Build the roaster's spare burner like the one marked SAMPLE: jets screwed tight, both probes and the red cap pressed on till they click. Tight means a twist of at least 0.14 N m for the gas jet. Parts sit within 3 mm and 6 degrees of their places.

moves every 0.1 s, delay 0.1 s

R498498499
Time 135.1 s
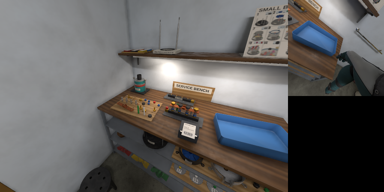C529 R658592280500600500559500581096t515488623i521606624m504606625r487607622l472604602e597504207 E536526

hold
R499498498
R500497496
R502495492500500499500
R504493489
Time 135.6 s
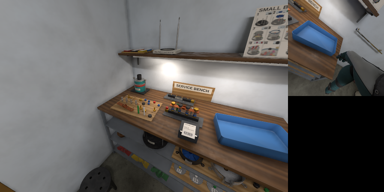C529 R659592279500600500559500581096t515488623i521606624m504606625r487607622l472604602e597504207 E536526

R506493486
R508492483500501499500
R509491481
R510491478500501498500
R511491476
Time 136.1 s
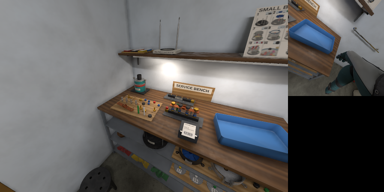C529 R663589272501600500559499581096t515488623i521606624m504606625r487607622l472604602e599506198 E536526

R512493473500501498500
R513493471
R513495470500501498500
R513496470
R512498470499501498500
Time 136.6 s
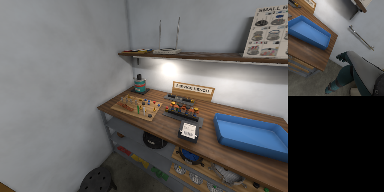C529 R670586259504600501560497580096t515488623i521606624m504606625r487607622l472604602e603513182 E536526

R512500470
R511503471500501498500
R510506472500501498500
R509510475
R508512478500501499500
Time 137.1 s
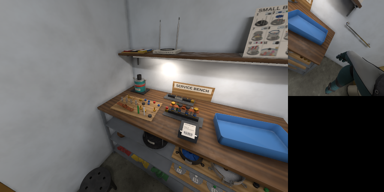C529 R676588245507600500561496579096t515488623i521606624m504606625r487607622l472604602e605530166 E536526

R507514481500501499500
R505516486500502499500
R504517490
R502519495e503557499
R500519500e502559506
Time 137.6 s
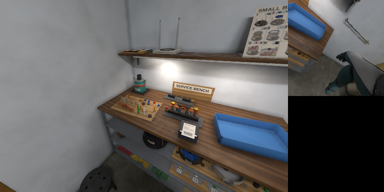C529 R680596238508600501563495578096t515488623i521606624m504606625r487607622l472604602e607553159 E536526

R498519505
R497518510500501500500
R495517514500501501500
R494515519500500501500
R492512522
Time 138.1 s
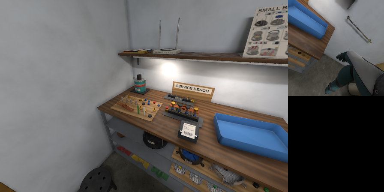C529 R679605242507600501564495577096t515488623i521606624m504606625r487607622l472604602e608579164 E536526

R490510526500499501500
R488507527
R487505530500499502500
R486502530
R485500530500499502500
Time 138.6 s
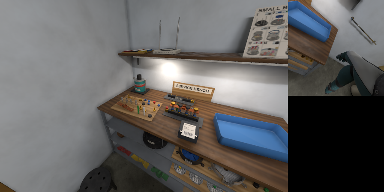C529 R675610254505600501563496578096t515488623i521606624m504606625r487607622l472604602e608598182 E536526

R484497529500498501500
R483496528500498502500
R483494527
R483493526499499501500
R484492524499498501500
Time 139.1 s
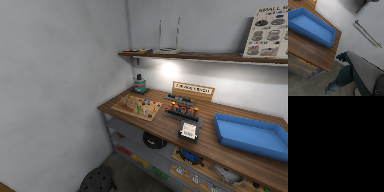C529 R668609268502600501561498579096t515488623i521606624m504606625r487607622l472604602e606606200 E536526

R485492521
R487492517500499501500
R488493514500499501500
R490493512
R492495509500499501500
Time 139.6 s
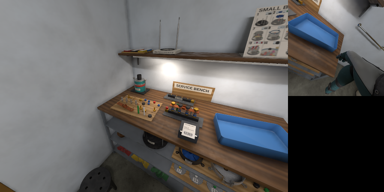C529 R662607277500600500559500581096t515488623i521606624m504606625r487607622l472604602e603608214 E536526

R494495506500499500500
hold
hold
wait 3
R498497500
R497497500
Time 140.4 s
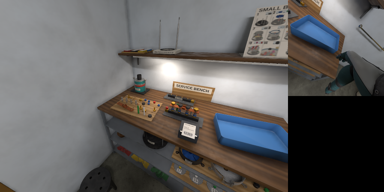C529 R660606279500600500559500581096t515488623i521606624m504606625r487607622l472604602e602608218 E536526

hold
hold
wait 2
Ri501500500r500495501
Rm501500500r500472499l501485506
Ri502500500m502500500r501440477l505454502
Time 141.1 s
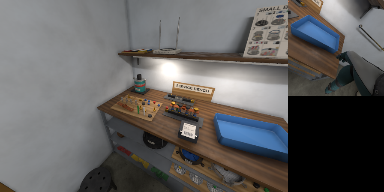C529 R660605279500600500559500581096t515488623i522605624m504606625r487603622l472604603e602608218 E536526

Rr502442452l507437477
Rr505467448l506454454
Rr502493468l504483460
Rr500500489l501499481
Rr500500497l500501494
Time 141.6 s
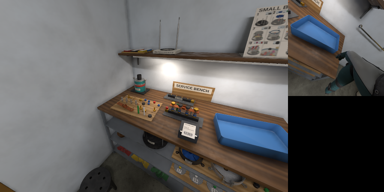C529 R660605279500600500559500581096t515488623i523606624m506606625r490540568l478539565e602608218 E536526

Rr500500499l501500496 B500500501
B502500507
B504500516
R499498500 B507500526
B509500535
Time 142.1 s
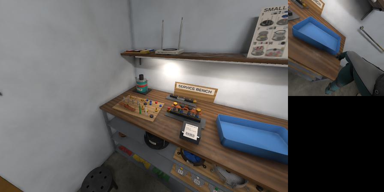C529 R660605279500600500559500581096t515488623i523606624m506606625r490540566l479539560e602608217 E536526

B511500544
B513500553
B515500560
B517500568
B518500573
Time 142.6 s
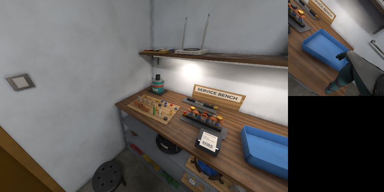C529 R660605279500600500559500581096t515488623i523606624m506606625r490540566l479539560e601608215 E536526

B520500578
B521501582
B521501585
R498498501 B521501586
B522500587
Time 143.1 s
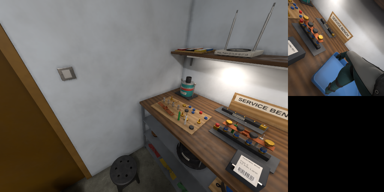C529 R660605279500600500559500581096t515488623i523606624m506606625r490540566l479539560e601608214 E536526

B522500586
B521501584
B520501581
B519501577
B518500572
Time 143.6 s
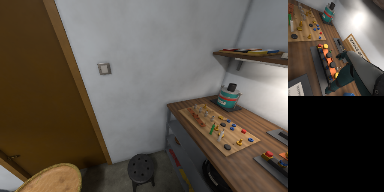C529 R660605279500600500559500581096t515488623i523606624m506606625r490540566l479539560e601608214 E536526

B517500566
B515500559
B513500550
B510500542
B508500533
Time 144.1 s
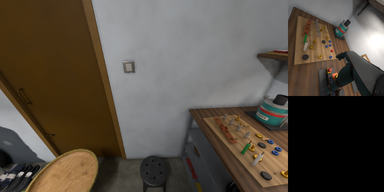C529 R660605278500600500559500581096t515488623i523606624m506606625r490540566l479539560e601608215 E536526

B506500524
B504500514
hold
hold
hold
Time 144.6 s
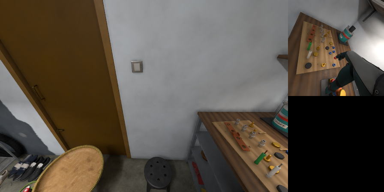C529 R660605278500600500559500581096t515488623i523606624m506606625r490540566l479539560e602608217 E536526

hold
hold
hold
E489503
E467509
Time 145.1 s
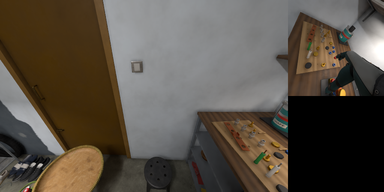C529 R660605279500600500558500581096t515488623i523606624m506606625r490540566l479539560e602608218 E536526

E435517
E402526
E373534
E352540
E339543
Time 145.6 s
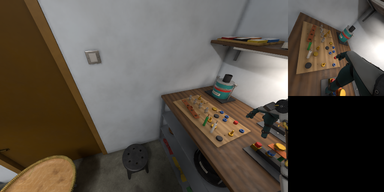C536 R626602339500600500521500598096t515488623i523606624m506606625r490540566l479539560e597605260 E512533

E337544
E345541
E364537
E391529
E425520
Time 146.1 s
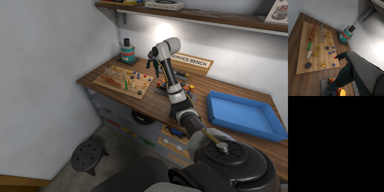C548 R508598397500600500445500584096t515488623i523606624m506606625r490540566l479539560e544601321 E466545

hold
hold
hold
hold
hold
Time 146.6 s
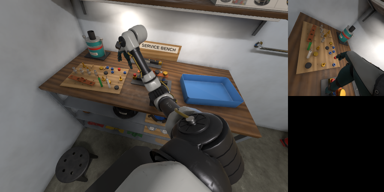C551 R474597395500600500430500571096t515488623i523606624m506606625r490540566l479539560e525600328 E455548

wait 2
R497498500500498500500t500510501i500486501m500489500
R494498503500495500500t500512501i500485501m500488500
R490499505500493500500t500514501i501487500m500488500
R486501508500490500500t500512500i501489500m500488500
R478508512500485500500t500512500i500488500m500488500
R473517516500481500500t500512500i500488500m500488500
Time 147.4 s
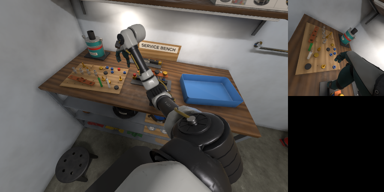C551 R471597398500600500424500565071t515503624i524588625m506591625r490540566l479539560e521598329 E455548

R472534516501481500500t500511500i500490500m500488500
R477547513501484500500t500509500i500495500m501495500
R486552508501489500500t500502500i500497500m501495500
R493546504501494500500t500503500m500497500
R498533500i500497499m500497499
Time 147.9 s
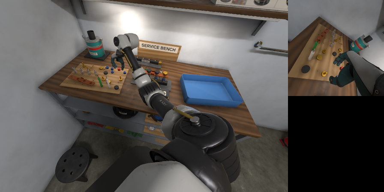C551 R460614405501600500409501542042t515518624i524574625m507577625r490540566l479539560e512595329 E455548

R499521499t501514498i499492499m500493498r500500498l500500498
R500513499t500504500i500498500m500497500r500500499l500500499
R500511498t500498500i500503501m500501501
R501508498r500500501l500500501
hold
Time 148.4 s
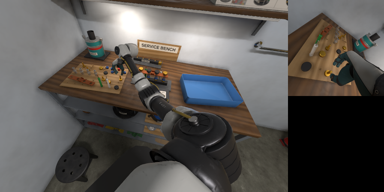C551 R459626405501600500409500541032t515524624i524571625m506571625r490540565l479539559e512598327 E455548

hold
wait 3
R500501498
R500505498
R500512498
R500516498
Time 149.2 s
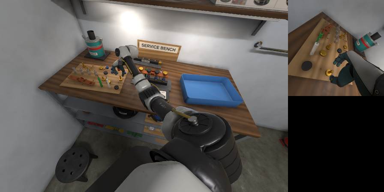C551 R460628405500600500409500541038t515520624i524573626m506573625r490540566l479539560e513599326 E455548

R500515498
R500512498
R499510499
R500511498
R500510498
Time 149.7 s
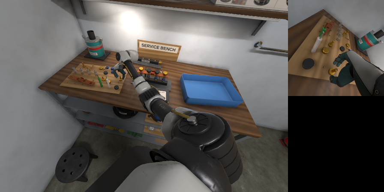C551 R459635405500600500409500541038t515520624i524573626m506573625r490540566l479539560e513601325 E455548

R500509498500500501500
R500504499
hold
hold
hold
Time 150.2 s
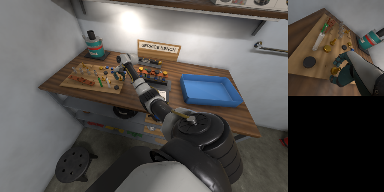C551 R459639405500600500409500541038t515520624i524573626m506573625r490540566l479539560e513602325 E455548

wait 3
Rt500505500i500494500m500495500
hold
Rt500505500i500494500m500495500
Rt500504500i500493500m500495500
Rt500504500i500494500m500495500
Rt500504500i500493500m500495500
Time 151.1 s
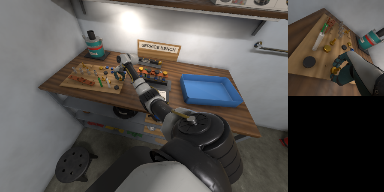C551 R459639405500600500409500541026t515526624i524566626m506567625r490540566l479539560e513602325 E455548

Rt500504500i500493500m500495500
Rt500499500i500499499m500494500
Rt500505499i499496499m500498499
R501499498t501513497i499495498m500497498r500501498l500501498
Rt502518495i499492498m499495497r500500497l501500497
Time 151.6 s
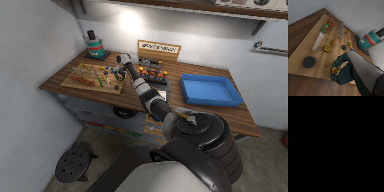C551 R459639405500600500409500541020t515526625i524560626m507561626r490540566l479539560e513602325 E455548

Rl501500497
R500496499t502516495i498491497m499492497r500500497l501501497
R500492499r500500497l501500497
R500483499t502516496i498490497r500500497l500500498
R500474498r500500497l500500498
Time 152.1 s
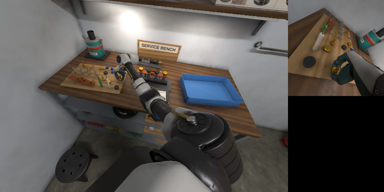C551 R460639405500600500409500541017t515529624i524560626m506562625r490540561l479540555e513601325 E455548

R500464498t502517495l500500498
R500456498t502518494m500492496r500501497l500501498
R500456499l500501498
R500468499
R502476499t502518495r499501499l500501499
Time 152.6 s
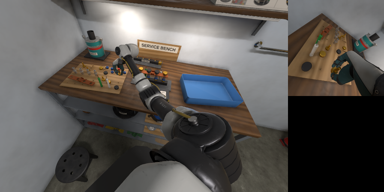C551 R460623405499600500409499541017t515529624i524559626m506562625r491541557l479540552e513598327 E455548

R505473500
R516465503
R533459507500502500500i498490496r500502499
R550463512500503500500
R563470516500504500500
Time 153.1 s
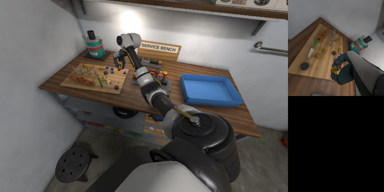C551 R465610406500600500409500541017t515529624i524559626m506562625r490542556l478541551e516593331 E455548

R563483515500503500500
R556490513500503500500
R541495509
R526497505500501499500
R521498504500501499500
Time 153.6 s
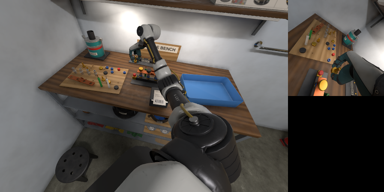C551 R491602413500600500411500546017t514529624i524559626m506562625r490543556l478541551e535587336 E455548

R526498505500502500500
R534498508500502500500
R535498507500502500500
R529498506
R521498504500501500500
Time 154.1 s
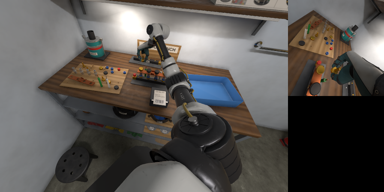C551 R505602417500600500412500548017t514529624i524559626m506562625r490543556l478541551e544584336 E455548

R523499505500502500500
R535503507
R546513510501503500500
R549528511501503500500
R539537508t503519494m500492497
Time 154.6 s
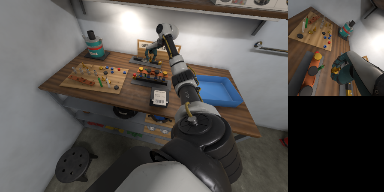C551 R519604421500600500414500550017t514529624i524559626m506562625r490543556l478541551e552580336 E455548

R523536504
R508527500
R501518498
R500509497
R500502497
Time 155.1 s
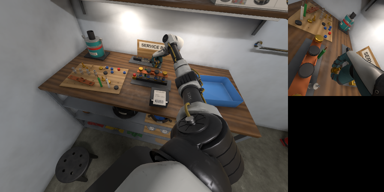C551 R530620424500600500415500552017t514529624i524559626m506562625r490543556l478541551e555581334 E455548

hold
hold
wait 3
R499497497
hold
hold
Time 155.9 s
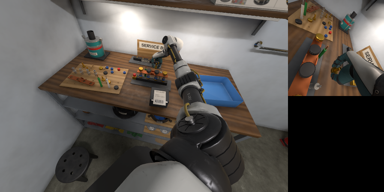C551 R530621424500600500415500552017t514529624i524559626m506562625r490543556l478541551e555582334 E455548

Rt504519494
hold
hold
B507498498
B518495494
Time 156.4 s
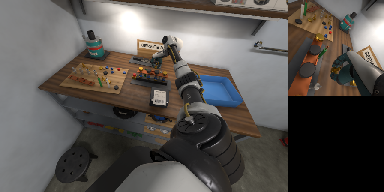C551 R529621424500600500415500552017t515529624i524559626m506562625r490543556l478541551e555582334 E455548

B529492490
B535491488
B536491488
B530492490
B519494493
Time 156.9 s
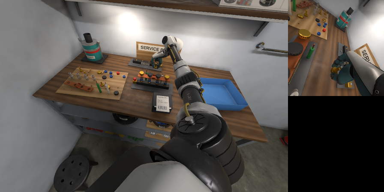C551 R530621424500600500415500552017t516529624i524560626m506562625r490543556l478541551e556582332 E455548

B507498497
hold
B500500500
B502499499
B504499499
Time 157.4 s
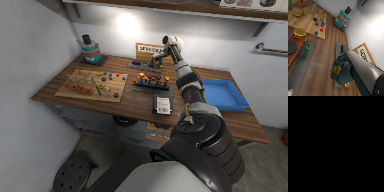C551 R529620424500600501415500552017t516529624i524560626m506562625r490543556l478541551e555582335 E455548

B506499498
B507498498
B507498497
B507498498
B508498497
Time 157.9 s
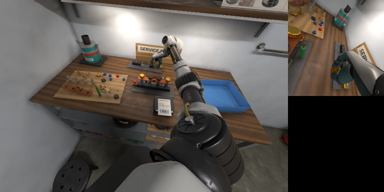C551 R529621424500600500415500552017t516529624i524560626m506562625r490543556l478541551e555582334 E455548

B509498497
B510498496
B510497497
B510497497
B511497497
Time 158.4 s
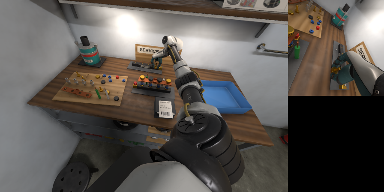C551 R530621424500600500415500552017t516529624i524560626m506562625r490543556l478541551e556582333 E455548

B511497496
B511497496
B511497496
B511497496
Rt502518494 B511497496
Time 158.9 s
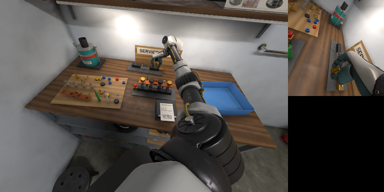C551 R529621424500600500415500552017t516529624i524560626m506562625r490543556l478541551e555582333 E455548

B510497496
B510498497
B509498497
R500497497 B509498497
B508498497
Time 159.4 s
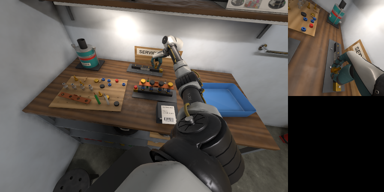C551 R530621424500600500415500552017t515529624i524559626m506562625r490543556l478541551e555582333 E455548

B507498498
B506498498
B506498498
B505499498
B503499499
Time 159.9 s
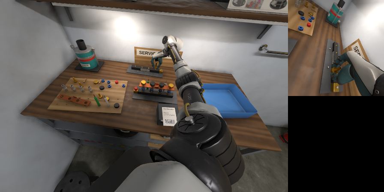C551 R530621424500600500415500552017t515529624i524559626m506562625r490543556l478541551e555582334 E455548

B502499499
hold
hold
hold
B501500500
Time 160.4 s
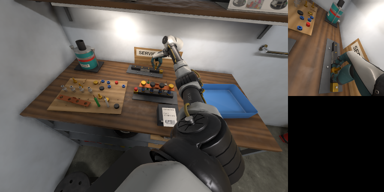C551 R530621424500600500415500552017t515529624i524559626m506562625r490543556l478541551e555582334 E455548

hold
B503500499
B503499499
B504499499
B503499499
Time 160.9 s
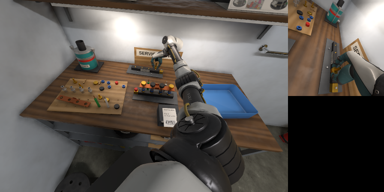C551 R530621424500600500415500552017t515529624i524559626m506562625r490543556l478541551e555582334 E455548

B504499498
B504499498
B505499498
B505499499
B506498498
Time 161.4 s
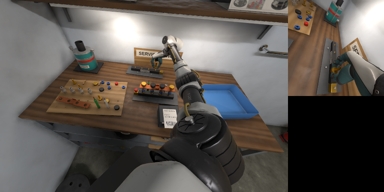C551 R530621424500600500415500552017t515529624i524559626m506562625r490543556l478541551e555582334 E455548

B506498498
B505499498
B505499499
B505499498
B506498498
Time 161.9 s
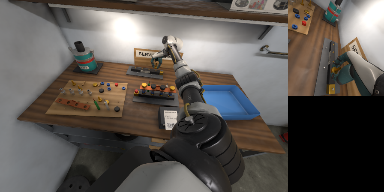C551 R529620424500600500415500552017t515529624i524559626m506562625r490543556l478541551e555582334 E455548

B505499498
B505499498
B505499498
B505498499
B504499499
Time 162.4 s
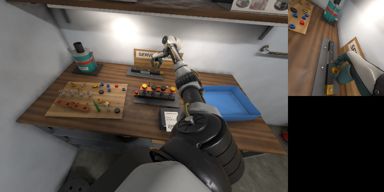C551 R529620424500600500415500552017t515529624i524559626m506562625r490543556l478541551e555582334 E455548

B503499499
B503499499
hold
B502500499
B502500499
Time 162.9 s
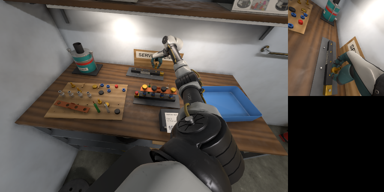C551 R530621424500600500415500552017t515529624i524559626m506562625r490543556l478541551e555582334 E455548

hold
hold
hold
hold
B500500499
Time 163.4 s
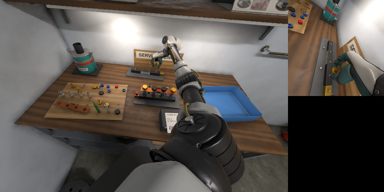C551 R530621424500600500415500552017t515529624i524559626m506562625r490543556l478541551e555582334 E455548

B499500495
B498499493
hold
hold
hold
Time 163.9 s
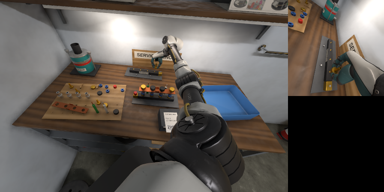C551 R530620424500600500415500552017t515529624i524559626m506562625r490543556l478541551e555582334 E455548

hold
hold
hold
hold
R498500498
R496503498
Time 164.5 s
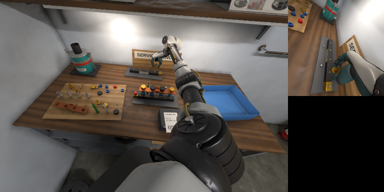C551 R530621424500600500415500552017t515529624i524559626m506562625r490543556l478541551e555582334 E455548

R495509499500499500500
R497513499
R498513498
R500508497
R500503497
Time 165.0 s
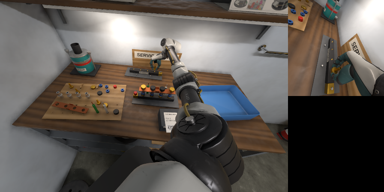C551 R528626424500600500414500551017t515529624i524559626m506562625r490543556l478541551e553583334 E455548

hold
hold
R500497498
hold
hold
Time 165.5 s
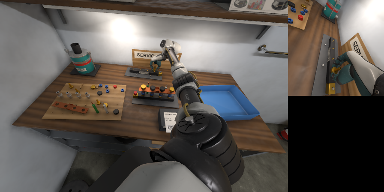C551 R528627424500600500414500551017t515529624i524559626m506562625r490543556l478541551e552584334 E455548

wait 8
Rt501518494
hold
R501499498
R502501500
R502504502
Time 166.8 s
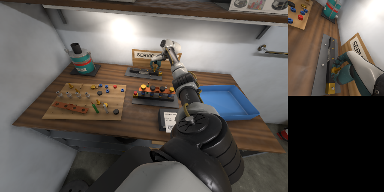C551 R528627424500600500414500551017t514529624i524559626m506562625r490543556l478541551e552584334 E455548

R501505501
R500505499
R501504498
R501502498
hold
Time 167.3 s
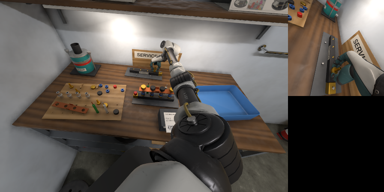C551 R529631426500600500414500551017t514529624i524559626m506562625r490543556l478541551e549583335 E455548

R500499497t503518495i498491497
hold
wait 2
R501499498500502500500
R501499498500512500500
R501499498500522500500
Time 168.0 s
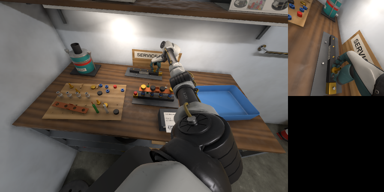C551 R529631426500600500415500553017t515529624i523559626m506562625r490543556l478541551e550584335 E455548

R500499497500531500500
R500499498500538500500
R500499498500541500500
R500499498500544500500
R500499498500547500500
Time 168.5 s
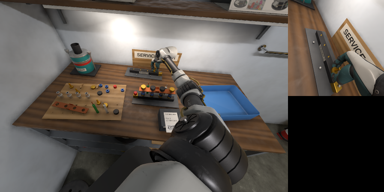C551 R529631426500600500448500586017t514529624i523560626m507562625r490543556l478541551e559591328 E455548

R500499498500550500500
R500499498500556499500
R501499498500561499500t504518495
R501499498500560499500
R501499498500558499500
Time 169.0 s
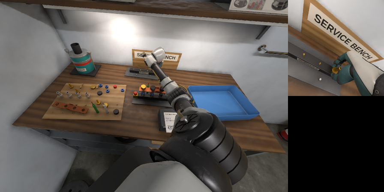C551 R529631426499600500529500596017t515529624i524560626m507563625r490543556l478541551e545600326 E455548

R500499498499550499500
R500499497499541499500
R500499497500528500500
R500499497500518500500
R500499497500509500500
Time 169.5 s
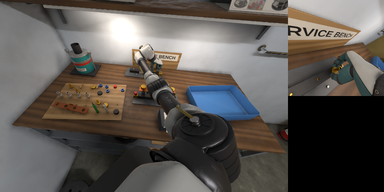C551 R529631426500600500587500550017t515529624i524560626m507562625r490543556l478541551e521590333 E455548

hold
hold
Rt502517495i499490497
R500499497499501500500t501508498i499495499m500496499
R500499497499499500500t500499500i499500500m500501500
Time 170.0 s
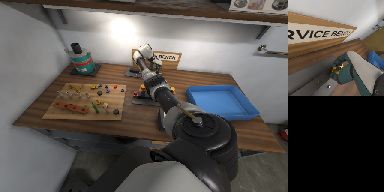C551 R529631426500600500591500542017t515529624i524560626m507562625r490543556l478541551e518587335 E455548

R500497497500490500500t500498500i499502500m500502500
R500494497500479500500t500496500i500504500m500504500
R500492497500467500500t500492500i500511499m500508500r500498502l500499501
R500491498500458501500i500511499r500499504l500499503
R501492498501451501500t500498500i500506499m500504500r500497505l501497504
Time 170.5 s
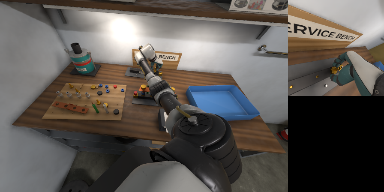C551 R529630426500600499575500566031t515523625i524569626m507569626r490542557l478541552e525594332 E455548

R501494498500444501500i500501500r500499506l501499505
R500495498500440500500i500498500m500499500
R500496498500440500500r500500504l500500503
R500496498501443501500
R500497499501449502500r500500502l500500502
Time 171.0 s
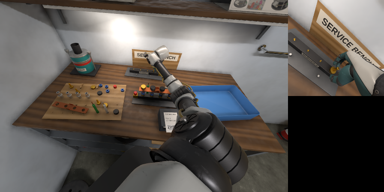C551 R529629426501600499493501600034t515522625i524571625m507571626r490540564l479539558e553598326 E455548

R500497499500454502500
R500497499500458501500
R501498499500460501500
R501501499501464501500
R500503499501470501500
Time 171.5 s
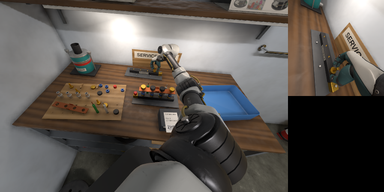C551 R529629426500600499425500566033t515523625i524571625m507571626r490540566l479539559e555586332 E455548

R499503498501479500500
R498503497500488500500
R500501496500495499500
hold
hold
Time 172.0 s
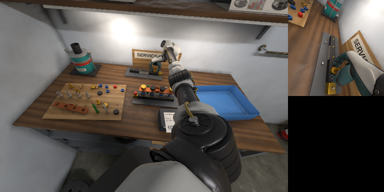C551 R529631426500600500413500550033t515523625i524571625m507571626r490540566l479539559e547581337 E455548

hold
Rt500504500i500496500m500495500
Rt500505500i500495500m500494500
Rt500505500i500495500m500494500
Rt499505500i500495500m500494500
Rt499505500i500495500m500494500
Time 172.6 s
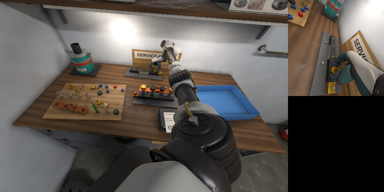C551 R529631426500600500413500550024t516527625i524566625m507565626r490540566l479539559e547581337 E455548

Rt499500500i500495500m500499499
Ri500494500
Rt500508498i500498499m499494498
R500498497t501514496i499496498m499491497r500500497l500500498
Rt501515496i499496498l501500497
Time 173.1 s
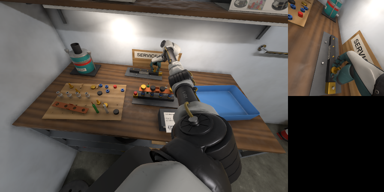C551 R529631426500600500413500550020t515528625i524562626m506563626r490540566l479539559e547581337 E455548

Ri499495498r500500497
R500497497500508500500r500500497l501501497
R500497497500517500500r500500497
R501497497500525500500r500500497l500500498
R500497497500532500500r500500497l500500498
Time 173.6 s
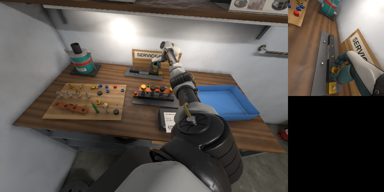C551 R529631426500600499418501558018t515530624i524562625m506563626r490540561l479540555e551584334 E455548

R500498497501537500500t502514496i499494498m500491497l500500498
R499498497501541500500t502515496i498493498r500501498l500501498
R500498498500544500500t503517495i498492498m500489496
R500498498500548500500r499501498l500501499
R500498498500552500500r499501499l500501499
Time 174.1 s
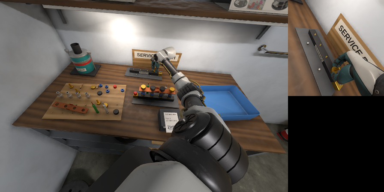C551 R529631426500600500464500593017t515531624i524562625m506563626r491541558l479541552e560593326 E455548

R500498498500557500500t502517495
R500498498500562500500
R500498498500562500500r500502499
R499498498499558499500
R499498498499548499500
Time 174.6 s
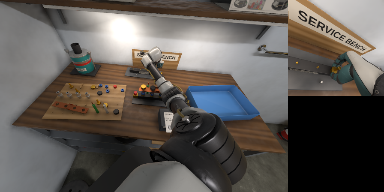C551 R529631426499600501552500585017t516530624i524562625m506562626r490542556l478542551e538600328 E455548

R499498497499537499500
R500498497500525500500
R500498497500514500500
R499497497500507500500
hold
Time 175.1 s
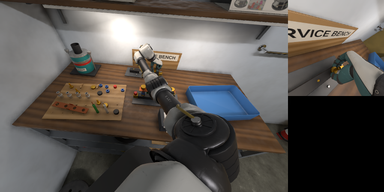C551 R530631426500600500590500544017t515530625i524562625m506562626r490543556l478542551e520589334 E455548

hold
hold
R500498497500500500500t500509498i499496499m500495498
R500497497500499500500t500499500i500499500m500499500
R500495498500489500500t500498500i500502500m500502500
R500492498500477500500t500496500i500504500m500504500
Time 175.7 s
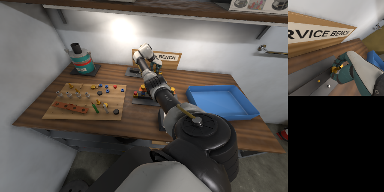C551 R529631426500600500590500543020t515529625i524563626m506564627r490543556l478542551e519588334 E455548

R500491498500464500500t500492500i500508500m500508499r500499502l500499501
R501492497500455500500t500494500i500507500m500507499r500500504l500499503
R501494498500447500500t500497499m500504499r500499504l500499503
R501495498500441501500i500501500r500497504l501499506
R500496499500439501500t500501500m500499500r500497504
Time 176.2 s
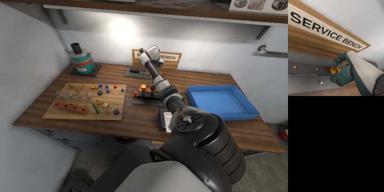C551 R529629426500600500536500593034t515522624i524571626m506572625r490542560l478540555e544600327 E455548

R499497499500442501500r500499504l501499504
R499497499501446501500r500501503
R499497499501451501500r500500502
R501497499501455501500r500500502l500500501
R501498499500458501500
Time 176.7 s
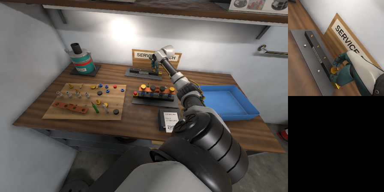C551 R529628426501600500459500591033t515523624i524571626m506571625r490540565l479539559e560593327 E455548

R501499499500461501500
R500502499500465501500
R499504498500472500500
R499504497501481500500
R499503497501489500500
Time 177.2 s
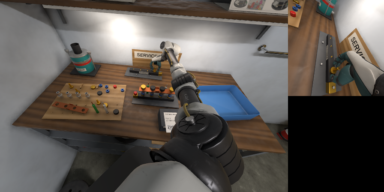C551 R529630426500600500417500555033t515523624i524571626m506571625r490540566l479539560e551584334 E455548

hold
hold
hold
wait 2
Rt500505500i500493500m500495500
hold
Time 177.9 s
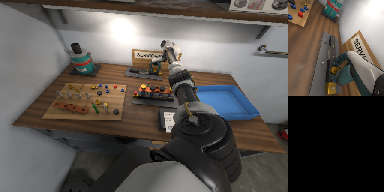C551 R529631426500600500413500550033t515523624i524571626m506571625r490540566l479539560e547581337 E455548

Rt500505500i500493500m500495500
Rt500505500i500493500m500495500
Rt500499500i500493500m500495500
Rt500499500i500498499m500495500
hold
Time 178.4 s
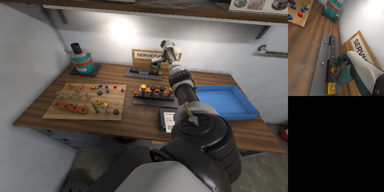C551 R529631426500600500413499550021t515527625i525562627m506563626r490540566l479539560e547581337 E455548

Rt500510498i499493498m500498499r500500499l500500499
Rt501515497i498490498m500496498r500500497l501500497
Rt501515496m500495497
R501498497500502500500r500500497
R501498497500510499500r500500497l501500497
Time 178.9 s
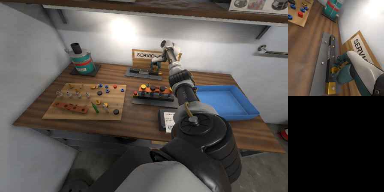C551 R529631426500600500413500550018t515529625i524561626m507562625r490540563l479539557e547581337 E455548

R501498497500519499500
R501498497500527500500t502514496i498490497m499494498r500500497
R501498497500533500500t503516495i498489496m499493497r500500497l500500498
R500498497500537500500t503517495i498488496m499492497l500500498
R500498497501541500500r500501498l500501498
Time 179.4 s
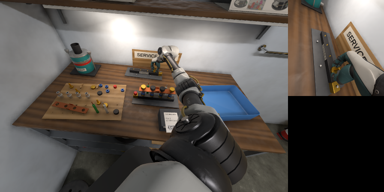C551 R529631426500600500443500582017t514530624i525561626m506562625r490540559l479539553e559590328 E455548

R500498497501544500500i497488496m500491496
R500498497500548500500r499501499l500501499
R500498498500553500500
R500498498500560500500r500501499l500501499
R500498497500562499500
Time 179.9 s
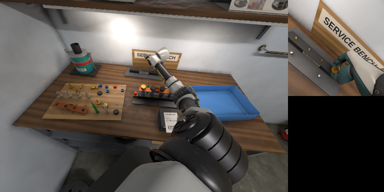C551 R529631426499600500508500600016t515530624i525561626m506562625r490541557l479541552e555598325 E455548

R500498497499562499500
R500498497499557499500m500492497r499501499
R500498497500546499500
R500497497500535499500
R500497497500522499500r500501499
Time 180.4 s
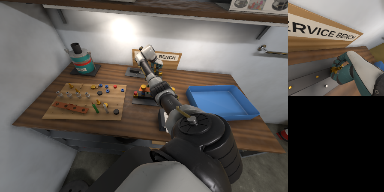C551 R530631426500600500582500557016t515530624i525561626m506562625r490542556l478541551e526595331 E455548

R500497496499513500500t502516495
Rt502512497i497490497m500494498
R500497496500502500500t502513496
Rt502515496i497488496m499493497
Rt502517495i497487495m499492496
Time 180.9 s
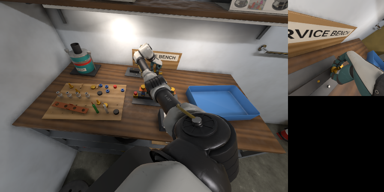C551 R530631426500600500591500542017t516530624i524561627m507562625r490543556l478541551e519588334 E455548

Rt501515496i498488496m500493497
Rt500507498i499495498m500497499
R500497497t500499500i500501500m501501500
R500496498500493500500t500497500i499503500m500503500
R500493498500481500500t500495500i499504500m500505500
R500491498500467500500t499492500i500511499m500508500r500499502l500499502
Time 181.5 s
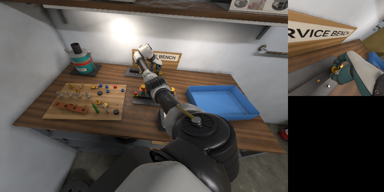C551 R530630426500600500587499550023t516527624i524565626m506565625r490543556l478541551e522591333 E455548

R500491498500457501500t499495500i499509499m500507500r500498506l500498505
R501493498500450501500t499498500i499505499m500504500r500499504l500499504
R500495499500443500500i499499500r500497504
R499496499500439500500i500498500r500499505l500500502
R499497499500440501500
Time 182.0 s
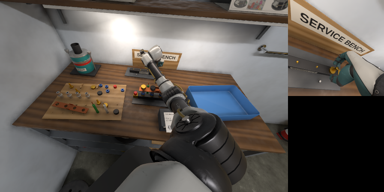C551 R529629426501600500532500595035t515522624i523572626m506571625r490540561l478540555e542600327 E455548

R499497498500444501500m500499500r500501503
R500497498500449501500l501500502
R500497499500454501500r500500501
R500498500500458501500
R500499500500460501500l500500501
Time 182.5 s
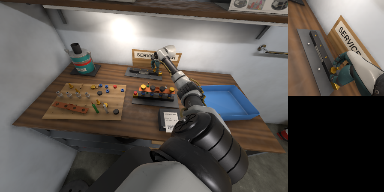C551 R529629426501600499450501587034t515522624i524571626m506571625r490540566l479540558e560591327 E455548

R500501499500464501500l500499501
R500503498500469501500
R500504497501478501500
R499503496501486500500
hold
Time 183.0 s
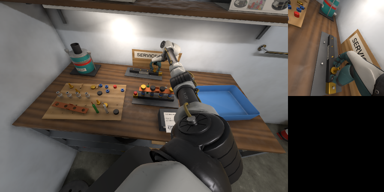C551 R529631426500600500415500552034t515522624i524571626m506571625r490540566l478539560e549583335 E455548

R500499497
hold
R500498497500500500500
hold
hold
hold
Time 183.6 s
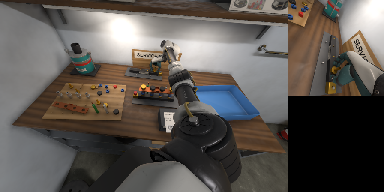C551 R529631426500600500413500549034t515522624i524571626m506571625r490540566l478539560e547581337 E455548

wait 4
Rt500505500i500495500m500495500
hold
Rt500505500i500494500m500495500
Rt500504500i500494500m500495500
Rt500504500i500494500m500495500
R500497496t499500500i500494500m500495500
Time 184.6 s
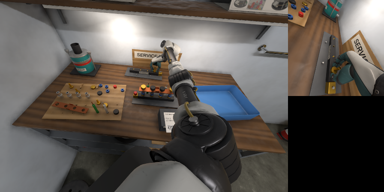C551 R529631426500600500413500550021t515528625i524564626m506564626r490540566l478539560e547581337 E455548

Rt500504499i500497499m500498499
Rt501511497i499495498m500496498r500501498l500501498
Rt502518495i498493497m500493496r500500497l501500497
Ri498492497m500492496r500500497l501501497
R501497497500503500500t502517495i498490497m499491496r500500497l501501497
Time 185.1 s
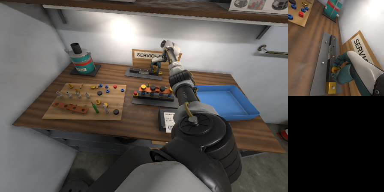C551 R529631426500600500413500549018t515530624i524562626m506562625r490540564l479539557e547581336 E455548

R501497497500512500500r500500497
R501497497500521500500r500500497l500500498
R501498497500530500500r500500497l500500498
R500498497500535500500
R500497497501540500500r500501497l500501498
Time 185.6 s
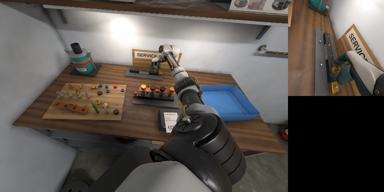C551 R529631426500600499431500572017t515530624i524563626m505562625r490540559l479540554e555587331 E455548

R500498497501542500500
R500498497500546500500
R500498498500549500500r500501499l500501499
R500498498500555499500
R501498498500561499500
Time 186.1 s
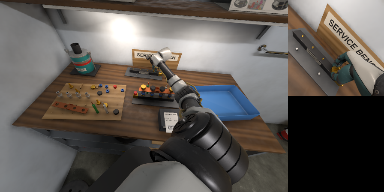C551 R529631426499600500495500600017t515531624i524563626m505563625r490542557l478542552e557596325 E455548

R501498497500562499500i498489496r499501499
R501498497500560499500
R500498497499553499500
R500497497499544499500
R500497497500531499500
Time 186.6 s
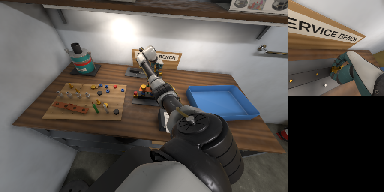C551 R530631426499600500578501563017t516530624i524563626m505561625r490542556l478542551e530597330 E455548

R500497496500519499500
R500497496500510499500
Rt500516495m501493498r500501500
hold
hold
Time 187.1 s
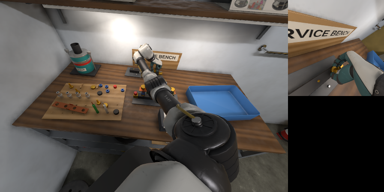C551 R529631425501600500591499542017t516530624i524563626m506562625r490543556l478542551e519588334 E455548

R500498497500500500500t499508498i499494498m500496498
R500497497500499501500t499500500i500499500m499500500r500499500
R500495497500489501500t500498500i500502500m499502500
R501492498499477500500t500496500i500504500m499504500
R501491498500463500500t500493500i499507499m500508499r500499502l500499501
R500491498500453500500r500500504l501498505
R500494498500445500500t499497500i500503500r500499503l500499503
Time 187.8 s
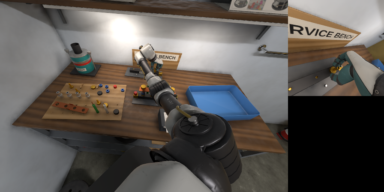C551 R530629426500600500578500563027t516526624i524568626m506567625r490542557l478542551e527595331 E455548

R500495499500439500500r500499506l501498503
R500497499500438501500l501498503
R499497498500441501500r500499505
R499497498500446501500r500500502l500500502
R499497499500452501500r500500502l500500501
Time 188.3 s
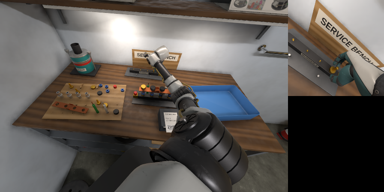C551 R529629425501600500496500600034t515523624i524571626m506571625r490540564l479538557e555597326 E455548

R500498499500456501500l500500501
R500498500500459501500l500500501
R501499499500461501500
R500502499500465501500
R499504498500473501500
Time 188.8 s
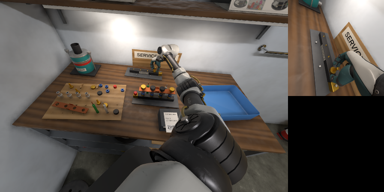C551 R529629426501600500431501572034t515523624i524571626m506571625r490540566l478539559e557587331 E455548

R499504497501482500500
R499502496501490500500
hold
R500498497
hold
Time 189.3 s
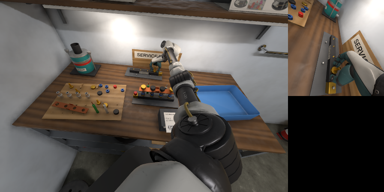C551 R529631426500600500413500550034t515523624i524571626m506571625r490540566l478539559e548581336 E455548

hold
Rt500505500i500495500m501496500
hold
Rt500505500i500494500m500496500
Rt500504500i500494500m500496500
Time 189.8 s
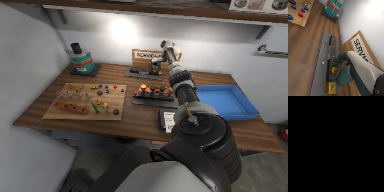C551 R529631426500600500413500550027t515526624i524568626m507568625r490540566l478539559e547581336 E455548

Rt500499500i500494500m500496500
Ri500494500m500496500
R500498497i500499500m500496501
Rm500495500
Rt500504499i499495499m500499499
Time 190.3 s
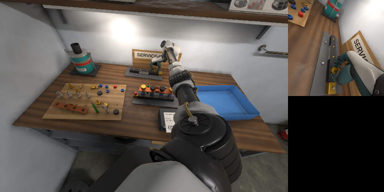C551 R529631426500600500413500550022t515526625i524562626m507563626r490540566l478539559e547581336 E455548

Rt500510498i499492498m500497498r500500498l501501499
Rt501516496i498490497m499494497r500500497l501501497
Rt501517495i498489496m499492496
R501497497500502500500t501511497i498492497m500495498r500500497l501500497
R501497497500511499500t501511497i498491497m500495498r500500497
R501497497500521499500t501513497i498490497m500494498l500500498
R501498497500529500500t502516496i498489497m499492497r500500497l500500498
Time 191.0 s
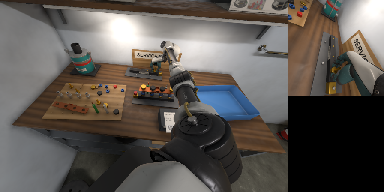C551 R529631426500600500415500553018t515529624i524561626m506562625r490540562l479539555e549583335 E455548

R501498497500535500500l500500498
R500498498501539500500i498489496r500501497l500501498
R500498498501542500500i498488496
R500498498501545500500
R500498498500549500500r500501498l500501499
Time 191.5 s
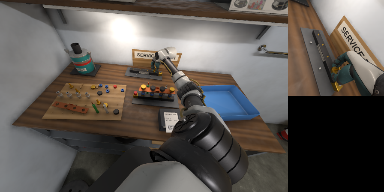C551 R529631426500600500456500590017t514530624i524561626m506563625r490541558l479540552e560592327 E455548

R500498498500554500500
R501498498500560500500
R501498497500562499500r499501499
R500498497500561499500
R500498497500555499500
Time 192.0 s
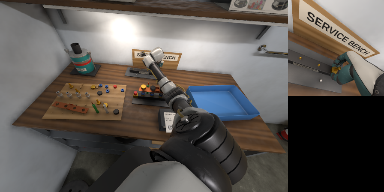C551 R529631426499600500550500586017t515529624i525561626m506562625r490542556l478541551e536599328 E455548

R500498497500544499500
R500498497500533499500
R500498496500520499500
R499497496500511499500
hold
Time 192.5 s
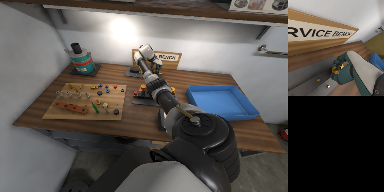C551 R530631426500600501589500546017t515529624i525561626m506562625r490542556l478541551e520590333 E455548

R499498496499502500500
hold
hold
R500498497500501500500t502512497i497490497m500495498r500501500
R500497497500499500500t501505499i499496499m500498499
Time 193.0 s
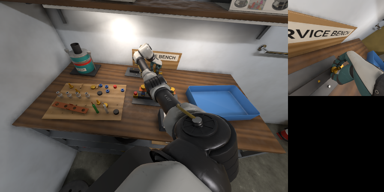C551 R529631426500600500591500542017t515529624i525561626m506562625r490542556l478541551e518588334 E455548

R500495497500489500500t500499500i500501500m500501500r500499500
R500492497500477500500t500497500i500503500m500503500r500499500
R500491497500464501500t500495500i500504500m500504500
R500491498500455501500t500492500i500510499m500507500r500498502l500499503
R501494498500447500500t500496500i499508499r500499506
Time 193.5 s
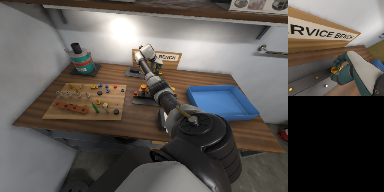C551 R529629426500600500573500569026t515525624i525566626m506566625r490542556l478541551e532598330 E455548

R500495499500442500500t500499500i499504499r500500505l501497504
R500497498500439501500m501501500r500500503l501499505
R499497498500442501500r500500502
R500497498500446501500i500499500r500500502
R499497499500451501500r500500502l500500502
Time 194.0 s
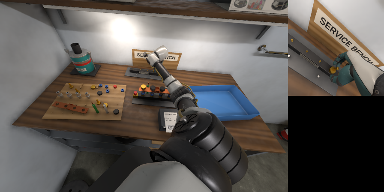C551 R529629426501600499498501600034t515522624i524572625m506571625r490540562l479539557e555597326 E455548

R500497500500456501500r500500502
R500498500500458501500r500500502
R501499500500461501500r500500502
R500502499500465501500
R500504498501472501500
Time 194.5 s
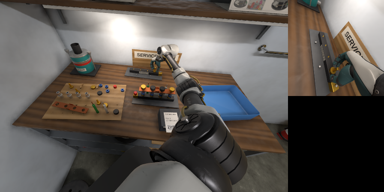C551 R529629426501600499432501573033t515523624i524571625m507571625r490541565l478539559e557588331 E455548

R499504497501480501500
R500503496501489500500
hold
R500499497500499499500
R500498497
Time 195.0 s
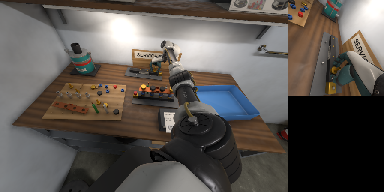C551 R529631426500600500413500550033t515523624i524571625m507571625r490541566l478539559e548581336 E455548

hold
Rt500505500i500495500m500495500
hold
Rt500505500i500495500m500495500
Rt500505500i500495500m500495500
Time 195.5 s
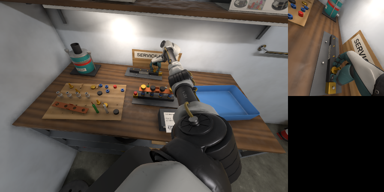C551 R529631426500600500413500550026t515526624i524567625m507567625r490541566l478539559e547581337 E455548

Ri500495500m500495500
Rt500499500i500495500m500494500
Rt500502499i500499499m500498499
Rt500509498i499497499m499496498r500500499l501500499
Rt501516496i499495498m499494497r500500497l501500497
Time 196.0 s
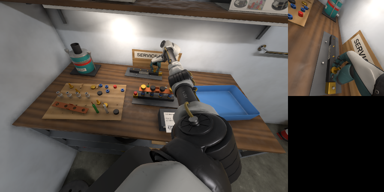C551 R529631426500600500413500550020t515527625i524562626m507563626r490541566l478539559e547581337 E455548

Rt501519494i498492498m499492496
R500497497500502500500r500500497l501500497
R500497498500510500500m500491497r500500497l501500497
R501497498501519500500t501517495m500491497
R501497497501527500500r500500497l500500498
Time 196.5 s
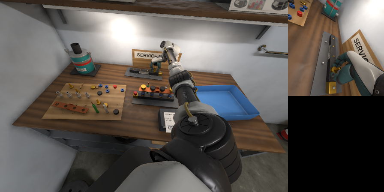C551 R529631426500600499415501553017t515530624i523562625m506563625r490540562l479539556e548582336 E455548

R501497497501533500500m500491496l500500498
R500498498500538500500i499492497r500501497
R500498498500541500500
R500498497500544500500r500501498l500501499
R500497497500548500500
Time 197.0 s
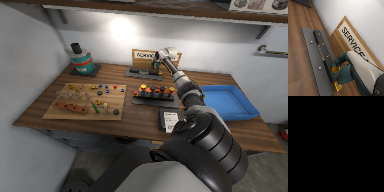C551 R529631426500600500454500589017t515530624i524562625m507563626r490541558l479539553e560592327 E455548

R500498498500553500500
R500498498500559500500r499501499l500501499
R500498498500561499500
R500498497500561499500
R500497497500555499500
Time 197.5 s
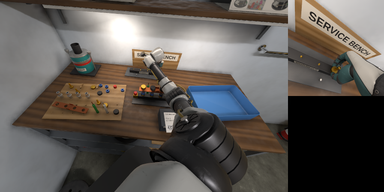C551 R529632426499600500548501588017t515531624i524562625m507563626r490542556l478541551e536600328 E455548

R500497497500546499500
R500497497500535499500
R500497497500522499500
R500497496500512500500
hold
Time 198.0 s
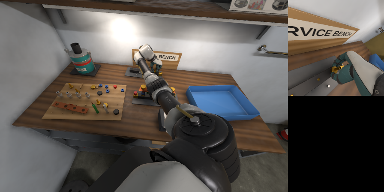C551 R529631426500600500589500547017t516531624i524562625m507564626r490542556l478541551e520590333 E455548

hold
hold
R500497497499501500500t500510497i499494498m499493497
R501497497499499500500t500502500i500499500m500498500
R501495497500489500500t500498500i500501500m500501500
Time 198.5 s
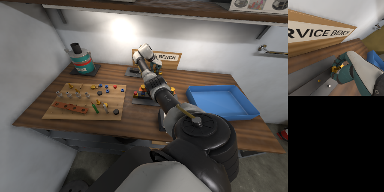C551 R529631425500600500591500542018t516531624i524563625m506564626r490542556l478541551e519588334 E455548

R501492497500477500500t500496500i500503500m500503500
R501491498500463501500t500494499i500506499m500506499r500500501l500500501
R501491499500454501500t499493500i499507500m500506500r500498503l500500503
R501494499500447500500t499496500i499505500m500504499r500499506l500499503
R500496499500442500500r500499504l501498505
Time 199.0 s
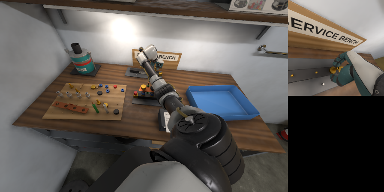C551 R530629426500600500560500580032t515523624i524570625m507571626r490541559l478541553e532598330 E455548

R499497499500439500500r500500503l501499504
R499497498500441501500i500499500r500500502l501499504
R500497498500445501500r500500502l500500502
R500497499500451501500r500500502l500500502
R500497500500455501500r500500502
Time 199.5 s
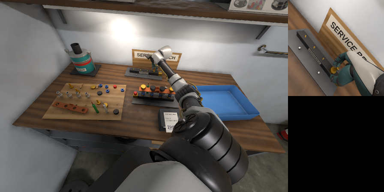C551 R529629425501600499473501596033t515523624i523571625m507571625r490540564l478539558e558595326 E455548

R500498500500458502500r500500502
R501499499500461501500
R501502499500465501500
R500503498501472500500
R499504497501480501500
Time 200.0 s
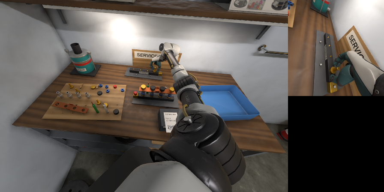C551 R529630426500600499421501561033t515523624i523570625m507571625r490540566l478539560e554586333 E455548

R499503496501489500500
hold
hold
hold
Rt500504500i500495500m500496500
hold
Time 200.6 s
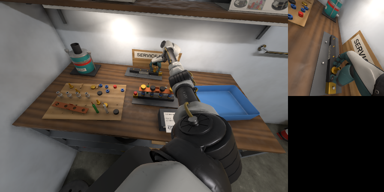C551 R529631426500600500413500550033t515523624i523570625m507571625r490540566l478539560e547581336 E455548

Rt500504500i500495500m500496500
Rt500504500i500495500m500496500
Ri500495500m500496500
Rt500504500i500495500m500496500
Rt500499500i500499500m500496500
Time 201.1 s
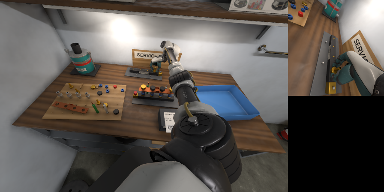C551 R529631426500600500413500550020t515528624i524562626m507564625r490540566l478539560e547581336 E455548

Rt500503499i500498499m500499500
R500498497t501510497i499495498m500497498r500500498l501500498
Rt501516496i499492498m499495498r500500497
R501498497500505500500t501512497i499494498m499496498l501500497
R501497498500514500500m500495498r500500497
R500497498500523500500r500500497l501500497
R500497497500530500500t501511497i499493498
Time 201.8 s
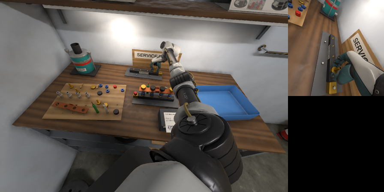C551 R529631426500600500417500556018t515530624i524562625m506563625r490540563l479539557e550584335 E455548

R500498497500536500500r500500497l500500498
R500498497500540500500i498494498l500500498
R500498498500543500500t503511497i498493498r500501497l500500498
R500498498501547500500t503512497i498492498m499493498l500501498
R500498498501550500500t503515496i498491497m499492497r500501498
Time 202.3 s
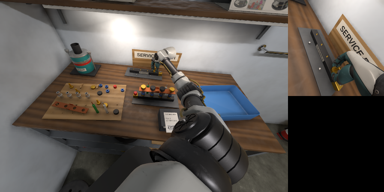C551 R529631426500600500460500592018t514530624i524562625m507564625r490540559l479539553e560593326 E455548

R500498498500556500500t503512497m500493498r500501499l500501499
R500498499500561500500t502513496m500493497r500501499l500501499
R500498498500562499500t502514496i498490497m500493497r500501499l500501499
R500498498500559499500r500501499l500501499
R500498498500550499500r499501499
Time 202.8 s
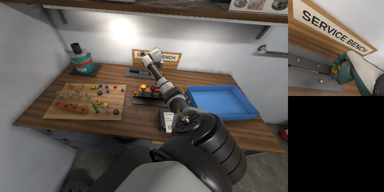C551 R529631426499600500548500588017t515530624i524562625m506563625r490542556l478541551e539600327 E455548

R501498497500541499500i498491497m500494498
R500498497500528499500t502510497i498493498m500496499
R500497497500517500500r500501500
R500497497500508500500t501512497i498492498m500495498
Rt501514496i498490497m500493497
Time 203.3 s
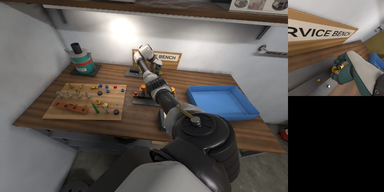C551 R529631426500600500589499545018t515530624i524562626m506564625r490543556l478542551e520589334 E455548

Rt501515496
hold
hold
R501498497500501500500t501509497i499493498m500495498
R501497497500499500500t500502500i500498500m500499500
R501495497499489501500t500498500i500502500m500502500
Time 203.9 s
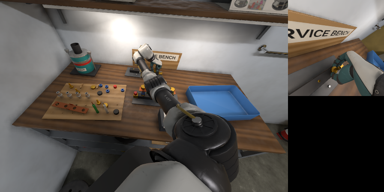C551 R529631426501600501591499542018t515530624i524562626m506563625r490543556l478542551e518588334 E455548

R501492497499477501500t500497500i499504500m500504500
R501491498500464500500t500493499i500508499m500506499r500499501l500500501
R500492498500454500500t500493500i499508499m500505500r500498503l500499504
R500494499500447500500t500496500i500505499r500497505l501497504
R500495499500441501500i500501500r500499506l501499504
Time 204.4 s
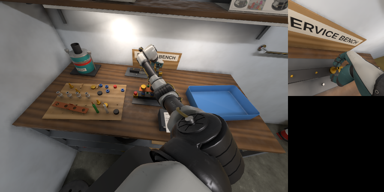C551 R530629426501600500561500579033t515523624i524571625m506570625r490542558l478541553e532598330 E455548

R500497499500438501500r500499504
R500497498500441501500l500500502
R499497498500446501500i500499500r500500502l500500502
R499497499500452501500r500500502
R499497499500455501500r500500502l500500502
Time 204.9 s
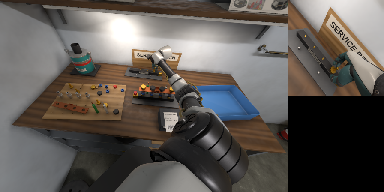C551 R529629425501600499473501596033t515523624i524571625m506571625r490540564l478540557e558595326 E455548

R500498500500458501500r500500502
R501499500500461501500l501500501
R501502499500465501500
R500503498501472501500l501499501
R499504497501480501500
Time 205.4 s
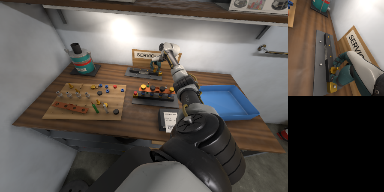C551 R529630426500600499421501561033t515523624i524571625m506571625r490540566l479540559e554586333 E455548

R499503497500489500500
hold
hold
hold
Rt500504500i500495500m500496500
hold
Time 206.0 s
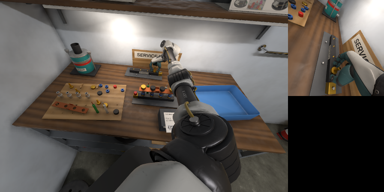C551 R529632426500600499413500550033t515523624i524571625m506570625r490540566l479539560e546580337 E455548

Ri500495500m500495500
Rt500503500i500495500m500495500
Rt500503500i500495500m500495500
Rt500503500i500495500m500495500
Rt499498500i500499500m500495500
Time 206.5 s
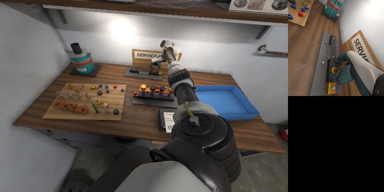C551 R529631426500600499413500550021t515527624i524563626m506563625r490540566l479539560e546580337 E455548

Rt500503499i499497499m500499499
R500498496t501510498i499494498m500497498r500500498l500501498
Rt501513497i499493498m500496497r500500497l501500497
R501497496501502500500m500495498l501500497
R501497497501510500500i499493498m500494498r500500497l501500497
R501497497500519500500r500500497
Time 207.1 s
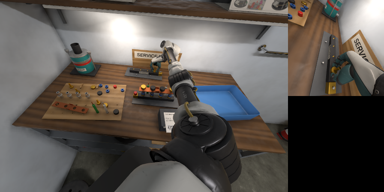C551 R529632426500600500414500551018t515529624i524562626m506562625r490540563l479539557e547581336 E455548

R500498497500527500500t501512497i498491498m500493498l500500498
R500498497500533500500t502514496i498491497m499492497r500500497l500500498
R500498497501538500500t503515496i498490497l500500498
R500498497501542500500r500501497l500501498
R500498497500545500500m500491496l500501498
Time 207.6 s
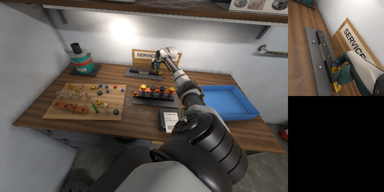C551 R529631426500600500448500585017t514530624i524562626m506562625r490540559l479539553e559590328 E455548

R500498498500548500500r500501498
R500498498500553500500
R500498497500559500500i498489496r499501499l500501499
R501498497500561500500
R500498497500560499500
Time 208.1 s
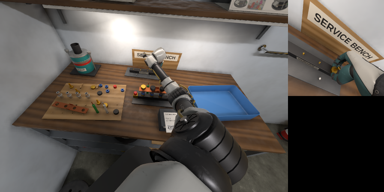C551 R529631426499600500529500596017t515530624i524562626m506561625r490541557l478541551e549600326 E455548

R500498497500556499500m500492497r500502499
R500498497500547499500
R500497497500535499500
R500497497499523499500i498490497m499494498
R499497497499512499500t502511497i498493498m499496498
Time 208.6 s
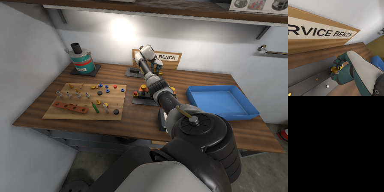C551 R530632426500600501587500549017t515529624i524562625m506560625r490543556l478541551e523593332 E455548

R499497497500505500500
Ri498492497
Rt501513497i498490497m500494498
Rt502514496i498489497
Rt501514496i499490497
R500498497500501500500t501506499i499495499m500497499
Rt500499500i500501500m500501500
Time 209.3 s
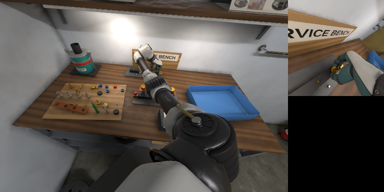C551 R529631426500600500590500543017t515530624i524563626m506561625r490543556l478541551e519589334 E455548

R500496498500493500500t500497500i499503500m500503500
R500493498500481500500t500495500i500505500m500505500
R501491498500467500500t500493500i500507499m500508499r500499502l500499502
R501491498500456500500t500496500m500507500r500498506l501498505
R501493498500448500500i500503499r500499504l501498504
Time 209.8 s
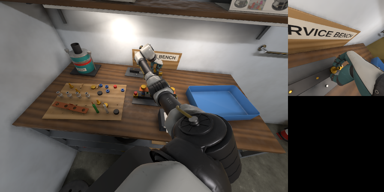C551 R530630426500600500580500560028t515524624i524568626m506567625r490543556l478541551e526595331 E455548

R500495498500441500500r500497504l501499506
R499496498500437500500m501500500r500498504
R499496498500440500500
R499496499500445501500l500500502
R499497499500450501500r500500502l500500501
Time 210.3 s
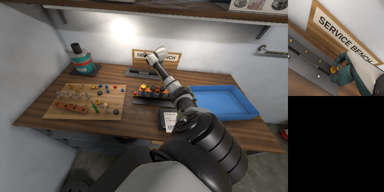C551 R529629425501600500500500600034t515522624i524571625m506571625r490539564l479539559e554597326 E455548

R500498500501454502500
R501498499500457501500r500501501
R502499500500461501500
R500501499500464501500
R499504498500471501500
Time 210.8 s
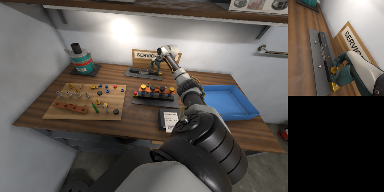C551 R529629426501600500433501574034t515523624i524571625m507571625r490540566l479539560e558588330 E455548

R499504498501480500500
R499503497501488500500
hold
hold
hold
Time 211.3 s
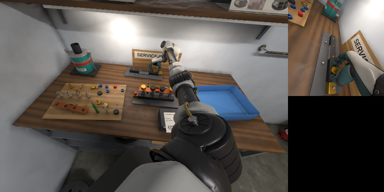C551 R529631426500600500413499549034t515523624i524571625m507571625r490540566l479539560e547581336 E455548

hold
Rt500504500i500497500m500495500
Rt500505500
Ri500497500m500495500
Rt500504500i500497500m500495500
Rt500504500i500497500m500495500
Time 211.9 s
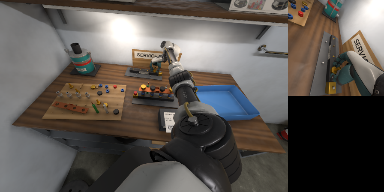C551 R529632426500600500413500550026t515527624i524568625m507566625r490540566l479539560e547581336 E455548

Rt500499500i500497500m500495500
Ri500497501m500499500
Ri500497501
Ri500496500
Ri500494500
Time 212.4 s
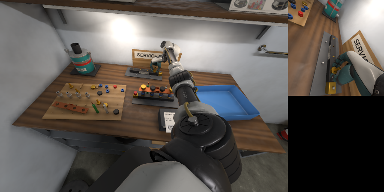C551 R529631426500600500413500550022t515526624i524563626m507563626r490540566l479539560e547581336 E455548

hold
Rt500509498i499495498m499495498l500500499
Rt501519495i498491496m499490496r500500497l500500497
Rt502526491i497487494m499487494l501500497
R501497497500501500500r500500497
R501497497500509499500t502518495i498489497m500491497r500500497l501501498
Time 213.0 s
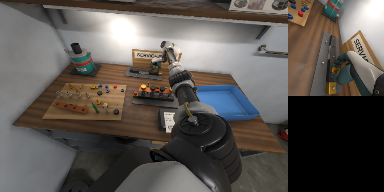C551 R529632426500600500413500550017t515529624i524561625m506561625r490540563l479539557e547581336 E455548

R501497497500519499500t501516496i499490497l501501498
R501497497500527500500t502520494i498488496m500490496r500500497l500500498
R501498497500534500500t502522492i498487495m499488494r500500497l500500498
R500498497501538500500t503524492m499486494l500500498
R500498497501541500500r500501497l500501498
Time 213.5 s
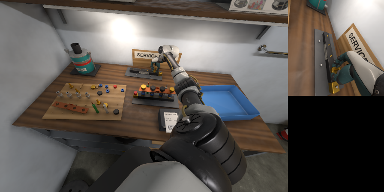C551 R529632426500600500432501574017t514529624i524561626m506562626r490540560l479540554e557589330 E455548

R501498497501544500500i497487495m499486494l500501498
R501498497500548500500t504523492
R501498498500549500500
R501498498500547500500m500485493r499502499l500501499
R501498497500544500500
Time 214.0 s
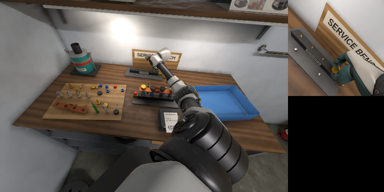C551 R529632426500600500497500600017t515530624i525561625m506562626r490541557l478541551e555598325 E455548

R501498497500542499500
R501498497500542499500
R501498496500542499500
R501498496499541499500t508522492i497489496m498483493
R502498496499538499500
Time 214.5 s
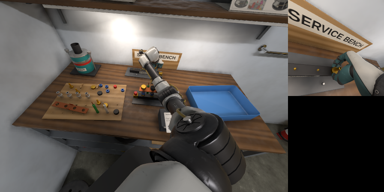C551 R529632426500600501561500579016t511531624i525559625m508564626r490543556l478542551e535600328 E455548

R502498495499533499500t511522492m497482492
R502498495500524499500
R501497495500515500500
Rt512522492m500484492
hold
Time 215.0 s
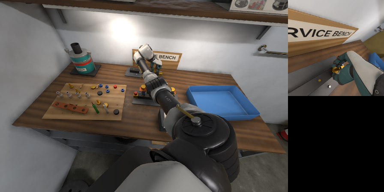C551 R529632426500600501589499545014t509531623i525558625m505563626r490543556l478542551e520589333 E455548

Rt514522492
hold
Rt513520493i497490496m500485493
R502497495499502500500t506509498i498496499m500493497
R502498495499503500500t500499500i500501500m500501500
Rt500497500i500503500m500502500
R502498495500503499500t500496500i500504500m500504500
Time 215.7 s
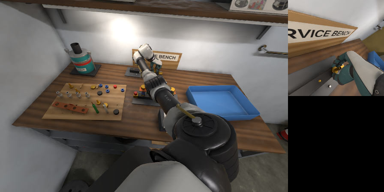C551 R529631426500600500590500543016t510531623i526559625m505564626r490543556l478542551e519588334 E455548

R502498495500496499500t502491500i500510499m500507499r500498502l500499501
R500498497500486500500t503493501i499510500m501506500r500498506l501498505
R500498498500473500500t504496501i498507500m501503500r500500505l500499504
R500498499500463501500t503500501r500500503l501498504
R500498498500463500500t502501500i499499500r500500502l501498503
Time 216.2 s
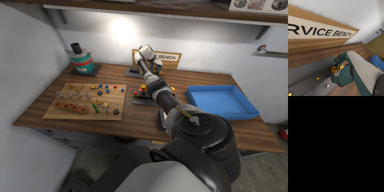C551 R530632426501600500583499555035t512522624i525572625m506571626r490541561l478540555e524593332 E455548

R500497498500469500500r500500502l501499503
R499497498500480500500t501500500r500500502
R500497499500488501500r500500502
R500498499500495501500r500500502l500500502
hold
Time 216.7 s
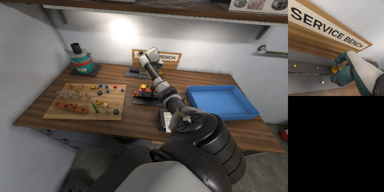C551 R529632426501600500552500586033t515523624i524571625m506571626r490541564l479539558e538600328 E455548

R500499498r500500501
R500498498500500500500r500499501
R500498498
Rt500505500i500496500m500494499
hold
Rt500505500i500496500m500494500
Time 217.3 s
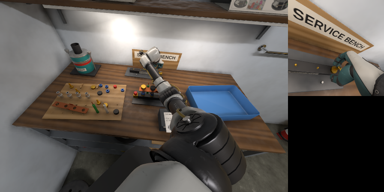C551 R529631426500600500550500587029t515525624i524569625m506568625r490540566l478539560e539600327 E455548

Rt500504500i500496500m500495500
Rt500504500i500496500m500495500
Rt500504500i500495500m501500500
Rt500502499i500499500m500498499
Rt501511496i499495498m500493497r500500498l500501498
Rt502518494i498492497m499490496r500500497l501500497
Rr500500497l501501497
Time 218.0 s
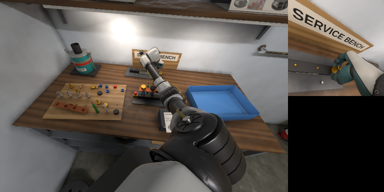C551 R529632426500600500550500586019t515530624i524564625m506564625r490540565l478539559e538600327 E455548

R500498498500503500500r500500497l501501497
R500498498500513500500t501516495r500500497
R500498498500523500500r500500497l500500498
R500498498500529500500t502518494i499491497m500490496r500500497l500500498
R500498498500531500500t504520493i498490497m500489495l500500498
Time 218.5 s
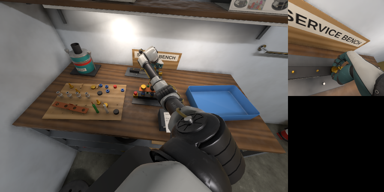C551 R529632426500600500569500572017t512531623i524563625m505563625r490540560l479540554e531598329 E455548

R500497498500529499500t506522493i498489497m500487495r500501497l500501498
R500497497500525499500t508522493l500501498
R501497497500518499500t510522492
R501497496500511500500m500486493r500501499l500501499
Rt513521492l500501499
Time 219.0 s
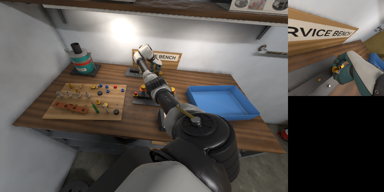C551 R529632426501600500589500545015t508533623i525561625m506564626r490541557l478541552e520590333 E455548

hold
Rt514521492i496489496r500501499
hold
Rm499488495r499501499
hold
Rt508515495i498491497m500493497
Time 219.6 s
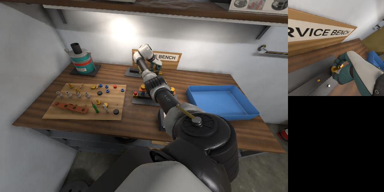C551 R529632426500600500590500543015t511533623i524563625m506562624r490543556l478542551e519588334 E455548

R500497498501502500500t502503499i500498499m500498499r501500500
Rt500498500i500502500m500501500
R500498498500502500500t500497500i500504500m500504500
R500498499500499500500t501493500i500506500m500506500r500499501l500499501
R500498498500491500500t503492501i500506500m500508500r500499504l500498504
R501498498500480500500t503494501i500503500m500505500l500499503
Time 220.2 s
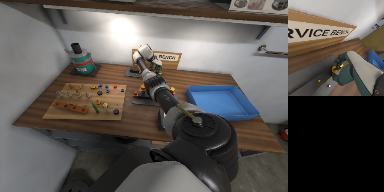C551 R529631426500600500591500541023t511528623i524567625m506566625r491542556l478542551e518587334 E455548

R502498498500468500500t503498501r499499506l501499505
R501498499500462500500
R500498498500466500500t501500500r499500504l500500503
R500497498500474500500m500500501r500500502l500500502
R499498498500484501500r500500502
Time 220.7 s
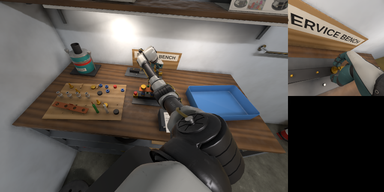C551 R529632426501600500563499578033t514523624i524571625m506571625r490541563l478540557e533599329 E455548

R500498499500491501500
Rr500500502l501500501
hold
Rl500499501
Rl500499501
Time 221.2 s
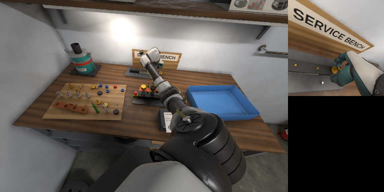C551 R529632426500600500550500587033t514523624i524571625m506571626r490541566l478539560e538600328 E455548

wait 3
R500498500
hold
hold
R500498498
hold
Rt501502500i500498500m500497500
Rt501505500i500495500m500494500
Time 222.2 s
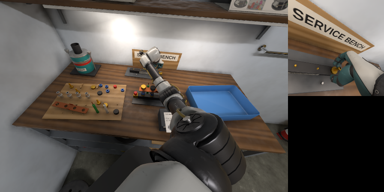C551 R529632426500600500550500587033t514523624i524571625m506571626r490541566l478539560e538600328 E455548

hold
Rt500504500i500495500m500499499
Rt500499500i500495500m500500499
Ri500495500
Ri500495500
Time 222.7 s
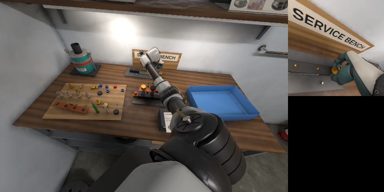C551 R529632426500600500550500587024t515526624i524563625m506568625r490541566l478539560e538600328 E455548

Rt500501500i500499500m500499500
Rt501512497i499495498m500494498r500500498l500500498
Rt502521494i498491496m500490496r500500497l501500497
Rt502520494i498490497
R501497499500508500500t501512497i498493498m500498499r500500497l501501497
R501497499500518500500t501513496i498492497m499497499r500500497
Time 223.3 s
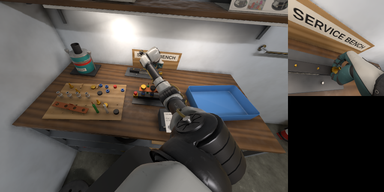C551 R529632426500600500550500587017t516530624i524561625m506563623r490541564l479539557e538600328 E455548

R501498499500527499500t501515496i498491497l501501498
R501498499500530499500t502515495m500496499r500500497l500500498
R501497498500530499500t505518494i499491497m500494498l500500498
R501497497500528500500t507520493i498491496m500493497r500501497l500500498
R501497497501521500500t509522493i498490497m499491497r500501497l500501498
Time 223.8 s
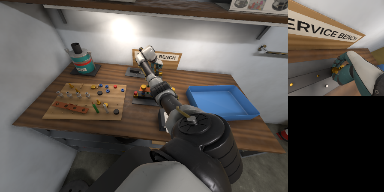C551 R529632427500600500579500561017t510530623i524559625m506564624r490541560l479540554e525594332 E455548

R502497497501515500500t510521493
R502497496500508499500t512521493r500501498l500501499
Rt513521493i497491496m500491496l500501499
hold
Rt514521493r500501499
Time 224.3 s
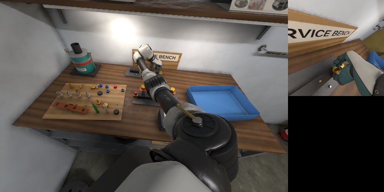C551 R529632426500600500590500543015t509532623i525559625m505564624r490542556l478541551e518587334 E455548

hold
Rt510514496i498494498m500494498
R503497496500502500500t502503499i499498499m500498499
Rt499498500i500501500m500501500r500499500
R503498497500503500500t500497500i500504500m500503500
R502498496500499500500t501494500i500509500m500507500r500499501l500500501
R500498497500490500500t504494501i500510500m500505501r500498503l500498504
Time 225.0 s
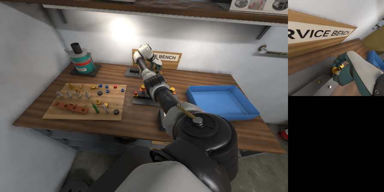C551 R530632426501600500591499541020t508528623i525561625m506565624r490542556l478542551e518586335 E455548

R500498497500479500500t506495501i499507501r500499506l500499503
R500498498500468500500t505498501l501498505
R500498498500462500500r500500503l501500503
R500497498500466500500r500500502l500500503
R499497498500474500500r500500502l500500502
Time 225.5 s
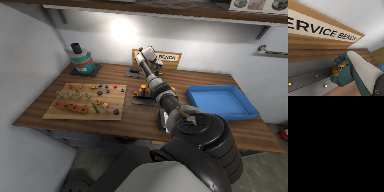C551 R530632426501600500567499575033t514522624i524571626m506570625r490540562l479540557e533599329 E455548

R499497498500484501500
R499498498500491501500r500500502
R500498499r500500502l500500501
hold
R500498499500500500500
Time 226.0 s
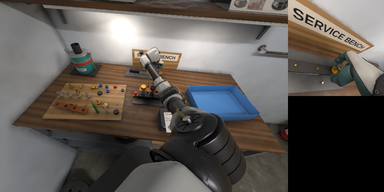C551 R529632426500600500550500587033t514522624i524570626m506570625r490540565l478540558e538600328 E455548

hold
R500498498t501502500i500497500m500498500
Rt501505500i500494500m500496500
Ri500494500m500495500
Rt500504500i500494500m501495500
Rt500504500i500494500m501495500
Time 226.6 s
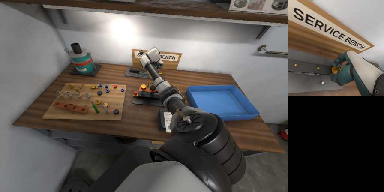C551 R529632426500600500550500587025t515526624i524565626m506567625r490540566l478540559e538600328 E455548

Rt500504500i500494500m500495500
Rt500501500i500497499m500499500
Rt501511497i499494498m499496498r500500499l501500499
R500498498t502520493i498490496m499492496r500500497l501500497
Rt502525491i497487495m499489495
Rr500500497
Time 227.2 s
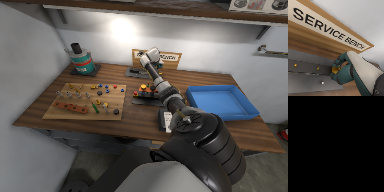C551 R529632426500600500550500587018t516530624i524561626m506563625r490540564l479540558e538600328 E455548

R501497498500508500500t502524491i498486495m500488495r500500497l500500498
R501497498500518500500l500501498
R501497498500527500500r500500497l500501498
R500498498500531500500
R500497498500530499500r499501497l500501498
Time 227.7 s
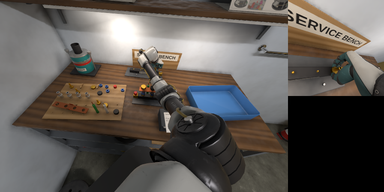C551 R529632426500600500565500576016t513530624i525560625m506563625r491540560l479540554e532598329 E455548

R501497497500528499500
R501497497500521499500t509524492m499487495l500501498
R501497497500514500500t511524492m499486494r500501499
R501497496500507500500t513523492r500501499
R502497496t514523492l500500499
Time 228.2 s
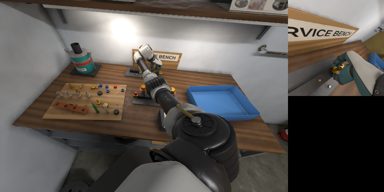C551 R529632426500600500589500545014t508532623i525558625m506563625r490541557l478542552e519588334 E455548

Rt515523492r500501499
R502497496500501500500
Rt516524492i496489496
Rt511516495i497493497m500490496
Rt502504499i499498499m500498499
R502495497500499500500t499499500i500501500m500501500
R502492497500494500500t500496500i500503500m500503500
R502489497500486500500t501494500i500509500m500506500r500499501l500500501
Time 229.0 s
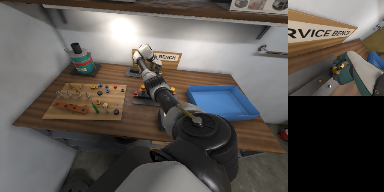C551 R529632426500600500590500543017t508531623i526559625m506565626r490543556l478542551e518587334 E455548

R502486497500474500500t504489500i500514499m500510499r500499504l501498504
R501485498500464500500t505492501i499512500m500506500l500499503
R500483498500455500500t505496501i498506500r500499507l501498505
R499481498500454500500l500500503
R499482498500468500500i499499500r500499505l500500503
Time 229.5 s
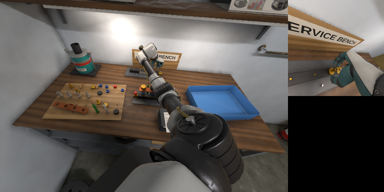C551 R530626426501600500563500578039t513520624i525574625m506573625r490541561l478540555e533597330 E455548

R499483499500485501500t501500500r500500502l500500502
R498479499r500500502
R499475499r500500501
R500476498l501500501
R499481497500499500500
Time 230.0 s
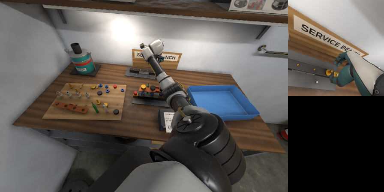C551 R529618426500600500539500592038t515520624i524573625m506573625r490540566l478540558e542596330 E455548

R492480494500494500500
R481478490500488500500l500499501
R467479483500480500500
R458485478500475500500
R460491479500476500500
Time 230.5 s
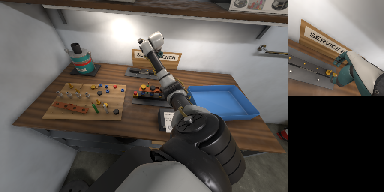C551 R523609423500600500526500597038t515520624i524573625m506573625r490540566l479539560e542595331 E455548

R470496483500481500500
R480498489500487501500
R484498491500490501500
R482498490500488500500
R477498488500486500500
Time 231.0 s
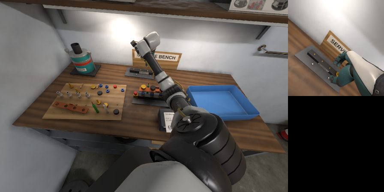C551 R508607416500600500495500600038t515520624i524573625m506573625r490540566l479539560e542598329 E455548

R480498489500487500500
R483498491500490500500
R482498489500489500500
R474498485500484500500
R462498476500476500500
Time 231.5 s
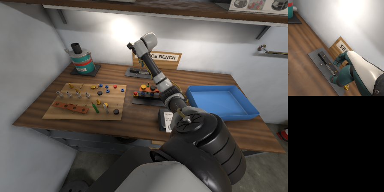C551 R500607412501600500477500597038t515520624i524573625m506573625r490540566l479539560e539600328 E455548

R451498468500468500500
R444498461499463501500
R441498456499461501500
R443498452499461500500
R445498450500461500500
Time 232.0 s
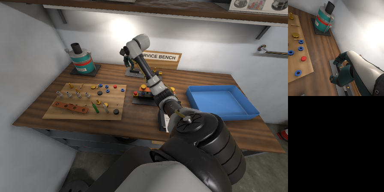C551 R478607398501600500433500575038t515520624i524573625m506573625r490540566l479539560e531604326 E455548

R451498450500464500500
R458498454500468501500
R469498464500476501500
R479499474499484500500
R487499482499489500500
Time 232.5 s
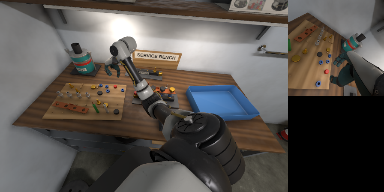C551 R456607377500600501404500528038t515520624i524573625m506573625r490540566l479539560e516607321 E455548

R488498484499491500500
R484498479500488500500
R479498472500484500500
R479498472500484500500
R483498478500487500500
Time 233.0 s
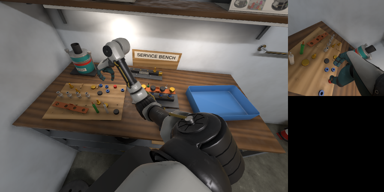C551 R449607367501600500400501508038t515520624i524573625m506573625r490540566l479539560e508608317 E455548

R487498483500490500500
R488500483500490500500
R482505475500485500500
R475513467500480500500
R472527465500479500500
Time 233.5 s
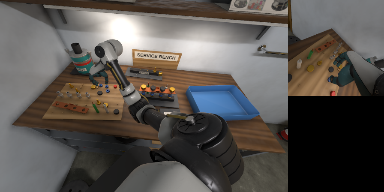C551 R441608358501600500401501487038t515520624i524573625m506573625r490540566l479539560e500608313 E455548

R477538470500482500500
R486539481500489500500
R494531491
R499520497500499500500
R500513498
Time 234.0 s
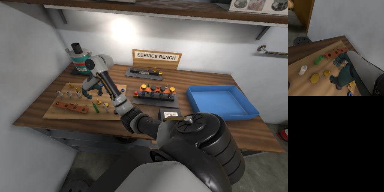C551 R432623347501600500407501464038t515520624i524573625m506573625r490540566l479539560e494613303 E455548

R500506499
hold
hold
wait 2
R500501498
R500505498
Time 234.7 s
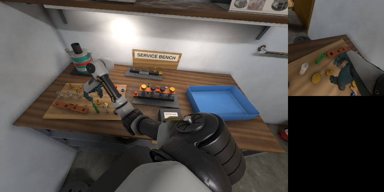C551 R432627347501600500407501464038t515520624i524573625m506573625r490540566l479539560e494614301 E455548

R500512498
R500515499
R500515499
R500511499
R500511498
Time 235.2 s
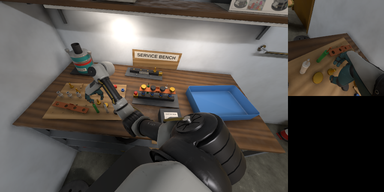C551 R432633347501600500407501464038t515520624i524573625m506573625r490540566l479539560e496616300 E455548

R500511498500500501500
R501511498
R501508499
R500504499
hold
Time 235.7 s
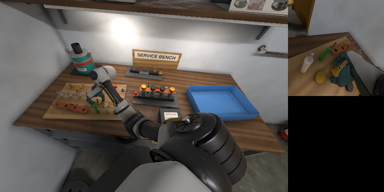C551 R432639346500600500407500464038t515520624i524573625m506573625r490540566l479539560e497617299 E455548

hold
R500498499
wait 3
Rt500505500i500496501m500495500
hold
Rt500505500i500495500m500495500
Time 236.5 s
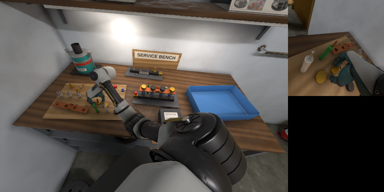C551 R432639347500600500407500464032t515524624i524571626m506570625r490540566l479539560e497618298 E455548

Rt500504500i500493500m500495500
Rt500504500i500494500m500495500
Rt500504500i500494500m500495500
Rt500504500i500494500m500495500
Rt500499500i500493500m500499500
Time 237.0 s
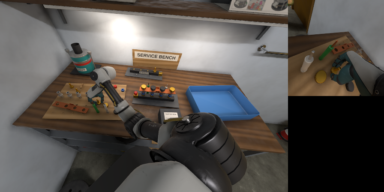C551 R432639347500600500407500464021t515528625i524563626m506564626r490540566l479539560e497618298 E455548

Rt500505499i500497499m500498499
Rt501512497i499496498m500495498r500500497l501501498
Rt502518495i499496497m500494497
Rt501513496r500500497l501500497
R500496499t501513497i499493498m500493498r500500497l500500497
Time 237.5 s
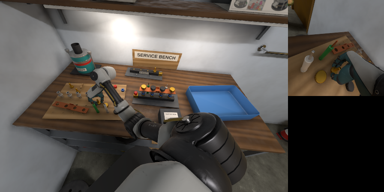C551 R432639347500600500407500464017t515530624i524561625m506563625r490540564l479540558e497617298 E455548

R500492499m500492497r500500497
R500484499t501513497i498492498r500500497l500500498
R500477498t501514496r500500497l501501498
R500469498l501501498
R500465499t502515496r500501497l500501498
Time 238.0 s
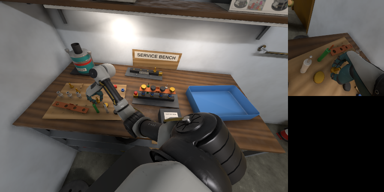C551 R433634347500600500407500464017t515529624i524561625m506562625r490540559l479540554e497617299 E455548

R500467499t502517495i499492498m500492497l500500498
R500476499t502518494i498491497l500501498
R504479502500501500500r499501499
R510474509500503500500m500491497l500501499
R522469521500507500500m500491496r499501499
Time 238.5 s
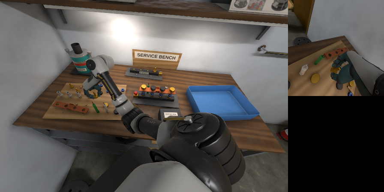C551 R433621347500600500407500464017t515530624i524561626m506562626r490541557l479541551e494613303 E455548

R535472534500511500500
R544478543500514500500
R546485545500515500500
R540491538500513500500
R530496528500510500500
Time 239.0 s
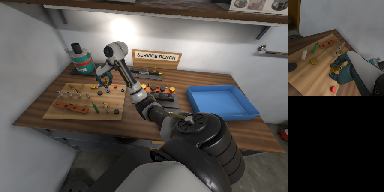C551 R450611365500600500401500483017t515530624i524561626m506562625r490542556l478542551e509608317 E455548

R520497518500506500500
R514498513500505499500
R517498516500505500500
R525498524501508500500
R537498535501512500500
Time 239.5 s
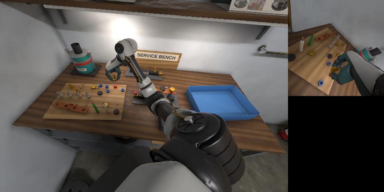C551 R460611375500600500400500494017t515530624i524561626m506562625r490542556l478542551e521605324 E455548

R545498543500515500500
R550498548500516500500
R552498550500516500500
R551498549501516500500
R548497547501516500500
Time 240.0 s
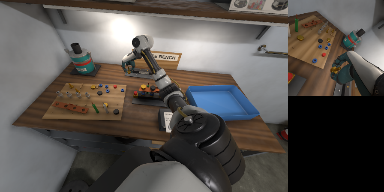C551 R482611396500600499402500518017t515530624i524561626m506562625r490542556l478542551e538597330 E455548

R543497541501514500500
R534497532501511500500
R523498521501507499500
R514498513501505499500
R515499513500505500500
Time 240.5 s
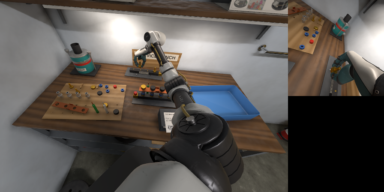C551 R499611413500600500407500536017t515530624i524561626m506562625r490542556l478542551e543588334 E455548

R522501520500507500500
R530508528501509500500
R533518531501511500500
R529527527501510500500
R520530517
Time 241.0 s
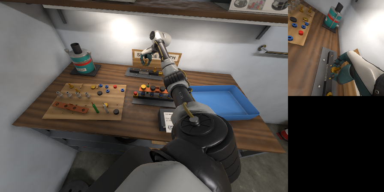C551 R511616425500600500412500548017t515530624i524561626m506562625r490542556l478542551e541583337 E455548

R509526507501503499500
R502519500
R500510498
hold
R500500497500500500500
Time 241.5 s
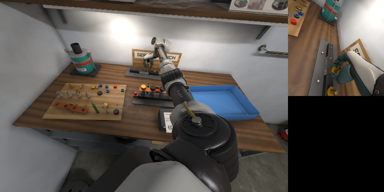C551 R514627428500600500414500552017t515530624i524561626m506562625r490542556l478542551e537581338 E455548

hold
hold
hold
hold
R500497497
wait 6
R500497496
hold
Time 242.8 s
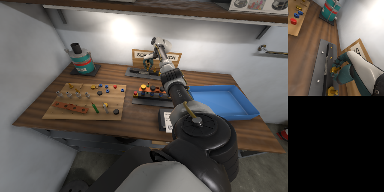C551 R514627428500600500414500552017t515530624i524561626m506562625r490542556l478542551e537580338 E455548

R500497496t501517495i499491497r500501500
hold
hold
R501501496
R501504496
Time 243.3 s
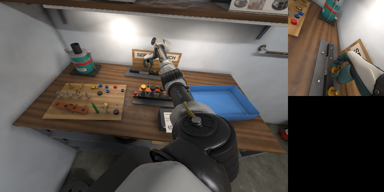C551 R514627428500600500414500552017t515530624i525561625m506562625r490543556l478542551e537581338 E455548

R501505496
R500504497
R500504497
R500503497
R500501497
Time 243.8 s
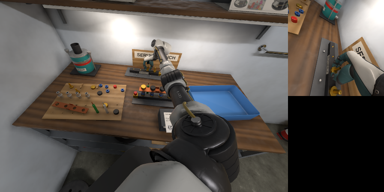C551 R514630428500600500414500552017t515530624i525561625m506562625r490543556l478542551e537582338 E455548

hold
hold
hold
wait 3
R500498497500502500500
R501498497500511500500
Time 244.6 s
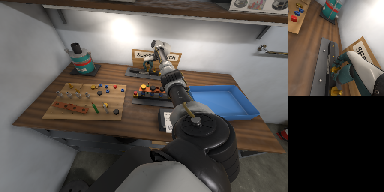C551 R514631428500600500414500552017t515530624i525561625m506562625r490543556l478542551e537582337 E455548

R501498497500521500500
R501498497500531500500
R500498497500538500500
R500498497500543500500
R500499497500547500500
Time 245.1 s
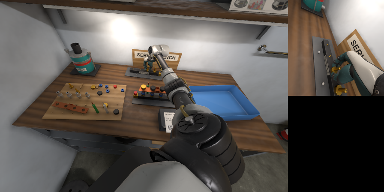C551 R514631428500600500438500578017t514530624i525561626m506563625r490543556l478542551e545592332 E455548

R500499497500551500500t504516495m499489496
R500499498500555499500
R500498498500557499500
R500498498500558499500
R500498497500557499500
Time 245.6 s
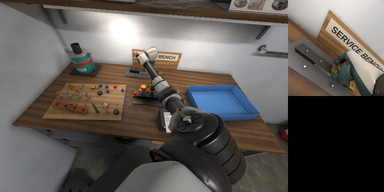C551 R514631428499600500516500599016t516531624i525561626m506562625r490543556l478542551e534600328 E455548

R500498497500549499500
R499498497500537499500i497490497m500492497
R500498497500524499500
R500498497500514500500
R500498497
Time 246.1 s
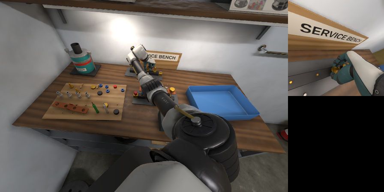C551 R515631428500600501576500565016t516531624i524562626m506562625r490543556l478542551e514590332 E455548

R500498497499502500500
hold
hold
Rt500516495i498489496
R500498497500500500500t500509497i499494498m500495498
R500498497500501500500t500501500i500499500m500499500
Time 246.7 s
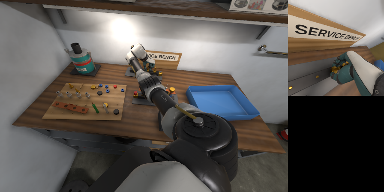C551 R515631428500600500580500560016t516530624i524562626m506562625r490543556l478542551e512587333 E455548

R500497497500496500500t500498500i500502500m500502500
R500494497500484500500t500496500i500504500m500504500
R500492498500470500500t500492500i500509500m500508500r500499502l500499501
R500490498500458500500t499494500i499509499m500508499r500500504l500498504
R501491498500450500500t499497500i499505499m501505499r500499503l500499503
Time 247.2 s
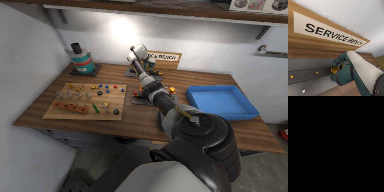C551 R515630428500600500563500577030t516524624i525569626m506569626r490542557l478541552e517593331 E455548

R501494498500444501500i499501500m501501500r500499506l501499505
R500496499500442501500i500499500
R500497499500443501500r500499505l500500503
R500497499500445501500i500499500r500500502l500500502
R500497499500450501500r500500502
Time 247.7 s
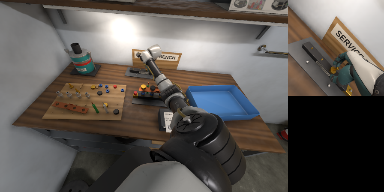C551 R514628428501600499479501598034t515523624i524571625m506571626r490540565l478540558e540599329 E455548

R500497499500454501500r500500501
R500498499500459501500l501500501
R501500499500464501500
R500503498501471501500
R499504498501481501500
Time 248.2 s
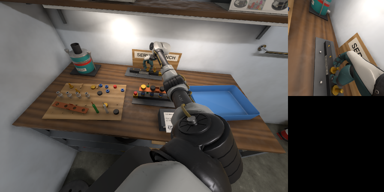C551 R515629428500600499422501562034t515523624i524571625m506571626r490540566l479539559e542588335 E455548

R500503497501489500500
hold
hold
R500498497500500500500
hold
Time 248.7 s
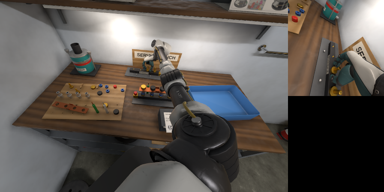C551 R515631428500600500414500551034t515523624i524571625m506571626r490540566l479539559e537581338 E455548

hold
Rt500503500i500496500m500496500
Rt500505500i500495500m500494500
Ri500494500
Rt499504500i500494500m500494500
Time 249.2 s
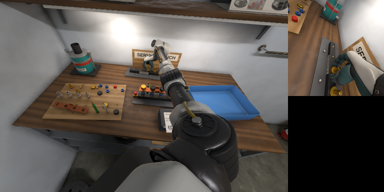C551 R514631428500600500414500551026t516526624i524567626m506567626r490540566l479539559e536581338 E455548

Rt499504500i500494500m500494500
Rt500499500i500494500m500494500
Rt500502499i500498499m500498499
Rt501510497i499496498m500496497r500500499l500500499
Rt501517495i499494497m499494496r500500497l500500497
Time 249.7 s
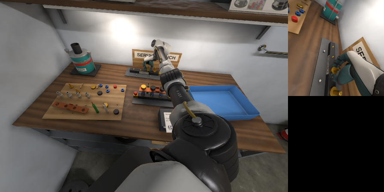C551 R514631428500600500414500551020t515527624i524562626m507562626r490540566l479539559e536581338 E455548

Rt501518495i498492498m499492497
Rr500500497l501500497
R500497497500508500500m500492497r500500497l501501498
R501498497500518500500i499492497l501501498
R501498497500527499500r500500497l500500498
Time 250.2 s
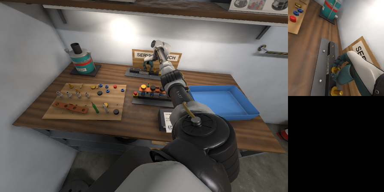C551 R514631428500600500417500556018t515529624i523561626m506562625r490540561l479540555e537582338 E455548

R501498497500535500500
R500498497500541500500r500501497l500500498
R500498497500545500500
R500498498500549500500
R500498498500554500500t503515496m499490496r500501498l500501499
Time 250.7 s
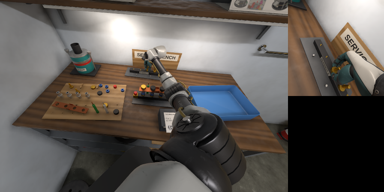C551 R514631428500600500464500593018t514530624i524562625m507563626r490541558l479540552e545596329 E455548

R500498498500557499500
R500498498500558499500
R500498498500559499500i498491497r499501499l500501499
R500498497500553499500
R500497497500543499500t502513497i499493498m500492497
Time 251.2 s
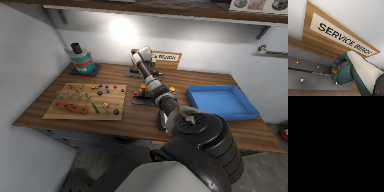C551 R515631428499600500552500585018t515530624i524562625m506562625r490542556l478542551e526599329 E455548

R500498497500529499500t501511497m500493497
R500497496500518499500t501513496m500492497r500501500
R500498496500509500500t501511497m500493497
Rt501513496m500492497
R500498497499501500500t501514495i498491497m499491496
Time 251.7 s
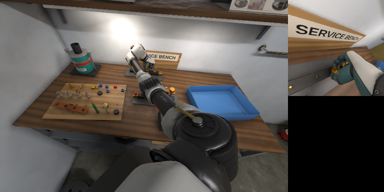C551 R515631428500600501580499560018t516529624i524562625m507563625r490543556l478542551e513588332 E455548

Rt501515495
hold
Rt501515496
Rt501511497i498493498m500493497
R500497497500500500500t500504499i499498499m500498499
R500497497500499500500t500499500i500501500m500501500
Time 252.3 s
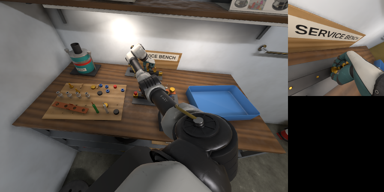C551 R515631428501600500580499560018t516529624i524562625m506562625r490543556l478542551e512587333 E455548

R500494497500489501500t500497500i500503500m500503500
R501492497500476501500t500495500i500505500m500505500
R501491498500461500500t500494500i500507499m500507499r500498503l500498503
R501492498500451500500t500497500i500506500m500505500r500499503l500499503
R500494499500445500500i500503500r500498506l501498506
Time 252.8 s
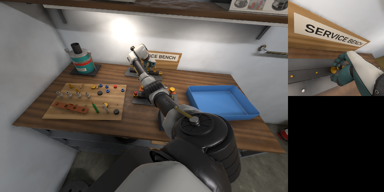C551 R515629428500600500562500579029t515524624i524568625m506568625r490543557l478542551e520595330 E455548

R500496498500442501500r500499504l501500504
R499497499500443501500l500500503
R499497498500444501500r500500502l500500502
R499497499500447501500r500500502
R500498499500452501500r500500502
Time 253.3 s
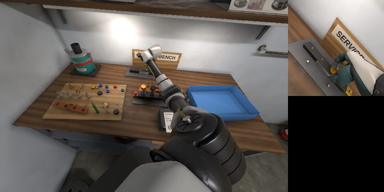C551 R514628428501600500476500597033t515523624i524571625m506571625r490541563l478540557e542598329 E455548

R501499499500456501500r500500502l501500501
R501500499500462501500
R500502499500469501500l500499501
R499504498500479501500r500499501l500499501
R499504497501487500500
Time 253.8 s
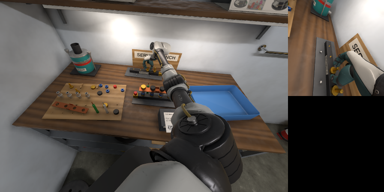C551 R515629428500600500421500561033t515523624i524571625m506571625r490541565l479540559e540586336 E455548

R500502496501494499500
hold
hold
R500497497500500500500
hold
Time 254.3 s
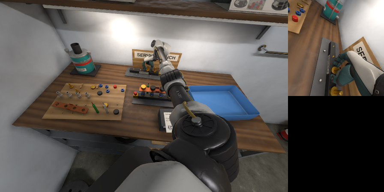C551 R514631428500600500414500551033t515523624i524571625m506571625r490540566l478539560e537581338 E455548

hold
hold
Rt500504500i500495500m500495500
hold
Ri500495500m500495500
Rt500503500i500495500m500495500
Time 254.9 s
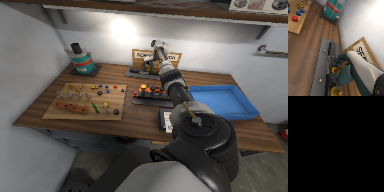C551 R514631428500600500414500551025t516527624i524567625m506567625r490540566l478539560e536581338 E455548

Ri500495500m500495500
Rt499503500i500495500m500494500
Rt499498500i500495500m500500499
Rt500502500i499499500m500497499
R501498497t501509498i499497499m500495498r500501498l501500498
Rt501513497i499495498m500492497r500500497
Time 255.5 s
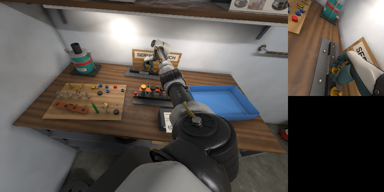C551 R514631428500600500414500551020t515527624i524561626m506563626r490540566l478539560e536581338 E455548

R501498497500505500500t501511497i499494498r500500497l501500497
R501498497500515500500t500511497i499493498m500492497r500500497
R501498497500524500500r500500497l501500497
R501498497500533500500r500500497
R500498497500539500500t502512497i498493498m499491497r500500497l500501498
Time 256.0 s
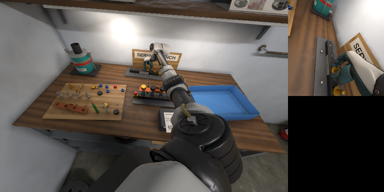C551 R514631428500600500426500567018t514529624i524561625m507563626r490540561l479539555e541587335 E455548

R500498497500544500500t502515496i498492497m499489496r500501497l500500498
R500498497500549500500i498491497l500500498
R501498498500553500500t503515496r500501498l500501498
R501498498500556499500r500501498
R501498498500558499500
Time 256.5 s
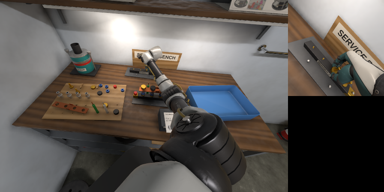C551 R514631428499600500493500600017t515530624i524561625m506563626r490541558l479540552e541599328 E455548

R500498497500559499500
R500498497500556499500t501515496r499501499l500501499
R500498497500545499500
R500498497500533499500
R500498497499521499500
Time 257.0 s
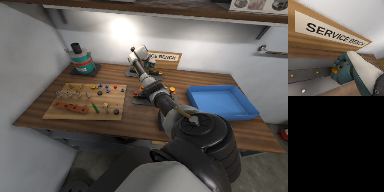C551 R515631428499600501570500572017t516530624i524561625m506562626r490542556l478541551e519594331 E455548

R500498496499512499500
hold
hold
R500498497500501500500t500514496i498492497m500491496r500501500
R500497497500500500500t500506499i499496499m500496499
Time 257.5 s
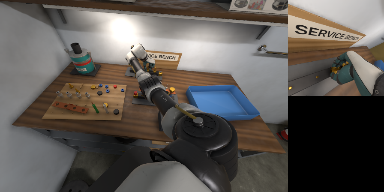C551 R515631428500600500580500560017t516530624i524561625m506562626r490542556l478541551e512588333 E455548

R500495497500490500500t500499500i500501500m500501500r500499500
R500492497499476500500t500498500i500503500m500502500r500499500
R500490497500461500500t500496500i500504500m500504500
R500490498500452501500t499492500i500508500m500509499r500499502l500499502
R500494498500446500500t499495500i500507500m500507499r500499506l501498505
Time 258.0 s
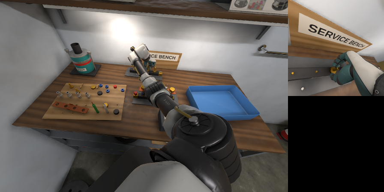C551 R515629428500600500556500583024t516526625i524565626m506566626r490542556l478541551e519595331 E455548

R500496499500443500500i499504500r500499505l500499504
R500497498500443500500
R500497498500445501500r500500502l500500502
R500497499500448501500m501499500r500500502
R500498499500452501500r500500502
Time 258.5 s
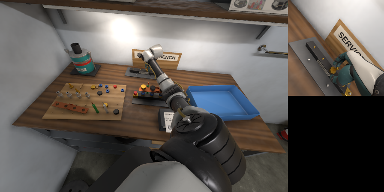C551 R514628428501600500470501595034t515522624i523571626m506571625r490540562l478540556e542598329 E455548

R500499499500455501500r500500502l501500502
R500500499500462501500r500500502
R500502499500468501500r500500502
R500504498500478501500l500500501
R499504497500486501500r500500501
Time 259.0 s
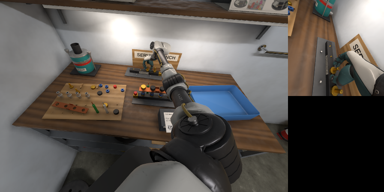C551 R514630428500600500419501558034t515522624i523571626m507571625r490540565l479540559e540586335 E455548

R500502497501493500500l500499501
hold
hold
hold
Rt500505500i500494500m500495500
hold
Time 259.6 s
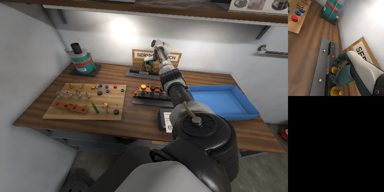C551 R514631428500600500414500551031t515523625i523570626m507569625r490540566l478539560e536581338 E455548

Rt500505500i500493500m500495500
Rt500505500i500493500m500495500
Rt499500500i500494500m500495500
Rt500499500i500498500m500495500
Rt500504499i500496499m500499500
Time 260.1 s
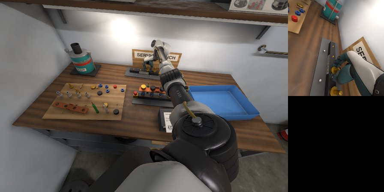C551 R514631428500600500414500551021t515526625i524562626m507563626r490540566l478539560e536581338 E455548

Rt501512497i499494498m499497498r500500498l501501498
Rt501516496i499492497m499496497r500500497
Rl501500497
R501497497500505500500m500495498r500500497l501500497
R501497497500514500500i498492497r500500497
R501497497500523500500t501514496i498491497r500500497l500500498
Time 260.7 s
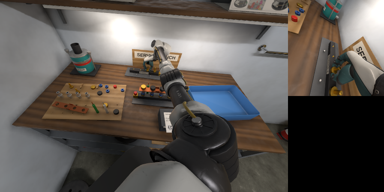C551 R514631428500600500415500552018t515528624i524561626m506562625r490540563l479539557e537582338 E455548

R501497497500532500500m500494498r500500497l500500498
R500497497500538500500t503515496m500493498l500500498
R500498497500544500500t503517495i498489497m499491497r500501497l500501498
R500498497500548500500m499491496l500501498
R500498498500552500500m499490496
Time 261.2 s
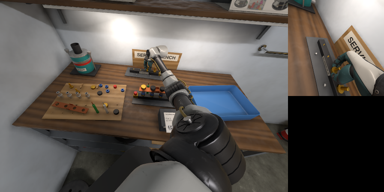C551 R514631428500600500458500591017t514530624i524561626m506563626r490541558l479540553e544597329 E455548

R501498498500555499500t503516495r500501499l500501499
R501498498500558499500
R501498497500559499500
R501498497500557499500r499501499l500501499
R500498497499547499500
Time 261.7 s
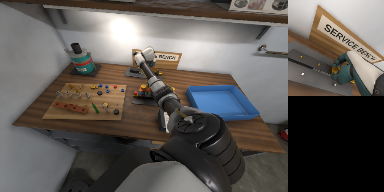C551 R515631428499600501546500589017t515530624i524561626m506563625r490542557l478541551e523598329 E455548

R500497496499535499500
R500497496499522499500
R500498496499513499500
hold
hold
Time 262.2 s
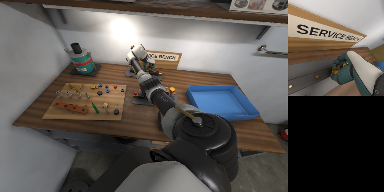C551 R515631428500600501579500561017t515529624i524561626m506562625r490542556l478542551e513588332 E455548

hold
R500498496499501500500t501512497i498492497m500494497
R500497496499499500500t500503499i500498499m500498499
R500494496499489500500t500499500i500501500m500501500
R500492496500476500500t500497500i500503500m500503500
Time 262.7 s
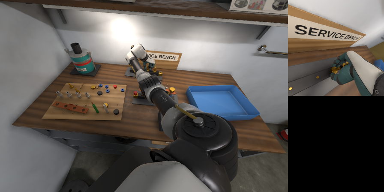C551 R515631428500600500580500560019t515529624i524562626m506563625r490542556l478542551e512587333 E455548

R501490497500462500500t500495500i499506500m500505500
R501491498500452500500t500492500i499510499m500507500r500498503l500499501
R500493499499446500500t500496500i500508499r500498506l501498505
R499496499499442500500t500499500i500503499r500499505l501497505
R499497499500443501500r500500503l501498505
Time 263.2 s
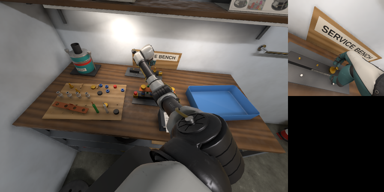C551 R515628428501600500524500597035t515522624i524572625m506571625r490540560l478540554e529599329 E455548

R499498498500444501500r500500502l500500503
R500497498500447501500i500499500r500500502l500500503
R500498499500452501500r500500502
R500498499500456502500r500500502
R499500499500462502500r500500502l501500501
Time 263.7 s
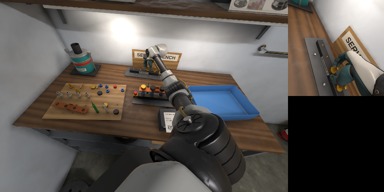C551 R514629428501600500442501582034t515522624i524571625m506571625r490540564l478539559e545594331 E455548

R500502499500468501500r500500502
R500504498501477500500
R499504497501486500500
R500502496500493500500
hold
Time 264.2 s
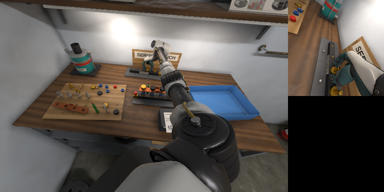C551 R514631428500600500415500552034t515522624i524571625m506571625r490540566l479539560e538582337 E455548

hold
hold
Rt500504500i500496500m500495500
Rt500505500
Ri500496500m500495500
Rt499504500i500496500m500495500
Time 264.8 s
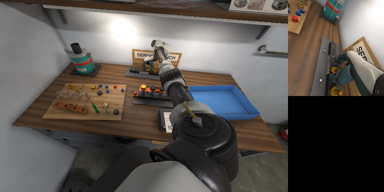C551 R514631428500600499414500551027t516525624i524568625m506568625r490540566l479539560e536580338 E455548

R500497497t499504500i500496500m500495500
Rt500504500i500496500m500495500
Rt500499500i500496500m500500499
Rt500502499i500499500m500498499
Rt501510498i499497499m500495498r500500499l500500499
Rt501514496i499496498m500492497r500500497l500500497
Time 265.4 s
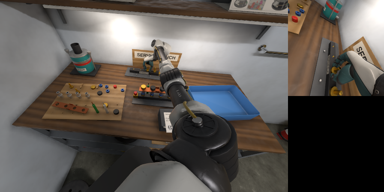C551 R514631428500600499414500551020t515528624i524563625m506564626r490540566l479539560e536580338 E455548

R500498497501501500500l501500497
R500498497501509500500i499495499r500500497
R500497497500518500500i499495499r500500497l501501497
R500497497500528500500
R500497497500536500500r500500497l500500498
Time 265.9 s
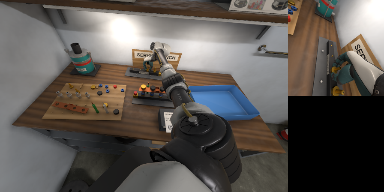C551 R514631428500600500422500563018t515530624i524563625m506563625r490540561l479540555e540586336 E455548

R500498497501542500500r500501497l500500498
R500498497500546500500t502512497i499494498l500500498
R500498498500548500500t502514496i499493498m499491497r500501498l500501498
R500498498500552500500t502515496i499492498m499490497r500501498
R500498498500556500500t502516495i499491497m500489496l500501499
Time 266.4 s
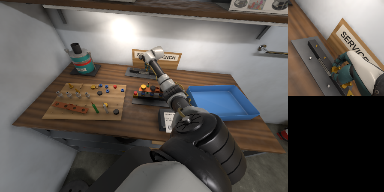C551 R514631428500600500481500598018t515531624i524563625m506563626r490541558l479540552e543598328 E455548

R500498498500559500500m500490496r500501499l500501499
R500498498500560500500
R500498498500553499500
R500497498499542499500
R500497497499529499500t501514496i498493498m500492497r499501499
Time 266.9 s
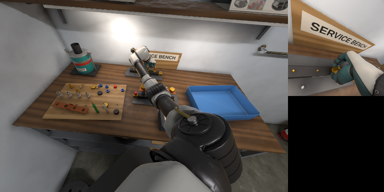C551 R515631428499600501564500576017t515531624i524563625m506562625r490542557l478542551e521597330 E455548

R500497497500518500500t501511497i498495498m500494497
R500497497500509500500
Rt501513496i499493498m500493497
Rt500511497i499494499m500493498
Rt500513496i499493498
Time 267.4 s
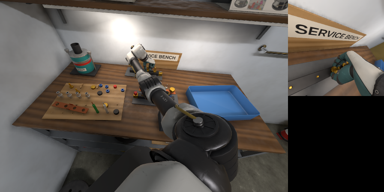C551 R515631428500600500580500560018t516530624i524563625m506563626r489543556l478542551e512588333 E455548

Rt500511497
Rt500508498i499495499m500495498
R500498497500501500500t500503500i500499500m500498500
R500497497500500500500t500499500i500501500m500501500
R500495497500490500500t500497500i500503500m500503500
R500492498500476500500t500495500i500505500m500505500
R501490498500461500500t500494500i499506500m500508499r500498504l500499504
R501491499500451500500r500499504l500499503
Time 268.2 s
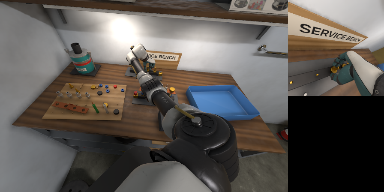C551 R515630428500600500572500570025t516527624i525567626m506567626r489543556l478542551e516592331 E455548

R501494498500445500500i499502500m500503499r500498507l501498506
R500496499500442500500m500499500l501499503
R500497499500443501500r500499505l500500503
R500497499500444501500r500500502l500500502
R500497498501449501500t499500500r500500502
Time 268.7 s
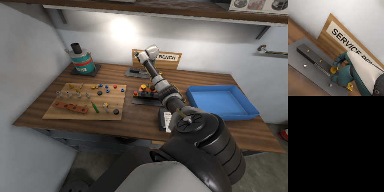C551 R514629428501600499493501600033t516523624i523571626m506571625r490540564l478540557e538599329 E455548

R500498499501452501500
R500499499500457501500l501500501
R501500499500462501500
R501502498500468501500
R500504498500478500500
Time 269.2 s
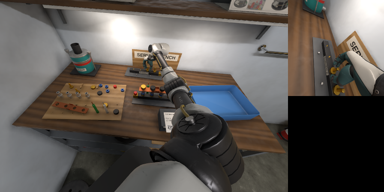C551 R514629428501600500427501568033t515523624i523571626m506571625r490540566l479539559e542589334 E455548

R499504497500487500500
hold
R501499497501498500500
hold
hold
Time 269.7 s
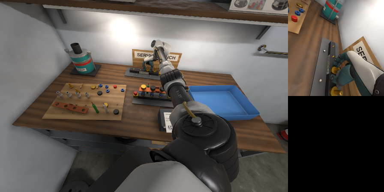C551 R514631428500600500414500551033t515523624i523571626m506571625r490540566l479539559e537581338 E455548

hold
Rt500505500i500495500m500495500
hold
Ri500494500m500495500
Rt500504500i500494500m500495500
Rt500499500i500494500m500495500
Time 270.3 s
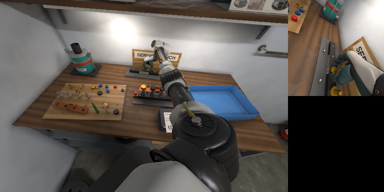C551 R514631428500600500414500551024t515527624i523566626m506566625r490540566l479539559e537581338 E455548

Ri500494500m500494500
Rt501504499i500498499m500498499
R500498496t501512497i499496498m500497498r500500498l500500499
Rt502519495i499494497m499494496r500500497l500500497
Rt502518495i499492498m499493497l501500497
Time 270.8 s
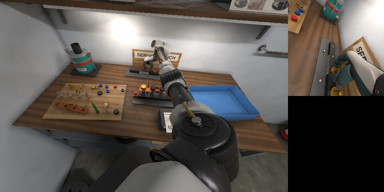C551 R514631428500600500414500551020t515528624i524562625m506562625r490540566l479539559e537581338 E455548

R500497497500506500500m500492497r500500497
R500497498500515500500m500492497r500500497l501501498
R500497497500525500500t501516496l500500498
R500497497500534500500t502514496i499494498m499493497r500500497l500500498
R500498497500540500500l500500498
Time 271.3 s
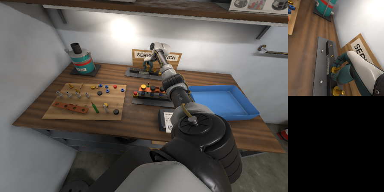C551 R514631428500600500424500564018t514529624i524561626m506563625r490540561l479540555e542588334 E455548

R500498498500545500500t503515495i498492497m500491496r500501497l500501498
R500498498500549500500t503516495l500501498
R500498498500552500500r500501498
R500498498500556499500r500501498l500501499
R500498498500558499500
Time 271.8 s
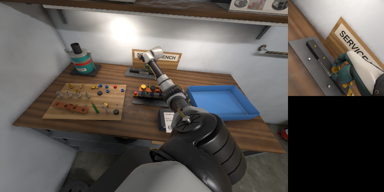C551 R514631428500600500486500599018t515530624i524562625m507563625r490541557l478541552e541599328 E455548

R500498497500560499500
R500498497500555499500r500502499
R500497497500545499500
R500497497500531499500
R500497497500520499500
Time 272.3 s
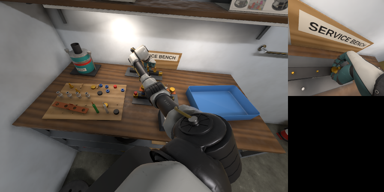C551 R515631428500600500567500574018t515530624i524562625m507563625r490543556l478542551e518594331 E455548

R500497497500511500500t501514496m499492497
Rt502515495m499491496
hold
hold
R500497497499501500500t501509497i499495498m500495498
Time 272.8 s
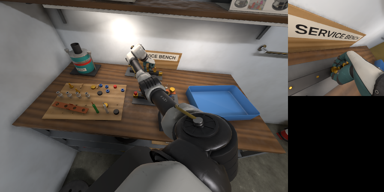C551 R515631428500600501580500560018t515530624i524562625m506563625r490543556l478542551e512588333 E455548

R500497497499499500500t500502500i500499500m500499500
R500494497500489500500t500498500i500502500m500502500
R500491497500476500500t500496500i500504500m500504500
R501490497500462500500t500494500i500507500m500507500r500499501l500499501
R501491498500453500500i500507500m500506500r500499502l500500503
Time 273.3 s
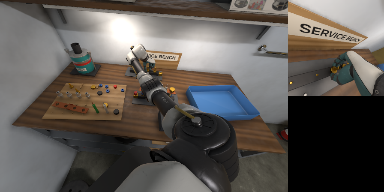C551 R515630428500600500572500569023t515528624i524565626m506565625r490543556l478542551e516592331 E455548

R501495498500446500500i500504500r500498506l501498505
R500496499500443501500m500501500r500499504l501499503
R499497499500442501500r500499507l501498504
R499497499500444501500r500499505
R499498499500448501500
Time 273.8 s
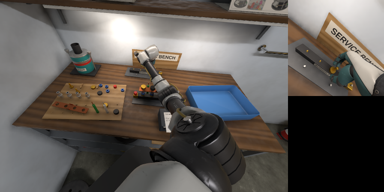C551 R514629428501600500496500600033t515523624i524571626m506571625r490541562l479540556e538599328 E455548

R500498499500452501500r500500502l500500502
R500498499500455501500
R501500499500462501500
R501502499500468501500
R500504498500478501500
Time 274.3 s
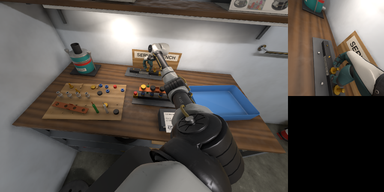C551 R514629428501600500428501569034t515523624i524571626m506571625r490540566l478539559e542589334 E455548

R499503497501486500500
R500502496501493500500
hold
hold
hold
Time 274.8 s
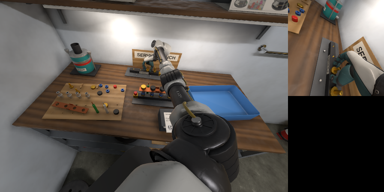C551 R514631428500600500414500551034t515523624i524571626m506571625r490540566l478539559e537581338 E455548

Rt500504500i500494500m500495500
hold
Rt500504500i500494500m500494500
Rt500503500i500494500m500494500
Rt500503500i500494500m500495500
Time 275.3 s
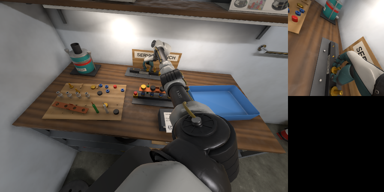C551 R514631428500600500414500551023t515527624i524565626m506565626r490540566l478539559e537581338 E455548

Rt500503501i500496500m500494500
R500498497t500501500i499497499m500498499
Rt500508498i499495498m500496498r500500498l500500499
Rt501515495i498492497m500493496r500500497l501500497
Rt501517494i498491497m499492496
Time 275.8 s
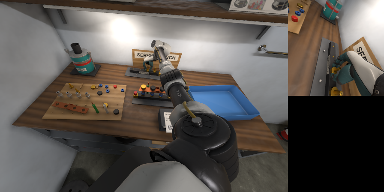C551 R514631428500600500414500551019t515528624i524562626m506562626r490541565l478539559e537581338 E455548

R501497497500501500500t502517495i498490497m499491496r500500497l501501497
R501497497500509499500r500500497l501501497
R501497498500519499500m500491497
R501497497500530500500r500500497l500500498
R501497497501537500500
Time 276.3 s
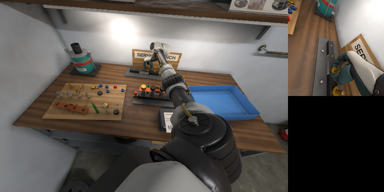C551 R514631428501600500423501563017t515529624i524561626m506562625r491540561l479540554e540586336 E455548

R500498497501542500500t501516495r499500497l500500498
R500498497500546500500
R500498498500551500500
R500498498500554500500i498489497r500501499l500501499
R500498497500557499500
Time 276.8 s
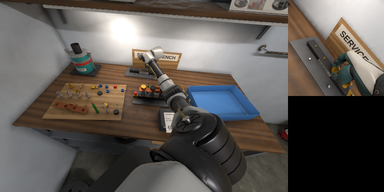C551 R514631428500600500484500599017t515530624i524562626m506562626r490540558l479540552e543598328 E455548

R500498497500559499500
R500498497500559499500i498489496r500501499l500501499
R500498497500551499500
R500498497499539499500
R500498496499526499500r500502499
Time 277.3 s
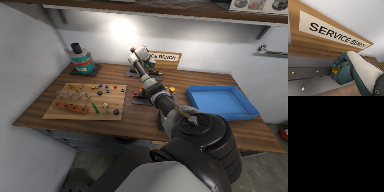C551 R515631428500600501566499575017t515530624i524561626m506562626r490542556l478542551e520596330 E455548

R500497496499516499500
R500497496499508500500
R500497496499503500500
hold
hold
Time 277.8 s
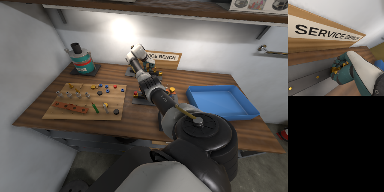C551 R515631428500600501580499560017t515530624i524561626m506562626r490543556l478542551e512588333 E455548

R499498496499501500500t501511497i499493498m500494498
R500497496499499500500t500502500i500498500m500499500
R499494496499489500500t500498500i500502500m500502500
R500492497499476500500t500497500i499503500m500503500
R500491497500462500500t500494500i500508499m500507499r500499501l500500501
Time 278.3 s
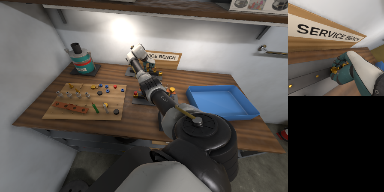C551 R515631428501600500575499566021t516528624i525564626m506564626r490543556l478542551e513589332 E455548

R500491498500453500500i499509499m500508499r500498504l500499504
R500494498500447500500t500497500i500506499m500506499r500499503l501497504
R500496499499443500500m500502500r500498506l500499504
R500498498499443501500i500499500r500499504
R499497498500444501500r500500504l500500502
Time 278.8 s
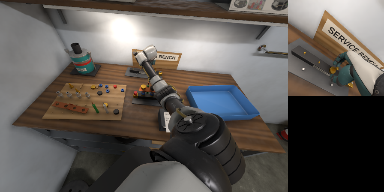C551 R515629428501600500505500600034t515523624i524572625m506572625r490541561l478540555e534600328 E455548

R499497499500447501500r500500502
R500497499500451501500r500500502l501500502
R500498499500456501500r500500502
R500500499500462501500r500500502l500500502
R500502499500468501500
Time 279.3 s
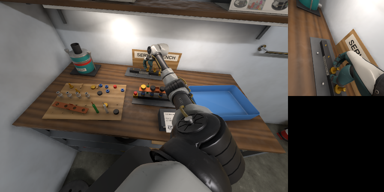C551 R514629428501600500428501569033t515523624i524571625m506571625r490541565l479540558e543589334 E455548

R500504498500478501500
R499504497500486500500
R500502497500493500500
hold
hold
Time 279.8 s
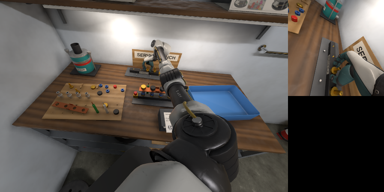C551 R514631428500600500414500551033t515523624i524571625m506571625r490541566l478540559e536580338 E455548

hold
Rt500504500i500496500m500495500
hold
Rt499504500i500495500m500495500
Rt499504500i500495500m500495500
Ri500495500m500495500
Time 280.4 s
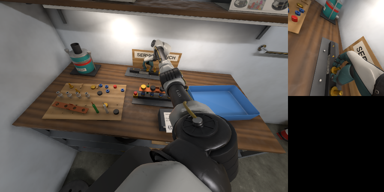C551 R514631428500600500414500551024t515527624i524566625m506566625r490541566l478540559e536580338 E455548

Rt500499500i500495500m500495500
Ri500495500m500497500
Rt500504499i500499499m500498499
Rt501512498i499498499m500496498r500500498l501500499
Rt501518495i499495498m500494497r500500497l501500497
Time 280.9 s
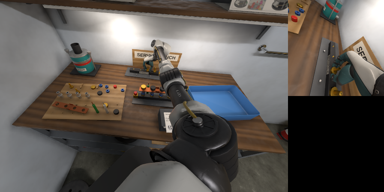C551 R514631428500600500414500551020t515527624i524561625m506562626r490541566l478540559e536580338 E455548

R500497496501501500500t501518495i498493498m500492497
R500498497501509500500t500511497i499495498m500494497r500500497
R500498497500518500500r500500497l501501498
R500497497500528500500l501501498
R500497497500535500500t502511497i499496499r500500497l500500498
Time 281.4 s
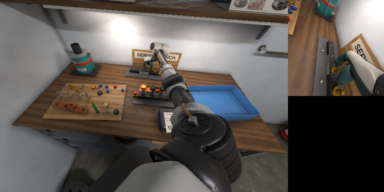C551 R514631428500600500422500563018t514529624i524562625m506563625r491541561l479540555e540586336 E455548

R500497498501541500500l500500498
R500498498500546500500t503511497i499495499m499492497r499500497l500500498
R500498498500550500500t502513497i499493498m499491497l500501498
R500498498500553500500t502514496i499492498r500501498
R500498498500556500500t502515495m500490496l500501499
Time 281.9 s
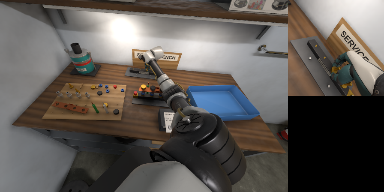C551 R514631428500600500482500598018t515530624i524562625m506563625r490541558l479541552e542598328 E455548

R500498498500559500500t502515496r500501499
R500498497500559500500r499501499
R500498497500552499500
R500498497500540499500
R500497497500527499500
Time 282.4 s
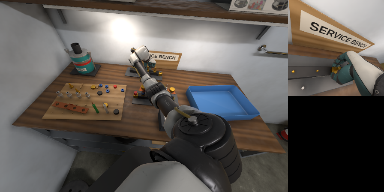C551 R515631428499600501566500576017t515530624i524562625m506563625r490542556l478542551e521596330 E455548

R500498497500517499500
R500498497499509500500t501513496m499491497r500501499
Rt501515495m499491496
hold
hold
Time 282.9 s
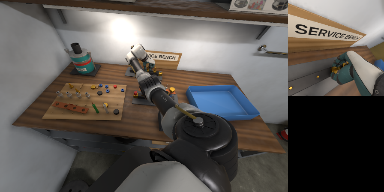C551 R515631428500600500580500560017t515530624i524562625m506563625r490543556l478542551e512587333 E455548

R500497496500500500500t500510497i499494498m500493497
R501497497500499500500t500503499i500498499m500498499
R500495497500489500500t500499500i500501500m500501500
R500492497500477500500t500497500i500503500m500503500
R501490497500462500500t500495500i500506500m500506500r500500501
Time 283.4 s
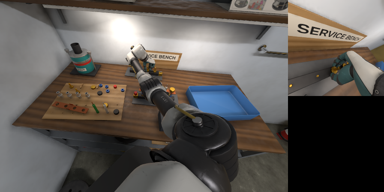C551 R515631428500600500575500566021t516528624i524564626m506564626r490543556l478542551e513589332 E455548

R501490498500452500500t500493500i499508500m500507500r500499502l500498504
R501494498500446500500t500496500i499506500m500505500r500498506l500499503
R500496499500443500500i500502500r500499504l501498506
R499498499500442500500l501499504
R499497499500444501500i500499500r500498503l501499504
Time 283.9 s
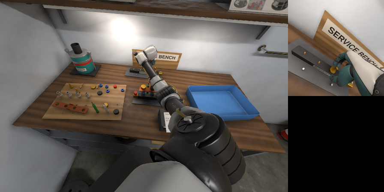C551 R515629428501600500505500600034t515523624i524571625m506571626r490541561l478539556e534600328 E455548

R499498499500448501500r500498503
R500498499500453501500r500499503l500500502
R500499499500456501500
R500500499500462501500r500501502
R501501499500467501500
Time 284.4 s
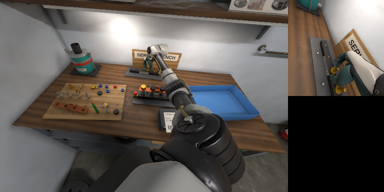C551 R514629428501600500432501573033t515523624i524571625m506571626r490540565l478539560e544592332 E455548

R500503498500477500500
R499503497500486500500
R500502496500493500500
hold
hold
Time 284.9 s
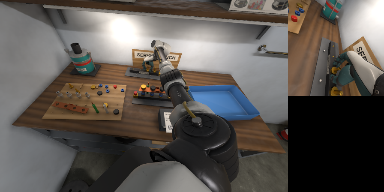C551 R514631428500600500414500551033t515523624i524571625m506571626r490540566l478539560e536581338 E455548

R500498497
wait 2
Rt500504500i500495500m501495500
hold
Ri500495500m500495500
Rt499503501i500495500m500494500
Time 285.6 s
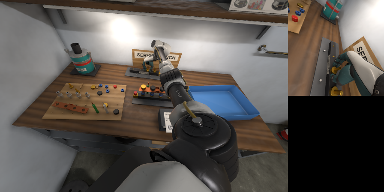C551 R514631428500600500414500551026t516526624i524566625m507567626r490540566l478539560e536580338 E455548

Rt499503500i500495500m500494500
Rt500504500i500494500m500494500
Rt500501499i500498499m500498499
Rt501508498i499496499m500496498r500500499l501500499
Rt501514496i499494498m499494497r500500497l501500497
Rt502518495i498492497m499491496
R501497497500505500500i498491497r500500497l501500497
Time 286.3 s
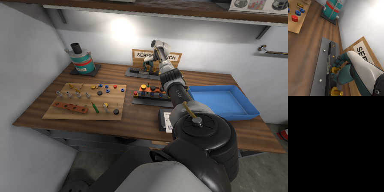C551 R514632428500600500414500551019t515529624i524562626m506562626r490540565l479539559e536581338 E455548

R501497497501515499500t501512497i499494498m500493497r500500497l501500497
R501497497501525499500m500494498
R500497497501533500500r500500497l500500498
R500497497500539501500t502513497i499492498m500492497r500501497l500500498
R500498497500545500500t502515496i498491497m500490496l500500498
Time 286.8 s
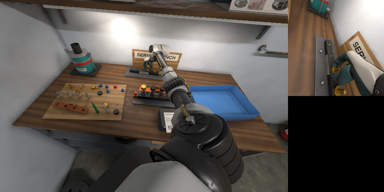C551 R514631428501600500430500572018t514530624i524562625m506563626r490540560l479539554e543591333 E455548

R500498498500549500500t502516496i498490497r500501498l500501498
R500498498500552500500
R500498498500556500500r500501499
R500498498500558500500
R500498498500559499500t502515495r499501499l500501499
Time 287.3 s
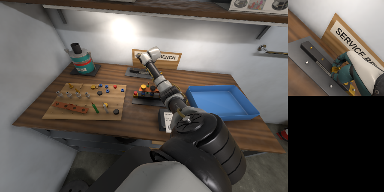C551 R514631428500600500502500600017t515531624i524562626m506563626r490541557l479540552e537600327 E455548

R500498497500556499500
R500498497500545499500
R500497497500534499500r500501499l500501500
R500497497499521499500
R500497496499512500500t501514496i498491497m500492496
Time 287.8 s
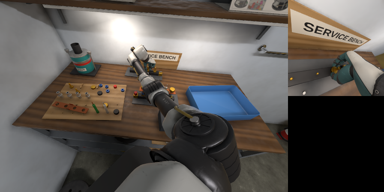C551 R515632428500600501573500568017t516530624i524562626m506562626r490542556l478541551e516592331 E455548

R500497496500505500500t501515495i498490497m500491496
hold
hold
Rt501514496i498491497m499492497
R499497497t500506499i499496499m500496499
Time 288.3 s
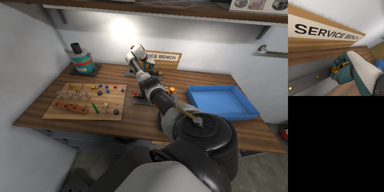C551 R515631428500600501580499559017t516530624i525562626m507562626r490543556l478542551e512588332 E455548

R499494497499489500500t500499500i500501500m500501500
R500491497499476500500t500497500i500503500m500503500
R500490498500460500500t500495500i500504500m500504500
R500491498500451500500t500493500i499508499m500507499r500498502l500499501
R500495498500444500500t500495500i499506499r500498506l501498505
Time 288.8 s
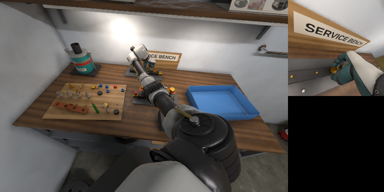C551 R515630428500600500562500578023t516527624i525565626m506566626r490543556l478542551e520595330 E455548

R500496499500442500500t499498500m500503500r500500505l500499503
R500497499500442501500r500499503l501499505
R500497499500444501500r500500502l501499504
R500498498500448501500r500500502
R500498499500452501500m500500499r500500502l500500502
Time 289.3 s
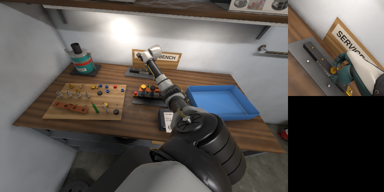C551 R514629428501600500477500597033t515523624i524571625m506571626r490541562l479540557e542598329 E455548

R500499499500456501500r500500502
R500500499500462501500r500500502l500500501
R500502498500469500500r500500502
R500504498500478500500
R500504497500487500500
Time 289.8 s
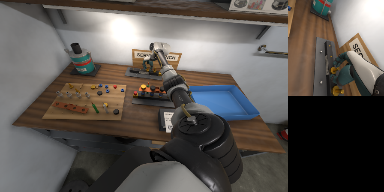C551 R514630428501600500421501561033t515523624i524571625m506571625r490541565l478539559e540586335 E455548

R500502497501494500500
hold
hold
R500497497500500500500
hold
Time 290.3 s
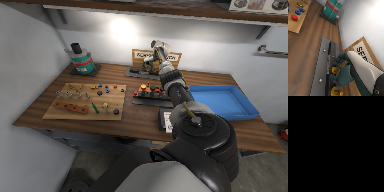C551 R514632428500600501414500551033t515523624i524571625m506571625r490541566l478539559e536581338 E455548

hold
R500498496
hold
hold
hold
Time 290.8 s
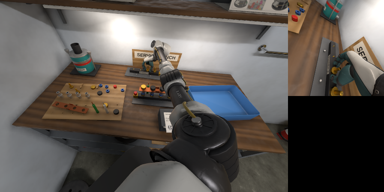C551 R514632428500600500414500551033t515523624i524571625m506571625r490541566l478539559e537581338 E455548

Rt500505500i500496500m500496500
hold
Rt500505500m500496500
Rt500504500i500497500m500496500
Rt500499500i500497500m500496500
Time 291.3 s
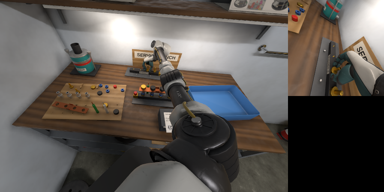C551 R514632428500600500414500551025t515527624i524567625m506567625r490541566l478539559e537581338 E455548

Ri500497501m500496501
Ri500496501m500496501
Ri500496500m500501500
Ri500493500
Ri500494500
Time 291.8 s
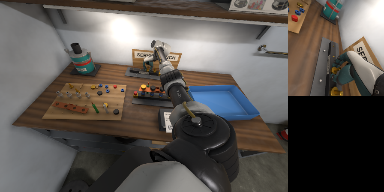C551 R514631428500600500414500551022t515526624i524562626m506564626r490541566l478539559e537581338 E455548

Rt500504499i499498499m500497499
Rt501511497i499496497m500494498r500500498l501500498
R501498497t501516496i498493497m500492497r500500497
Rt501516496i498491497m499492497l501500497
R501497498500505500500t501516496m499492497r500500497
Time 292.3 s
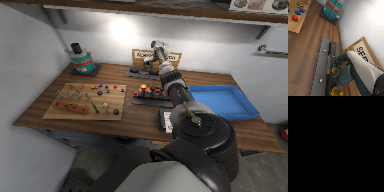C551 R514632428500600500414500551018t515529624i524561625m506562625r490541563l479539557e537581338 E455548

R501497498500515500500t501517495i498490497m499491497r500500497l501500498
R501497498500524500500t501520494i498489496m500490496l500500498
R501497498501533500500t502522492i498488495m500489495r500500497l500500498
R501497498501539500500t502523492i498487495m500488495l500500498
R501497498501544500500r500501497l500501498
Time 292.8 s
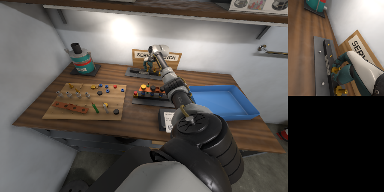C551 R514632428500600500435500576017t515530624i523560625m507562625r490540559l479539554e543590333 E455548

R501497498500547500500l500501498
R501497498500551500500
R501497498500548500500m498487494r499501499l500501499
R501497498500543499500
R501497497500539499500
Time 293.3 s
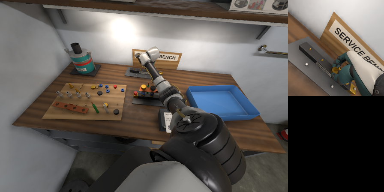C551 R514632428499600500504500600016t512530624i524560625m506563625r490542557l478541552e539600327 E455548

R502497497500537499500t506522493i498489496m500486494r500501499l500501499
R503497497500537499500
R502497497500537499500t509521493m500484493r500501499
R502497497500535499500
R502497497499532499500t512521493
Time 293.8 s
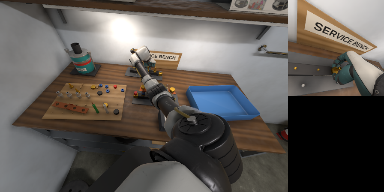C551 R514632428500600501559500581015t509531623i525558625m507564625r490543556l478542551e522597329 E455548

R502497496499524500500
R502497496499516500500
R502497495500508499500t514521492m498483492
hold
Rt516522492i497492497
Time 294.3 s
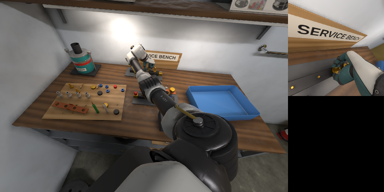C551 R514632428500600501579500561014t508531623i525557625m507564625r490543556l478542551e512588332 E455548

hold
Rt517522493
Rt510512497i498495498m499490496
R503496495499502500500t500501500i500499500m500499500
R503495495499499500500t499498500i500502500m500502500
R503492496499493500500t500496500i500504500m500504500
R503489496499484500500t501491500i501512499m500508499r500499502l500499501
R501486497499472500500t504490500i500513499r500499504l501498503
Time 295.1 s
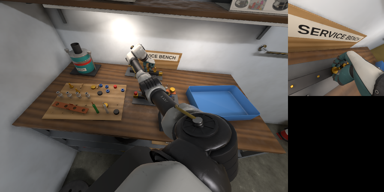C551 R515631428500600500577499563020t508529623i526562626m506566626r490543556l478542551e513589332 E455548

R500484498500460500500t505494501i498511500l501498506
R499482499500452500500i498504501r500499506l500499504
R500481498500457500500t503500501l500500502
R500483498500473500500r500500503l500500502
R499486498r500500502
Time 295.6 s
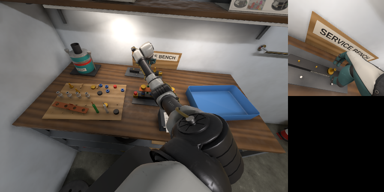C551 R515623428501600500523500597039t514520624i524574626m506574625r490541563l478540556e532598330 E455548

R499487498r500500502
R500486497500500501500l501500501
R503485495500498501500l501500501
R506487490500494500500r500499501
R509491485500490500500l500499501
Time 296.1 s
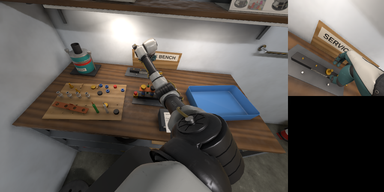C551 R515618427500600500518500598038t515520625i524573626m506574625r490541565l479540558e534597330 E455548

R509494483500488500500
R507496486500490500500
R503497491500494500500
hold
R499498497
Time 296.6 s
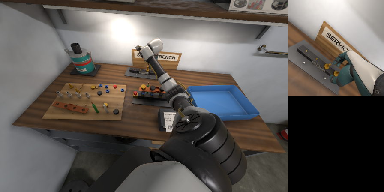C551 R518616422501600500504500600038t515520625i524573626m506574625r490540566l478539559e546598328 E455548

R500498498
hold
hold
hold
R500498500
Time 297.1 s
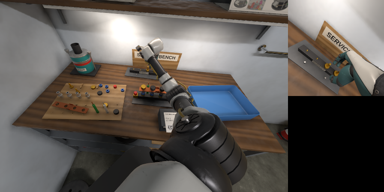C551 R518616421500600500503500600038t515520625i524573626m506574625r490540566l478539559e547598328 E455548

R501499500
hold
R501498499
R500497499
hold
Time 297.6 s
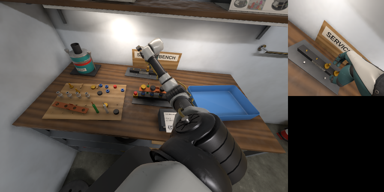C551 R518617422500600500503500600038t515520625i524573626m506574625r490540566l478539559e547598328 E455548

hold
B500500505
B499500514
B498501526
B497501537
B496501547
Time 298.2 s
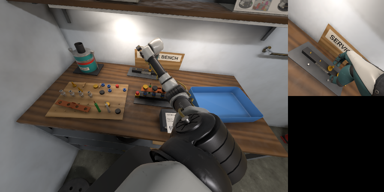C551 R518617422500600500503500600038t515520625i524573626m506574625r490540566l478539559e546598328 E455548

B495501556
B495501564
B494501572
B494502578
B493502581
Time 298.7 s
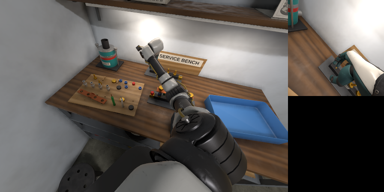C551 R518617422500600500503500600038t515520625i524573626m506574625r490540566l478539559e543598329 E455548

B493502584
B493501584
B494501583
B494501580
B494502577
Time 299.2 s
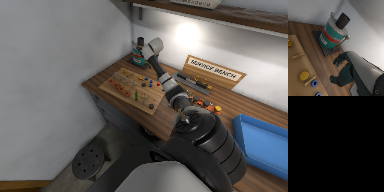C551 R518616422501600500503500600038t515520625i524573626m506574625r490540566l478539559e546598328 E455548

B494502570
B494502565
B495501555
B496501546
B498500535
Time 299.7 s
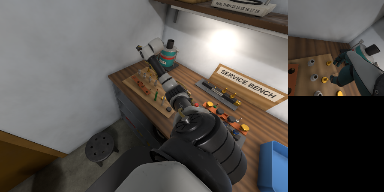C551 R518616422501600500503500600038t515520625i524573626m506574625r490540566l478539559e545598329 E455548

B498500524
B499500512
hold
hold
hold
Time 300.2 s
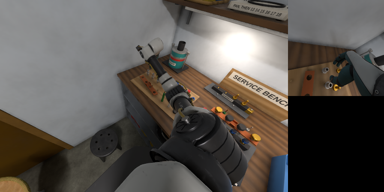C551 R518616422501600500503500600038t515520625i524573626m506574625r490540566l478539559e546598328 E455548

hold
R504498501500498500500
R508497504500496500500
R515498509500493500500
R520499513500490500500
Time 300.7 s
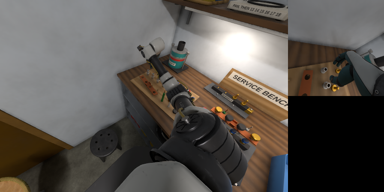C551 R520616423501600500500500600038t515520625i524573626m506574625r490540566l478539559e548597328 E455548

R530503520500484500500
R538508526501480501500
R536517524501482501500
R527523518501487501500
R513521508500493500500
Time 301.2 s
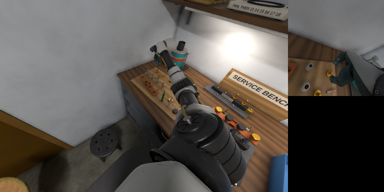C551 R534621434500600500475500597038t515520625i524573626m506574625r490540566l478539559e552589332 E455548

R504513502
R500505498501499499500
hold
hold
hold
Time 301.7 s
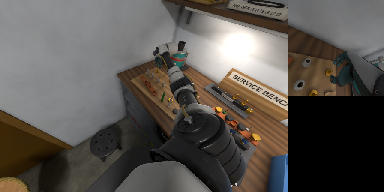C551 R536627435500600500470500595038t515520625i524573626m506574625r490540566l478539559e550588333 E455548

hold
hold
hold
R499498497
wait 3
R500501498
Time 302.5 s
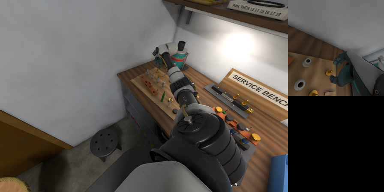C551 R536627435500600500470500595038t515520625i524573626m506574625r490540566l478539559e550588333 E455548

R500505498
R500511498
R500515497
R500515497
R500512498
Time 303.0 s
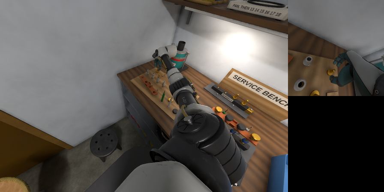C551 R536632435500600500470500595038t515520625i524573626m506574625r490540566l478539559e550589332 E455548

R500510498
R500510498
R500510497
R500508498
R500504498
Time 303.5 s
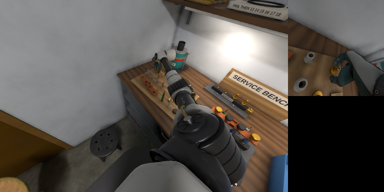C551 R536638435500600500470500595038t515520625i524573626m506574625r490540566l478539559e548591332 E455548

hold
hold
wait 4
R500498497t500505500i500494500m500495500
hold
Rt500505500i499494500m500495500
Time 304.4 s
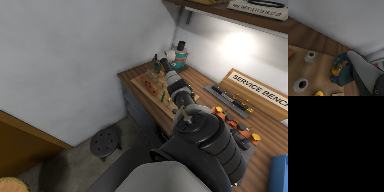C551 R536639435500600500470500595033t515523625i524570626m506571625r490540566l478539559e547591332 E455548

Rt500505500i499494500m500495500
Rt500505500i500494500m500495500
Rt500505500i500494500m500495500
Rt500505500i500494500m500495500
Rt500501500i500498500m500499500
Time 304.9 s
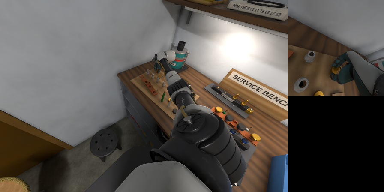C551 R536639435500600500470500595020t515528625i524562626m506564625r490540566l478539559e548591332 E455548

Rt501508497i499496498m500498498r500500499
Rt502515495i499494497m500495497r500500497l501501498
Rt502519494i498492497m500493497
Rt501517495i499491497r500500497l501501497
R500495497m500492497r500500497
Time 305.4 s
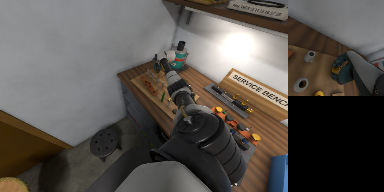C551 R536640435500600500470500595017t515531624i524562625m506564625r490540563l479540557e547591332 E455548

R500491497r500500497l500500498
R500484498t502516495r500500497l500500498
R500477498
R500473498r500501497l500501498
R501475498
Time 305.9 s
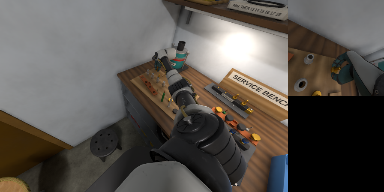C551 R536634435500600500470500595017t515530624i525561625m507564625r490540559l479540554e549590332 E455548

R500477496
R499475495500501501500r500501498l500501498
R498475488500504501500
R496476480500508501500
R495483476500509500500r499502499
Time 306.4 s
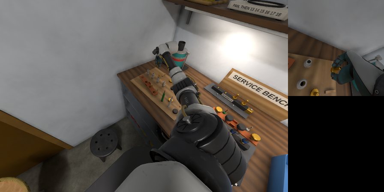C551 R536624433500600500473500596017t515530624i525561625m507564625r490541556l478542551e553588331 E455548

R496490480500507500500
R497496487499504500500
hold
hold
hold
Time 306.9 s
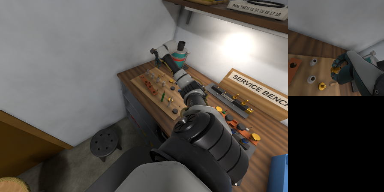C551 R534621427500600500482500598017t515530624i525561625m507564625r490543556l478542551e563589327 E455548

hold
B500500499
B503500489
B507500472
B512499453
B515499443
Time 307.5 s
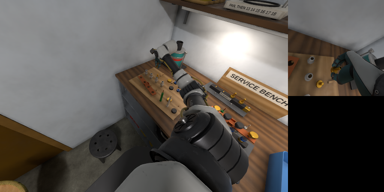C551 R534620427500600500482500598017t515530624i525561625m507564625r490543556l478542551e562590328 E455548

B516499439
B514499446
B510499458
B505500478
hold
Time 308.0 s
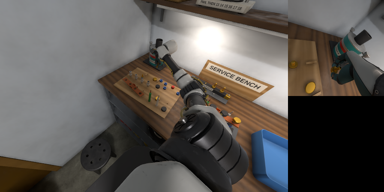C551 R534621426500600499482501598017t515531624i525561625m507564625r490543556l478542551e563589327 E455548

B500500499
B501500497
B502500495
B502500493
B502500491
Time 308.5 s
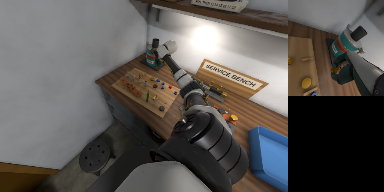C551 R534621427500600499482500598017t515531624i525561625m507564625r490543556l478542551e562590328 E455548

Rt503516495i498491497 B503500489
B503500488
B504500486
B504500485
B504499484
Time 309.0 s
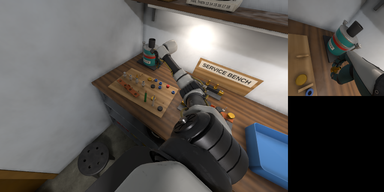C551 R534621427500600499482501598017t516530624i524561625m506563625r490543556l478542551e562589327 E455548

B504499484
B504500483
B505500482
B505500482
B505500481
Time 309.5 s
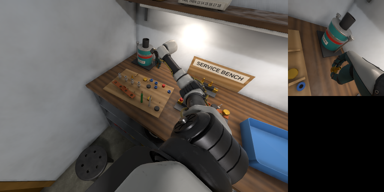C551 R534621427500600499482501598017t516530624i524561625m506563625r490543556l478542551e562589327 E455548

B504500481
B505500481
B505500482
B505500483
B504500483
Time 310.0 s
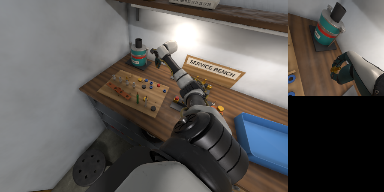C551 R534621427500600499482500598017t516530624i524561625m506563625r490543556l478542551e562589327 E455548

B504500484
B504500484
B504499486
B503499487
B503500489
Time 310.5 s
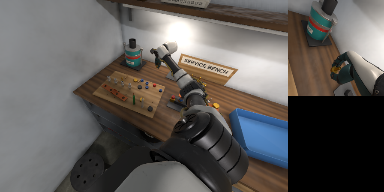C551 R534621427500600499482500598017t516530624i524561625m506563625r490543556l478542551e563589327 E455548

Rt501516495 B502500490
B502500491
R500497498 B502500493
B501500495
B501500497
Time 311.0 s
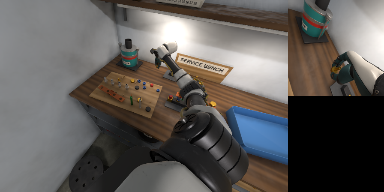C551 R534621427500600499482500598017t516530624i524561625m506563625r490543556l478542551e563589327 E455548

hold
hold
hold
B500500499
B500500498
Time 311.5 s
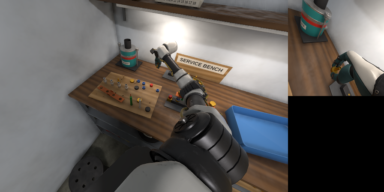C551 R534621427500600499482501598017t516530624i524561625m506563625r490543556l478542551e563589327 E455548

B501500497
B501500496
B501500496
B501500495
B501500495
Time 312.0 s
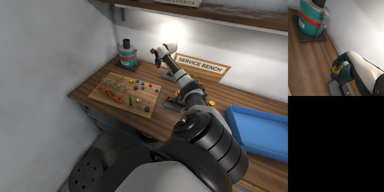C551 R534621427500600499482501598017t516530624i524561625m506563625r490543556l478542551e562589327 E455548

B502500494
B502500494
B502500493
B501500493
Rt500516495 B502500493
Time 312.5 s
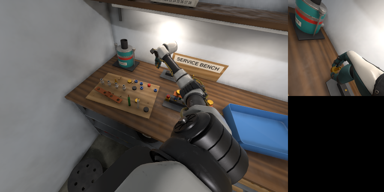C551 R534621427500600499482501598017t516530624i524561625m506563625r490543556l478542551e562589327 E455548

B502500492
B502500492
B502500491
B502500491
B503500491
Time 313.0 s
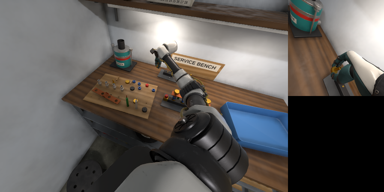C551 R534621427500600499482501598017t515530624i524561625m506563625r490543556l478542551e562589327 E455548

B503500491
B502500491
B502500491
B502500491
B503500490
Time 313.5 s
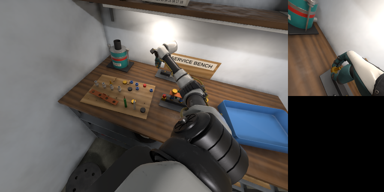C551 R534621427500600499482501598017t515530624i524561625m506563625r490543556l478542551e562589327 E455548

B502500490
B502500490
B502500491
B503500491
B503500491
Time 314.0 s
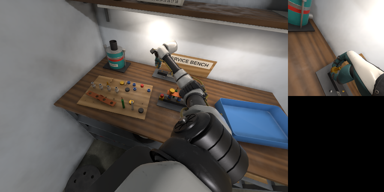C551 R534621427500600499482501598017t515530624i524561625m506563625r490543556l478542551e562589327 E455548

B502499491
B502499492
B502500492
B502500492
B502500493
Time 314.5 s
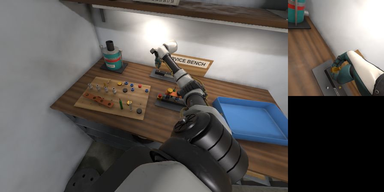C551 R534621427500600499482501598017t515530624i524561625m506563625r490543556l478542551e562589327 E455548

B502500494
Rt502516495 B502500494
B501500494
B501500494
B501500495
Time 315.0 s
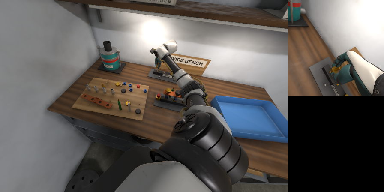C551 R534621427500600499482501598017t515530624i524561625m506563625r490543556l478542551e562589327 E455548

B501500496
B501500497
B501500497
B501500497
hold
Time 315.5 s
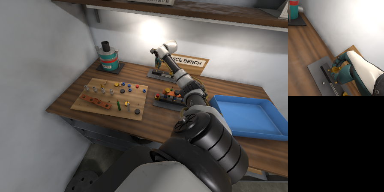C551 R534621427500600499482501598017t515530624i524561625m506563625r490543556l478542551e562589327 E455548

hold
B500500499
B501500496
B502500492
B502500493
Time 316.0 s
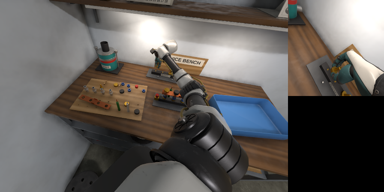C551 R534621427500600499482500598017t515530624i524561625m506563625r490543556l478542551e562589328 E455548

hold
hold
hold
hold
hold
R499498499500496500500
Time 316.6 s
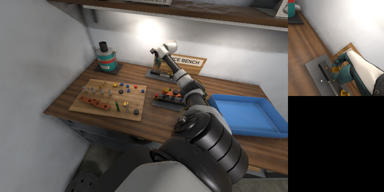C551 R534621427500600499482500598017t515530624i524561625m506563625r490543556l478542551e563589327 E455548

R498498499500491500500
R497497500500486500500
R496497500501482500500
R494499501500473500500
R493502501500466500500
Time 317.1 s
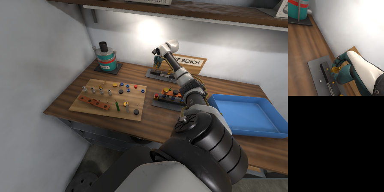C551 R533621427500600500463500593017t515530624i524561625m506563625r490543556l478542551e562588328 E455548

R492506502500464501500
R493511501501467501500
R494512500501476500500
R496510498
R498505497501496499500
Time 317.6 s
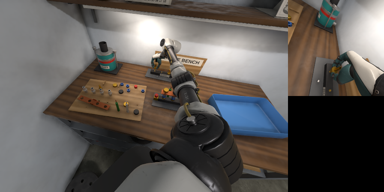C551 R530626429499600499423500564017t515530624i524561625m506563625r490543556l478542551e550582335 E455548

hold
R501498497
hold
hold
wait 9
R501497497t503516495m499492497
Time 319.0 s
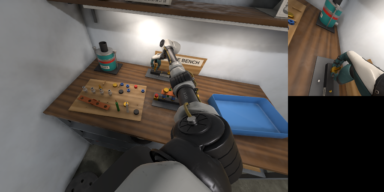C551 R530627429500600500422500563017t515530624i524561625m506563625r490543556l478542551e549582335 E455548

hold
hold
hold
hold
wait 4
R500501496t500516495
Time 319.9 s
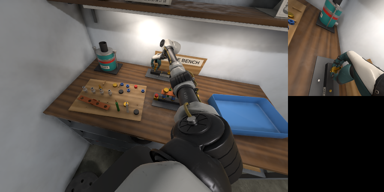C551 R530627429500600500422500563017t516530624i524561625m506563625r490543556l478542551e549582335 E455548

R500504496
R500506496
R499505497
R499505497
R500503497
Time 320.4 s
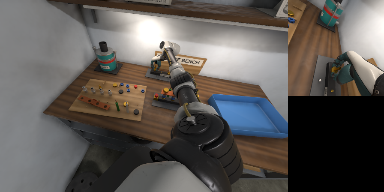C551 R530630428500600500422500563017t515530624i524561625m506563625r490543556l478542551e549583335 E455548

R500501497
hold
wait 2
R500498497
R500498497500502500500
R501499497500512500500
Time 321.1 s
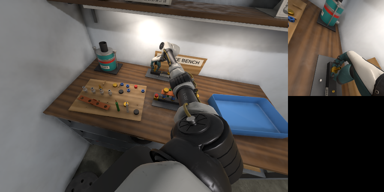C551 R530631428500600500422500563017t515530624i524561625m506563625r490543556l478542551e549584335 E455548

R501499497500523500500
R500499497500533500500
R500498497500539500500
R500499498500543500500
R500499498500547500500
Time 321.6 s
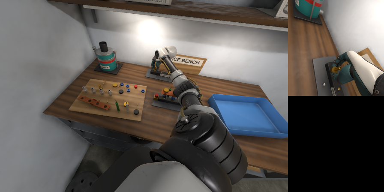C551 R530631428500600500457500590017t514531624i524561625m506564625r490543556l478542551e556591329 E455548

R500499498500551500500
R500499498500555500500
R500499498500557500500
R500499498499557499500
R500499497499555499500
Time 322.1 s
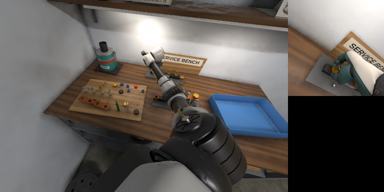C551 R530631429499600500539500592017t514531624i524561625m506564625r490543556l478542551e544599328 E455548

R500498497499546499500
R500498497500536499500
R500498497499525499500
R500498496500515499500
R500498496500507500500
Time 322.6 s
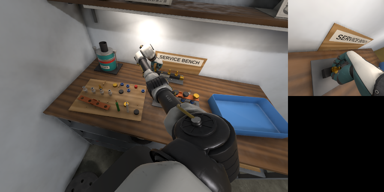C551 R530631429500600500586500552017t514531624i525561625m506564625r490543556l478542551e521589334 E455548

hold
Rt503515496
hold
hold
R500499497499501500500t501509497i498494498m500495498
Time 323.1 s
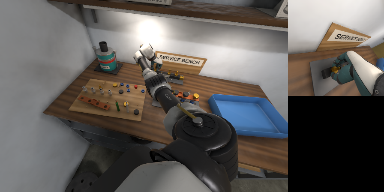C551 R530631428500600500588500548017t515531624i525561625m506564625r490543556l478542551e519586335 E455548

R500498497499499500500t500501500i500499500m500499500
R500496497500490500500t500498500i500502500m500502500
R500493497500479500500t500496500i500503500m500504500
R501491498500466500500t499493500i500508500m500507500r500499501l500499501
R501490498500457500500i499508499r500499502l500500503
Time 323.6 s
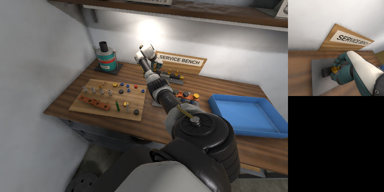C551 R530630428500600500579500562023t515528624i525565626m506567625r490543556l478542551e522590333 E455548

R501493498500449500500i499506500m500503500r500498506l501498505
R500495498500444501500t500499500i499502500r500499504l501499503
R500496499500442501500r501497504l501498505
R499496499501443501500i500499500r500498503
R499496499501447501500m501500500r500499503
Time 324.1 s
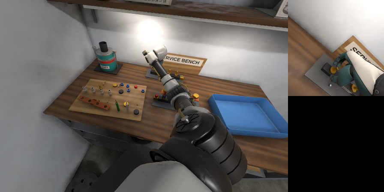C551 R530629428501600499506501600034t515523624i524572625m506571625r490540562l478539557e547597328 E455548

R500497499501451501500
R501497499500455501500r500501502l500500501
R501499499500461501500
R500500499500466501500
R499503498500474501500r500500501
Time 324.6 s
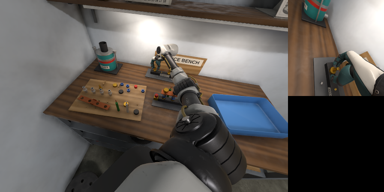C551 R530629429501600500437501578033t515523624i524571625m507571625r490540565l478539560e555589331 E455548

R499504498501483501500
R500503497501490500500
hold
hold
hold
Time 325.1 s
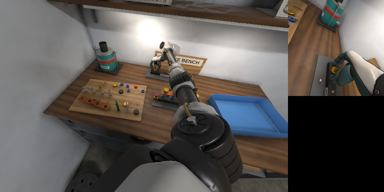C551 R530631429500600500422500562033t515523624i524571625m507571625r490540566l478539560e548583335 E455548

Rt500505500i500495500m500495500
hold
Rt500505500i500495500m500495500
R500498497t500504500i500495500m500495500
Rt500499500i500495500m500495500
Ri500495500m500495500
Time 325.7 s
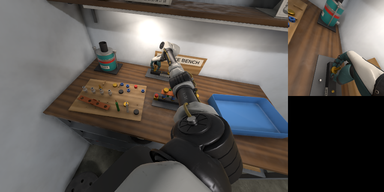C551 R530631429500600500422500562021t515528625i524564626m507564625r490540566l478539560e548583335 E455548

Rt501503499i500498499m500499499
Rt501511498i499496498m499497498r500501498l501500499
Rt502517496i499493498m499494497r500500497l501500497
Rt502517495i498492497m499493497r500500497
R500497497500502500500t502516495i498491497m500492497r500500497l501500497
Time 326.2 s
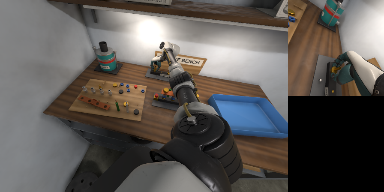C551 R530631429500600500422500562018t515530624i524563625m506563625r490540564l479539558e548583335 E455548

R500497498500512500500i498490497r500500497l501501497
R500497498500524500500r500500497
R500497497500534500500t502516495r500500497l500500498
R500497497500538500500r500501497l500500498
R500498498500542500500
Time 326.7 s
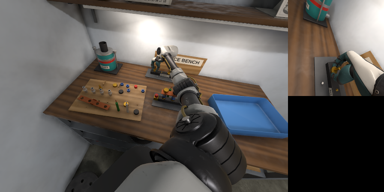C551 R530631428500600500445500583018t514530624i523562625m506562625r490540559l479540554e555589331 E455548

R500498498500546500500
R500498498500550500500r499501498l500501499
R500498498500554500500
R500498498500557500500
R500498498500558499500r500502499l500501499
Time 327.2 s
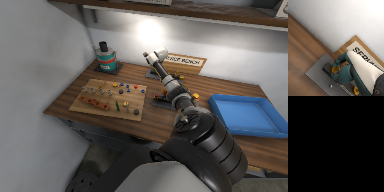C551 R530631429499600500519500598018t514530624i524562625m506562625r490541557l478541552e549598327 E455548

R500498498500557499500
R500498497499548499500
R500497497500538499500
R500497497500525499500
R500497497500515500500
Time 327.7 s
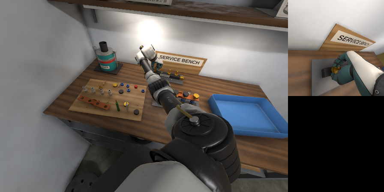C551 R530631429500600500583500556018t514530624i524562625m506562625r490543556l478542551e524591333 E455548

R500497497500507500500
hold
hold
Rt502514496i499492497m500494498
Rt501506499i500497499m500497499
R500495497500491500500t500499500i500501500m500501500
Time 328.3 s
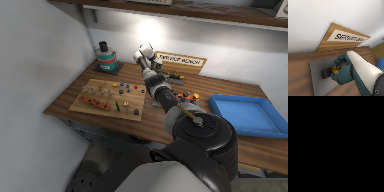C551 R530631429500600500588500548018t514530624i524562625m507562625r490543556l478542551e519586335 E455548

R500492498500479500500t500497500i500503500m500503500
R501490498500466500500t500495500i499504500m500504500
R501490498500456501500t500494500i499507500m500507500r500499504l501498502
R501494498500449501500t500496500l501497503
R500496498500445500500i500503500r500498507l500499504
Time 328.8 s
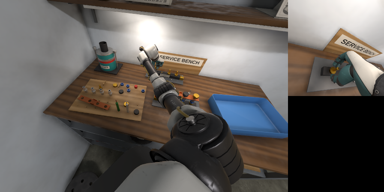C551 R530629429500600500557500582030t514524624i523569626m507569625r490542558l478540552e531596331 E455548

R500497498500443500500t501500500l500499504
R499497498500444501500t501500500r500501503
R500497499500447501500r500500502
R500498499500452501500r500500502l501500502
R501498499500456501500r500499502
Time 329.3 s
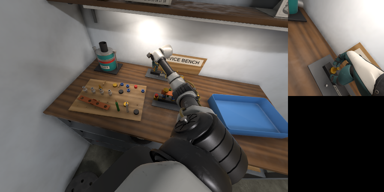C551 R530628428501600499472501596033t515523624i523571626m507571625r490541564l478539557e555594328 E455548

R501499499500460501500
R501501499501466501500l500500501
R500504498501474501500l500500501
R499505498500483501500
R500503498500490500500
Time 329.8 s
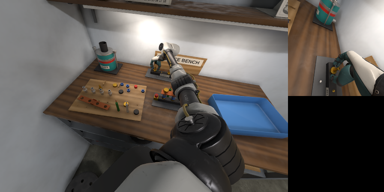C551 R530630429500600500425500567033t515523624i523571626m506571625r490541566l479539559e551585334 E455548

hold
hold
hold
Rt500504500i500495500m500495500
hold
Rt500504500i500494500m500495500
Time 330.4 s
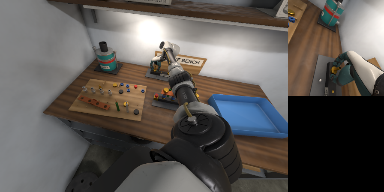C551 R530631429500600500422500562029t515525624i523569626m506569625r490541566l479539559e547582336 E455548

Rt500503500i500494500m500495500
Rt500503500i500494500m500495500
Rt500503500i500494500m500495500
Rt500502499i500497499m500499499
R500498496t501509498i499495498m500496498r500500499l500501499
Rt501515496i499493497m499494497r500500497l501500497
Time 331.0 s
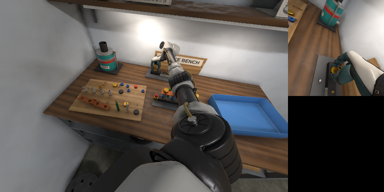C551 R530631429500600500422500562020t515527624i524562626m507563626r490541566l479539559e547582336 E455548

Rt501516495i499492497m499492497l501500497
R500497497500502500500t501516495i499491497m499491496r500500497l501500497
R500497498500512500500r500500497l501500498
R500497498500523500500m500491497l500500498
R500497497501533500500i498491497m500492497r500500497l500500498
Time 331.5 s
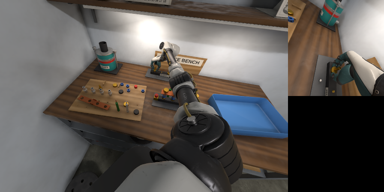C551 R530631429500600499425500566017t515530624i524561625m506562625r490540562l479539555e549584335 E455548

R500497497501538500500t502513497i498492498m500494498l500500498
R500498497501541500500t503510498i498493498m500495498r500501497l500501498
R500498498500545500500t503512497i498492498m500493498
R500498498500549500500t503511497m500494498l500501499
R500498498500553500500t502513496i498491497m500493497r499501498l500501499
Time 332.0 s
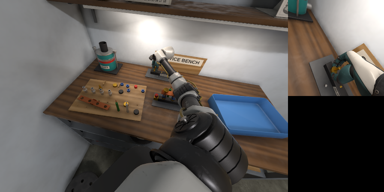C551 R530631429500600500476500597017t515530624i524562626m506562625r490541558l479540552e555594327 E455548

R500498498500556500500t502514496i498490497m500492497
R500498498500557500500t502515495l500501499
R500498498500557500500r500502499
R500498497500549500500t502516495
R500498497500538500500t502515496m500493497
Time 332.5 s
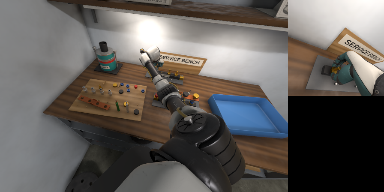C551 R530631429499600501560500580017t515530624i524561626m506561625r490542556l478541551e533597330 E455548

R500498497499525499500
R500498497499515499500
R500497497500508499500t502511497i498493497m501496498
Rt502512497i498492497m501495498
hold
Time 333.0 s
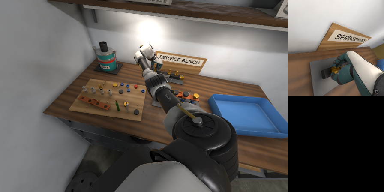C551 R530631429500600500587500549017t515530624i524561626m506562625r490543556l478541551e519586335 E455548

hold
R500498497500501500500t502508498i499494499m500496499
R500497497500500501500t500502500i500499500m500499500
R500495498500491501500t500498500i500502500m500501500
R500492498500479500500t500496500i499503500m500503500
R500491498500466500500t500493499i500508499m500507499r500499501l500500501
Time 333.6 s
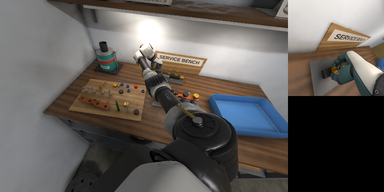C551 R530631429500600500586500550020t515529624i525563626m507564626r490543556l478541551e520587335 E455548

R501491498500456500500t500494500i499508499m500508499r500498504l500499504
R501493498500449500500t500497501i500505500m500505500r500499503l501497504
R500495498500444500500r500498506l501498505
R500497498500443500500t500501500r500499504l500500503
R500497498500444501500r500500504l500500503
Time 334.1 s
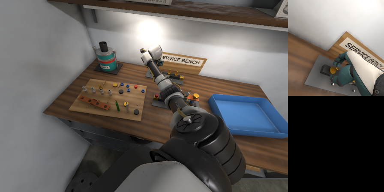C551 R530628428501600500524500597034t515522625i524571626m507572625r490541561l479539556e547598328 E455548

R500497499500447501500r500500502
R500497499500452501500r500500502l501500502
R500498499500455501500i499500500r500500502
R500499499500460501500r500500502
R501501499501466501500r500499501l500500501
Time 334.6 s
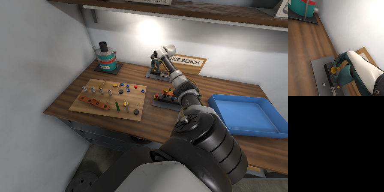C551 R530629428501600499452501588033t515523624i524571626m507571625r490541565l479539559e556591330 E455548

R500504498501474501500
R500504498500483501500
R500503498500491500500
hold
R500499497
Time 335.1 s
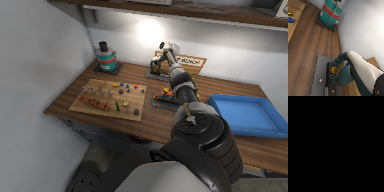C551 R530631429500600500422500563033t515523624i523571626m507571625r490540566l479539560e548583335 E455548

hold
hold
Rt500505500i500494500m500495500
hold
Ri500493500m500494500
Rt500504500i500494500m500494500
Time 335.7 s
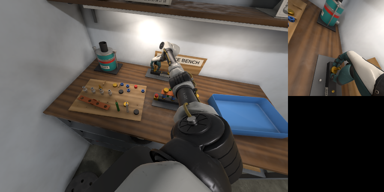C551 R530631429500600500422500563025t515527624i523566626m507567626r490540566l479539560e548583335 E455548

Rt500499500i500494500m500494500
Ri500498500m500494500
Rt500504499i500496499m499498499
Rt501512497i499494498m499497498r500501498l500500498
Rt502519495i499491497m499494496r500500497l501500497
Rt502519495i499491497m500493497r500500497
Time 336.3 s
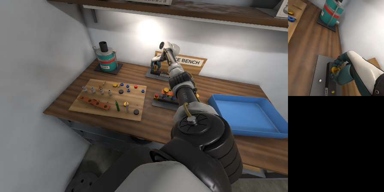C551 R530631429500600500422500563019t515528624i524562626m506562626r490540565l478539559e548583335 E455548

R500497497500501500500i498490496m500492497r500500497l501501497
R500497497500511500500t502517495r500500497
R500497497500523500500r500500497l500500498
R500497497501534500500r500500497l500500498
R500497497501539500500
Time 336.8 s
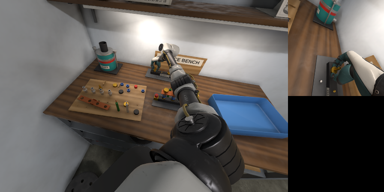C551 R530631429500600500431500572018t514529624i524562626m506562625r490540560l479540555e552587333 E455548

R500498497500542500500r500501497l500501498
R500498497500546500500
R500498498500549500500
R500498498500554500500i499489497r499501499l500501499
R500498498500556500500
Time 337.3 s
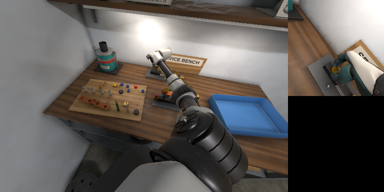C551 R530631428500600500501500600018t514530624i524562626m506562626r490541557l478541552e549598327 E455548

R500498498500558500500
R500498498499555499500r500502499l500500499
R500498497499548499500
R500497497500538499500
R500498497500525500500
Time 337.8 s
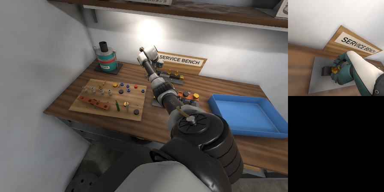C551 R530631429499600500572500569018t514529624i525561626m506562625r490543556l478542551e527594332 E455548

R500497497500515500500
R500497497500507500500
hold
R500498497500501500500
hold
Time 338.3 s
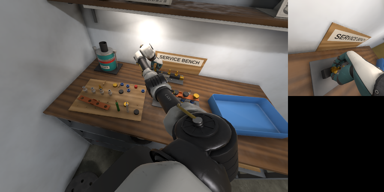C551 R530631428500600500587500549018t514529624i525561626m506562625r490543556l478542551e519586335 E455548

Rt504517495i497489496
hold
Rt502511497i498493498m500495498
R500497497500501500500t500503500i500498500m500499500
R500497498500498500500t499499500i501501500m500502500
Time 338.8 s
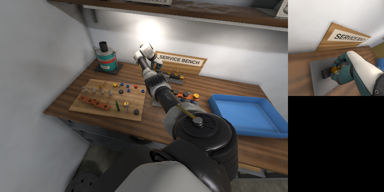C551 R530631428500600500588500548018t515529624i524562626m506562625r490543556l478542551e519586335 E455548

R500494498500488500500t499497500i501503500m500504500
R500492498500477500500t499494499i500508499m500507499r500499501l500500501
R501491497501464500500t500493500i499510499m500508500r500498504l500499504
R501492498500456500500t500497500i499506499m500505500r500499503l500499503
R501494498500448500500i499501500r500498506l501498505
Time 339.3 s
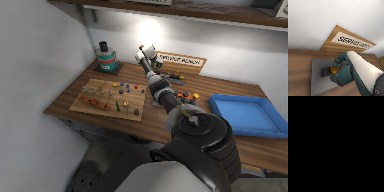C551 R530629429500600500573500569032t514523624i525570626m506569625r490542557l478541552e527594332 E455548

R500495499500444500500r500499504l501500503
R500497498500443501500r500500504l500501503
R500497498500444501500r500500502l500500502
R500497499500448501500r500500502
R500497499501453501500r500500502
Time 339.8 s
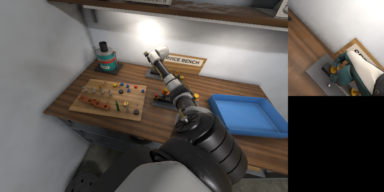C551 R530629428501600499493501600034t515523624i524571625m506571625r490541564l478541557e553596328 E455548

R500497500501457501500r500500502l501500501
R501499499501461501500l501500501
R500502499500466501500
R500504498500476501500l500499501
R499504497500485500500
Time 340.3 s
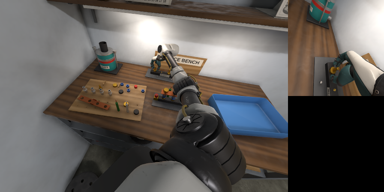C551 R530629429500600500432500573034t515523624i524571625m506571625r490541566l479540559e553586333 E455548

R500502497501492499500
hold
R500498497500499500500
hold
hold
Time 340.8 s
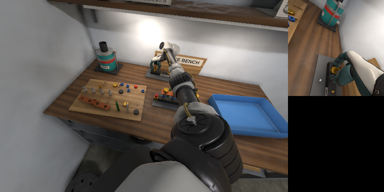C551 R530631429500600500422500562034t515523624i524571625m506571625r490541566l478539560e548583335 E455548

hold
Rt500505500i500495500m500495500
hold
R500498497i500494500m500495500
Rt500504500i500494500m500495500
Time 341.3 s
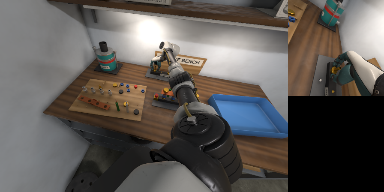C551 R530631429500600500422500562025t515527624i524567626m506567625r490541566l478539560e548583336 E455548

Rt500504500i500494500m500495500
Rt500504500i500494500m500495500
Rt501504499i500497499m500498499
Rt501511497i499495498m500495497r500500497l501501498
Rt502517495i498493497m499492496
Rr500500497l501500497
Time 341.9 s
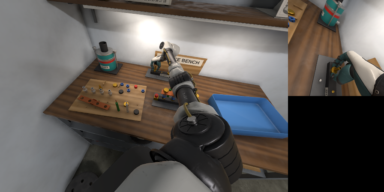C551 R530631429500600500422500562018t515529624i524562626m507563625r490541565l479539559e548583336 E455548

R501497497501504500500t502517495i499491497m499491497r500500497l501500497
R501497498500514500500i499491497m500491497r500500497
R501497498500526500500r500500497l500500498
R500497497500535500500r500500497l500500498
R500498497501540500500
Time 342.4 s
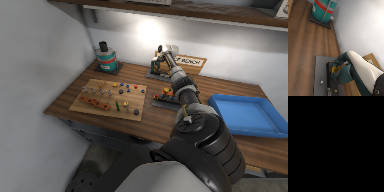C551 R530631429500600500437500577017t515530624i524562625m506562625r490540560l479540555e553587332 E455548

R499498498501543500500r500501497l500501498
R499498498500546500500
R500498498500550500500
R500498498500555501500i498490497r499501499l500501499
R500498498500558500500
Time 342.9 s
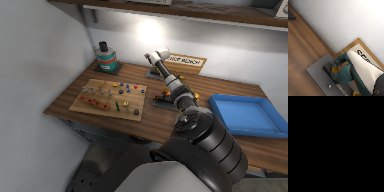C551 R530631429500600500505500600017t515531624i525562625m506563625r490541557l479541552e552597327 E455548

R500498498500556500500
R500498498500554499500r500501499l500501499
R500498498500545499500
R500498498499536499500
R500498497500523500500
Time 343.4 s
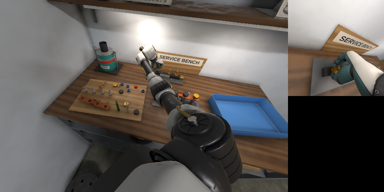C551 R530631429500600500578500563017t515530624i525561625m506562625r490543556l478542551e527594332 E455548

R500497497500514500500
hold
hold
hold
R500498497500501500500t502513496i498492497m500494497
R500497497500500500500t501505499i499497499m500498499
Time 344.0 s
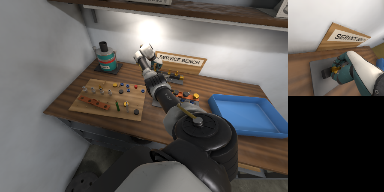C551 R530631429500600500587500549017t515530624i525561626m506562625r490543556l478542551e519586335 E455548

R500495498500491500500t500499500i500501500m500501500
R500492498500479500500t500497500i500503500m500502500
R501490498500467500500t500495500i500504500m500504500
R501490497500458500500t500492500i499509500m500507500r500498503l500500502
R501494498500451500500t500495500i499506500m500506500r500498506l501498505
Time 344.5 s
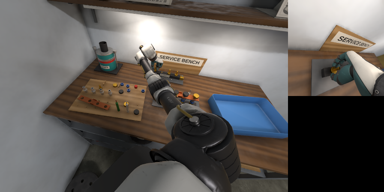C551 R530630429500600500575500567023t515527624i525565626m506566626r490543556l478542551e526593332 E455548

R500496498500446501500t500498500m500503500r500498506l501496505
R500497499500443501500r500500503l501498505
R500497498501444501500r500500502l500500503
R500497499501447501500r500500502l500500502
R500498499500452501500r500500502l500500502
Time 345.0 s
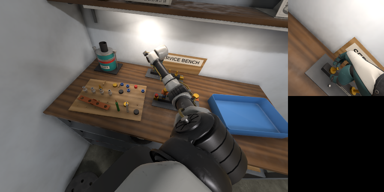C551 R530629428501600500498500600033t515523624i524571626m506571626r490540562l479539558e551596328 E455548

R500498499500456501500r500500502
R500499499500459501500r500500502
R501501499501465501500
R500503498500473501500r500500501
R500505498500482500500
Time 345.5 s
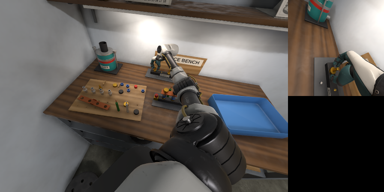C551 R530629429500600500434500575033t515523624i524571626m506571626r490540565l478539559e553587332 E455548

R500503497500490500500
hold
R500499497501499500500
hold
hold
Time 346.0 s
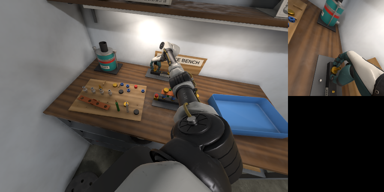C551 R530631429500600500422500562033t515523624i524571626m506571626r490540566l478539560e548583335 E455548

R500497497t500505500i500494500m500495500
hold
Rt500505500i500494500m500494500
Rt500504500i500494500m500494500
Rt500499500i500494500m500494500
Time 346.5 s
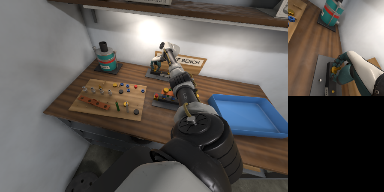C551 R530631429500600500422500562022t515527625i524564626m506564626r490540566l478539560e548583335 E455548

Ri500496500m500494500
Rt500505499i499497499m500498499
Rt501513497i499495498m500497498r500500498l501500498
Rt502519495i499493497m500494496r500500497
Rt502519494i499491497m500493496l501500497
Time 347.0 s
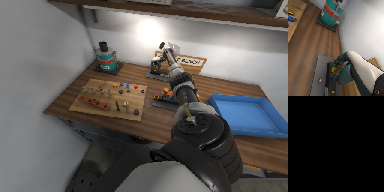C551 R530631429500600500422500562019t515528624i524562626m506562626r490540565l479539559e548583335 E455548

R500498497500501500500t502518495i498490497m500491496r500500497
R500497498500510500500r500500497l501500498
R500497498500522500500l500500498
R500497497500533500500m499492497r500500497l500500498
R500498497500538500500t501515496i499492498m499493498l500500498
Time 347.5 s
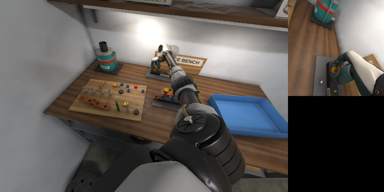C551 R530631429500600500434500575018t515529624i524561626m507562625r490540561l479539555e552587333 E455548

R500498498500542500500t501512497i499493498m499494498r500501497l500501498
R500498498500546500500m500493497l500501498
R500498498500549500500t502513497l500501498
R500498498500553500500r500501499
R500498498500556500500t503515496i498492497m500492497l500501499
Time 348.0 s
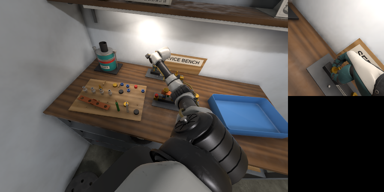C551 R530631429500600500500500600018t514529624i524562626m506563626r490541557l478541552e553596327 E455548

R500498498500557499500t503516495i498491497m499491496r499501499
R500498498500556499500t503517495i498490497r499501499
R500498497500548499500
R500498497500538499500r500501499
R501498497500526500500
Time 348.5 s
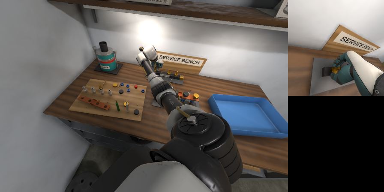C551 R530631429500600501576500565017t515529624i524561626m506562625r490542556l478542551e528595331 E455548

R500498497500516500500
R500498497500508500500
Rt502514496i498492497m500493497
Rt502516495i498491497m500492497
R500498497500500500500t502517495i498490497m500491497
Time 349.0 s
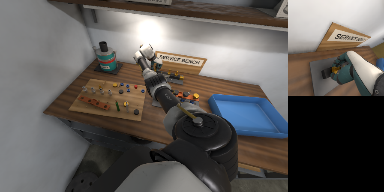C551 R530631429500600500588500548018t515529624i524562626m506562625r490543556l478542551e519586335 E455548

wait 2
R500498497500500500500t501512497i499493498m500494498
R500497497500499500500t500503499i500498499m500498499
R501495498500490500500t500499500i500501500m500501500
R501492498500479500500t500497500i499503500m500503500
R501491498500467500500t500495500i499506500m500505500r500500501
R501491498500458500500t500493499i500509499m500507499r500497503l500499504
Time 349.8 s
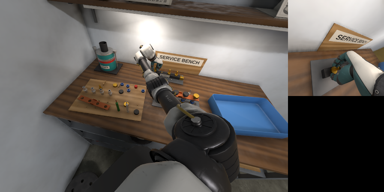C551 R530631429500600500582499558022t515527625i524564626m506564626r490543556l478542551e522590333 E455548

R500494498500451500500t500496500i500506499r500498506l500499503
R500495498500446501500r500499504l501498506
R500497498500444501500r500500503l501499504
R500497499500443501500t500501500i500499500r500500502l500500503
R500497499500446500500r500500502l500500502
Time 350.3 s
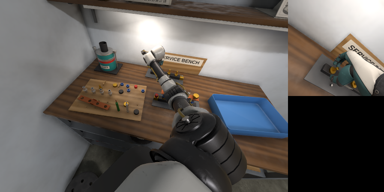C551 R530629428501600500518500598034t515522624i523572625m506571625r490541561l479539557e547598328 E455548

R500497499500451501500r500500502
R500498499500455501500r500500502
R500499499500459501500r500500502l501500501
R500501499501465501500r500500502
R500503498501473501500
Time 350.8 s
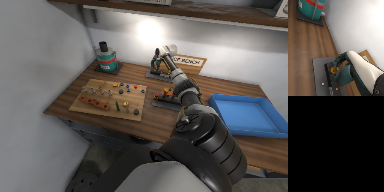C551 R530629429501600500442501582033t515523624i523571625m506571625r490540565l478539559e555589331 E455548

R500504498500482501500
R500503497500490500500
hold
hold
hold
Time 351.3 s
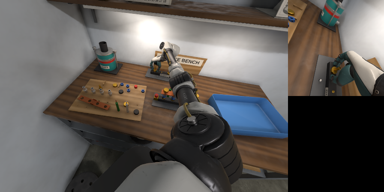C551 R530631429500600500422500562033t515523624i523571625m506571625r490540566l479539560e548583335 E455548

Rt500505500i500496500m500496500
hold
Ri500496500m500496500
Rt500504500i500496500m500496500
Rt500504500i500496500m500496500
Rt500504500i500496500m500496500
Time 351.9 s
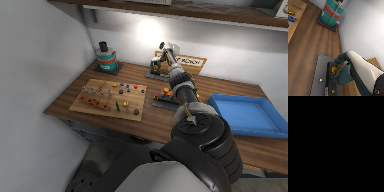C551 R530631429500600500422500562023t515528624i523566625m506566625r490540566l479539560e548583335 E455548

Rt500499500i501500500m500496500
Rt500503499i500499500m500499500
Rt501510497i499496498m500497498r500500498l500500498
Rt501514496i499494498m500496497r500500497
R500497497500501500500t501511497i499496499m500496498l501500497
R500497498500510500500t501512497i499495499r500500497
R500497498500522500500m500495499r500500497l501500498
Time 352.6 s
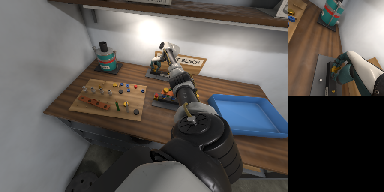C551 R530631429500600500422500562018t515530624i524563625m506563624r490540563l479539557e548583335 E455548

R500497498501533500500t501513496i499494498l500500498
R500497498501539500500t501514496m500495498r500500497l500500498
R500498498500542500500t502514496l500500498
R499498498500546500500i499493498m500494497r500501497l500501498
R499498498500549500500t502514496l500501498
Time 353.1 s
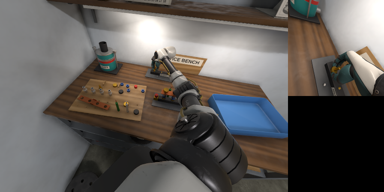C551 R530631429500600500461500592018t515530624i524563625m506563625r490540559l479540554e556593328 E455548

R500498499500553500500t502515496l500501498
R500497499500556500500t502516495i498492498m499493498r500501498
R500497499500557500500l500501499
R500498498500556500500r499501499l500501499
R500498498500549499500
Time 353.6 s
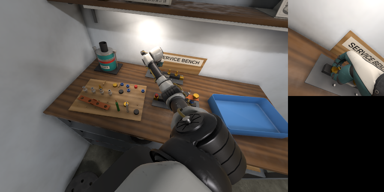C551 R530631429499600500544500590018t515530624i524563625m506563625r490542556l478541552e539599329 E455548

R500497498500539499500
R500497498500526499500
R501497497500517500500
R501497497500509500500
hold
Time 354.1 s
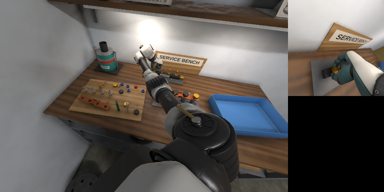C551 R530631429500600501586500551017t514530624i523563625m506563625r490542556l478542551e520588335 E455548

hold
Ri499493498r500501500
Rt501508498i500497499m500497499
Rt500499500i500501500m500501500r500499500
R501495498500491500500t500498500i500502500m500502500r500499500
R500492498500481500500t500496500i499504500m500504500
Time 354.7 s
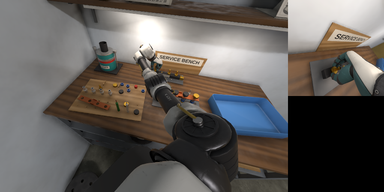C551 R530631429500600501587500549020t514529624i524564625m506564625r490542556l478542551e519586335 E455548

R501491498500468500500t500494500i500506500m500507500r500499502l500499502
R500492498500459500500t500494500r500499503l500499503
R501494498500452500500t501497500r500499507l501498506
R500495498500447500500m501501500
R500496498500444500500r500500504l500500503
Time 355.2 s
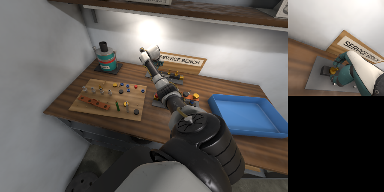C551 R530629429501600500545499589033t515522624i524570625m506571625r490540561l478540556e535597330 E455548

R499497498500443500500r500500502l500500502
R499498498500446501500r500500502l500500502
R500498498500450501500r500500502l501499502
R500498499500456501500
R500499499500460501500r500500501
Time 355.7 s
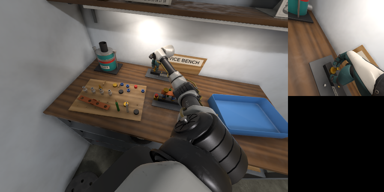C551 R530629428501600500461500592033t515522624i524570625m507571625r490540565l479539559e556593328 E455548

R500501499500465501500
R500503498500472501500
R500504498500481500500
R500503497500489500500
R500501497500495500500
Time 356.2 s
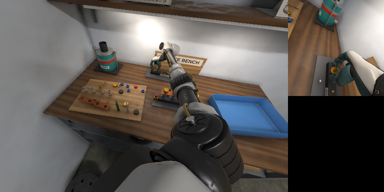C551 R530631429500600500424500564033t515522624i524570625m507571625r490540566l479539560e550584335 E455548

hold
hold
hold
Rt500505500i500495500m500495500
hold
Ri500495500m500495500
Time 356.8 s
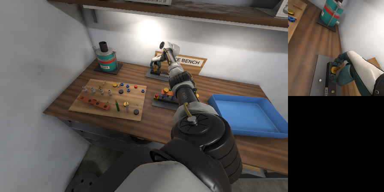C551 R530631429500600500422500562028t515525624i524568625m507568625r490540566l479539560e548583336 E455548

Rt500504500i500495500m500495500
Rt500499500i500495500m500495500
Ri500495500m500495500
Rt500502500i500499500m500499500
Rt501510498i499496498m499497498r500500499l500500499
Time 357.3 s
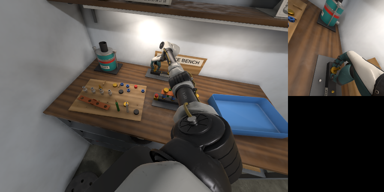C551 R530631429500600500422500562021t515526624i524562626m507562626r490540566l479539560e548583336 E455548

Rt501516496i499494497m499494497r500500497l500500497
Rt501518495i498492497m499492496l501500497
R500497497500504499500r500500497
R501497498500515499500i499491498r500500497l501501497
R501497498501527500500m500492497
R501497497501535500500r500500497l500500498
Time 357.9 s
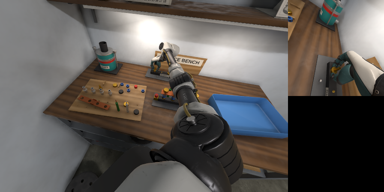C551 R530631429501600499429501571018t515529624i524561625m506562625r490540561l479540555e553587332 E455548

R501498497501539500500i498492497r500501497l500500498
R500498498500542500500
R500498498500546500500
R500498498500550500500r500501498l500501498
R501498498501553500500
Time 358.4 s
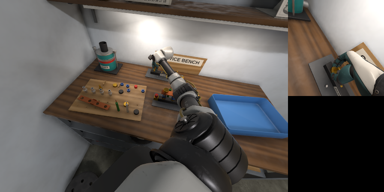C551 R530631429500600500481500598018t515529624i524561625m506562625r490541558l479540553e554595327 E455548

R501498498501557500500
R501498497500557500500r499501499l500501499
R500498497500556499500
R500498497500546499500
R500498497500535499500
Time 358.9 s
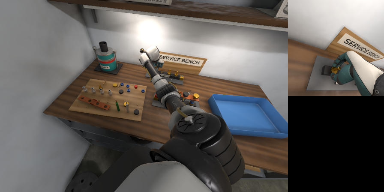C551 R530631429499600500564500577018t515529624i524561625m506562625r490542556l478541551e531597330 E455548

R501498497500522500500
R501497497500513499500
hold
R501498497500502500500
hold
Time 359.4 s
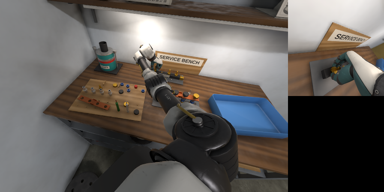C551 R530631428501600500588499548018t515529624i524562625m506562625r490542556l478542551e519586335 E455548

hold
R501498497500500500500t501512497i499493498m500494498r500501500
R501497497500499500500t500504499i500498499m500498499
R501495498500490500500t500499500i500501500m500501500r500499500
R501492498500478500500t500497500i500503500m500503500r500499500
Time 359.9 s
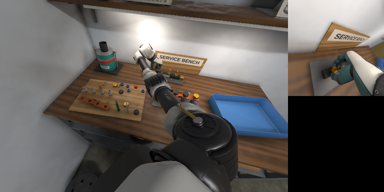C551 R530631428501600500586499550020t515529624i524563625m506564626r490542556l478542551e520587334 E455548

R501491498500465500500t500495500i499504500m500504500
R501491498500456500500t500493500i499508500m500507500r500499504l500499503
R500494498500449501500t500496500i500506500r500499503
R500496499500445501500t500499500r500499507l501498506
R500497499500442500500l501499503
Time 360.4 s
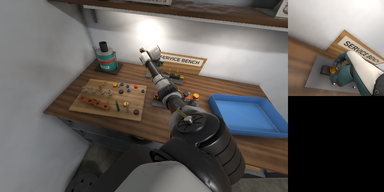C551 R530629428501600500542500591034t515522624i524571625m506571625r490541559l478540553e536598329 E455548

R499497499500444500500
R499497499500447501500r500500502l500500502
R499497499500451501500r500500502
R500498499500455501500r500500502
R500499499500461501500l500500502
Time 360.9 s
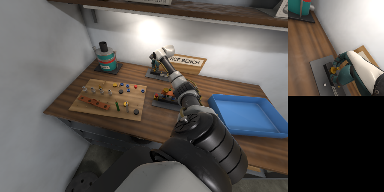C551 R530629428502600500458501591033t515523624i524571625m506571625r490540565l478539558e556593328 E455548

R501501499500466501500
R500503498500474501500l501500501
R500504498500483501500
R500503497501491500500
hold
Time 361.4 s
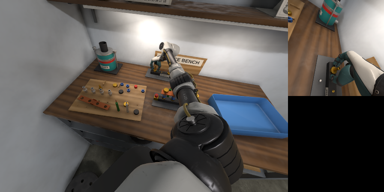C551 R530631429500600500423500564033t515523624i524571625m506571625r490540566l479539559e549584335 E455548

hold
R500497497500500500500
hold
hold
Rt500505500i500495500m500495500
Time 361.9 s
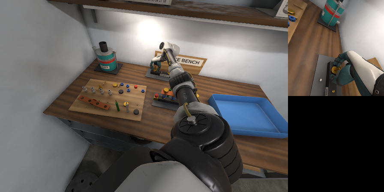C551 R530632429500600500422500562033t515523624i524571625m506571625r490540566l479539559e548583335 E455548

hold
Ri500495500m500495500
Rt500504500i500495500m500495500
Rt500504500i500495500m500495500
Rt500504500i500495500m500495500
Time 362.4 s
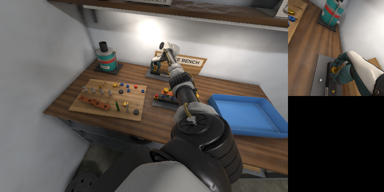C551 R530631429500600500422500562021t515528624i524564626m506564626r490540566l479539559e548583335 E455548

Rt500503499i499498499m500498499
Rt501510497i499496498m500496497r500500498l500500498
Rt501516495i498493497m500493496r500500497
Rt501517495i499492498m500492497l501500497
R500497498500502500500i499491498r500500497
R501497498500512500500r500500497l501500498
R500498498500523500500t502516495l500500498
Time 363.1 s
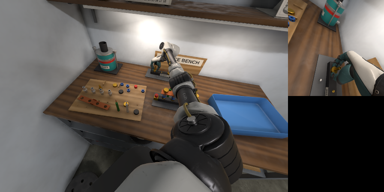C551 R530632429500600500422500563018t515530624i524563625m507563625r490540563l479539556e548583335 E455548

R500498497501534500500r500500497l500500498
R500498497501539500500
R500498497500542500500r500501497l500501498
R499498498500546500500
R499498498500549500500
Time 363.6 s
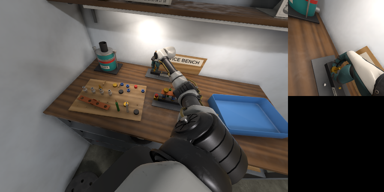C551 R530632428500600500463500593017t515530624i525563626m507563625r490540559l479540553e556593328 E455548

R500498498500553500500r500501498l500501498
R500498498500556500500
R500498498500557500500
R500498498500555500500r499502499l500501500
R500498498500547499500
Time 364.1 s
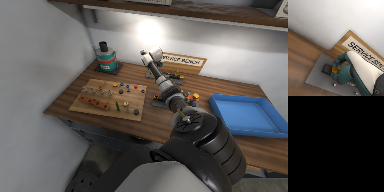C551 R530632429500600500546500589017t515530624i525563626m507563625r490541556l478541551e538599329 E455548

R500498498500538499500
R500498498500526499500
R500497497500516500500
R500497497500507500500
hold
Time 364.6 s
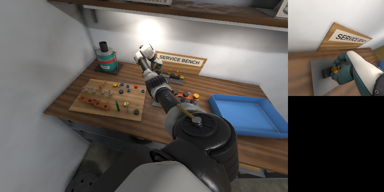C551 R530632429500600500586500550017t515530624i525562626m507563625r490543556l478542551e519587335 E455548

hold
R500498497500501500500t503514496i498492497
R500497498500500500500t501506499i499496499m500497499
R500495498500492500500t500499500i500501500m500501500
R500492498500481500500t500498500i500503500m500503500
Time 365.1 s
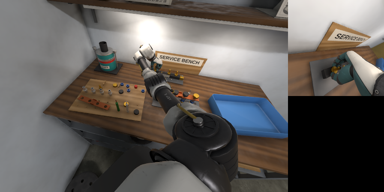C551 R530632429500600500588500548018t515530624i525563626m507563625r490543556l478542551e518586335 E455548

R500491498500468500500t500496500i500504500m500504500
R501491498500459500500t500493500i500508500m500507500r500499502l500499501
R501493498500451500500t500495500i499506500r500498506l501498505
R501495498500446501500i499503500m500503500r500499504l500499503
R500497498500444501500r501497504l501498505
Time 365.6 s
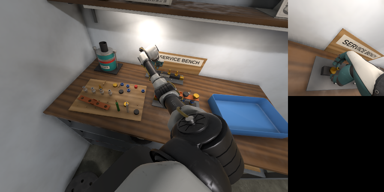C551 R530629429501600500552500585032t515523624i524571626m507571626r490542558l478541553e535597330 E455548

R500497498500444501500r501498504l500500503
R500497499500446501500l500500502
R500497499500450501500r500500502l500500502
R501498499500454501500r499501502l501499502
R501499499501459501500
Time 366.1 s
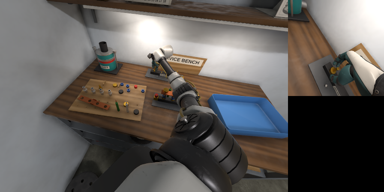C551 R530629428501600499468501595033t515523624i524571626m507571626r491539564l478540558e555593328 E455548

R501501499501466501500
R500503498500473500500
R499504498500481500500
R499503497500489500500
R500502497500495500500
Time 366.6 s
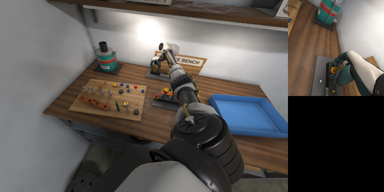C551 R530631429500600500425500566033t515523624i524571626m507571626r490540566l479539559e549584335 E455548

hold
hold
hold
Rt500503500i500495499m500495499
Rt500504500i500494499m500494499
Rt500504500i500495500
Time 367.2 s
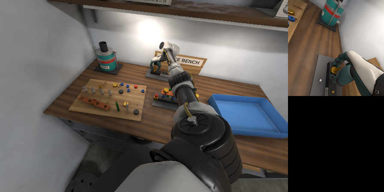C551 R530632429500600500422500562032t515523624i524570626m507570625r490540566l479539559e547583336 E455548

Rt500504500i500496500m500496500
Rt500504500i500496500m500496500
Rt500499500i500495500m500496500
Ri500496500m500495500
Rt500504499i500499500m500499500
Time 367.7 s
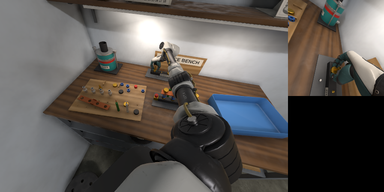C551 R530632429500600500422500562021t515527624i524563625m507563625r490540566l479539559e547583336 E455548

Rt501515496i499496498m499495497r500501498l500500498
Rt502524492i498491496m499491495r500500497
Rt502525492i498489496m499489495l501500497
R501497498501510500500i498489496r500500497
R501497498501522500500r500500497l501501498
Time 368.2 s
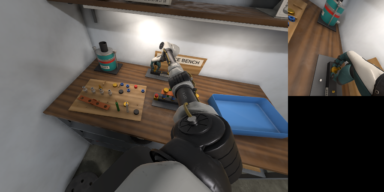C551 R530632429500600500422500562017t516530624i524561625m506562625r490540563l479539557e547583336 E455548

R500497497501533500500l500500498
R500497498500539500500t501523492m500489495r500500497l500500498
R500497498500542500500
R500497498500545500500m499488495r500501497l500501498
R500497498501549500500
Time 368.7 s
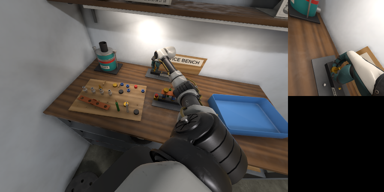C551 R530632429500600500461500592017t516530624i524561625m507562625r490540559l479540554e556593328 E455548

R500497498501549500500
R500497498501544500500r500501499l500501498
R500497498500539500500
R501497498500537500500
R501497498500537499500m500487494r500501499
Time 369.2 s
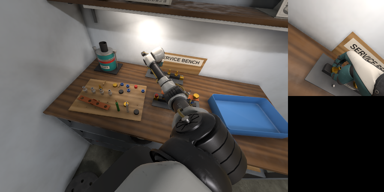C551 R530632429500600500532500595017t514530624i524561625m505563625r490541557l478541551e543599328 E455548

R501497498500537499500
R501497497500535499500
R502497497500532500500t509522492r499501499
R502497497500525500500
R502497496500517500500
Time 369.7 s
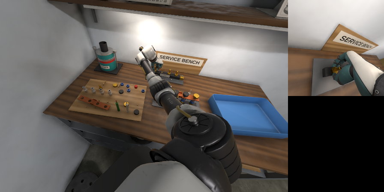C551 R530632429500600500579500562015t509531623i524560624m506563625r490542556l478541551e524592332 E455548

R502497496500509499500t512522493m500486494
hold
R502497496500502500500t513522492
hold
hold
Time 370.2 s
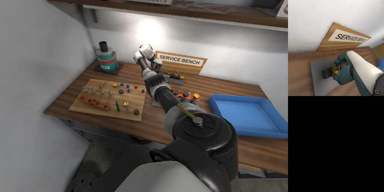C551 R530632429501600500587499549015t509531623i525560624m507563625r489543556l478541551e519586335 E455548

Rt510516496i498493498m499490496
R501495497500499500500t502505499i499498499m500497499
R502493497500494500500t499499500i500501500m500501500
R502490497500487500500t499497500i500503500m500503500
R502486497500476500500t500495500i500505500m500504500r500500501
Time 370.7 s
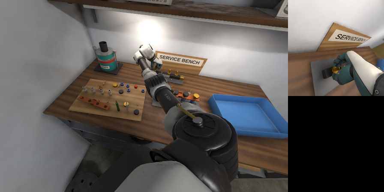C551 R530631429500600500586500550018t510530624i525562625m507565626r489543556l478541551e519587334 E455548

R501484497500466500500t503490500i500511500m500509500r500499502l500499501
R501483498500457500500t504492501i499509501r500498506l501498505
R500482498500453500500t504495501r500499504l501499504
R499482499500465500500i499502500r500499506l501499506
R499484498500482501500r500499505
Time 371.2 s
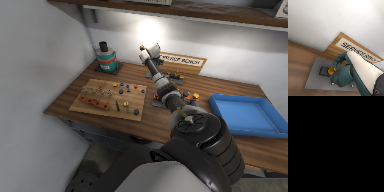C551 R530625429501600500547499588038t513520624i524573626m507573626r490541560l478540554e538597330 E455548

R499485499l500499504
R498485498l500500502
R494485496500498500500t501500500r500500501
R489486493500494500500
R483488490500490500500
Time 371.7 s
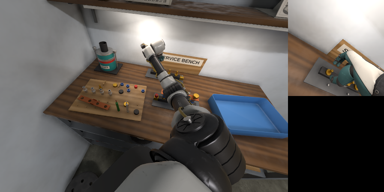C551 R529619428500600500532500595039t514520625i524573625m507574626r490540565l478539559e543595330 E455548

R480492488500488500500
R481496489500489500500
R484498491500491500500
R479498488500489500500
R470498484500483500500
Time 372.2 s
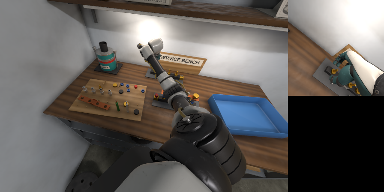C551 R521616424500600500516500599039t515520625i524573625m507574626r490540566l478539560e544597329 E455548

R455498477500475500500
R445498472500469500500
R437498468500465500500
R436498467500464500500
R435498467499464501500
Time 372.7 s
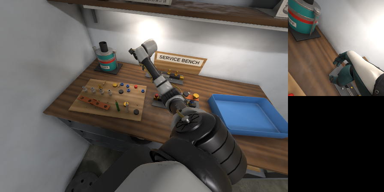C551 R500616414501600501475500597039t515520625i524573625m507574626r490540566l478539560e540602326 E455548

R436498468499464501500
R434498467499463501500
R435498467500463500500
R436498467500464500500
R438498469500465500500
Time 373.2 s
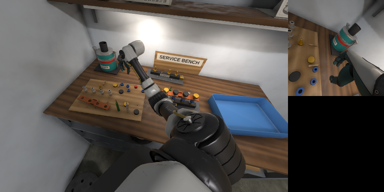C551 R469616399500600500425500566039t515520625i524573625m507574626r490540566l478539560e523605324 E455548

R447498473500470500500
R458498478500476501500
R473498485500484501500
R483498490500490501500
R484499491500491500500
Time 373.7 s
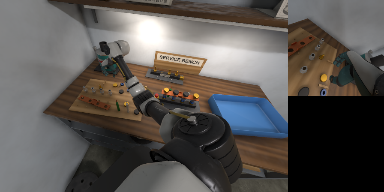C551 R447616388500600500404500527039t515520625i524573625m507574626r490540566l478539560e505602322 E455548

R478500488500487500500
R466505482500481500500
R459511478500477500500
R463519480500480500500
R475523487501487500500
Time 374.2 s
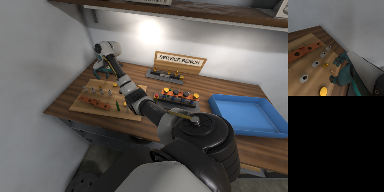C551 R434619382500600500400500502039t515520625i524573625m507574626r490540566l478539560e495597320 E455548

R489521493501494500500
R497513497
R501505499
R500501499
R500499499500500500500
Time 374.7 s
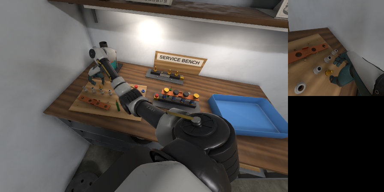C551 R428627379500600500401500490039t515520625i524573625m507574626r490540566l478539560e491596318 E455548

hold
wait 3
R500498498
hold
R500499499
hold
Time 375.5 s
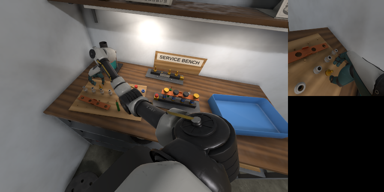C551 R428627379500600500401500490039t515520625i524573625m507574626r490540566l478539560e491596318 E455548

hold
hold
R500501498
R500505498
R501512498
R501515498
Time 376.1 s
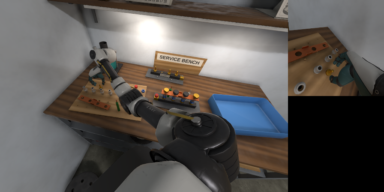C551 R428629379500600500401500490039t515520625i524573625m507574626r490540566l478539560e491596318 E455548

R500514499
R500511499
R500510499
R500511498
R500511498
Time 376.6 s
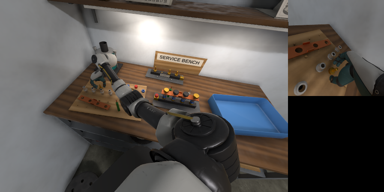C551 R428636379500600500401500490039t515520625i524573625m507574626r490540566l478539560e492598317 E455548

R500509498
R500504499
hold
hold
R500498498
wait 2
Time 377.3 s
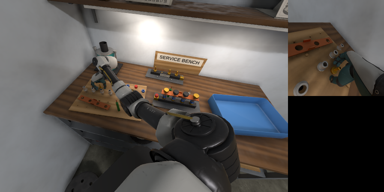C551 R427639379500600500401500490039t515520625i524573625m507574626r490540566l478539560e492598317 E455548

hold
Rt500506500i500496500m500494500
hold
Rt500506500i500496500m500494500
Rt500505500i500496500m500494500
Rt500505500i500496500m500494500
Rt500505500i500496501m500494500
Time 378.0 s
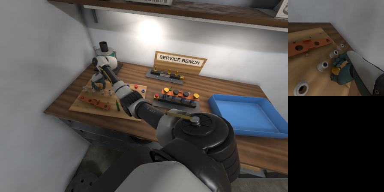C551 R428639379500600500401500490026t515527625i524568625m507566626r490540566l478539560e492598317 E455548

Rt500500499i500496500m500499499
Ri500495500
Ri500493499
Rt500501500i500499500
Rt501508498i499498499m500497499r500500499l501500499
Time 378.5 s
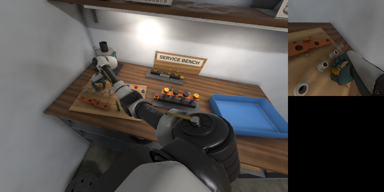C551 R428639379500600500401500490021t515527624i524562626m507564625r490540566l478539560e492598317 E455548

Rt501516496i499496498m499494498r500500497l501500497
Rt502519495i498492497m499492497
R501494499t501514497i499493498m500494498r500500497l501500497
R501488499t500510497i499494498r500500497l501501498
R500479499t500510497l501501498
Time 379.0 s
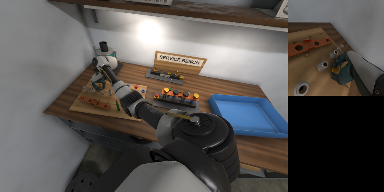C551 R428639379500600500401500490018t515530624i524562625m506563625r490540562l479539556e492598317 E455548

R500473498r500500497l500500498
R500471498t501511497l500500498
R501471498t501513496m499493497r500501497l500500498
R501475499t501515496i498493498l500501498
R505478501t501516496m500492497r500501498
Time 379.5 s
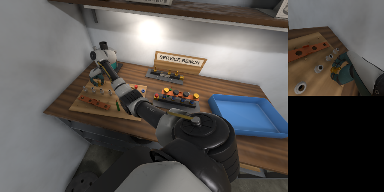C551 R428629379500600500401500490018t515529624i524562625m506563625r490540559l479540553e491597318 E455548

R517477505500503501500r500501498l500501499
R532474511500506501500i499492497r500501499l500501499
R549476518500509500500
R559482522500511500500t501515495r500502499
R559489522499511500500
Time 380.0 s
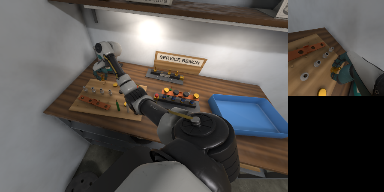C551 R438618383499600501400500496017t515530624i524562625m506563625r490542556l478541551e499597322 E455548

R552494519499510500500
R537496513500507500500
R525498508500505499500
R519498506500504500500
R523498508500505499500
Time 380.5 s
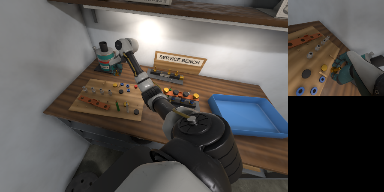C551 R459616391500600500401499511017t515530624i524562625m507563625r490543556l478542551e517599327 E455548

R537498513500507500500
R551498518500509500500
R562498523500512500500
R566498524500513500500
R567498525500513500500
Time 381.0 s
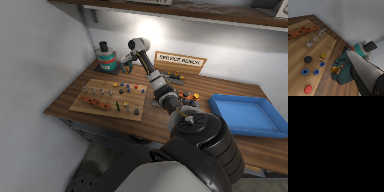C551 R478616399500600500403500523017t515530624i524562625m507563625r490543556l478542551e534598330 E455548

R567498525500513500500
R567497525501513500500
R565497524501513500500
R558497521501511500500
R548498517500509500500
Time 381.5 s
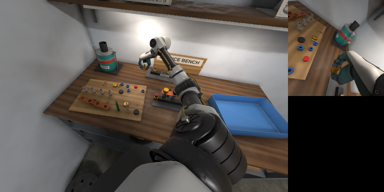C551 R509616411500600500410500543017t515530624i524562625m507563625r490543556l478542551e558588330 E455548

R531498510500506500500
R520498506500504500500
R519499506501504499500
R527500509500505499500
R541505514500508499500
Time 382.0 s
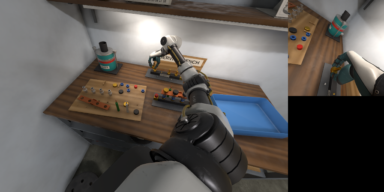C551 R525616418499600500415499552017t515530624i524562625m507563625r490543556l478542551e565582330 E455548

R548511517500509500500
R541520514501508500500
R526524508501505500500
R511520502
R503512499i499493498m499491496
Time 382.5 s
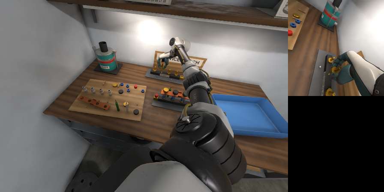C551 R543623425500600500422500562017t515530624i524562625m507563625r490543556l478542551e563580331 E455548

R500504498t501514496i499494499m499492497
Rt500510497i499496499m500494497
hold
hold
hold
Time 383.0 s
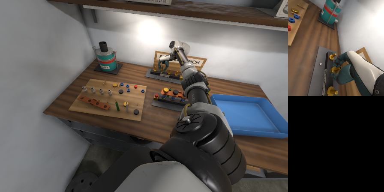C551 R544627425500600500422500562018t515529624i524562625m506562624r490543556l478542551e562581332 E455548

hold
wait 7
R500497496
hold
hold
hold
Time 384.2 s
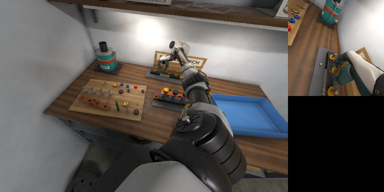C551 R544627425500600500422500562018t515529624i524562625m506562624r490543556l478542551e563581331 E455548

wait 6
R500500496
R500504495
R500506495
R500505496
R499503497
R500503497
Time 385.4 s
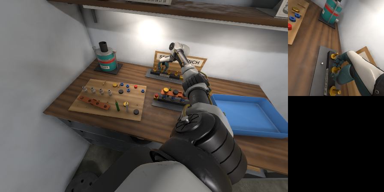C551 R544629424500600500422500562018t515529624i524562625m506562624r490543556l478542551e564582331 E455548

Rt501512497i499495499
R500500497t501513496m499493497
Rt501515496i499493498m499492497
hold
Rm500491497
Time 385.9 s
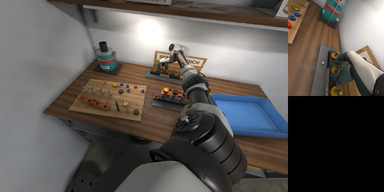C551 R544631424500600501422500562017t515530624i524562625m506563624r490543556l478542551e563582330 E455548

Ri498493498
hold
R500498497500507500500
R501498497500519500500
R501498497500529500500
R500498497500535500500
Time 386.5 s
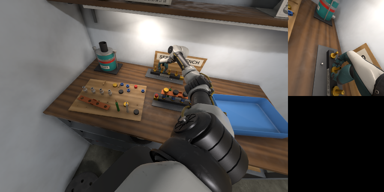C551 R544631424500600500432500573017t515530624i524562625m506563625r490543556l478542551e567583328 E455548

R500498497500537500500
R499498497500539500500
R499498498500543500500
R500499498500547500500
R500499498500552500500
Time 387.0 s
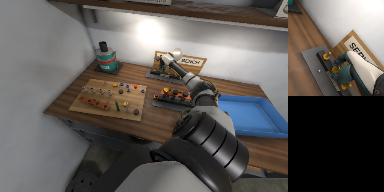C551 R544631424500600500487500599017t514531624i524562625m506563625r490543556l478542551e573586323 E455548

R500499498500558500500
R500498498499560500500
R500498498499559499500
R500499498499555499500
R500498497499546499500
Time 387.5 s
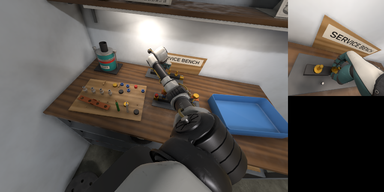C551 R544631425499600500571501571017t515530624i524562625m506562625r490543556l478542551e548598327 E455548

R499498497499537499500
R499498497500525499500
R499498497500515499500
R499498497500507500500
hold
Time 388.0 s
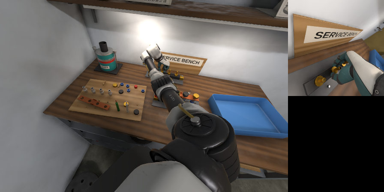C551 R544631425500600500595500530017t515530624i524562625m506562625r490543556l478542551e527588335 E455548

hold
hold
R499498497500500500500t500508498i499496499m500495498
R499498497500499500500t500501500i500499500m500499500
R500496497500490500500t500498500i500502500m500502500
R500493497500479501500t500496500i500504500m500504500
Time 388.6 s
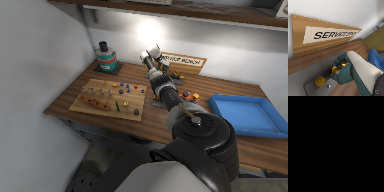C551 R544631425501600500596500529019t515529624i524563626m506564625r490543556l478542551e525586336 E455548

R501492498500467501500t500493500i499508500m500507500r500499502l500499501
R501491498500459501500i499508499m500507500r500498504l500499503
R501493498500453500500t500497500i500504500m500504500r500497505
R500494498500446500500r500499506l501498506
R500496499500440501500r500499504l500500503
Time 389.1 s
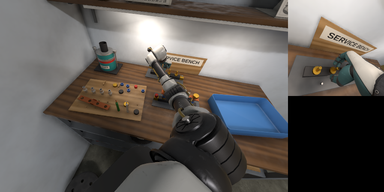C551 R544629424500600499562500578034t515523624i523572626m506572625r490541560l478540554e545597328 E455548

R499496498500441501500r500500504l500500503
R500496498500444501500m501499500l500500502
R499496498501450502500r500500502l501499503
R500497499501454502500l501500501
R500497500501459502500l501500501
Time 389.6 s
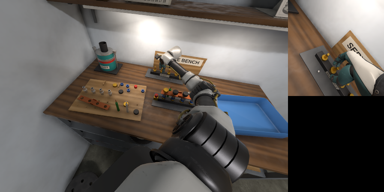C551 R544628424501600499478501597033t515523624i524571626m507571625r490540565l479539559e573586323 E455548

R501498500500461501500
R501500500500465500500
R500503499501467500500
R499504498501476500500
R499504497501484500500
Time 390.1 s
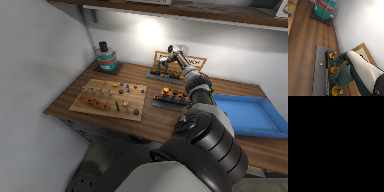C551 R544629425500600500428500569033t515523624i524571626m507571625r490540566l479539560e567582329 E455548

R499502496500492500500
hold
hold
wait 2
Rt500505500i500493500m500495500
hold
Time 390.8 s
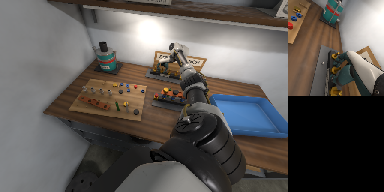C551 R544631424500600500421500561033t515523624i524571626m507571625r490540566l479539560e561582332 E455548

Rt500505500i500493499m500495500
Rt500504500i500493499m500495500
Rt500499500i500494500m500495500
Ri499500500m500497500
Rt500507499i499498499m499498499l500500499
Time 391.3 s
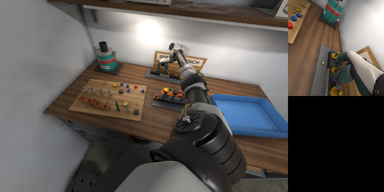C551 R544631425500600500421500561021t515527625i524562626m507564626r490540566l479539560e561582332 E455548

R501498497t501515497i499496498m499496498r500500497l500500497
Rt501516496i499493498m499494497
Rt501511497i499494498r500500497l501500497
R500498498500505500500t501511497i499492498m500493497r500500497l501500498
R501497498500516500500l500500498
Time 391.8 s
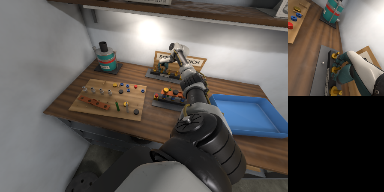C551 R544631425500600500421500561018t515529624i524562625m506563625r491540562l479539556e561582332 E455548

R501497498500526499500t501512497m500494498r500500497l500500498
R500498498500534499500
R500498498501537500500t501514496i498491497r499500497l500501498
R500498498501538500500t501516495i498490497m500492497r499501498l500501498
R500498498501541500500
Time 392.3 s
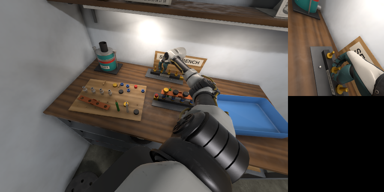C551 R544631425500600500457500590018t515529624i524562626m506562625r490540558l479540553e572584325 E455548

R500498498500545500500t502517495r500501499l500501499
R500498498500549500500r500501499l500501499
R500498499500555500500r500501499
R501498499500560500500t502514496i498491497m500493497r500501499l500501499
R501498499500559500500t502516495i498490496m500493497r500501499
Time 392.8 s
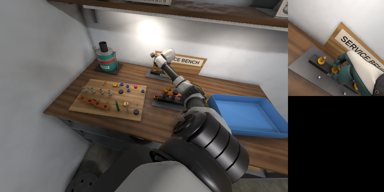C551 R544631425499600500532501595018t515529624i524562626m506562625r490541557l478541551e564594324 E455548

R501498498500555499500t502517495m499492497r500501499
R501498498500548499500i498490497m499493497r500501499
R501498498500541499500i498491497
R501497498500531499500t502516495m500494498
R500497498500520499500
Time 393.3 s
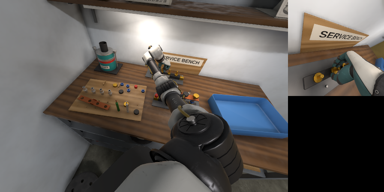C551 R545631425499600500591501542018t515529624i524561625m506561625r490543556l478542551e534593332 E455548

R500498497500510499500
hold
R501497497500501500500
hold
hold
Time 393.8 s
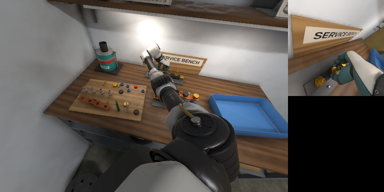C551 R545631425500600500596500529018t515529624i524562625m506562625r490543556l478542551e526587335 E455548

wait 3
R501497498
hold
hold
Rt501511497i499494498m500496498
Rt500504499i500498499m500499499
R501495498501491500500t500499500i500501500m500501500
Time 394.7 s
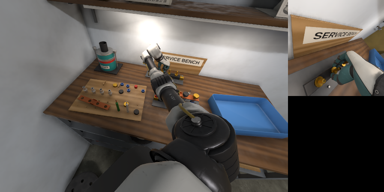C551 R545631425500600500596500530018t515528624i524562625m506562625r490543556l478542551e526587336 E455548

R501492498501480500500t500497500i500503500m500503500
R501491497500467500500t500496500i500505500m500505500
R501491497500458500500t500495500i500508500m500508500r500498503l500500502
R500493497500451500500t501497500r500498506l501498505
R499495498500444500500r500499504l501497505
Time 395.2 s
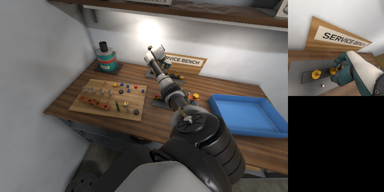C551 R545629425500600500574500567031t514523624i524569625m506569625r490541557l478542552e540596330 E455548

R499497498500439500500r500501505l501498505
R499498498500440501500r500500505l500500503
R499497498500445501500t500501500l500500502
R499497498500451502500r500499503l500500502
R499497499500456501500
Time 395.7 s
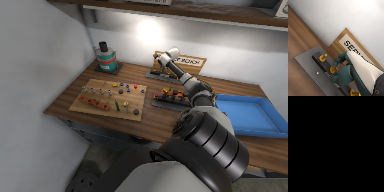C551 R544628424501600500491501600033t515523624i524571625m506571625r490541565l478540558e571589323 E455548

R500498500500460501500
R501499500500462501500
R501501499500464501500
R500503498501468501500
R499504498501476500500
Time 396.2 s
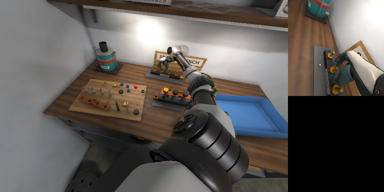C551 R545629425500600499434501575033t515523624i524571625m506571625r490540566l479539559e570582327 E455548

R499504497501485500500
R499502497500493500500
hold
hold
hold
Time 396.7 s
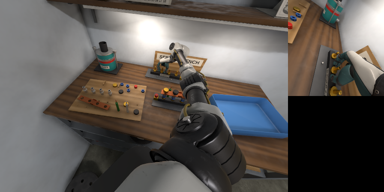C551 R544631425499600500421500561033t515523624i524571625m506571625r490540566l479539559e561581332 E455548

Rt500505500i500496500m500495500
hold
Rt500505500i500496500m500495500
Rt500504500i500496500m500495500
Rt500499500i500496500m500495500
Ri500496500m500495500
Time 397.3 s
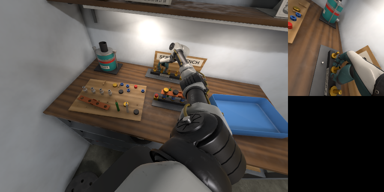C551 R544631425500600500421500561022t515528625i524565625m506564625r490540566l479539559e561581332 E455548

Ri500495500m501500500
Rt500506499i499499500m500498499
Rt501513497i499497499m500496498r500500497l500500498
Rt501514497i499496498m499494498l501500497
R501498497500506499500t501512497i499495498r500500497
R501498498500517499500i499493498m500493497r500500497l501501498
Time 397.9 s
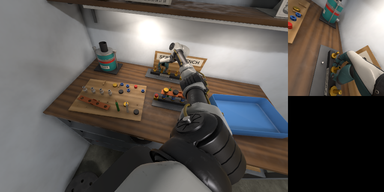C551 R544631425500600500421500561019t515529624i524563625m506563625r490540564l479540558e561581332 E455548

R501497497500527499500t501512496r500500497l500500498
R501498497501534500500t501514496m500493497r500500497l500500498
R500498497501536501500t501515496i499492498m499492497r500500497l500500498
R500497497501538501500t501516495i499491497m499491496l500501498
R500498498500541500500r500501497l500501498
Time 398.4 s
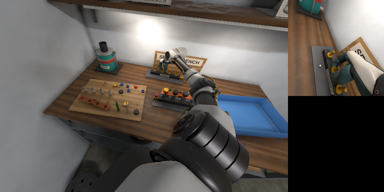C551 R545631425500600500453500588018t516530624i524563625m506562625r491540560l479540554e573583325 E455548

R500498498500545500500l500501498
R500498498500550500500
R500498498500555500500r499501499l500501499
R500498498500560500500
R500498498500560499500
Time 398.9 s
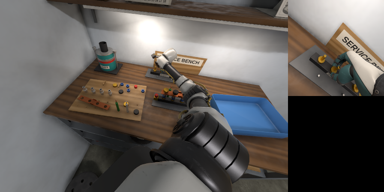C551 R545631424499600500525500597017t515530624i524563625m506562625r490541557l478541552e564594324 E455548

R500497498500556499500m500492497r500502499
R500497498500548499500
R501497498500539499500
R501497498500529499500
R501497498500518499500
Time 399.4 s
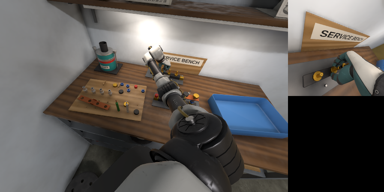C551 R545631424499600500589501545018t515529624i524562625m506561625r490543556l478542551e533593332 E455548

R501497498500509499500
hold
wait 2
Rt501512497i499495499m500495498
Rt500504499i500498499m500498499
R501495498501490500500t500499500i500501500m500501500
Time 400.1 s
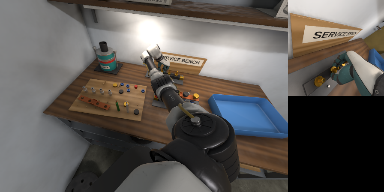C551 R545631424500600500596500529018t515529624i524562625m506561625r490543556l478542551e527587335 E455548

R501492498501479500500t500497500i500504500m500504500
R501491498500466500500t500495500i500506500m500507500
R500492498500457500500t500495499i500506500m500508500r500499502l500500503
R499494498500450500500t500497500r500498506l501498505
R499495498500443500500i499502500r500498504l501497504
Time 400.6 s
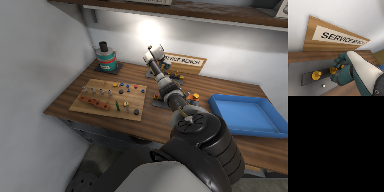C551 R545629425500600500578500563030t515524624i524568625m506568625r490543556l478542552e541596330 E455548

R499496498500440500500r500498506l501498504
R499498498500442501500r500499505l500499504
R499498498500445501500l500500503
R499498499500451501500
R500497499500457501500r500500501
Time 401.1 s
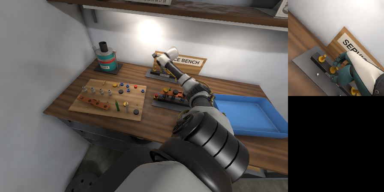C551 R544628424501600500489500599033t514522624i523570625m506571625r490540565l479539559e574585323 E455548

R500498499500461501500
R501498499500463501500
R500501499500465501500
R500503498500469500500
R499505498500477500500
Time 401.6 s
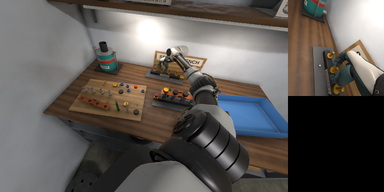C551 R545629425500600500438500578033t514522624i523570625m506571625r490540566l479539559e570582327 E455548

R499504497500485500500
R499502497500492500500
hold
hold
hold
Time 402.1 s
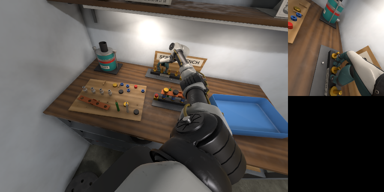C551 R544631425500600500421500561033t514522624i523570625m506571625r490540566l479539559e561581332 E455548

Rt501505500i500497500m500496500
hold
R500498497t500505500i500497500m500496500
Rt500504500i500497500m500496500
Rt500504500i500497500m500496500
Rt500504500i500497500m500496500
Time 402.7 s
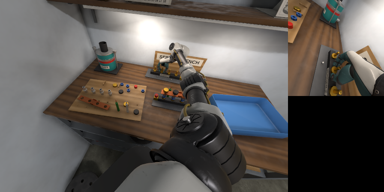C551 R544631425500600500421500561023t515528624i523566625m506566625r490540566l479539559e561582332 E455548

Rt500499500i500497500m500501500
Ri500496501m500501500
Rt500507498i500499500m500497499
Rt501513497i499497499m500494498r500500497l500500497
R501498498500507500500t501509498i499498499m500496499l501500497
R501498498500517500500t500509498i499497499m500496499r500500497
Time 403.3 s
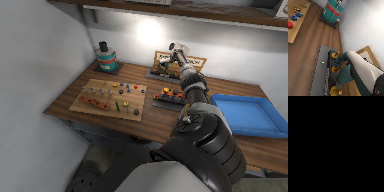C551 R544631425500600500421500561019t515530624i523564625m506564625r490540564l479539558e562582331 E455548

R501498498501527499500t500511497i500495498m500494498r500500497l501501498
R500498497501533500500t500513497i499494498l501500498
R500498498501537500500t501514496m500492497r500500497l500500498
R499498498500539501500t501516495i499493498m499491497r500500497l500500498
R499498498500542500500l500500498
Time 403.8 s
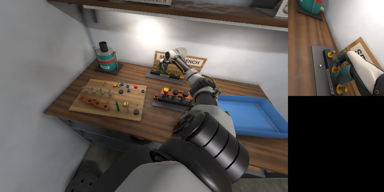C551 R545631425500600500452500588018t515531624i524564625m507564625r490540560l479539555e573583325 E455548

R500498498500545500500r500501498l500501498
R500498499501549500500
R500498499501555500500
R500498499501561500500t502515495r499501499l500501499
R500498499500560500500
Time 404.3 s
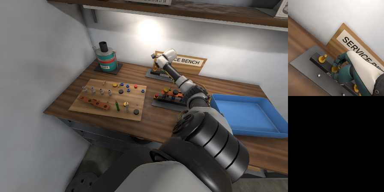C551 R544631424500600500524500597017t515531624i524564625m505563625r491541558l479541552e564594324 E455548

R501498499500556499500
R501498499499548499500t502516495m500494497r500501499
R501498498500540499500
R501497498500528499500
R501497498500518499500
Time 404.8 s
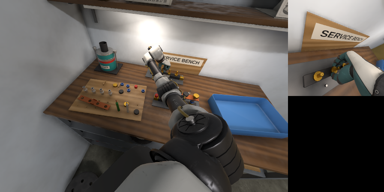C551 R545631425500600501591500541017t514531624i524563625m505562625r490542556l478541551e530591334 E455548

R501497498500510500500
hold
hold
Rt504516495i498495498r500501499
Rt502508498i499497499m500497499r500501500
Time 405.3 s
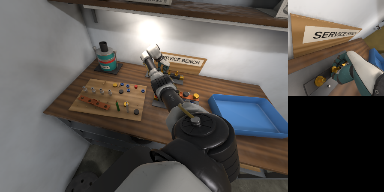C551 R544631424500600501596500529017t514531624i524563625m505562625r490542556l478541551e527588335 E455548

R502497498500499500500t500499500i501500500m500501500r500499500
R502495498500490500500t499498500i500502500m500502500r500499500
R502492498500478500500t500496500i500504500m500504500
R501492498500466500500t500494500i500506500m500507500r500499502l500499501
R500492498500457500500t501495500r500499503l500499503
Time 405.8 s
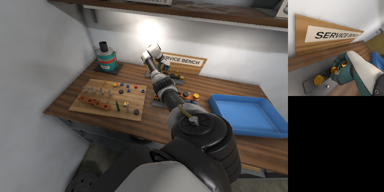C551 R545630424500600500592500540023t514527624i524565625m505565625r490542556l478541551e531592333 E455548

R500494498500450500500t501497500i499503501m501504501r500499507l501497504
R499495498500443500500l501499505
R499496498500439500500i499501500m501500500r500500504
R498497498500441500500r500500502l500500503
R499497498500445501500r500500502
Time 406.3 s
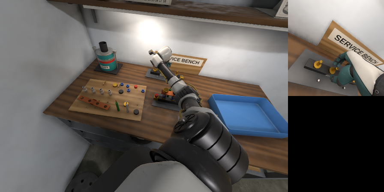C551 R545629425501600500534500594033t515523624i524570626m506571626r490540563l479539557e561595325 E455548

R498498498500451501500r500500502l500500502
R500497499500456501500
R500498499500460501500
R501498499500462501500
R500501499500465501500
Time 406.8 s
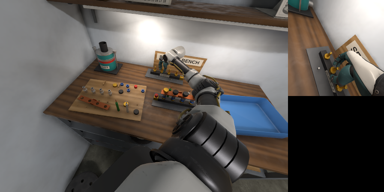C551 R545629424501600500457501590033t515522624i523570625m506570625r490540566l479539559e574582324 E455548

R499503498500469500500
R498505498500477500500
R498504497500485500500
R500502497
hold
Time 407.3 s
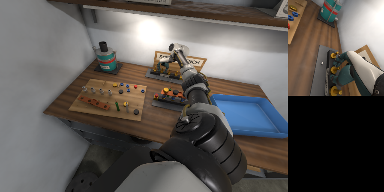C551 R544631425500600500422500563033t515522624i523570625m506570625r490540566l479539559e562582331 E455548

hold
hold
Rt500501500m500499500
Rt500505500i500496500m500495500
hold
Rt500505500i500496500m500495500
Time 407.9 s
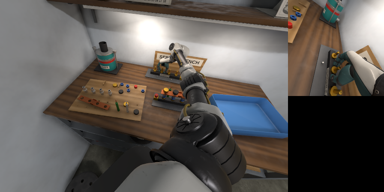C551 R544631425500600500421500561028t515525624i523568625m506568625r490540566l479539559e561582332 E455548

Rt500504500i500496500m500495500
Rt500504500i500496500m500495500
Rt500504500i500496500m499500500
Rt500503499i500499499m500498499
Rt501510497i499496499m500495498r500500498l500500498
Rt501511496i499495498r500500497l501500497
hold
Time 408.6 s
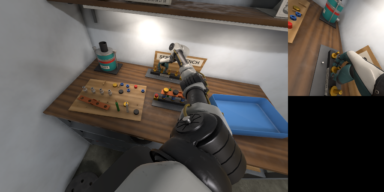C551 R544631425500600500421500562019t515530624i524565625m506563625r490540565l478539559e561582332 E455548

R500497497501507500500t501511497i499493498m500494498r500500497l501501497
R500497497501518500500i499494499r500500497
R500497497501528499500l500500498
R500498497500534500500r500500497l500500498
R499498497500537500500t502512497i499493498m499493497l500500498
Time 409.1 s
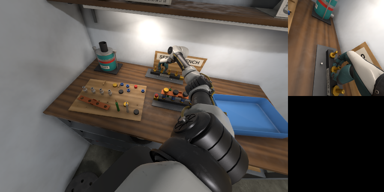C551 R545631424501600500434500575018t515531624i524565625m507563625r490540561l479540555e569583327 E455548

R499498497500539501500t502514496i499492498m499492497r500501497l500501498
R499498498500542501500t502515495i499491497m499491496l500501498
R500498498500545501500
R500498498500550500500m500492497r499501499l500501499
R500498498500556500500
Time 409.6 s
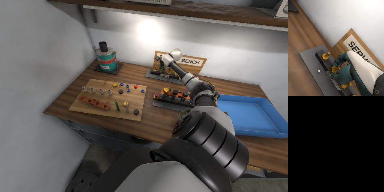C551 R544631424500600500492500600017t514531624i524564625m506562625r491541557l479541552e572588323 E455548

R499498498500561500500
R499498498500560499500r500501499
R499498498500556499500
R500498498500548499500
R500498498500539499500
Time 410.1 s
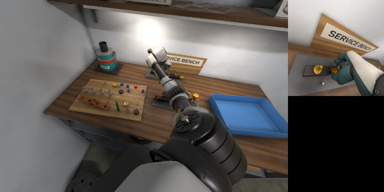C551 R545631424499600500575500567017t514531624i524563625m506561625r490542556l478542551e543598329 E455548

R500497498500527500500
R500497498500517500500
R500497498500509500500
Rt504516495m500494497
hold
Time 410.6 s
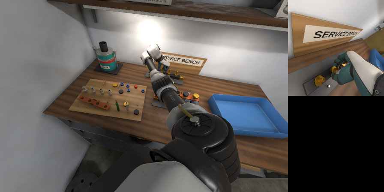C551 R544631424500600500595500530017t514530624i524563625m506561625r490543556l478542551e527588335 E455548

hold
Rt502511498i499495499m500496499
R500497498500499500500t500503500i500499500m500499500
R500495498500490500500t500498500i500501500m500501500
R501493498500479500500t500496500i500503500m500503500
R501491498500466500500t500494500i500506500m500507500r500500501l500500501
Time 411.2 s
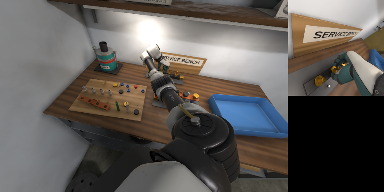C551 R544631424500600500595500532019t514529624i524565625m506563625r490543556l478542551e528589335 E455548

R501491498500457500500t501494500m500508500r500500503l501498503
R500493498500450500500t501496500r500499503l501498505
R500495498500443500500m500502500r500498507l500499503
R500497498500439500500l500500502
R500498498500441500500r500500504l500500502
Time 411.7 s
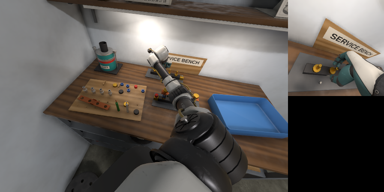C551 R545629425501600500552500586033t515523624i524571625m506571625r490541560l479540555e554597326 E455548

R499498498500446501500i499500500r500500502
R499497499500452501500r500500502l500500502
R500497500500457501500l500500502
R501498500500461501500
R502499499500463501500
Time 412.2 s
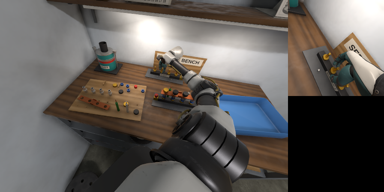C551 R544629424501600500468500595033t515522624i523571625m506571625r490540566l478540558e574584324 E455548

R502500499500466501500
R500503498500469500500l501499501
R498504498500476500500
R498504497501485500500
R500502497501493500500
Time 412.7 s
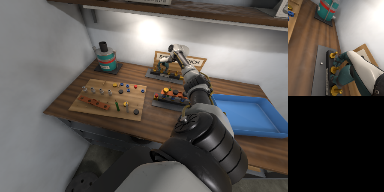C551 R544630425500600500425500566033t515522624i523571625m506571625r490540566l479539560e564582330 E455548

hold
hold
hold
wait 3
R499498498
hold
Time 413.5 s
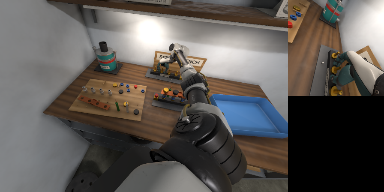C551 R544631425500600501421500561033t515522624i523571625m506571625r490540566l479539560e562582331 E455548

hold
hold
Rt500505500i500495500m500495500
hold
Ri500495500m500495500
Rt500504500i500495500m500495500
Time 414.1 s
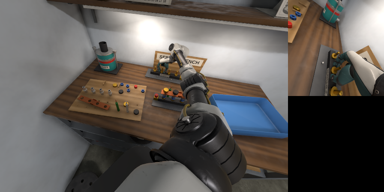C551 R544631425500600501421500561026t515526624i523567625m506567625r490540566l479539560e561582331 E455548

Rt500499500i500495500m500495500
Ri500495500m500495500
Rt500501500i500499500m500499500
Rt501508499i500497499m500497499r500500499l500500499
Rt501515496i499494497m500495497r500500497l500500498
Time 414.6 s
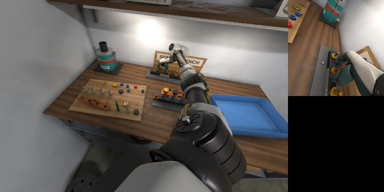C551 R544631425500600501421500561021t515526625i524562626m506562626r490540566l479539560e561582331 E455548

Rt502518495i499491497m500492496l501500497
R500497497500502500500r500500497
R500497497500512500500i499491497r500500497l501501497
R500497497500523500500t501513497i499493498m499493498r500500497
R500497496500532500500t501512497m499494498r500500497l500500498
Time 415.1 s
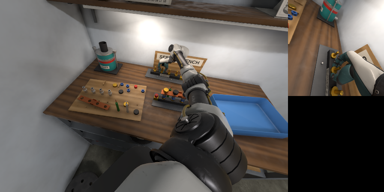C551 R544631425500600500427500568018t515529624i524561625m507561625r490540562l479539555e563582330 E455548

R500497497500536500500r500500497l500500498
R500498497500538500500t503514496i498492497m500492496l500500498
R500498497500541500500t503515496i498491497m500491496r500501497l500501498
R500498497500544500500t503516495m500490496
R500498498500547500500l500501499
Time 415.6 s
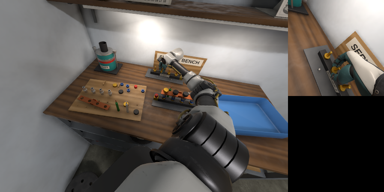C551 R544631424500600500478500597018t514529624i524562625m506562625r491541557l479540552e573585323 E455548

R500498498500553500500r499501499l500501499
R500498498500559500500
R500498497500560499500
R499498497500558499500m499492496r500502499
R499498497499552499500
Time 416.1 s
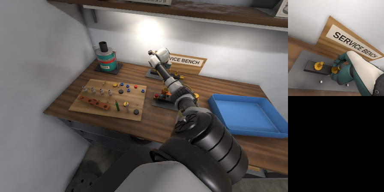C551 R545632425499600501561500579018t515529624i524562625m507561625r490542556l478541551e553598326 E455548

R499497497499544499500
R499497497499534499500
R499497497500522499500m500493497l500501500
R499497497500512500500t502515496i498492498m500494498
R500497497500505500500t502512497i499493498m500495498
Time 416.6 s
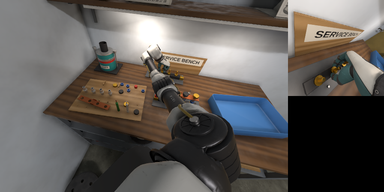C551 R545632424500600500595500532018t515529624i524561625m506561625r490543556l478542551e528589334 E455548

hold
hold
R499498497500501500500t502511497i498494498
R499497497500500500500t501505499i499497499m500498499
R500495497500490500500t500499500i500501500m500501500
R500492497500478500500t500497500i500502500m500502500
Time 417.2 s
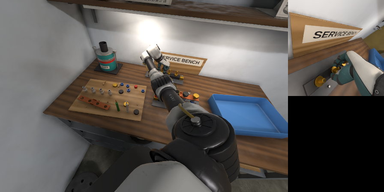C551 R544631424500600500595500530019t515529624i524563626m506563625r490543556l478542551e527589335 E455548

R501491498500466500500t500495500i500504500m500504500
R500491498500457500500t500493500i500508500m500508500r500499502l500499501
R500493498500450500500t500497500r500498506l501498505
R500495498500443500500i500504500m500504500r500498504l500499503
R500496499500440501500r500497504l501498505
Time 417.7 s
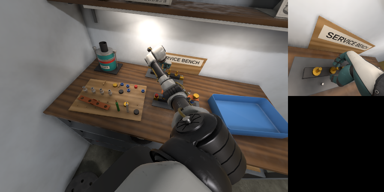C551 R545629424501600500567500575033t515522624i524571626m506570625r490542558l478541553e547598328 E455548

R500497499500441501500i500499500r500498504l500500503
R499497499500445501500
R499497499500451501500l500500502
R500497499501457501500r500500502
R501497499501460501500
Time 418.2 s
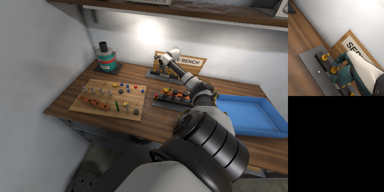C551 R544629424501600499481501598033t515523624i524571626m506571625r490539564l478540558e573586323 E455548

R502499499500463501500r500501501l501500501
R501500500500465501500r500501501
R500503499500469501500l500499501
R499504498501477500500
R499504497500485500500
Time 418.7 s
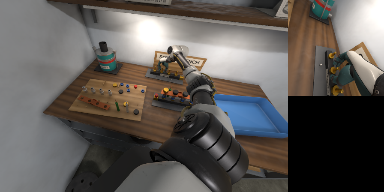C551 R544630425500600500430500571033t515523624i524571626m506571625r490540566l479539559e567582329 E455548

hold
R500499497
R500498497
hold
Ri500497500m500499500
Rt500504500i500493500m500495500
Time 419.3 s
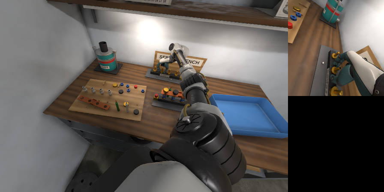C551 R544631425500600500421500561033t515523624i524571626m506571625r490540566l478539560e561582332 E455548

hold
Rt500504500i500493500m500495500
Rt500504500i500493500m500495500
Ri500493499m500495500
Rt500499500i499498499m500495500
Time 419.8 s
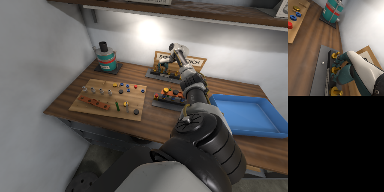C551 R544631425500600500421500561020t515527624i525561626m506564626r490540566l478539560e561582332 E455548

Rt500503499i499496499m500498499
Rt501511498i498493498m500496498r500500498l501501498
Rt501516496i498490497m500494497r500500497
Rt501512497i499492498m500495498l501501497
R501497497501507500500r500500497
R501497497501519499500i498492497r500500497l501500498
R501498497500529499500t501512496i498492497m499494497r500500497l500500498
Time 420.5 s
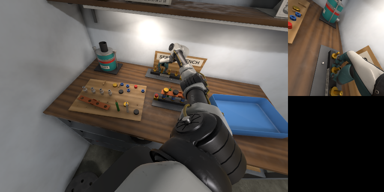C551 R544631425500600500423500563017t515529624i525560626m507562625r490540563l479540557e562582331 E455548

R501498497500535500500t501514496i498491497m499493497r500500497l500500498
R500498498501537501500t502515496i498489496m499491496l500500498
R500497498501539500500r500501497l500501498
R500498498500543500500l500501498
R500498498500546500500l500501498
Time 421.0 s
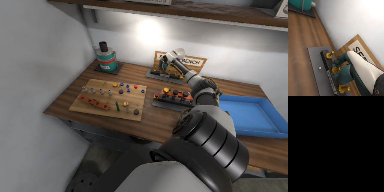C551 R544631424500600500465500594017t515530624i525560626m506563625r490540559l479540554e574585323 E455548

R501498497500550500500r499501498l500501498
R501498497500557500500
R501498497500561499500
R500498497500560499500r500502499
R500498497500555499500
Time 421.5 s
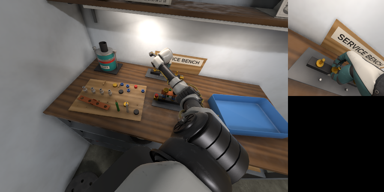C551 R544631425499600500547500588017t515530624i525560626m506563625r490542556l478542551e556598325 E455548

R500498497500546499500
R500497496499539499500
R500497496499527499500
R500497496500516500500
R500498496500508500500
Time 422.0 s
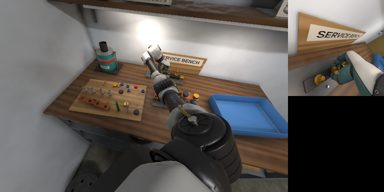C551 R545631425500600500593500536017t516529624i525560626m506562625r490543555l478542551e529590334 E455548

hold
hold
hold
Rt500509497i498494498m500495498
R499497496500499500500t500502500i500499500m500499500
R500495497500490500500t500498500i500502500m500502500
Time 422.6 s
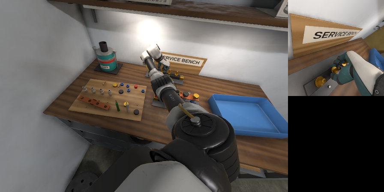C551 R545631424500600501596500529017t515529624i525560626m506563625r490543555l478542551e526588335 E455548

R500492497500478500500t500496500i500503500m500504500
R501491497500465500500t500492500i500510499m500507499r500499501l500499501
R500492497500456500500t499493500i500511499m500506500r500499502
R500494498500450500500t500498500i499507499r500498506l501498505
R499495499500443500500i499501500r500499504l501499504
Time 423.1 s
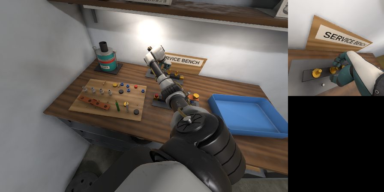C551 R545629424500600501573499569035t515521624i525571625m506570625r490542557l478541552e541597330 E455548

R499496499500439500500r500498507l501498504
R499497498500441500500t500501500r500499505l501499503
R499497498500446501500
R499497499500451501500r500500502l500500502
R500497500500456501500
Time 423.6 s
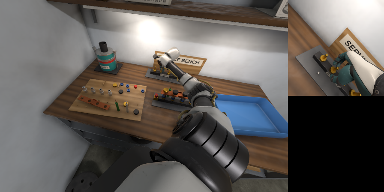C551 R544629424501600500489500599033t515523624i524571625m506570625r490540565l479539558e571589323 E455548

R500498500500461501500l500500501
R501498499500463501500
R500500499500465501500
R500502498501468500500
R498504498501477500500
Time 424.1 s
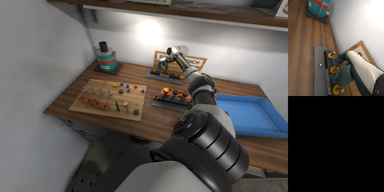C551 R544629425500600500434500575033t515523624i524571625m506570625r490540566l479539559e570582327 E455548

R499504497501485500500
R500503497500493500500
R500500497
hold
hold
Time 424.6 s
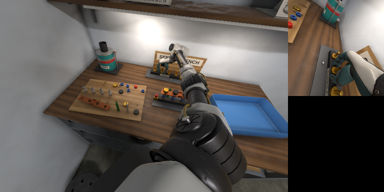C551 R544632425500600500421500561033t515523624i524571625m506570625r490540566l479539559e562582331 E455548

Rt500505500i500495500m500495500
hold
Ri500495500m500495500
Rt499504500i500495500m500495500
Rt499504500i500495500m500495500
Rt500499500i500495500m500495500
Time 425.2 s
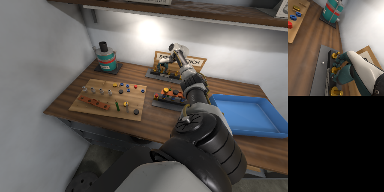C551 R544632425500600500421500561022t515528624i524565625m506565625r490540566l479539559e562582331 E455548

Ri500494500m500500499
Rt500504499i499498499m500498499
Rt501512497i499496498m500495497r500500498l500501499
Rt501515497i498495498m500493498r500500497l501500497
R501497497500506500500t501513497i499494498l501501497
R501497498500518500500r500500497
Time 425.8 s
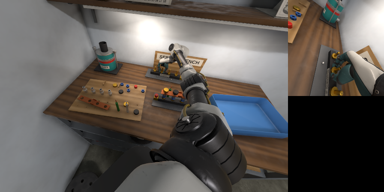C551 R544632425500600500421500561018t515529624i524561625m506563625r490540564l479539558e562582331 E455548

R501498498500528500500m500493497r500500497l501501498
R501498497500535500500m500492497l500500498
R500498497501537500500t501514496i498493498r500500497l500500498
R500498498501539500500t501515495i498491497m500490496l500500498
R500498498500542500500t501516495r500501497l500501498
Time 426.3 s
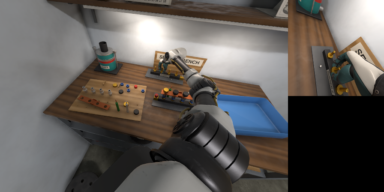C551 R544632424500600500453500588017t515530624i524561625m506563626r490540560l479540554e573584324 E455548

R500498498500545500500l500501498
R500498498500550500500t501511497i499493498m499492497
R501498498500556500500t501512496m499491496r499501499l500501499
R501498498500560500500t501511497m499492497
R500498498500559499500t501513497m500492497
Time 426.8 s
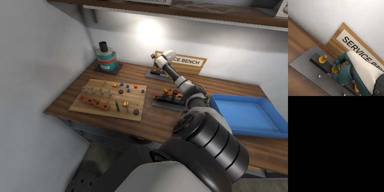C551 R544632425500600500527500596017t515530624i525561625m506563625r490541557l478541551e563595324 E455548

R500498498500556499500t500513496i498492497r500501499
R500498497500547499500
R501497497500539499500t501515495r500501499
R501497497500527499500t502516495i498492497m500491496r500501499
R501497497500517499500
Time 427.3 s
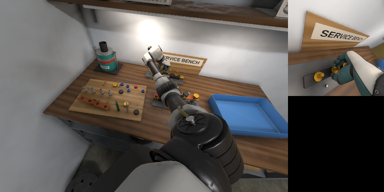C551 R544632424500600500590500544017t515530624i525561625m506562625r490542556l478542551e532593332 E455548

R501497497500508500500
hold
hold
R501497497500500500500t501514496i498492498
R501497497500499500500t500506498i499496499m500496498
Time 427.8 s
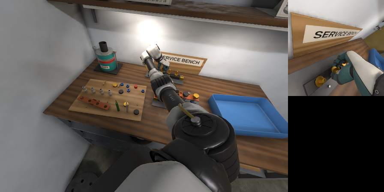C551 R544632424500600500596500529017t516530624i525561625m506562625r490543556l478542551e526587335 E455548

R501495498500490500500t500499500i500501500m500501500
R501492498501479500500t500497500i500502500m500502500
R502491498501467500500t500495500i500504500m500504500
R501491498500458500500t500493500i499508499m500507499r500499502l500499502
R501493498500451500500t500495500i499507500m500506500r500498506l501497503
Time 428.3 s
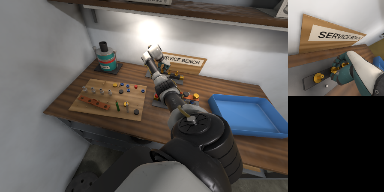C551 R545630424501600501587499549023t516527624i525564625m506565625r490543556l478542551e535594332 E455548

R500495499500443500500i499504500m500503500r500499505l500498505
R500497499500439500500r500499503l500499503
R500497498499441501500r500500502l500500502
R499497498500444501500r500500502l501500502
R499496499500450501500r500500502
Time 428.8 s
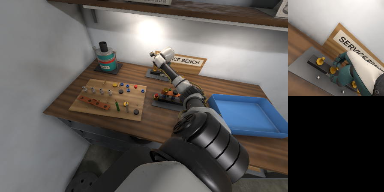C551 R544629424501600500517500599033t515522624i524571625m506571625r490541561l478539556e566593324 E455548

R500497499501456501500r500500502
R501497500500460501500r500500502l500500502
R501499500500463501500r500500502
R500500500500465501500
R500503498500468501500r500499501
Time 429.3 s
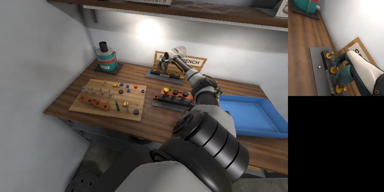C551 R544629425501600500448501585034t515522624i524571625m506571625r490541565l479539559e572583325 E455548

R500504498500476500500
R499504497501484500500
R499502497501492499500
hold
hold
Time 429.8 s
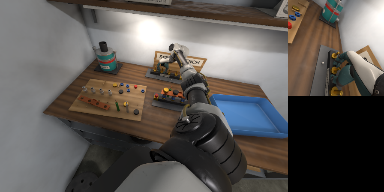C551 R544631424500600500421500561034t515522624i524571625m506571625r490540566l479539559e562582331 E455548

hold
hold
Rt500504500i500495500m500495500
hold
Ri500495500m500495500
Rt499503500i500495500m500495500
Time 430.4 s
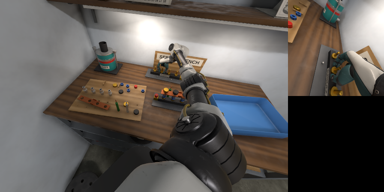C551 R544631425501600500421500561026t516526624i524566625m506567625r490540566l479539559e561582331 E455548

Rt499503500i500495500m500495500
Rt500503500i500495500m500495500
Rt500499501i500499500m500499500
Rt501508498i499496498m500496498r500500499
Rt502518495i498491497m499492496r500500497l501501498
Rt503525491i498488495m499488494
R501497497500505500500i498488496r500500497l501500497
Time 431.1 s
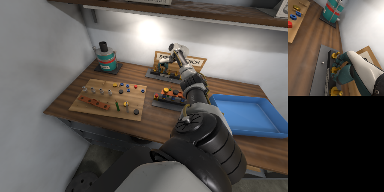C551 R544632425501600500421500561018t515529624i524562625m506562625r490540565l479539559e561582331 E455548

R501497498500517500500t503524492i498486496m500488495r500500497l500500498
R501497497500527500500l500500498
R500497497500533500500r500500497l500500498
R500498497501536500500l500501498
R499498497501538500500r500501497l500501498
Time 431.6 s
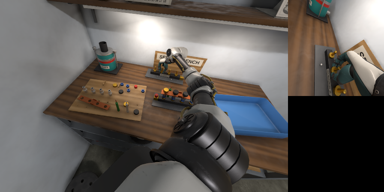C551 R544631424501600500441501581016t515531624i525562626m506562625r490540560l479540555e570583326 E455548

R500498497500541500500
R500498498500545500500l500501498
R500498498500548500500t503522492r499501498
R500498498500548500500
R500498498500545500500
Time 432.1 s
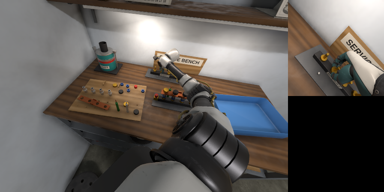C551 R544631424500600500505500600016t515530624i525562626m507562625r490541557l478541552e569591323 E455548

R500498498500542500500i496486495r500502499l500500499
R500498498500541500500
R501498498500541500500
R501498497499541500500t506523492
R501498497499539499500
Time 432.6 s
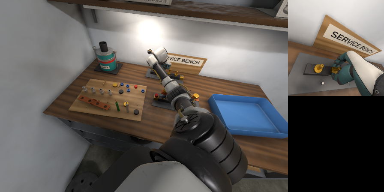C551 R544632425499600501568500573017t511530624i523561626m507562625r490543556l478542551e546598327 E455548

R500498496499535499500t510524491i498488495m499487494
R500498496500526499500
R500497496500517500500
Rt513524492m498485494
R501497496500504500500
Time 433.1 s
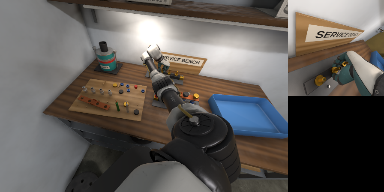C551 R544632424500600500595500533016t509530623i524560625m507563626r490543556l478542551e527589334 E455548

hold
Rt514524491
hold
Rt506515496i498493498m500490496
Rt495502500i500499500m500498500
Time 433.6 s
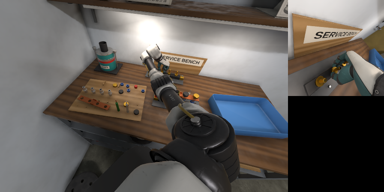C551 R544631424500600500596500529016t517531624i524560625m506563626r490543556l478542551e526588335 E455548

R501496496500498500500t493497500i500502500m500501500
R501493496500492500500t494496500i500504500m500503500
R502490497500484500500t497492500i500508500m500507499r500499501l500499501
R502486498500473501500t501491500i499511500m500510499r500499502
R501485498500463501500t503494500m500507499r500498506l500499504
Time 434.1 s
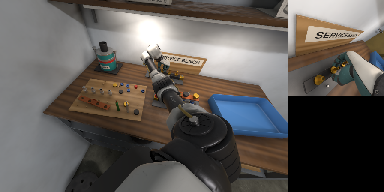C551 R544630424501600500593499538025t510526624i524566625m507568626r490543556l478541551e530591334 E455548

R501482499500454500500t503497500i500504499m500502499r500499504
R500481498500455500500t503500500i500500499m500499500r500497504l501499506
R499482498500469500500i500499500r500498504
R498485498l501499504
R498486499
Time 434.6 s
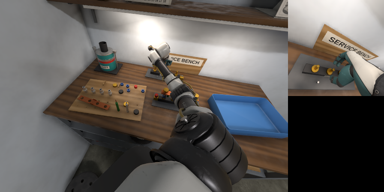C551 R545623424501600500553499585038t515520624i524573625m507573625r490539562l478539557e553596327 E455548

R497485498r500501501
R494485495r500501501
R489486491500499500500r500501501
R481490486r500501501
R477493483500499500500
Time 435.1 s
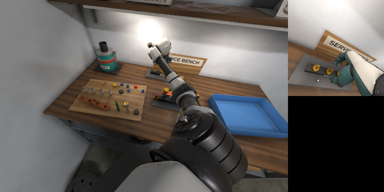C551 R542617423500600500551500586038t515521624i524573625m507573626r490540565l479539559e554594328 E455548

R480497485
R485497488500499500500
R482498486
R476498483500499500500
R475499483500499500500
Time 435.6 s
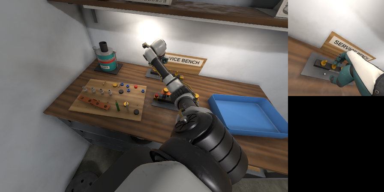C551 R533616417500600500550499587038t515521624i524573625m507573626r490540566l479539559e552598326 E455548

R480498486500499500500
R483498488
R481499486500499500500
R471500480500498500500
R462502474
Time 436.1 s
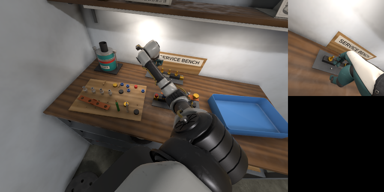C551 R523616411500600501549499587038t515521624i524573625m507573626r490540566l479539559e547602324 E455548

R460505473500498500500
R466509477
R480510485
R491508493
R499504498
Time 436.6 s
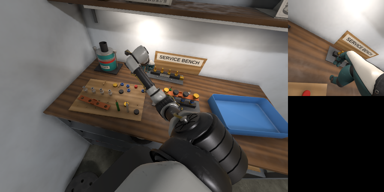C551 R508620401501600501546499589038t515521624i524573625m507573626r490540566l479539559e534611319 E455548

hold
hold
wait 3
R500498499
R500498500
hold
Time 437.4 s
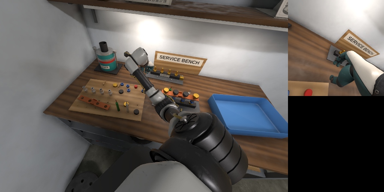C551 R508621401500600500546499589038t515521624i524573625m507573626r490540566l479539559e534611318 E455548

hold
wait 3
R500499498e502496499
Re502493497
Re502490495
Re502488494
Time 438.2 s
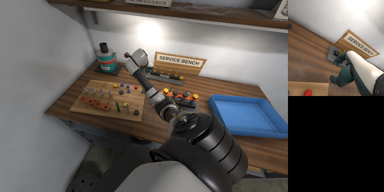C550 R507623401500600500546500589038t515521624i524573625m507573626r490540566l479539559e533612318 E455548

Re502487493
R500499499500500500500e502485493
R500500499e502483492
Re501481492
Re501480491
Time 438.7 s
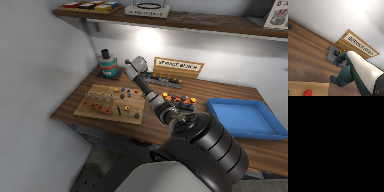C550 R505632403500600500546500589038t515521624i524573625m507573626r490540566l479539559e531616317 E455548

Re501480491
Re501479492
Re500479492
Re500479493
R500498499e500479494
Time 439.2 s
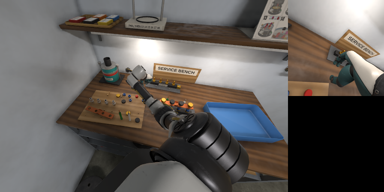C549 R503646405500600500546500589038t515521624i524573625m507573626r490540566l479539559e529618314 E455548

Re500480495
Re499481495
Re499483496
Re500485497
Re500488498
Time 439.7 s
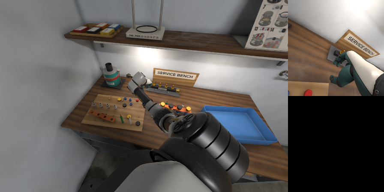C548 R502655406500600500546500589038t515521624i524573625m507573626r490540566l479539559e527620313 E455548

Re500491499
R500497499
Re501496500
R499497498
hold
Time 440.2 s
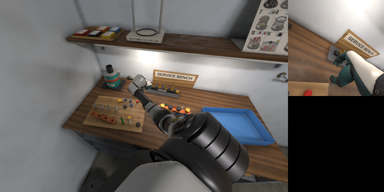C548 R502659406500600500546500589038t515521624i524573625m507573626r490540566l479539559e527620312 E455548

hold
hold
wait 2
B500500501
B500500504
B500500507
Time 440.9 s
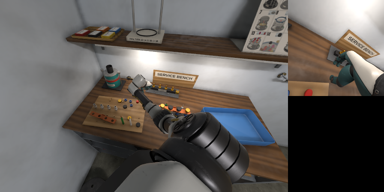C548 R502659406500600500546500589038t515521624i524573625m507573626r490540566l479539559e527620312 E455548

B500500510
R500498499 B500500512
B500500514
B500500516
B500499517
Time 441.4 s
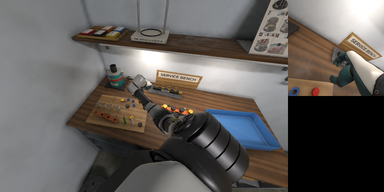C548 R502659406500600500546500589038t515521624i524573625m507573626r490540566l479539559e527620312 E455548

B500499517
B500500517
B501500517
B501500517
B500500515
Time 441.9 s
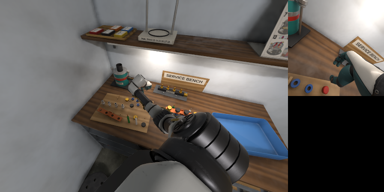C548 R502659406500600500546500589038t515521624i524573625m507573626r490540566l479539559e527620312 E455548

B500500513
B500500511
B500500508
B500500505
hold
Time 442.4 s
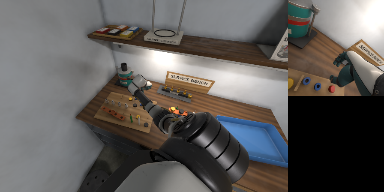C548 R502659406500600500546500589038t515521624i524573625m507573626r490540566l479539559e527620312 E455548

hold
hold
R498498496500502500500t500502500i500499500m500498499
R496498493500505500500t501507500i500497500m500496499r500500499l500500499
R493498489500508500500t500502500i500499500m500498500r500499500l501500500
R490499485500512500500t500498500m500501500r500500501
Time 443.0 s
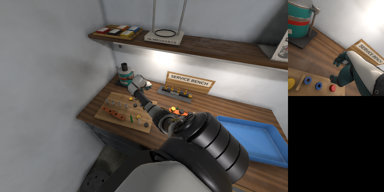C548 R501659405500600500548500588034t515523624i524572625m507571625r490540566l479539559e525620311 E455548

R486504478500517500500i500501500r500500501l500500501
R482511473500521500500
R485518476500519500500
R490520485500512500500
R496517493500506500500
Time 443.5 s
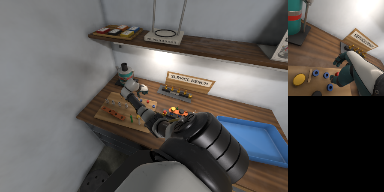C548 R495663396500600500570500572036t515521624i524572625m507572625r490540566l479539560e516622307 E455548

R499511497
hold
hold
hold
hold
hold
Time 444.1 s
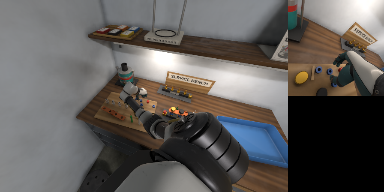C548 R494669395500600500573500568036t515521624i524572625m507572625r490540566l479539560e514622306 E455548

R500502499
R500506499
R500511499
R500513499
R500512499
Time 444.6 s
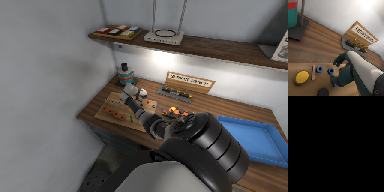C548 R494672395500600500573500568036t515521624i524572625m507572625r490540566l479539560e514622306 E455548

R500509498
R500507499
R500507498
R500505499
hold
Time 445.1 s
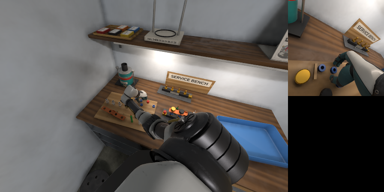C548 R494677395500600500573500568036t515521624i524572625m507572625r490540566l479539560e513622306 E455548

hold
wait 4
Rt500505500i500495500m500496500
hold
Ri500495500m500496500
Rt500503500i500495500m500496500
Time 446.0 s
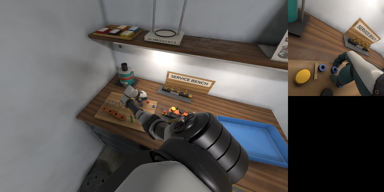C548 R494678395500600500573500568027t515526624i524567625m507568625r490540566l479539560e513622306 E455548

Rt500503500i500495500m500496500
Rt500503500i500495500m500496500
Rt500503500i500495500m500496500
Rt500504500i500495500m500496500
Rt500499500i500500499m500496500
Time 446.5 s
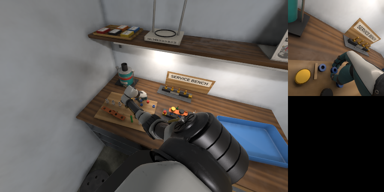C548 R494677395500600500573500568019t515528624i524562626m507563625r490540566l479539560e513622306 E455548

Ri500500499m500496500
Rt500502499i500497499m499500500
Rt501509498i499495499m500499499r500500499l500500499
Rt501511498i499494499m500499499r500500497l501500497
Rt501508498i499496499
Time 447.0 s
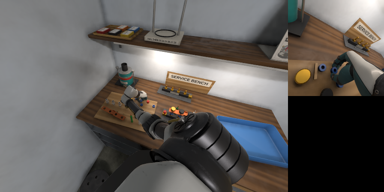C548 R494678395500600500573500568017t515529624i524561625m506561625r490540566l478539559e513622306 E455548

R500496498t501508499i499495499m500497499r500500497l501501497
R500491498t501509498i499494498r500500497l501500497
R500484499t501510497i499493498m500496498r500500497l500500498
R500477499t501510497r500500497l500500498
R500473499r500500497l500500498
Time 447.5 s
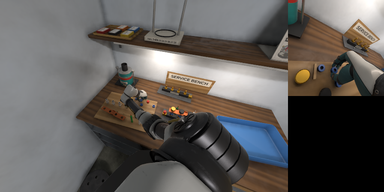C548 R494674395500600500573500568016t515530624i524560625m507561625r490540561l479539555e513622306 E455548

R500471499t501511498l500501498
R501473499i498493498r500501498l500501498
R501477500t501511497
R509479504500498500500t501512497r499501499l500501499
R521475511500496500500i499492498m499496499r499501499l500501499
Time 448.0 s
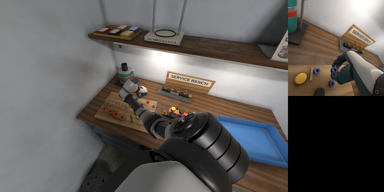C548 R494663395500600500573500568016t515530624i524561626m507561624r491541558l479540552e515622307 E455548

R538474520500493500500
R551479527500491500500m500495498r500501499l500501499
R556486529500490500500i498492497r500501499
R552491528500490500500
R540494521501492500500t502513496r500501499
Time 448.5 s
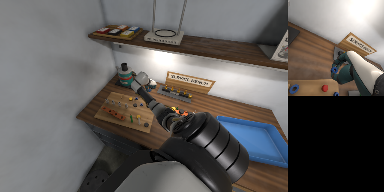C548 R514655406500600500564500577015t515530624i524559626m506561625r490542556l478542551e531619314 E455548

R526496514501495500500
R518497509501496500500
R518498509500496500500i498492497
R523498511500496499500
R527498514500495500500
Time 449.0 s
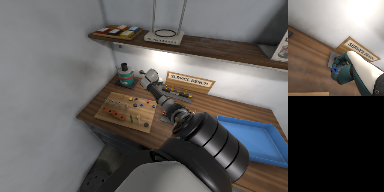C548 R527654413500600500557500582015t515530624i524560625m506561625r490543556l478542551e544614317 E455548

R525498513501496500500
R519498509501497500500
R518498509500497500500
R526498514500495500500
R535499519500493500500
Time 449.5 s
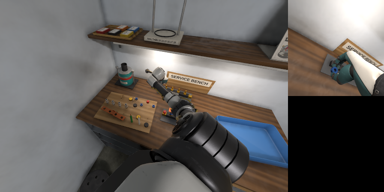C548 R537654419500600500552500586015t515530624i524560625m506561625r490543556l478542551e550609320 E455548

R542500522501492500500
R537501519501493500500
R525502513501495500500
R512502505
hold
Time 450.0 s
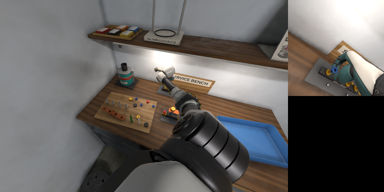C548 R553656428500600500542500591015t515530624i524560625m506561625r490543556l478542551e554602324 E455548

hold
hold
hold
hold
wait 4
R499498499
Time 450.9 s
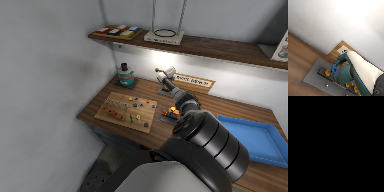C548 R553656428500600501542500591015t515530624i524560625m506561625r490543556l478542551e554602324 E455548

hold
hold
R499497498
hold
hold
R500502499
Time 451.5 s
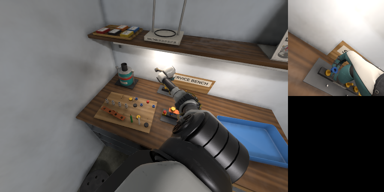C548 R553656428500600500542500591015t515530624i524560625m506561625r490543556l478542551e554602324 E455548

R500506499
R500508499
R500506499
R500508499t503513496i498491497
R499510498
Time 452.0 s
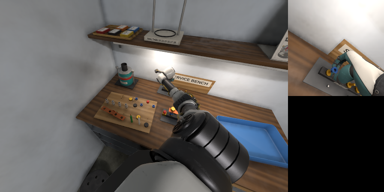C548 R553659428500600500542500591015t515530624i524560625m506561625r490543556l478542551e552603324 E455548

R499513498
R499514498
R499513498
R499509498
R500503499
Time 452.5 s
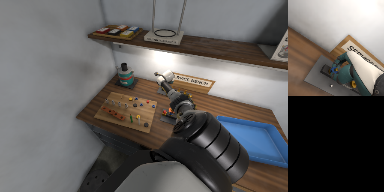C548 R553666428500600500542500591015t516530624i524560625m506560625r490543556l478542551e548604325 E455548

hold
hold
hold
Rt501507498i499495498m500498499
R499497498t500499500i500499500m500499500
R499496498t500498500i500502500m500502500
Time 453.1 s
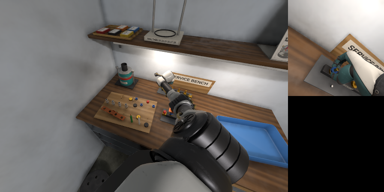C548 R553667428500600501542500591015t516530624i524560625m506560625r490543556l478542551e547604325 E455548

R499495498t500496500i500504500m500505500
R500492498t500491500i500513500m500511500r500499502l500499501
R500487498i500512500m500511500r500498506l501497503
R500482498t500497500i499508500m500506500r500499504l500499504
R499478498i499502500r500499503l500499503
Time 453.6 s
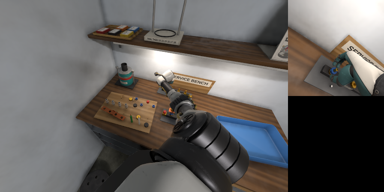C548 R553665428500600500542500591035t515521624i525571625m506570625r490541558l478541552e548604325 E455548

R498479497r500499505l501499505
R494481496
R480483491500499500500r500500504l501500504
R465484485499498500500m500500501l500500502
R459488482499497500500r500500501
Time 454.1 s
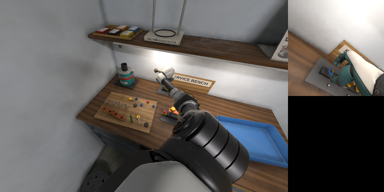C548 R551656427500600501542499591036t516521624i524573625m506572625r490540565l479539559e553604324 E455548

R464493484
R474497488500498500500
R479498491
R474499488500499500500
R461499483500498500500
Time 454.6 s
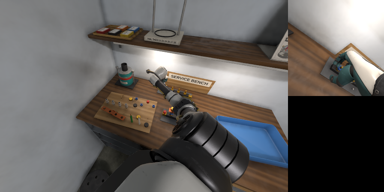C548 R536654421500600500539500592036t516521624i524573625m506572626r490540566l479539560e551608320 E455548

R445499477500497500500
R437498474500496500500
R441498475
R452498480500497500500
R469498487
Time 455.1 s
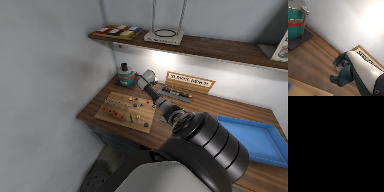C548 R512654412500600500535500594036t516521624i524573625m506572626r490540566l479539560e538616315 E455548

R479499491
R478500490500499500500
R468503486500498500500
R456512481500497500500
R451522479
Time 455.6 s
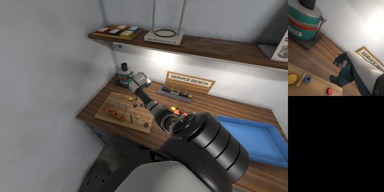C548 R498654406500600500532500595036t516521624i524573625m506572626r490540566l479539560e527620312 E455548

R460529483500498500500
R477529490
R493524495
R499515498
hold
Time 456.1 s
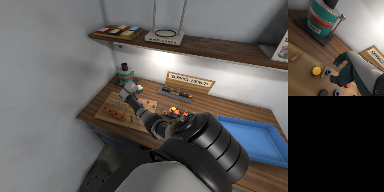C548 R484667400501600500530500595036t516521624i524573625m506572626r490540566l479539560e516623306 E455548

R500501498
hold
hold
hold
hold
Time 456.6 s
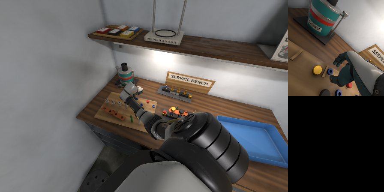C548 R483669400500600500530500595036t516521624i524573625m506572626r490540566l479539560e515623306 E455548

hold
hold
R501498499
hold
hold
R500498499
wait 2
R500501499
R500506499
R500510499
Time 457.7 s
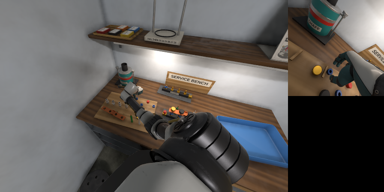C548 R484669400500600500530500595036t516521624i524573625m506572626r490540566l479539560e516623306 E455548

R500512499
R499511499
R499510499
R500508499
R501507499
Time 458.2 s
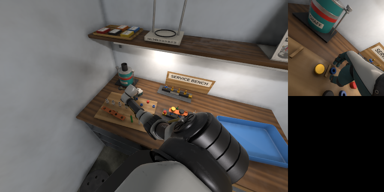C548 R483675401500600500530500595036t516521624i524573625m506572626r490540566l479539560e514623305 E455548

R500504499
hold
hold
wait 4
Rt499504500i500495500m500494500
hold
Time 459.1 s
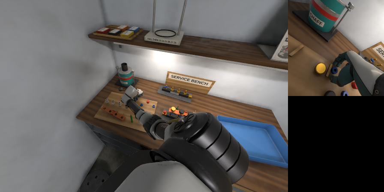C548 R483677401500600500530500595036t516522624i524573625m506572626r490540566l479539560e514623305 E455548

Rt500504500i500495500m500494500
Rt500504500i500495500m500494500
Rt500504500i500495500m500494500
Rt500504500i500494500m500494500
Rt500504500i500494500m500494500
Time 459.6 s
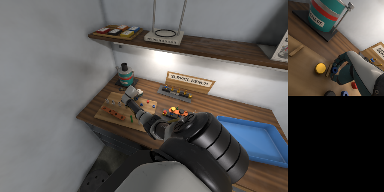C548 R483677401500600500530500595020t515528624i524564626m506562626r490540566l479539560e514623305 E455548

Rt500499500i500494500m500499499
Rt500501500i500498500m500497499
Rt501508498i500498499m500496498l500500499
Rt501515496i499496498m500494497r500500497l501500498
Rt502518495i499494498m499492497l501500497
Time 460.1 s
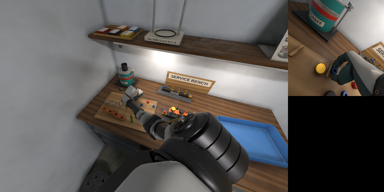C548 R483677401500600500530500595017t515527625i524560626m507560626r490540566l479539559e514623305 E455548

R500496499t501516496i499493498r500500497
R500491499r500500497l501500497
R500484499i498492497r500500497
R500477499r500500497l500500498
R500473498r500500497l500500498
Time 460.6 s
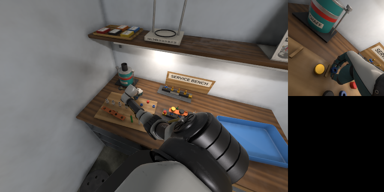C548 R483674401500600500530500595016t515529624i524560626m506559626r490540561l479539555e514623305 E455548

R500473498
R501476499r500501498l500501498
R504478500
R514477503
R531476507499501500500r499501499l500501499
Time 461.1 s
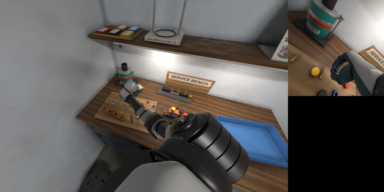C548 R484663401500600500530500595016t515529624i523560625m506559626r491541558l479540552e516622306 E455548

R549478511499502500500
R560483514500503500500
R560489514500503500500t500515496r500501499l500501499
R551493512
R535496508500502500500
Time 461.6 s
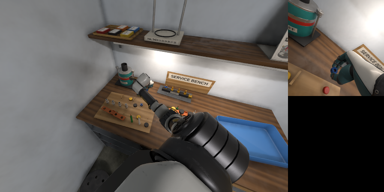C548 R508656407500600500533500594016t515529624i523560625m506559626r490542556l478541551e535620312 E455548

R522497505
R519498504
R527498506500501500500
R543499510500502500500
R557498514500503500500
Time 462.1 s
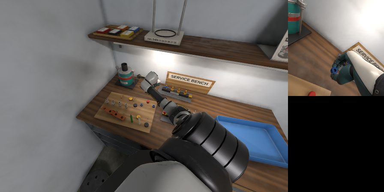C548 R521656410500600499535500594016t515529624i523560625m506559626r490542556l478542551e547616314 E455548

R567498516501503500500
R571497517501503500500
R569498517500503500500
R565497516500503500500
R556498513500503500500
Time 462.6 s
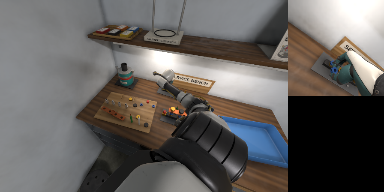C548 R551656418500600499540501592016t515529624i523560625m506559626r490542556l478542551e565603317 E455548

R542497510
R526498505
R512497502501501499500
hold
hold
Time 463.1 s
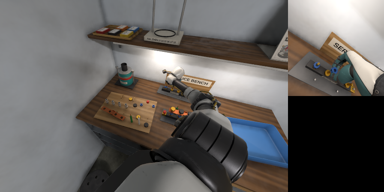C548 R567656422500600500542500591016t515529624i523560625m506559626r490542556l478542551e570596319 E455548

hold
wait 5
R498498498
hold
R498498498
hold
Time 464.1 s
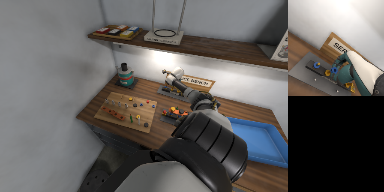C548 R567656422500600500542500591016t515529624i523560625m506559626r490542556l478542551e570597319 E455548

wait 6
R500502499
R500506500
R500508499
R500506499
R500507499
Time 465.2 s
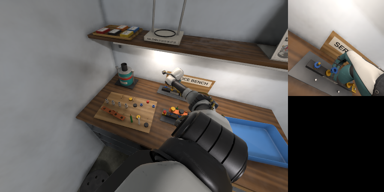C548 R567658422500600500542500591016t515529624i523560625m506559626r490542556l478542551e568599319 E455548

R499510499
R499513498
R499515498t500515496m500494498r500501499
R499513499
R499509499
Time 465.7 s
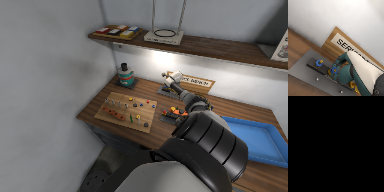C548 R567664422500600500542500591016t515529624i523560625m506559626r490542556l478542551e564601319 E455548

hold
hold
hold
Rt501508498i500496499m500496499
R500498498t500499500i500499500m500499500
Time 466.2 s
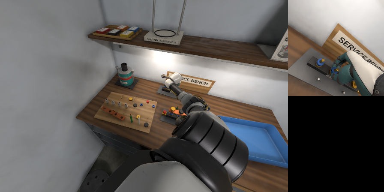C548 R567667423500600500542500591016t514529624i523560625m506559626r490543555l478542551e562603320 E455548

R500497498t500498500i500502500m500502500
R500495498t500496500i499504500m500504500
R499492499t500491500i500512500m500514499r500499502l500499501
R499488499t501493500r500498506l501498505
R499483499t501497500m500508499r500499504l500499504
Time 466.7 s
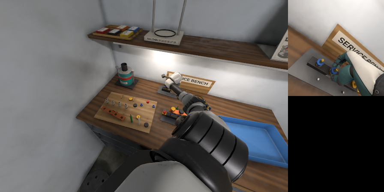C548 R567666422500600500542500591027t514524625i523565625m506565626r490542556l478541551e563602319 E455548

R499479498t501501500r500499503l501498504
R499479497m500499500r500499505l500499504
R496481496500499500500l501499504
R484484490500496500500r500500504l500501503
R470484483500493500500l500500502
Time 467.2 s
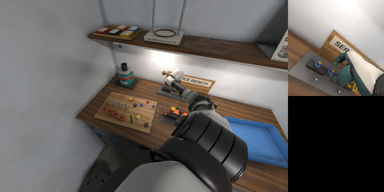C548 R566658422500600500542500591037t515521625i524572626m506572625r490540564l478539558e569598319 E455548

R463488479499492501500l500500501
R465492479499493501500
R474496485500495500500
R481498489500496500500
R478499488500496500500
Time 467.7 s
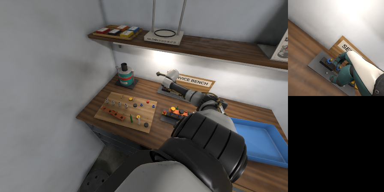C548 R553654415500600500532500595036t515521625i524572626m506572625r490540566l478539560e576595316 E455548

R469498483499494500500
R455498475500491500500
R445498469500488500500
R438499465500487501500
R439498466500487500500
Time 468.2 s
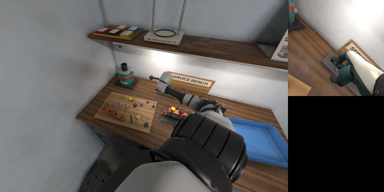C548 R536654406500600500521500598036t515521625i524572626m506572625r490540566l478539560e575600312 E455548

R449498472500490500500
R460499478499492500500
R474499486499495500500
R482500490500496500500
R478500488500495500500
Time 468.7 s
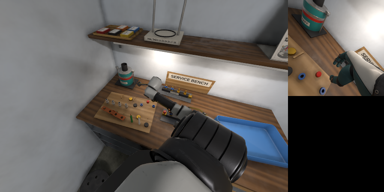C548 R514654393500600500505500600036t515521625i524572626m506572625r490540566l478539560e563615306 E455548

R469504482500493501500
R458513477500491500500
R455523475500491500500
R465529481500493500500
R480529489
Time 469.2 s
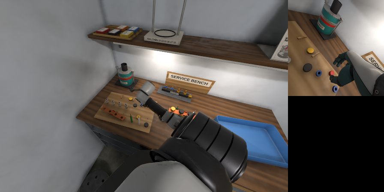C548 R500659386500600500494500600036t515521625i524572626m506572625r490540566l478539560e550624299 E455548

R494523496
R499514498
R500506499
hold
hold
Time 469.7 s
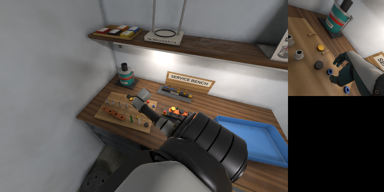C548 R495668383500600500491500600036t515521625i524572626m506572625r490540566l478539560e544628293 E455548

hold
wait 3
R501499500
hold
hold
hold
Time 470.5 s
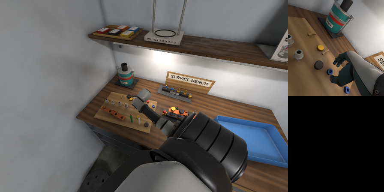C548 R495669383500600500491500600036t515521625i524572626m506572625r490540566l478539560e544628294 E455548

R499502499
R499506499
R499511499
R499513500
R499512500
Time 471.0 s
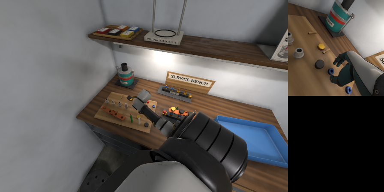C548 R495673383500600500491500600036t515521625i524572626m506572625r490540566l478539560e543629293 E455548

R499510500
R499508499
R499508499
R500505499
hold
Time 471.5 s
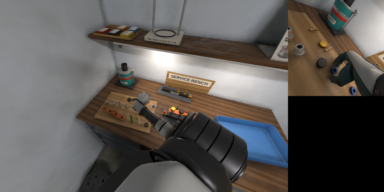C548 R495677383500600500491500600036t515521625i524572626m506572625r490540566l478539560e542629292 E455548

R500499499
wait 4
Rt500506500i500494500m500495500
hold
Rt500506500i500494500m500495500
Rt500505500i500494500m500495500
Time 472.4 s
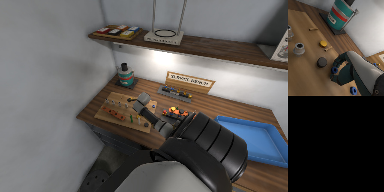C548 R495677383500600500491500600027t515526625i524567626m506568625r490540566l478539560e542629292 E455548

Rt500505500i500494500m500495500
Rt500505500i500494500m500495500
Rt500505500i500494500m501495500
Rt500503499i500498499m500499499
Rt500509497i499497498m500497498r500500499l501500499
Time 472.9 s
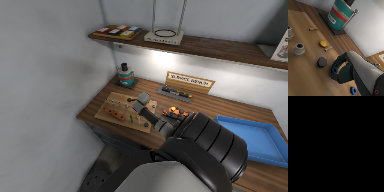C548 R495677384500600500491500600017t515529625i524560626m506562626r490540566l478539560e542629292 E455548

Rt501514495i499495497m500495497r500500497l501500497
Rt501516495i499493498m500493497
Rr500500497l501500497
R499496499r500500497l501500497
R499492499t502514496
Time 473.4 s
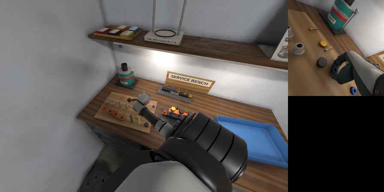C548 R495677383500600500491500600015t515531624i524560625m506563625r490540562l479539556e542629292 E455548

R499485499r500500497l500500498
R500478500
R500473500r500501497l500501498
R500471499
R500473499
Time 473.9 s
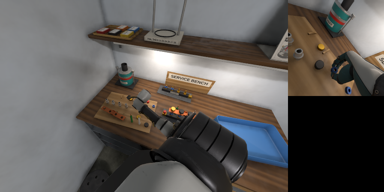C548 R495669384500600500491500600015t515531624i524560625m506562625r491541558l479540553e544629293 E455548

R500479500r499501499l500501499
R505481505500499499500
R513476514500498499500
R526474526500497500500r500501499l500501499
R537477538500497500500
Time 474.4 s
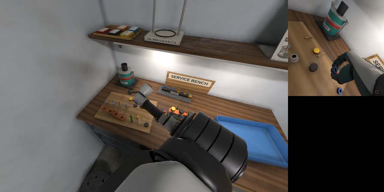C548 R498659387500600500489500599015t515531624i524560625m506562625r490542557l479541552e548626298 E455548

R545485544500496500500
R544490544500496500500
R537493537500496500500
R526495527
R517497518
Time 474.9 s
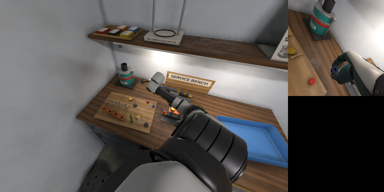C548 R517654406500600499483501599015t515531624i524560625m506562625r490542556l478542551e563610312 E455548

R513498513501499500500
R517498516500498500500
R526498525500497500500
R535498534500497500500
R540498540501497500500
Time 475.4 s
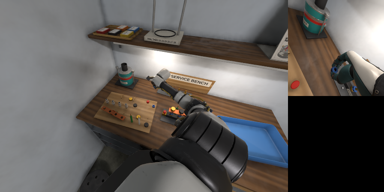C548 R527653416500600499480501598015t515531624i524560625m506562625r490542556l478542551e565604317 E455548

R537498537501497500500
R529498529501497500500
R517498517
R507498506
hold
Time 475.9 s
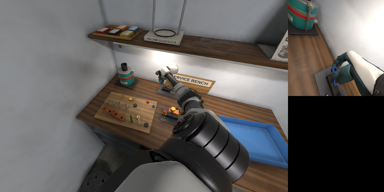C548 R540654430500600500476500597015t515531624i524560625m506562625r490542556l478542551e557598326 E455548

hold
hold
hold
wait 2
R499497497
hold
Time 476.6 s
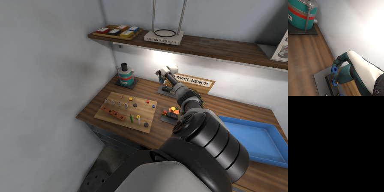C548 R541654430500600500476500597015t515531624i524560625m506562625r490542556l478542551e556598326 E455548

hold
Rt503514496i498492497r500501500
hold
hold
B500500499
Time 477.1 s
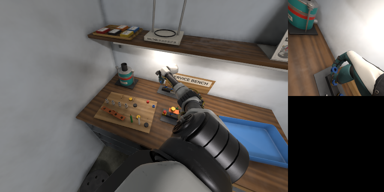C548 R540653430500600500476500597015t516531624i524560625m506562625r490543556l478542551e557598326 E455548

B500500497
B500500494
B500500491
B500500488
B500500486
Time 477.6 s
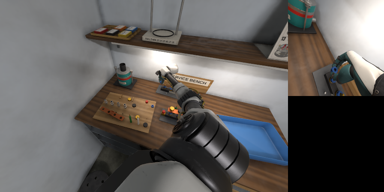C548 R541653430500600500476500597015t517531624i524560625m506562625r490543556l478542551e556598326 E455548

B500500485
B500500484
B500500483
Rt500514496 B500500482
B500500482
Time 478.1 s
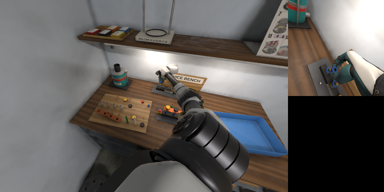C548 R540653430500600500476500597015t516531624i524560625m506562625r490543556l478542551e557598326 E455548

B500500483
B500500484
B500500485
B500500486
B500500489
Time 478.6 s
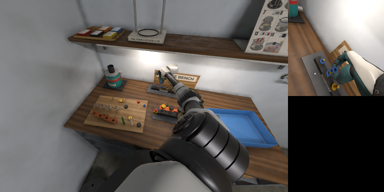C548 R540653430500600500476500597015t515531624i524560625m506562625r490543556l478542551e556598326 E455548

B500500491
B500500494
hold
B500500498
B500500497
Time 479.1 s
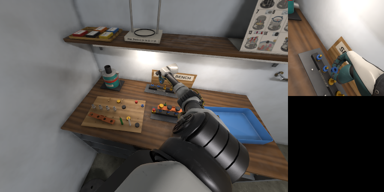C548 R540653430500600500476500597015t515531624i524560625m506562625r490543556l478542551e557598326 E455548

B500500494
B500500491
B500500488
B500500486
B500500484
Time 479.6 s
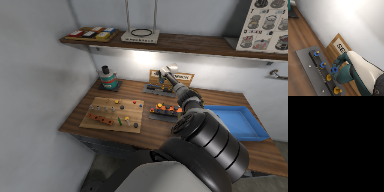C548 R540653430500600500476500597015t515531624i524560625m506562625r490543556l478542551e557598326 E455548

B500500483
B500500483
B500500483
B500500484
B500500486
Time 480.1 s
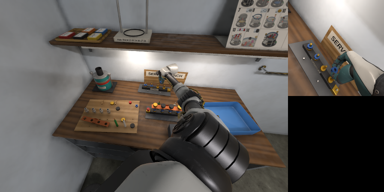C548 R540653430500600500476500597015t515531624i524560625m506562625r490543556l478542551e557598326 E455548

B500500489
B500500491
B500500494
hold
hold
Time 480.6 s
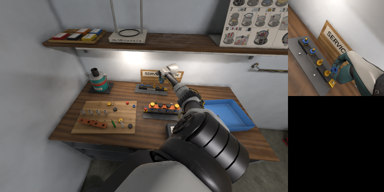C548 R540653430500600500476500597015t515531624i524560625m506562625r490543556l478542551e557598326 E455548

hold
R499501498
R499503498
R499504498
R500503498
hold
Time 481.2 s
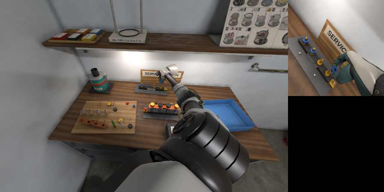C548 R540655430500600500476500597015t515531624i524560625m506562625r490543556l478542551e556599326 E455548

hold
R499498498
hold
Ri499493498
hold
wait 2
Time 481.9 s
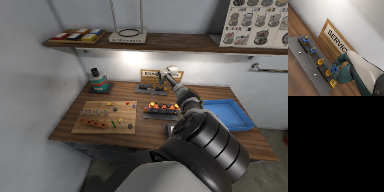C548 R540656430500600500476500597015t516531624i524560625m506562625r490543556l478542551e555599326 E455548

hold
R500497498
hold
hold
R500498498
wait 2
R500502498
R500505497
R500507497
R499506498
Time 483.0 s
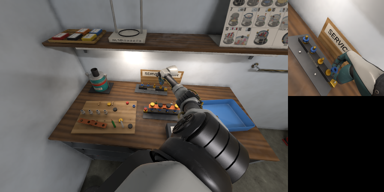C548 R541657429500600500476500597015t516531624i524560625m506562625r490543556l478542551e555599326 E455548

R499508498
R499510498
R500513498
R500514498
R500512498
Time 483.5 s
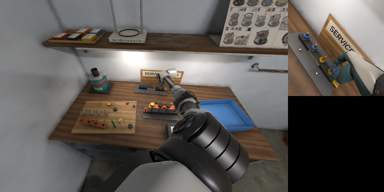C548 R541663429500600500476500597015t515531624i524560625m506562625r490543556l478542551e552601326 E455548

R499508498
hold
hold
hold
hold
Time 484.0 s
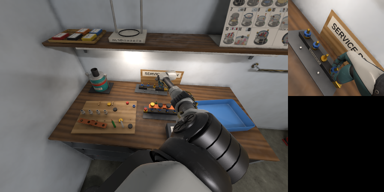C548 R541667429500600500476500597015t515531624i524560625m506562625r490543556l478542551e549601327 E455548

R500497498t501507498i499497499m500497499
Rt499500500i500499500m500499500
R500496498t500498500i500502500m500502500
R500494498t500496500i500504500m500504500
R500492498t500491500i500512500m500510500r500499502l500499501
R500488498m500509500r500498504l501497503
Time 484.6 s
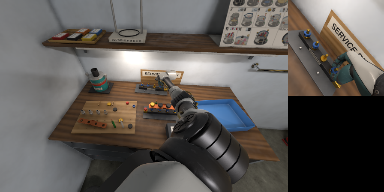C548 R541666429500600500476500597020t515528624i524562625m506564625r490543556l478542551e549601327 E455548

R499483497t500495500i499507500m500505500r500499503l500498505
R499479497t500499500r500499506l500499503
R499480497l500500502
R497482495r500499505l500501503
R487484487r500500502
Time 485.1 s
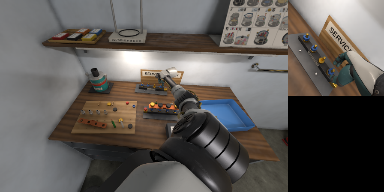C548 R541660429500600500476500597037t515521625i524572625m506572625r490541563l478539555e554600326 E455548

R476483479r500500502l500500503
R468487473
R468492473
R475496479l501500501
R483498485
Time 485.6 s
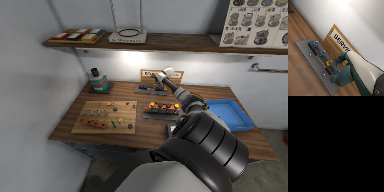C548 R530654421500600500476500597036t515521625i523572625m506572625r490541566l478539559e562602320 E455548

R482499485
R475499479
R462499469
R454498461
R448499457
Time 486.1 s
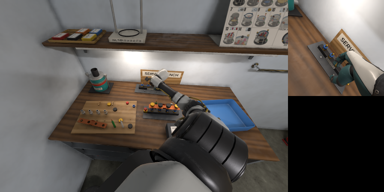C548 R519654412500600500476500597036t515521625i523572625m506572625r490541566l479539560e562607316 E455548

R449498458
R458499466
R468498474
R479499483
R484499487
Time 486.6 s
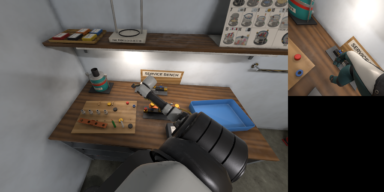C548 R498654395500600500476500597036t515521625i523572625m506572625r490541566l479539560e552619307 E455548

R480501483
R471504476
R462514469
R460524468
R470530475
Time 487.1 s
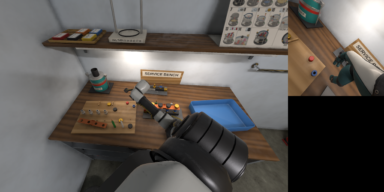C548 R487656386500600500476500597036t515521625i523572625m506572625r490541566l479539560e539627299 E455548

R483529486
R495522495
R500514499
R501506499
hold
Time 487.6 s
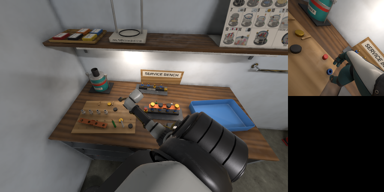C548 R479668379500600500476500597036t515521625i523572625m506572625r490541566l479539560e531631291 E455548

hold
hold
R499498499
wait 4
R499499500
hold
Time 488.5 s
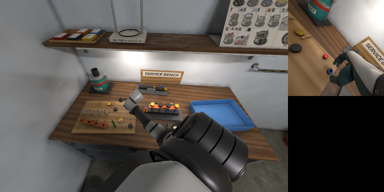C548 R479669379500600500476500597036t515521625i523572625m506572625r490541566l479539560e531631290 E455548

hold
hold
R500502499
R500506499
R500511499
R500513499
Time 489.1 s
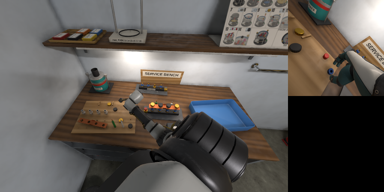C548 R479671380500600500476500597036t515521625i523572625m506572625r490541566l479539560e530631290 E455548

R500512499
R500510500
R499508500
R499507500
R499504499
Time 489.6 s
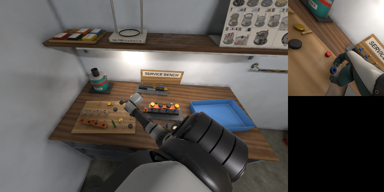C548 R479676380500600500476500597036t515521625i523572625m506572625r490541566l479539560e530631289 E455548

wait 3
R500499499
hold
hold
Rt500506500i500495500m500495500
hold
Ri500495500m500495500
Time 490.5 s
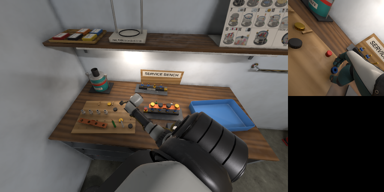C548 R479677380500600500476500597032t515523625i523570626m506570625r490541566l479539560e529631289 E455548

Rt500505500i500495500m500495500
Rt500505500i500495500m500495500
Rt500506500i500494500m500495500
Rt500506500i500494500m500495500
Rt500502500i500494500m500495500
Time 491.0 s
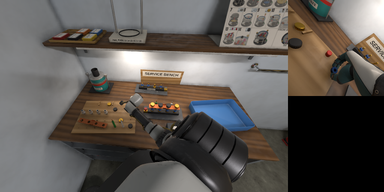C548 R479677380500600500476500597019t515528625i524562626m506562625r490541566l479539560e530631289 E455548

Rt500506498i500498499m500499499
Rt501512497i499496498m500497498r500500498l500500498
Rt501517495i499494497m499495497r500500497
Rt501517495m499494497l500500497
R500497499i499492497m500493497r500500497
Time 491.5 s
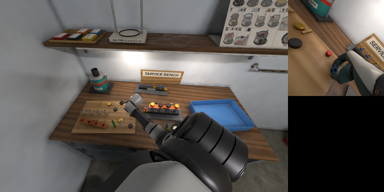C548 R479677380500600500476500597016t515530625i524561625m506561625r490541564l479539558e530631289 E455548

R500492499r500500497l501501498
R499485499l501501498
R499477499r500500497l500501498
R499470499
R500467500r499500497l500500498
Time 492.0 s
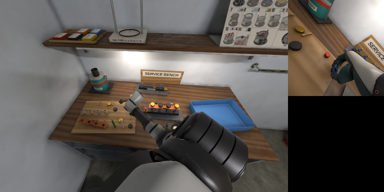C548 R479672380500600500476500597015t515531624i525560625m507561625r491541560l479541554e530631290 E455548

R500470500
R500477500r500501498l500501498
R504480505
R512477514500501500500
R519478520t502515495r499501499l500500499
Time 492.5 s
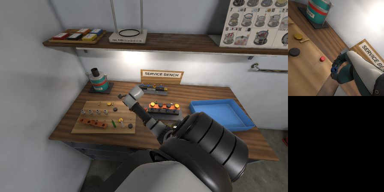C548 R480660381500600500476500597015t515531624i525560625m507561625r490541557l478542552e531630293 E455548

R520485521500502500500
R517494518
R513497514
R516498518501501500500
R525498527501502500500
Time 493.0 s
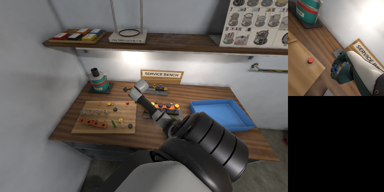C548 R488656390500600500478500598015t516531624i525561625m507561625r490542556l478541551e539625302 E455548

R536498539500503500500
R543498547500504500500
R548498552500504500500
R548498553501504500500
R548497552501504500500
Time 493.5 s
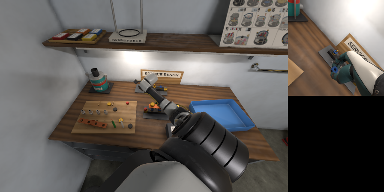C548 R506656410500600500483500599015t516531624i525561625m507561625r490542556l478541551e547616313 E455548

R544497549501504500500
R538497541501503499500
R529497531501502499500
R517498518
R508498508501501500500
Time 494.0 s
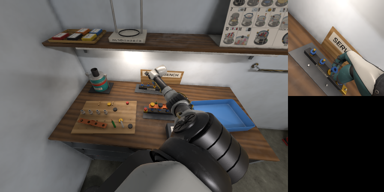C548 R525656430500600500488500599015t516531624i525561625m507561625r490542556l478541551e543605326 E455548

hold
hold
R499498497
hold
hold
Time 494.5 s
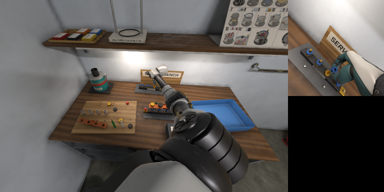C548 R526656432500600501489499599015t516531624i525561625m507561625r490542556l478541551e542603328 E455548

hold
Rt500515496i498492498r500501499
hold
R500497497
hold
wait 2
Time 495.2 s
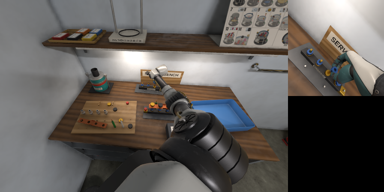C548 R526656431500600501489499599015t516531625i525561625m507561625r490543556l478542551e542603327 E455548

R500501498
R500505497
R500507497
R500507497
R500508498
R499510498
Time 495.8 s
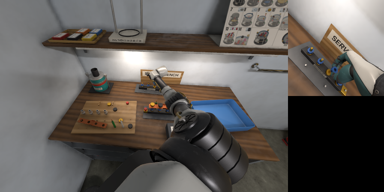C548 R526658431500600501489499599015t516531625i525561625m507561625r490543556l478542551e542604327 E455548

R499513498
R500514498
R500513498
R500509498
hold
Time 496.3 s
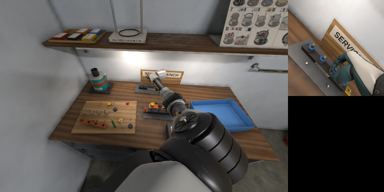C548 R526665431500600500489500599015t515531625i525561625m507561625r490543556l478542551e538604327 E455548

hold
hold
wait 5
R501497498t501508498i499496499m500496499
Rt501500500i500499500m500499500
R500496498t500498500i500502500m500502500
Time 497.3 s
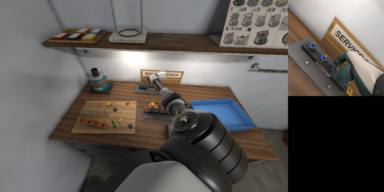C548 R526666431500600501489499599016t516531625i525561626m507562625r490543556l478542551e537604327 E455548

R500495498t500496500i500504500m500504500
R500491498t499491499i500511499m500511499r500499502l500499501
R500487498i499511500m500510500r501497503l500499504
R499478498t499495500i499507500m500506500r500498506l500499503
R499472497i499502500r500499504l501499505
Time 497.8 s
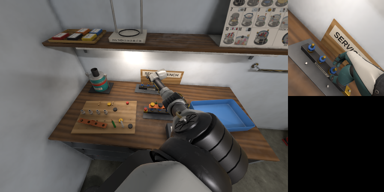C548 R526664431500600501489499599036t515521624i524572625m507572625r490540558l478540554e538604327 E455548

R500471498r500500503l501500503
R500476497r500500502l500500503
R497478495499498500500r500500502l500500502
R492477489499495499500r500500502
R481475476500488500500r500500502
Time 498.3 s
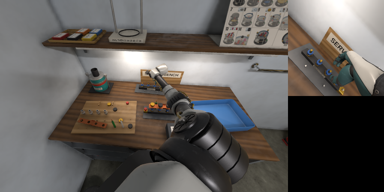C548 R525652430500600500487500599037t515521625i524573625m507573625r490540563l478540558e544603327 E455548

R470477462500482500500r500500502l501500501
R464482452500478500500r500500502
R463489451499477500500l500499501
R470495461499481500500
R478497473499486501500
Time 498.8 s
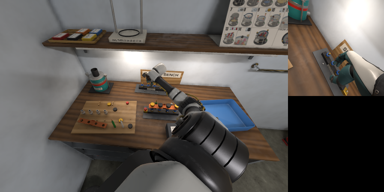C548 R511645413501600500459500591037t515521625i524573625m507573625r490540566l479539560e558605320 E455548

R485499482500491501500
R486499483500492501500l501500500
R479499474500488500500
R470498462499482500500
R460498450499476500500
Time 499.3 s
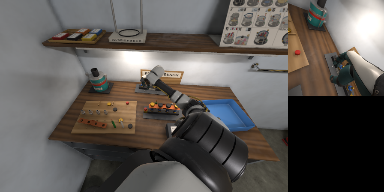C548 R503645402500600501443500582037t515521625i524573625m507573625r490540566l479539560e562606317 E455548

R455499444500473500500
R453499442500471500500
R453499442500471500500
R452499441499470500500
R452499441499471500500
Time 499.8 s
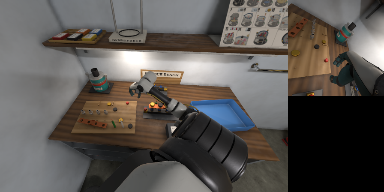C548 R482645377501600501413500549037t515521625i524573625m507573625r490540566l479539560e559614311 E455548

R453499443499472500500
R456499446499474500500
R464498456499478500500
R473498467500483500500
R483498479500489500500
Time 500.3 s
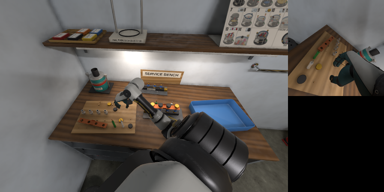C548 R463645353501600500400501510037t515521625i524573625m507573625r490540566l479539560e538627300 E455548

R488499484500492500500
R485499480500491500500
R477500471500487500500
R471502464499483500500
R471504464499483500500
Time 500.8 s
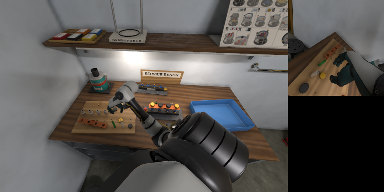C548 R454645342500600501400500491037t515521625i524573625m507573625r490540566l479539560e524630292 E455548

R478505473500487500500
R488506485500493500500
R496504494500497500500
hold
hold
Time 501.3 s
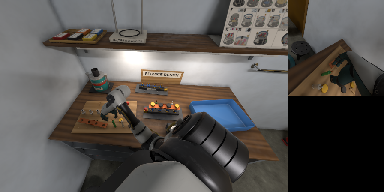C548 R447648333500600500403500476037t515521625i524573625m507573625r490540566l479539560e512631284 E455548

hold
hold
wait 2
R499500500
R499500501
hold
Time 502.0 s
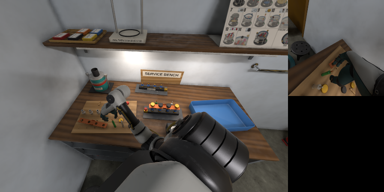C548 R447648333500600500403500476037t515521625i524573625m507573625r490540566l479539560e512631284 E455548

hold
hold
R499502499t500505500i500495500m500495500
R499506499
R500513498t500502500i500498500m500498500
R500516498t501505499i500498500m500498500r500500499l500500499
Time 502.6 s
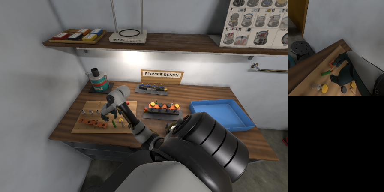C548 R447649334500600500403500476030t515524625i524569625m507569625r490540566l479539560e512631284 E455548

R500516498t500501500i501500500m499500500r500501500l500500499
R499514499t500505499i500497499m500497499r500500499
R499517499t500499500i500499500m500499500r500500501l500500501
R500522499
R500523499
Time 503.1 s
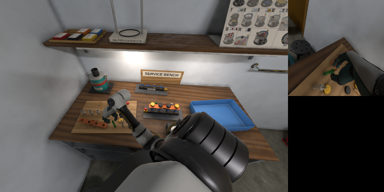C548 R447657334500600500403500476024t515528624i524567625m506567625r490540566l479539559e513632282 E455548

R500518499
R500513499
R500510499
hold
hold
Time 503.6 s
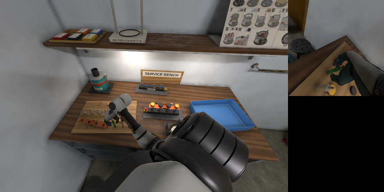C548 R447666334500600500403500476026t515526624i524567625m506567625r490540567l479539560e515633280 E455548

hold
hold
hold
R499499499
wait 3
Rt500504500i500495500m500495500
hold
Rt500504500i500495500m500495500
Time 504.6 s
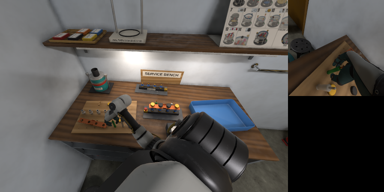C548 R447667334500600500403500476022t515528624i524565625m506565625r490540567l479539560e515633280 E455548

Rt500504500i500495500m500495500
Ri500495500m500495500
Rt500503500i500495500m500495500
Rt500504500i500494500m500495500
Ri500495500m500495500
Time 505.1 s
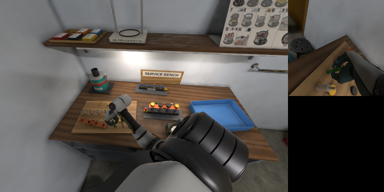C548 R447667334500600500403500476009t515533624i524557626m506557626r490540567l479539560e515633280 E455548

Rt500499500i500494500m500500499
Rt500505498i499498498m500497498r500500499l500500499
R500499499t501511496i498496497m499495497r500500497l500500497
Rt501514496m499494498l501500497
R500497499t501510497i499497499m499495498r500500497
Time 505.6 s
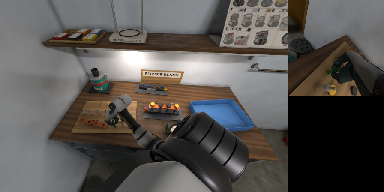C548 R447667334500600500403500476006t516534624i524554625m506555625r490540565l479539558e515633280 E455548

R500491499i499496499m500495498r500500497l501501497
R500484499r500500497
R499482499t500509497i499495498r500500497l500500498
R499482499r500500497l500500498
R499480499t500510497l500500498
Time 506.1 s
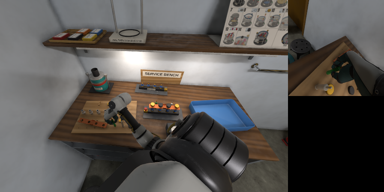C548 R447662334500600500403500476005t516535624i524554625m506556625r490540560l479540554e515633281 E455548

R500476499m500494497r500501497l500501498
R501477500500501500500l500501498
R504481503500502500500t499511497
R512482512500508500500i499495498r499501499l500501499
R523481523500514500500
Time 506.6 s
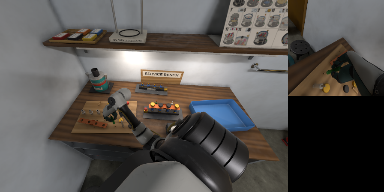C548 R448653335500600500403500478005t516535624i524554625m507556625r491541557l479541551e514632283 E455548

R532484532500520500500t500512496m499493497r499501499
R536489535500522500500r500502499
R529495529500518500500
R520497520500513500500t500512496
R513498513500509500500t500513496i498495498
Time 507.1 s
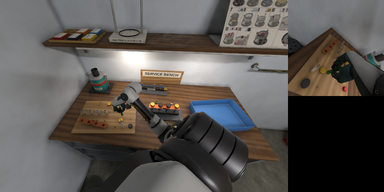C548 R461648348500600500400500507005t516535624i524554625m506556625r490543556l478542551e532630294 E455548

R514498514500509500500
R522499523501514500500
R533499533501520500500
R543499543500526500500
R548498548500530500500
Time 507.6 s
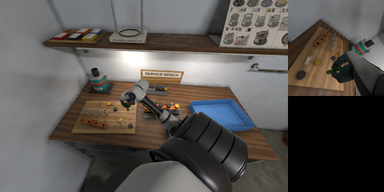C548 R472648360500600500405500530005t516535624i523554625m506556625r490543556l478542551e547625300 E455548

R550498551500532500500
R550498552501532499500
R549498551501531499500
R550498552501532499500
R550498551501532500500
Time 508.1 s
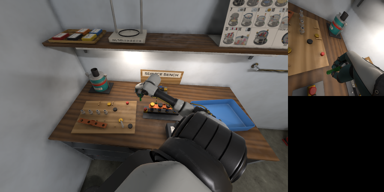C548 R496648384500600500431500572005t516535624i523554625m506556625r490543556l478542551e567609309 E455548

R549499549501531500500
R543499543500527500500
R533499534500521500500
R521498522500514500500
R513499513501509499500
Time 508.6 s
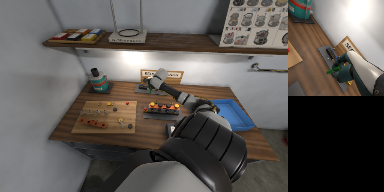C548 R516648405499600500468500595005t515535624i523554625m506556625r490543556l478542551e571602315 E455548

R513499513501509499500t499512496m500492496
R519501519500512499500
R528507528500517500500
R532514533500520500500
R527523527501517500500
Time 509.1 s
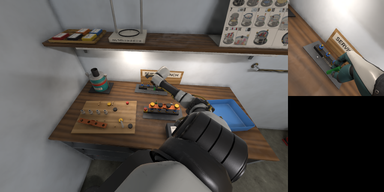C548 R526650415500600500488500599005t515535624i523554625m507556625r490543556l478542551e566603317 E455548

R516526517501512499500
R507522506
R501513501
hold
hold
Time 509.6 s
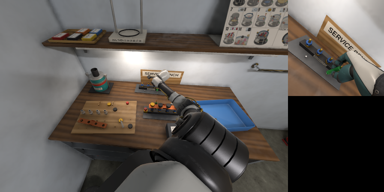C548 R532659421500600500502500600005t515535624i523554625m507556625r490543556l478542551e556607319 E455548

R500499498500500500500
hold
hold
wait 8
Rt499512496i500495499
hold
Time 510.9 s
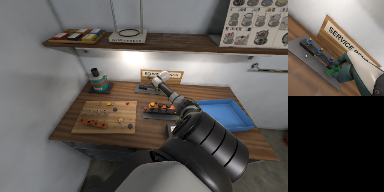C548 R532660421500600500502500600005t515535624i523554625m507556625r490543556l478542551e556608319 E455548

hold
R500501499500500499500
R500504500501500498500
R499506500
R499506500
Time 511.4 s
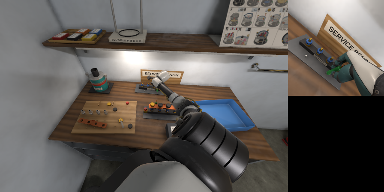C548 R532661421501600500502500600005t515535624i525554626m507556625r490543556l478542551e555608319 E455548

R500506499
R500507499
R500506498
R499505498
hold
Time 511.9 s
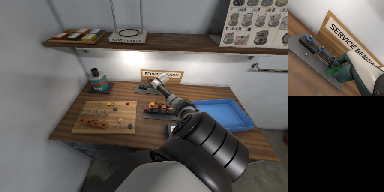C548 R532665421502600501502499600005t515535624i525554626m507556625r490543556l478542551e552610318 E455548

hold
hold
hold
hold
Rt500519493i498493497m499488494
R500499499t501524490i497491496m498486493
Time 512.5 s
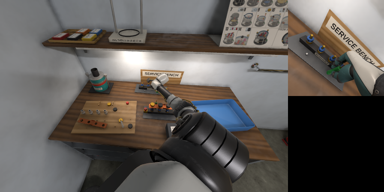C548 R532666421502600501502499600005t515535624i525554625m507556625r490543556l478542551e552610318 E455548

R500501498t501525489i497490495m498485492
R500503497i497490496
R500506496t501523490m501485492
R500508495
R499511495
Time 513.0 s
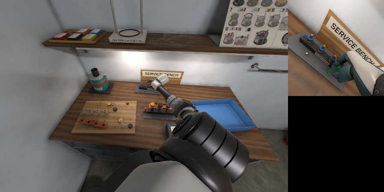C548 R532666421502600502502498600002t516537623i524552625m507557626r490543556l478542551e552610318 E455548

R499514494
R499516494
R500519493t504524490i497490495m496484493
hold
hold
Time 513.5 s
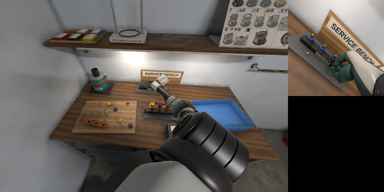C548 R532667422502600504502496600001t513537623i524549624m508558626r490543556l478542551e552611319 E455548

hold
R501516494
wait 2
R500510496
R500505497
R500500498
R500496499
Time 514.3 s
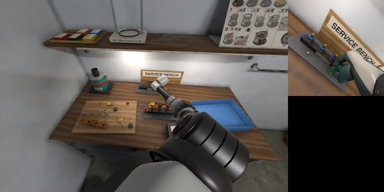C548 R532667422502600503502497600000t513538623i524548623m508559626r490543556l478542551e552611319 E455548

R500495499
R499494499
hold
hold
hold
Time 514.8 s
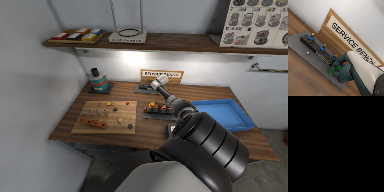C548 R531667420502600501502499600001t513538623i524548623m508559627r490543556l478542551e552611317 E455548

R500494499t502512496i498496498m498491496
R500493499t500501500i500501500m500499500
R500493499t500498500i500502500m500502500
R500492499t500496500i501504500m501504500
R501491498t501490500i502514501m500510499r500499502l500499501
R501489498t502489500i500518501m499508498r500497503l501497503
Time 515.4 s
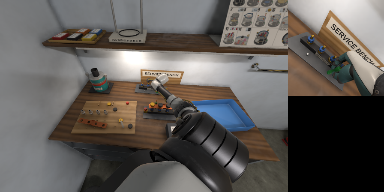C548 R531665421502600501502499600009t512534623i525552623m508563627r490543556l478541551e553610318 E455548

R500482498t502494501m499504499r500499505l501498505
R499473498499500501500i498506501r500499503
R500463499i499500501m499499500r500500502
R500461499499500502500r500500503l500500502
R500468499m500499500r500501504
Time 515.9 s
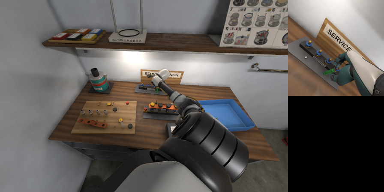C548 R532654421501600501502499600027t514526624i524568625m506568626r490541561l479539556e558607319 E455548

R499478497m500499500l500500502
R495485493499497500500r500500502l500500502
R491488488500493500500
R490491487500492500500r500499501
R491495487500493500500
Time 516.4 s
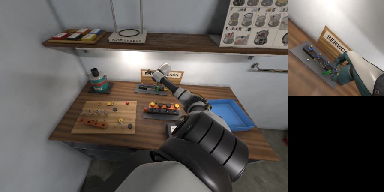C548 R530645418500600500497500600026t515526624i524567625m506567625r490541565l478539559e564601320 E455548

R486497482500490500500r500499501
R479499474500485500500
R469499461500477500500
R462498452500472500500
R456498445499468501500
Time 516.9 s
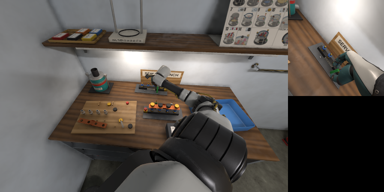C548 R520645406501600501473500596026t515526624i524567625m506567625r490540566l478539559e572598317 E455548

R455499443499467501500
R455499444499466501500
R454499444500466500500
R453499444499466500500
R453498443499466500500
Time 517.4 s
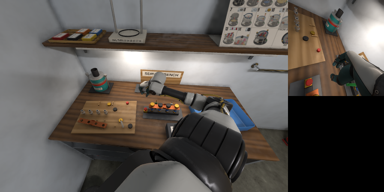C548 R499645381500600501427500568026t515526624i524567625m506567625r490540566l478539559e580594313 E455548

R453498443499466501500
R453498443500466501500
R453499443500466500500
R454499444500466500500
R456499447499468500500
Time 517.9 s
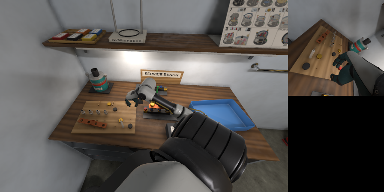C548 R478645354500600501402500520026t515526624i524567625m506567625r490540566l478539559e566614305 E455548

R461498453499471500500
R470498464500478500500
R479499474500484500500
R487501483500490500500
R491502488499493500500
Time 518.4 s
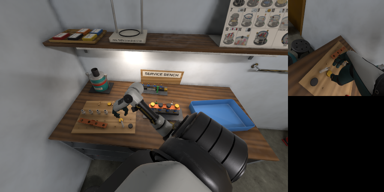C548 R464645336500600500402500482026t515526624i524567625m506567625r490540566l478539559e539629293 E455548

R494506492500496500500
R496508495500497500500
R498507497
hold
hold
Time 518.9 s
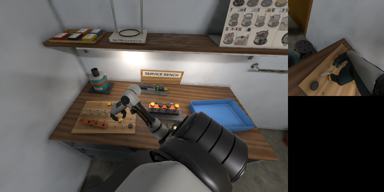C548 R462648333500600500403500476026t515526624i524567625m506567625r490540566l478539559e533631290 E455548

hold
hold
R499502499
R499507499
R499513499
R499517499
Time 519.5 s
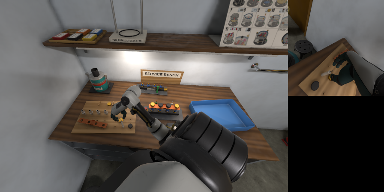C548 R462650333500600500403500476026t515526624i524567625m506567625r490540566l478539559e533631289 E455548

R499515499
R499514499
R499517499
R499523499
R500523499
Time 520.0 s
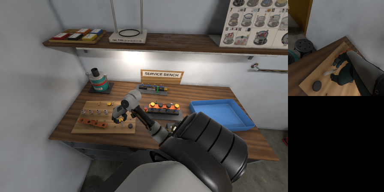C548 R461658333500600500403500476026t515526624i524567625m506567625r490540566l478539559e533632286 E455548

R499519500
R499514499
R499510499
R500506499
hold
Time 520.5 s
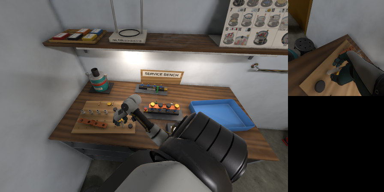C548 R461666333500600500403500476026t515526624i524567625m506567625r490540566l478539559e533633283 E455548

hold
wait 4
Rt500505500i500495500m500495500
hold
Rt500505500i500495500m500495500
Rt500505500i500495500m500494500
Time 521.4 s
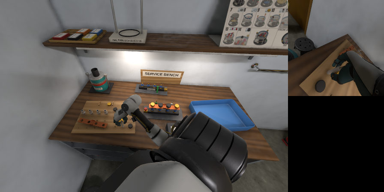C548 R462667334500600500403500476018t515530624i524563625m506563626r490540566l478539559e533633283 E455548

Rt500505500i500495500m500495500
Rt500505500i500495500m500494500
Rt500505500i500494500m500494500
Rt500500499i500494500m500499500
Rt500504498i499498499m500498498
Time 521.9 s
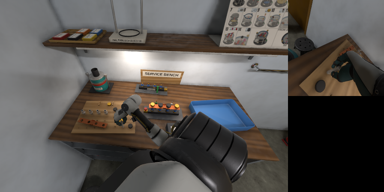C548 R461667334500600500403500476007t515534625i524556626m506557627r490540566l478539559e533633283 E455548

Rt501511496i499498498m500496497r500500498l501500499
Rt502516496i498497498m500493497r500500497l501500497
Rt501512497m500495498
R499494499i499495498m499494497r500500497l501500497
R499487499i499494498r500500497
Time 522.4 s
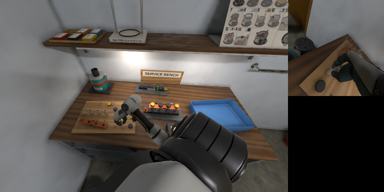C548 R462667334500600500403500476006t515536624i524557626m507557626r490540563l479539556e533633283 E455548

R499482499t500510497r500500497l500501498
R500483499r500500497l500500498
R500483499
R499478499500500499500m500494498r500501497l500501498
R499476500500501499500
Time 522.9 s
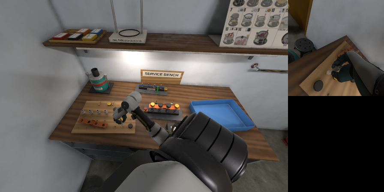C548 R462660334500600500403500476005t515536624i524556625m506557625r491540559l479539553e534633284 E455548

R499479501
R503482508500505500500r499501499l500501499
R508481519500511500500
R514482532500519500500
R519486542500524500500r500501499
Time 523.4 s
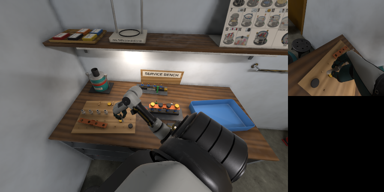C548 R464650338500600500401500485005t515536624i524556625m506557626r490541557l478541552e536631290 E455548

R519492541500524500500
R514495532500519500500
R508497521500513500500t500511496m500493497r500501499
R506498515501510500500t500510497i499495498m500494497
R508499519501512500500
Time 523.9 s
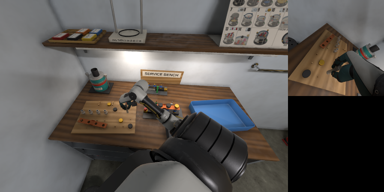C548 R470647354500600499401500516005t515536624i524556625m506557626r490543556l478541551e547625300 E455548

R513499528501517500500
R519499543500525500500
R524499555500531500500
R527498562501536500500
R528498565501537499500t500512496
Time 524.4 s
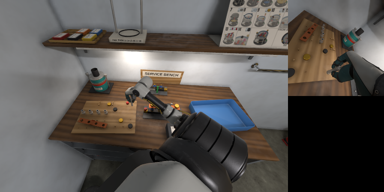C548 R479648372500600499414500550005t515536624i524556625m507556626r490543556l478541551e553620305 E455548

R528498564501537499500t500513496i499494498m499493497
R527498563501537500500t500515495
R524498555501533500500m499492496
R520498544501527500500t500514495i498494498
R514498531501519499500
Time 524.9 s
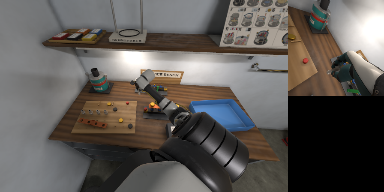C548 R492648403500600499458500591004t515537624i524555625m506556626r490543556l478541551e545616314 E455548

R508498519501512499500
R506499515501509499500
R509499519501512500500
R513504529500518500500
R517511539500523500500
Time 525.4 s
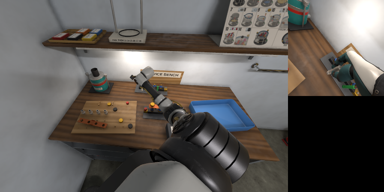C548 R497648412500600500476500597004t515537624i524556625m505556626r490543556l478541551e540614317 E455548

R516519537500522499500
R512524526501516499500
R506523513501509499500
R503517503
R501508499
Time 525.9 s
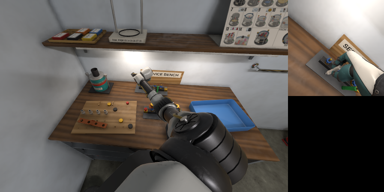C548 R502659425500600499502501600004t515537624i524556625m505556626r490543556l478541551e526609323 E455548

hold
hold
hold
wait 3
R500498498t499513495i499493497
hold
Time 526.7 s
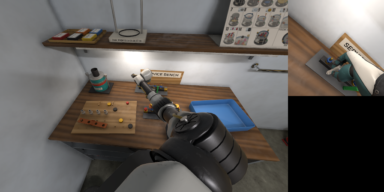C548 R503660425501600500502500600004t515537624i524556625m505556626r490543556l478541551e526610323 E455548

hold
hold
hold
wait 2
R500497498
hold
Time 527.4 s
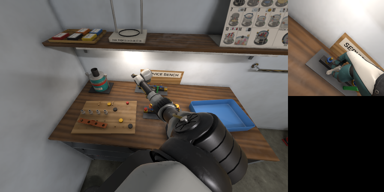C548 R502660425501600500502500600004t514536624i524554625m505556626r490543556l478541551e526610323 E455548

hold
R501497498
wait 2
R500501499t501514496i498495498
R500505500
R500507500
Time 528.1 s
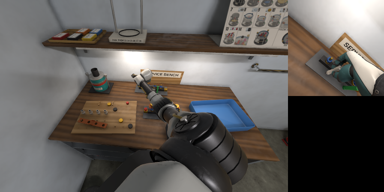C548 R503660425501600500502500600004t514536624i524554625m505556626r490543556l478541551e526610323 E455548

R500506499
R500506498
R500507498
R500506498
R500507497
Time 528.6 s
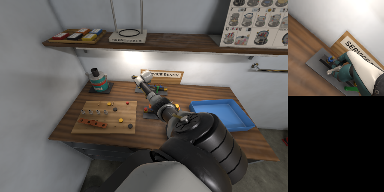C548 R503663426501600500502500600004t514536624i524555625m505557625r490543556l478541551e524609324 E455548

R500508497
hold
hold
hold
R499503496
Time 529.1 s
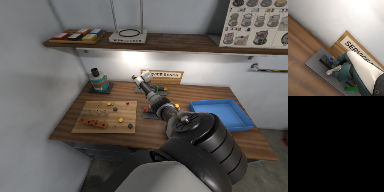C548 R503664427501600501502499600004t514537624i524555625m505557625r490543556l478541551e524609325 E455548

R499500496
R500496496
R500492497
R500489497t502513495m500491496
R499487497
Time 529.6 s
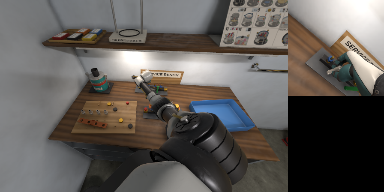C548 R503663426501600500502500600004t514537624i524555625m505557625r490543556l478541551e525609323 E455548

R499490496500500501500
hold
hold
hold
hold
hold
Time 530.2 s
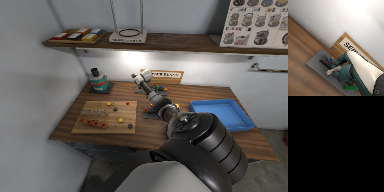C548 R502660425500600500502500600004t514536624i524555625m506557625r490543556l478541551e526610323 E455548

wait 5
R500501499501500499500
R500504499502500499500
R500507498502500499500
R500506498
R500506498
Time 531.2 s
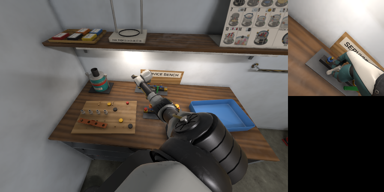C548 R503662425501600501502499600004t514536624i524555625m506556625r490543556l478541551e526610323 E455548

R500506498
R500506498
R500505499
R500502499
hold
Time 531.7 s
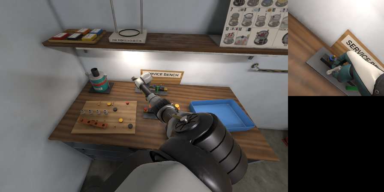C548 R503666425501600502502498600004t514536624i524555625m506556625r490543556l478541551e524610322 E455548

hold
hold
hold
Rt502521492i498491496m500488494
R500499498t503525490i498488496m500486493
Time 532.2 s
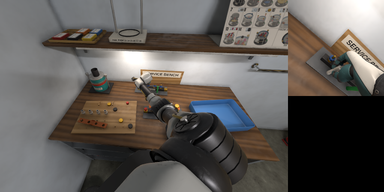C548 R503666425501600502502498600004t514536624i524555625m506556625r490543556l478541551e524610323 E455548

R500501497
R500503496t503525489i497489495
R500506495t503526489
R500509495
R500512494
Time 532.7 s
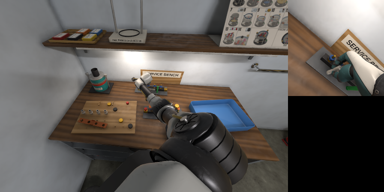C548 R503666426501600503502497600004t514536624i524554624m508557625r490543556l478541551e524611323 E455548

R500514494
R501516493
R501519492
hold
hold
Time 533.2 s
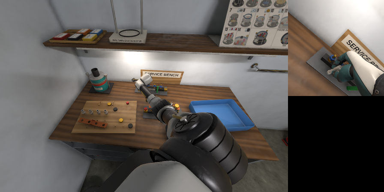C548 R503667426501600505502495600004t514537624i524554624m508557625r490543556l478541551e524611323 E455548

hold
R501513495
R501507496
R501501498
R500497499
R500495499
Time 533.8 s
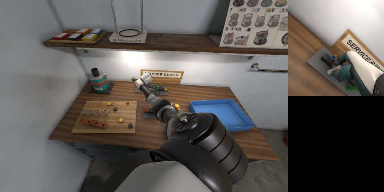C548 R503666425501600503502497600004t515537624i524555624m508557625r490543556l478541551e525611322 E455548

R500494498
R500494498t503523491i498490497m498487494
Rt503520493i498491497m498488495l500501499
Rt503522491i497490496m498487494
Rt503525489i497489495m498486493
Rt503526489i497488495
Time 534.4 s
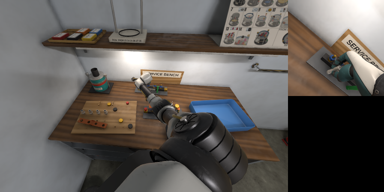C548 R503666424501600502502498600004t515537624i525554625m507557626r490543556l478542550e525611321 E455548

R501495499
hold
Rt501513496i498494498m499493497
R500494499t499500500i499500500m500500501
Rt500498500i500502500m500502500
R500493498t500497500i500504500m500504500
R500493498t501491499i501511499m500510498r500499502l500499501
R500492497t501484499i499517499m500514499r500497503l501497503
R500486498t500488499i499513500r500498506l500498504
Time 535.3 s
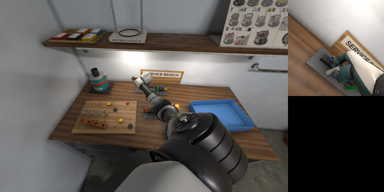C548 R503664425501600502502498600014t515532625i525560625m507562626r490543556l478542551e525611322 E455548

R500476498t500494500m500505500r500499504l501498506
R500470498499500500500
R500472498t500501500m499500500r500500502l501500504
R499476497499500501500t500501500r500500502l500500502
R497477496r500500502l500500502
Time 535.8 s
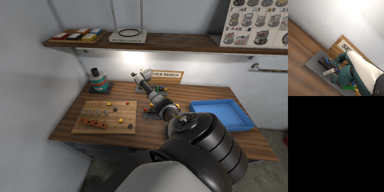C548 R503655425501600501502499600037t515521624i524573625m507573625r490540562l479539558e528610323 E455548

R491478490499499500500r500500502
R482479480499498500500r500500502
R477483476499497500500r500500502
R480490479
R484495483
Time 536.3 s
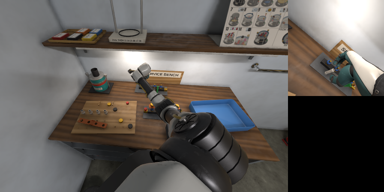C548 R497645419500600500500500600036t515521624i524573625m506573625r490540565l479539559e529612321 E455548

R484498482500499500500
R475499475500497500500
R465499465500496500500
R457499457500495500500
R454498454500496500500
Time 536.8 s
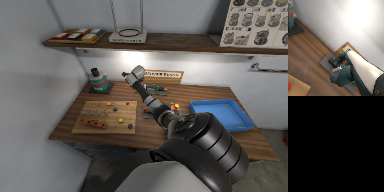C548 R486645409500600500497500600036t515521624i524573625m506573625r490540566l479539560e524617316 E455548

R461498460500496500500
R471498470
R481499481500498500500
R485501485
R486510486499498500500
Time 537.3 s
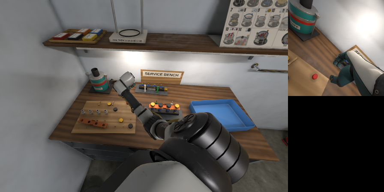C548 R470645393500600501491500600036t515521624i524573625m506573625r490540566l479539560e514623305 E455548

R486524484
R489531487
R493527491500499500500
R497520497
R500520499
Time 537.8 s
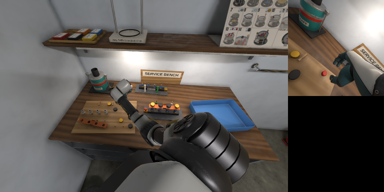C548 R464656388501600500489500599036t515521624i524573625m506573625r490540566l479539560e510626298 E455548

R501524499
R501525499
R500520498
hold
hold
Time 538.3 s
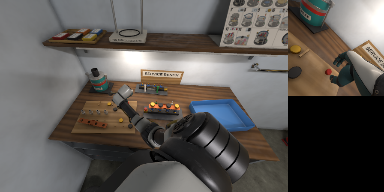C548 R465666388501600499489501599036t515521624i524573625m506573625r490540566l479539560e511627297 E455548

R500498499
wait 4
R500498500
hold
hold
hold
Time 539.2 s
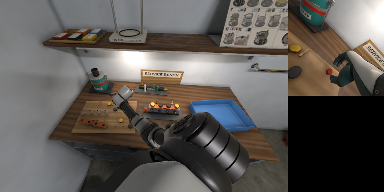C548 R465667388500600499489501599036t515521624i524573625m506573625r490540566l479539560e511627297 E455548

R499502498
R499506498
R499511498
R500513498
R500512498
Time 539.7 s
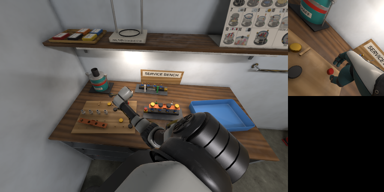C548 R464670388500600500489501599036t515521624i524573625m506573625r490540566l479539560e511627296 E455548

R500510498
R499508499501500501500
R500507498
R500504498
hold
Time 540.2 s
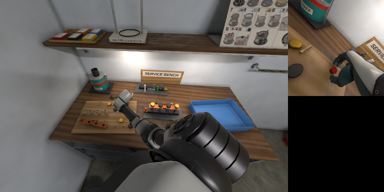C548 R464675388500600500489500599036t515521624i524573625m506573625r490540566l479539560e511627296 E455548

R500499499
hold
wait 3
Rt500504500i500496500m500495500
hold
Rt500504500i500496500m500495500
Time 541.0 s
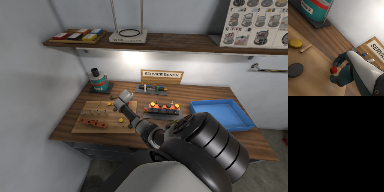C548 R464676388500600500489500599032t515523624i524571625m506570625r490540566l479539560e511627296 E455548

Rt500503500i500496500m500495500
Rt500503500i500496500m500495500
Rt500503500i500496500m500495500
Rt500503500i500496500m500495500
Rt500504500i500496500m500495500
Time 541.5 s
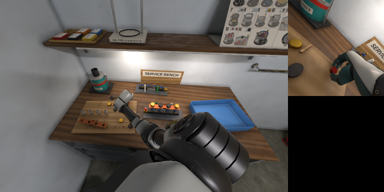C548 R464676388500600500489500599021t515528624i524565625m506563625r490540566l479539560e511627296 E455548

Rt500499500i500496500m501500500
Ri500496500
Rm500501499
Rt500510498i499498499m499495498l500500499
Rt501517496i499496498m499492497r500500497l501500497
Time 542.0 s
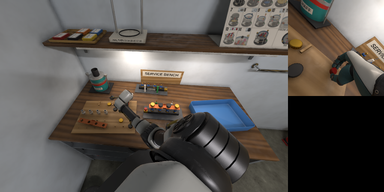C548 R464676388500600500489500599020t515526624i524560625m506562625r490540566l479539560e511627296 E455548

Rt501511498i499498499m500495499
R500496499t501511497i499496498m500494498r500500497l501501497
R500492499t501512496i499494498m500493497r500500497l501500498
R500484499t501514496m500492497l500500498
R500476499r500500497l500500498
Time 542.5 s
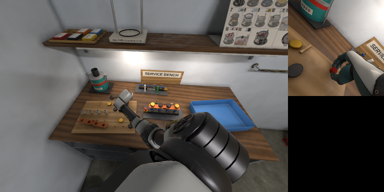C548 R464674388500600500489500599016t516530624i524561625m506561625r490540562l479539555e511627296 E455548

R499468499r500500497l500500498
R499462498t500514496i498493498m499492497l500501498
R500463498t500515496m499491496r500501498l500501498
R500472499
R503477501t500516496i499493498r499501498l500501499
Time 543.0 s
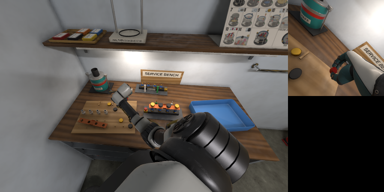C548 R464660387500600500489500599016t516529624i523561625m506560625r490541558l479540552e511627297 E455548

R507474503l500501499
R520467508t500517495r500501499
R538465516m500491496r500502499
R554470523i499492497
R562479526
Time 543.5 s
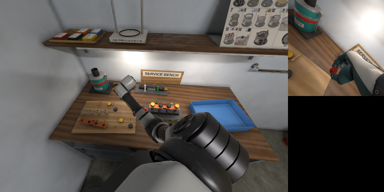C548 R474647392500600500489500599016t516530624i524561625m506560625r490542556l478541551e517625303 E455548

R558487524t500518494m499490496
R547493520t501519494
R532496514
R520497508
R518498507
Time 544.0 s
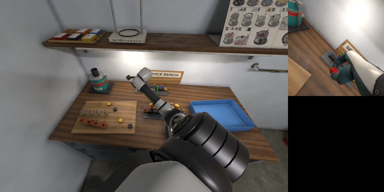C548 R496643402500600500489500599015t515530624i524560625m506560625r490543556l478542551e541618313 E455548

R527498511
R542499518
R555498524
R562498527
R561497526
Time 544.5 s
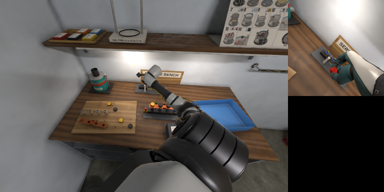C548 R514643410500600500489500599015t515530624i524560625m506560625r490543556l478542551e557609317 E455548

R551497521
R536497515
R524498510
R518498508
R524502510
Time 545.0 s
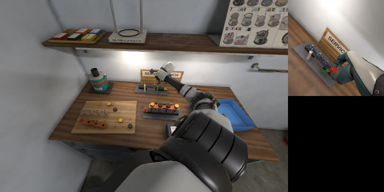C548 R533643419499600500489500599015t515530624i524560625m506560625r490543556l478542551e570596320 E455548

R536507515
R544518519
R543532519
R531539513t500519494m500489495
R515536506
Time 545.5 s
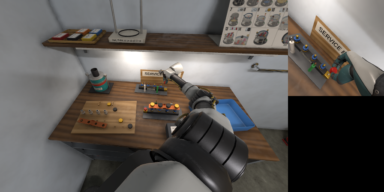C548 R550652427499600500489500599015t515530624i524560625m506560625r490543556l478542551e568594322 E455548

R504526501
R499517498
R499510497
hold
hold
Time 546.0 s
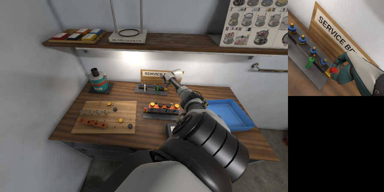C548 R553663428500600500489500599015t515530624i524560625m506560625r490543556l478542551e560599324 E455548

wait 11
R499497498
hold
hold
hold
R500501498
R500504498
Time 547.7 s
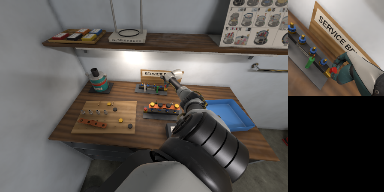C548 R553663428500600500489500599015t515530624i524560625m506560625r490543556l478542551e560599324 E455548

R499506498
R500506498
R500505498
R500504498
R499503498
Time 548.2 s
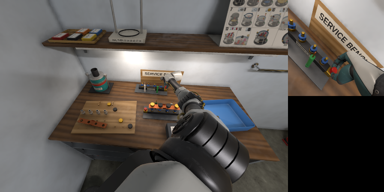C548 R553666428500600500489500599015t515530624i524560625m506560625r490543556l478542551e557600324 E455548

R499503498
R499502498
hold
hold
Rt500523492i498491497m500487493
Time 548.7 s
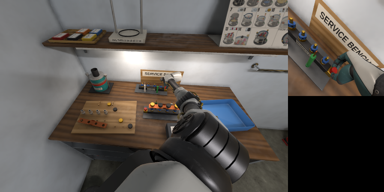C548 R553668428500600500489500599015t515530624i524560625m506560625r490543556l478542551e555601325 E455548

Rt502534485i497485495m499481490
R500502497t503536483i497484494m499480489
R499504495t503537483i497483494
R500507494m500480489
R500510494i497482492
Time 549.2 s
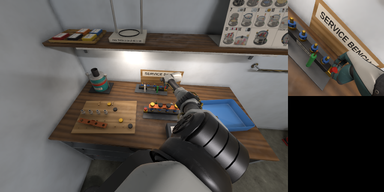C548 R553668428500600501489499599012t515532624i523561625m501557624r490543556l478542551e555601326 E455548

R500513494
R499516493
R499519492t504536483m503484493
R499521491
R499521491
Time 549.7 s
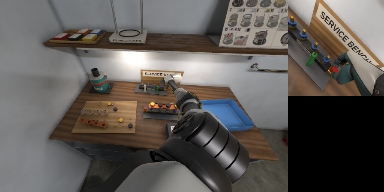C548 R554669429500600503489497599013t516532624i523562625m504558624r490543556l478542551e555601327 E455548

hold
hold
R497516493
R498511494
R499507495
R499502496
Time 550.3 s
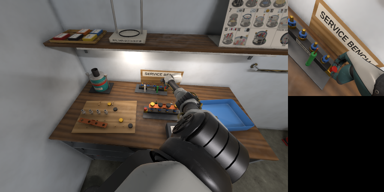C548 R554669429500600503489497599013t517532624i524562625m505558625r490543556l478542551e555601327 E455548

R499499497
R499496497
R499495497
R499494497m500482490
hold
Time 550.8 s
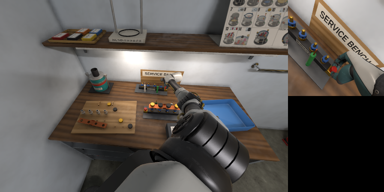C548 R554668427500600500489500599013t517532624i524562625m505559625r490543556l478542551e557601324 E455548

hold
hold
R501494498t502527489i498484495m502486493
R501493498t501510497i500494498m501495498
R500492498t500499500i500501500m500501500
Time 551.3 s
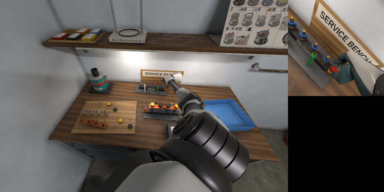C548 R554668427500600500489500599013t517532624i524563626m503558625r490543556l478542551e557601323 E455548

R500491498t499497500i499503500m499503500
R500488497t499496500i499505500m499505500
R500487496t499490500i500511500m500513500r500498504l500500503
R499480497t499492500i500507500m502511500r500499503l500499503
R499472498t499495500m503507500r500498507l501498506
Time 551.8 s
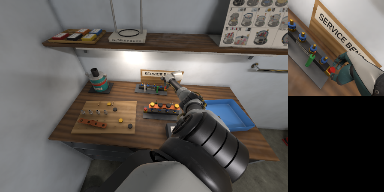C548 R554665427500600500489500599026t516526624i523569626m502565625r490542557l478541552e559600324 E455548

R499472498l500499503
R499476498m502501500r500500504l500500503
R495477496500499500500r500500502l500500502
R488476492500497499500r500500502
R472474484500492499500
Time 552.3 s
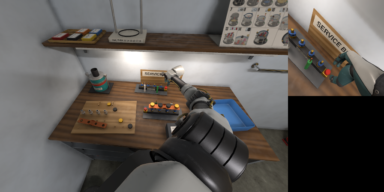C548 R553654427500600500489500599036t516521624i523573626m506572625r490541564l478540558e567595323 E455548

R456476476500487500500r500500501l501500501
R445482470499484500500
R443489469499484500500l500499501
R453494475499487501500
R466497482500490501500
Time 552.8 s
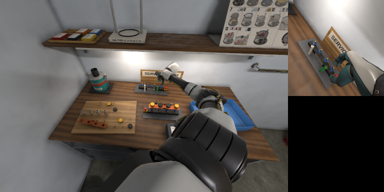C548 R534645417501600500470500595036t515521624i523573626m506572625r490541566l479539559e574591320 E455548

R477498488500493501500
R480499489500494500500
R471498484500492500500
R457498477500488500500
R444499471500484500500
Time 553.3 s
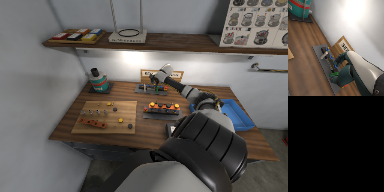C548 R521645410500600500457500590036t515521624i523573626m506572625r490541566l478539560e573595318 E455548

R436499467500482500500
R433499465500481500500
R431499464500480500500
R432499465500480500500
R432499465499480500500
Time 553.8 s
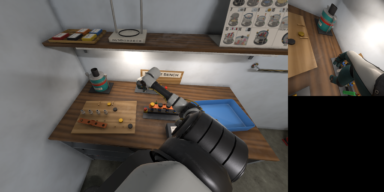C548 R493645396500600501434500575036t515521624i523573626m506572625r490541566l478539560e556611315 E455548

R432499465499481500500
R433498465500481500500
R433499465500481500500
R437498467500482500500
R447499472500485500500
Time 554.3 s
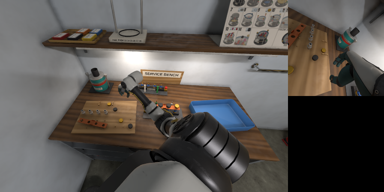C548 R461645380501600500413500550036t515521624i523573626m506572625r490541566l478539560e526623308 E455548

R459498477500488500500
R473499484500492500500
R482498489500494501500
R479500488500493501500
R469504483500491501500
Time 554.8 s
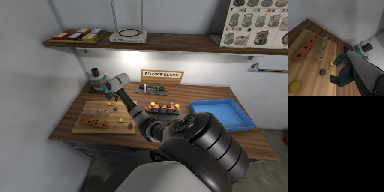C548 R443645370501600500406501533036t515521624i523573626m506572625r490541566l478539560e508623303 E455548

R458515477500488500500
R455527476500488500500
R466532481500491500500
R482531489500495500500
R495523496
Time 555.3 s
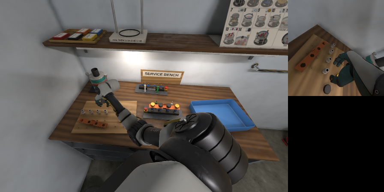C548 R426654362500600500401500517036t515521624i523573626m506572625r490541566l478539560e495620297 E455548

R500515499
R501506499
hold
hold
hold
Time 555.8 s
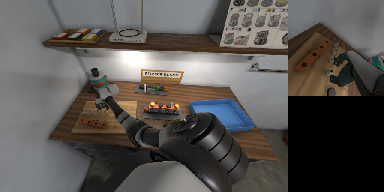C548 R424661361500600500401500515036t515521624i523573626m506572625r490541566l478539560e494621296 E455548

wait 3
R500499500
R500499500
hold
hold
R501502499i500499500
R501505499t500508499i500495499m500496499l501500499
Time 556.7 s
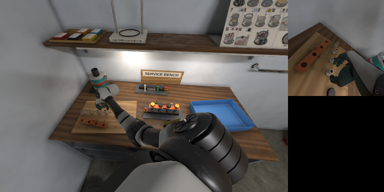C548 R424662361500600500401500516036t515521624i523573626m506572625r490541566l478539560e495621296 E455548

R501510498t500503500i500497500m500498500l501500500
R500512498t500512498i500494499m500494499r500500499l501501499
R500512498t500498500i500501500m500501500r500500501l500500501
R500510499t499497501i500501500m500501501
R500508499m500502501r500500501l500500501
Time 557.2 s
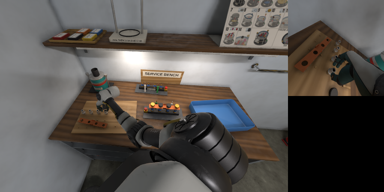C548 R425667361500600500401500515026t515528623i523568625m506569624r490541566l479539559e495621296 E455548

R500508499
Rt500499500
hold
hold
hold
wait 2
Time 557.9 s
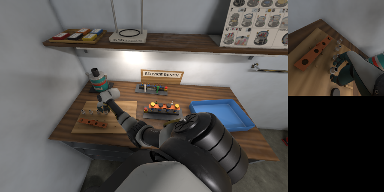C548 R425670361500600500401500516031t515524624i523570625m506570625r490541566l479539560e495621296 E455548

hold
Rt500505500i500496500m500495500
R500499498
Rt500505500i500496500m500495500
Rt500504500i500496500m500495500
Rt500504500i500496500m500495500
Rt500504500i500496500m500495500
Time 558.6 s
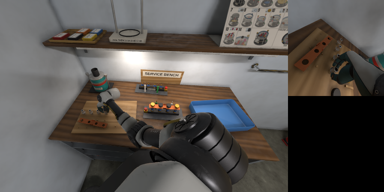C548 R425670361500600500401500516019t515530624i523564625m506563625r490541566l479539560e495621296 E455548

Rt500504500i500495500m500495500
Rt500502500i500495500m500494500
Rt500499500i500495500m500500499
Ri500495500m500501499
Rt500508498i500499499m500496498r500500499l500500499
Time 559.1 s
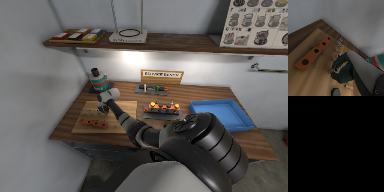C548 R425670361500600500401500516013t515530625i524558626m507559626r490541566l479539560e495621296 E455548

Rt501514496i499498498m499493498r500500497l500500497
Rt501511498i499499499l501500497
Rt501510497i499496499r500500497
R500494498t501510497r500500497l501501497
R500487498i499494498m500494498r500500497
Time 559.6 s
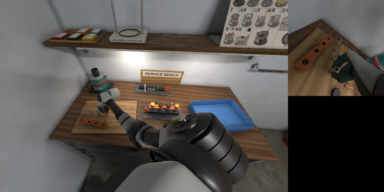C548 R425670361500600500401500516009t515534624i524558626m506558626r490540562l479539556e495621296 E455548

R500481499r500500497l500500498
R500480499r500500497l500500498
R500477499t501511497m500493497l500500498
R500469499t501512496r500501497l500501498
R500466499t501514495i499493497m500492496l500501498
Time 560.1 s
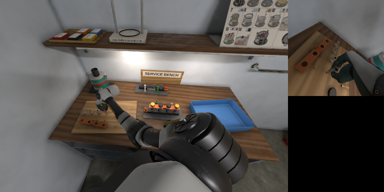C548 R425662361500600500401500516009t515534624i524558625m506557626r490540559l479540553e495621296 E455548

R500472499
R503477501r499501499l500501499
R508476506500502500500i498494498
R516476513501504500500
R522482519500505500500r500501499
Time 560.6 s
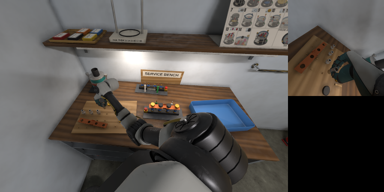C548 R427648364500600500402500518008t515534624i524558625m506557625r490542556l478542551e496620299 E455548

R523489519500505500500
R517495514500504500500
R517498514500504500500
R524498520500506500500
R533498529500509500500
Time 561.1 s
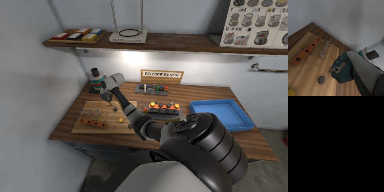C548 R436646371500600500403500524009t515534624i523558625m506557625r490543556l478542551e501620304 E455548

R539498534500510500500
R535498531500509500500t500513496
R526498522501506500500
R517498514501504500500
R517498513501504500500
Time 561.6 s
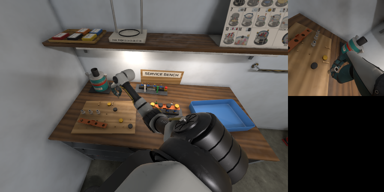C548 R450646385500600500407500537009t515534624i523558625m506557625r490543556l478542551e513618312 E455548

R527497521500507500500
R540498531500510500500
R552498539500512500500
R559498541500513500500
R563497540500514500500
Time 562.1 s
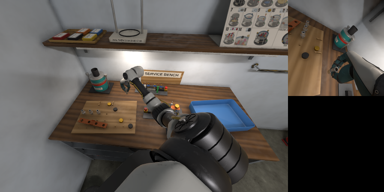C548 R468646398500600500413500549009t515534624i523558625m506557625r490543556l478542551e525615318 E455548

R565497537501515500500
R566497534501515500500
R566498530501515500500
R559497524500513500500
R548498517500510499500
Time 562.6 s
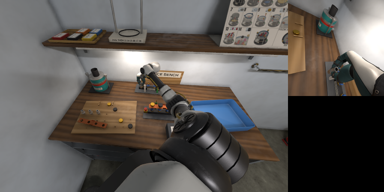C548 R498646415500600500427499569009t515534624i523558625m506557625r490543556l478542551e543606325 E455548

R533497511500507500500
R521498506501505500500
R522498506501505500500
R532498508500507499500
R545498512500509499500
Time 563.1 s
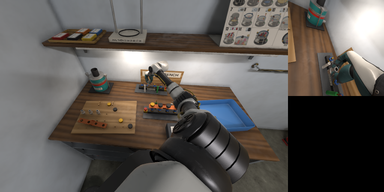C548 R513646421500600501435499576009t515534624i523558625m506557625r490543556l478542551e552601326 E455548

R552498515500511500500
R547497514500510500500t500513496m500491496
R535497510500507500500
R523497506501505500500
R520499504501504500500
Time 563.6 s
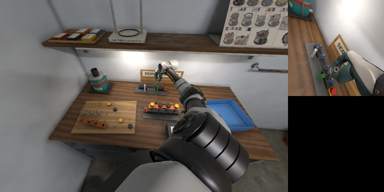C548 R533646427500600500447500585009t515534624i523557625m507557625r490543556l478542551e558595328 E455548

R520500504500505499500
R517503504
R510503502500502500500
R504502499
hold
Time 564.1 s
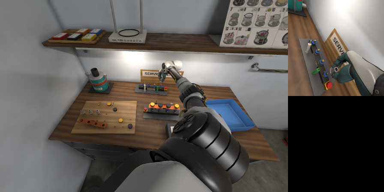C548 R540648430500600500451500587009t515534624i523557625m507557625r490543556l478542551e558593329 E455548

hold
hold
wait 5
R499497497
hold
hold
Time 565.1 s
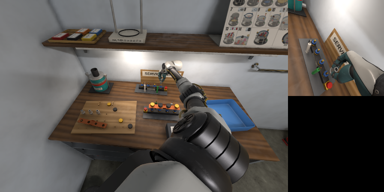C548 R540648429500600500451500587009t515534624i523557625m507557625r490543556l478542551e559593329 E455548

hold
R500501498501500500500m499490495
R500505498502500500500
R500507497
R500507497
R499507498
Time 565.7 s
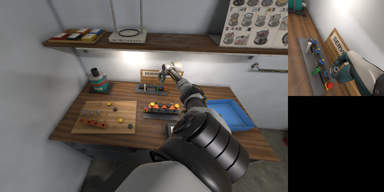C548 R540650429500600502451498587009t515534624i523557625m506557625r490543556l478542551e559594328 E455548

R499509498
R499509498
R499508497
hold
hold
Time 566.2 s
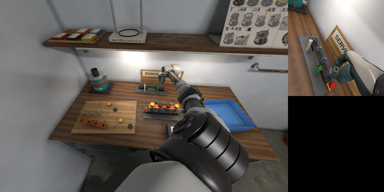C548 R540655429500600502451498587009t515534624i523557625m506557625r490543556l478542551e556596328 E455548

hold
Rt500510497i499496498m500493496
R500497498t500503499i500499500m500497499
R500496498t500499500i500501500m500501500
R499494498t500497500i500503500m500503500
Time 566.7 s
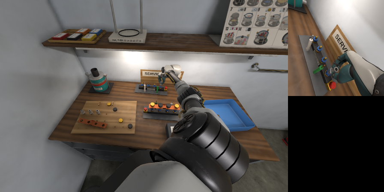C548 R540656429500600502451498587010t515533624i523558625m506557625r490543556l478542551e556596328 E455548

R499491498t500496500i500505500m500505500
R500488498t500490500i500512500m500513500r500500503l500498504
R500484498t500493500i500509500m500510500r500499504l500499503
R499481497t500496500i500506500r500498507l501498506
R495481495r500499504l501499504
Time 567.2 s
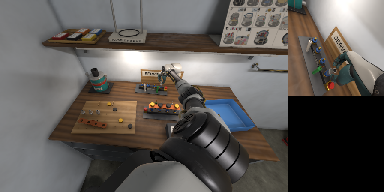C548 R540652429500600502451498587030t514524624i523568625m506569625r490542558l478540554e558595328 E455548

R490482492499498500500r500500504l500500503
R478486486498496500500r500500502l500500502
R468489482498494500500r500500502
R469493483499494500500r500500502
R477495487500495500500r500499501l501500501
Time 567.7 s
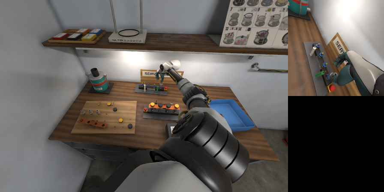C548 R533645425500600500448500585032t514523624i524570625m506570625r490541564l478539559e562594326 E455548

R480498488500496500500r500499501
R475499485500495500500l500500501
R461499478500492500500
R448498472500489500500
R437498466500488500500
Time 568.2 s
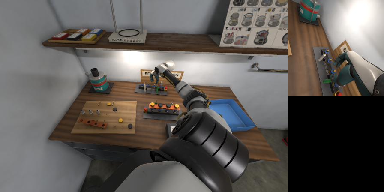C548 R521645419500600500440500580032t514523624i524570625m506570625r490540566l479539560e562597324 E455548

R433498465500487500500
R432498464500487500500
R433499464499486500500
R433498464500487500500
R433499464500487500500
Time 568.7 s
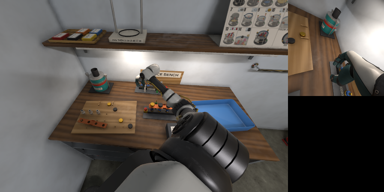C548 R490645403501600500425500566032t514523624i524570625m506570625r490540566l478539560e548610320 E455548

R432498464500487501500
R433498464500486500500
R433498464500486500500
R434499464500486500500
R435499465500487500500
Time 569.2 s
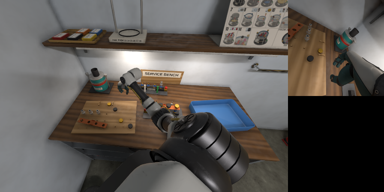C548 R459645387500600500412500548032t514523624i524570625m506570625r490540566l478539560e521619312 E455548

R437498465500487500500
R446498470500489500500
R458498476500492500500
R473498484500495501500
R481498489500496501500
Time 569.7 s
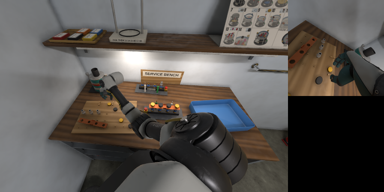C548 R432645373501600500405501530032t514523624i524570625m506570625r490540566l478539560e498618304 E455548

R478500487500495500500
R468504482500494500500
R457515476500492500500
R455526475500491500500
R467532481500493500500
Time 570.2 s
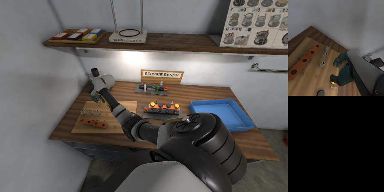C548 R418647366500600500402500521032t514523624i524570625m506570625r490540566l478539560e487615300 E455548

R482531489
R495524496
R499515498
R500506499
hold
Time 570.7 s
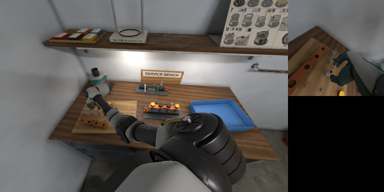C548 R410660361500600500401500515032t514523624i524570625m506570625r490540566l478539560e483612298 E455548

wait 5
R501499499
hold
hold
hold
R500502499
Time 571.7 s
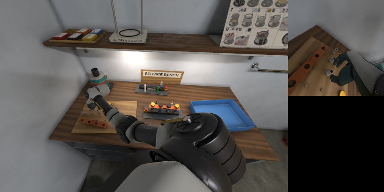C548 R410661361500600500401500515032t514523624i524570625m506570625r490540566l478539560e483612298 E455548

R500506499
R500510499
R500512499
R500512499
R500510499
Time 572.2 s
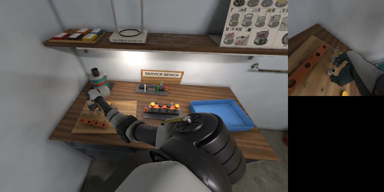C548 R410666361500600500401500515032t514523624i524570625m506570625r490540566l478539560e483612299 E455548

R500508498
R501507498
R501504498
R500501499
hold
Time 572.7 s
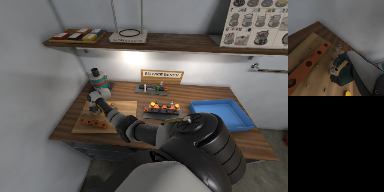C548 R410670361500600500401500515032t514523624i524570625m506570625r490540566l478539560e483612299 E455548

hold
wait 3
Rt501505500i500496500m500495500
hold
Rt500505500i500496500m500495500
Rt500504500i500496500m500495500
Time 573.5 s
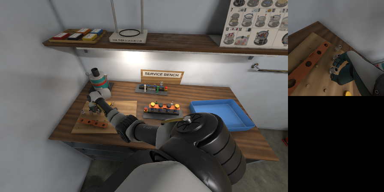C548 R410670361500600500401500515024t515528624i524566625m506566625r490540566l478539560e483612299 E455548

Rt500504500i500496500m500495500
Rt500504500i500496500m500495500
Rt500504500i500496500m500495500
Rt500505500i500496500m500495500
Rt500499500i500496501m500500499
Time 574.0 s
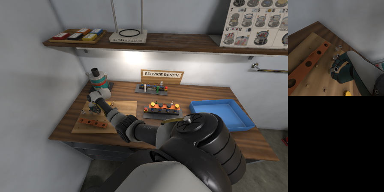C548 R410670361500600500401500515013t515532625i524560625m506559626r490540566l478539560e483612299 E455548

Ri500495500
Rt500507498i500499499m500496498l501500499
Rt501514496i499498498m500493498r500500497l501500497
Rt501512497i499499499m500495499
Ri499496498m500495498r500500497l501500497
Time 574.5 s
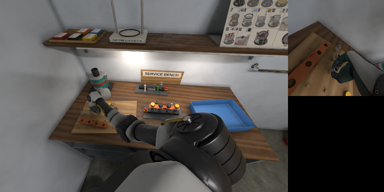C548 R410670361500600500401500515010t515534624i524559625m506558625r490540564l479539558e483612299 E455548

R500494499t501510497i499495498m500494498r500500497l501500497
R500487498r500500497
R500482499r500500497l500500498
R500481498t501511497r500500497l500500498
R501479498m499493497l500500498
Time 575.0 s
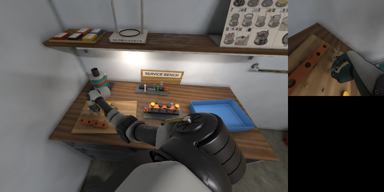C548 R410666361500600500401500515009t515534624i524559625m507558626r490540560l479539554e483612298 E455548

R500472498t501512497r500501498l500501498
R500471499t501513496i499494498m499492496
R500476499t501514495
R506480502500502500500r499501499l500501499
R516477508500505500500
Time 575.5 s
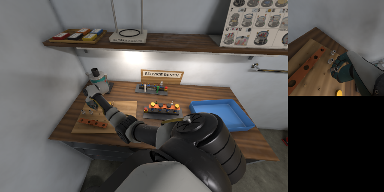C548 R410656361500600500401500515008t516535624i524559625m506557625r491540557l479540552e483612298 E455548

R531475518500510500500r499501499l500501499
R547478527500516500500
R554485531500519500500
R552491530500518500500t501513496r500502499
R538495522500514500500
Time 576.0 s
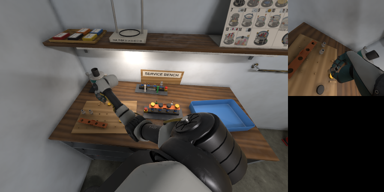C548 R428647372500600500407500536008t516535624i524559625m506557625r490542556l478541551e493617301 E455548

R524497514500509499500
R518498509500507499500
R520498510501507500500
R531498518501511500500
R545498526500515500500
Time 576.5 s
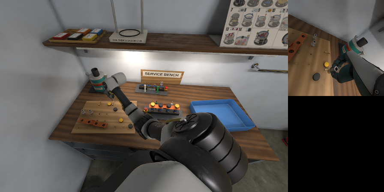C548 R440646379500600500414499550008t516535624i524559625m506557625r490543556l478541551e503620305 E455548

R556497533500519500500
R561498535500522500500
R563498537501523500500
R563498537500523500500
R563498537500522499500
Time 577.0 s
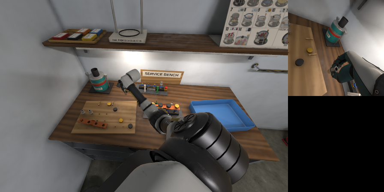C548 R466646396499600500435499576008t516535624i524559625m506557625r490543556l478541551e521620312 E455548

R563497537500522499500
R564498537501523499500
R563498537501523500500
R557498533501520500500
R546497526500516500500
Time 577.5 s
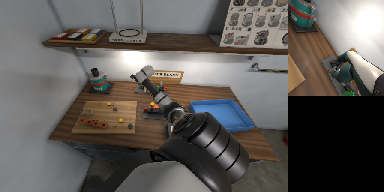C548 R496646414500600500466500594008t516535624i524559625m506557625r490543556l478541551e539613319 E455548

R532497518500512500500
R520497511500508500500
R517498509501506499500
R523498513501508499500
R533499519501512500500
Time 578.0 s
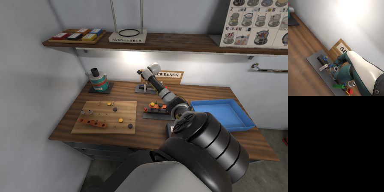C548 R511646423500600500484500599008t516535624i524559625m506557625r490543556l478541551e544608323 E455548

R541499524500515500500
R537501521500513500500
R526502514500509500500
R512503505
R504500500501502499500
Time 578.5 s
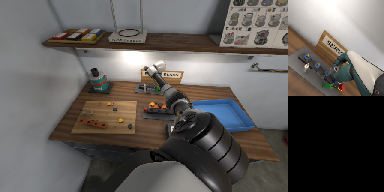C548 R525648431499600500501500600008t516535624i524559625m506557625r490543556l478541551e543603327 E455548

Rt500513496i498493498m500492496
hold
hold
hold
hold
hold
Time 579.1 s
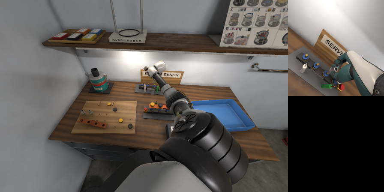C548 R526648431500600500502500600009t515534624i523559625m506557625r490543556l478541551e542603327 E455548

hold
hold
R499497498
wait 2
R501501498
R502505498
R503507498
R502506499
R500507499
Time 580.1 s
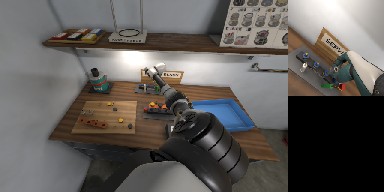C548 R526651431500600500502500600009t515534624i523559625m506557625r490543556l478541551e542603327 E455548

R499509498
R499510497
R500507498
R500503499
hold
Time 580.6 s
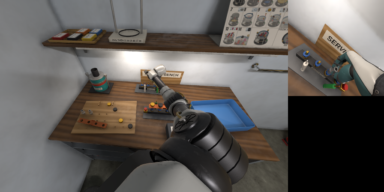C548 R526655431500600500502500600009t515534624i523559625m506557625r490543556l478541551e540604327 E455548

R500498498
hold
hold
R500497499t500507498i500497499m500496498
R500496499t499500500i500499500m500499500
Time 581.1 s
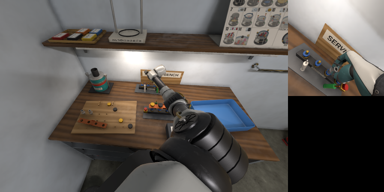C548 R526656431500600500502500600009t515534624i523559625m506557625r490543556l478541551e540604327 E455548

Rt500498500i500502500m500502500
R500494498t500496500i499505500m500504500
R500492498t500491500i500511500m500512500r500499502l500499501
R500489498t500491500i500510500m500512500r500497503l501497503
R500485498t500495500i500506500m500508500r500499505l501498505
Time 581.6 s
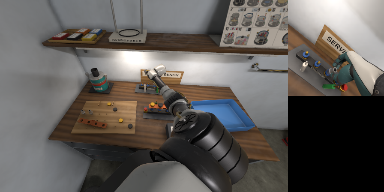C548 R526654432500600501502499600024t515527625i523567625m506565625r490542557l478541551e541604327 E455548

R499482497i500501500m500502500r500499503
R497481496500499501500r500501505
R493483494500498501500r500499505l500501503
R482485489500495500500l500500504
R471488483499493500500r500500502l500500502
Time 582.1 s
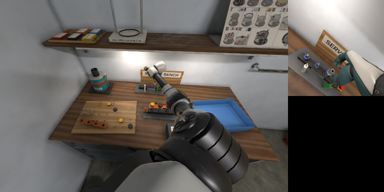C548 R525647431500600501500499600031t515524625i523570625m506570625r490541564l479540557e544603327 E455548

R469492481499492500500r500500501l500500501
R475494485500494500500
R480497488500495500500l501500501
R480499488500495500500
R471498483500492500500
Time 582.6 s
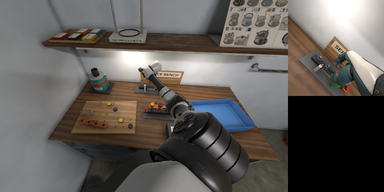C548 R513645424500600500490500600031t515524625i523570625m506570625r490540566l479539559e543607324 E455548

R459498477500489500500
R446498470500486500500
R439498466500485500500
R436498464500484500500
R436498465500484500500
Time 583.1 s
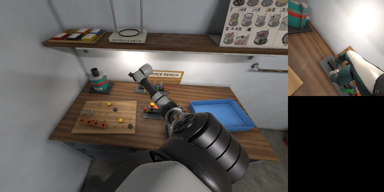C548 R490645412500600500471500596031t515524625i523570625m506570625r490540566l479539560e535613320 E455548

R437498465500484500500
R437499465500483500500
R436498465500483501500
R437498465499484500500
R436498464499484500500
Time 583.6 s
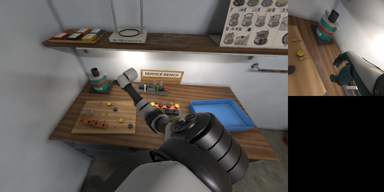C548 R461645396500600501446499584031t515524625i523570625m506570625r490540566l479539560e516619312 E455548

R436498464500484500500
R437498464500484501500
R438499465500484500500
R440498466500484500500
R443498468500485500500
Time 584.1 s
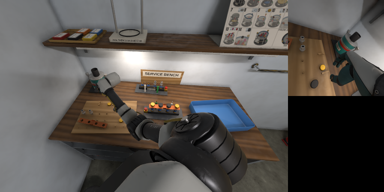C548 R431645380500600500426500567031t515524625i523570625m506570625r490540566l479539560e495617303 E455548

R455498474500488501500
R467498481500492501500
R479498487500495501500
R484499490500496500500
R477501486501494500500
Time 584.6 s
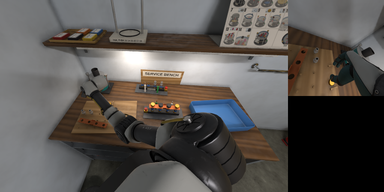C548 R413645370500600500416500554031t515524625i523570625m506570625r490540566l479539560e481611298 E455548

R466505481501491500500
R458517476500489500500
R459527477500490500500
R471533482500493500500
R485529490500496501500
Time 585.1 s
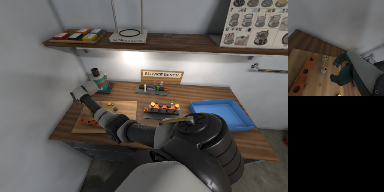C548 R397652362501600500409501542031t515524625i523570625m506570625r490540566l479539560e474606296 E455548

R496522496
R500514499
hold
hold
hold
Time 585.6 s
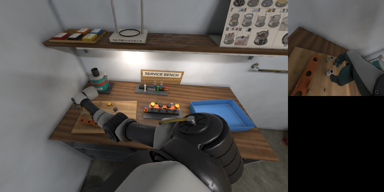C548 R395661361500600500408500540031t515524625i523570625m506570625r490540566l479539560e473604297 E455548

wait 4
R501499499
hold
hold
hold
R500503499
R500507499
R500512499
R500512499
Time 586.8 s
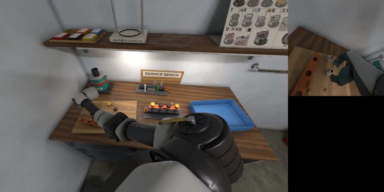C548 R395663361500600500408500540031t515524625i523570625m506570625r490540566l479539560e473603297 E455548

R500512499
R500509498
R500508498
R500508498
R500505499501500500500
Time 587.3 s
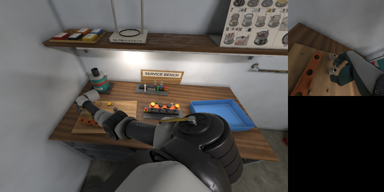C548 R395668361500600500408500540031t515524625i523570625m506570625r490540566l479539560e472602298 E455548

hold
hold
hold
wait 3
Rt500506500i500495500m500495500
hold
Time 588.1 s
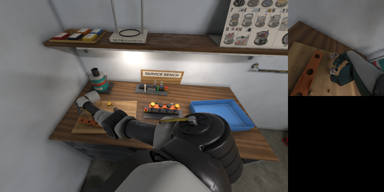C548 R395670361500600500408500540031t515524625i523569625m506570625r490540566l479539560e472601299 E455548

Rt500506500i500495500m500495500
Rt500505500i500495500m500495500
Rt500505500i500495500m500495500
Rt500505500i500495500m500495500
Rt500505500i500495500m500495500
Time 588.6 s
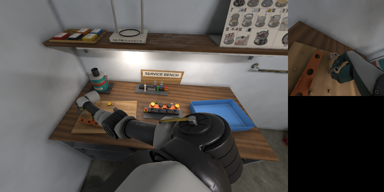C548 R395670361500600500408500540013t515533625i523561625m506561625r490540566l479539560e472601299 E455548

Rt500500499i500495500m500498500
Rt500506498i500498499m500499499
Rt501512496i499497498m500497498r500500498l500500498
Rt502517495i499496498m499494497r500500497
Ri499494498l501500497
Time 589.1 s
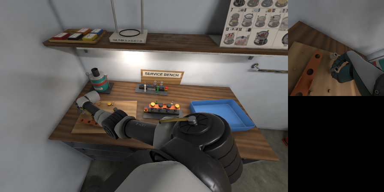C548 R395670361500600500408500540010t515535624i524559625m506560625r490540565l479539559e472601299 E455548

R501494498i499493498r500500497
R501487498t501513496i498492497m500493497r500500497l501500498
R500481498t501512496r500500497l500500498
R500481499
R500476498r500500497l500500498
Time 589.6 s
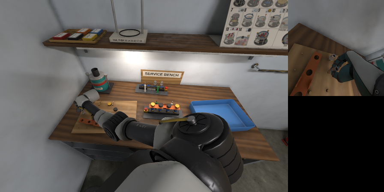C548 R395666361500600500408500540008t515536624i524559625m506559625r490540561l479539555e472603297 E455548

R500465499
R499458499r500501497l500501498
R500462499
R502471500
R504478502499501499500r499501499l500501499
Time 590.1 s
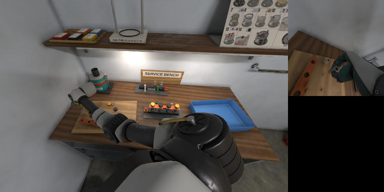C548 R395651361500600501408499540008t515536624i524559625m506559625r490541557l479540552e472604296 E455548

R507485505
R510490508500502500500
R513495512500503500500r500502499l500501499
R517497515500504500500
R524498522500506500500
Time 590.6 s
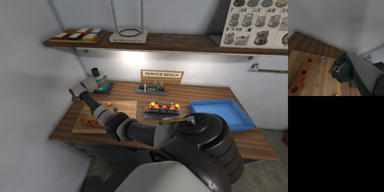C548 R399646365500600500410500543008t515536624i524559625m506559625r490543556l478542551e474604297 E455548

R536499532500508500500
R543499540500509500500
R544498541500509500500
R534497532501508500500
R523498520501505500500
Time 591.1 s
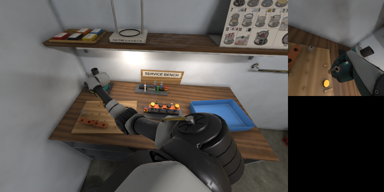C548 R416646382500600499416500554008t515536624i523559625m506559625r490543556l478542551e482607305 E455548

R515498513501504500500
R516497514500504500500
R526497522500506500500
R540498533500508500500
R551499540500510500500
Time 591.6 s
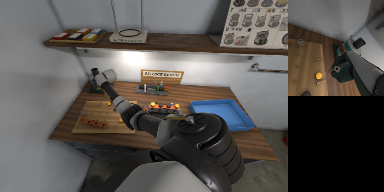C548 R426646392500600500421500561008t515536624i523559625m506559625r490543556l478542551e488607311 E455548

R558498542500512500500
R561498541500512500500
R563497537501512500500
R564497535501512500500
R565497532501512500500
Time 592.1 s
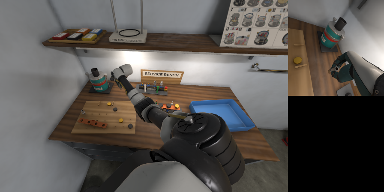C548 R457646412500600500435500576008t515536624i523559625m506559625r490543556l478542551e507606322 E455548

R560498527500511499500
R551498520500509499500
R536497513500506500500
R523497507500504500500
R519497505500504500500
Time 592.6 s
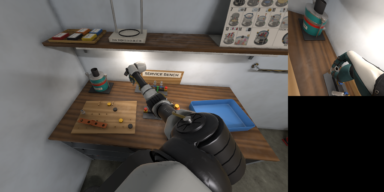C548 R477646422500600500445500584008t515536624i523559625m506559625r490543556l478542551e517605327 E455548

R527498508501505499500t500512496
R543498513501507500500
R556498518500509500500
R559497519500510500500
R552497517500509500500
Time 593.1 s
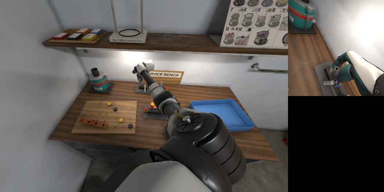C548 R496646428500600500455500589008t515536624i523559625m506559625r490543556l478542551e527603329 E455548

R536497511500507500500
R523497506
R513499503501502500500
R510503501501502500500
R507505500
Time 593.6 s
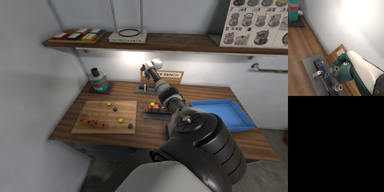C548 R509647433500600500462500593008t515536624i523559625m506559625r490543556l478542551e533599332 E455548

hold
R501499499
hold
hold
hold
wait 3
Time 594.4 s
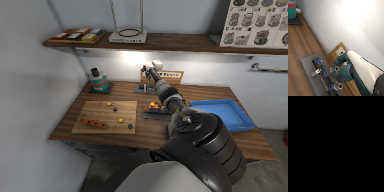C548 R511648434500600500464500593008t515536624i523559625m506559625r490543556l478542551e533599332 E455548

hold
R500497497
hold
R500497497
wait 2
R501501497
R501505496
R501507496
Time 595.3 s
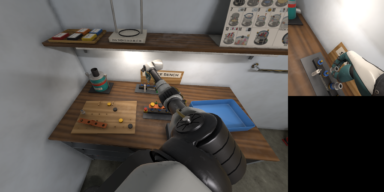C548 R511648433500600500464500593008t515536624i523559625m506559625r490543556l478542551e533599332 E455548

R500506497
R500507498
R500508498
R500509498
R500507498
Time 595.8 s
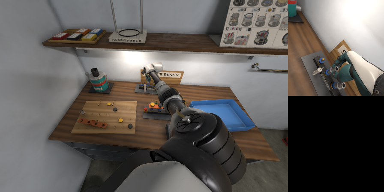C548 R511653433500600500464500593008t515536624i523559625m506559625r490543556l478542551e533600331 E455548

hold
hold
hold
Rt501509497i499494498m500495497
Rt500503499i500498499m500498499
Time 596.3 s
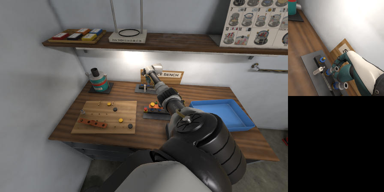C548 R511655433500600500464500593009t515535624i523559625m506559625r490543556l478542551e531600331 E455548

R500496498t500499500i500501500m500501500
R500495498t500497500i500504500m500504500
R500491498t500496500i500505500m500505500
R500488497t500489500i500511500m500511500r500498504l501498503
R500484497t501491500i500508500m500508500r500499503l500499503
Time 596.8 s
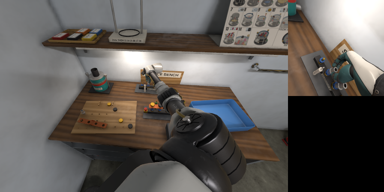C548 R511654433500600500464500593017t514531624i524563625m506564625r490543556l478542551e532600331 E455548

R500481497t501494500m500504500r500498507l500499504
R497480496r500500504l500499502
R491482494500499500500r500500504l501498504
R478485487500498500500r500500502
R467489482499497500500r500500502l501499503
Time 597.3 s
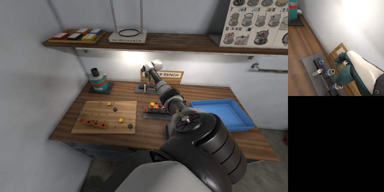C548 R509647432500600500463500593032t515523624i524570625m506570625r490541563l478539557e534600331 E455548

R468493482t500501500r500500502
R475495487500498500500r500499501l500500502
R480497488r500499501
R476498487500498500500
R462499480500497500500
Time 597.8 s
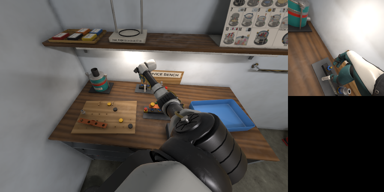C548 R495645425500600500460500592031t515524624i524570625m506570625r490540566l478539560e530605327 E455548

R449498474500496500500
R437498468500495500500
R435498466500495500500
R433498465500495500500
R434498466500495500500
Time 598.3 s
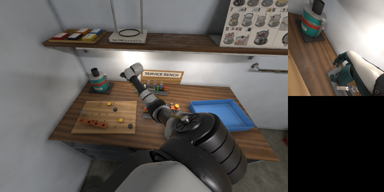C548 R471645413500600500454500589031t515524624i524570625m506570625r490540566l478539560e518610322 E455548

R436498467500495500500
R442498471500495500500
R455499476
R469498484500498500500
R479498488500498500500
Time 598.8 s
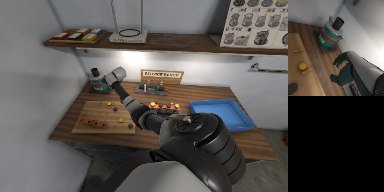C548 R445645400500600500448500585031t515524624i524570625m506570625r490540566l478539560e499612313 E455548

R480498489
R469500483500498500500
R457504477500497500500
R454509476500496500500
R462514480
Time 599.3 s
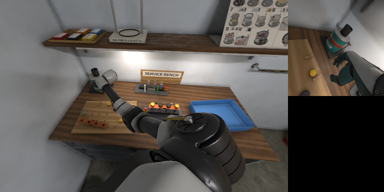C548 R428647392501600500444501583031t515524624i524570625m506570625r490540566l478539560e487609308 E455548

R478516487500498500500
R491512493
R499506498
hold
hold
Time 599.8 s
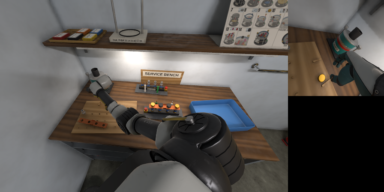C548 R422652389501600499443501582031t515524624i524570625m506570625r490540566l478539560e484607306 E455548

hold
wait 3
R500498500
hold
hold
hold
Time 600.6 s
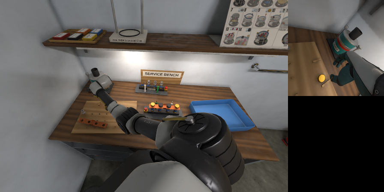C548 R422652390501600499443501582031t515524624i524570625m506570625r490540566l478539560e483607306 E455548

B500500501
B500500510
B500500526
B500500545
B500501559
B500501566
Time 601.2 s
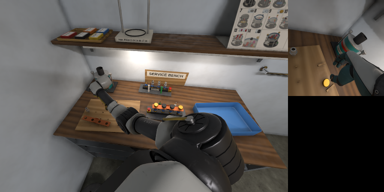C548 R422652390500600499443501582031t515524624i524570625m506570625r490540566l478539560e483607306 E455548

R500498498 B500501564
B500500557
B500500544
B500500526
hold
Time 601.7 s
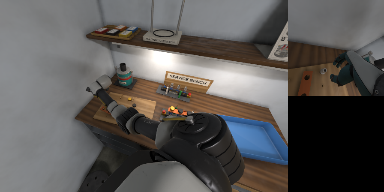C548 R422652390501600499443501582031t515524624i524570625m506570625r490540566l478539560e484607306 E455548

hold
hold
hold
hold
R500506499
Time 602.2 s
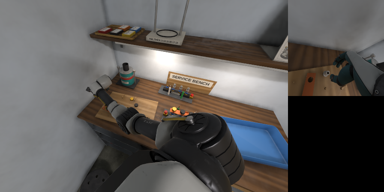C548 R422652390501600499443501582031t515524624i524570625m506570625r490540566l478539560e483607306 E455548

R501515499
R502523499
R501523499
R501518499501501500500
R501513499
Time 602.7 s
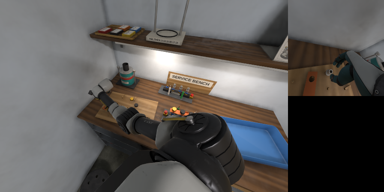C548 R422661390501600499443501582031t515524624i524570625m506570625r490540566l478539560e484607306 E455548

R500511498
R500512498
R500510499
R501509499
R501508499
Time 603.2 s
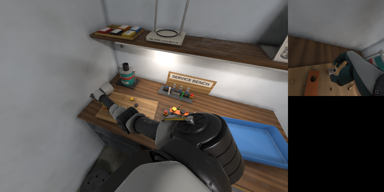C548 R422667390501600500443500582031t515524624i524570625m506570625r490540566l478539560e483607307 E455548

R500507498
R500504499
R500500499500500501500
R500498499
hold
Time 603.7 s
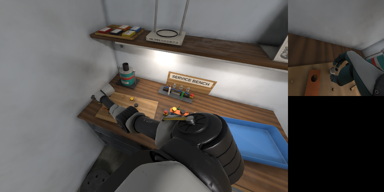C548 R423670390500600500443500582031t515524624i524570625m506570625r490540566l478539560e483606307 E455548

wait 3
Rt500505500i500496500m500496500
hold
Rt500505500i500496500m501496500
Rt500504500i500496500m501496500
Rt500504500i500496500m500496500
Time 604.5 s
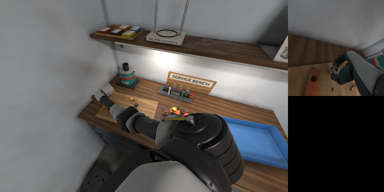C548 R423670390500600500443500582021t515529624i524566625m506565625r490540566l478539560e483606307 E455548

Rt500504500i500496500m500496500
Rt500504500i500496500m500496500
Rt500504500i500496500m500496500
Rt499500500i500496500m500498500
Rt500502499i500499500m499500500
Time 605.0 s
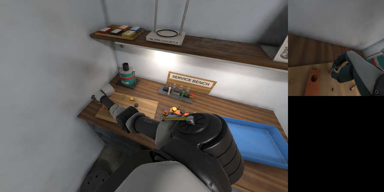C548 R422670390500600500443500582012t515533625i524560625m507560625r490540566l478539560e483606307 E455548

Rt500507498i499498499m500498499l500500499
Rt501513496i499497499m500495498r500500497l501500497
hold
Rt501510497i499496499r500500497l501501497
R500494498i499495498r500500497l501501497
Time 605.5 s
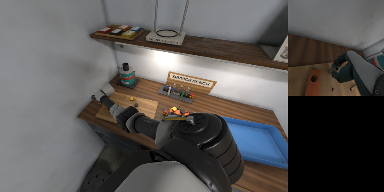C548 R422670390500600500443500582010t516535624i524560626m506560625r490540563l479539557e483606307 E455548

R500487498i499494498
R500481498t500509497r500500497l500500498
R500481499m500494497r500500497l500500498
R500479498t500511497l500500498
R500472499t500512496i499494498r500501498l500501498
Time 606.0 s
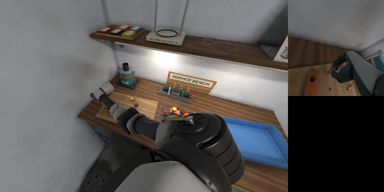C548 R422664390500600500443500582010t516535624i524559625m507560625r490540559l479540553e484608306 E455548

R500470499t500513496m499494498r500501498
R500475499l500501499
R505479500500501499500r499501499l500501499
R514476502500503499500m500493497
R524476505500505500500
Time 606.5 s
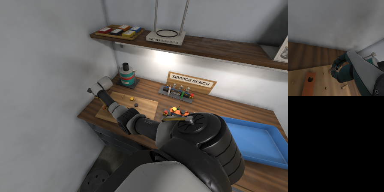C548 R423653390500600500444500583009t516536624i524559625m506560625r490541557l478541551e484608306 E455548

R530483507500506500500t499512496r500502499
R528491506500505500500
R521495505500504500500
R521497505500504500500
R531498508500506500500
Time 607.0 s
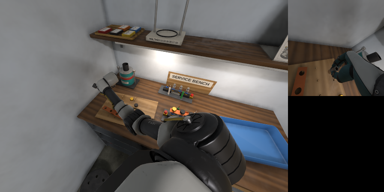C548 R435648393500600500451500587009t516536624i524559625m506560625r490543556l478541551e491612307 E455548

R547498512500509500500
R561499515500512500500
R570498518500514500500
R572498519500514500500
R572497519500514499500
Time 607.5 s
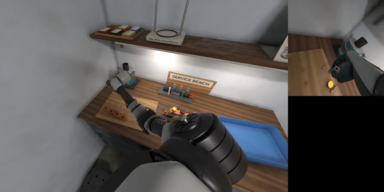C548 R460648400500600500466500594009t516536624i524559625m506560625r490543556l478541551e506617310 E455548

R570498518500514499500
R571498519500514499500
R571498519501514500500
R571497519501514500500
R572497518500514500500
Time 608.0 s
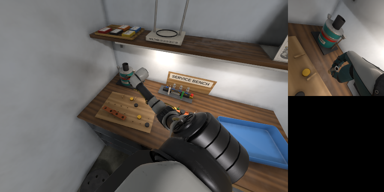C548 R493648410500600500488500599009t516536624i524559625m506560625r490543556l478541551e531617315 E455548

R572497519500514499500
R572498519500514499500
R571498519500515500500
R571498519500515500500
R569497518500514500500
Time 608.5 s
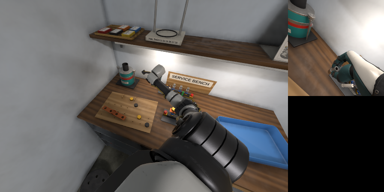C548 R527648419500600500512500599009t516536624i524559625m506560625r490543556l478541551e554608320 E455548

R566497517501513499500
R558497514501511499500
R543497511501508500500
R526498506500505500500
R511498502
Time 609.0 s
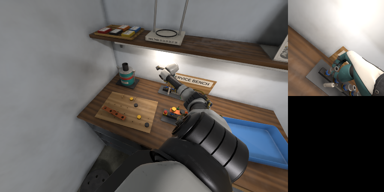C548 R554648427500600500529500596009t516536624i524559625m506560625r490543556l478541551e563598323 E455548

Rt499511496i498493497m500492496
hold
hold
Ri499495498m500493497
hold
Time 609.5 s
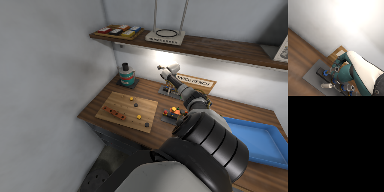C548 R555648427500600500531500595009t515535624i523558624m506559625r490543556l478541551e563597323 E455548

hold
hold
hold
R498498498
hold
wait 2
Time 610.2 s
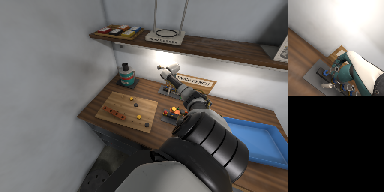C548 R555648427500600500531500595009t515535624i523559624m507559625r490543556l478541551e563598323 E455548

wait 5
R500501498
R500505499
R500507499
R500507499
R500507498
R500509498
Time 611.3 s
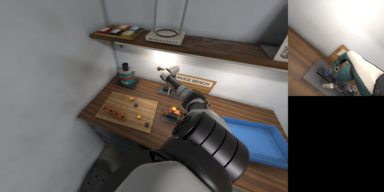C548 R555651427500600500531500595009t515535624i523559624m507559625r490543556l478541551e562599323 E455548

R499509498
R499507498
R499504498
hold
hold
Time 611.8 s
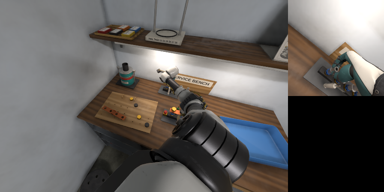C548 R555656427500600500530500595009t515535624i523559624m507559625r490543556l478541551e559601323 E455548

hold
R500497499t500509497i499496499m499494497
R500496499t500503499i500499500m500498499
Rt500499500i500501500m500501500
R500495498t500497500i500503500m501503500
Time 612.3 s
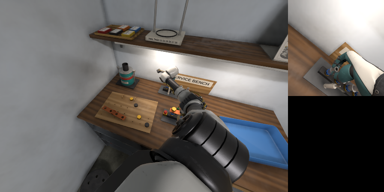C548 R555655427500600500530500595010t515534624i524559625m506560625r490543556l478541551e559601323 E455548

R500492498t500495500i500505500m500505500
R500488498t500483500i501518500m500517500r500498504l500500503
R499484498t500485500i500514500m500514500r500499503l500499503
R499482498t500490500i500509500r500498507l501498506
R496481496500501500500m500502500r500499504l500499503
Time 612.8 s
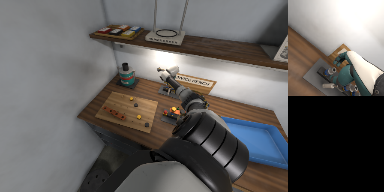C548 R555651427500600500531500595042t515518624i524575625m507575625r490542559l478541554e561599323 E455548

R492482493r500500504l500500503
R480486485500503500500r500500502l500500502
R471488479500505500500i500501500r500500502
R470492479500505500500r500500502
R477495483500504500500r500500502l501500501
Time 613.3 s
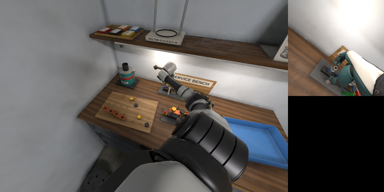C548 R547645422500600500535500594044t515517624i524576625m507576625r490541564l478540558e565598321 E455548

R481498487500503501500r500499501
R479499485500503501500
R468499478500505500500l500499501
R455499469499507500500
R444499462499509500500
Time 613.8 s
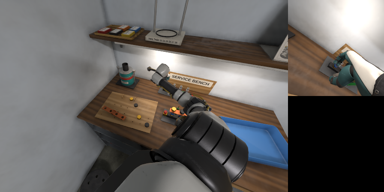C548 R536645414500600501541499591044t515517624i524577625m507576625r490540566l479539559e563603319 E455548

R440498459500510500500
R438499458500510500500
R439499459500510500500
R442499461499509500500
R448498464499508500500
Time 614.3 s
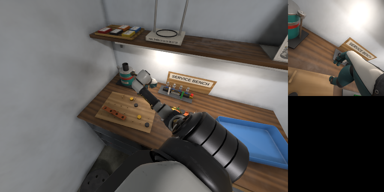C548 R508645396500600501555499583044t515517624i524577625m507576625r490540566l479539560e540620311 E455548

R461498473499506500500
R473499481500504500500
R481499486500503500500
R481500486500503500500
R472501480500505500500
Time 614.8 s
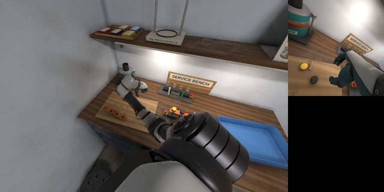C548 R493645385500600500562500578044t515517624i524577625m507576625r490540566l479539560e520625303 E455548

R461505472500506500500
R458509471500507500500
R465515475500506500500
R480515486
R492512493
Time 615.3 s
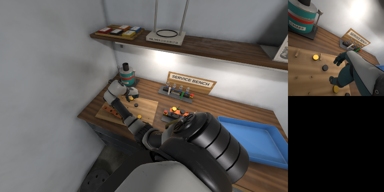C548 R477649374500600500569500572044t515517624i524577625m507576625r490540566l479539560e504626294 E455548

R500506499500500500500
hold
hold
hold
hold
B500500505
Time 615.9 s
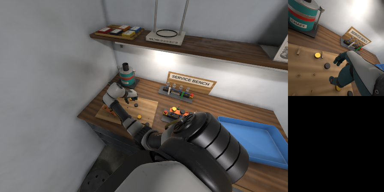C548 R476652374500600500570500572044t515517624i524577625m507576625r490540566l479539560e502626292 E455548

B500500518
B499500537
B499499553
B499499563
B499499565
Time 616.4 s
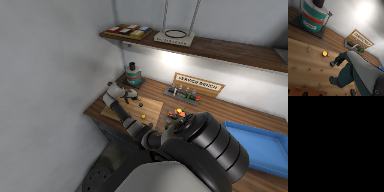C548 R476652374500600500570500572044t515517624i524577625m507576625r490540566l479539560e502626292 E455548

B499500557
R500498498 B499500544
B500500526
hold
hold
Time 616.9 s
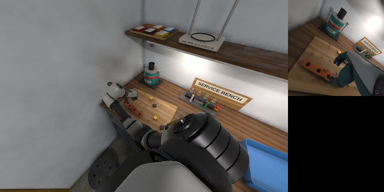C548 R476652374500600500570500572044t515517624i524577625m507576625r490540566l479539560e502626292 E455548

hold
hold
hold
R500507499
R500516499
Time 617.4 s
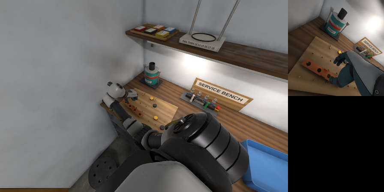C548 R476652374500600500570500572044t515517624i524577625m507576625r490540566l479539560e502626292 E455548

R500523499501500499500
R500524499503500499500
R500525498504500499500
R500524498
R500519498502500500500
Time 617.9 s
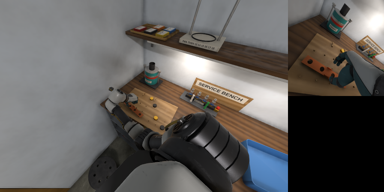C548 R476664374501600503570497572044t515517624i524577625m507576625r490540566l479539560e504627289 E455548

R500514499502500500500
R500512499
R500512499
R500511499501500500500
R500509499
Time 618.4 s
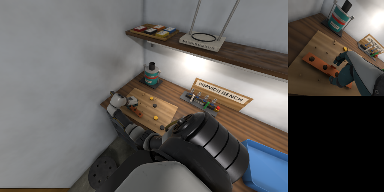C548 R476671374501600505570495572044t515517624i524577625m507576625r490540566l479539560e505628288 E455548

R500508500
R500507500
R500505499
hold
hold
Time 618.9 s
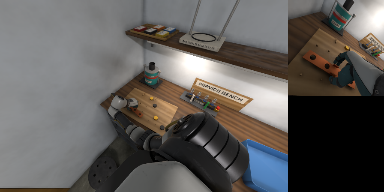C548 R476675374501600506570495572044t515517624i524577625m507576625r490540566l479539560e505628288 E455548

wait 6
R500498500
hold
hold
hold
Rt500505500i500496500m500496500
hold
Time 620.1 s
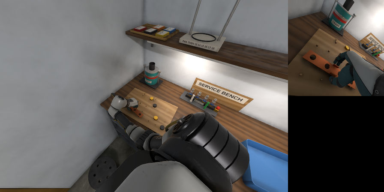C548 R476676374501600506570495572044t515517624i524576625m507576625r490540566l479539560e505628288 E455548

R500498500t500505500i500496500m500496500
Rt500504500i500496500m500496500
Rt500504500m500496500
Rt500499500i500496500m500496500
Rt500504499i500499500m499498499
Rt501514497i499496499m499495498r500501498l501501498
R500499498t502524494i499492498m499492497r500500497
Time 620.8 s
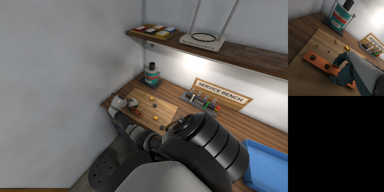C548 R476675375501600506570495572033t515522624i524570625m506570625r490540566l479539560e505628288 E455548

Rt502525493i499490498m500490497r500500497l501500497
R500497499t502524493i499489497m500488496r500500497l501500497
R500493499r500500497
R500487499i498488497r500500497l500500498
R500481499500500500500r500500497l500500498
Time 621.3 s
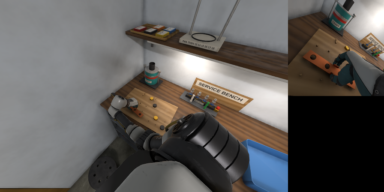C548 R476675374501600506570495572031t515524624i524570625m506570625r490540561l479539555e505628288 E455548

R500477499499500500500
R500467499497500501500r500501497l500501498
R500460500496500501500
R500463500496500501500
R501474499r499501499l500501499
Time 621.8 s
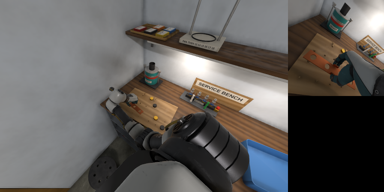C548 R476660375500600501570499572031t515524624i523570625m506570625r490541557l479540552e504627291 E455548

R502477500
R506474504500499500500
R517468515500495500500r500501499l500501499
R530466526500492500500
R542471537500489500500
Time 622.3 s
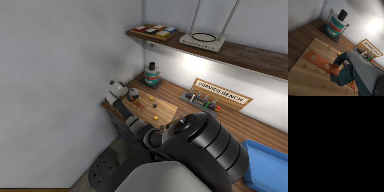C548 R480650378500600500567500574031t515524624i523570625m506570625r490542556l478542551e505626294 E455548

R548479542500487500500
R545487539500487500500
R538491533500489500500
R525495521500493500500
R517496514501496500500
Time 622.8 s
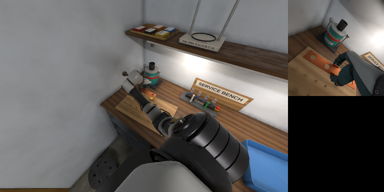C548 R499643396500600499552501585031t515524624i523570625m506570625r490542556l478542551e525622309 E455548

R514497512501496500500
R520497517501495499500
R532498527500492500500
R542498536500489500500
R547497541500487500500
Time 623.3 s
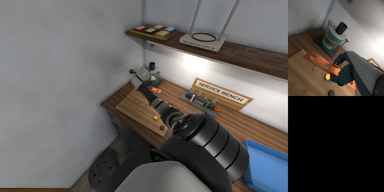C548 R511643406500600499543501590031t515524624i523570625m506570625r490542556l478542551e537617314 E455548

R545496540501488500500
R537496531501490500500
R525496521501493500500t501524493r500501500
R513497510501496500500
hold
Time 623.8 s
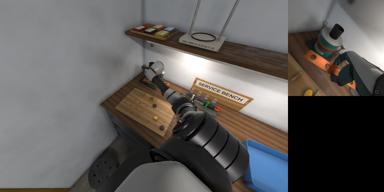C548 R527643421500600499528501596031t515524624i523570625m506570625r490543556l478542551e550607322 E455548

R500497499
hold
hold
hold
B500500498
B500500496
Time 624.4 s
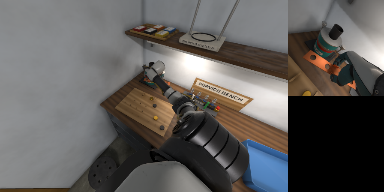C548 R528643421500600500527500596031t514524624i523570625m506570625r490543556l478542551e551606322 E455548

B500500493
B500500491
B500500489
B500500487
B500500485
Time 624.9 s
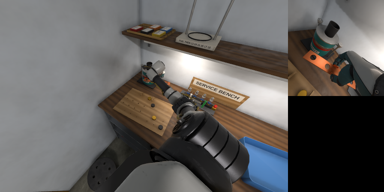C548 R528643421500600500527500596031t514524624i523570625m506570625r490543556l478542551e550606322 E455548

B500500484
B500500483
B500500483
B500500482
B500500482
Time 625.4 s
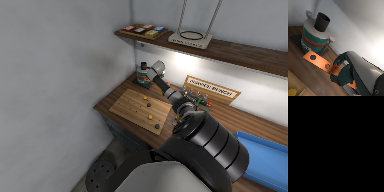C548 R528643421500600500527500596031t514524624i523570625m506570625r490543556l478542551e550606323 E455548

B500500482
B500500483
B500500483
B500500484
B500500486
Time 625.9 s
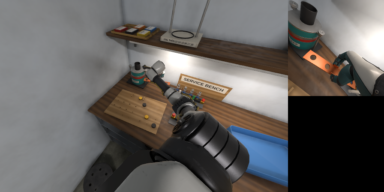C548 R528643421500600500527500596031t514524624i523570625m506570625r490543556l478542551e550606323 E455548

B500500488
B500500490
B500500492
B500500495
B500500497
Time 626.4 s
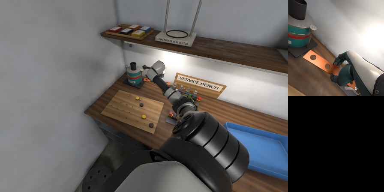C548 R528643421500600500527500596031t514524624i523570625m506570625r490543556l478542551e551606322 E455548

hold
hold
B500500499
B500500498
B500500497
B500500497
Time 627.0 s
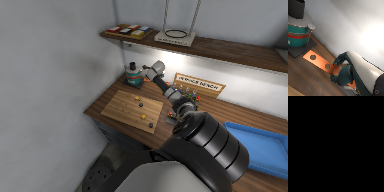C548 R528643421500600500527500596031t514524624i523570625m506570625r490543556l478542551e551606322 E455548

B500500497
B500500496
B500500495
B500500494
B500500494
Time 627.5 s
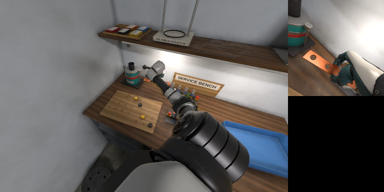C548 R528643421500600500527500596031t514524624i523570625m506570625r490543556l478542551e551606322 E455548

B500500494
B500500494
B501500493
B501500492
B500500492
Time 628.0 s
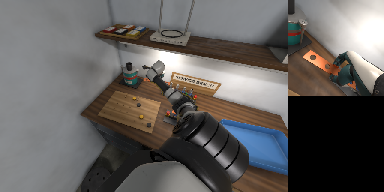C548 R528643422500600500527500596031t514524624i523570625m506570625r490543556l478542551e551606322 E455548

B500500492
B500500491
B500500491
B500500491
B500500491
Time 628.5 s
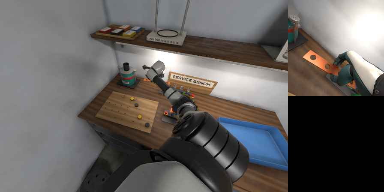C548 R528643421500600500527500596031t514524624i523570625m506570625r490543556l478542551e551606322 E455548

B500500490
B500500490
B500500490
B500500491
B500500491
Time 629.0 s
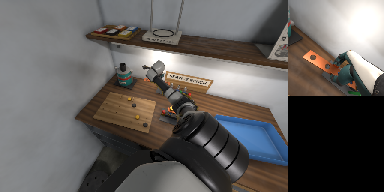C548 R528643421500600500527500596031t514524624i523570625m506570625r490543556l478542551e551606322 E455548

B500500491
B500500491
B500500491
B500500491
B500500491
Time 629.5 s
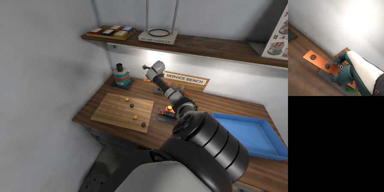C548 R528643421500600500527500596031t514524624i523570625m506570625r490543556l478542551e551606322 E455548

B500500492
B500500492
B500500493
B500500493
B500500493
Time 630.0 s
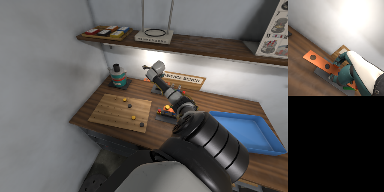C548 R528643421500600500527500596031t514524624i523570625m506570625r490543556l478542551e551606322 E455548

B500500493
B500500494
B500500495
B500500496
B500500496
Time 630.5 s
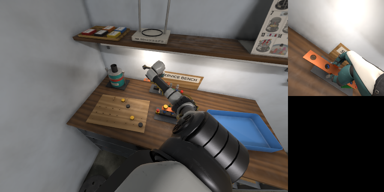C548 R528643421500600500527500596031t514524624i523570625m506570625r490543556l478542551e551606322 E455548

B500500497
B500500497
hold
B500500498
hold
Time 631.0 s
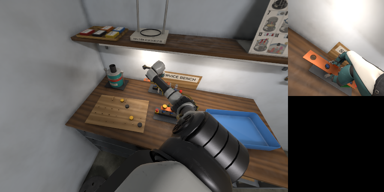C548 R528643421500600500527500596031t514524624i523570625m506570625r490543556l478542551e551606322 E455548

B500500497
B500500492
B500500486
B500500487
hold
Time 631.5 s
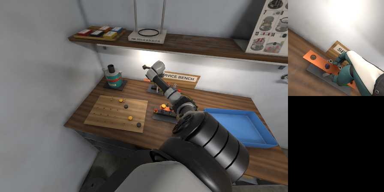C548 R528643421500600500527500596031t514524624i523570625m506570625r490543556l478542551e551606322 E455548

hold
hold
hold
hold
hold
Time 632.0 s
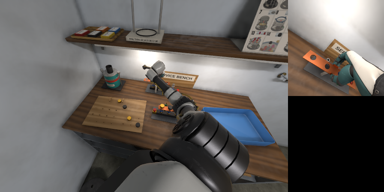C548 R528643421500600500527500596031t514524624i523570625m506570625r490543556l478542551e551606322 E455548

R501497498
R504497500
R510497502
R519498506
R527499508
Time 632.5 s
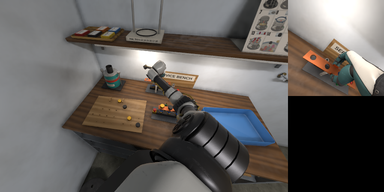C548 R530643422500600500527500596031t514524624i523570625m506570625r490543556l478542551e552605323 E455548

R536502511
R539505512
R530507509t502523493i500489497m499488496
R515507504
R503504500
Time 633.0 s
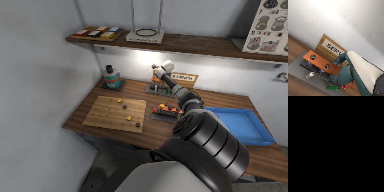C548 R545646428500600500527500596031t514524624i524570625m506570625r490543556l478542551e557600324 E455548

hold
hold
hold
hold
hold
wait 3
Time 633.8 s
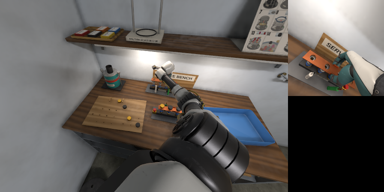C548 R545648428500600500527500596031t514524624i524569625m506570625r490543556l478542551e557601324 E455548

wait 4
R500497498
hold
hold
R500499498t503524493
R500501498
R500503498
R499503499
R499502499
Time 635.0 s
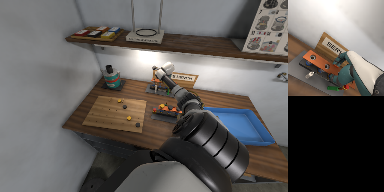C548 R545649428500600500527500596031t515524624i524569625m506570625r490543556l478542551e557601324 E455548

R500502499
R500502498
R500502498
R500501498
R500499498
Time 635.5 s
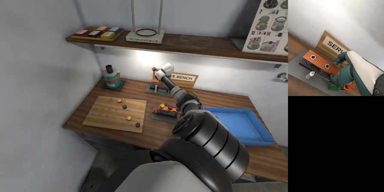C548 R545651428500600500527500596031t515524624i524569625m506570625r490543556l478542551e555602324 E455548

hold
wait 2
R500500498
R500504498
R500507498500500501500
R499506498
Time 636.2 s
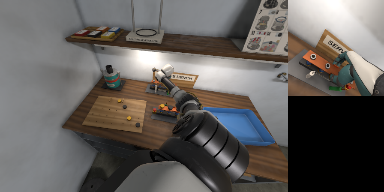C548 R545653428500600500527500596031t515524624i524569625m506570625r490543556l478542551e555603324 E455548

R499505499
R500503499
hold
R500498498
hold
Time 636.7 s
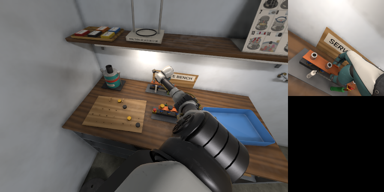C548 R545656428499600500527500596031t515524624i524569625m506570625r490543556l478542551e553603324 E455548

hold
Rt501512497i499494499m500494498
Rt499500500i500499500m500499500
R499496498t500498500i500502500m500502500
R499494498t500496500i500504500m500504500
R500491498t500494500i500508500m500507500r500499502l500499501
R500488498i500506500r500500504l501498505
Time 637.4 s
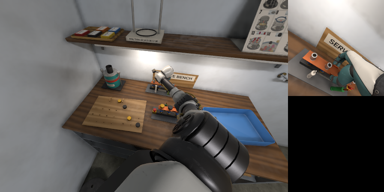C548 R545655428499600500527500596040t515519624i524574625m506574625r490543556l478542551e554603324 E455548

R500484498i500503500r500499503l500499503
R500481498t501499500r500498506l501499505
R497480496500499499500r500498505l500499504
R493482492500496500500i499500500r500499505
R484485483500491500500r500500502l500499502
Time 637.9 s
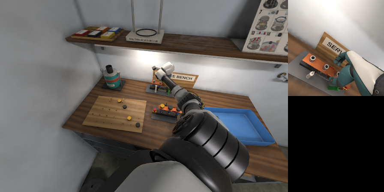C548 R545648427500600500527500596046t515516625i524577625m506577625r490540564l478540558e557601324 E455548

R477488474500487500500r500500502
R476492473500487499500l501500501
R481495478500489500500
R484498483499491500500
R485498484500491500500
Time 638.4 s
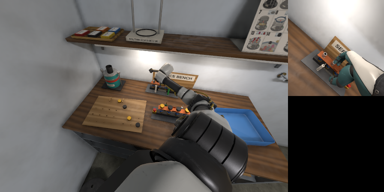C548 R536645418500600501509499600047t515516624i523577625m506577625r490540566l479539559e568599320 E455548

R485499484500492500500
R487498485500493500500
R486498485499492501500
R483498481499490500500
R475498470500486500500
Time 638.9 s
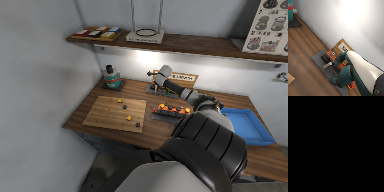C548 R529645411500600500496500600047t515516624i523577625m506577625r490540566l479539559e573597317 E455548

R467498457500482500500
R461499445500478500500
R460499438500477500500
R462498435500477500500
R464499435499478501500
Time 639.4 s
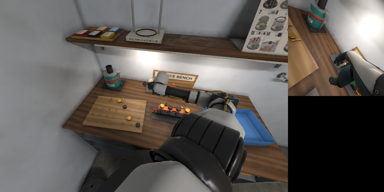C548 R514645389501600501465499594047t515516624i523577625m506577625r490540566l479539559e583589314 E455548

R470499443499482501500
R476500454499486501500e506492498
R483499470499491500500e503509493
R489499480499494500500e501517491
R489499480500494500500e500519489
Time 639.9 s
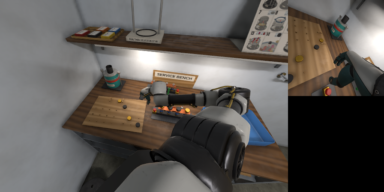C548 R503645367500600500444500583047t515516625i523577625m506577625r490540566l479539559e589579313 E455548

R486499473500493500500e499528482
R486499473500493500500e498532480
R488500477500494500500
R489500480500494500500
R488502478500494500500
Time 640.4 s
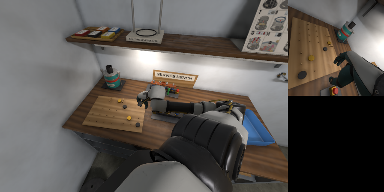C548 R498644356500600500436499576047t515516625i523577625m506577625r490540566l479539559e588592306 E455548

R486507473500493500500
R484513467500491500500
R482519464500490500500
R483532467500491500500
R485544472499493500500
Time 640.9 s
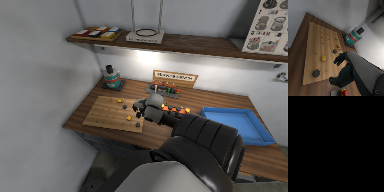C548 R492650343499600501426499567047t515516625i523577625m506577625r490540566l479539559e578615286 E455548

R491545482499495499500
R495533492
R499522499
R499514500
R499507500
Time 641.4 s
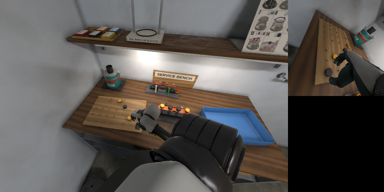C548 R489667337500600500422500563047t515516625i523577625m506577625r490540566l479539559e564627267 E455548

R498502499
hold
hold
hold
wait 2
R499499501
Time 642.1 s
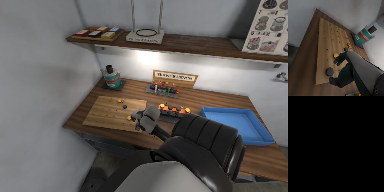C548 R489668337500600500422500563047t515516625i523577625m506577625r490540566l479539559e563628266 E455548

R498500502
hold
hold
hold
R499502499
R499506499
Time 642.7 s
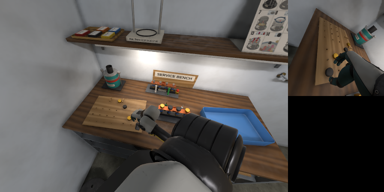C548 R489669337500600500422500563047t515516625i523577625m506577625r490540566l479539559e563628266 E455548

R499512499
R499514500
R499513500
R499510500
R498509500
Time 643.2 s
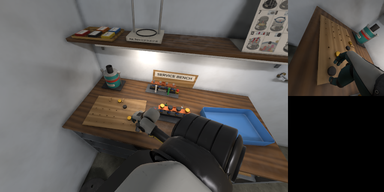C548 R489674337500600500422500563047t515516625i523577625m506577625r490540566l479539559e562628264 E455548

R498508500
R499505500
hold
hold
hold
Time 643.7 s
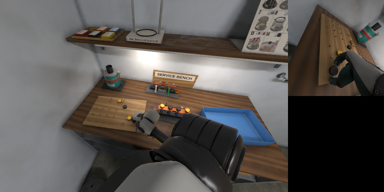C548 R489677337500600500422500563047t515516625i523577625m506577625r490540566l479539559e561629263 E455548

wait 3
Rt500505500i500496500m500495500
R498499499
Rt500505500i500496500m500495500
Rt500505500i500496500m500495500
Rt500504500i500496500m500495500
Rt500504500i500496500m500495500
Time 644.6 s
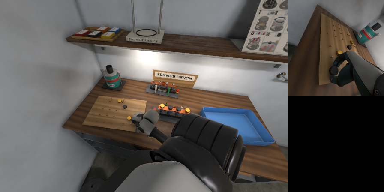C548 R489677337500600500422500563035t515522625i523572625m506571625r490540566l479539559e560629263 E455548

Rt500505500i500496500m500495500
Rt499500500i500496501m500499500
Rt499501499i500501500
Rt500508498i500499499m500496498r500500499
Rt501516496i500496498m500493497r500500497l500500497
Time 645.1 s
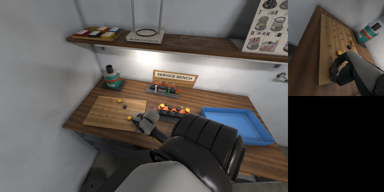C548 R489677337500600500422500563030t515523625i524568626m506568626r490540566l479539559e560629263 E455548

Rt502519495i499492498m500491497
R499496499r500500497l501500497
R499492499t501516496m500491497r500500497l501501498
R499484500r500500497l501501498
R499476500r500500497l500500498
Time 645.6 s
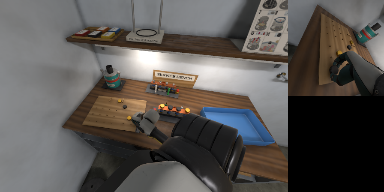C548 R489676337500600500422500563026t516526624i524568625m506567625r490540562l479539556e561629263 E455548

R499467500r500500497l500500498
R499460499
R499463499r500501497l500501498
R499473500
R500478503500501500500
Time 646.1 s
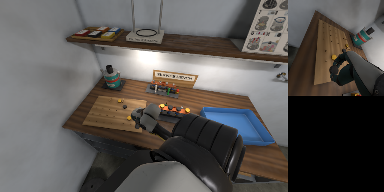C548 R489662337500600500422500563026t516526624i524568625m506567625r490540558l479540553e565627269 E455548

R502472508500503500500r499501499l500501499
R507465520500509500500
R514465536500517500500
R520472550500523500500r500502499
R523480557500526500500
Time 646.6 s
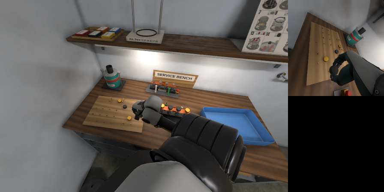C548 R493647346500600500432500574026t516526624i524568625m506567625r490542556l478542551e578613291 E455548

R522488553500524500500
R517493542500519500500
R511496528501514500500
R507498519501510500500
R507498519501509500500
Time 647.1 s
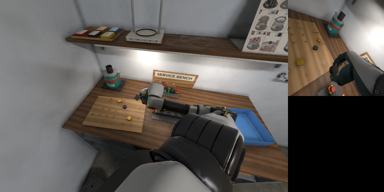C548 R501643365500600500457500590026t516526624i524568625m506567625r490543556l478542551e583600304 E455548

R511499529500513499500
R515499536500516499500
R514499536500516500500
R511499528500513500500
R507498519501510500500
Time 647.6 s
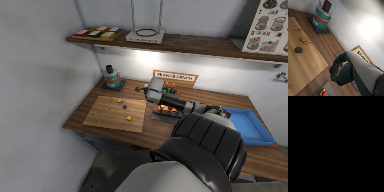C548 R507643379500600500477500597026t516526624i524568625m506567625r490543556l478542551e579602307 E455548

R509498518501509500500
R515498526501511500500
R526499538500513499500
R536499548500514499500
R544498552500513500500
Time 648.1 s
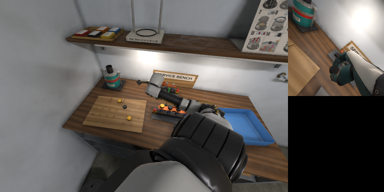C548 R514643392500600500495500600026t516526624i524568625m506567625r490543556l478542551e574603311 E455548

R549498549501511500500
R545497540501508500500
R534497528
R524497519501502500500
R517497513
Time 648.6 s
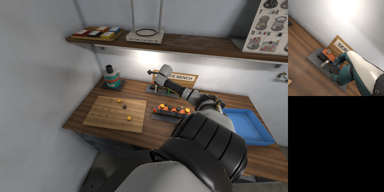C548 R535643413499600500511500599026t516526624i524568625m506567625r490543556l478542551e574594318 E455548

R519498514500502499500
R528498521500503499500
R534499526
R532498523501502500500
R522498516
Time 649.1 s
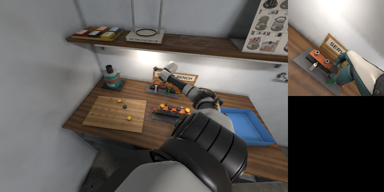C548 R547643422500600500514500599026t516526624i524568625m506567625r490543556l478542551e572593321 E455548

R511497507
hold
hold
hold
hold
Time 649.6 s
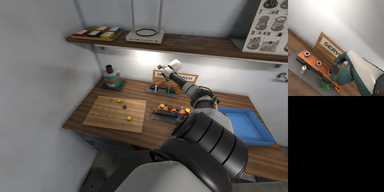C548 R552643426500600500515500599026t516526624i524568625m506567625r490543556l478542551e570593322 E455548

hold
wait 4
R500497497
hold
hold
hold
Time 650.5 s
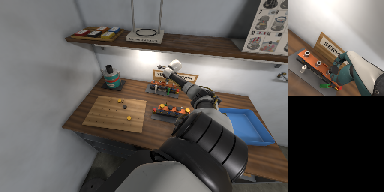C548 R552643426500600501515499599026t516526624i524568625m506567625r490543556l478542551e570593322 E455548

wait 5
R500504498
R500510498
R500514498
R499513499
R499510499
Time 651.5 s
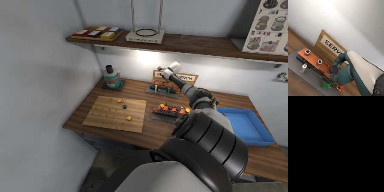C548 R553647426500600501515499599026t516526624i524568625m506567625r490543556l478542551e569595322 E455548

R499508498
R500505498t502516496m500490496
R500505498
hold
hold
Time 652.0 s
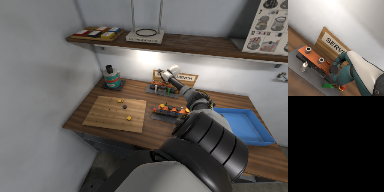C548 R553652426500600501515499599026t517526624i524568625m506566625r490543556l478542551e566598321 E455548

hold
Rt500512497i499494499m500493498
Rt500504499i500498499m500498499
R499496498t500499500i500501500m500501500
R499495499t500497500i500503500m500503500
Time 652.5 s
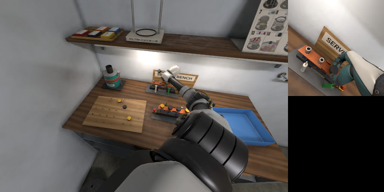C548 R553652426500600501515499599028t517525624i524568625m506567625r490543556l478542551e566598321 E455548

R499492499t500495500i500505500m500505500
R499489498t499491500i500509500m500510500r500498504l501498502
R500487498t499493500i500506500m500508500r500499503l500498505
R498486498t499496500r500498507l500499504
R491486496m500501500r500500504l500499503
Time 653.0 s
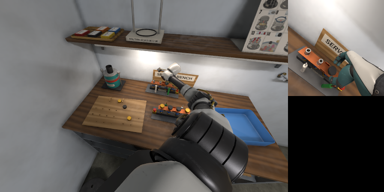C548 R553648426500600501515499599046t516516624i524577625m506577625r490542559l478540554e568596321 E455548

R482488493499499500500r500500502l500500502
R478491492r500500502
R478494492l501500502
R479497492500499500500r500500502l501500502
R477498492500498500500r500500502
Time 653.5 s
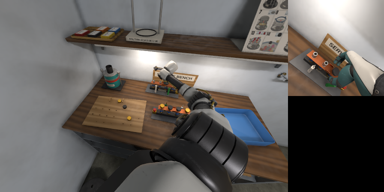C548 R545645423500600500514500599047t515516624i524577625m506578625r490541564l479539558e568596321 E455548

R466499489500497500500l500500502
R451499485500496500500r500499501
R439498481500496500500r500499501
R433498479500495500500
R430498478500495500500
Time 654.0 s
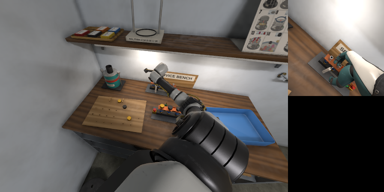C548 R521645416500600500508500600047t515516624i524577625m506578625r490540566l478539560e555607319 E455548

R430499478500495500500
R430498478500495500500
R430499478500495500500
R430498478500495500500
R432499478500495500500
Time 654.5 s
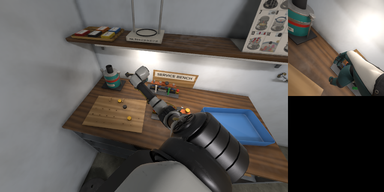C548 R492645408500600500501500600047t515516624i524577625m506578625r490540566l479539560e533617316 E455548

R439498481500496500500
R450498484500497500500
R467498489500498500500
R479499492500498500500
R480500493
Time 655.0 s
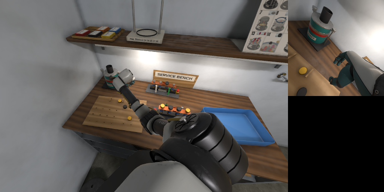C548 R468645401501600500495500600047t515516624i524577625m506578625r490540566l479539560e510618310 E455548

R473501491500498501500
R460510486500497501500
R453522484500496500500
R457537485
R469545489500498500500
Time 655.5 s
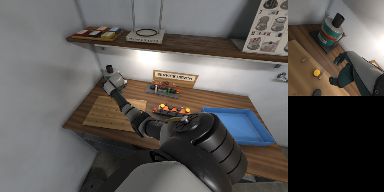C548 R452651396500600499491501600047t515516624i524577625m506578625r490540566l479539560e499617306 E455548

R484541494
R494530497
R499519498
R501513498
hold
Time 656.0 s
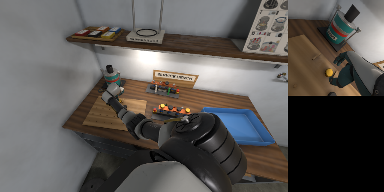C548 R446667394500600499490501599047t515516624i524577625m506578625r490540566l479539560e494616303 E455548

hold
R500498499
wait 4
R501498499
hold
hold
hold
R500502499
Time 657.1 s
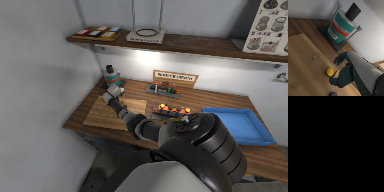C548 R446668394500600499490501599047t515516624i524577625m506578625r490540566l479539560e494616303 E455548

R500507498
R500512498
R500513498
R500512498
R500509499501500500500
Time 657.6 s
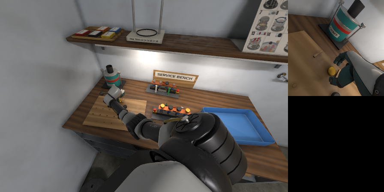C548 R446673394500600499490501599047t515516624i524577625m506578625r490540566l479539560e494616303 E455548

R500508499
R500507499
R500505498
hold
hold
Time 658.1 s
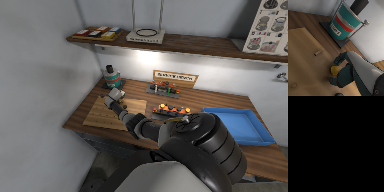C548 R446677394500600500490500599047t515516624i524577625m506578625r490540566l479539560e493616304 E455548

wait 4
Rt500505500i500496500m500495500
hold
Ri500496500m500495500
Rt499504500i500496500m500495500
Rt499504500i500496500m500495500
Rt500504500i500496500m500495500
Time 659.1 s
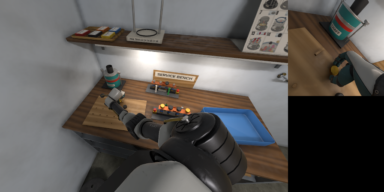C548 R446677394500600500490500599036t515521624i524572625m506571625r490540566l479539560e493616304 E455548

Rt500504500i500496500m500495500
Rt500499500i500496500m500499500
Rt500499500i500496500
Rt500505499i499500500m500498499
Rt501513497i499498499m500495498r500500498l500500498
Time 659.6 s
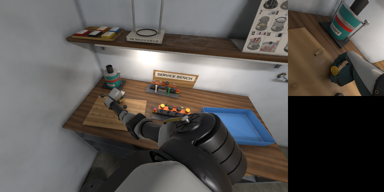C548 R446677394500600500490500599030t515522625i524567625m506567625r490540566l479539560e493616304 E455548

Rr500500497l501500497
R500496499t501512498i500496499m500494498r500500497
R500491499i500494499m500493498r500500497l501501497
R500484499r500500497
R500476499t501512497r500500497l500500498
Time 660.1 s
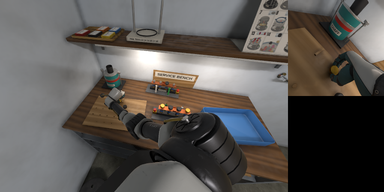C548 R446677394500600500490500599027t515525624i524568625m507567625r490540563l479540557e493616303 E455548

R500468498r500500497l500500498
R500460498t501515496m499492497l500500498
R500461498t501516496i498493498m499491497r500501497l500501498
R499471499l500501498
R502477500l500501498
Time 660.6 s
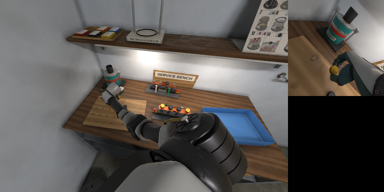C548 R446662394500600500490500599026t515526624i524567625m506567625r490540559l479540553e494617303 E455548

R505474502r499501499
R517467508500502500500
R533464516500503500500
R549468524500505500500t500516496r500501499
R558476529500505500500
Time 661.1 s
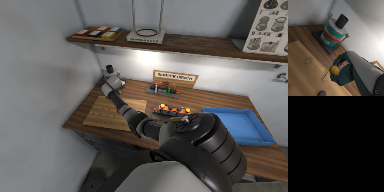C548 R452650397500600500492500600026t516525624i523567625m506566625r490542557l478541551e497616306 E455548

R557485528500505500500
R549491524500505500500
R535495517
R522497510500502500500
R518498507500502499500
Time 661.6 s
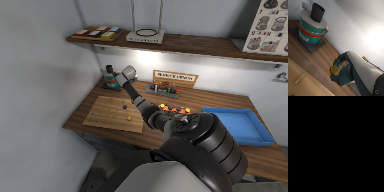C548 R475643409500600500500500600026t515526624i523567625m506566625r490542556l478541551e513615316 E455548

R523498510500503499500
R536498517500504500500
R550498525501505500500
R560498530501505500500
R564497532501506500500
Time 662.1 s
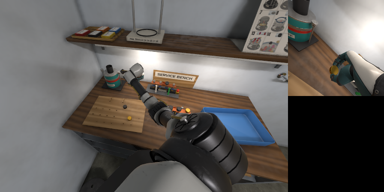C548 R492644418500600500505500600026t515526624i523567625m506566625r490542556l478541551e526611322 E455548

R563497531500506500500
R560497529500506500500
R551497525500505500500
R538497518501504500500t499516496r500501500
R523497510
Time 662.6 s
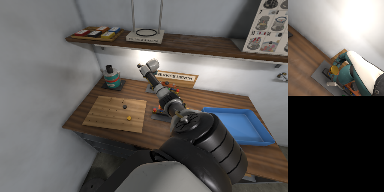C548 R518644431500600499514501599026t515526624i523567625m506566625r490542556l478541551e534603329 E455548

R512497503
R503497499
hold
hold
hold
hold
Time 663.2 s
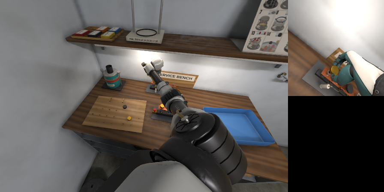C548 R524644434500600500515500599026t514526624i523567625m506567625r490543556l478541551e536601330 E455548

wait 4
R500498497
hold
hold
R500497498
hold
hold
hold
Rt502516496
hold
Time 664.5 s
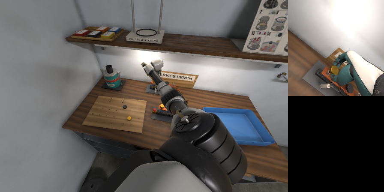C548 R524644434500600500516500599026t514526624i523567625m506567625r490543556l478541551e536601330 E455548

hold
R500503498
R499509499
R499514498
R499512499
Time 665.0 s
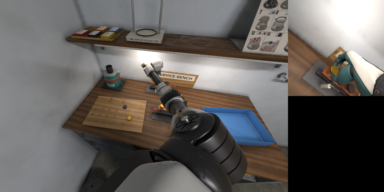C548 R524646434500600500515500599026t515525624i523567625m506567625r490543556l478541551e535601330 E455548

R501510498
R500506498
R500505498
R500505498
hold
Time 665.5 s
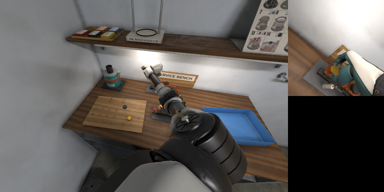C548 R524651434500600500515500599026t515525624i523567625m506566625r490543556l478541551e534602330 E455548

hold
hold
Rt500512497i500495498m500493497
R500496498t500504499i500498499m500498499
Rt500499500i500501500m500501500
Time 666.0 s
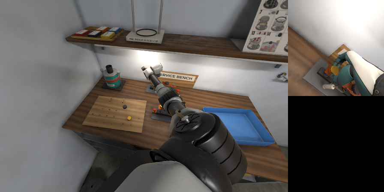C548 R524652434500600500515500599027t515525624i524567625m506566625r490543556l478541551e533602330 E455548

R500494498t500497500i499503500m500503500
R500492498t500495500i500505500m500505500
R500488498t500491500i500510501m500511500r500499502l500499501
R500487498t501494500i500507501m500508500r500498506l500498505
R499486497r500499504l500499504
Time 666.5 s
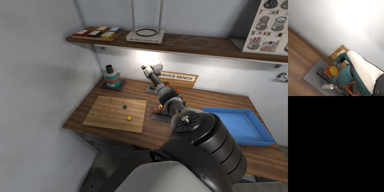C548 R524650434500600500515500599043t514517624i523575625m506575625r490542557l478541552e534602330 E455548

R493487491500499500500
R487488486500498500500r500500502l501500502
R483491483500497500500
R483494484500497500500m501500500l500500502
R484497484499497500500r500500502l500500502
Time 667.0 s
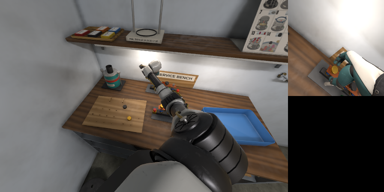C548 R519645430500600500513500599046t515516624i523577626m506578625r490541562l479540557e537604328 E455548

R482498483499497500500
R473498475500495500500r500500502
R461498465500493500500l500500501
R452498456500491500500r500499501
R447498452500491500500r500499501
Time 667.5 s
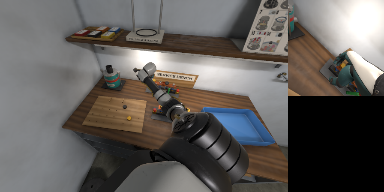C548 R506645419500600500505500600047t515516624i523577626m507578625r490541565l478540559e537610322 E455548

R445498451500491500500
R446498452499491500500
R451498457499491500500
R459499463499492500500
R472499475500495501500
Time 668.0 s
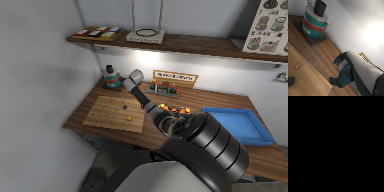C548 R482645398500600500490500600047t515516624i523577626m507578625r490540566l478540559e527621310 E455548

R482499483500497501500
R484499485500497500500
R479501480500496500500
R469510472500494500500
R463522466500494500500
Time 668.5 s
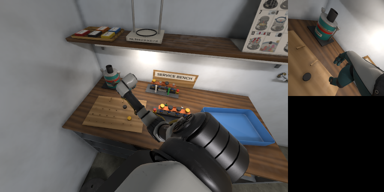C548 R471645389500600500484500599047t515516624i523577626m507578625r490540566l478540559e519625303 E455548

R466536469500494500500
R475546477500496500500
R487541488
R495532494500499500500
R499520498
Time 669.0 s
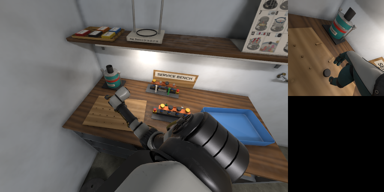C548 R460663378500600500477500597047t515516624i523577626m507578625r490540566l478540559e510629291 E455548

R500514498
R499506498
hold
hold
hold
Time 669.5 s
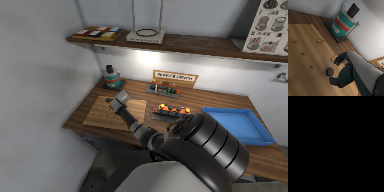C548 R459668378500600500477500597047t515516624i523577626m507578625r490540566l478540559e510629289 E455548

hold
hold
hold
R500499500
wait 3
R500502499
R500506499
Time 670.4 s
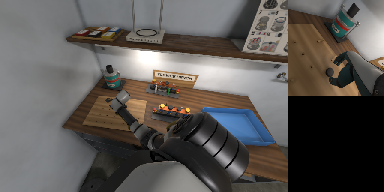C548 R459668378500600500477500597047t515516624i523577626m507578625r490540566l478540559e510629289 E455548

R501511499
R500513499
R500512499
R500510499
R500508499
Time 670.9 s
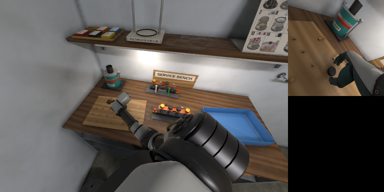C548 R459674378500600500477500597047t515516624i523577626m507578625r490540566l478540559e511630289 E455548

R500508498
hold
R500501498
hold
hold
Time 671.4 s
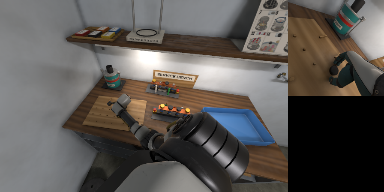C548 R459677378500600500477500597047t515516624i523577626m507578625r490540566l478540559e511630289 E455548

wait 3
Rt500505500i501495500m500495500
hold
Rt500505500i500494500m500495500
Rt500504500i500494500m500495500
Rt500504500i500494500m500495500
Rt499504500i500494500m500495500
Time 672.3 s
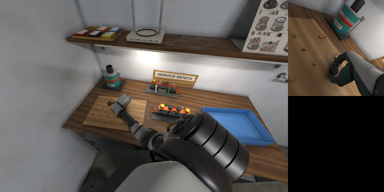C548 R459677378500600500477500597033t516522624i524569626m507570625r490540566l478540559e511630288 E455548

Rt499504500i500494500m500495500
Rt500501500i500498500m500499500
Rt501508499i499496499m499497499r500500499
R500499499t502515497i499494498m499495498r500500497l501500498
Rt502519495i499492497m499492497
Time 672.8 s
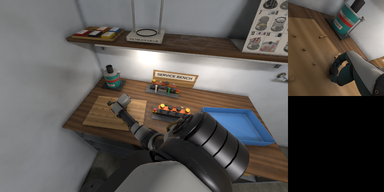C548 R459677378500600500477500597028t515523625i524565626m506567626r490540565l478540559e511630289 E455548

Rt502517495r500500497l501501497
R500496499t502518495i498489497m500490497r500500497
R500491499l500500498
R500483499r500500497l500500498
R500475499
R499466499r500501497l500501498
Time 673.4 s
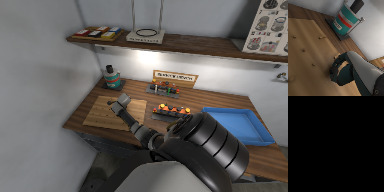C548 R460675378500600500477500597026t515525624i524565626m506567626r490540560l479540555e511630288 E455548

R499459499
R499462499l500501498
R500472499r499501498l500501498
R503477501
R508471504
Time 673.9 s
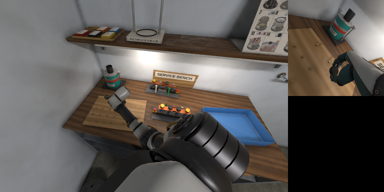C548 R459660378500600500477500597026t515525624i524565626m506566626r490541557l478542552e510629290 E455548

R521464513500499500500t501518495r500502499
R537464523500498500500
R550471532500497500500
R557479537500497500500
R553487533
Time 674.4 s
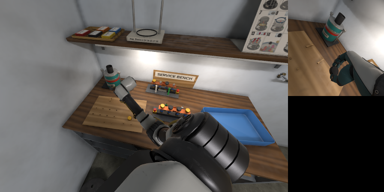C548 R472646386500600500475500597026t515525624i524565626m506566626r490543555l478542551e521626301 E455548

R542493526500498500500
R528496517
R518498511
R519497512
R529498519501499500500
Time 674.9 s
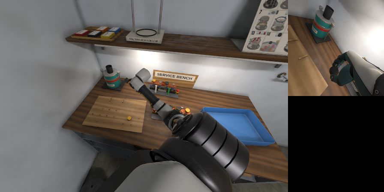C548 R489643398500600500472500596026t515525624i524565626m506566626r490543555l478542551e540619312 E455548

R543498528500498500500
R555499535500497500500
R561497539500497500500
R563498540501497500500
R561497539501497500500
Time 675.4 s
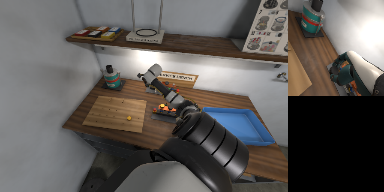C548 R510644412500600499468501595026t515525624i524565626m506566626r490543555l478542551e557607319 E455548

R559497538501497500500
R551497532
R538497524501499500500
R523498514500499500500
hold
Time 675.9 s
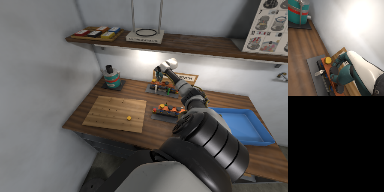C548 R535643428500600500465500594026t515525624i524565626m506566626r490543555l478542551e560595327 E455548

R502498500
hold
hold
hold
hold
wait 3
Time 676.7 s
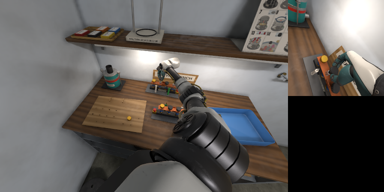C548 R538643430500600500464500593026t515525624i524565626m506566626r490543555l478542551e558594328 E455548

R499497497
hold
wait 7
R500504498
R500510498
R499514497
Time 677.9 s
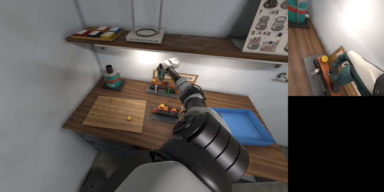C548 R538644430500600500464500593026t515525624i524565626m506566626r490543555l478542551e558594328 E455548

R499512498
R499510498
R500507498
R499505498
R499504498
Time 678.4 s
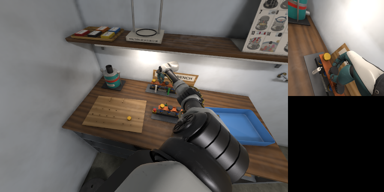C548 R538650430500600499464500593026t515525624i524565626m506566626r490543555l478542551e556596328 E455548

hold
R500499498
hold
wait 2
Rt501514497i499492498m500493497
R500497498t500505499i500497499m500497499
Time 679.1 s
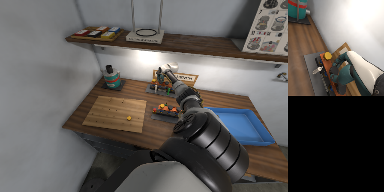C548 R538652430500600500464500593026t515525624i524565626m506566626r490543555l478542551e555597328 E455548

R500496498t500499500i500501500m500501500
R500495498t500497500i500503500m500503500
R499492498t500496500i500505500m500505500
R499489498t500490500i499513500m500511500r500498504l501498503
R499487497t500494500i500510500m500508500l500499503
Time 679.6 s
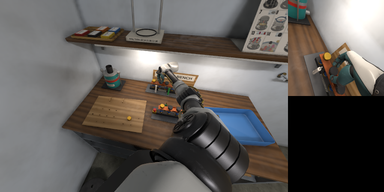C548 R538650430500600500464500593035t515520624i524569626m506571626r490543556l478542551e555597328 E455548

R499486496t500497500r500498507l501498505
R493486490501498500500t500501500r500500504l500499503
R488488483501496500500r500500502l500500503
R485492480500496500500r500500502l500500502
R487495482500496500500
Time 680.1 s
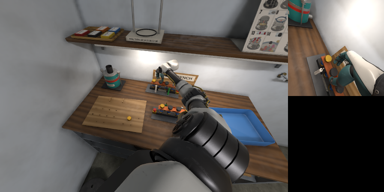C548 R535645427500600501461499592047t515516624i524578626m506577626r490541562l478540557e561595326 E455548

R486497482500496500500r500500502
R482498478500495500500r500500502l501500501
R472498466500493500500
R463499455499490500500
R456498446499488500500r500499501l500499501
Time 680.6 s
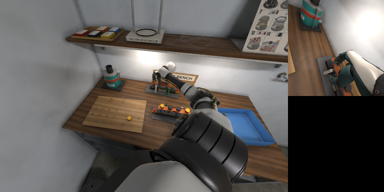C548 R526645415500600501454499589047t515516624i524578626m506577626r490541565l479540559e570595321 E455548

R453498442499487500500
R452499440500486500500
R452500441500486501500
R452500443499486501500
R452499443499486500500
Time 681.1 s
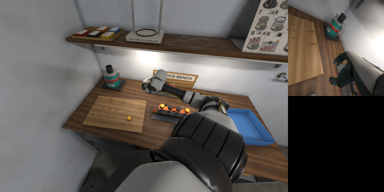C548 R504645389500600501436499577047t515516624i524578626m506577626r490540566l479539560e578595314 E455548

R455498447500487500500
R461498453500489500500
R472499467500493500500
R481500478499495500500
R485500483499496500500
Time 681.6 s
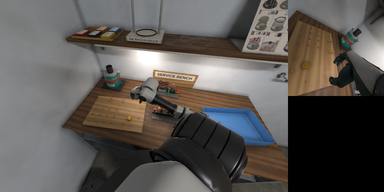C548 R487645368500600501424500565047t515516624i524578626m506577626r490540566l479539560e567614304 E455548

R483502480499495500500
R475509470500493500500
R467520462500491500500
R469535463500492500500
R476546471500494500500
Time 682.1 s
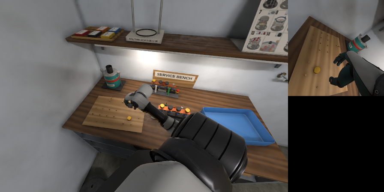C548 R476650355500600500417500556047t515516624i524578626m506577626r490540566l479539560e553626293 E455548

R487544484500496500500
R495534493
R499522499
R500515500
R499508499
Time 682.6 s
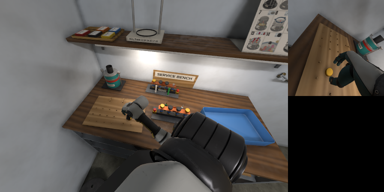C548 R472667350500600500415500552047t515516624i524578626m506577626r490540566l479539560e543633279 E455548

hold
hold
hold
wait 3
R499499501
hold
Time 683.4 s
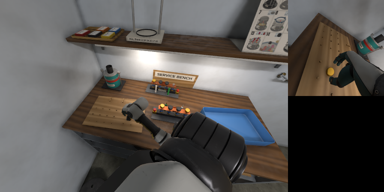C548 R472669350500600500415500552047t515516624i524578626m506577626r490540566l479539560e542633278 E455548

R499499501
hold
hold
R499502499
R499506499
R499511499
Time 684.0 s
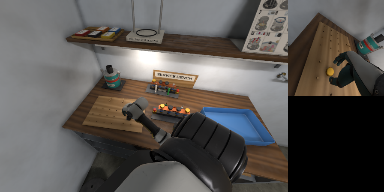C548 R472669350500600500415500552047t515516624i524578626m506577626r490540566l479539560e542633278 E455548

R499513499
R499512499
R499510499
R499509500
R499508500
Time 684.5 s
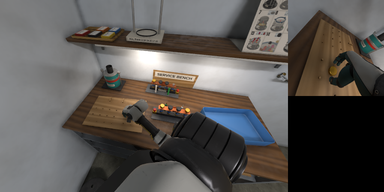C548 R471675350500600500415500552047t515516624i524578626m506577626r490540566l479539560e541633277 E455548

R499505500
hold
R499499499
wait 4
Rt500505500i500494500m500494500
hold
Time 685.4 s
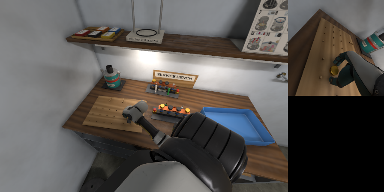C548 R471677350500600500415500552046t515516624i524578626m506577626r490540566l479539560e541634276 E455548

R500499499t500505500i500494500m500494500
Rt500504500i500493500m500494500
Rt500504500i500493500m500494500
Rt500504500i500493500m500494500
Rt500500499i500498500m500494500
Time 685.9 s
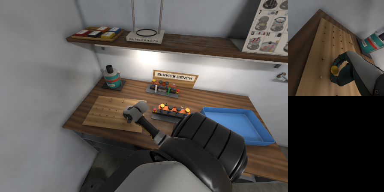C548 R472677350500600500415500552030t515523625i524568626m506568626r490540566l479539560e541634276 E455548

Rt501505499i499497499m500498499
Rt501513497i499494498m500496497r500500498l500501498
Rt501520496i499492498m500494497r500500497l501500497
R499496499i499491497m500493497r500500497l501501497
R499491499i498491497m500492497r500500497l501501497
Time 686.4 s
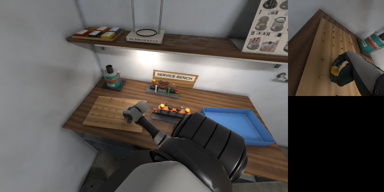C548 R472677350500600500415500552026t515524624i524565626m506566625r490540564l479539558e541634276 E455548

R499484499m500491497r500500497
R499475499r500500497l500500498
R499467499m500492497r500500497l500500498
R499460500
R499462500t501518495r500501497l500501498
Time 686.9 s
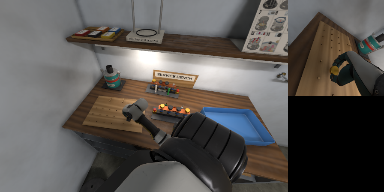C548 R471669350500600500415500552026t515524624i524564625m506565625r490540560l479540554e542633278 E455548

R499472500
R501477502500501500500
R505472506500503500500r499501499l500501498
R515465516500507499500
R528464530500514499500
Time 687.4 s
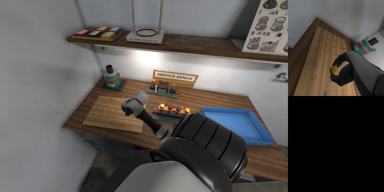C548 R472656351500600500415500553026t515524624i524565625m506565625r490541557l478541552e544632283 E455548

R539471542500519500500r500502499
R544479548500521500500
R540488543500519500500
R530493533500515500500
R519496521500511500500
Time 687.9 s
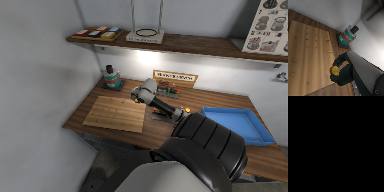C548 R489644369500600500433500574026t515524624i524565625m506565625r490543556l478542551e566615303 E455548

R510498512
R508499509501505500500
R512499512501506500500
R521498522501511500500
R533498532500516500500
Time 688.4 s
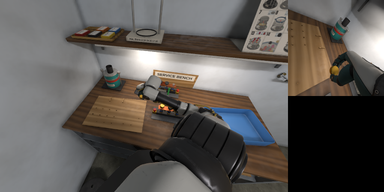C548 R496643377500600500443500582026t515524624i524565625m506565625r490543556l478542551e573607307 E455548

R544499540500521500500
R553498544500525500500
R557498544500528499500
R561497542501529499500
R562498540501530500500
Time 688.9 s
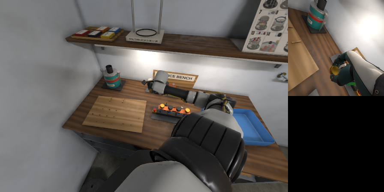C548 R517643395500600500474500597026t515524624i524565625m506565625r490543556l478542551e582589315 E455548

R563498537501530500500
R564498535500531500500
R564497533500530499500
R557498527500527499500
R547499521500523499500
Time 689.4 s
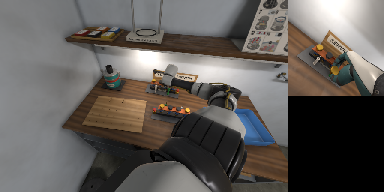C548 R547643413500600500523500597026t515524624i524565625m506565625r490543556l478542551e582582318 E455548

R532499513500516500500
R520498507500510500500
R514498504500507499500
R515498505501507499500
R513499505501506499500
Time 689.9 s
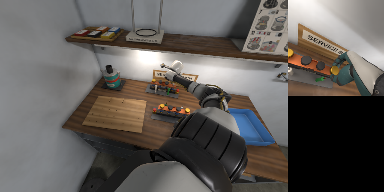C548 R563643420500600500547500588026t515524624i524564625m506565625r490543556l478542551e577588320 E455548

R509498502
hold
R500497498500501500500
Ri499492498
hold
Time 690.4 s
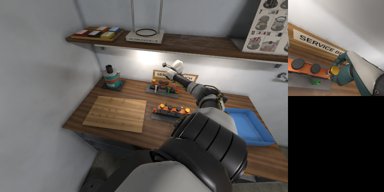C548 R567643422500600500552499585026t515524624i524564625m506565625r490543556l478542551e575589321 E455548

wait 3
R499498498
hold
R499497497
hold
hold
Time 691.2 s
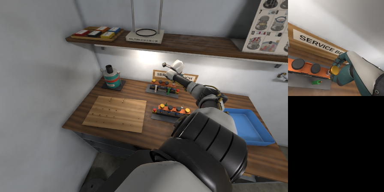C548 R567643422500600500552500585026t515525624i524565625m506566625r490543556l478542551e575589321 E455548

hold
R499504499
R500510499
R499515498
R500514498
R499511498
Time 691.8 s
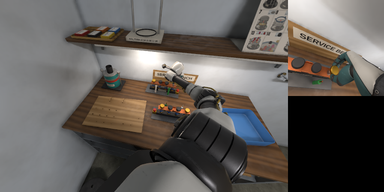C548 R567647422500600500552500585026t515525624i524565625m506566625r490543556l478542551e573592320 E455548

R500508499
R499505499
R499505498
hold
R500503498
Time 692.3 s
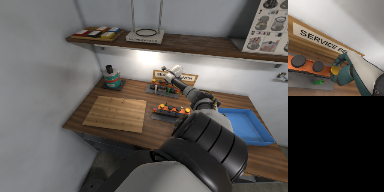C548 R567651422500600501552499585025t515525624i524565625m506565625r490543556l478542551e570596320 E455548

hold
hold
Rm499493499
hold
R499501497
R499498497
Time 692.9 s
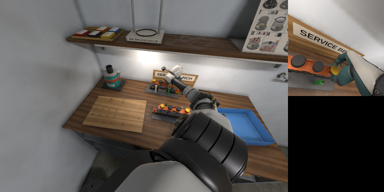C548 R567651423501600501552499585025t515525624i524564625m506565625r490543556l478542551e570596321 E455548

R500493498
R500488498
R500484498
R499484498
R499485498
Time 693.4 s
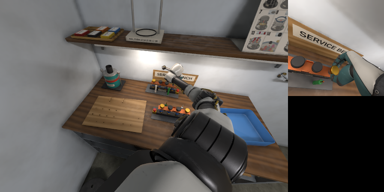C548 R567648422500600500552500585025t515525624i524565625m505566626r490543556l478542551e572593320 E455548

R499486498
R499488498
hold
hold
hold
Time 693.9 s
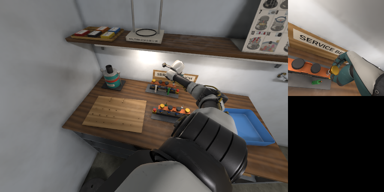C548 R567643422500600500552499585025t515525624i524565625m505566626r490543556l478542551e575589321 E455548

hold
Rm500491496
hold
hold
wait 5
R499503499
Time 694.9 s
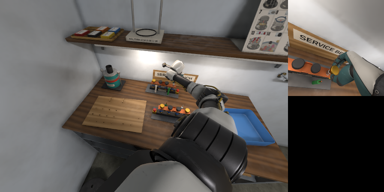C548 R567643422500600500552500585025t515525624i524565625m505566625r490543556l478542551e575589321 E455548

R499509499
R499514498
R500513498
R499510498
R499507499
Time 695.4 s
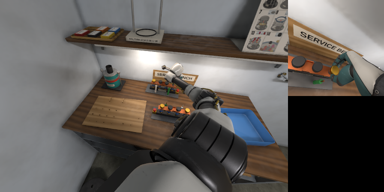C548 R567649422500600500552500585025t515525624i524565625m505566625r490543556l478542551e572593320 E455548

R499505499
R499505498
R500503498
hold
hold
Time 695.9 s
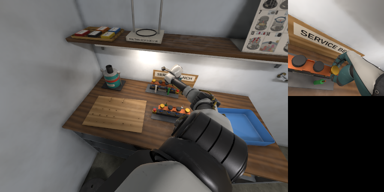C548 R567651422500600501552499585025t515525624i524564625m505566625r490543556l478542551e570596320 E455548

hold
R500499498
R500495498
R500490498
R500485498
R499483498
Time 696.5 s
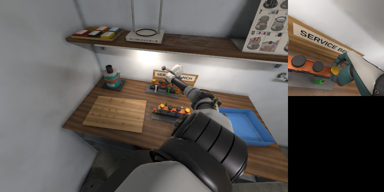C548 R567650422500600500552500585025t515525624i524564625m505566625r490543556l478542551e571595320 E455548

R498485498
R500486499
R500487499499499500500
R501490500
R500494499
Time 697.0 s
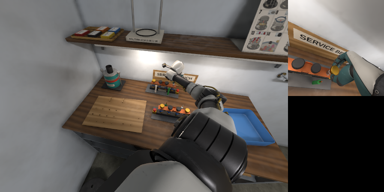C548 R567644422500600500552500586025t515525624i524564625m505566625r490543556l478542551e574590321 E455548

hold
hold
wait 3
R499504498
R499510498
R498514497
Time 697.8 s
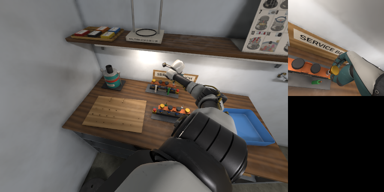C548 R567644422500600500552500586025t515525624i524564625m505566625r490543556l478542551e574590321 E455548

R499513498
R499510498
R499507498
R499505498
R500505498
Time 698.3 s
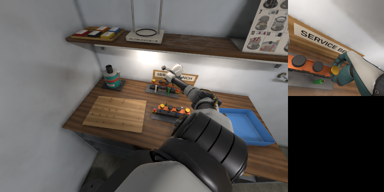C548 R566650422500600500552500586025t515525624i524564625m505566625r490543556l478542551e571595320 E455548

R500503498
hold
hold
hold
R500499498t501518495m500493498
R500495498
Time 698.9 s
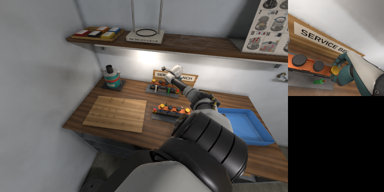C548 R567651422500600500551500586025t515525624i524564625m505565625r490543556l478542551e570596321 E455548

R500490498
R500485499
R499483499
R498485498
R499486498
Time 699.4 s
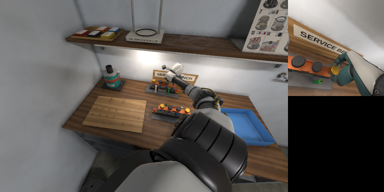C548 R566647422500600500552500586025t514525624i524565625m505566626r490543556l478542551e573592320 E455548

R501487499
R501490500
R500494499500501501500
hold
hold
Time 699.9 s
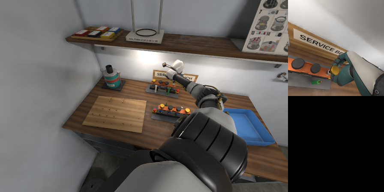C548 R567643422500600500552500585025t514525624i524565625m505566626r490543556l478542551e574590321 E455548

hold
Rm500491497
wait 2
R500504498
R499510498
R499515498
R498513498
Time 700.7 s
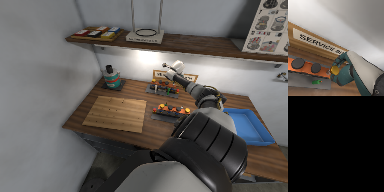C548 R567645422499600500552501585025t514525624i524565625m505566626r490543556l478542551e574591321 E455548

R499510498
R499507499
R500506499
R500505498
R499503498
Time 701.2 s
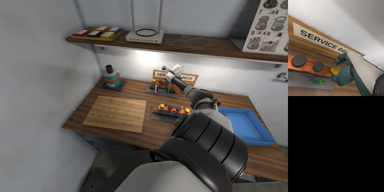C548 R567651422499600500552500585025t514525624i524565625m505566625r490543556l478542551e570595320 E455548

hold
R500502498500500500500
hold
hold
hold
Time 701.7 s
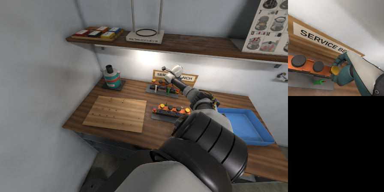C548 R567651422500600500552500585025t514525624i524565625m505566625r490543556l478542551e570596321 E455548

R499499498
R499495498
R500490498
R500485498
R500483498
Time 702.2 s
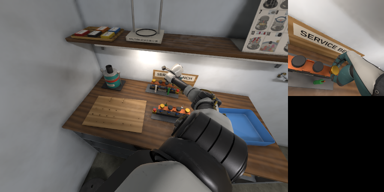C548 R567650422500600500552500585025t514525624i524565625m505566626r490543556l478542551e571595320 E455548

R499485498
R500486498
R500487499
hold
hold
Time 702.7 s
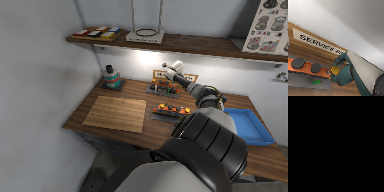C548 R567644422500600500552500585025t514525624i524565625m505566626r490543556l478542551e574590321 E455548

hold
R499497498
hold
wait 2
R499504498
R499510498
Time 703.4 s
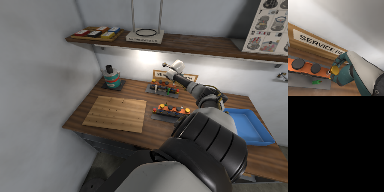C548 R567643422500600500552500585025t514525624i524565625m505566626r490543556l478542551e575589321 E455548

R498514497
R498513498
R499510498
R499508498
R499505498
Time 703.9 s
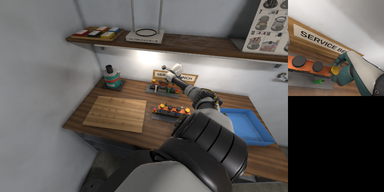C548 R566650422500600500552500585025t514525624i524565625m505566626r490543556l478542551e571595320 E455548

R499505498
R500503498
hold
hold
R500499498
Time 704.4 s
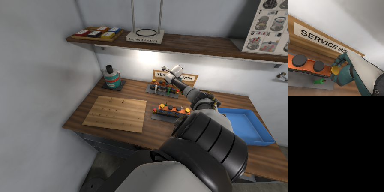C548 R567651422500600501552500585025t514525624i524565625m505566625r490543556l478542551e570596321 E455548

R500496498
R500490498
R500485499
R499483499
R499485498
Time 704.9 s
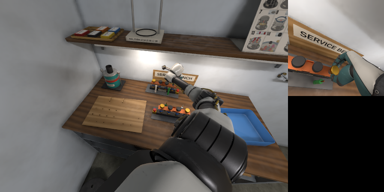C548 R566648422500600500552500585025t514525624i524565625m505566626r490543556l478542551e572593320 E455548

R500486498
R501487499t502517496m500490496
R501490500
hold
hold
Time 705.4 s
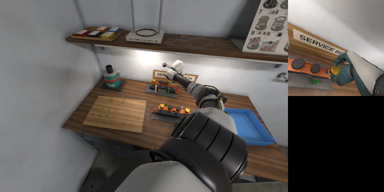C548 R567644422500600500552500585025t515525624i524565625m505566625r490543556l478542551e575589321 E455548

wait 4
R499504498
R499510498
R498514497
R498512498
R499510498
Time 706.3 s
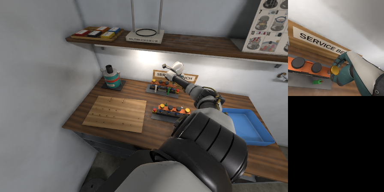C548 R567647422499600500552500585025t515525624i524565625m505566625r490543556l478542551e573592320 E455548

R500507498
R500505498
R500505498
hold
hold
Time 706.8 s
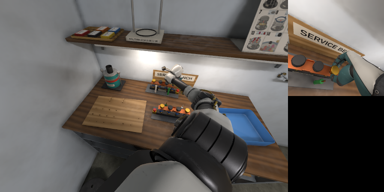C548 R567651422500600500552500585025t515525624i524564625m505565625r490543556l478542551e571595320 E455548

hold
R499499499
R499495498
R499490498
R500485498
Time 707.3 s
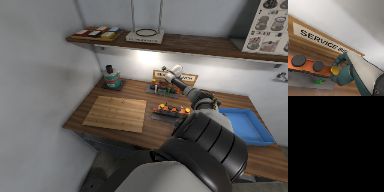C548 R567651422500600500552500585025t515525624i524564625m505565625r490543556l478542551e571595320 E455548

R499483499
R499485498t500517496m501491497
R499487499
R500487499500500499500
R500489500
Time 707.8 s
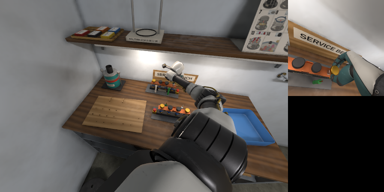C548 R567645422500600500552500585025t514525624i524564625m507566625r490543556l478542551e574591321 E455548

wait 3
R500498498
hold
hold
Rt502518495m499491496
hold
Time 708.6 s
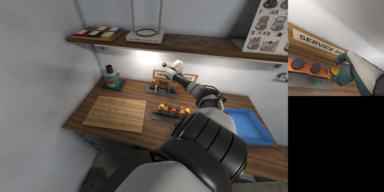C548 R567643422500600500552500585025t514525624i524564625m507566625r490543556l478542551e574590321 E455548

hold
R499504498
R498510498
R498514498
R499513499
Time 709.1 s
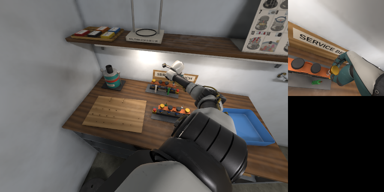C548 R567645422500600500552500585025t514525624i524564625m506566625r490543556l478542551e573591321 E455548

R499511498
R499507498
R499505498
R500504498
R500503498
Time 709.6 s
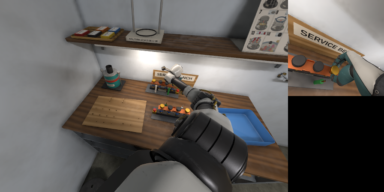C548 R566651422500600500552500585025t514525624i524564625m506566625r490543556l478542551e570595320 E455548

hold
hold
R499499498
R499495498
R500490498
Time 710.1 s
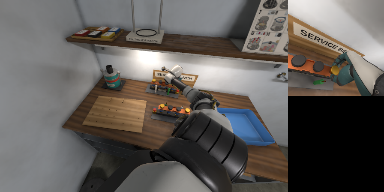C548 R567651422501600501552499585025t515525624i524564625m506566625r490543556l478542551e570596321 E455548

R500485499
R500483499
R498485498
R499486498
R500487499
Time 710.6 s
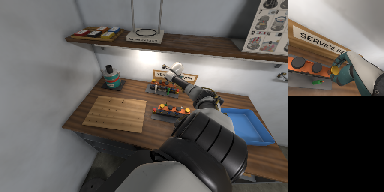C548 R566646422500600500552500585025t515525624i524564625m506566625r490543556l478542551e573592321 E455548

R501490499
hold
hold
hold
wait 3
R499504498
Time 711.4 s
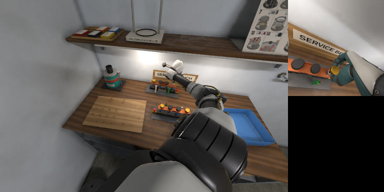C548 R567643422500600500552500585025t515525624i524564625m506566625r490543556l478542551e574590321 E455548

R498510498
R498514498
R498513498
R499511498
R499507498
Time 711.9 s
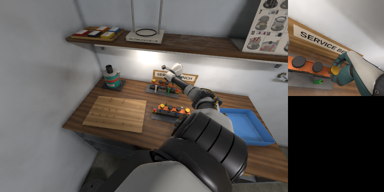C548 R566649422500600500552500585025t515525624i524564625m506566625r490543556l478542551e571594320 E455548

R500505498
R500504498
R500503499
hold
hold
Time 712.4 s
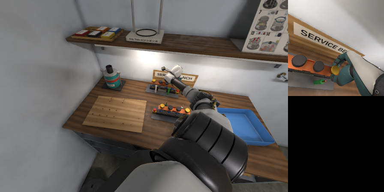C548 R567651422501600500552499585025t515525624i524564625m506566625r490543556l478542551e570596321 E455548

hold
R500499498
R499495498
R500490498
R499485498
R499483498
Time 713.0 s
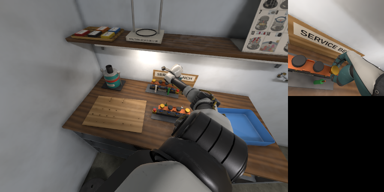C548 R566650422500600500552500585025t515525624i524564625m506566625r490543556l478542551e570595320 E455548

R499485498
R500486499
R501487499
R501490499
hold
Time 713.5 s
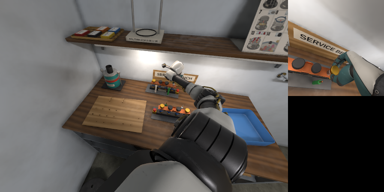C548 R566644422500600500552500585025t515525624i524564625m506566625r490543556l478542551e574591321 E455548

Rt502518495m500492498
R499498498
hold
hold
hold
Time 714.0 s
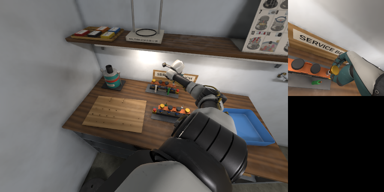C548 R567643422500600500552500585025t515525624i524565625m506566626r490543556l478542551e574590321 E455548

R499504498
R498510497
R498514497
R498512498
R498510498
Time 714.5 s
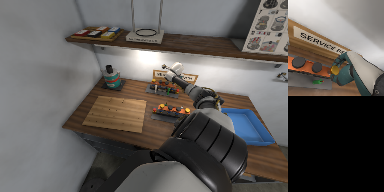C548 R566648422500600500552500585025t515525624i524565625m506566626r490543556l478542551e573593320 E455548

R499507498
R499506498
R500505498
R500503498
hold
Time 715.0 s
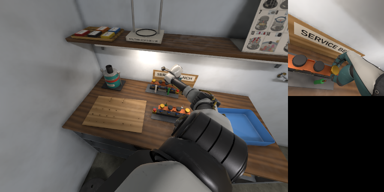C548 R566651422501600500552499585025t515525624i524565625m506566625r490543556l478542551e570596320 E455548

R500503498500500501500
hold
hold
R499502498
R499500498
R499497498
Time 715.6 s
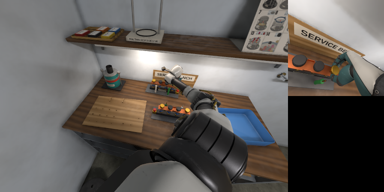C548 R566651422500600501552499585025t515525624i524564625m506566625r490543556l478542551e570596320 E455548

R500493498
R500487498
R500483499
R499483498
R500486498
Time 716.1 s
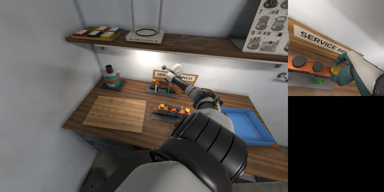C548 R566648422500600500552500585025t515526624i524565625m506566626r490543556l478542551e573593320 E455548

R500487499
R501489500
hold
R500496498
Rt501516496m500491496
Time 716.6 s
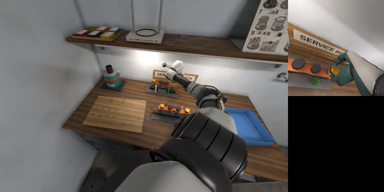C548 R567644422500600500552500585025t515526624i524565625m506566626r490543556l478542551e575589321 E455548

hold
hold
hold
hold
R499504499
R499509499
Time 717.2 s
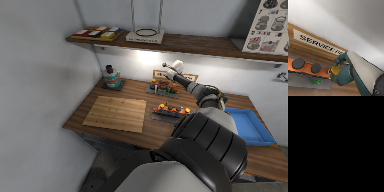C548 R567643422500600500552500585025t515525624i524565625m506566625r490543556l478542551e575589321 E455548

R499514499
R500513499
R499510498
R499506498
R499503498
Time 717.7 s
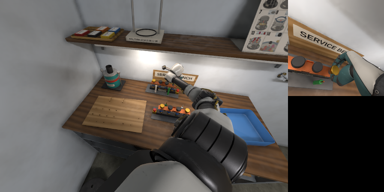C548 R567650422500600500552500585025t515525624i524565625m506566625r490543556l478542551e571594320 E455548

R500503498
R500501499
hold
hold
hold
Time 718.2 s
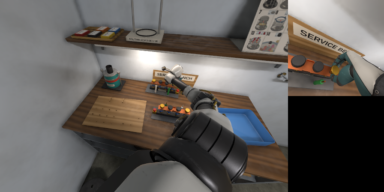C548 R567651422500600501552500585025t515525624i524564625m506566625r490543556l478542551e570595320 E455548

hold
R501499499
hold
hold
hold
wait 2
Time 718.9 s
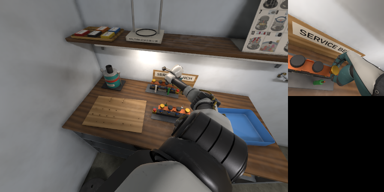C548 R567652422500600500552500585025t515525624i524564625m506566625r490543556l478542551e570595320 E455548

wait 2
R500499499
R499501499
R499503498
R499502498
hold
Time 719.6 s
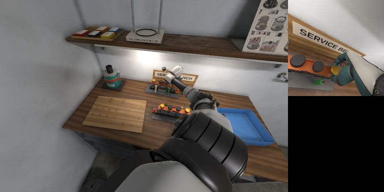C548 R567652422500600500552500585025t515525624i524564625m506566625r490543556l478542551e570596320 E455548

R499499499
hold
R499498498
hold
hold
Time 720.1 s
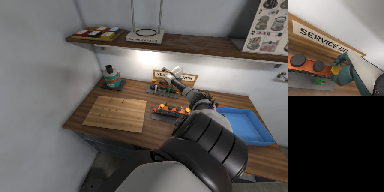C548 R567653422500600500552500585025t515525624i524564625m506566625r490543556l478542551e569597320 E455548

Rt500509498i499496499m500496499
R500497499t500501500i500499500m500499500
R500496499t500498500i500502500m500502500
R499495499t500496500i500504500m500504500
R499492498t500491500i500513500m500511500r500499502l500499501
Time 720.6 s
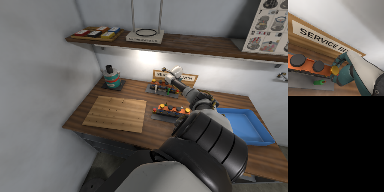C548 R567653422500600500552500585028t515523624i524566626m506567626r490543556l478542551e569596320 E455548

R499488498t500491500r500497503l501498505
R500479498t500496500i500507500r500499505l500499504
R500470498r500499503l501498504
R500466498i499500500r500500502l500499504
R499470498r500500502l501499504
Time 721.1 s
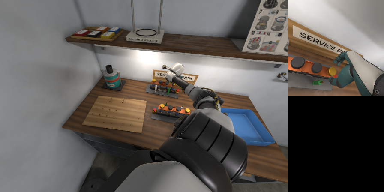C548 R567646422500600501552500585047t515515624i524578626m506578626r490541560l478540555e573592320 E455548

R499481498499500500500r500500502
R499490499r500500502
Rr500500502l500500501
Rr500500502
Rr500500502
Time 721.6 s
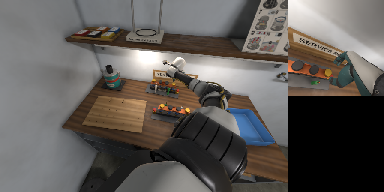C548 R567639422500600500552500585047t515516624i523578626m506578626r490541564l479539559e577585322 E455548

hold
Rr500499501
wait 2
R490500492500499500500t500488500i500512500m500512500
R481501487500498500500t500483500i500517500m500517500
R478501486
R481500488
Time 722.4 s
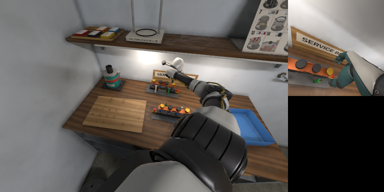C548 R564639420500600500551500586067t515506625i524588626m506588626r490540566l479539559e578585321 E455548

R479501488500498500500
R474502486500497500500
R465502483500496500500
R458501480500496500500
R455499480500496500500
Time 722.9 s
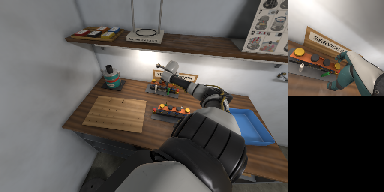C548 R552641414500600500548500588081t515499624i523594626m506595626r490540566l479539559e578588319 E455548

R457498482500496500500
R468498487
R477498491500498500500
R477498491500498500500
R467498488500497500500
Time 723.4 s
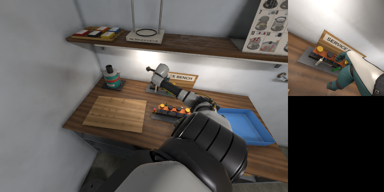C548 R536641408500600500543500590081t515499624i523594626m506595626r490540566l479539559e570600317 E455548

R455498483500496500500
R448497480500496500500
R453497482500496500500
R464497486500497500500
R481498492
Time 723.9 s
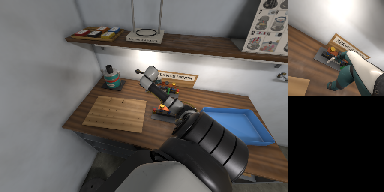C548 R516640400500600500538500592081t515499624i523594626m506595626r490540566l479539559e553614314 E455548

R493499496500499500500
hold
hold
hold
hold
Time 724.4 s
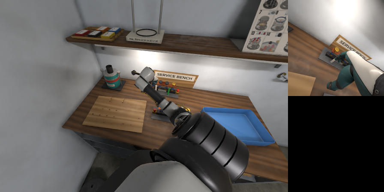C548 R512640399500600500537500593081t515499624i523594626m506595626r490540566l479539559e548616313 E455548

hold
hold
hold
hold
hold
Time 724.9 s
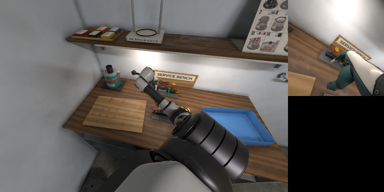C548 R512640399500600500537500593081t515499624i523594626m506595626r490540566l479539559e548616313 E455548

hold
R499498499
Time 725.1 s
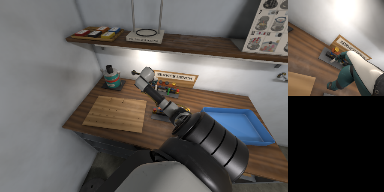C548 R512640399500600500537500593081t515499624i523594626m506595626r490540566l479539559e548616313 E455548

done
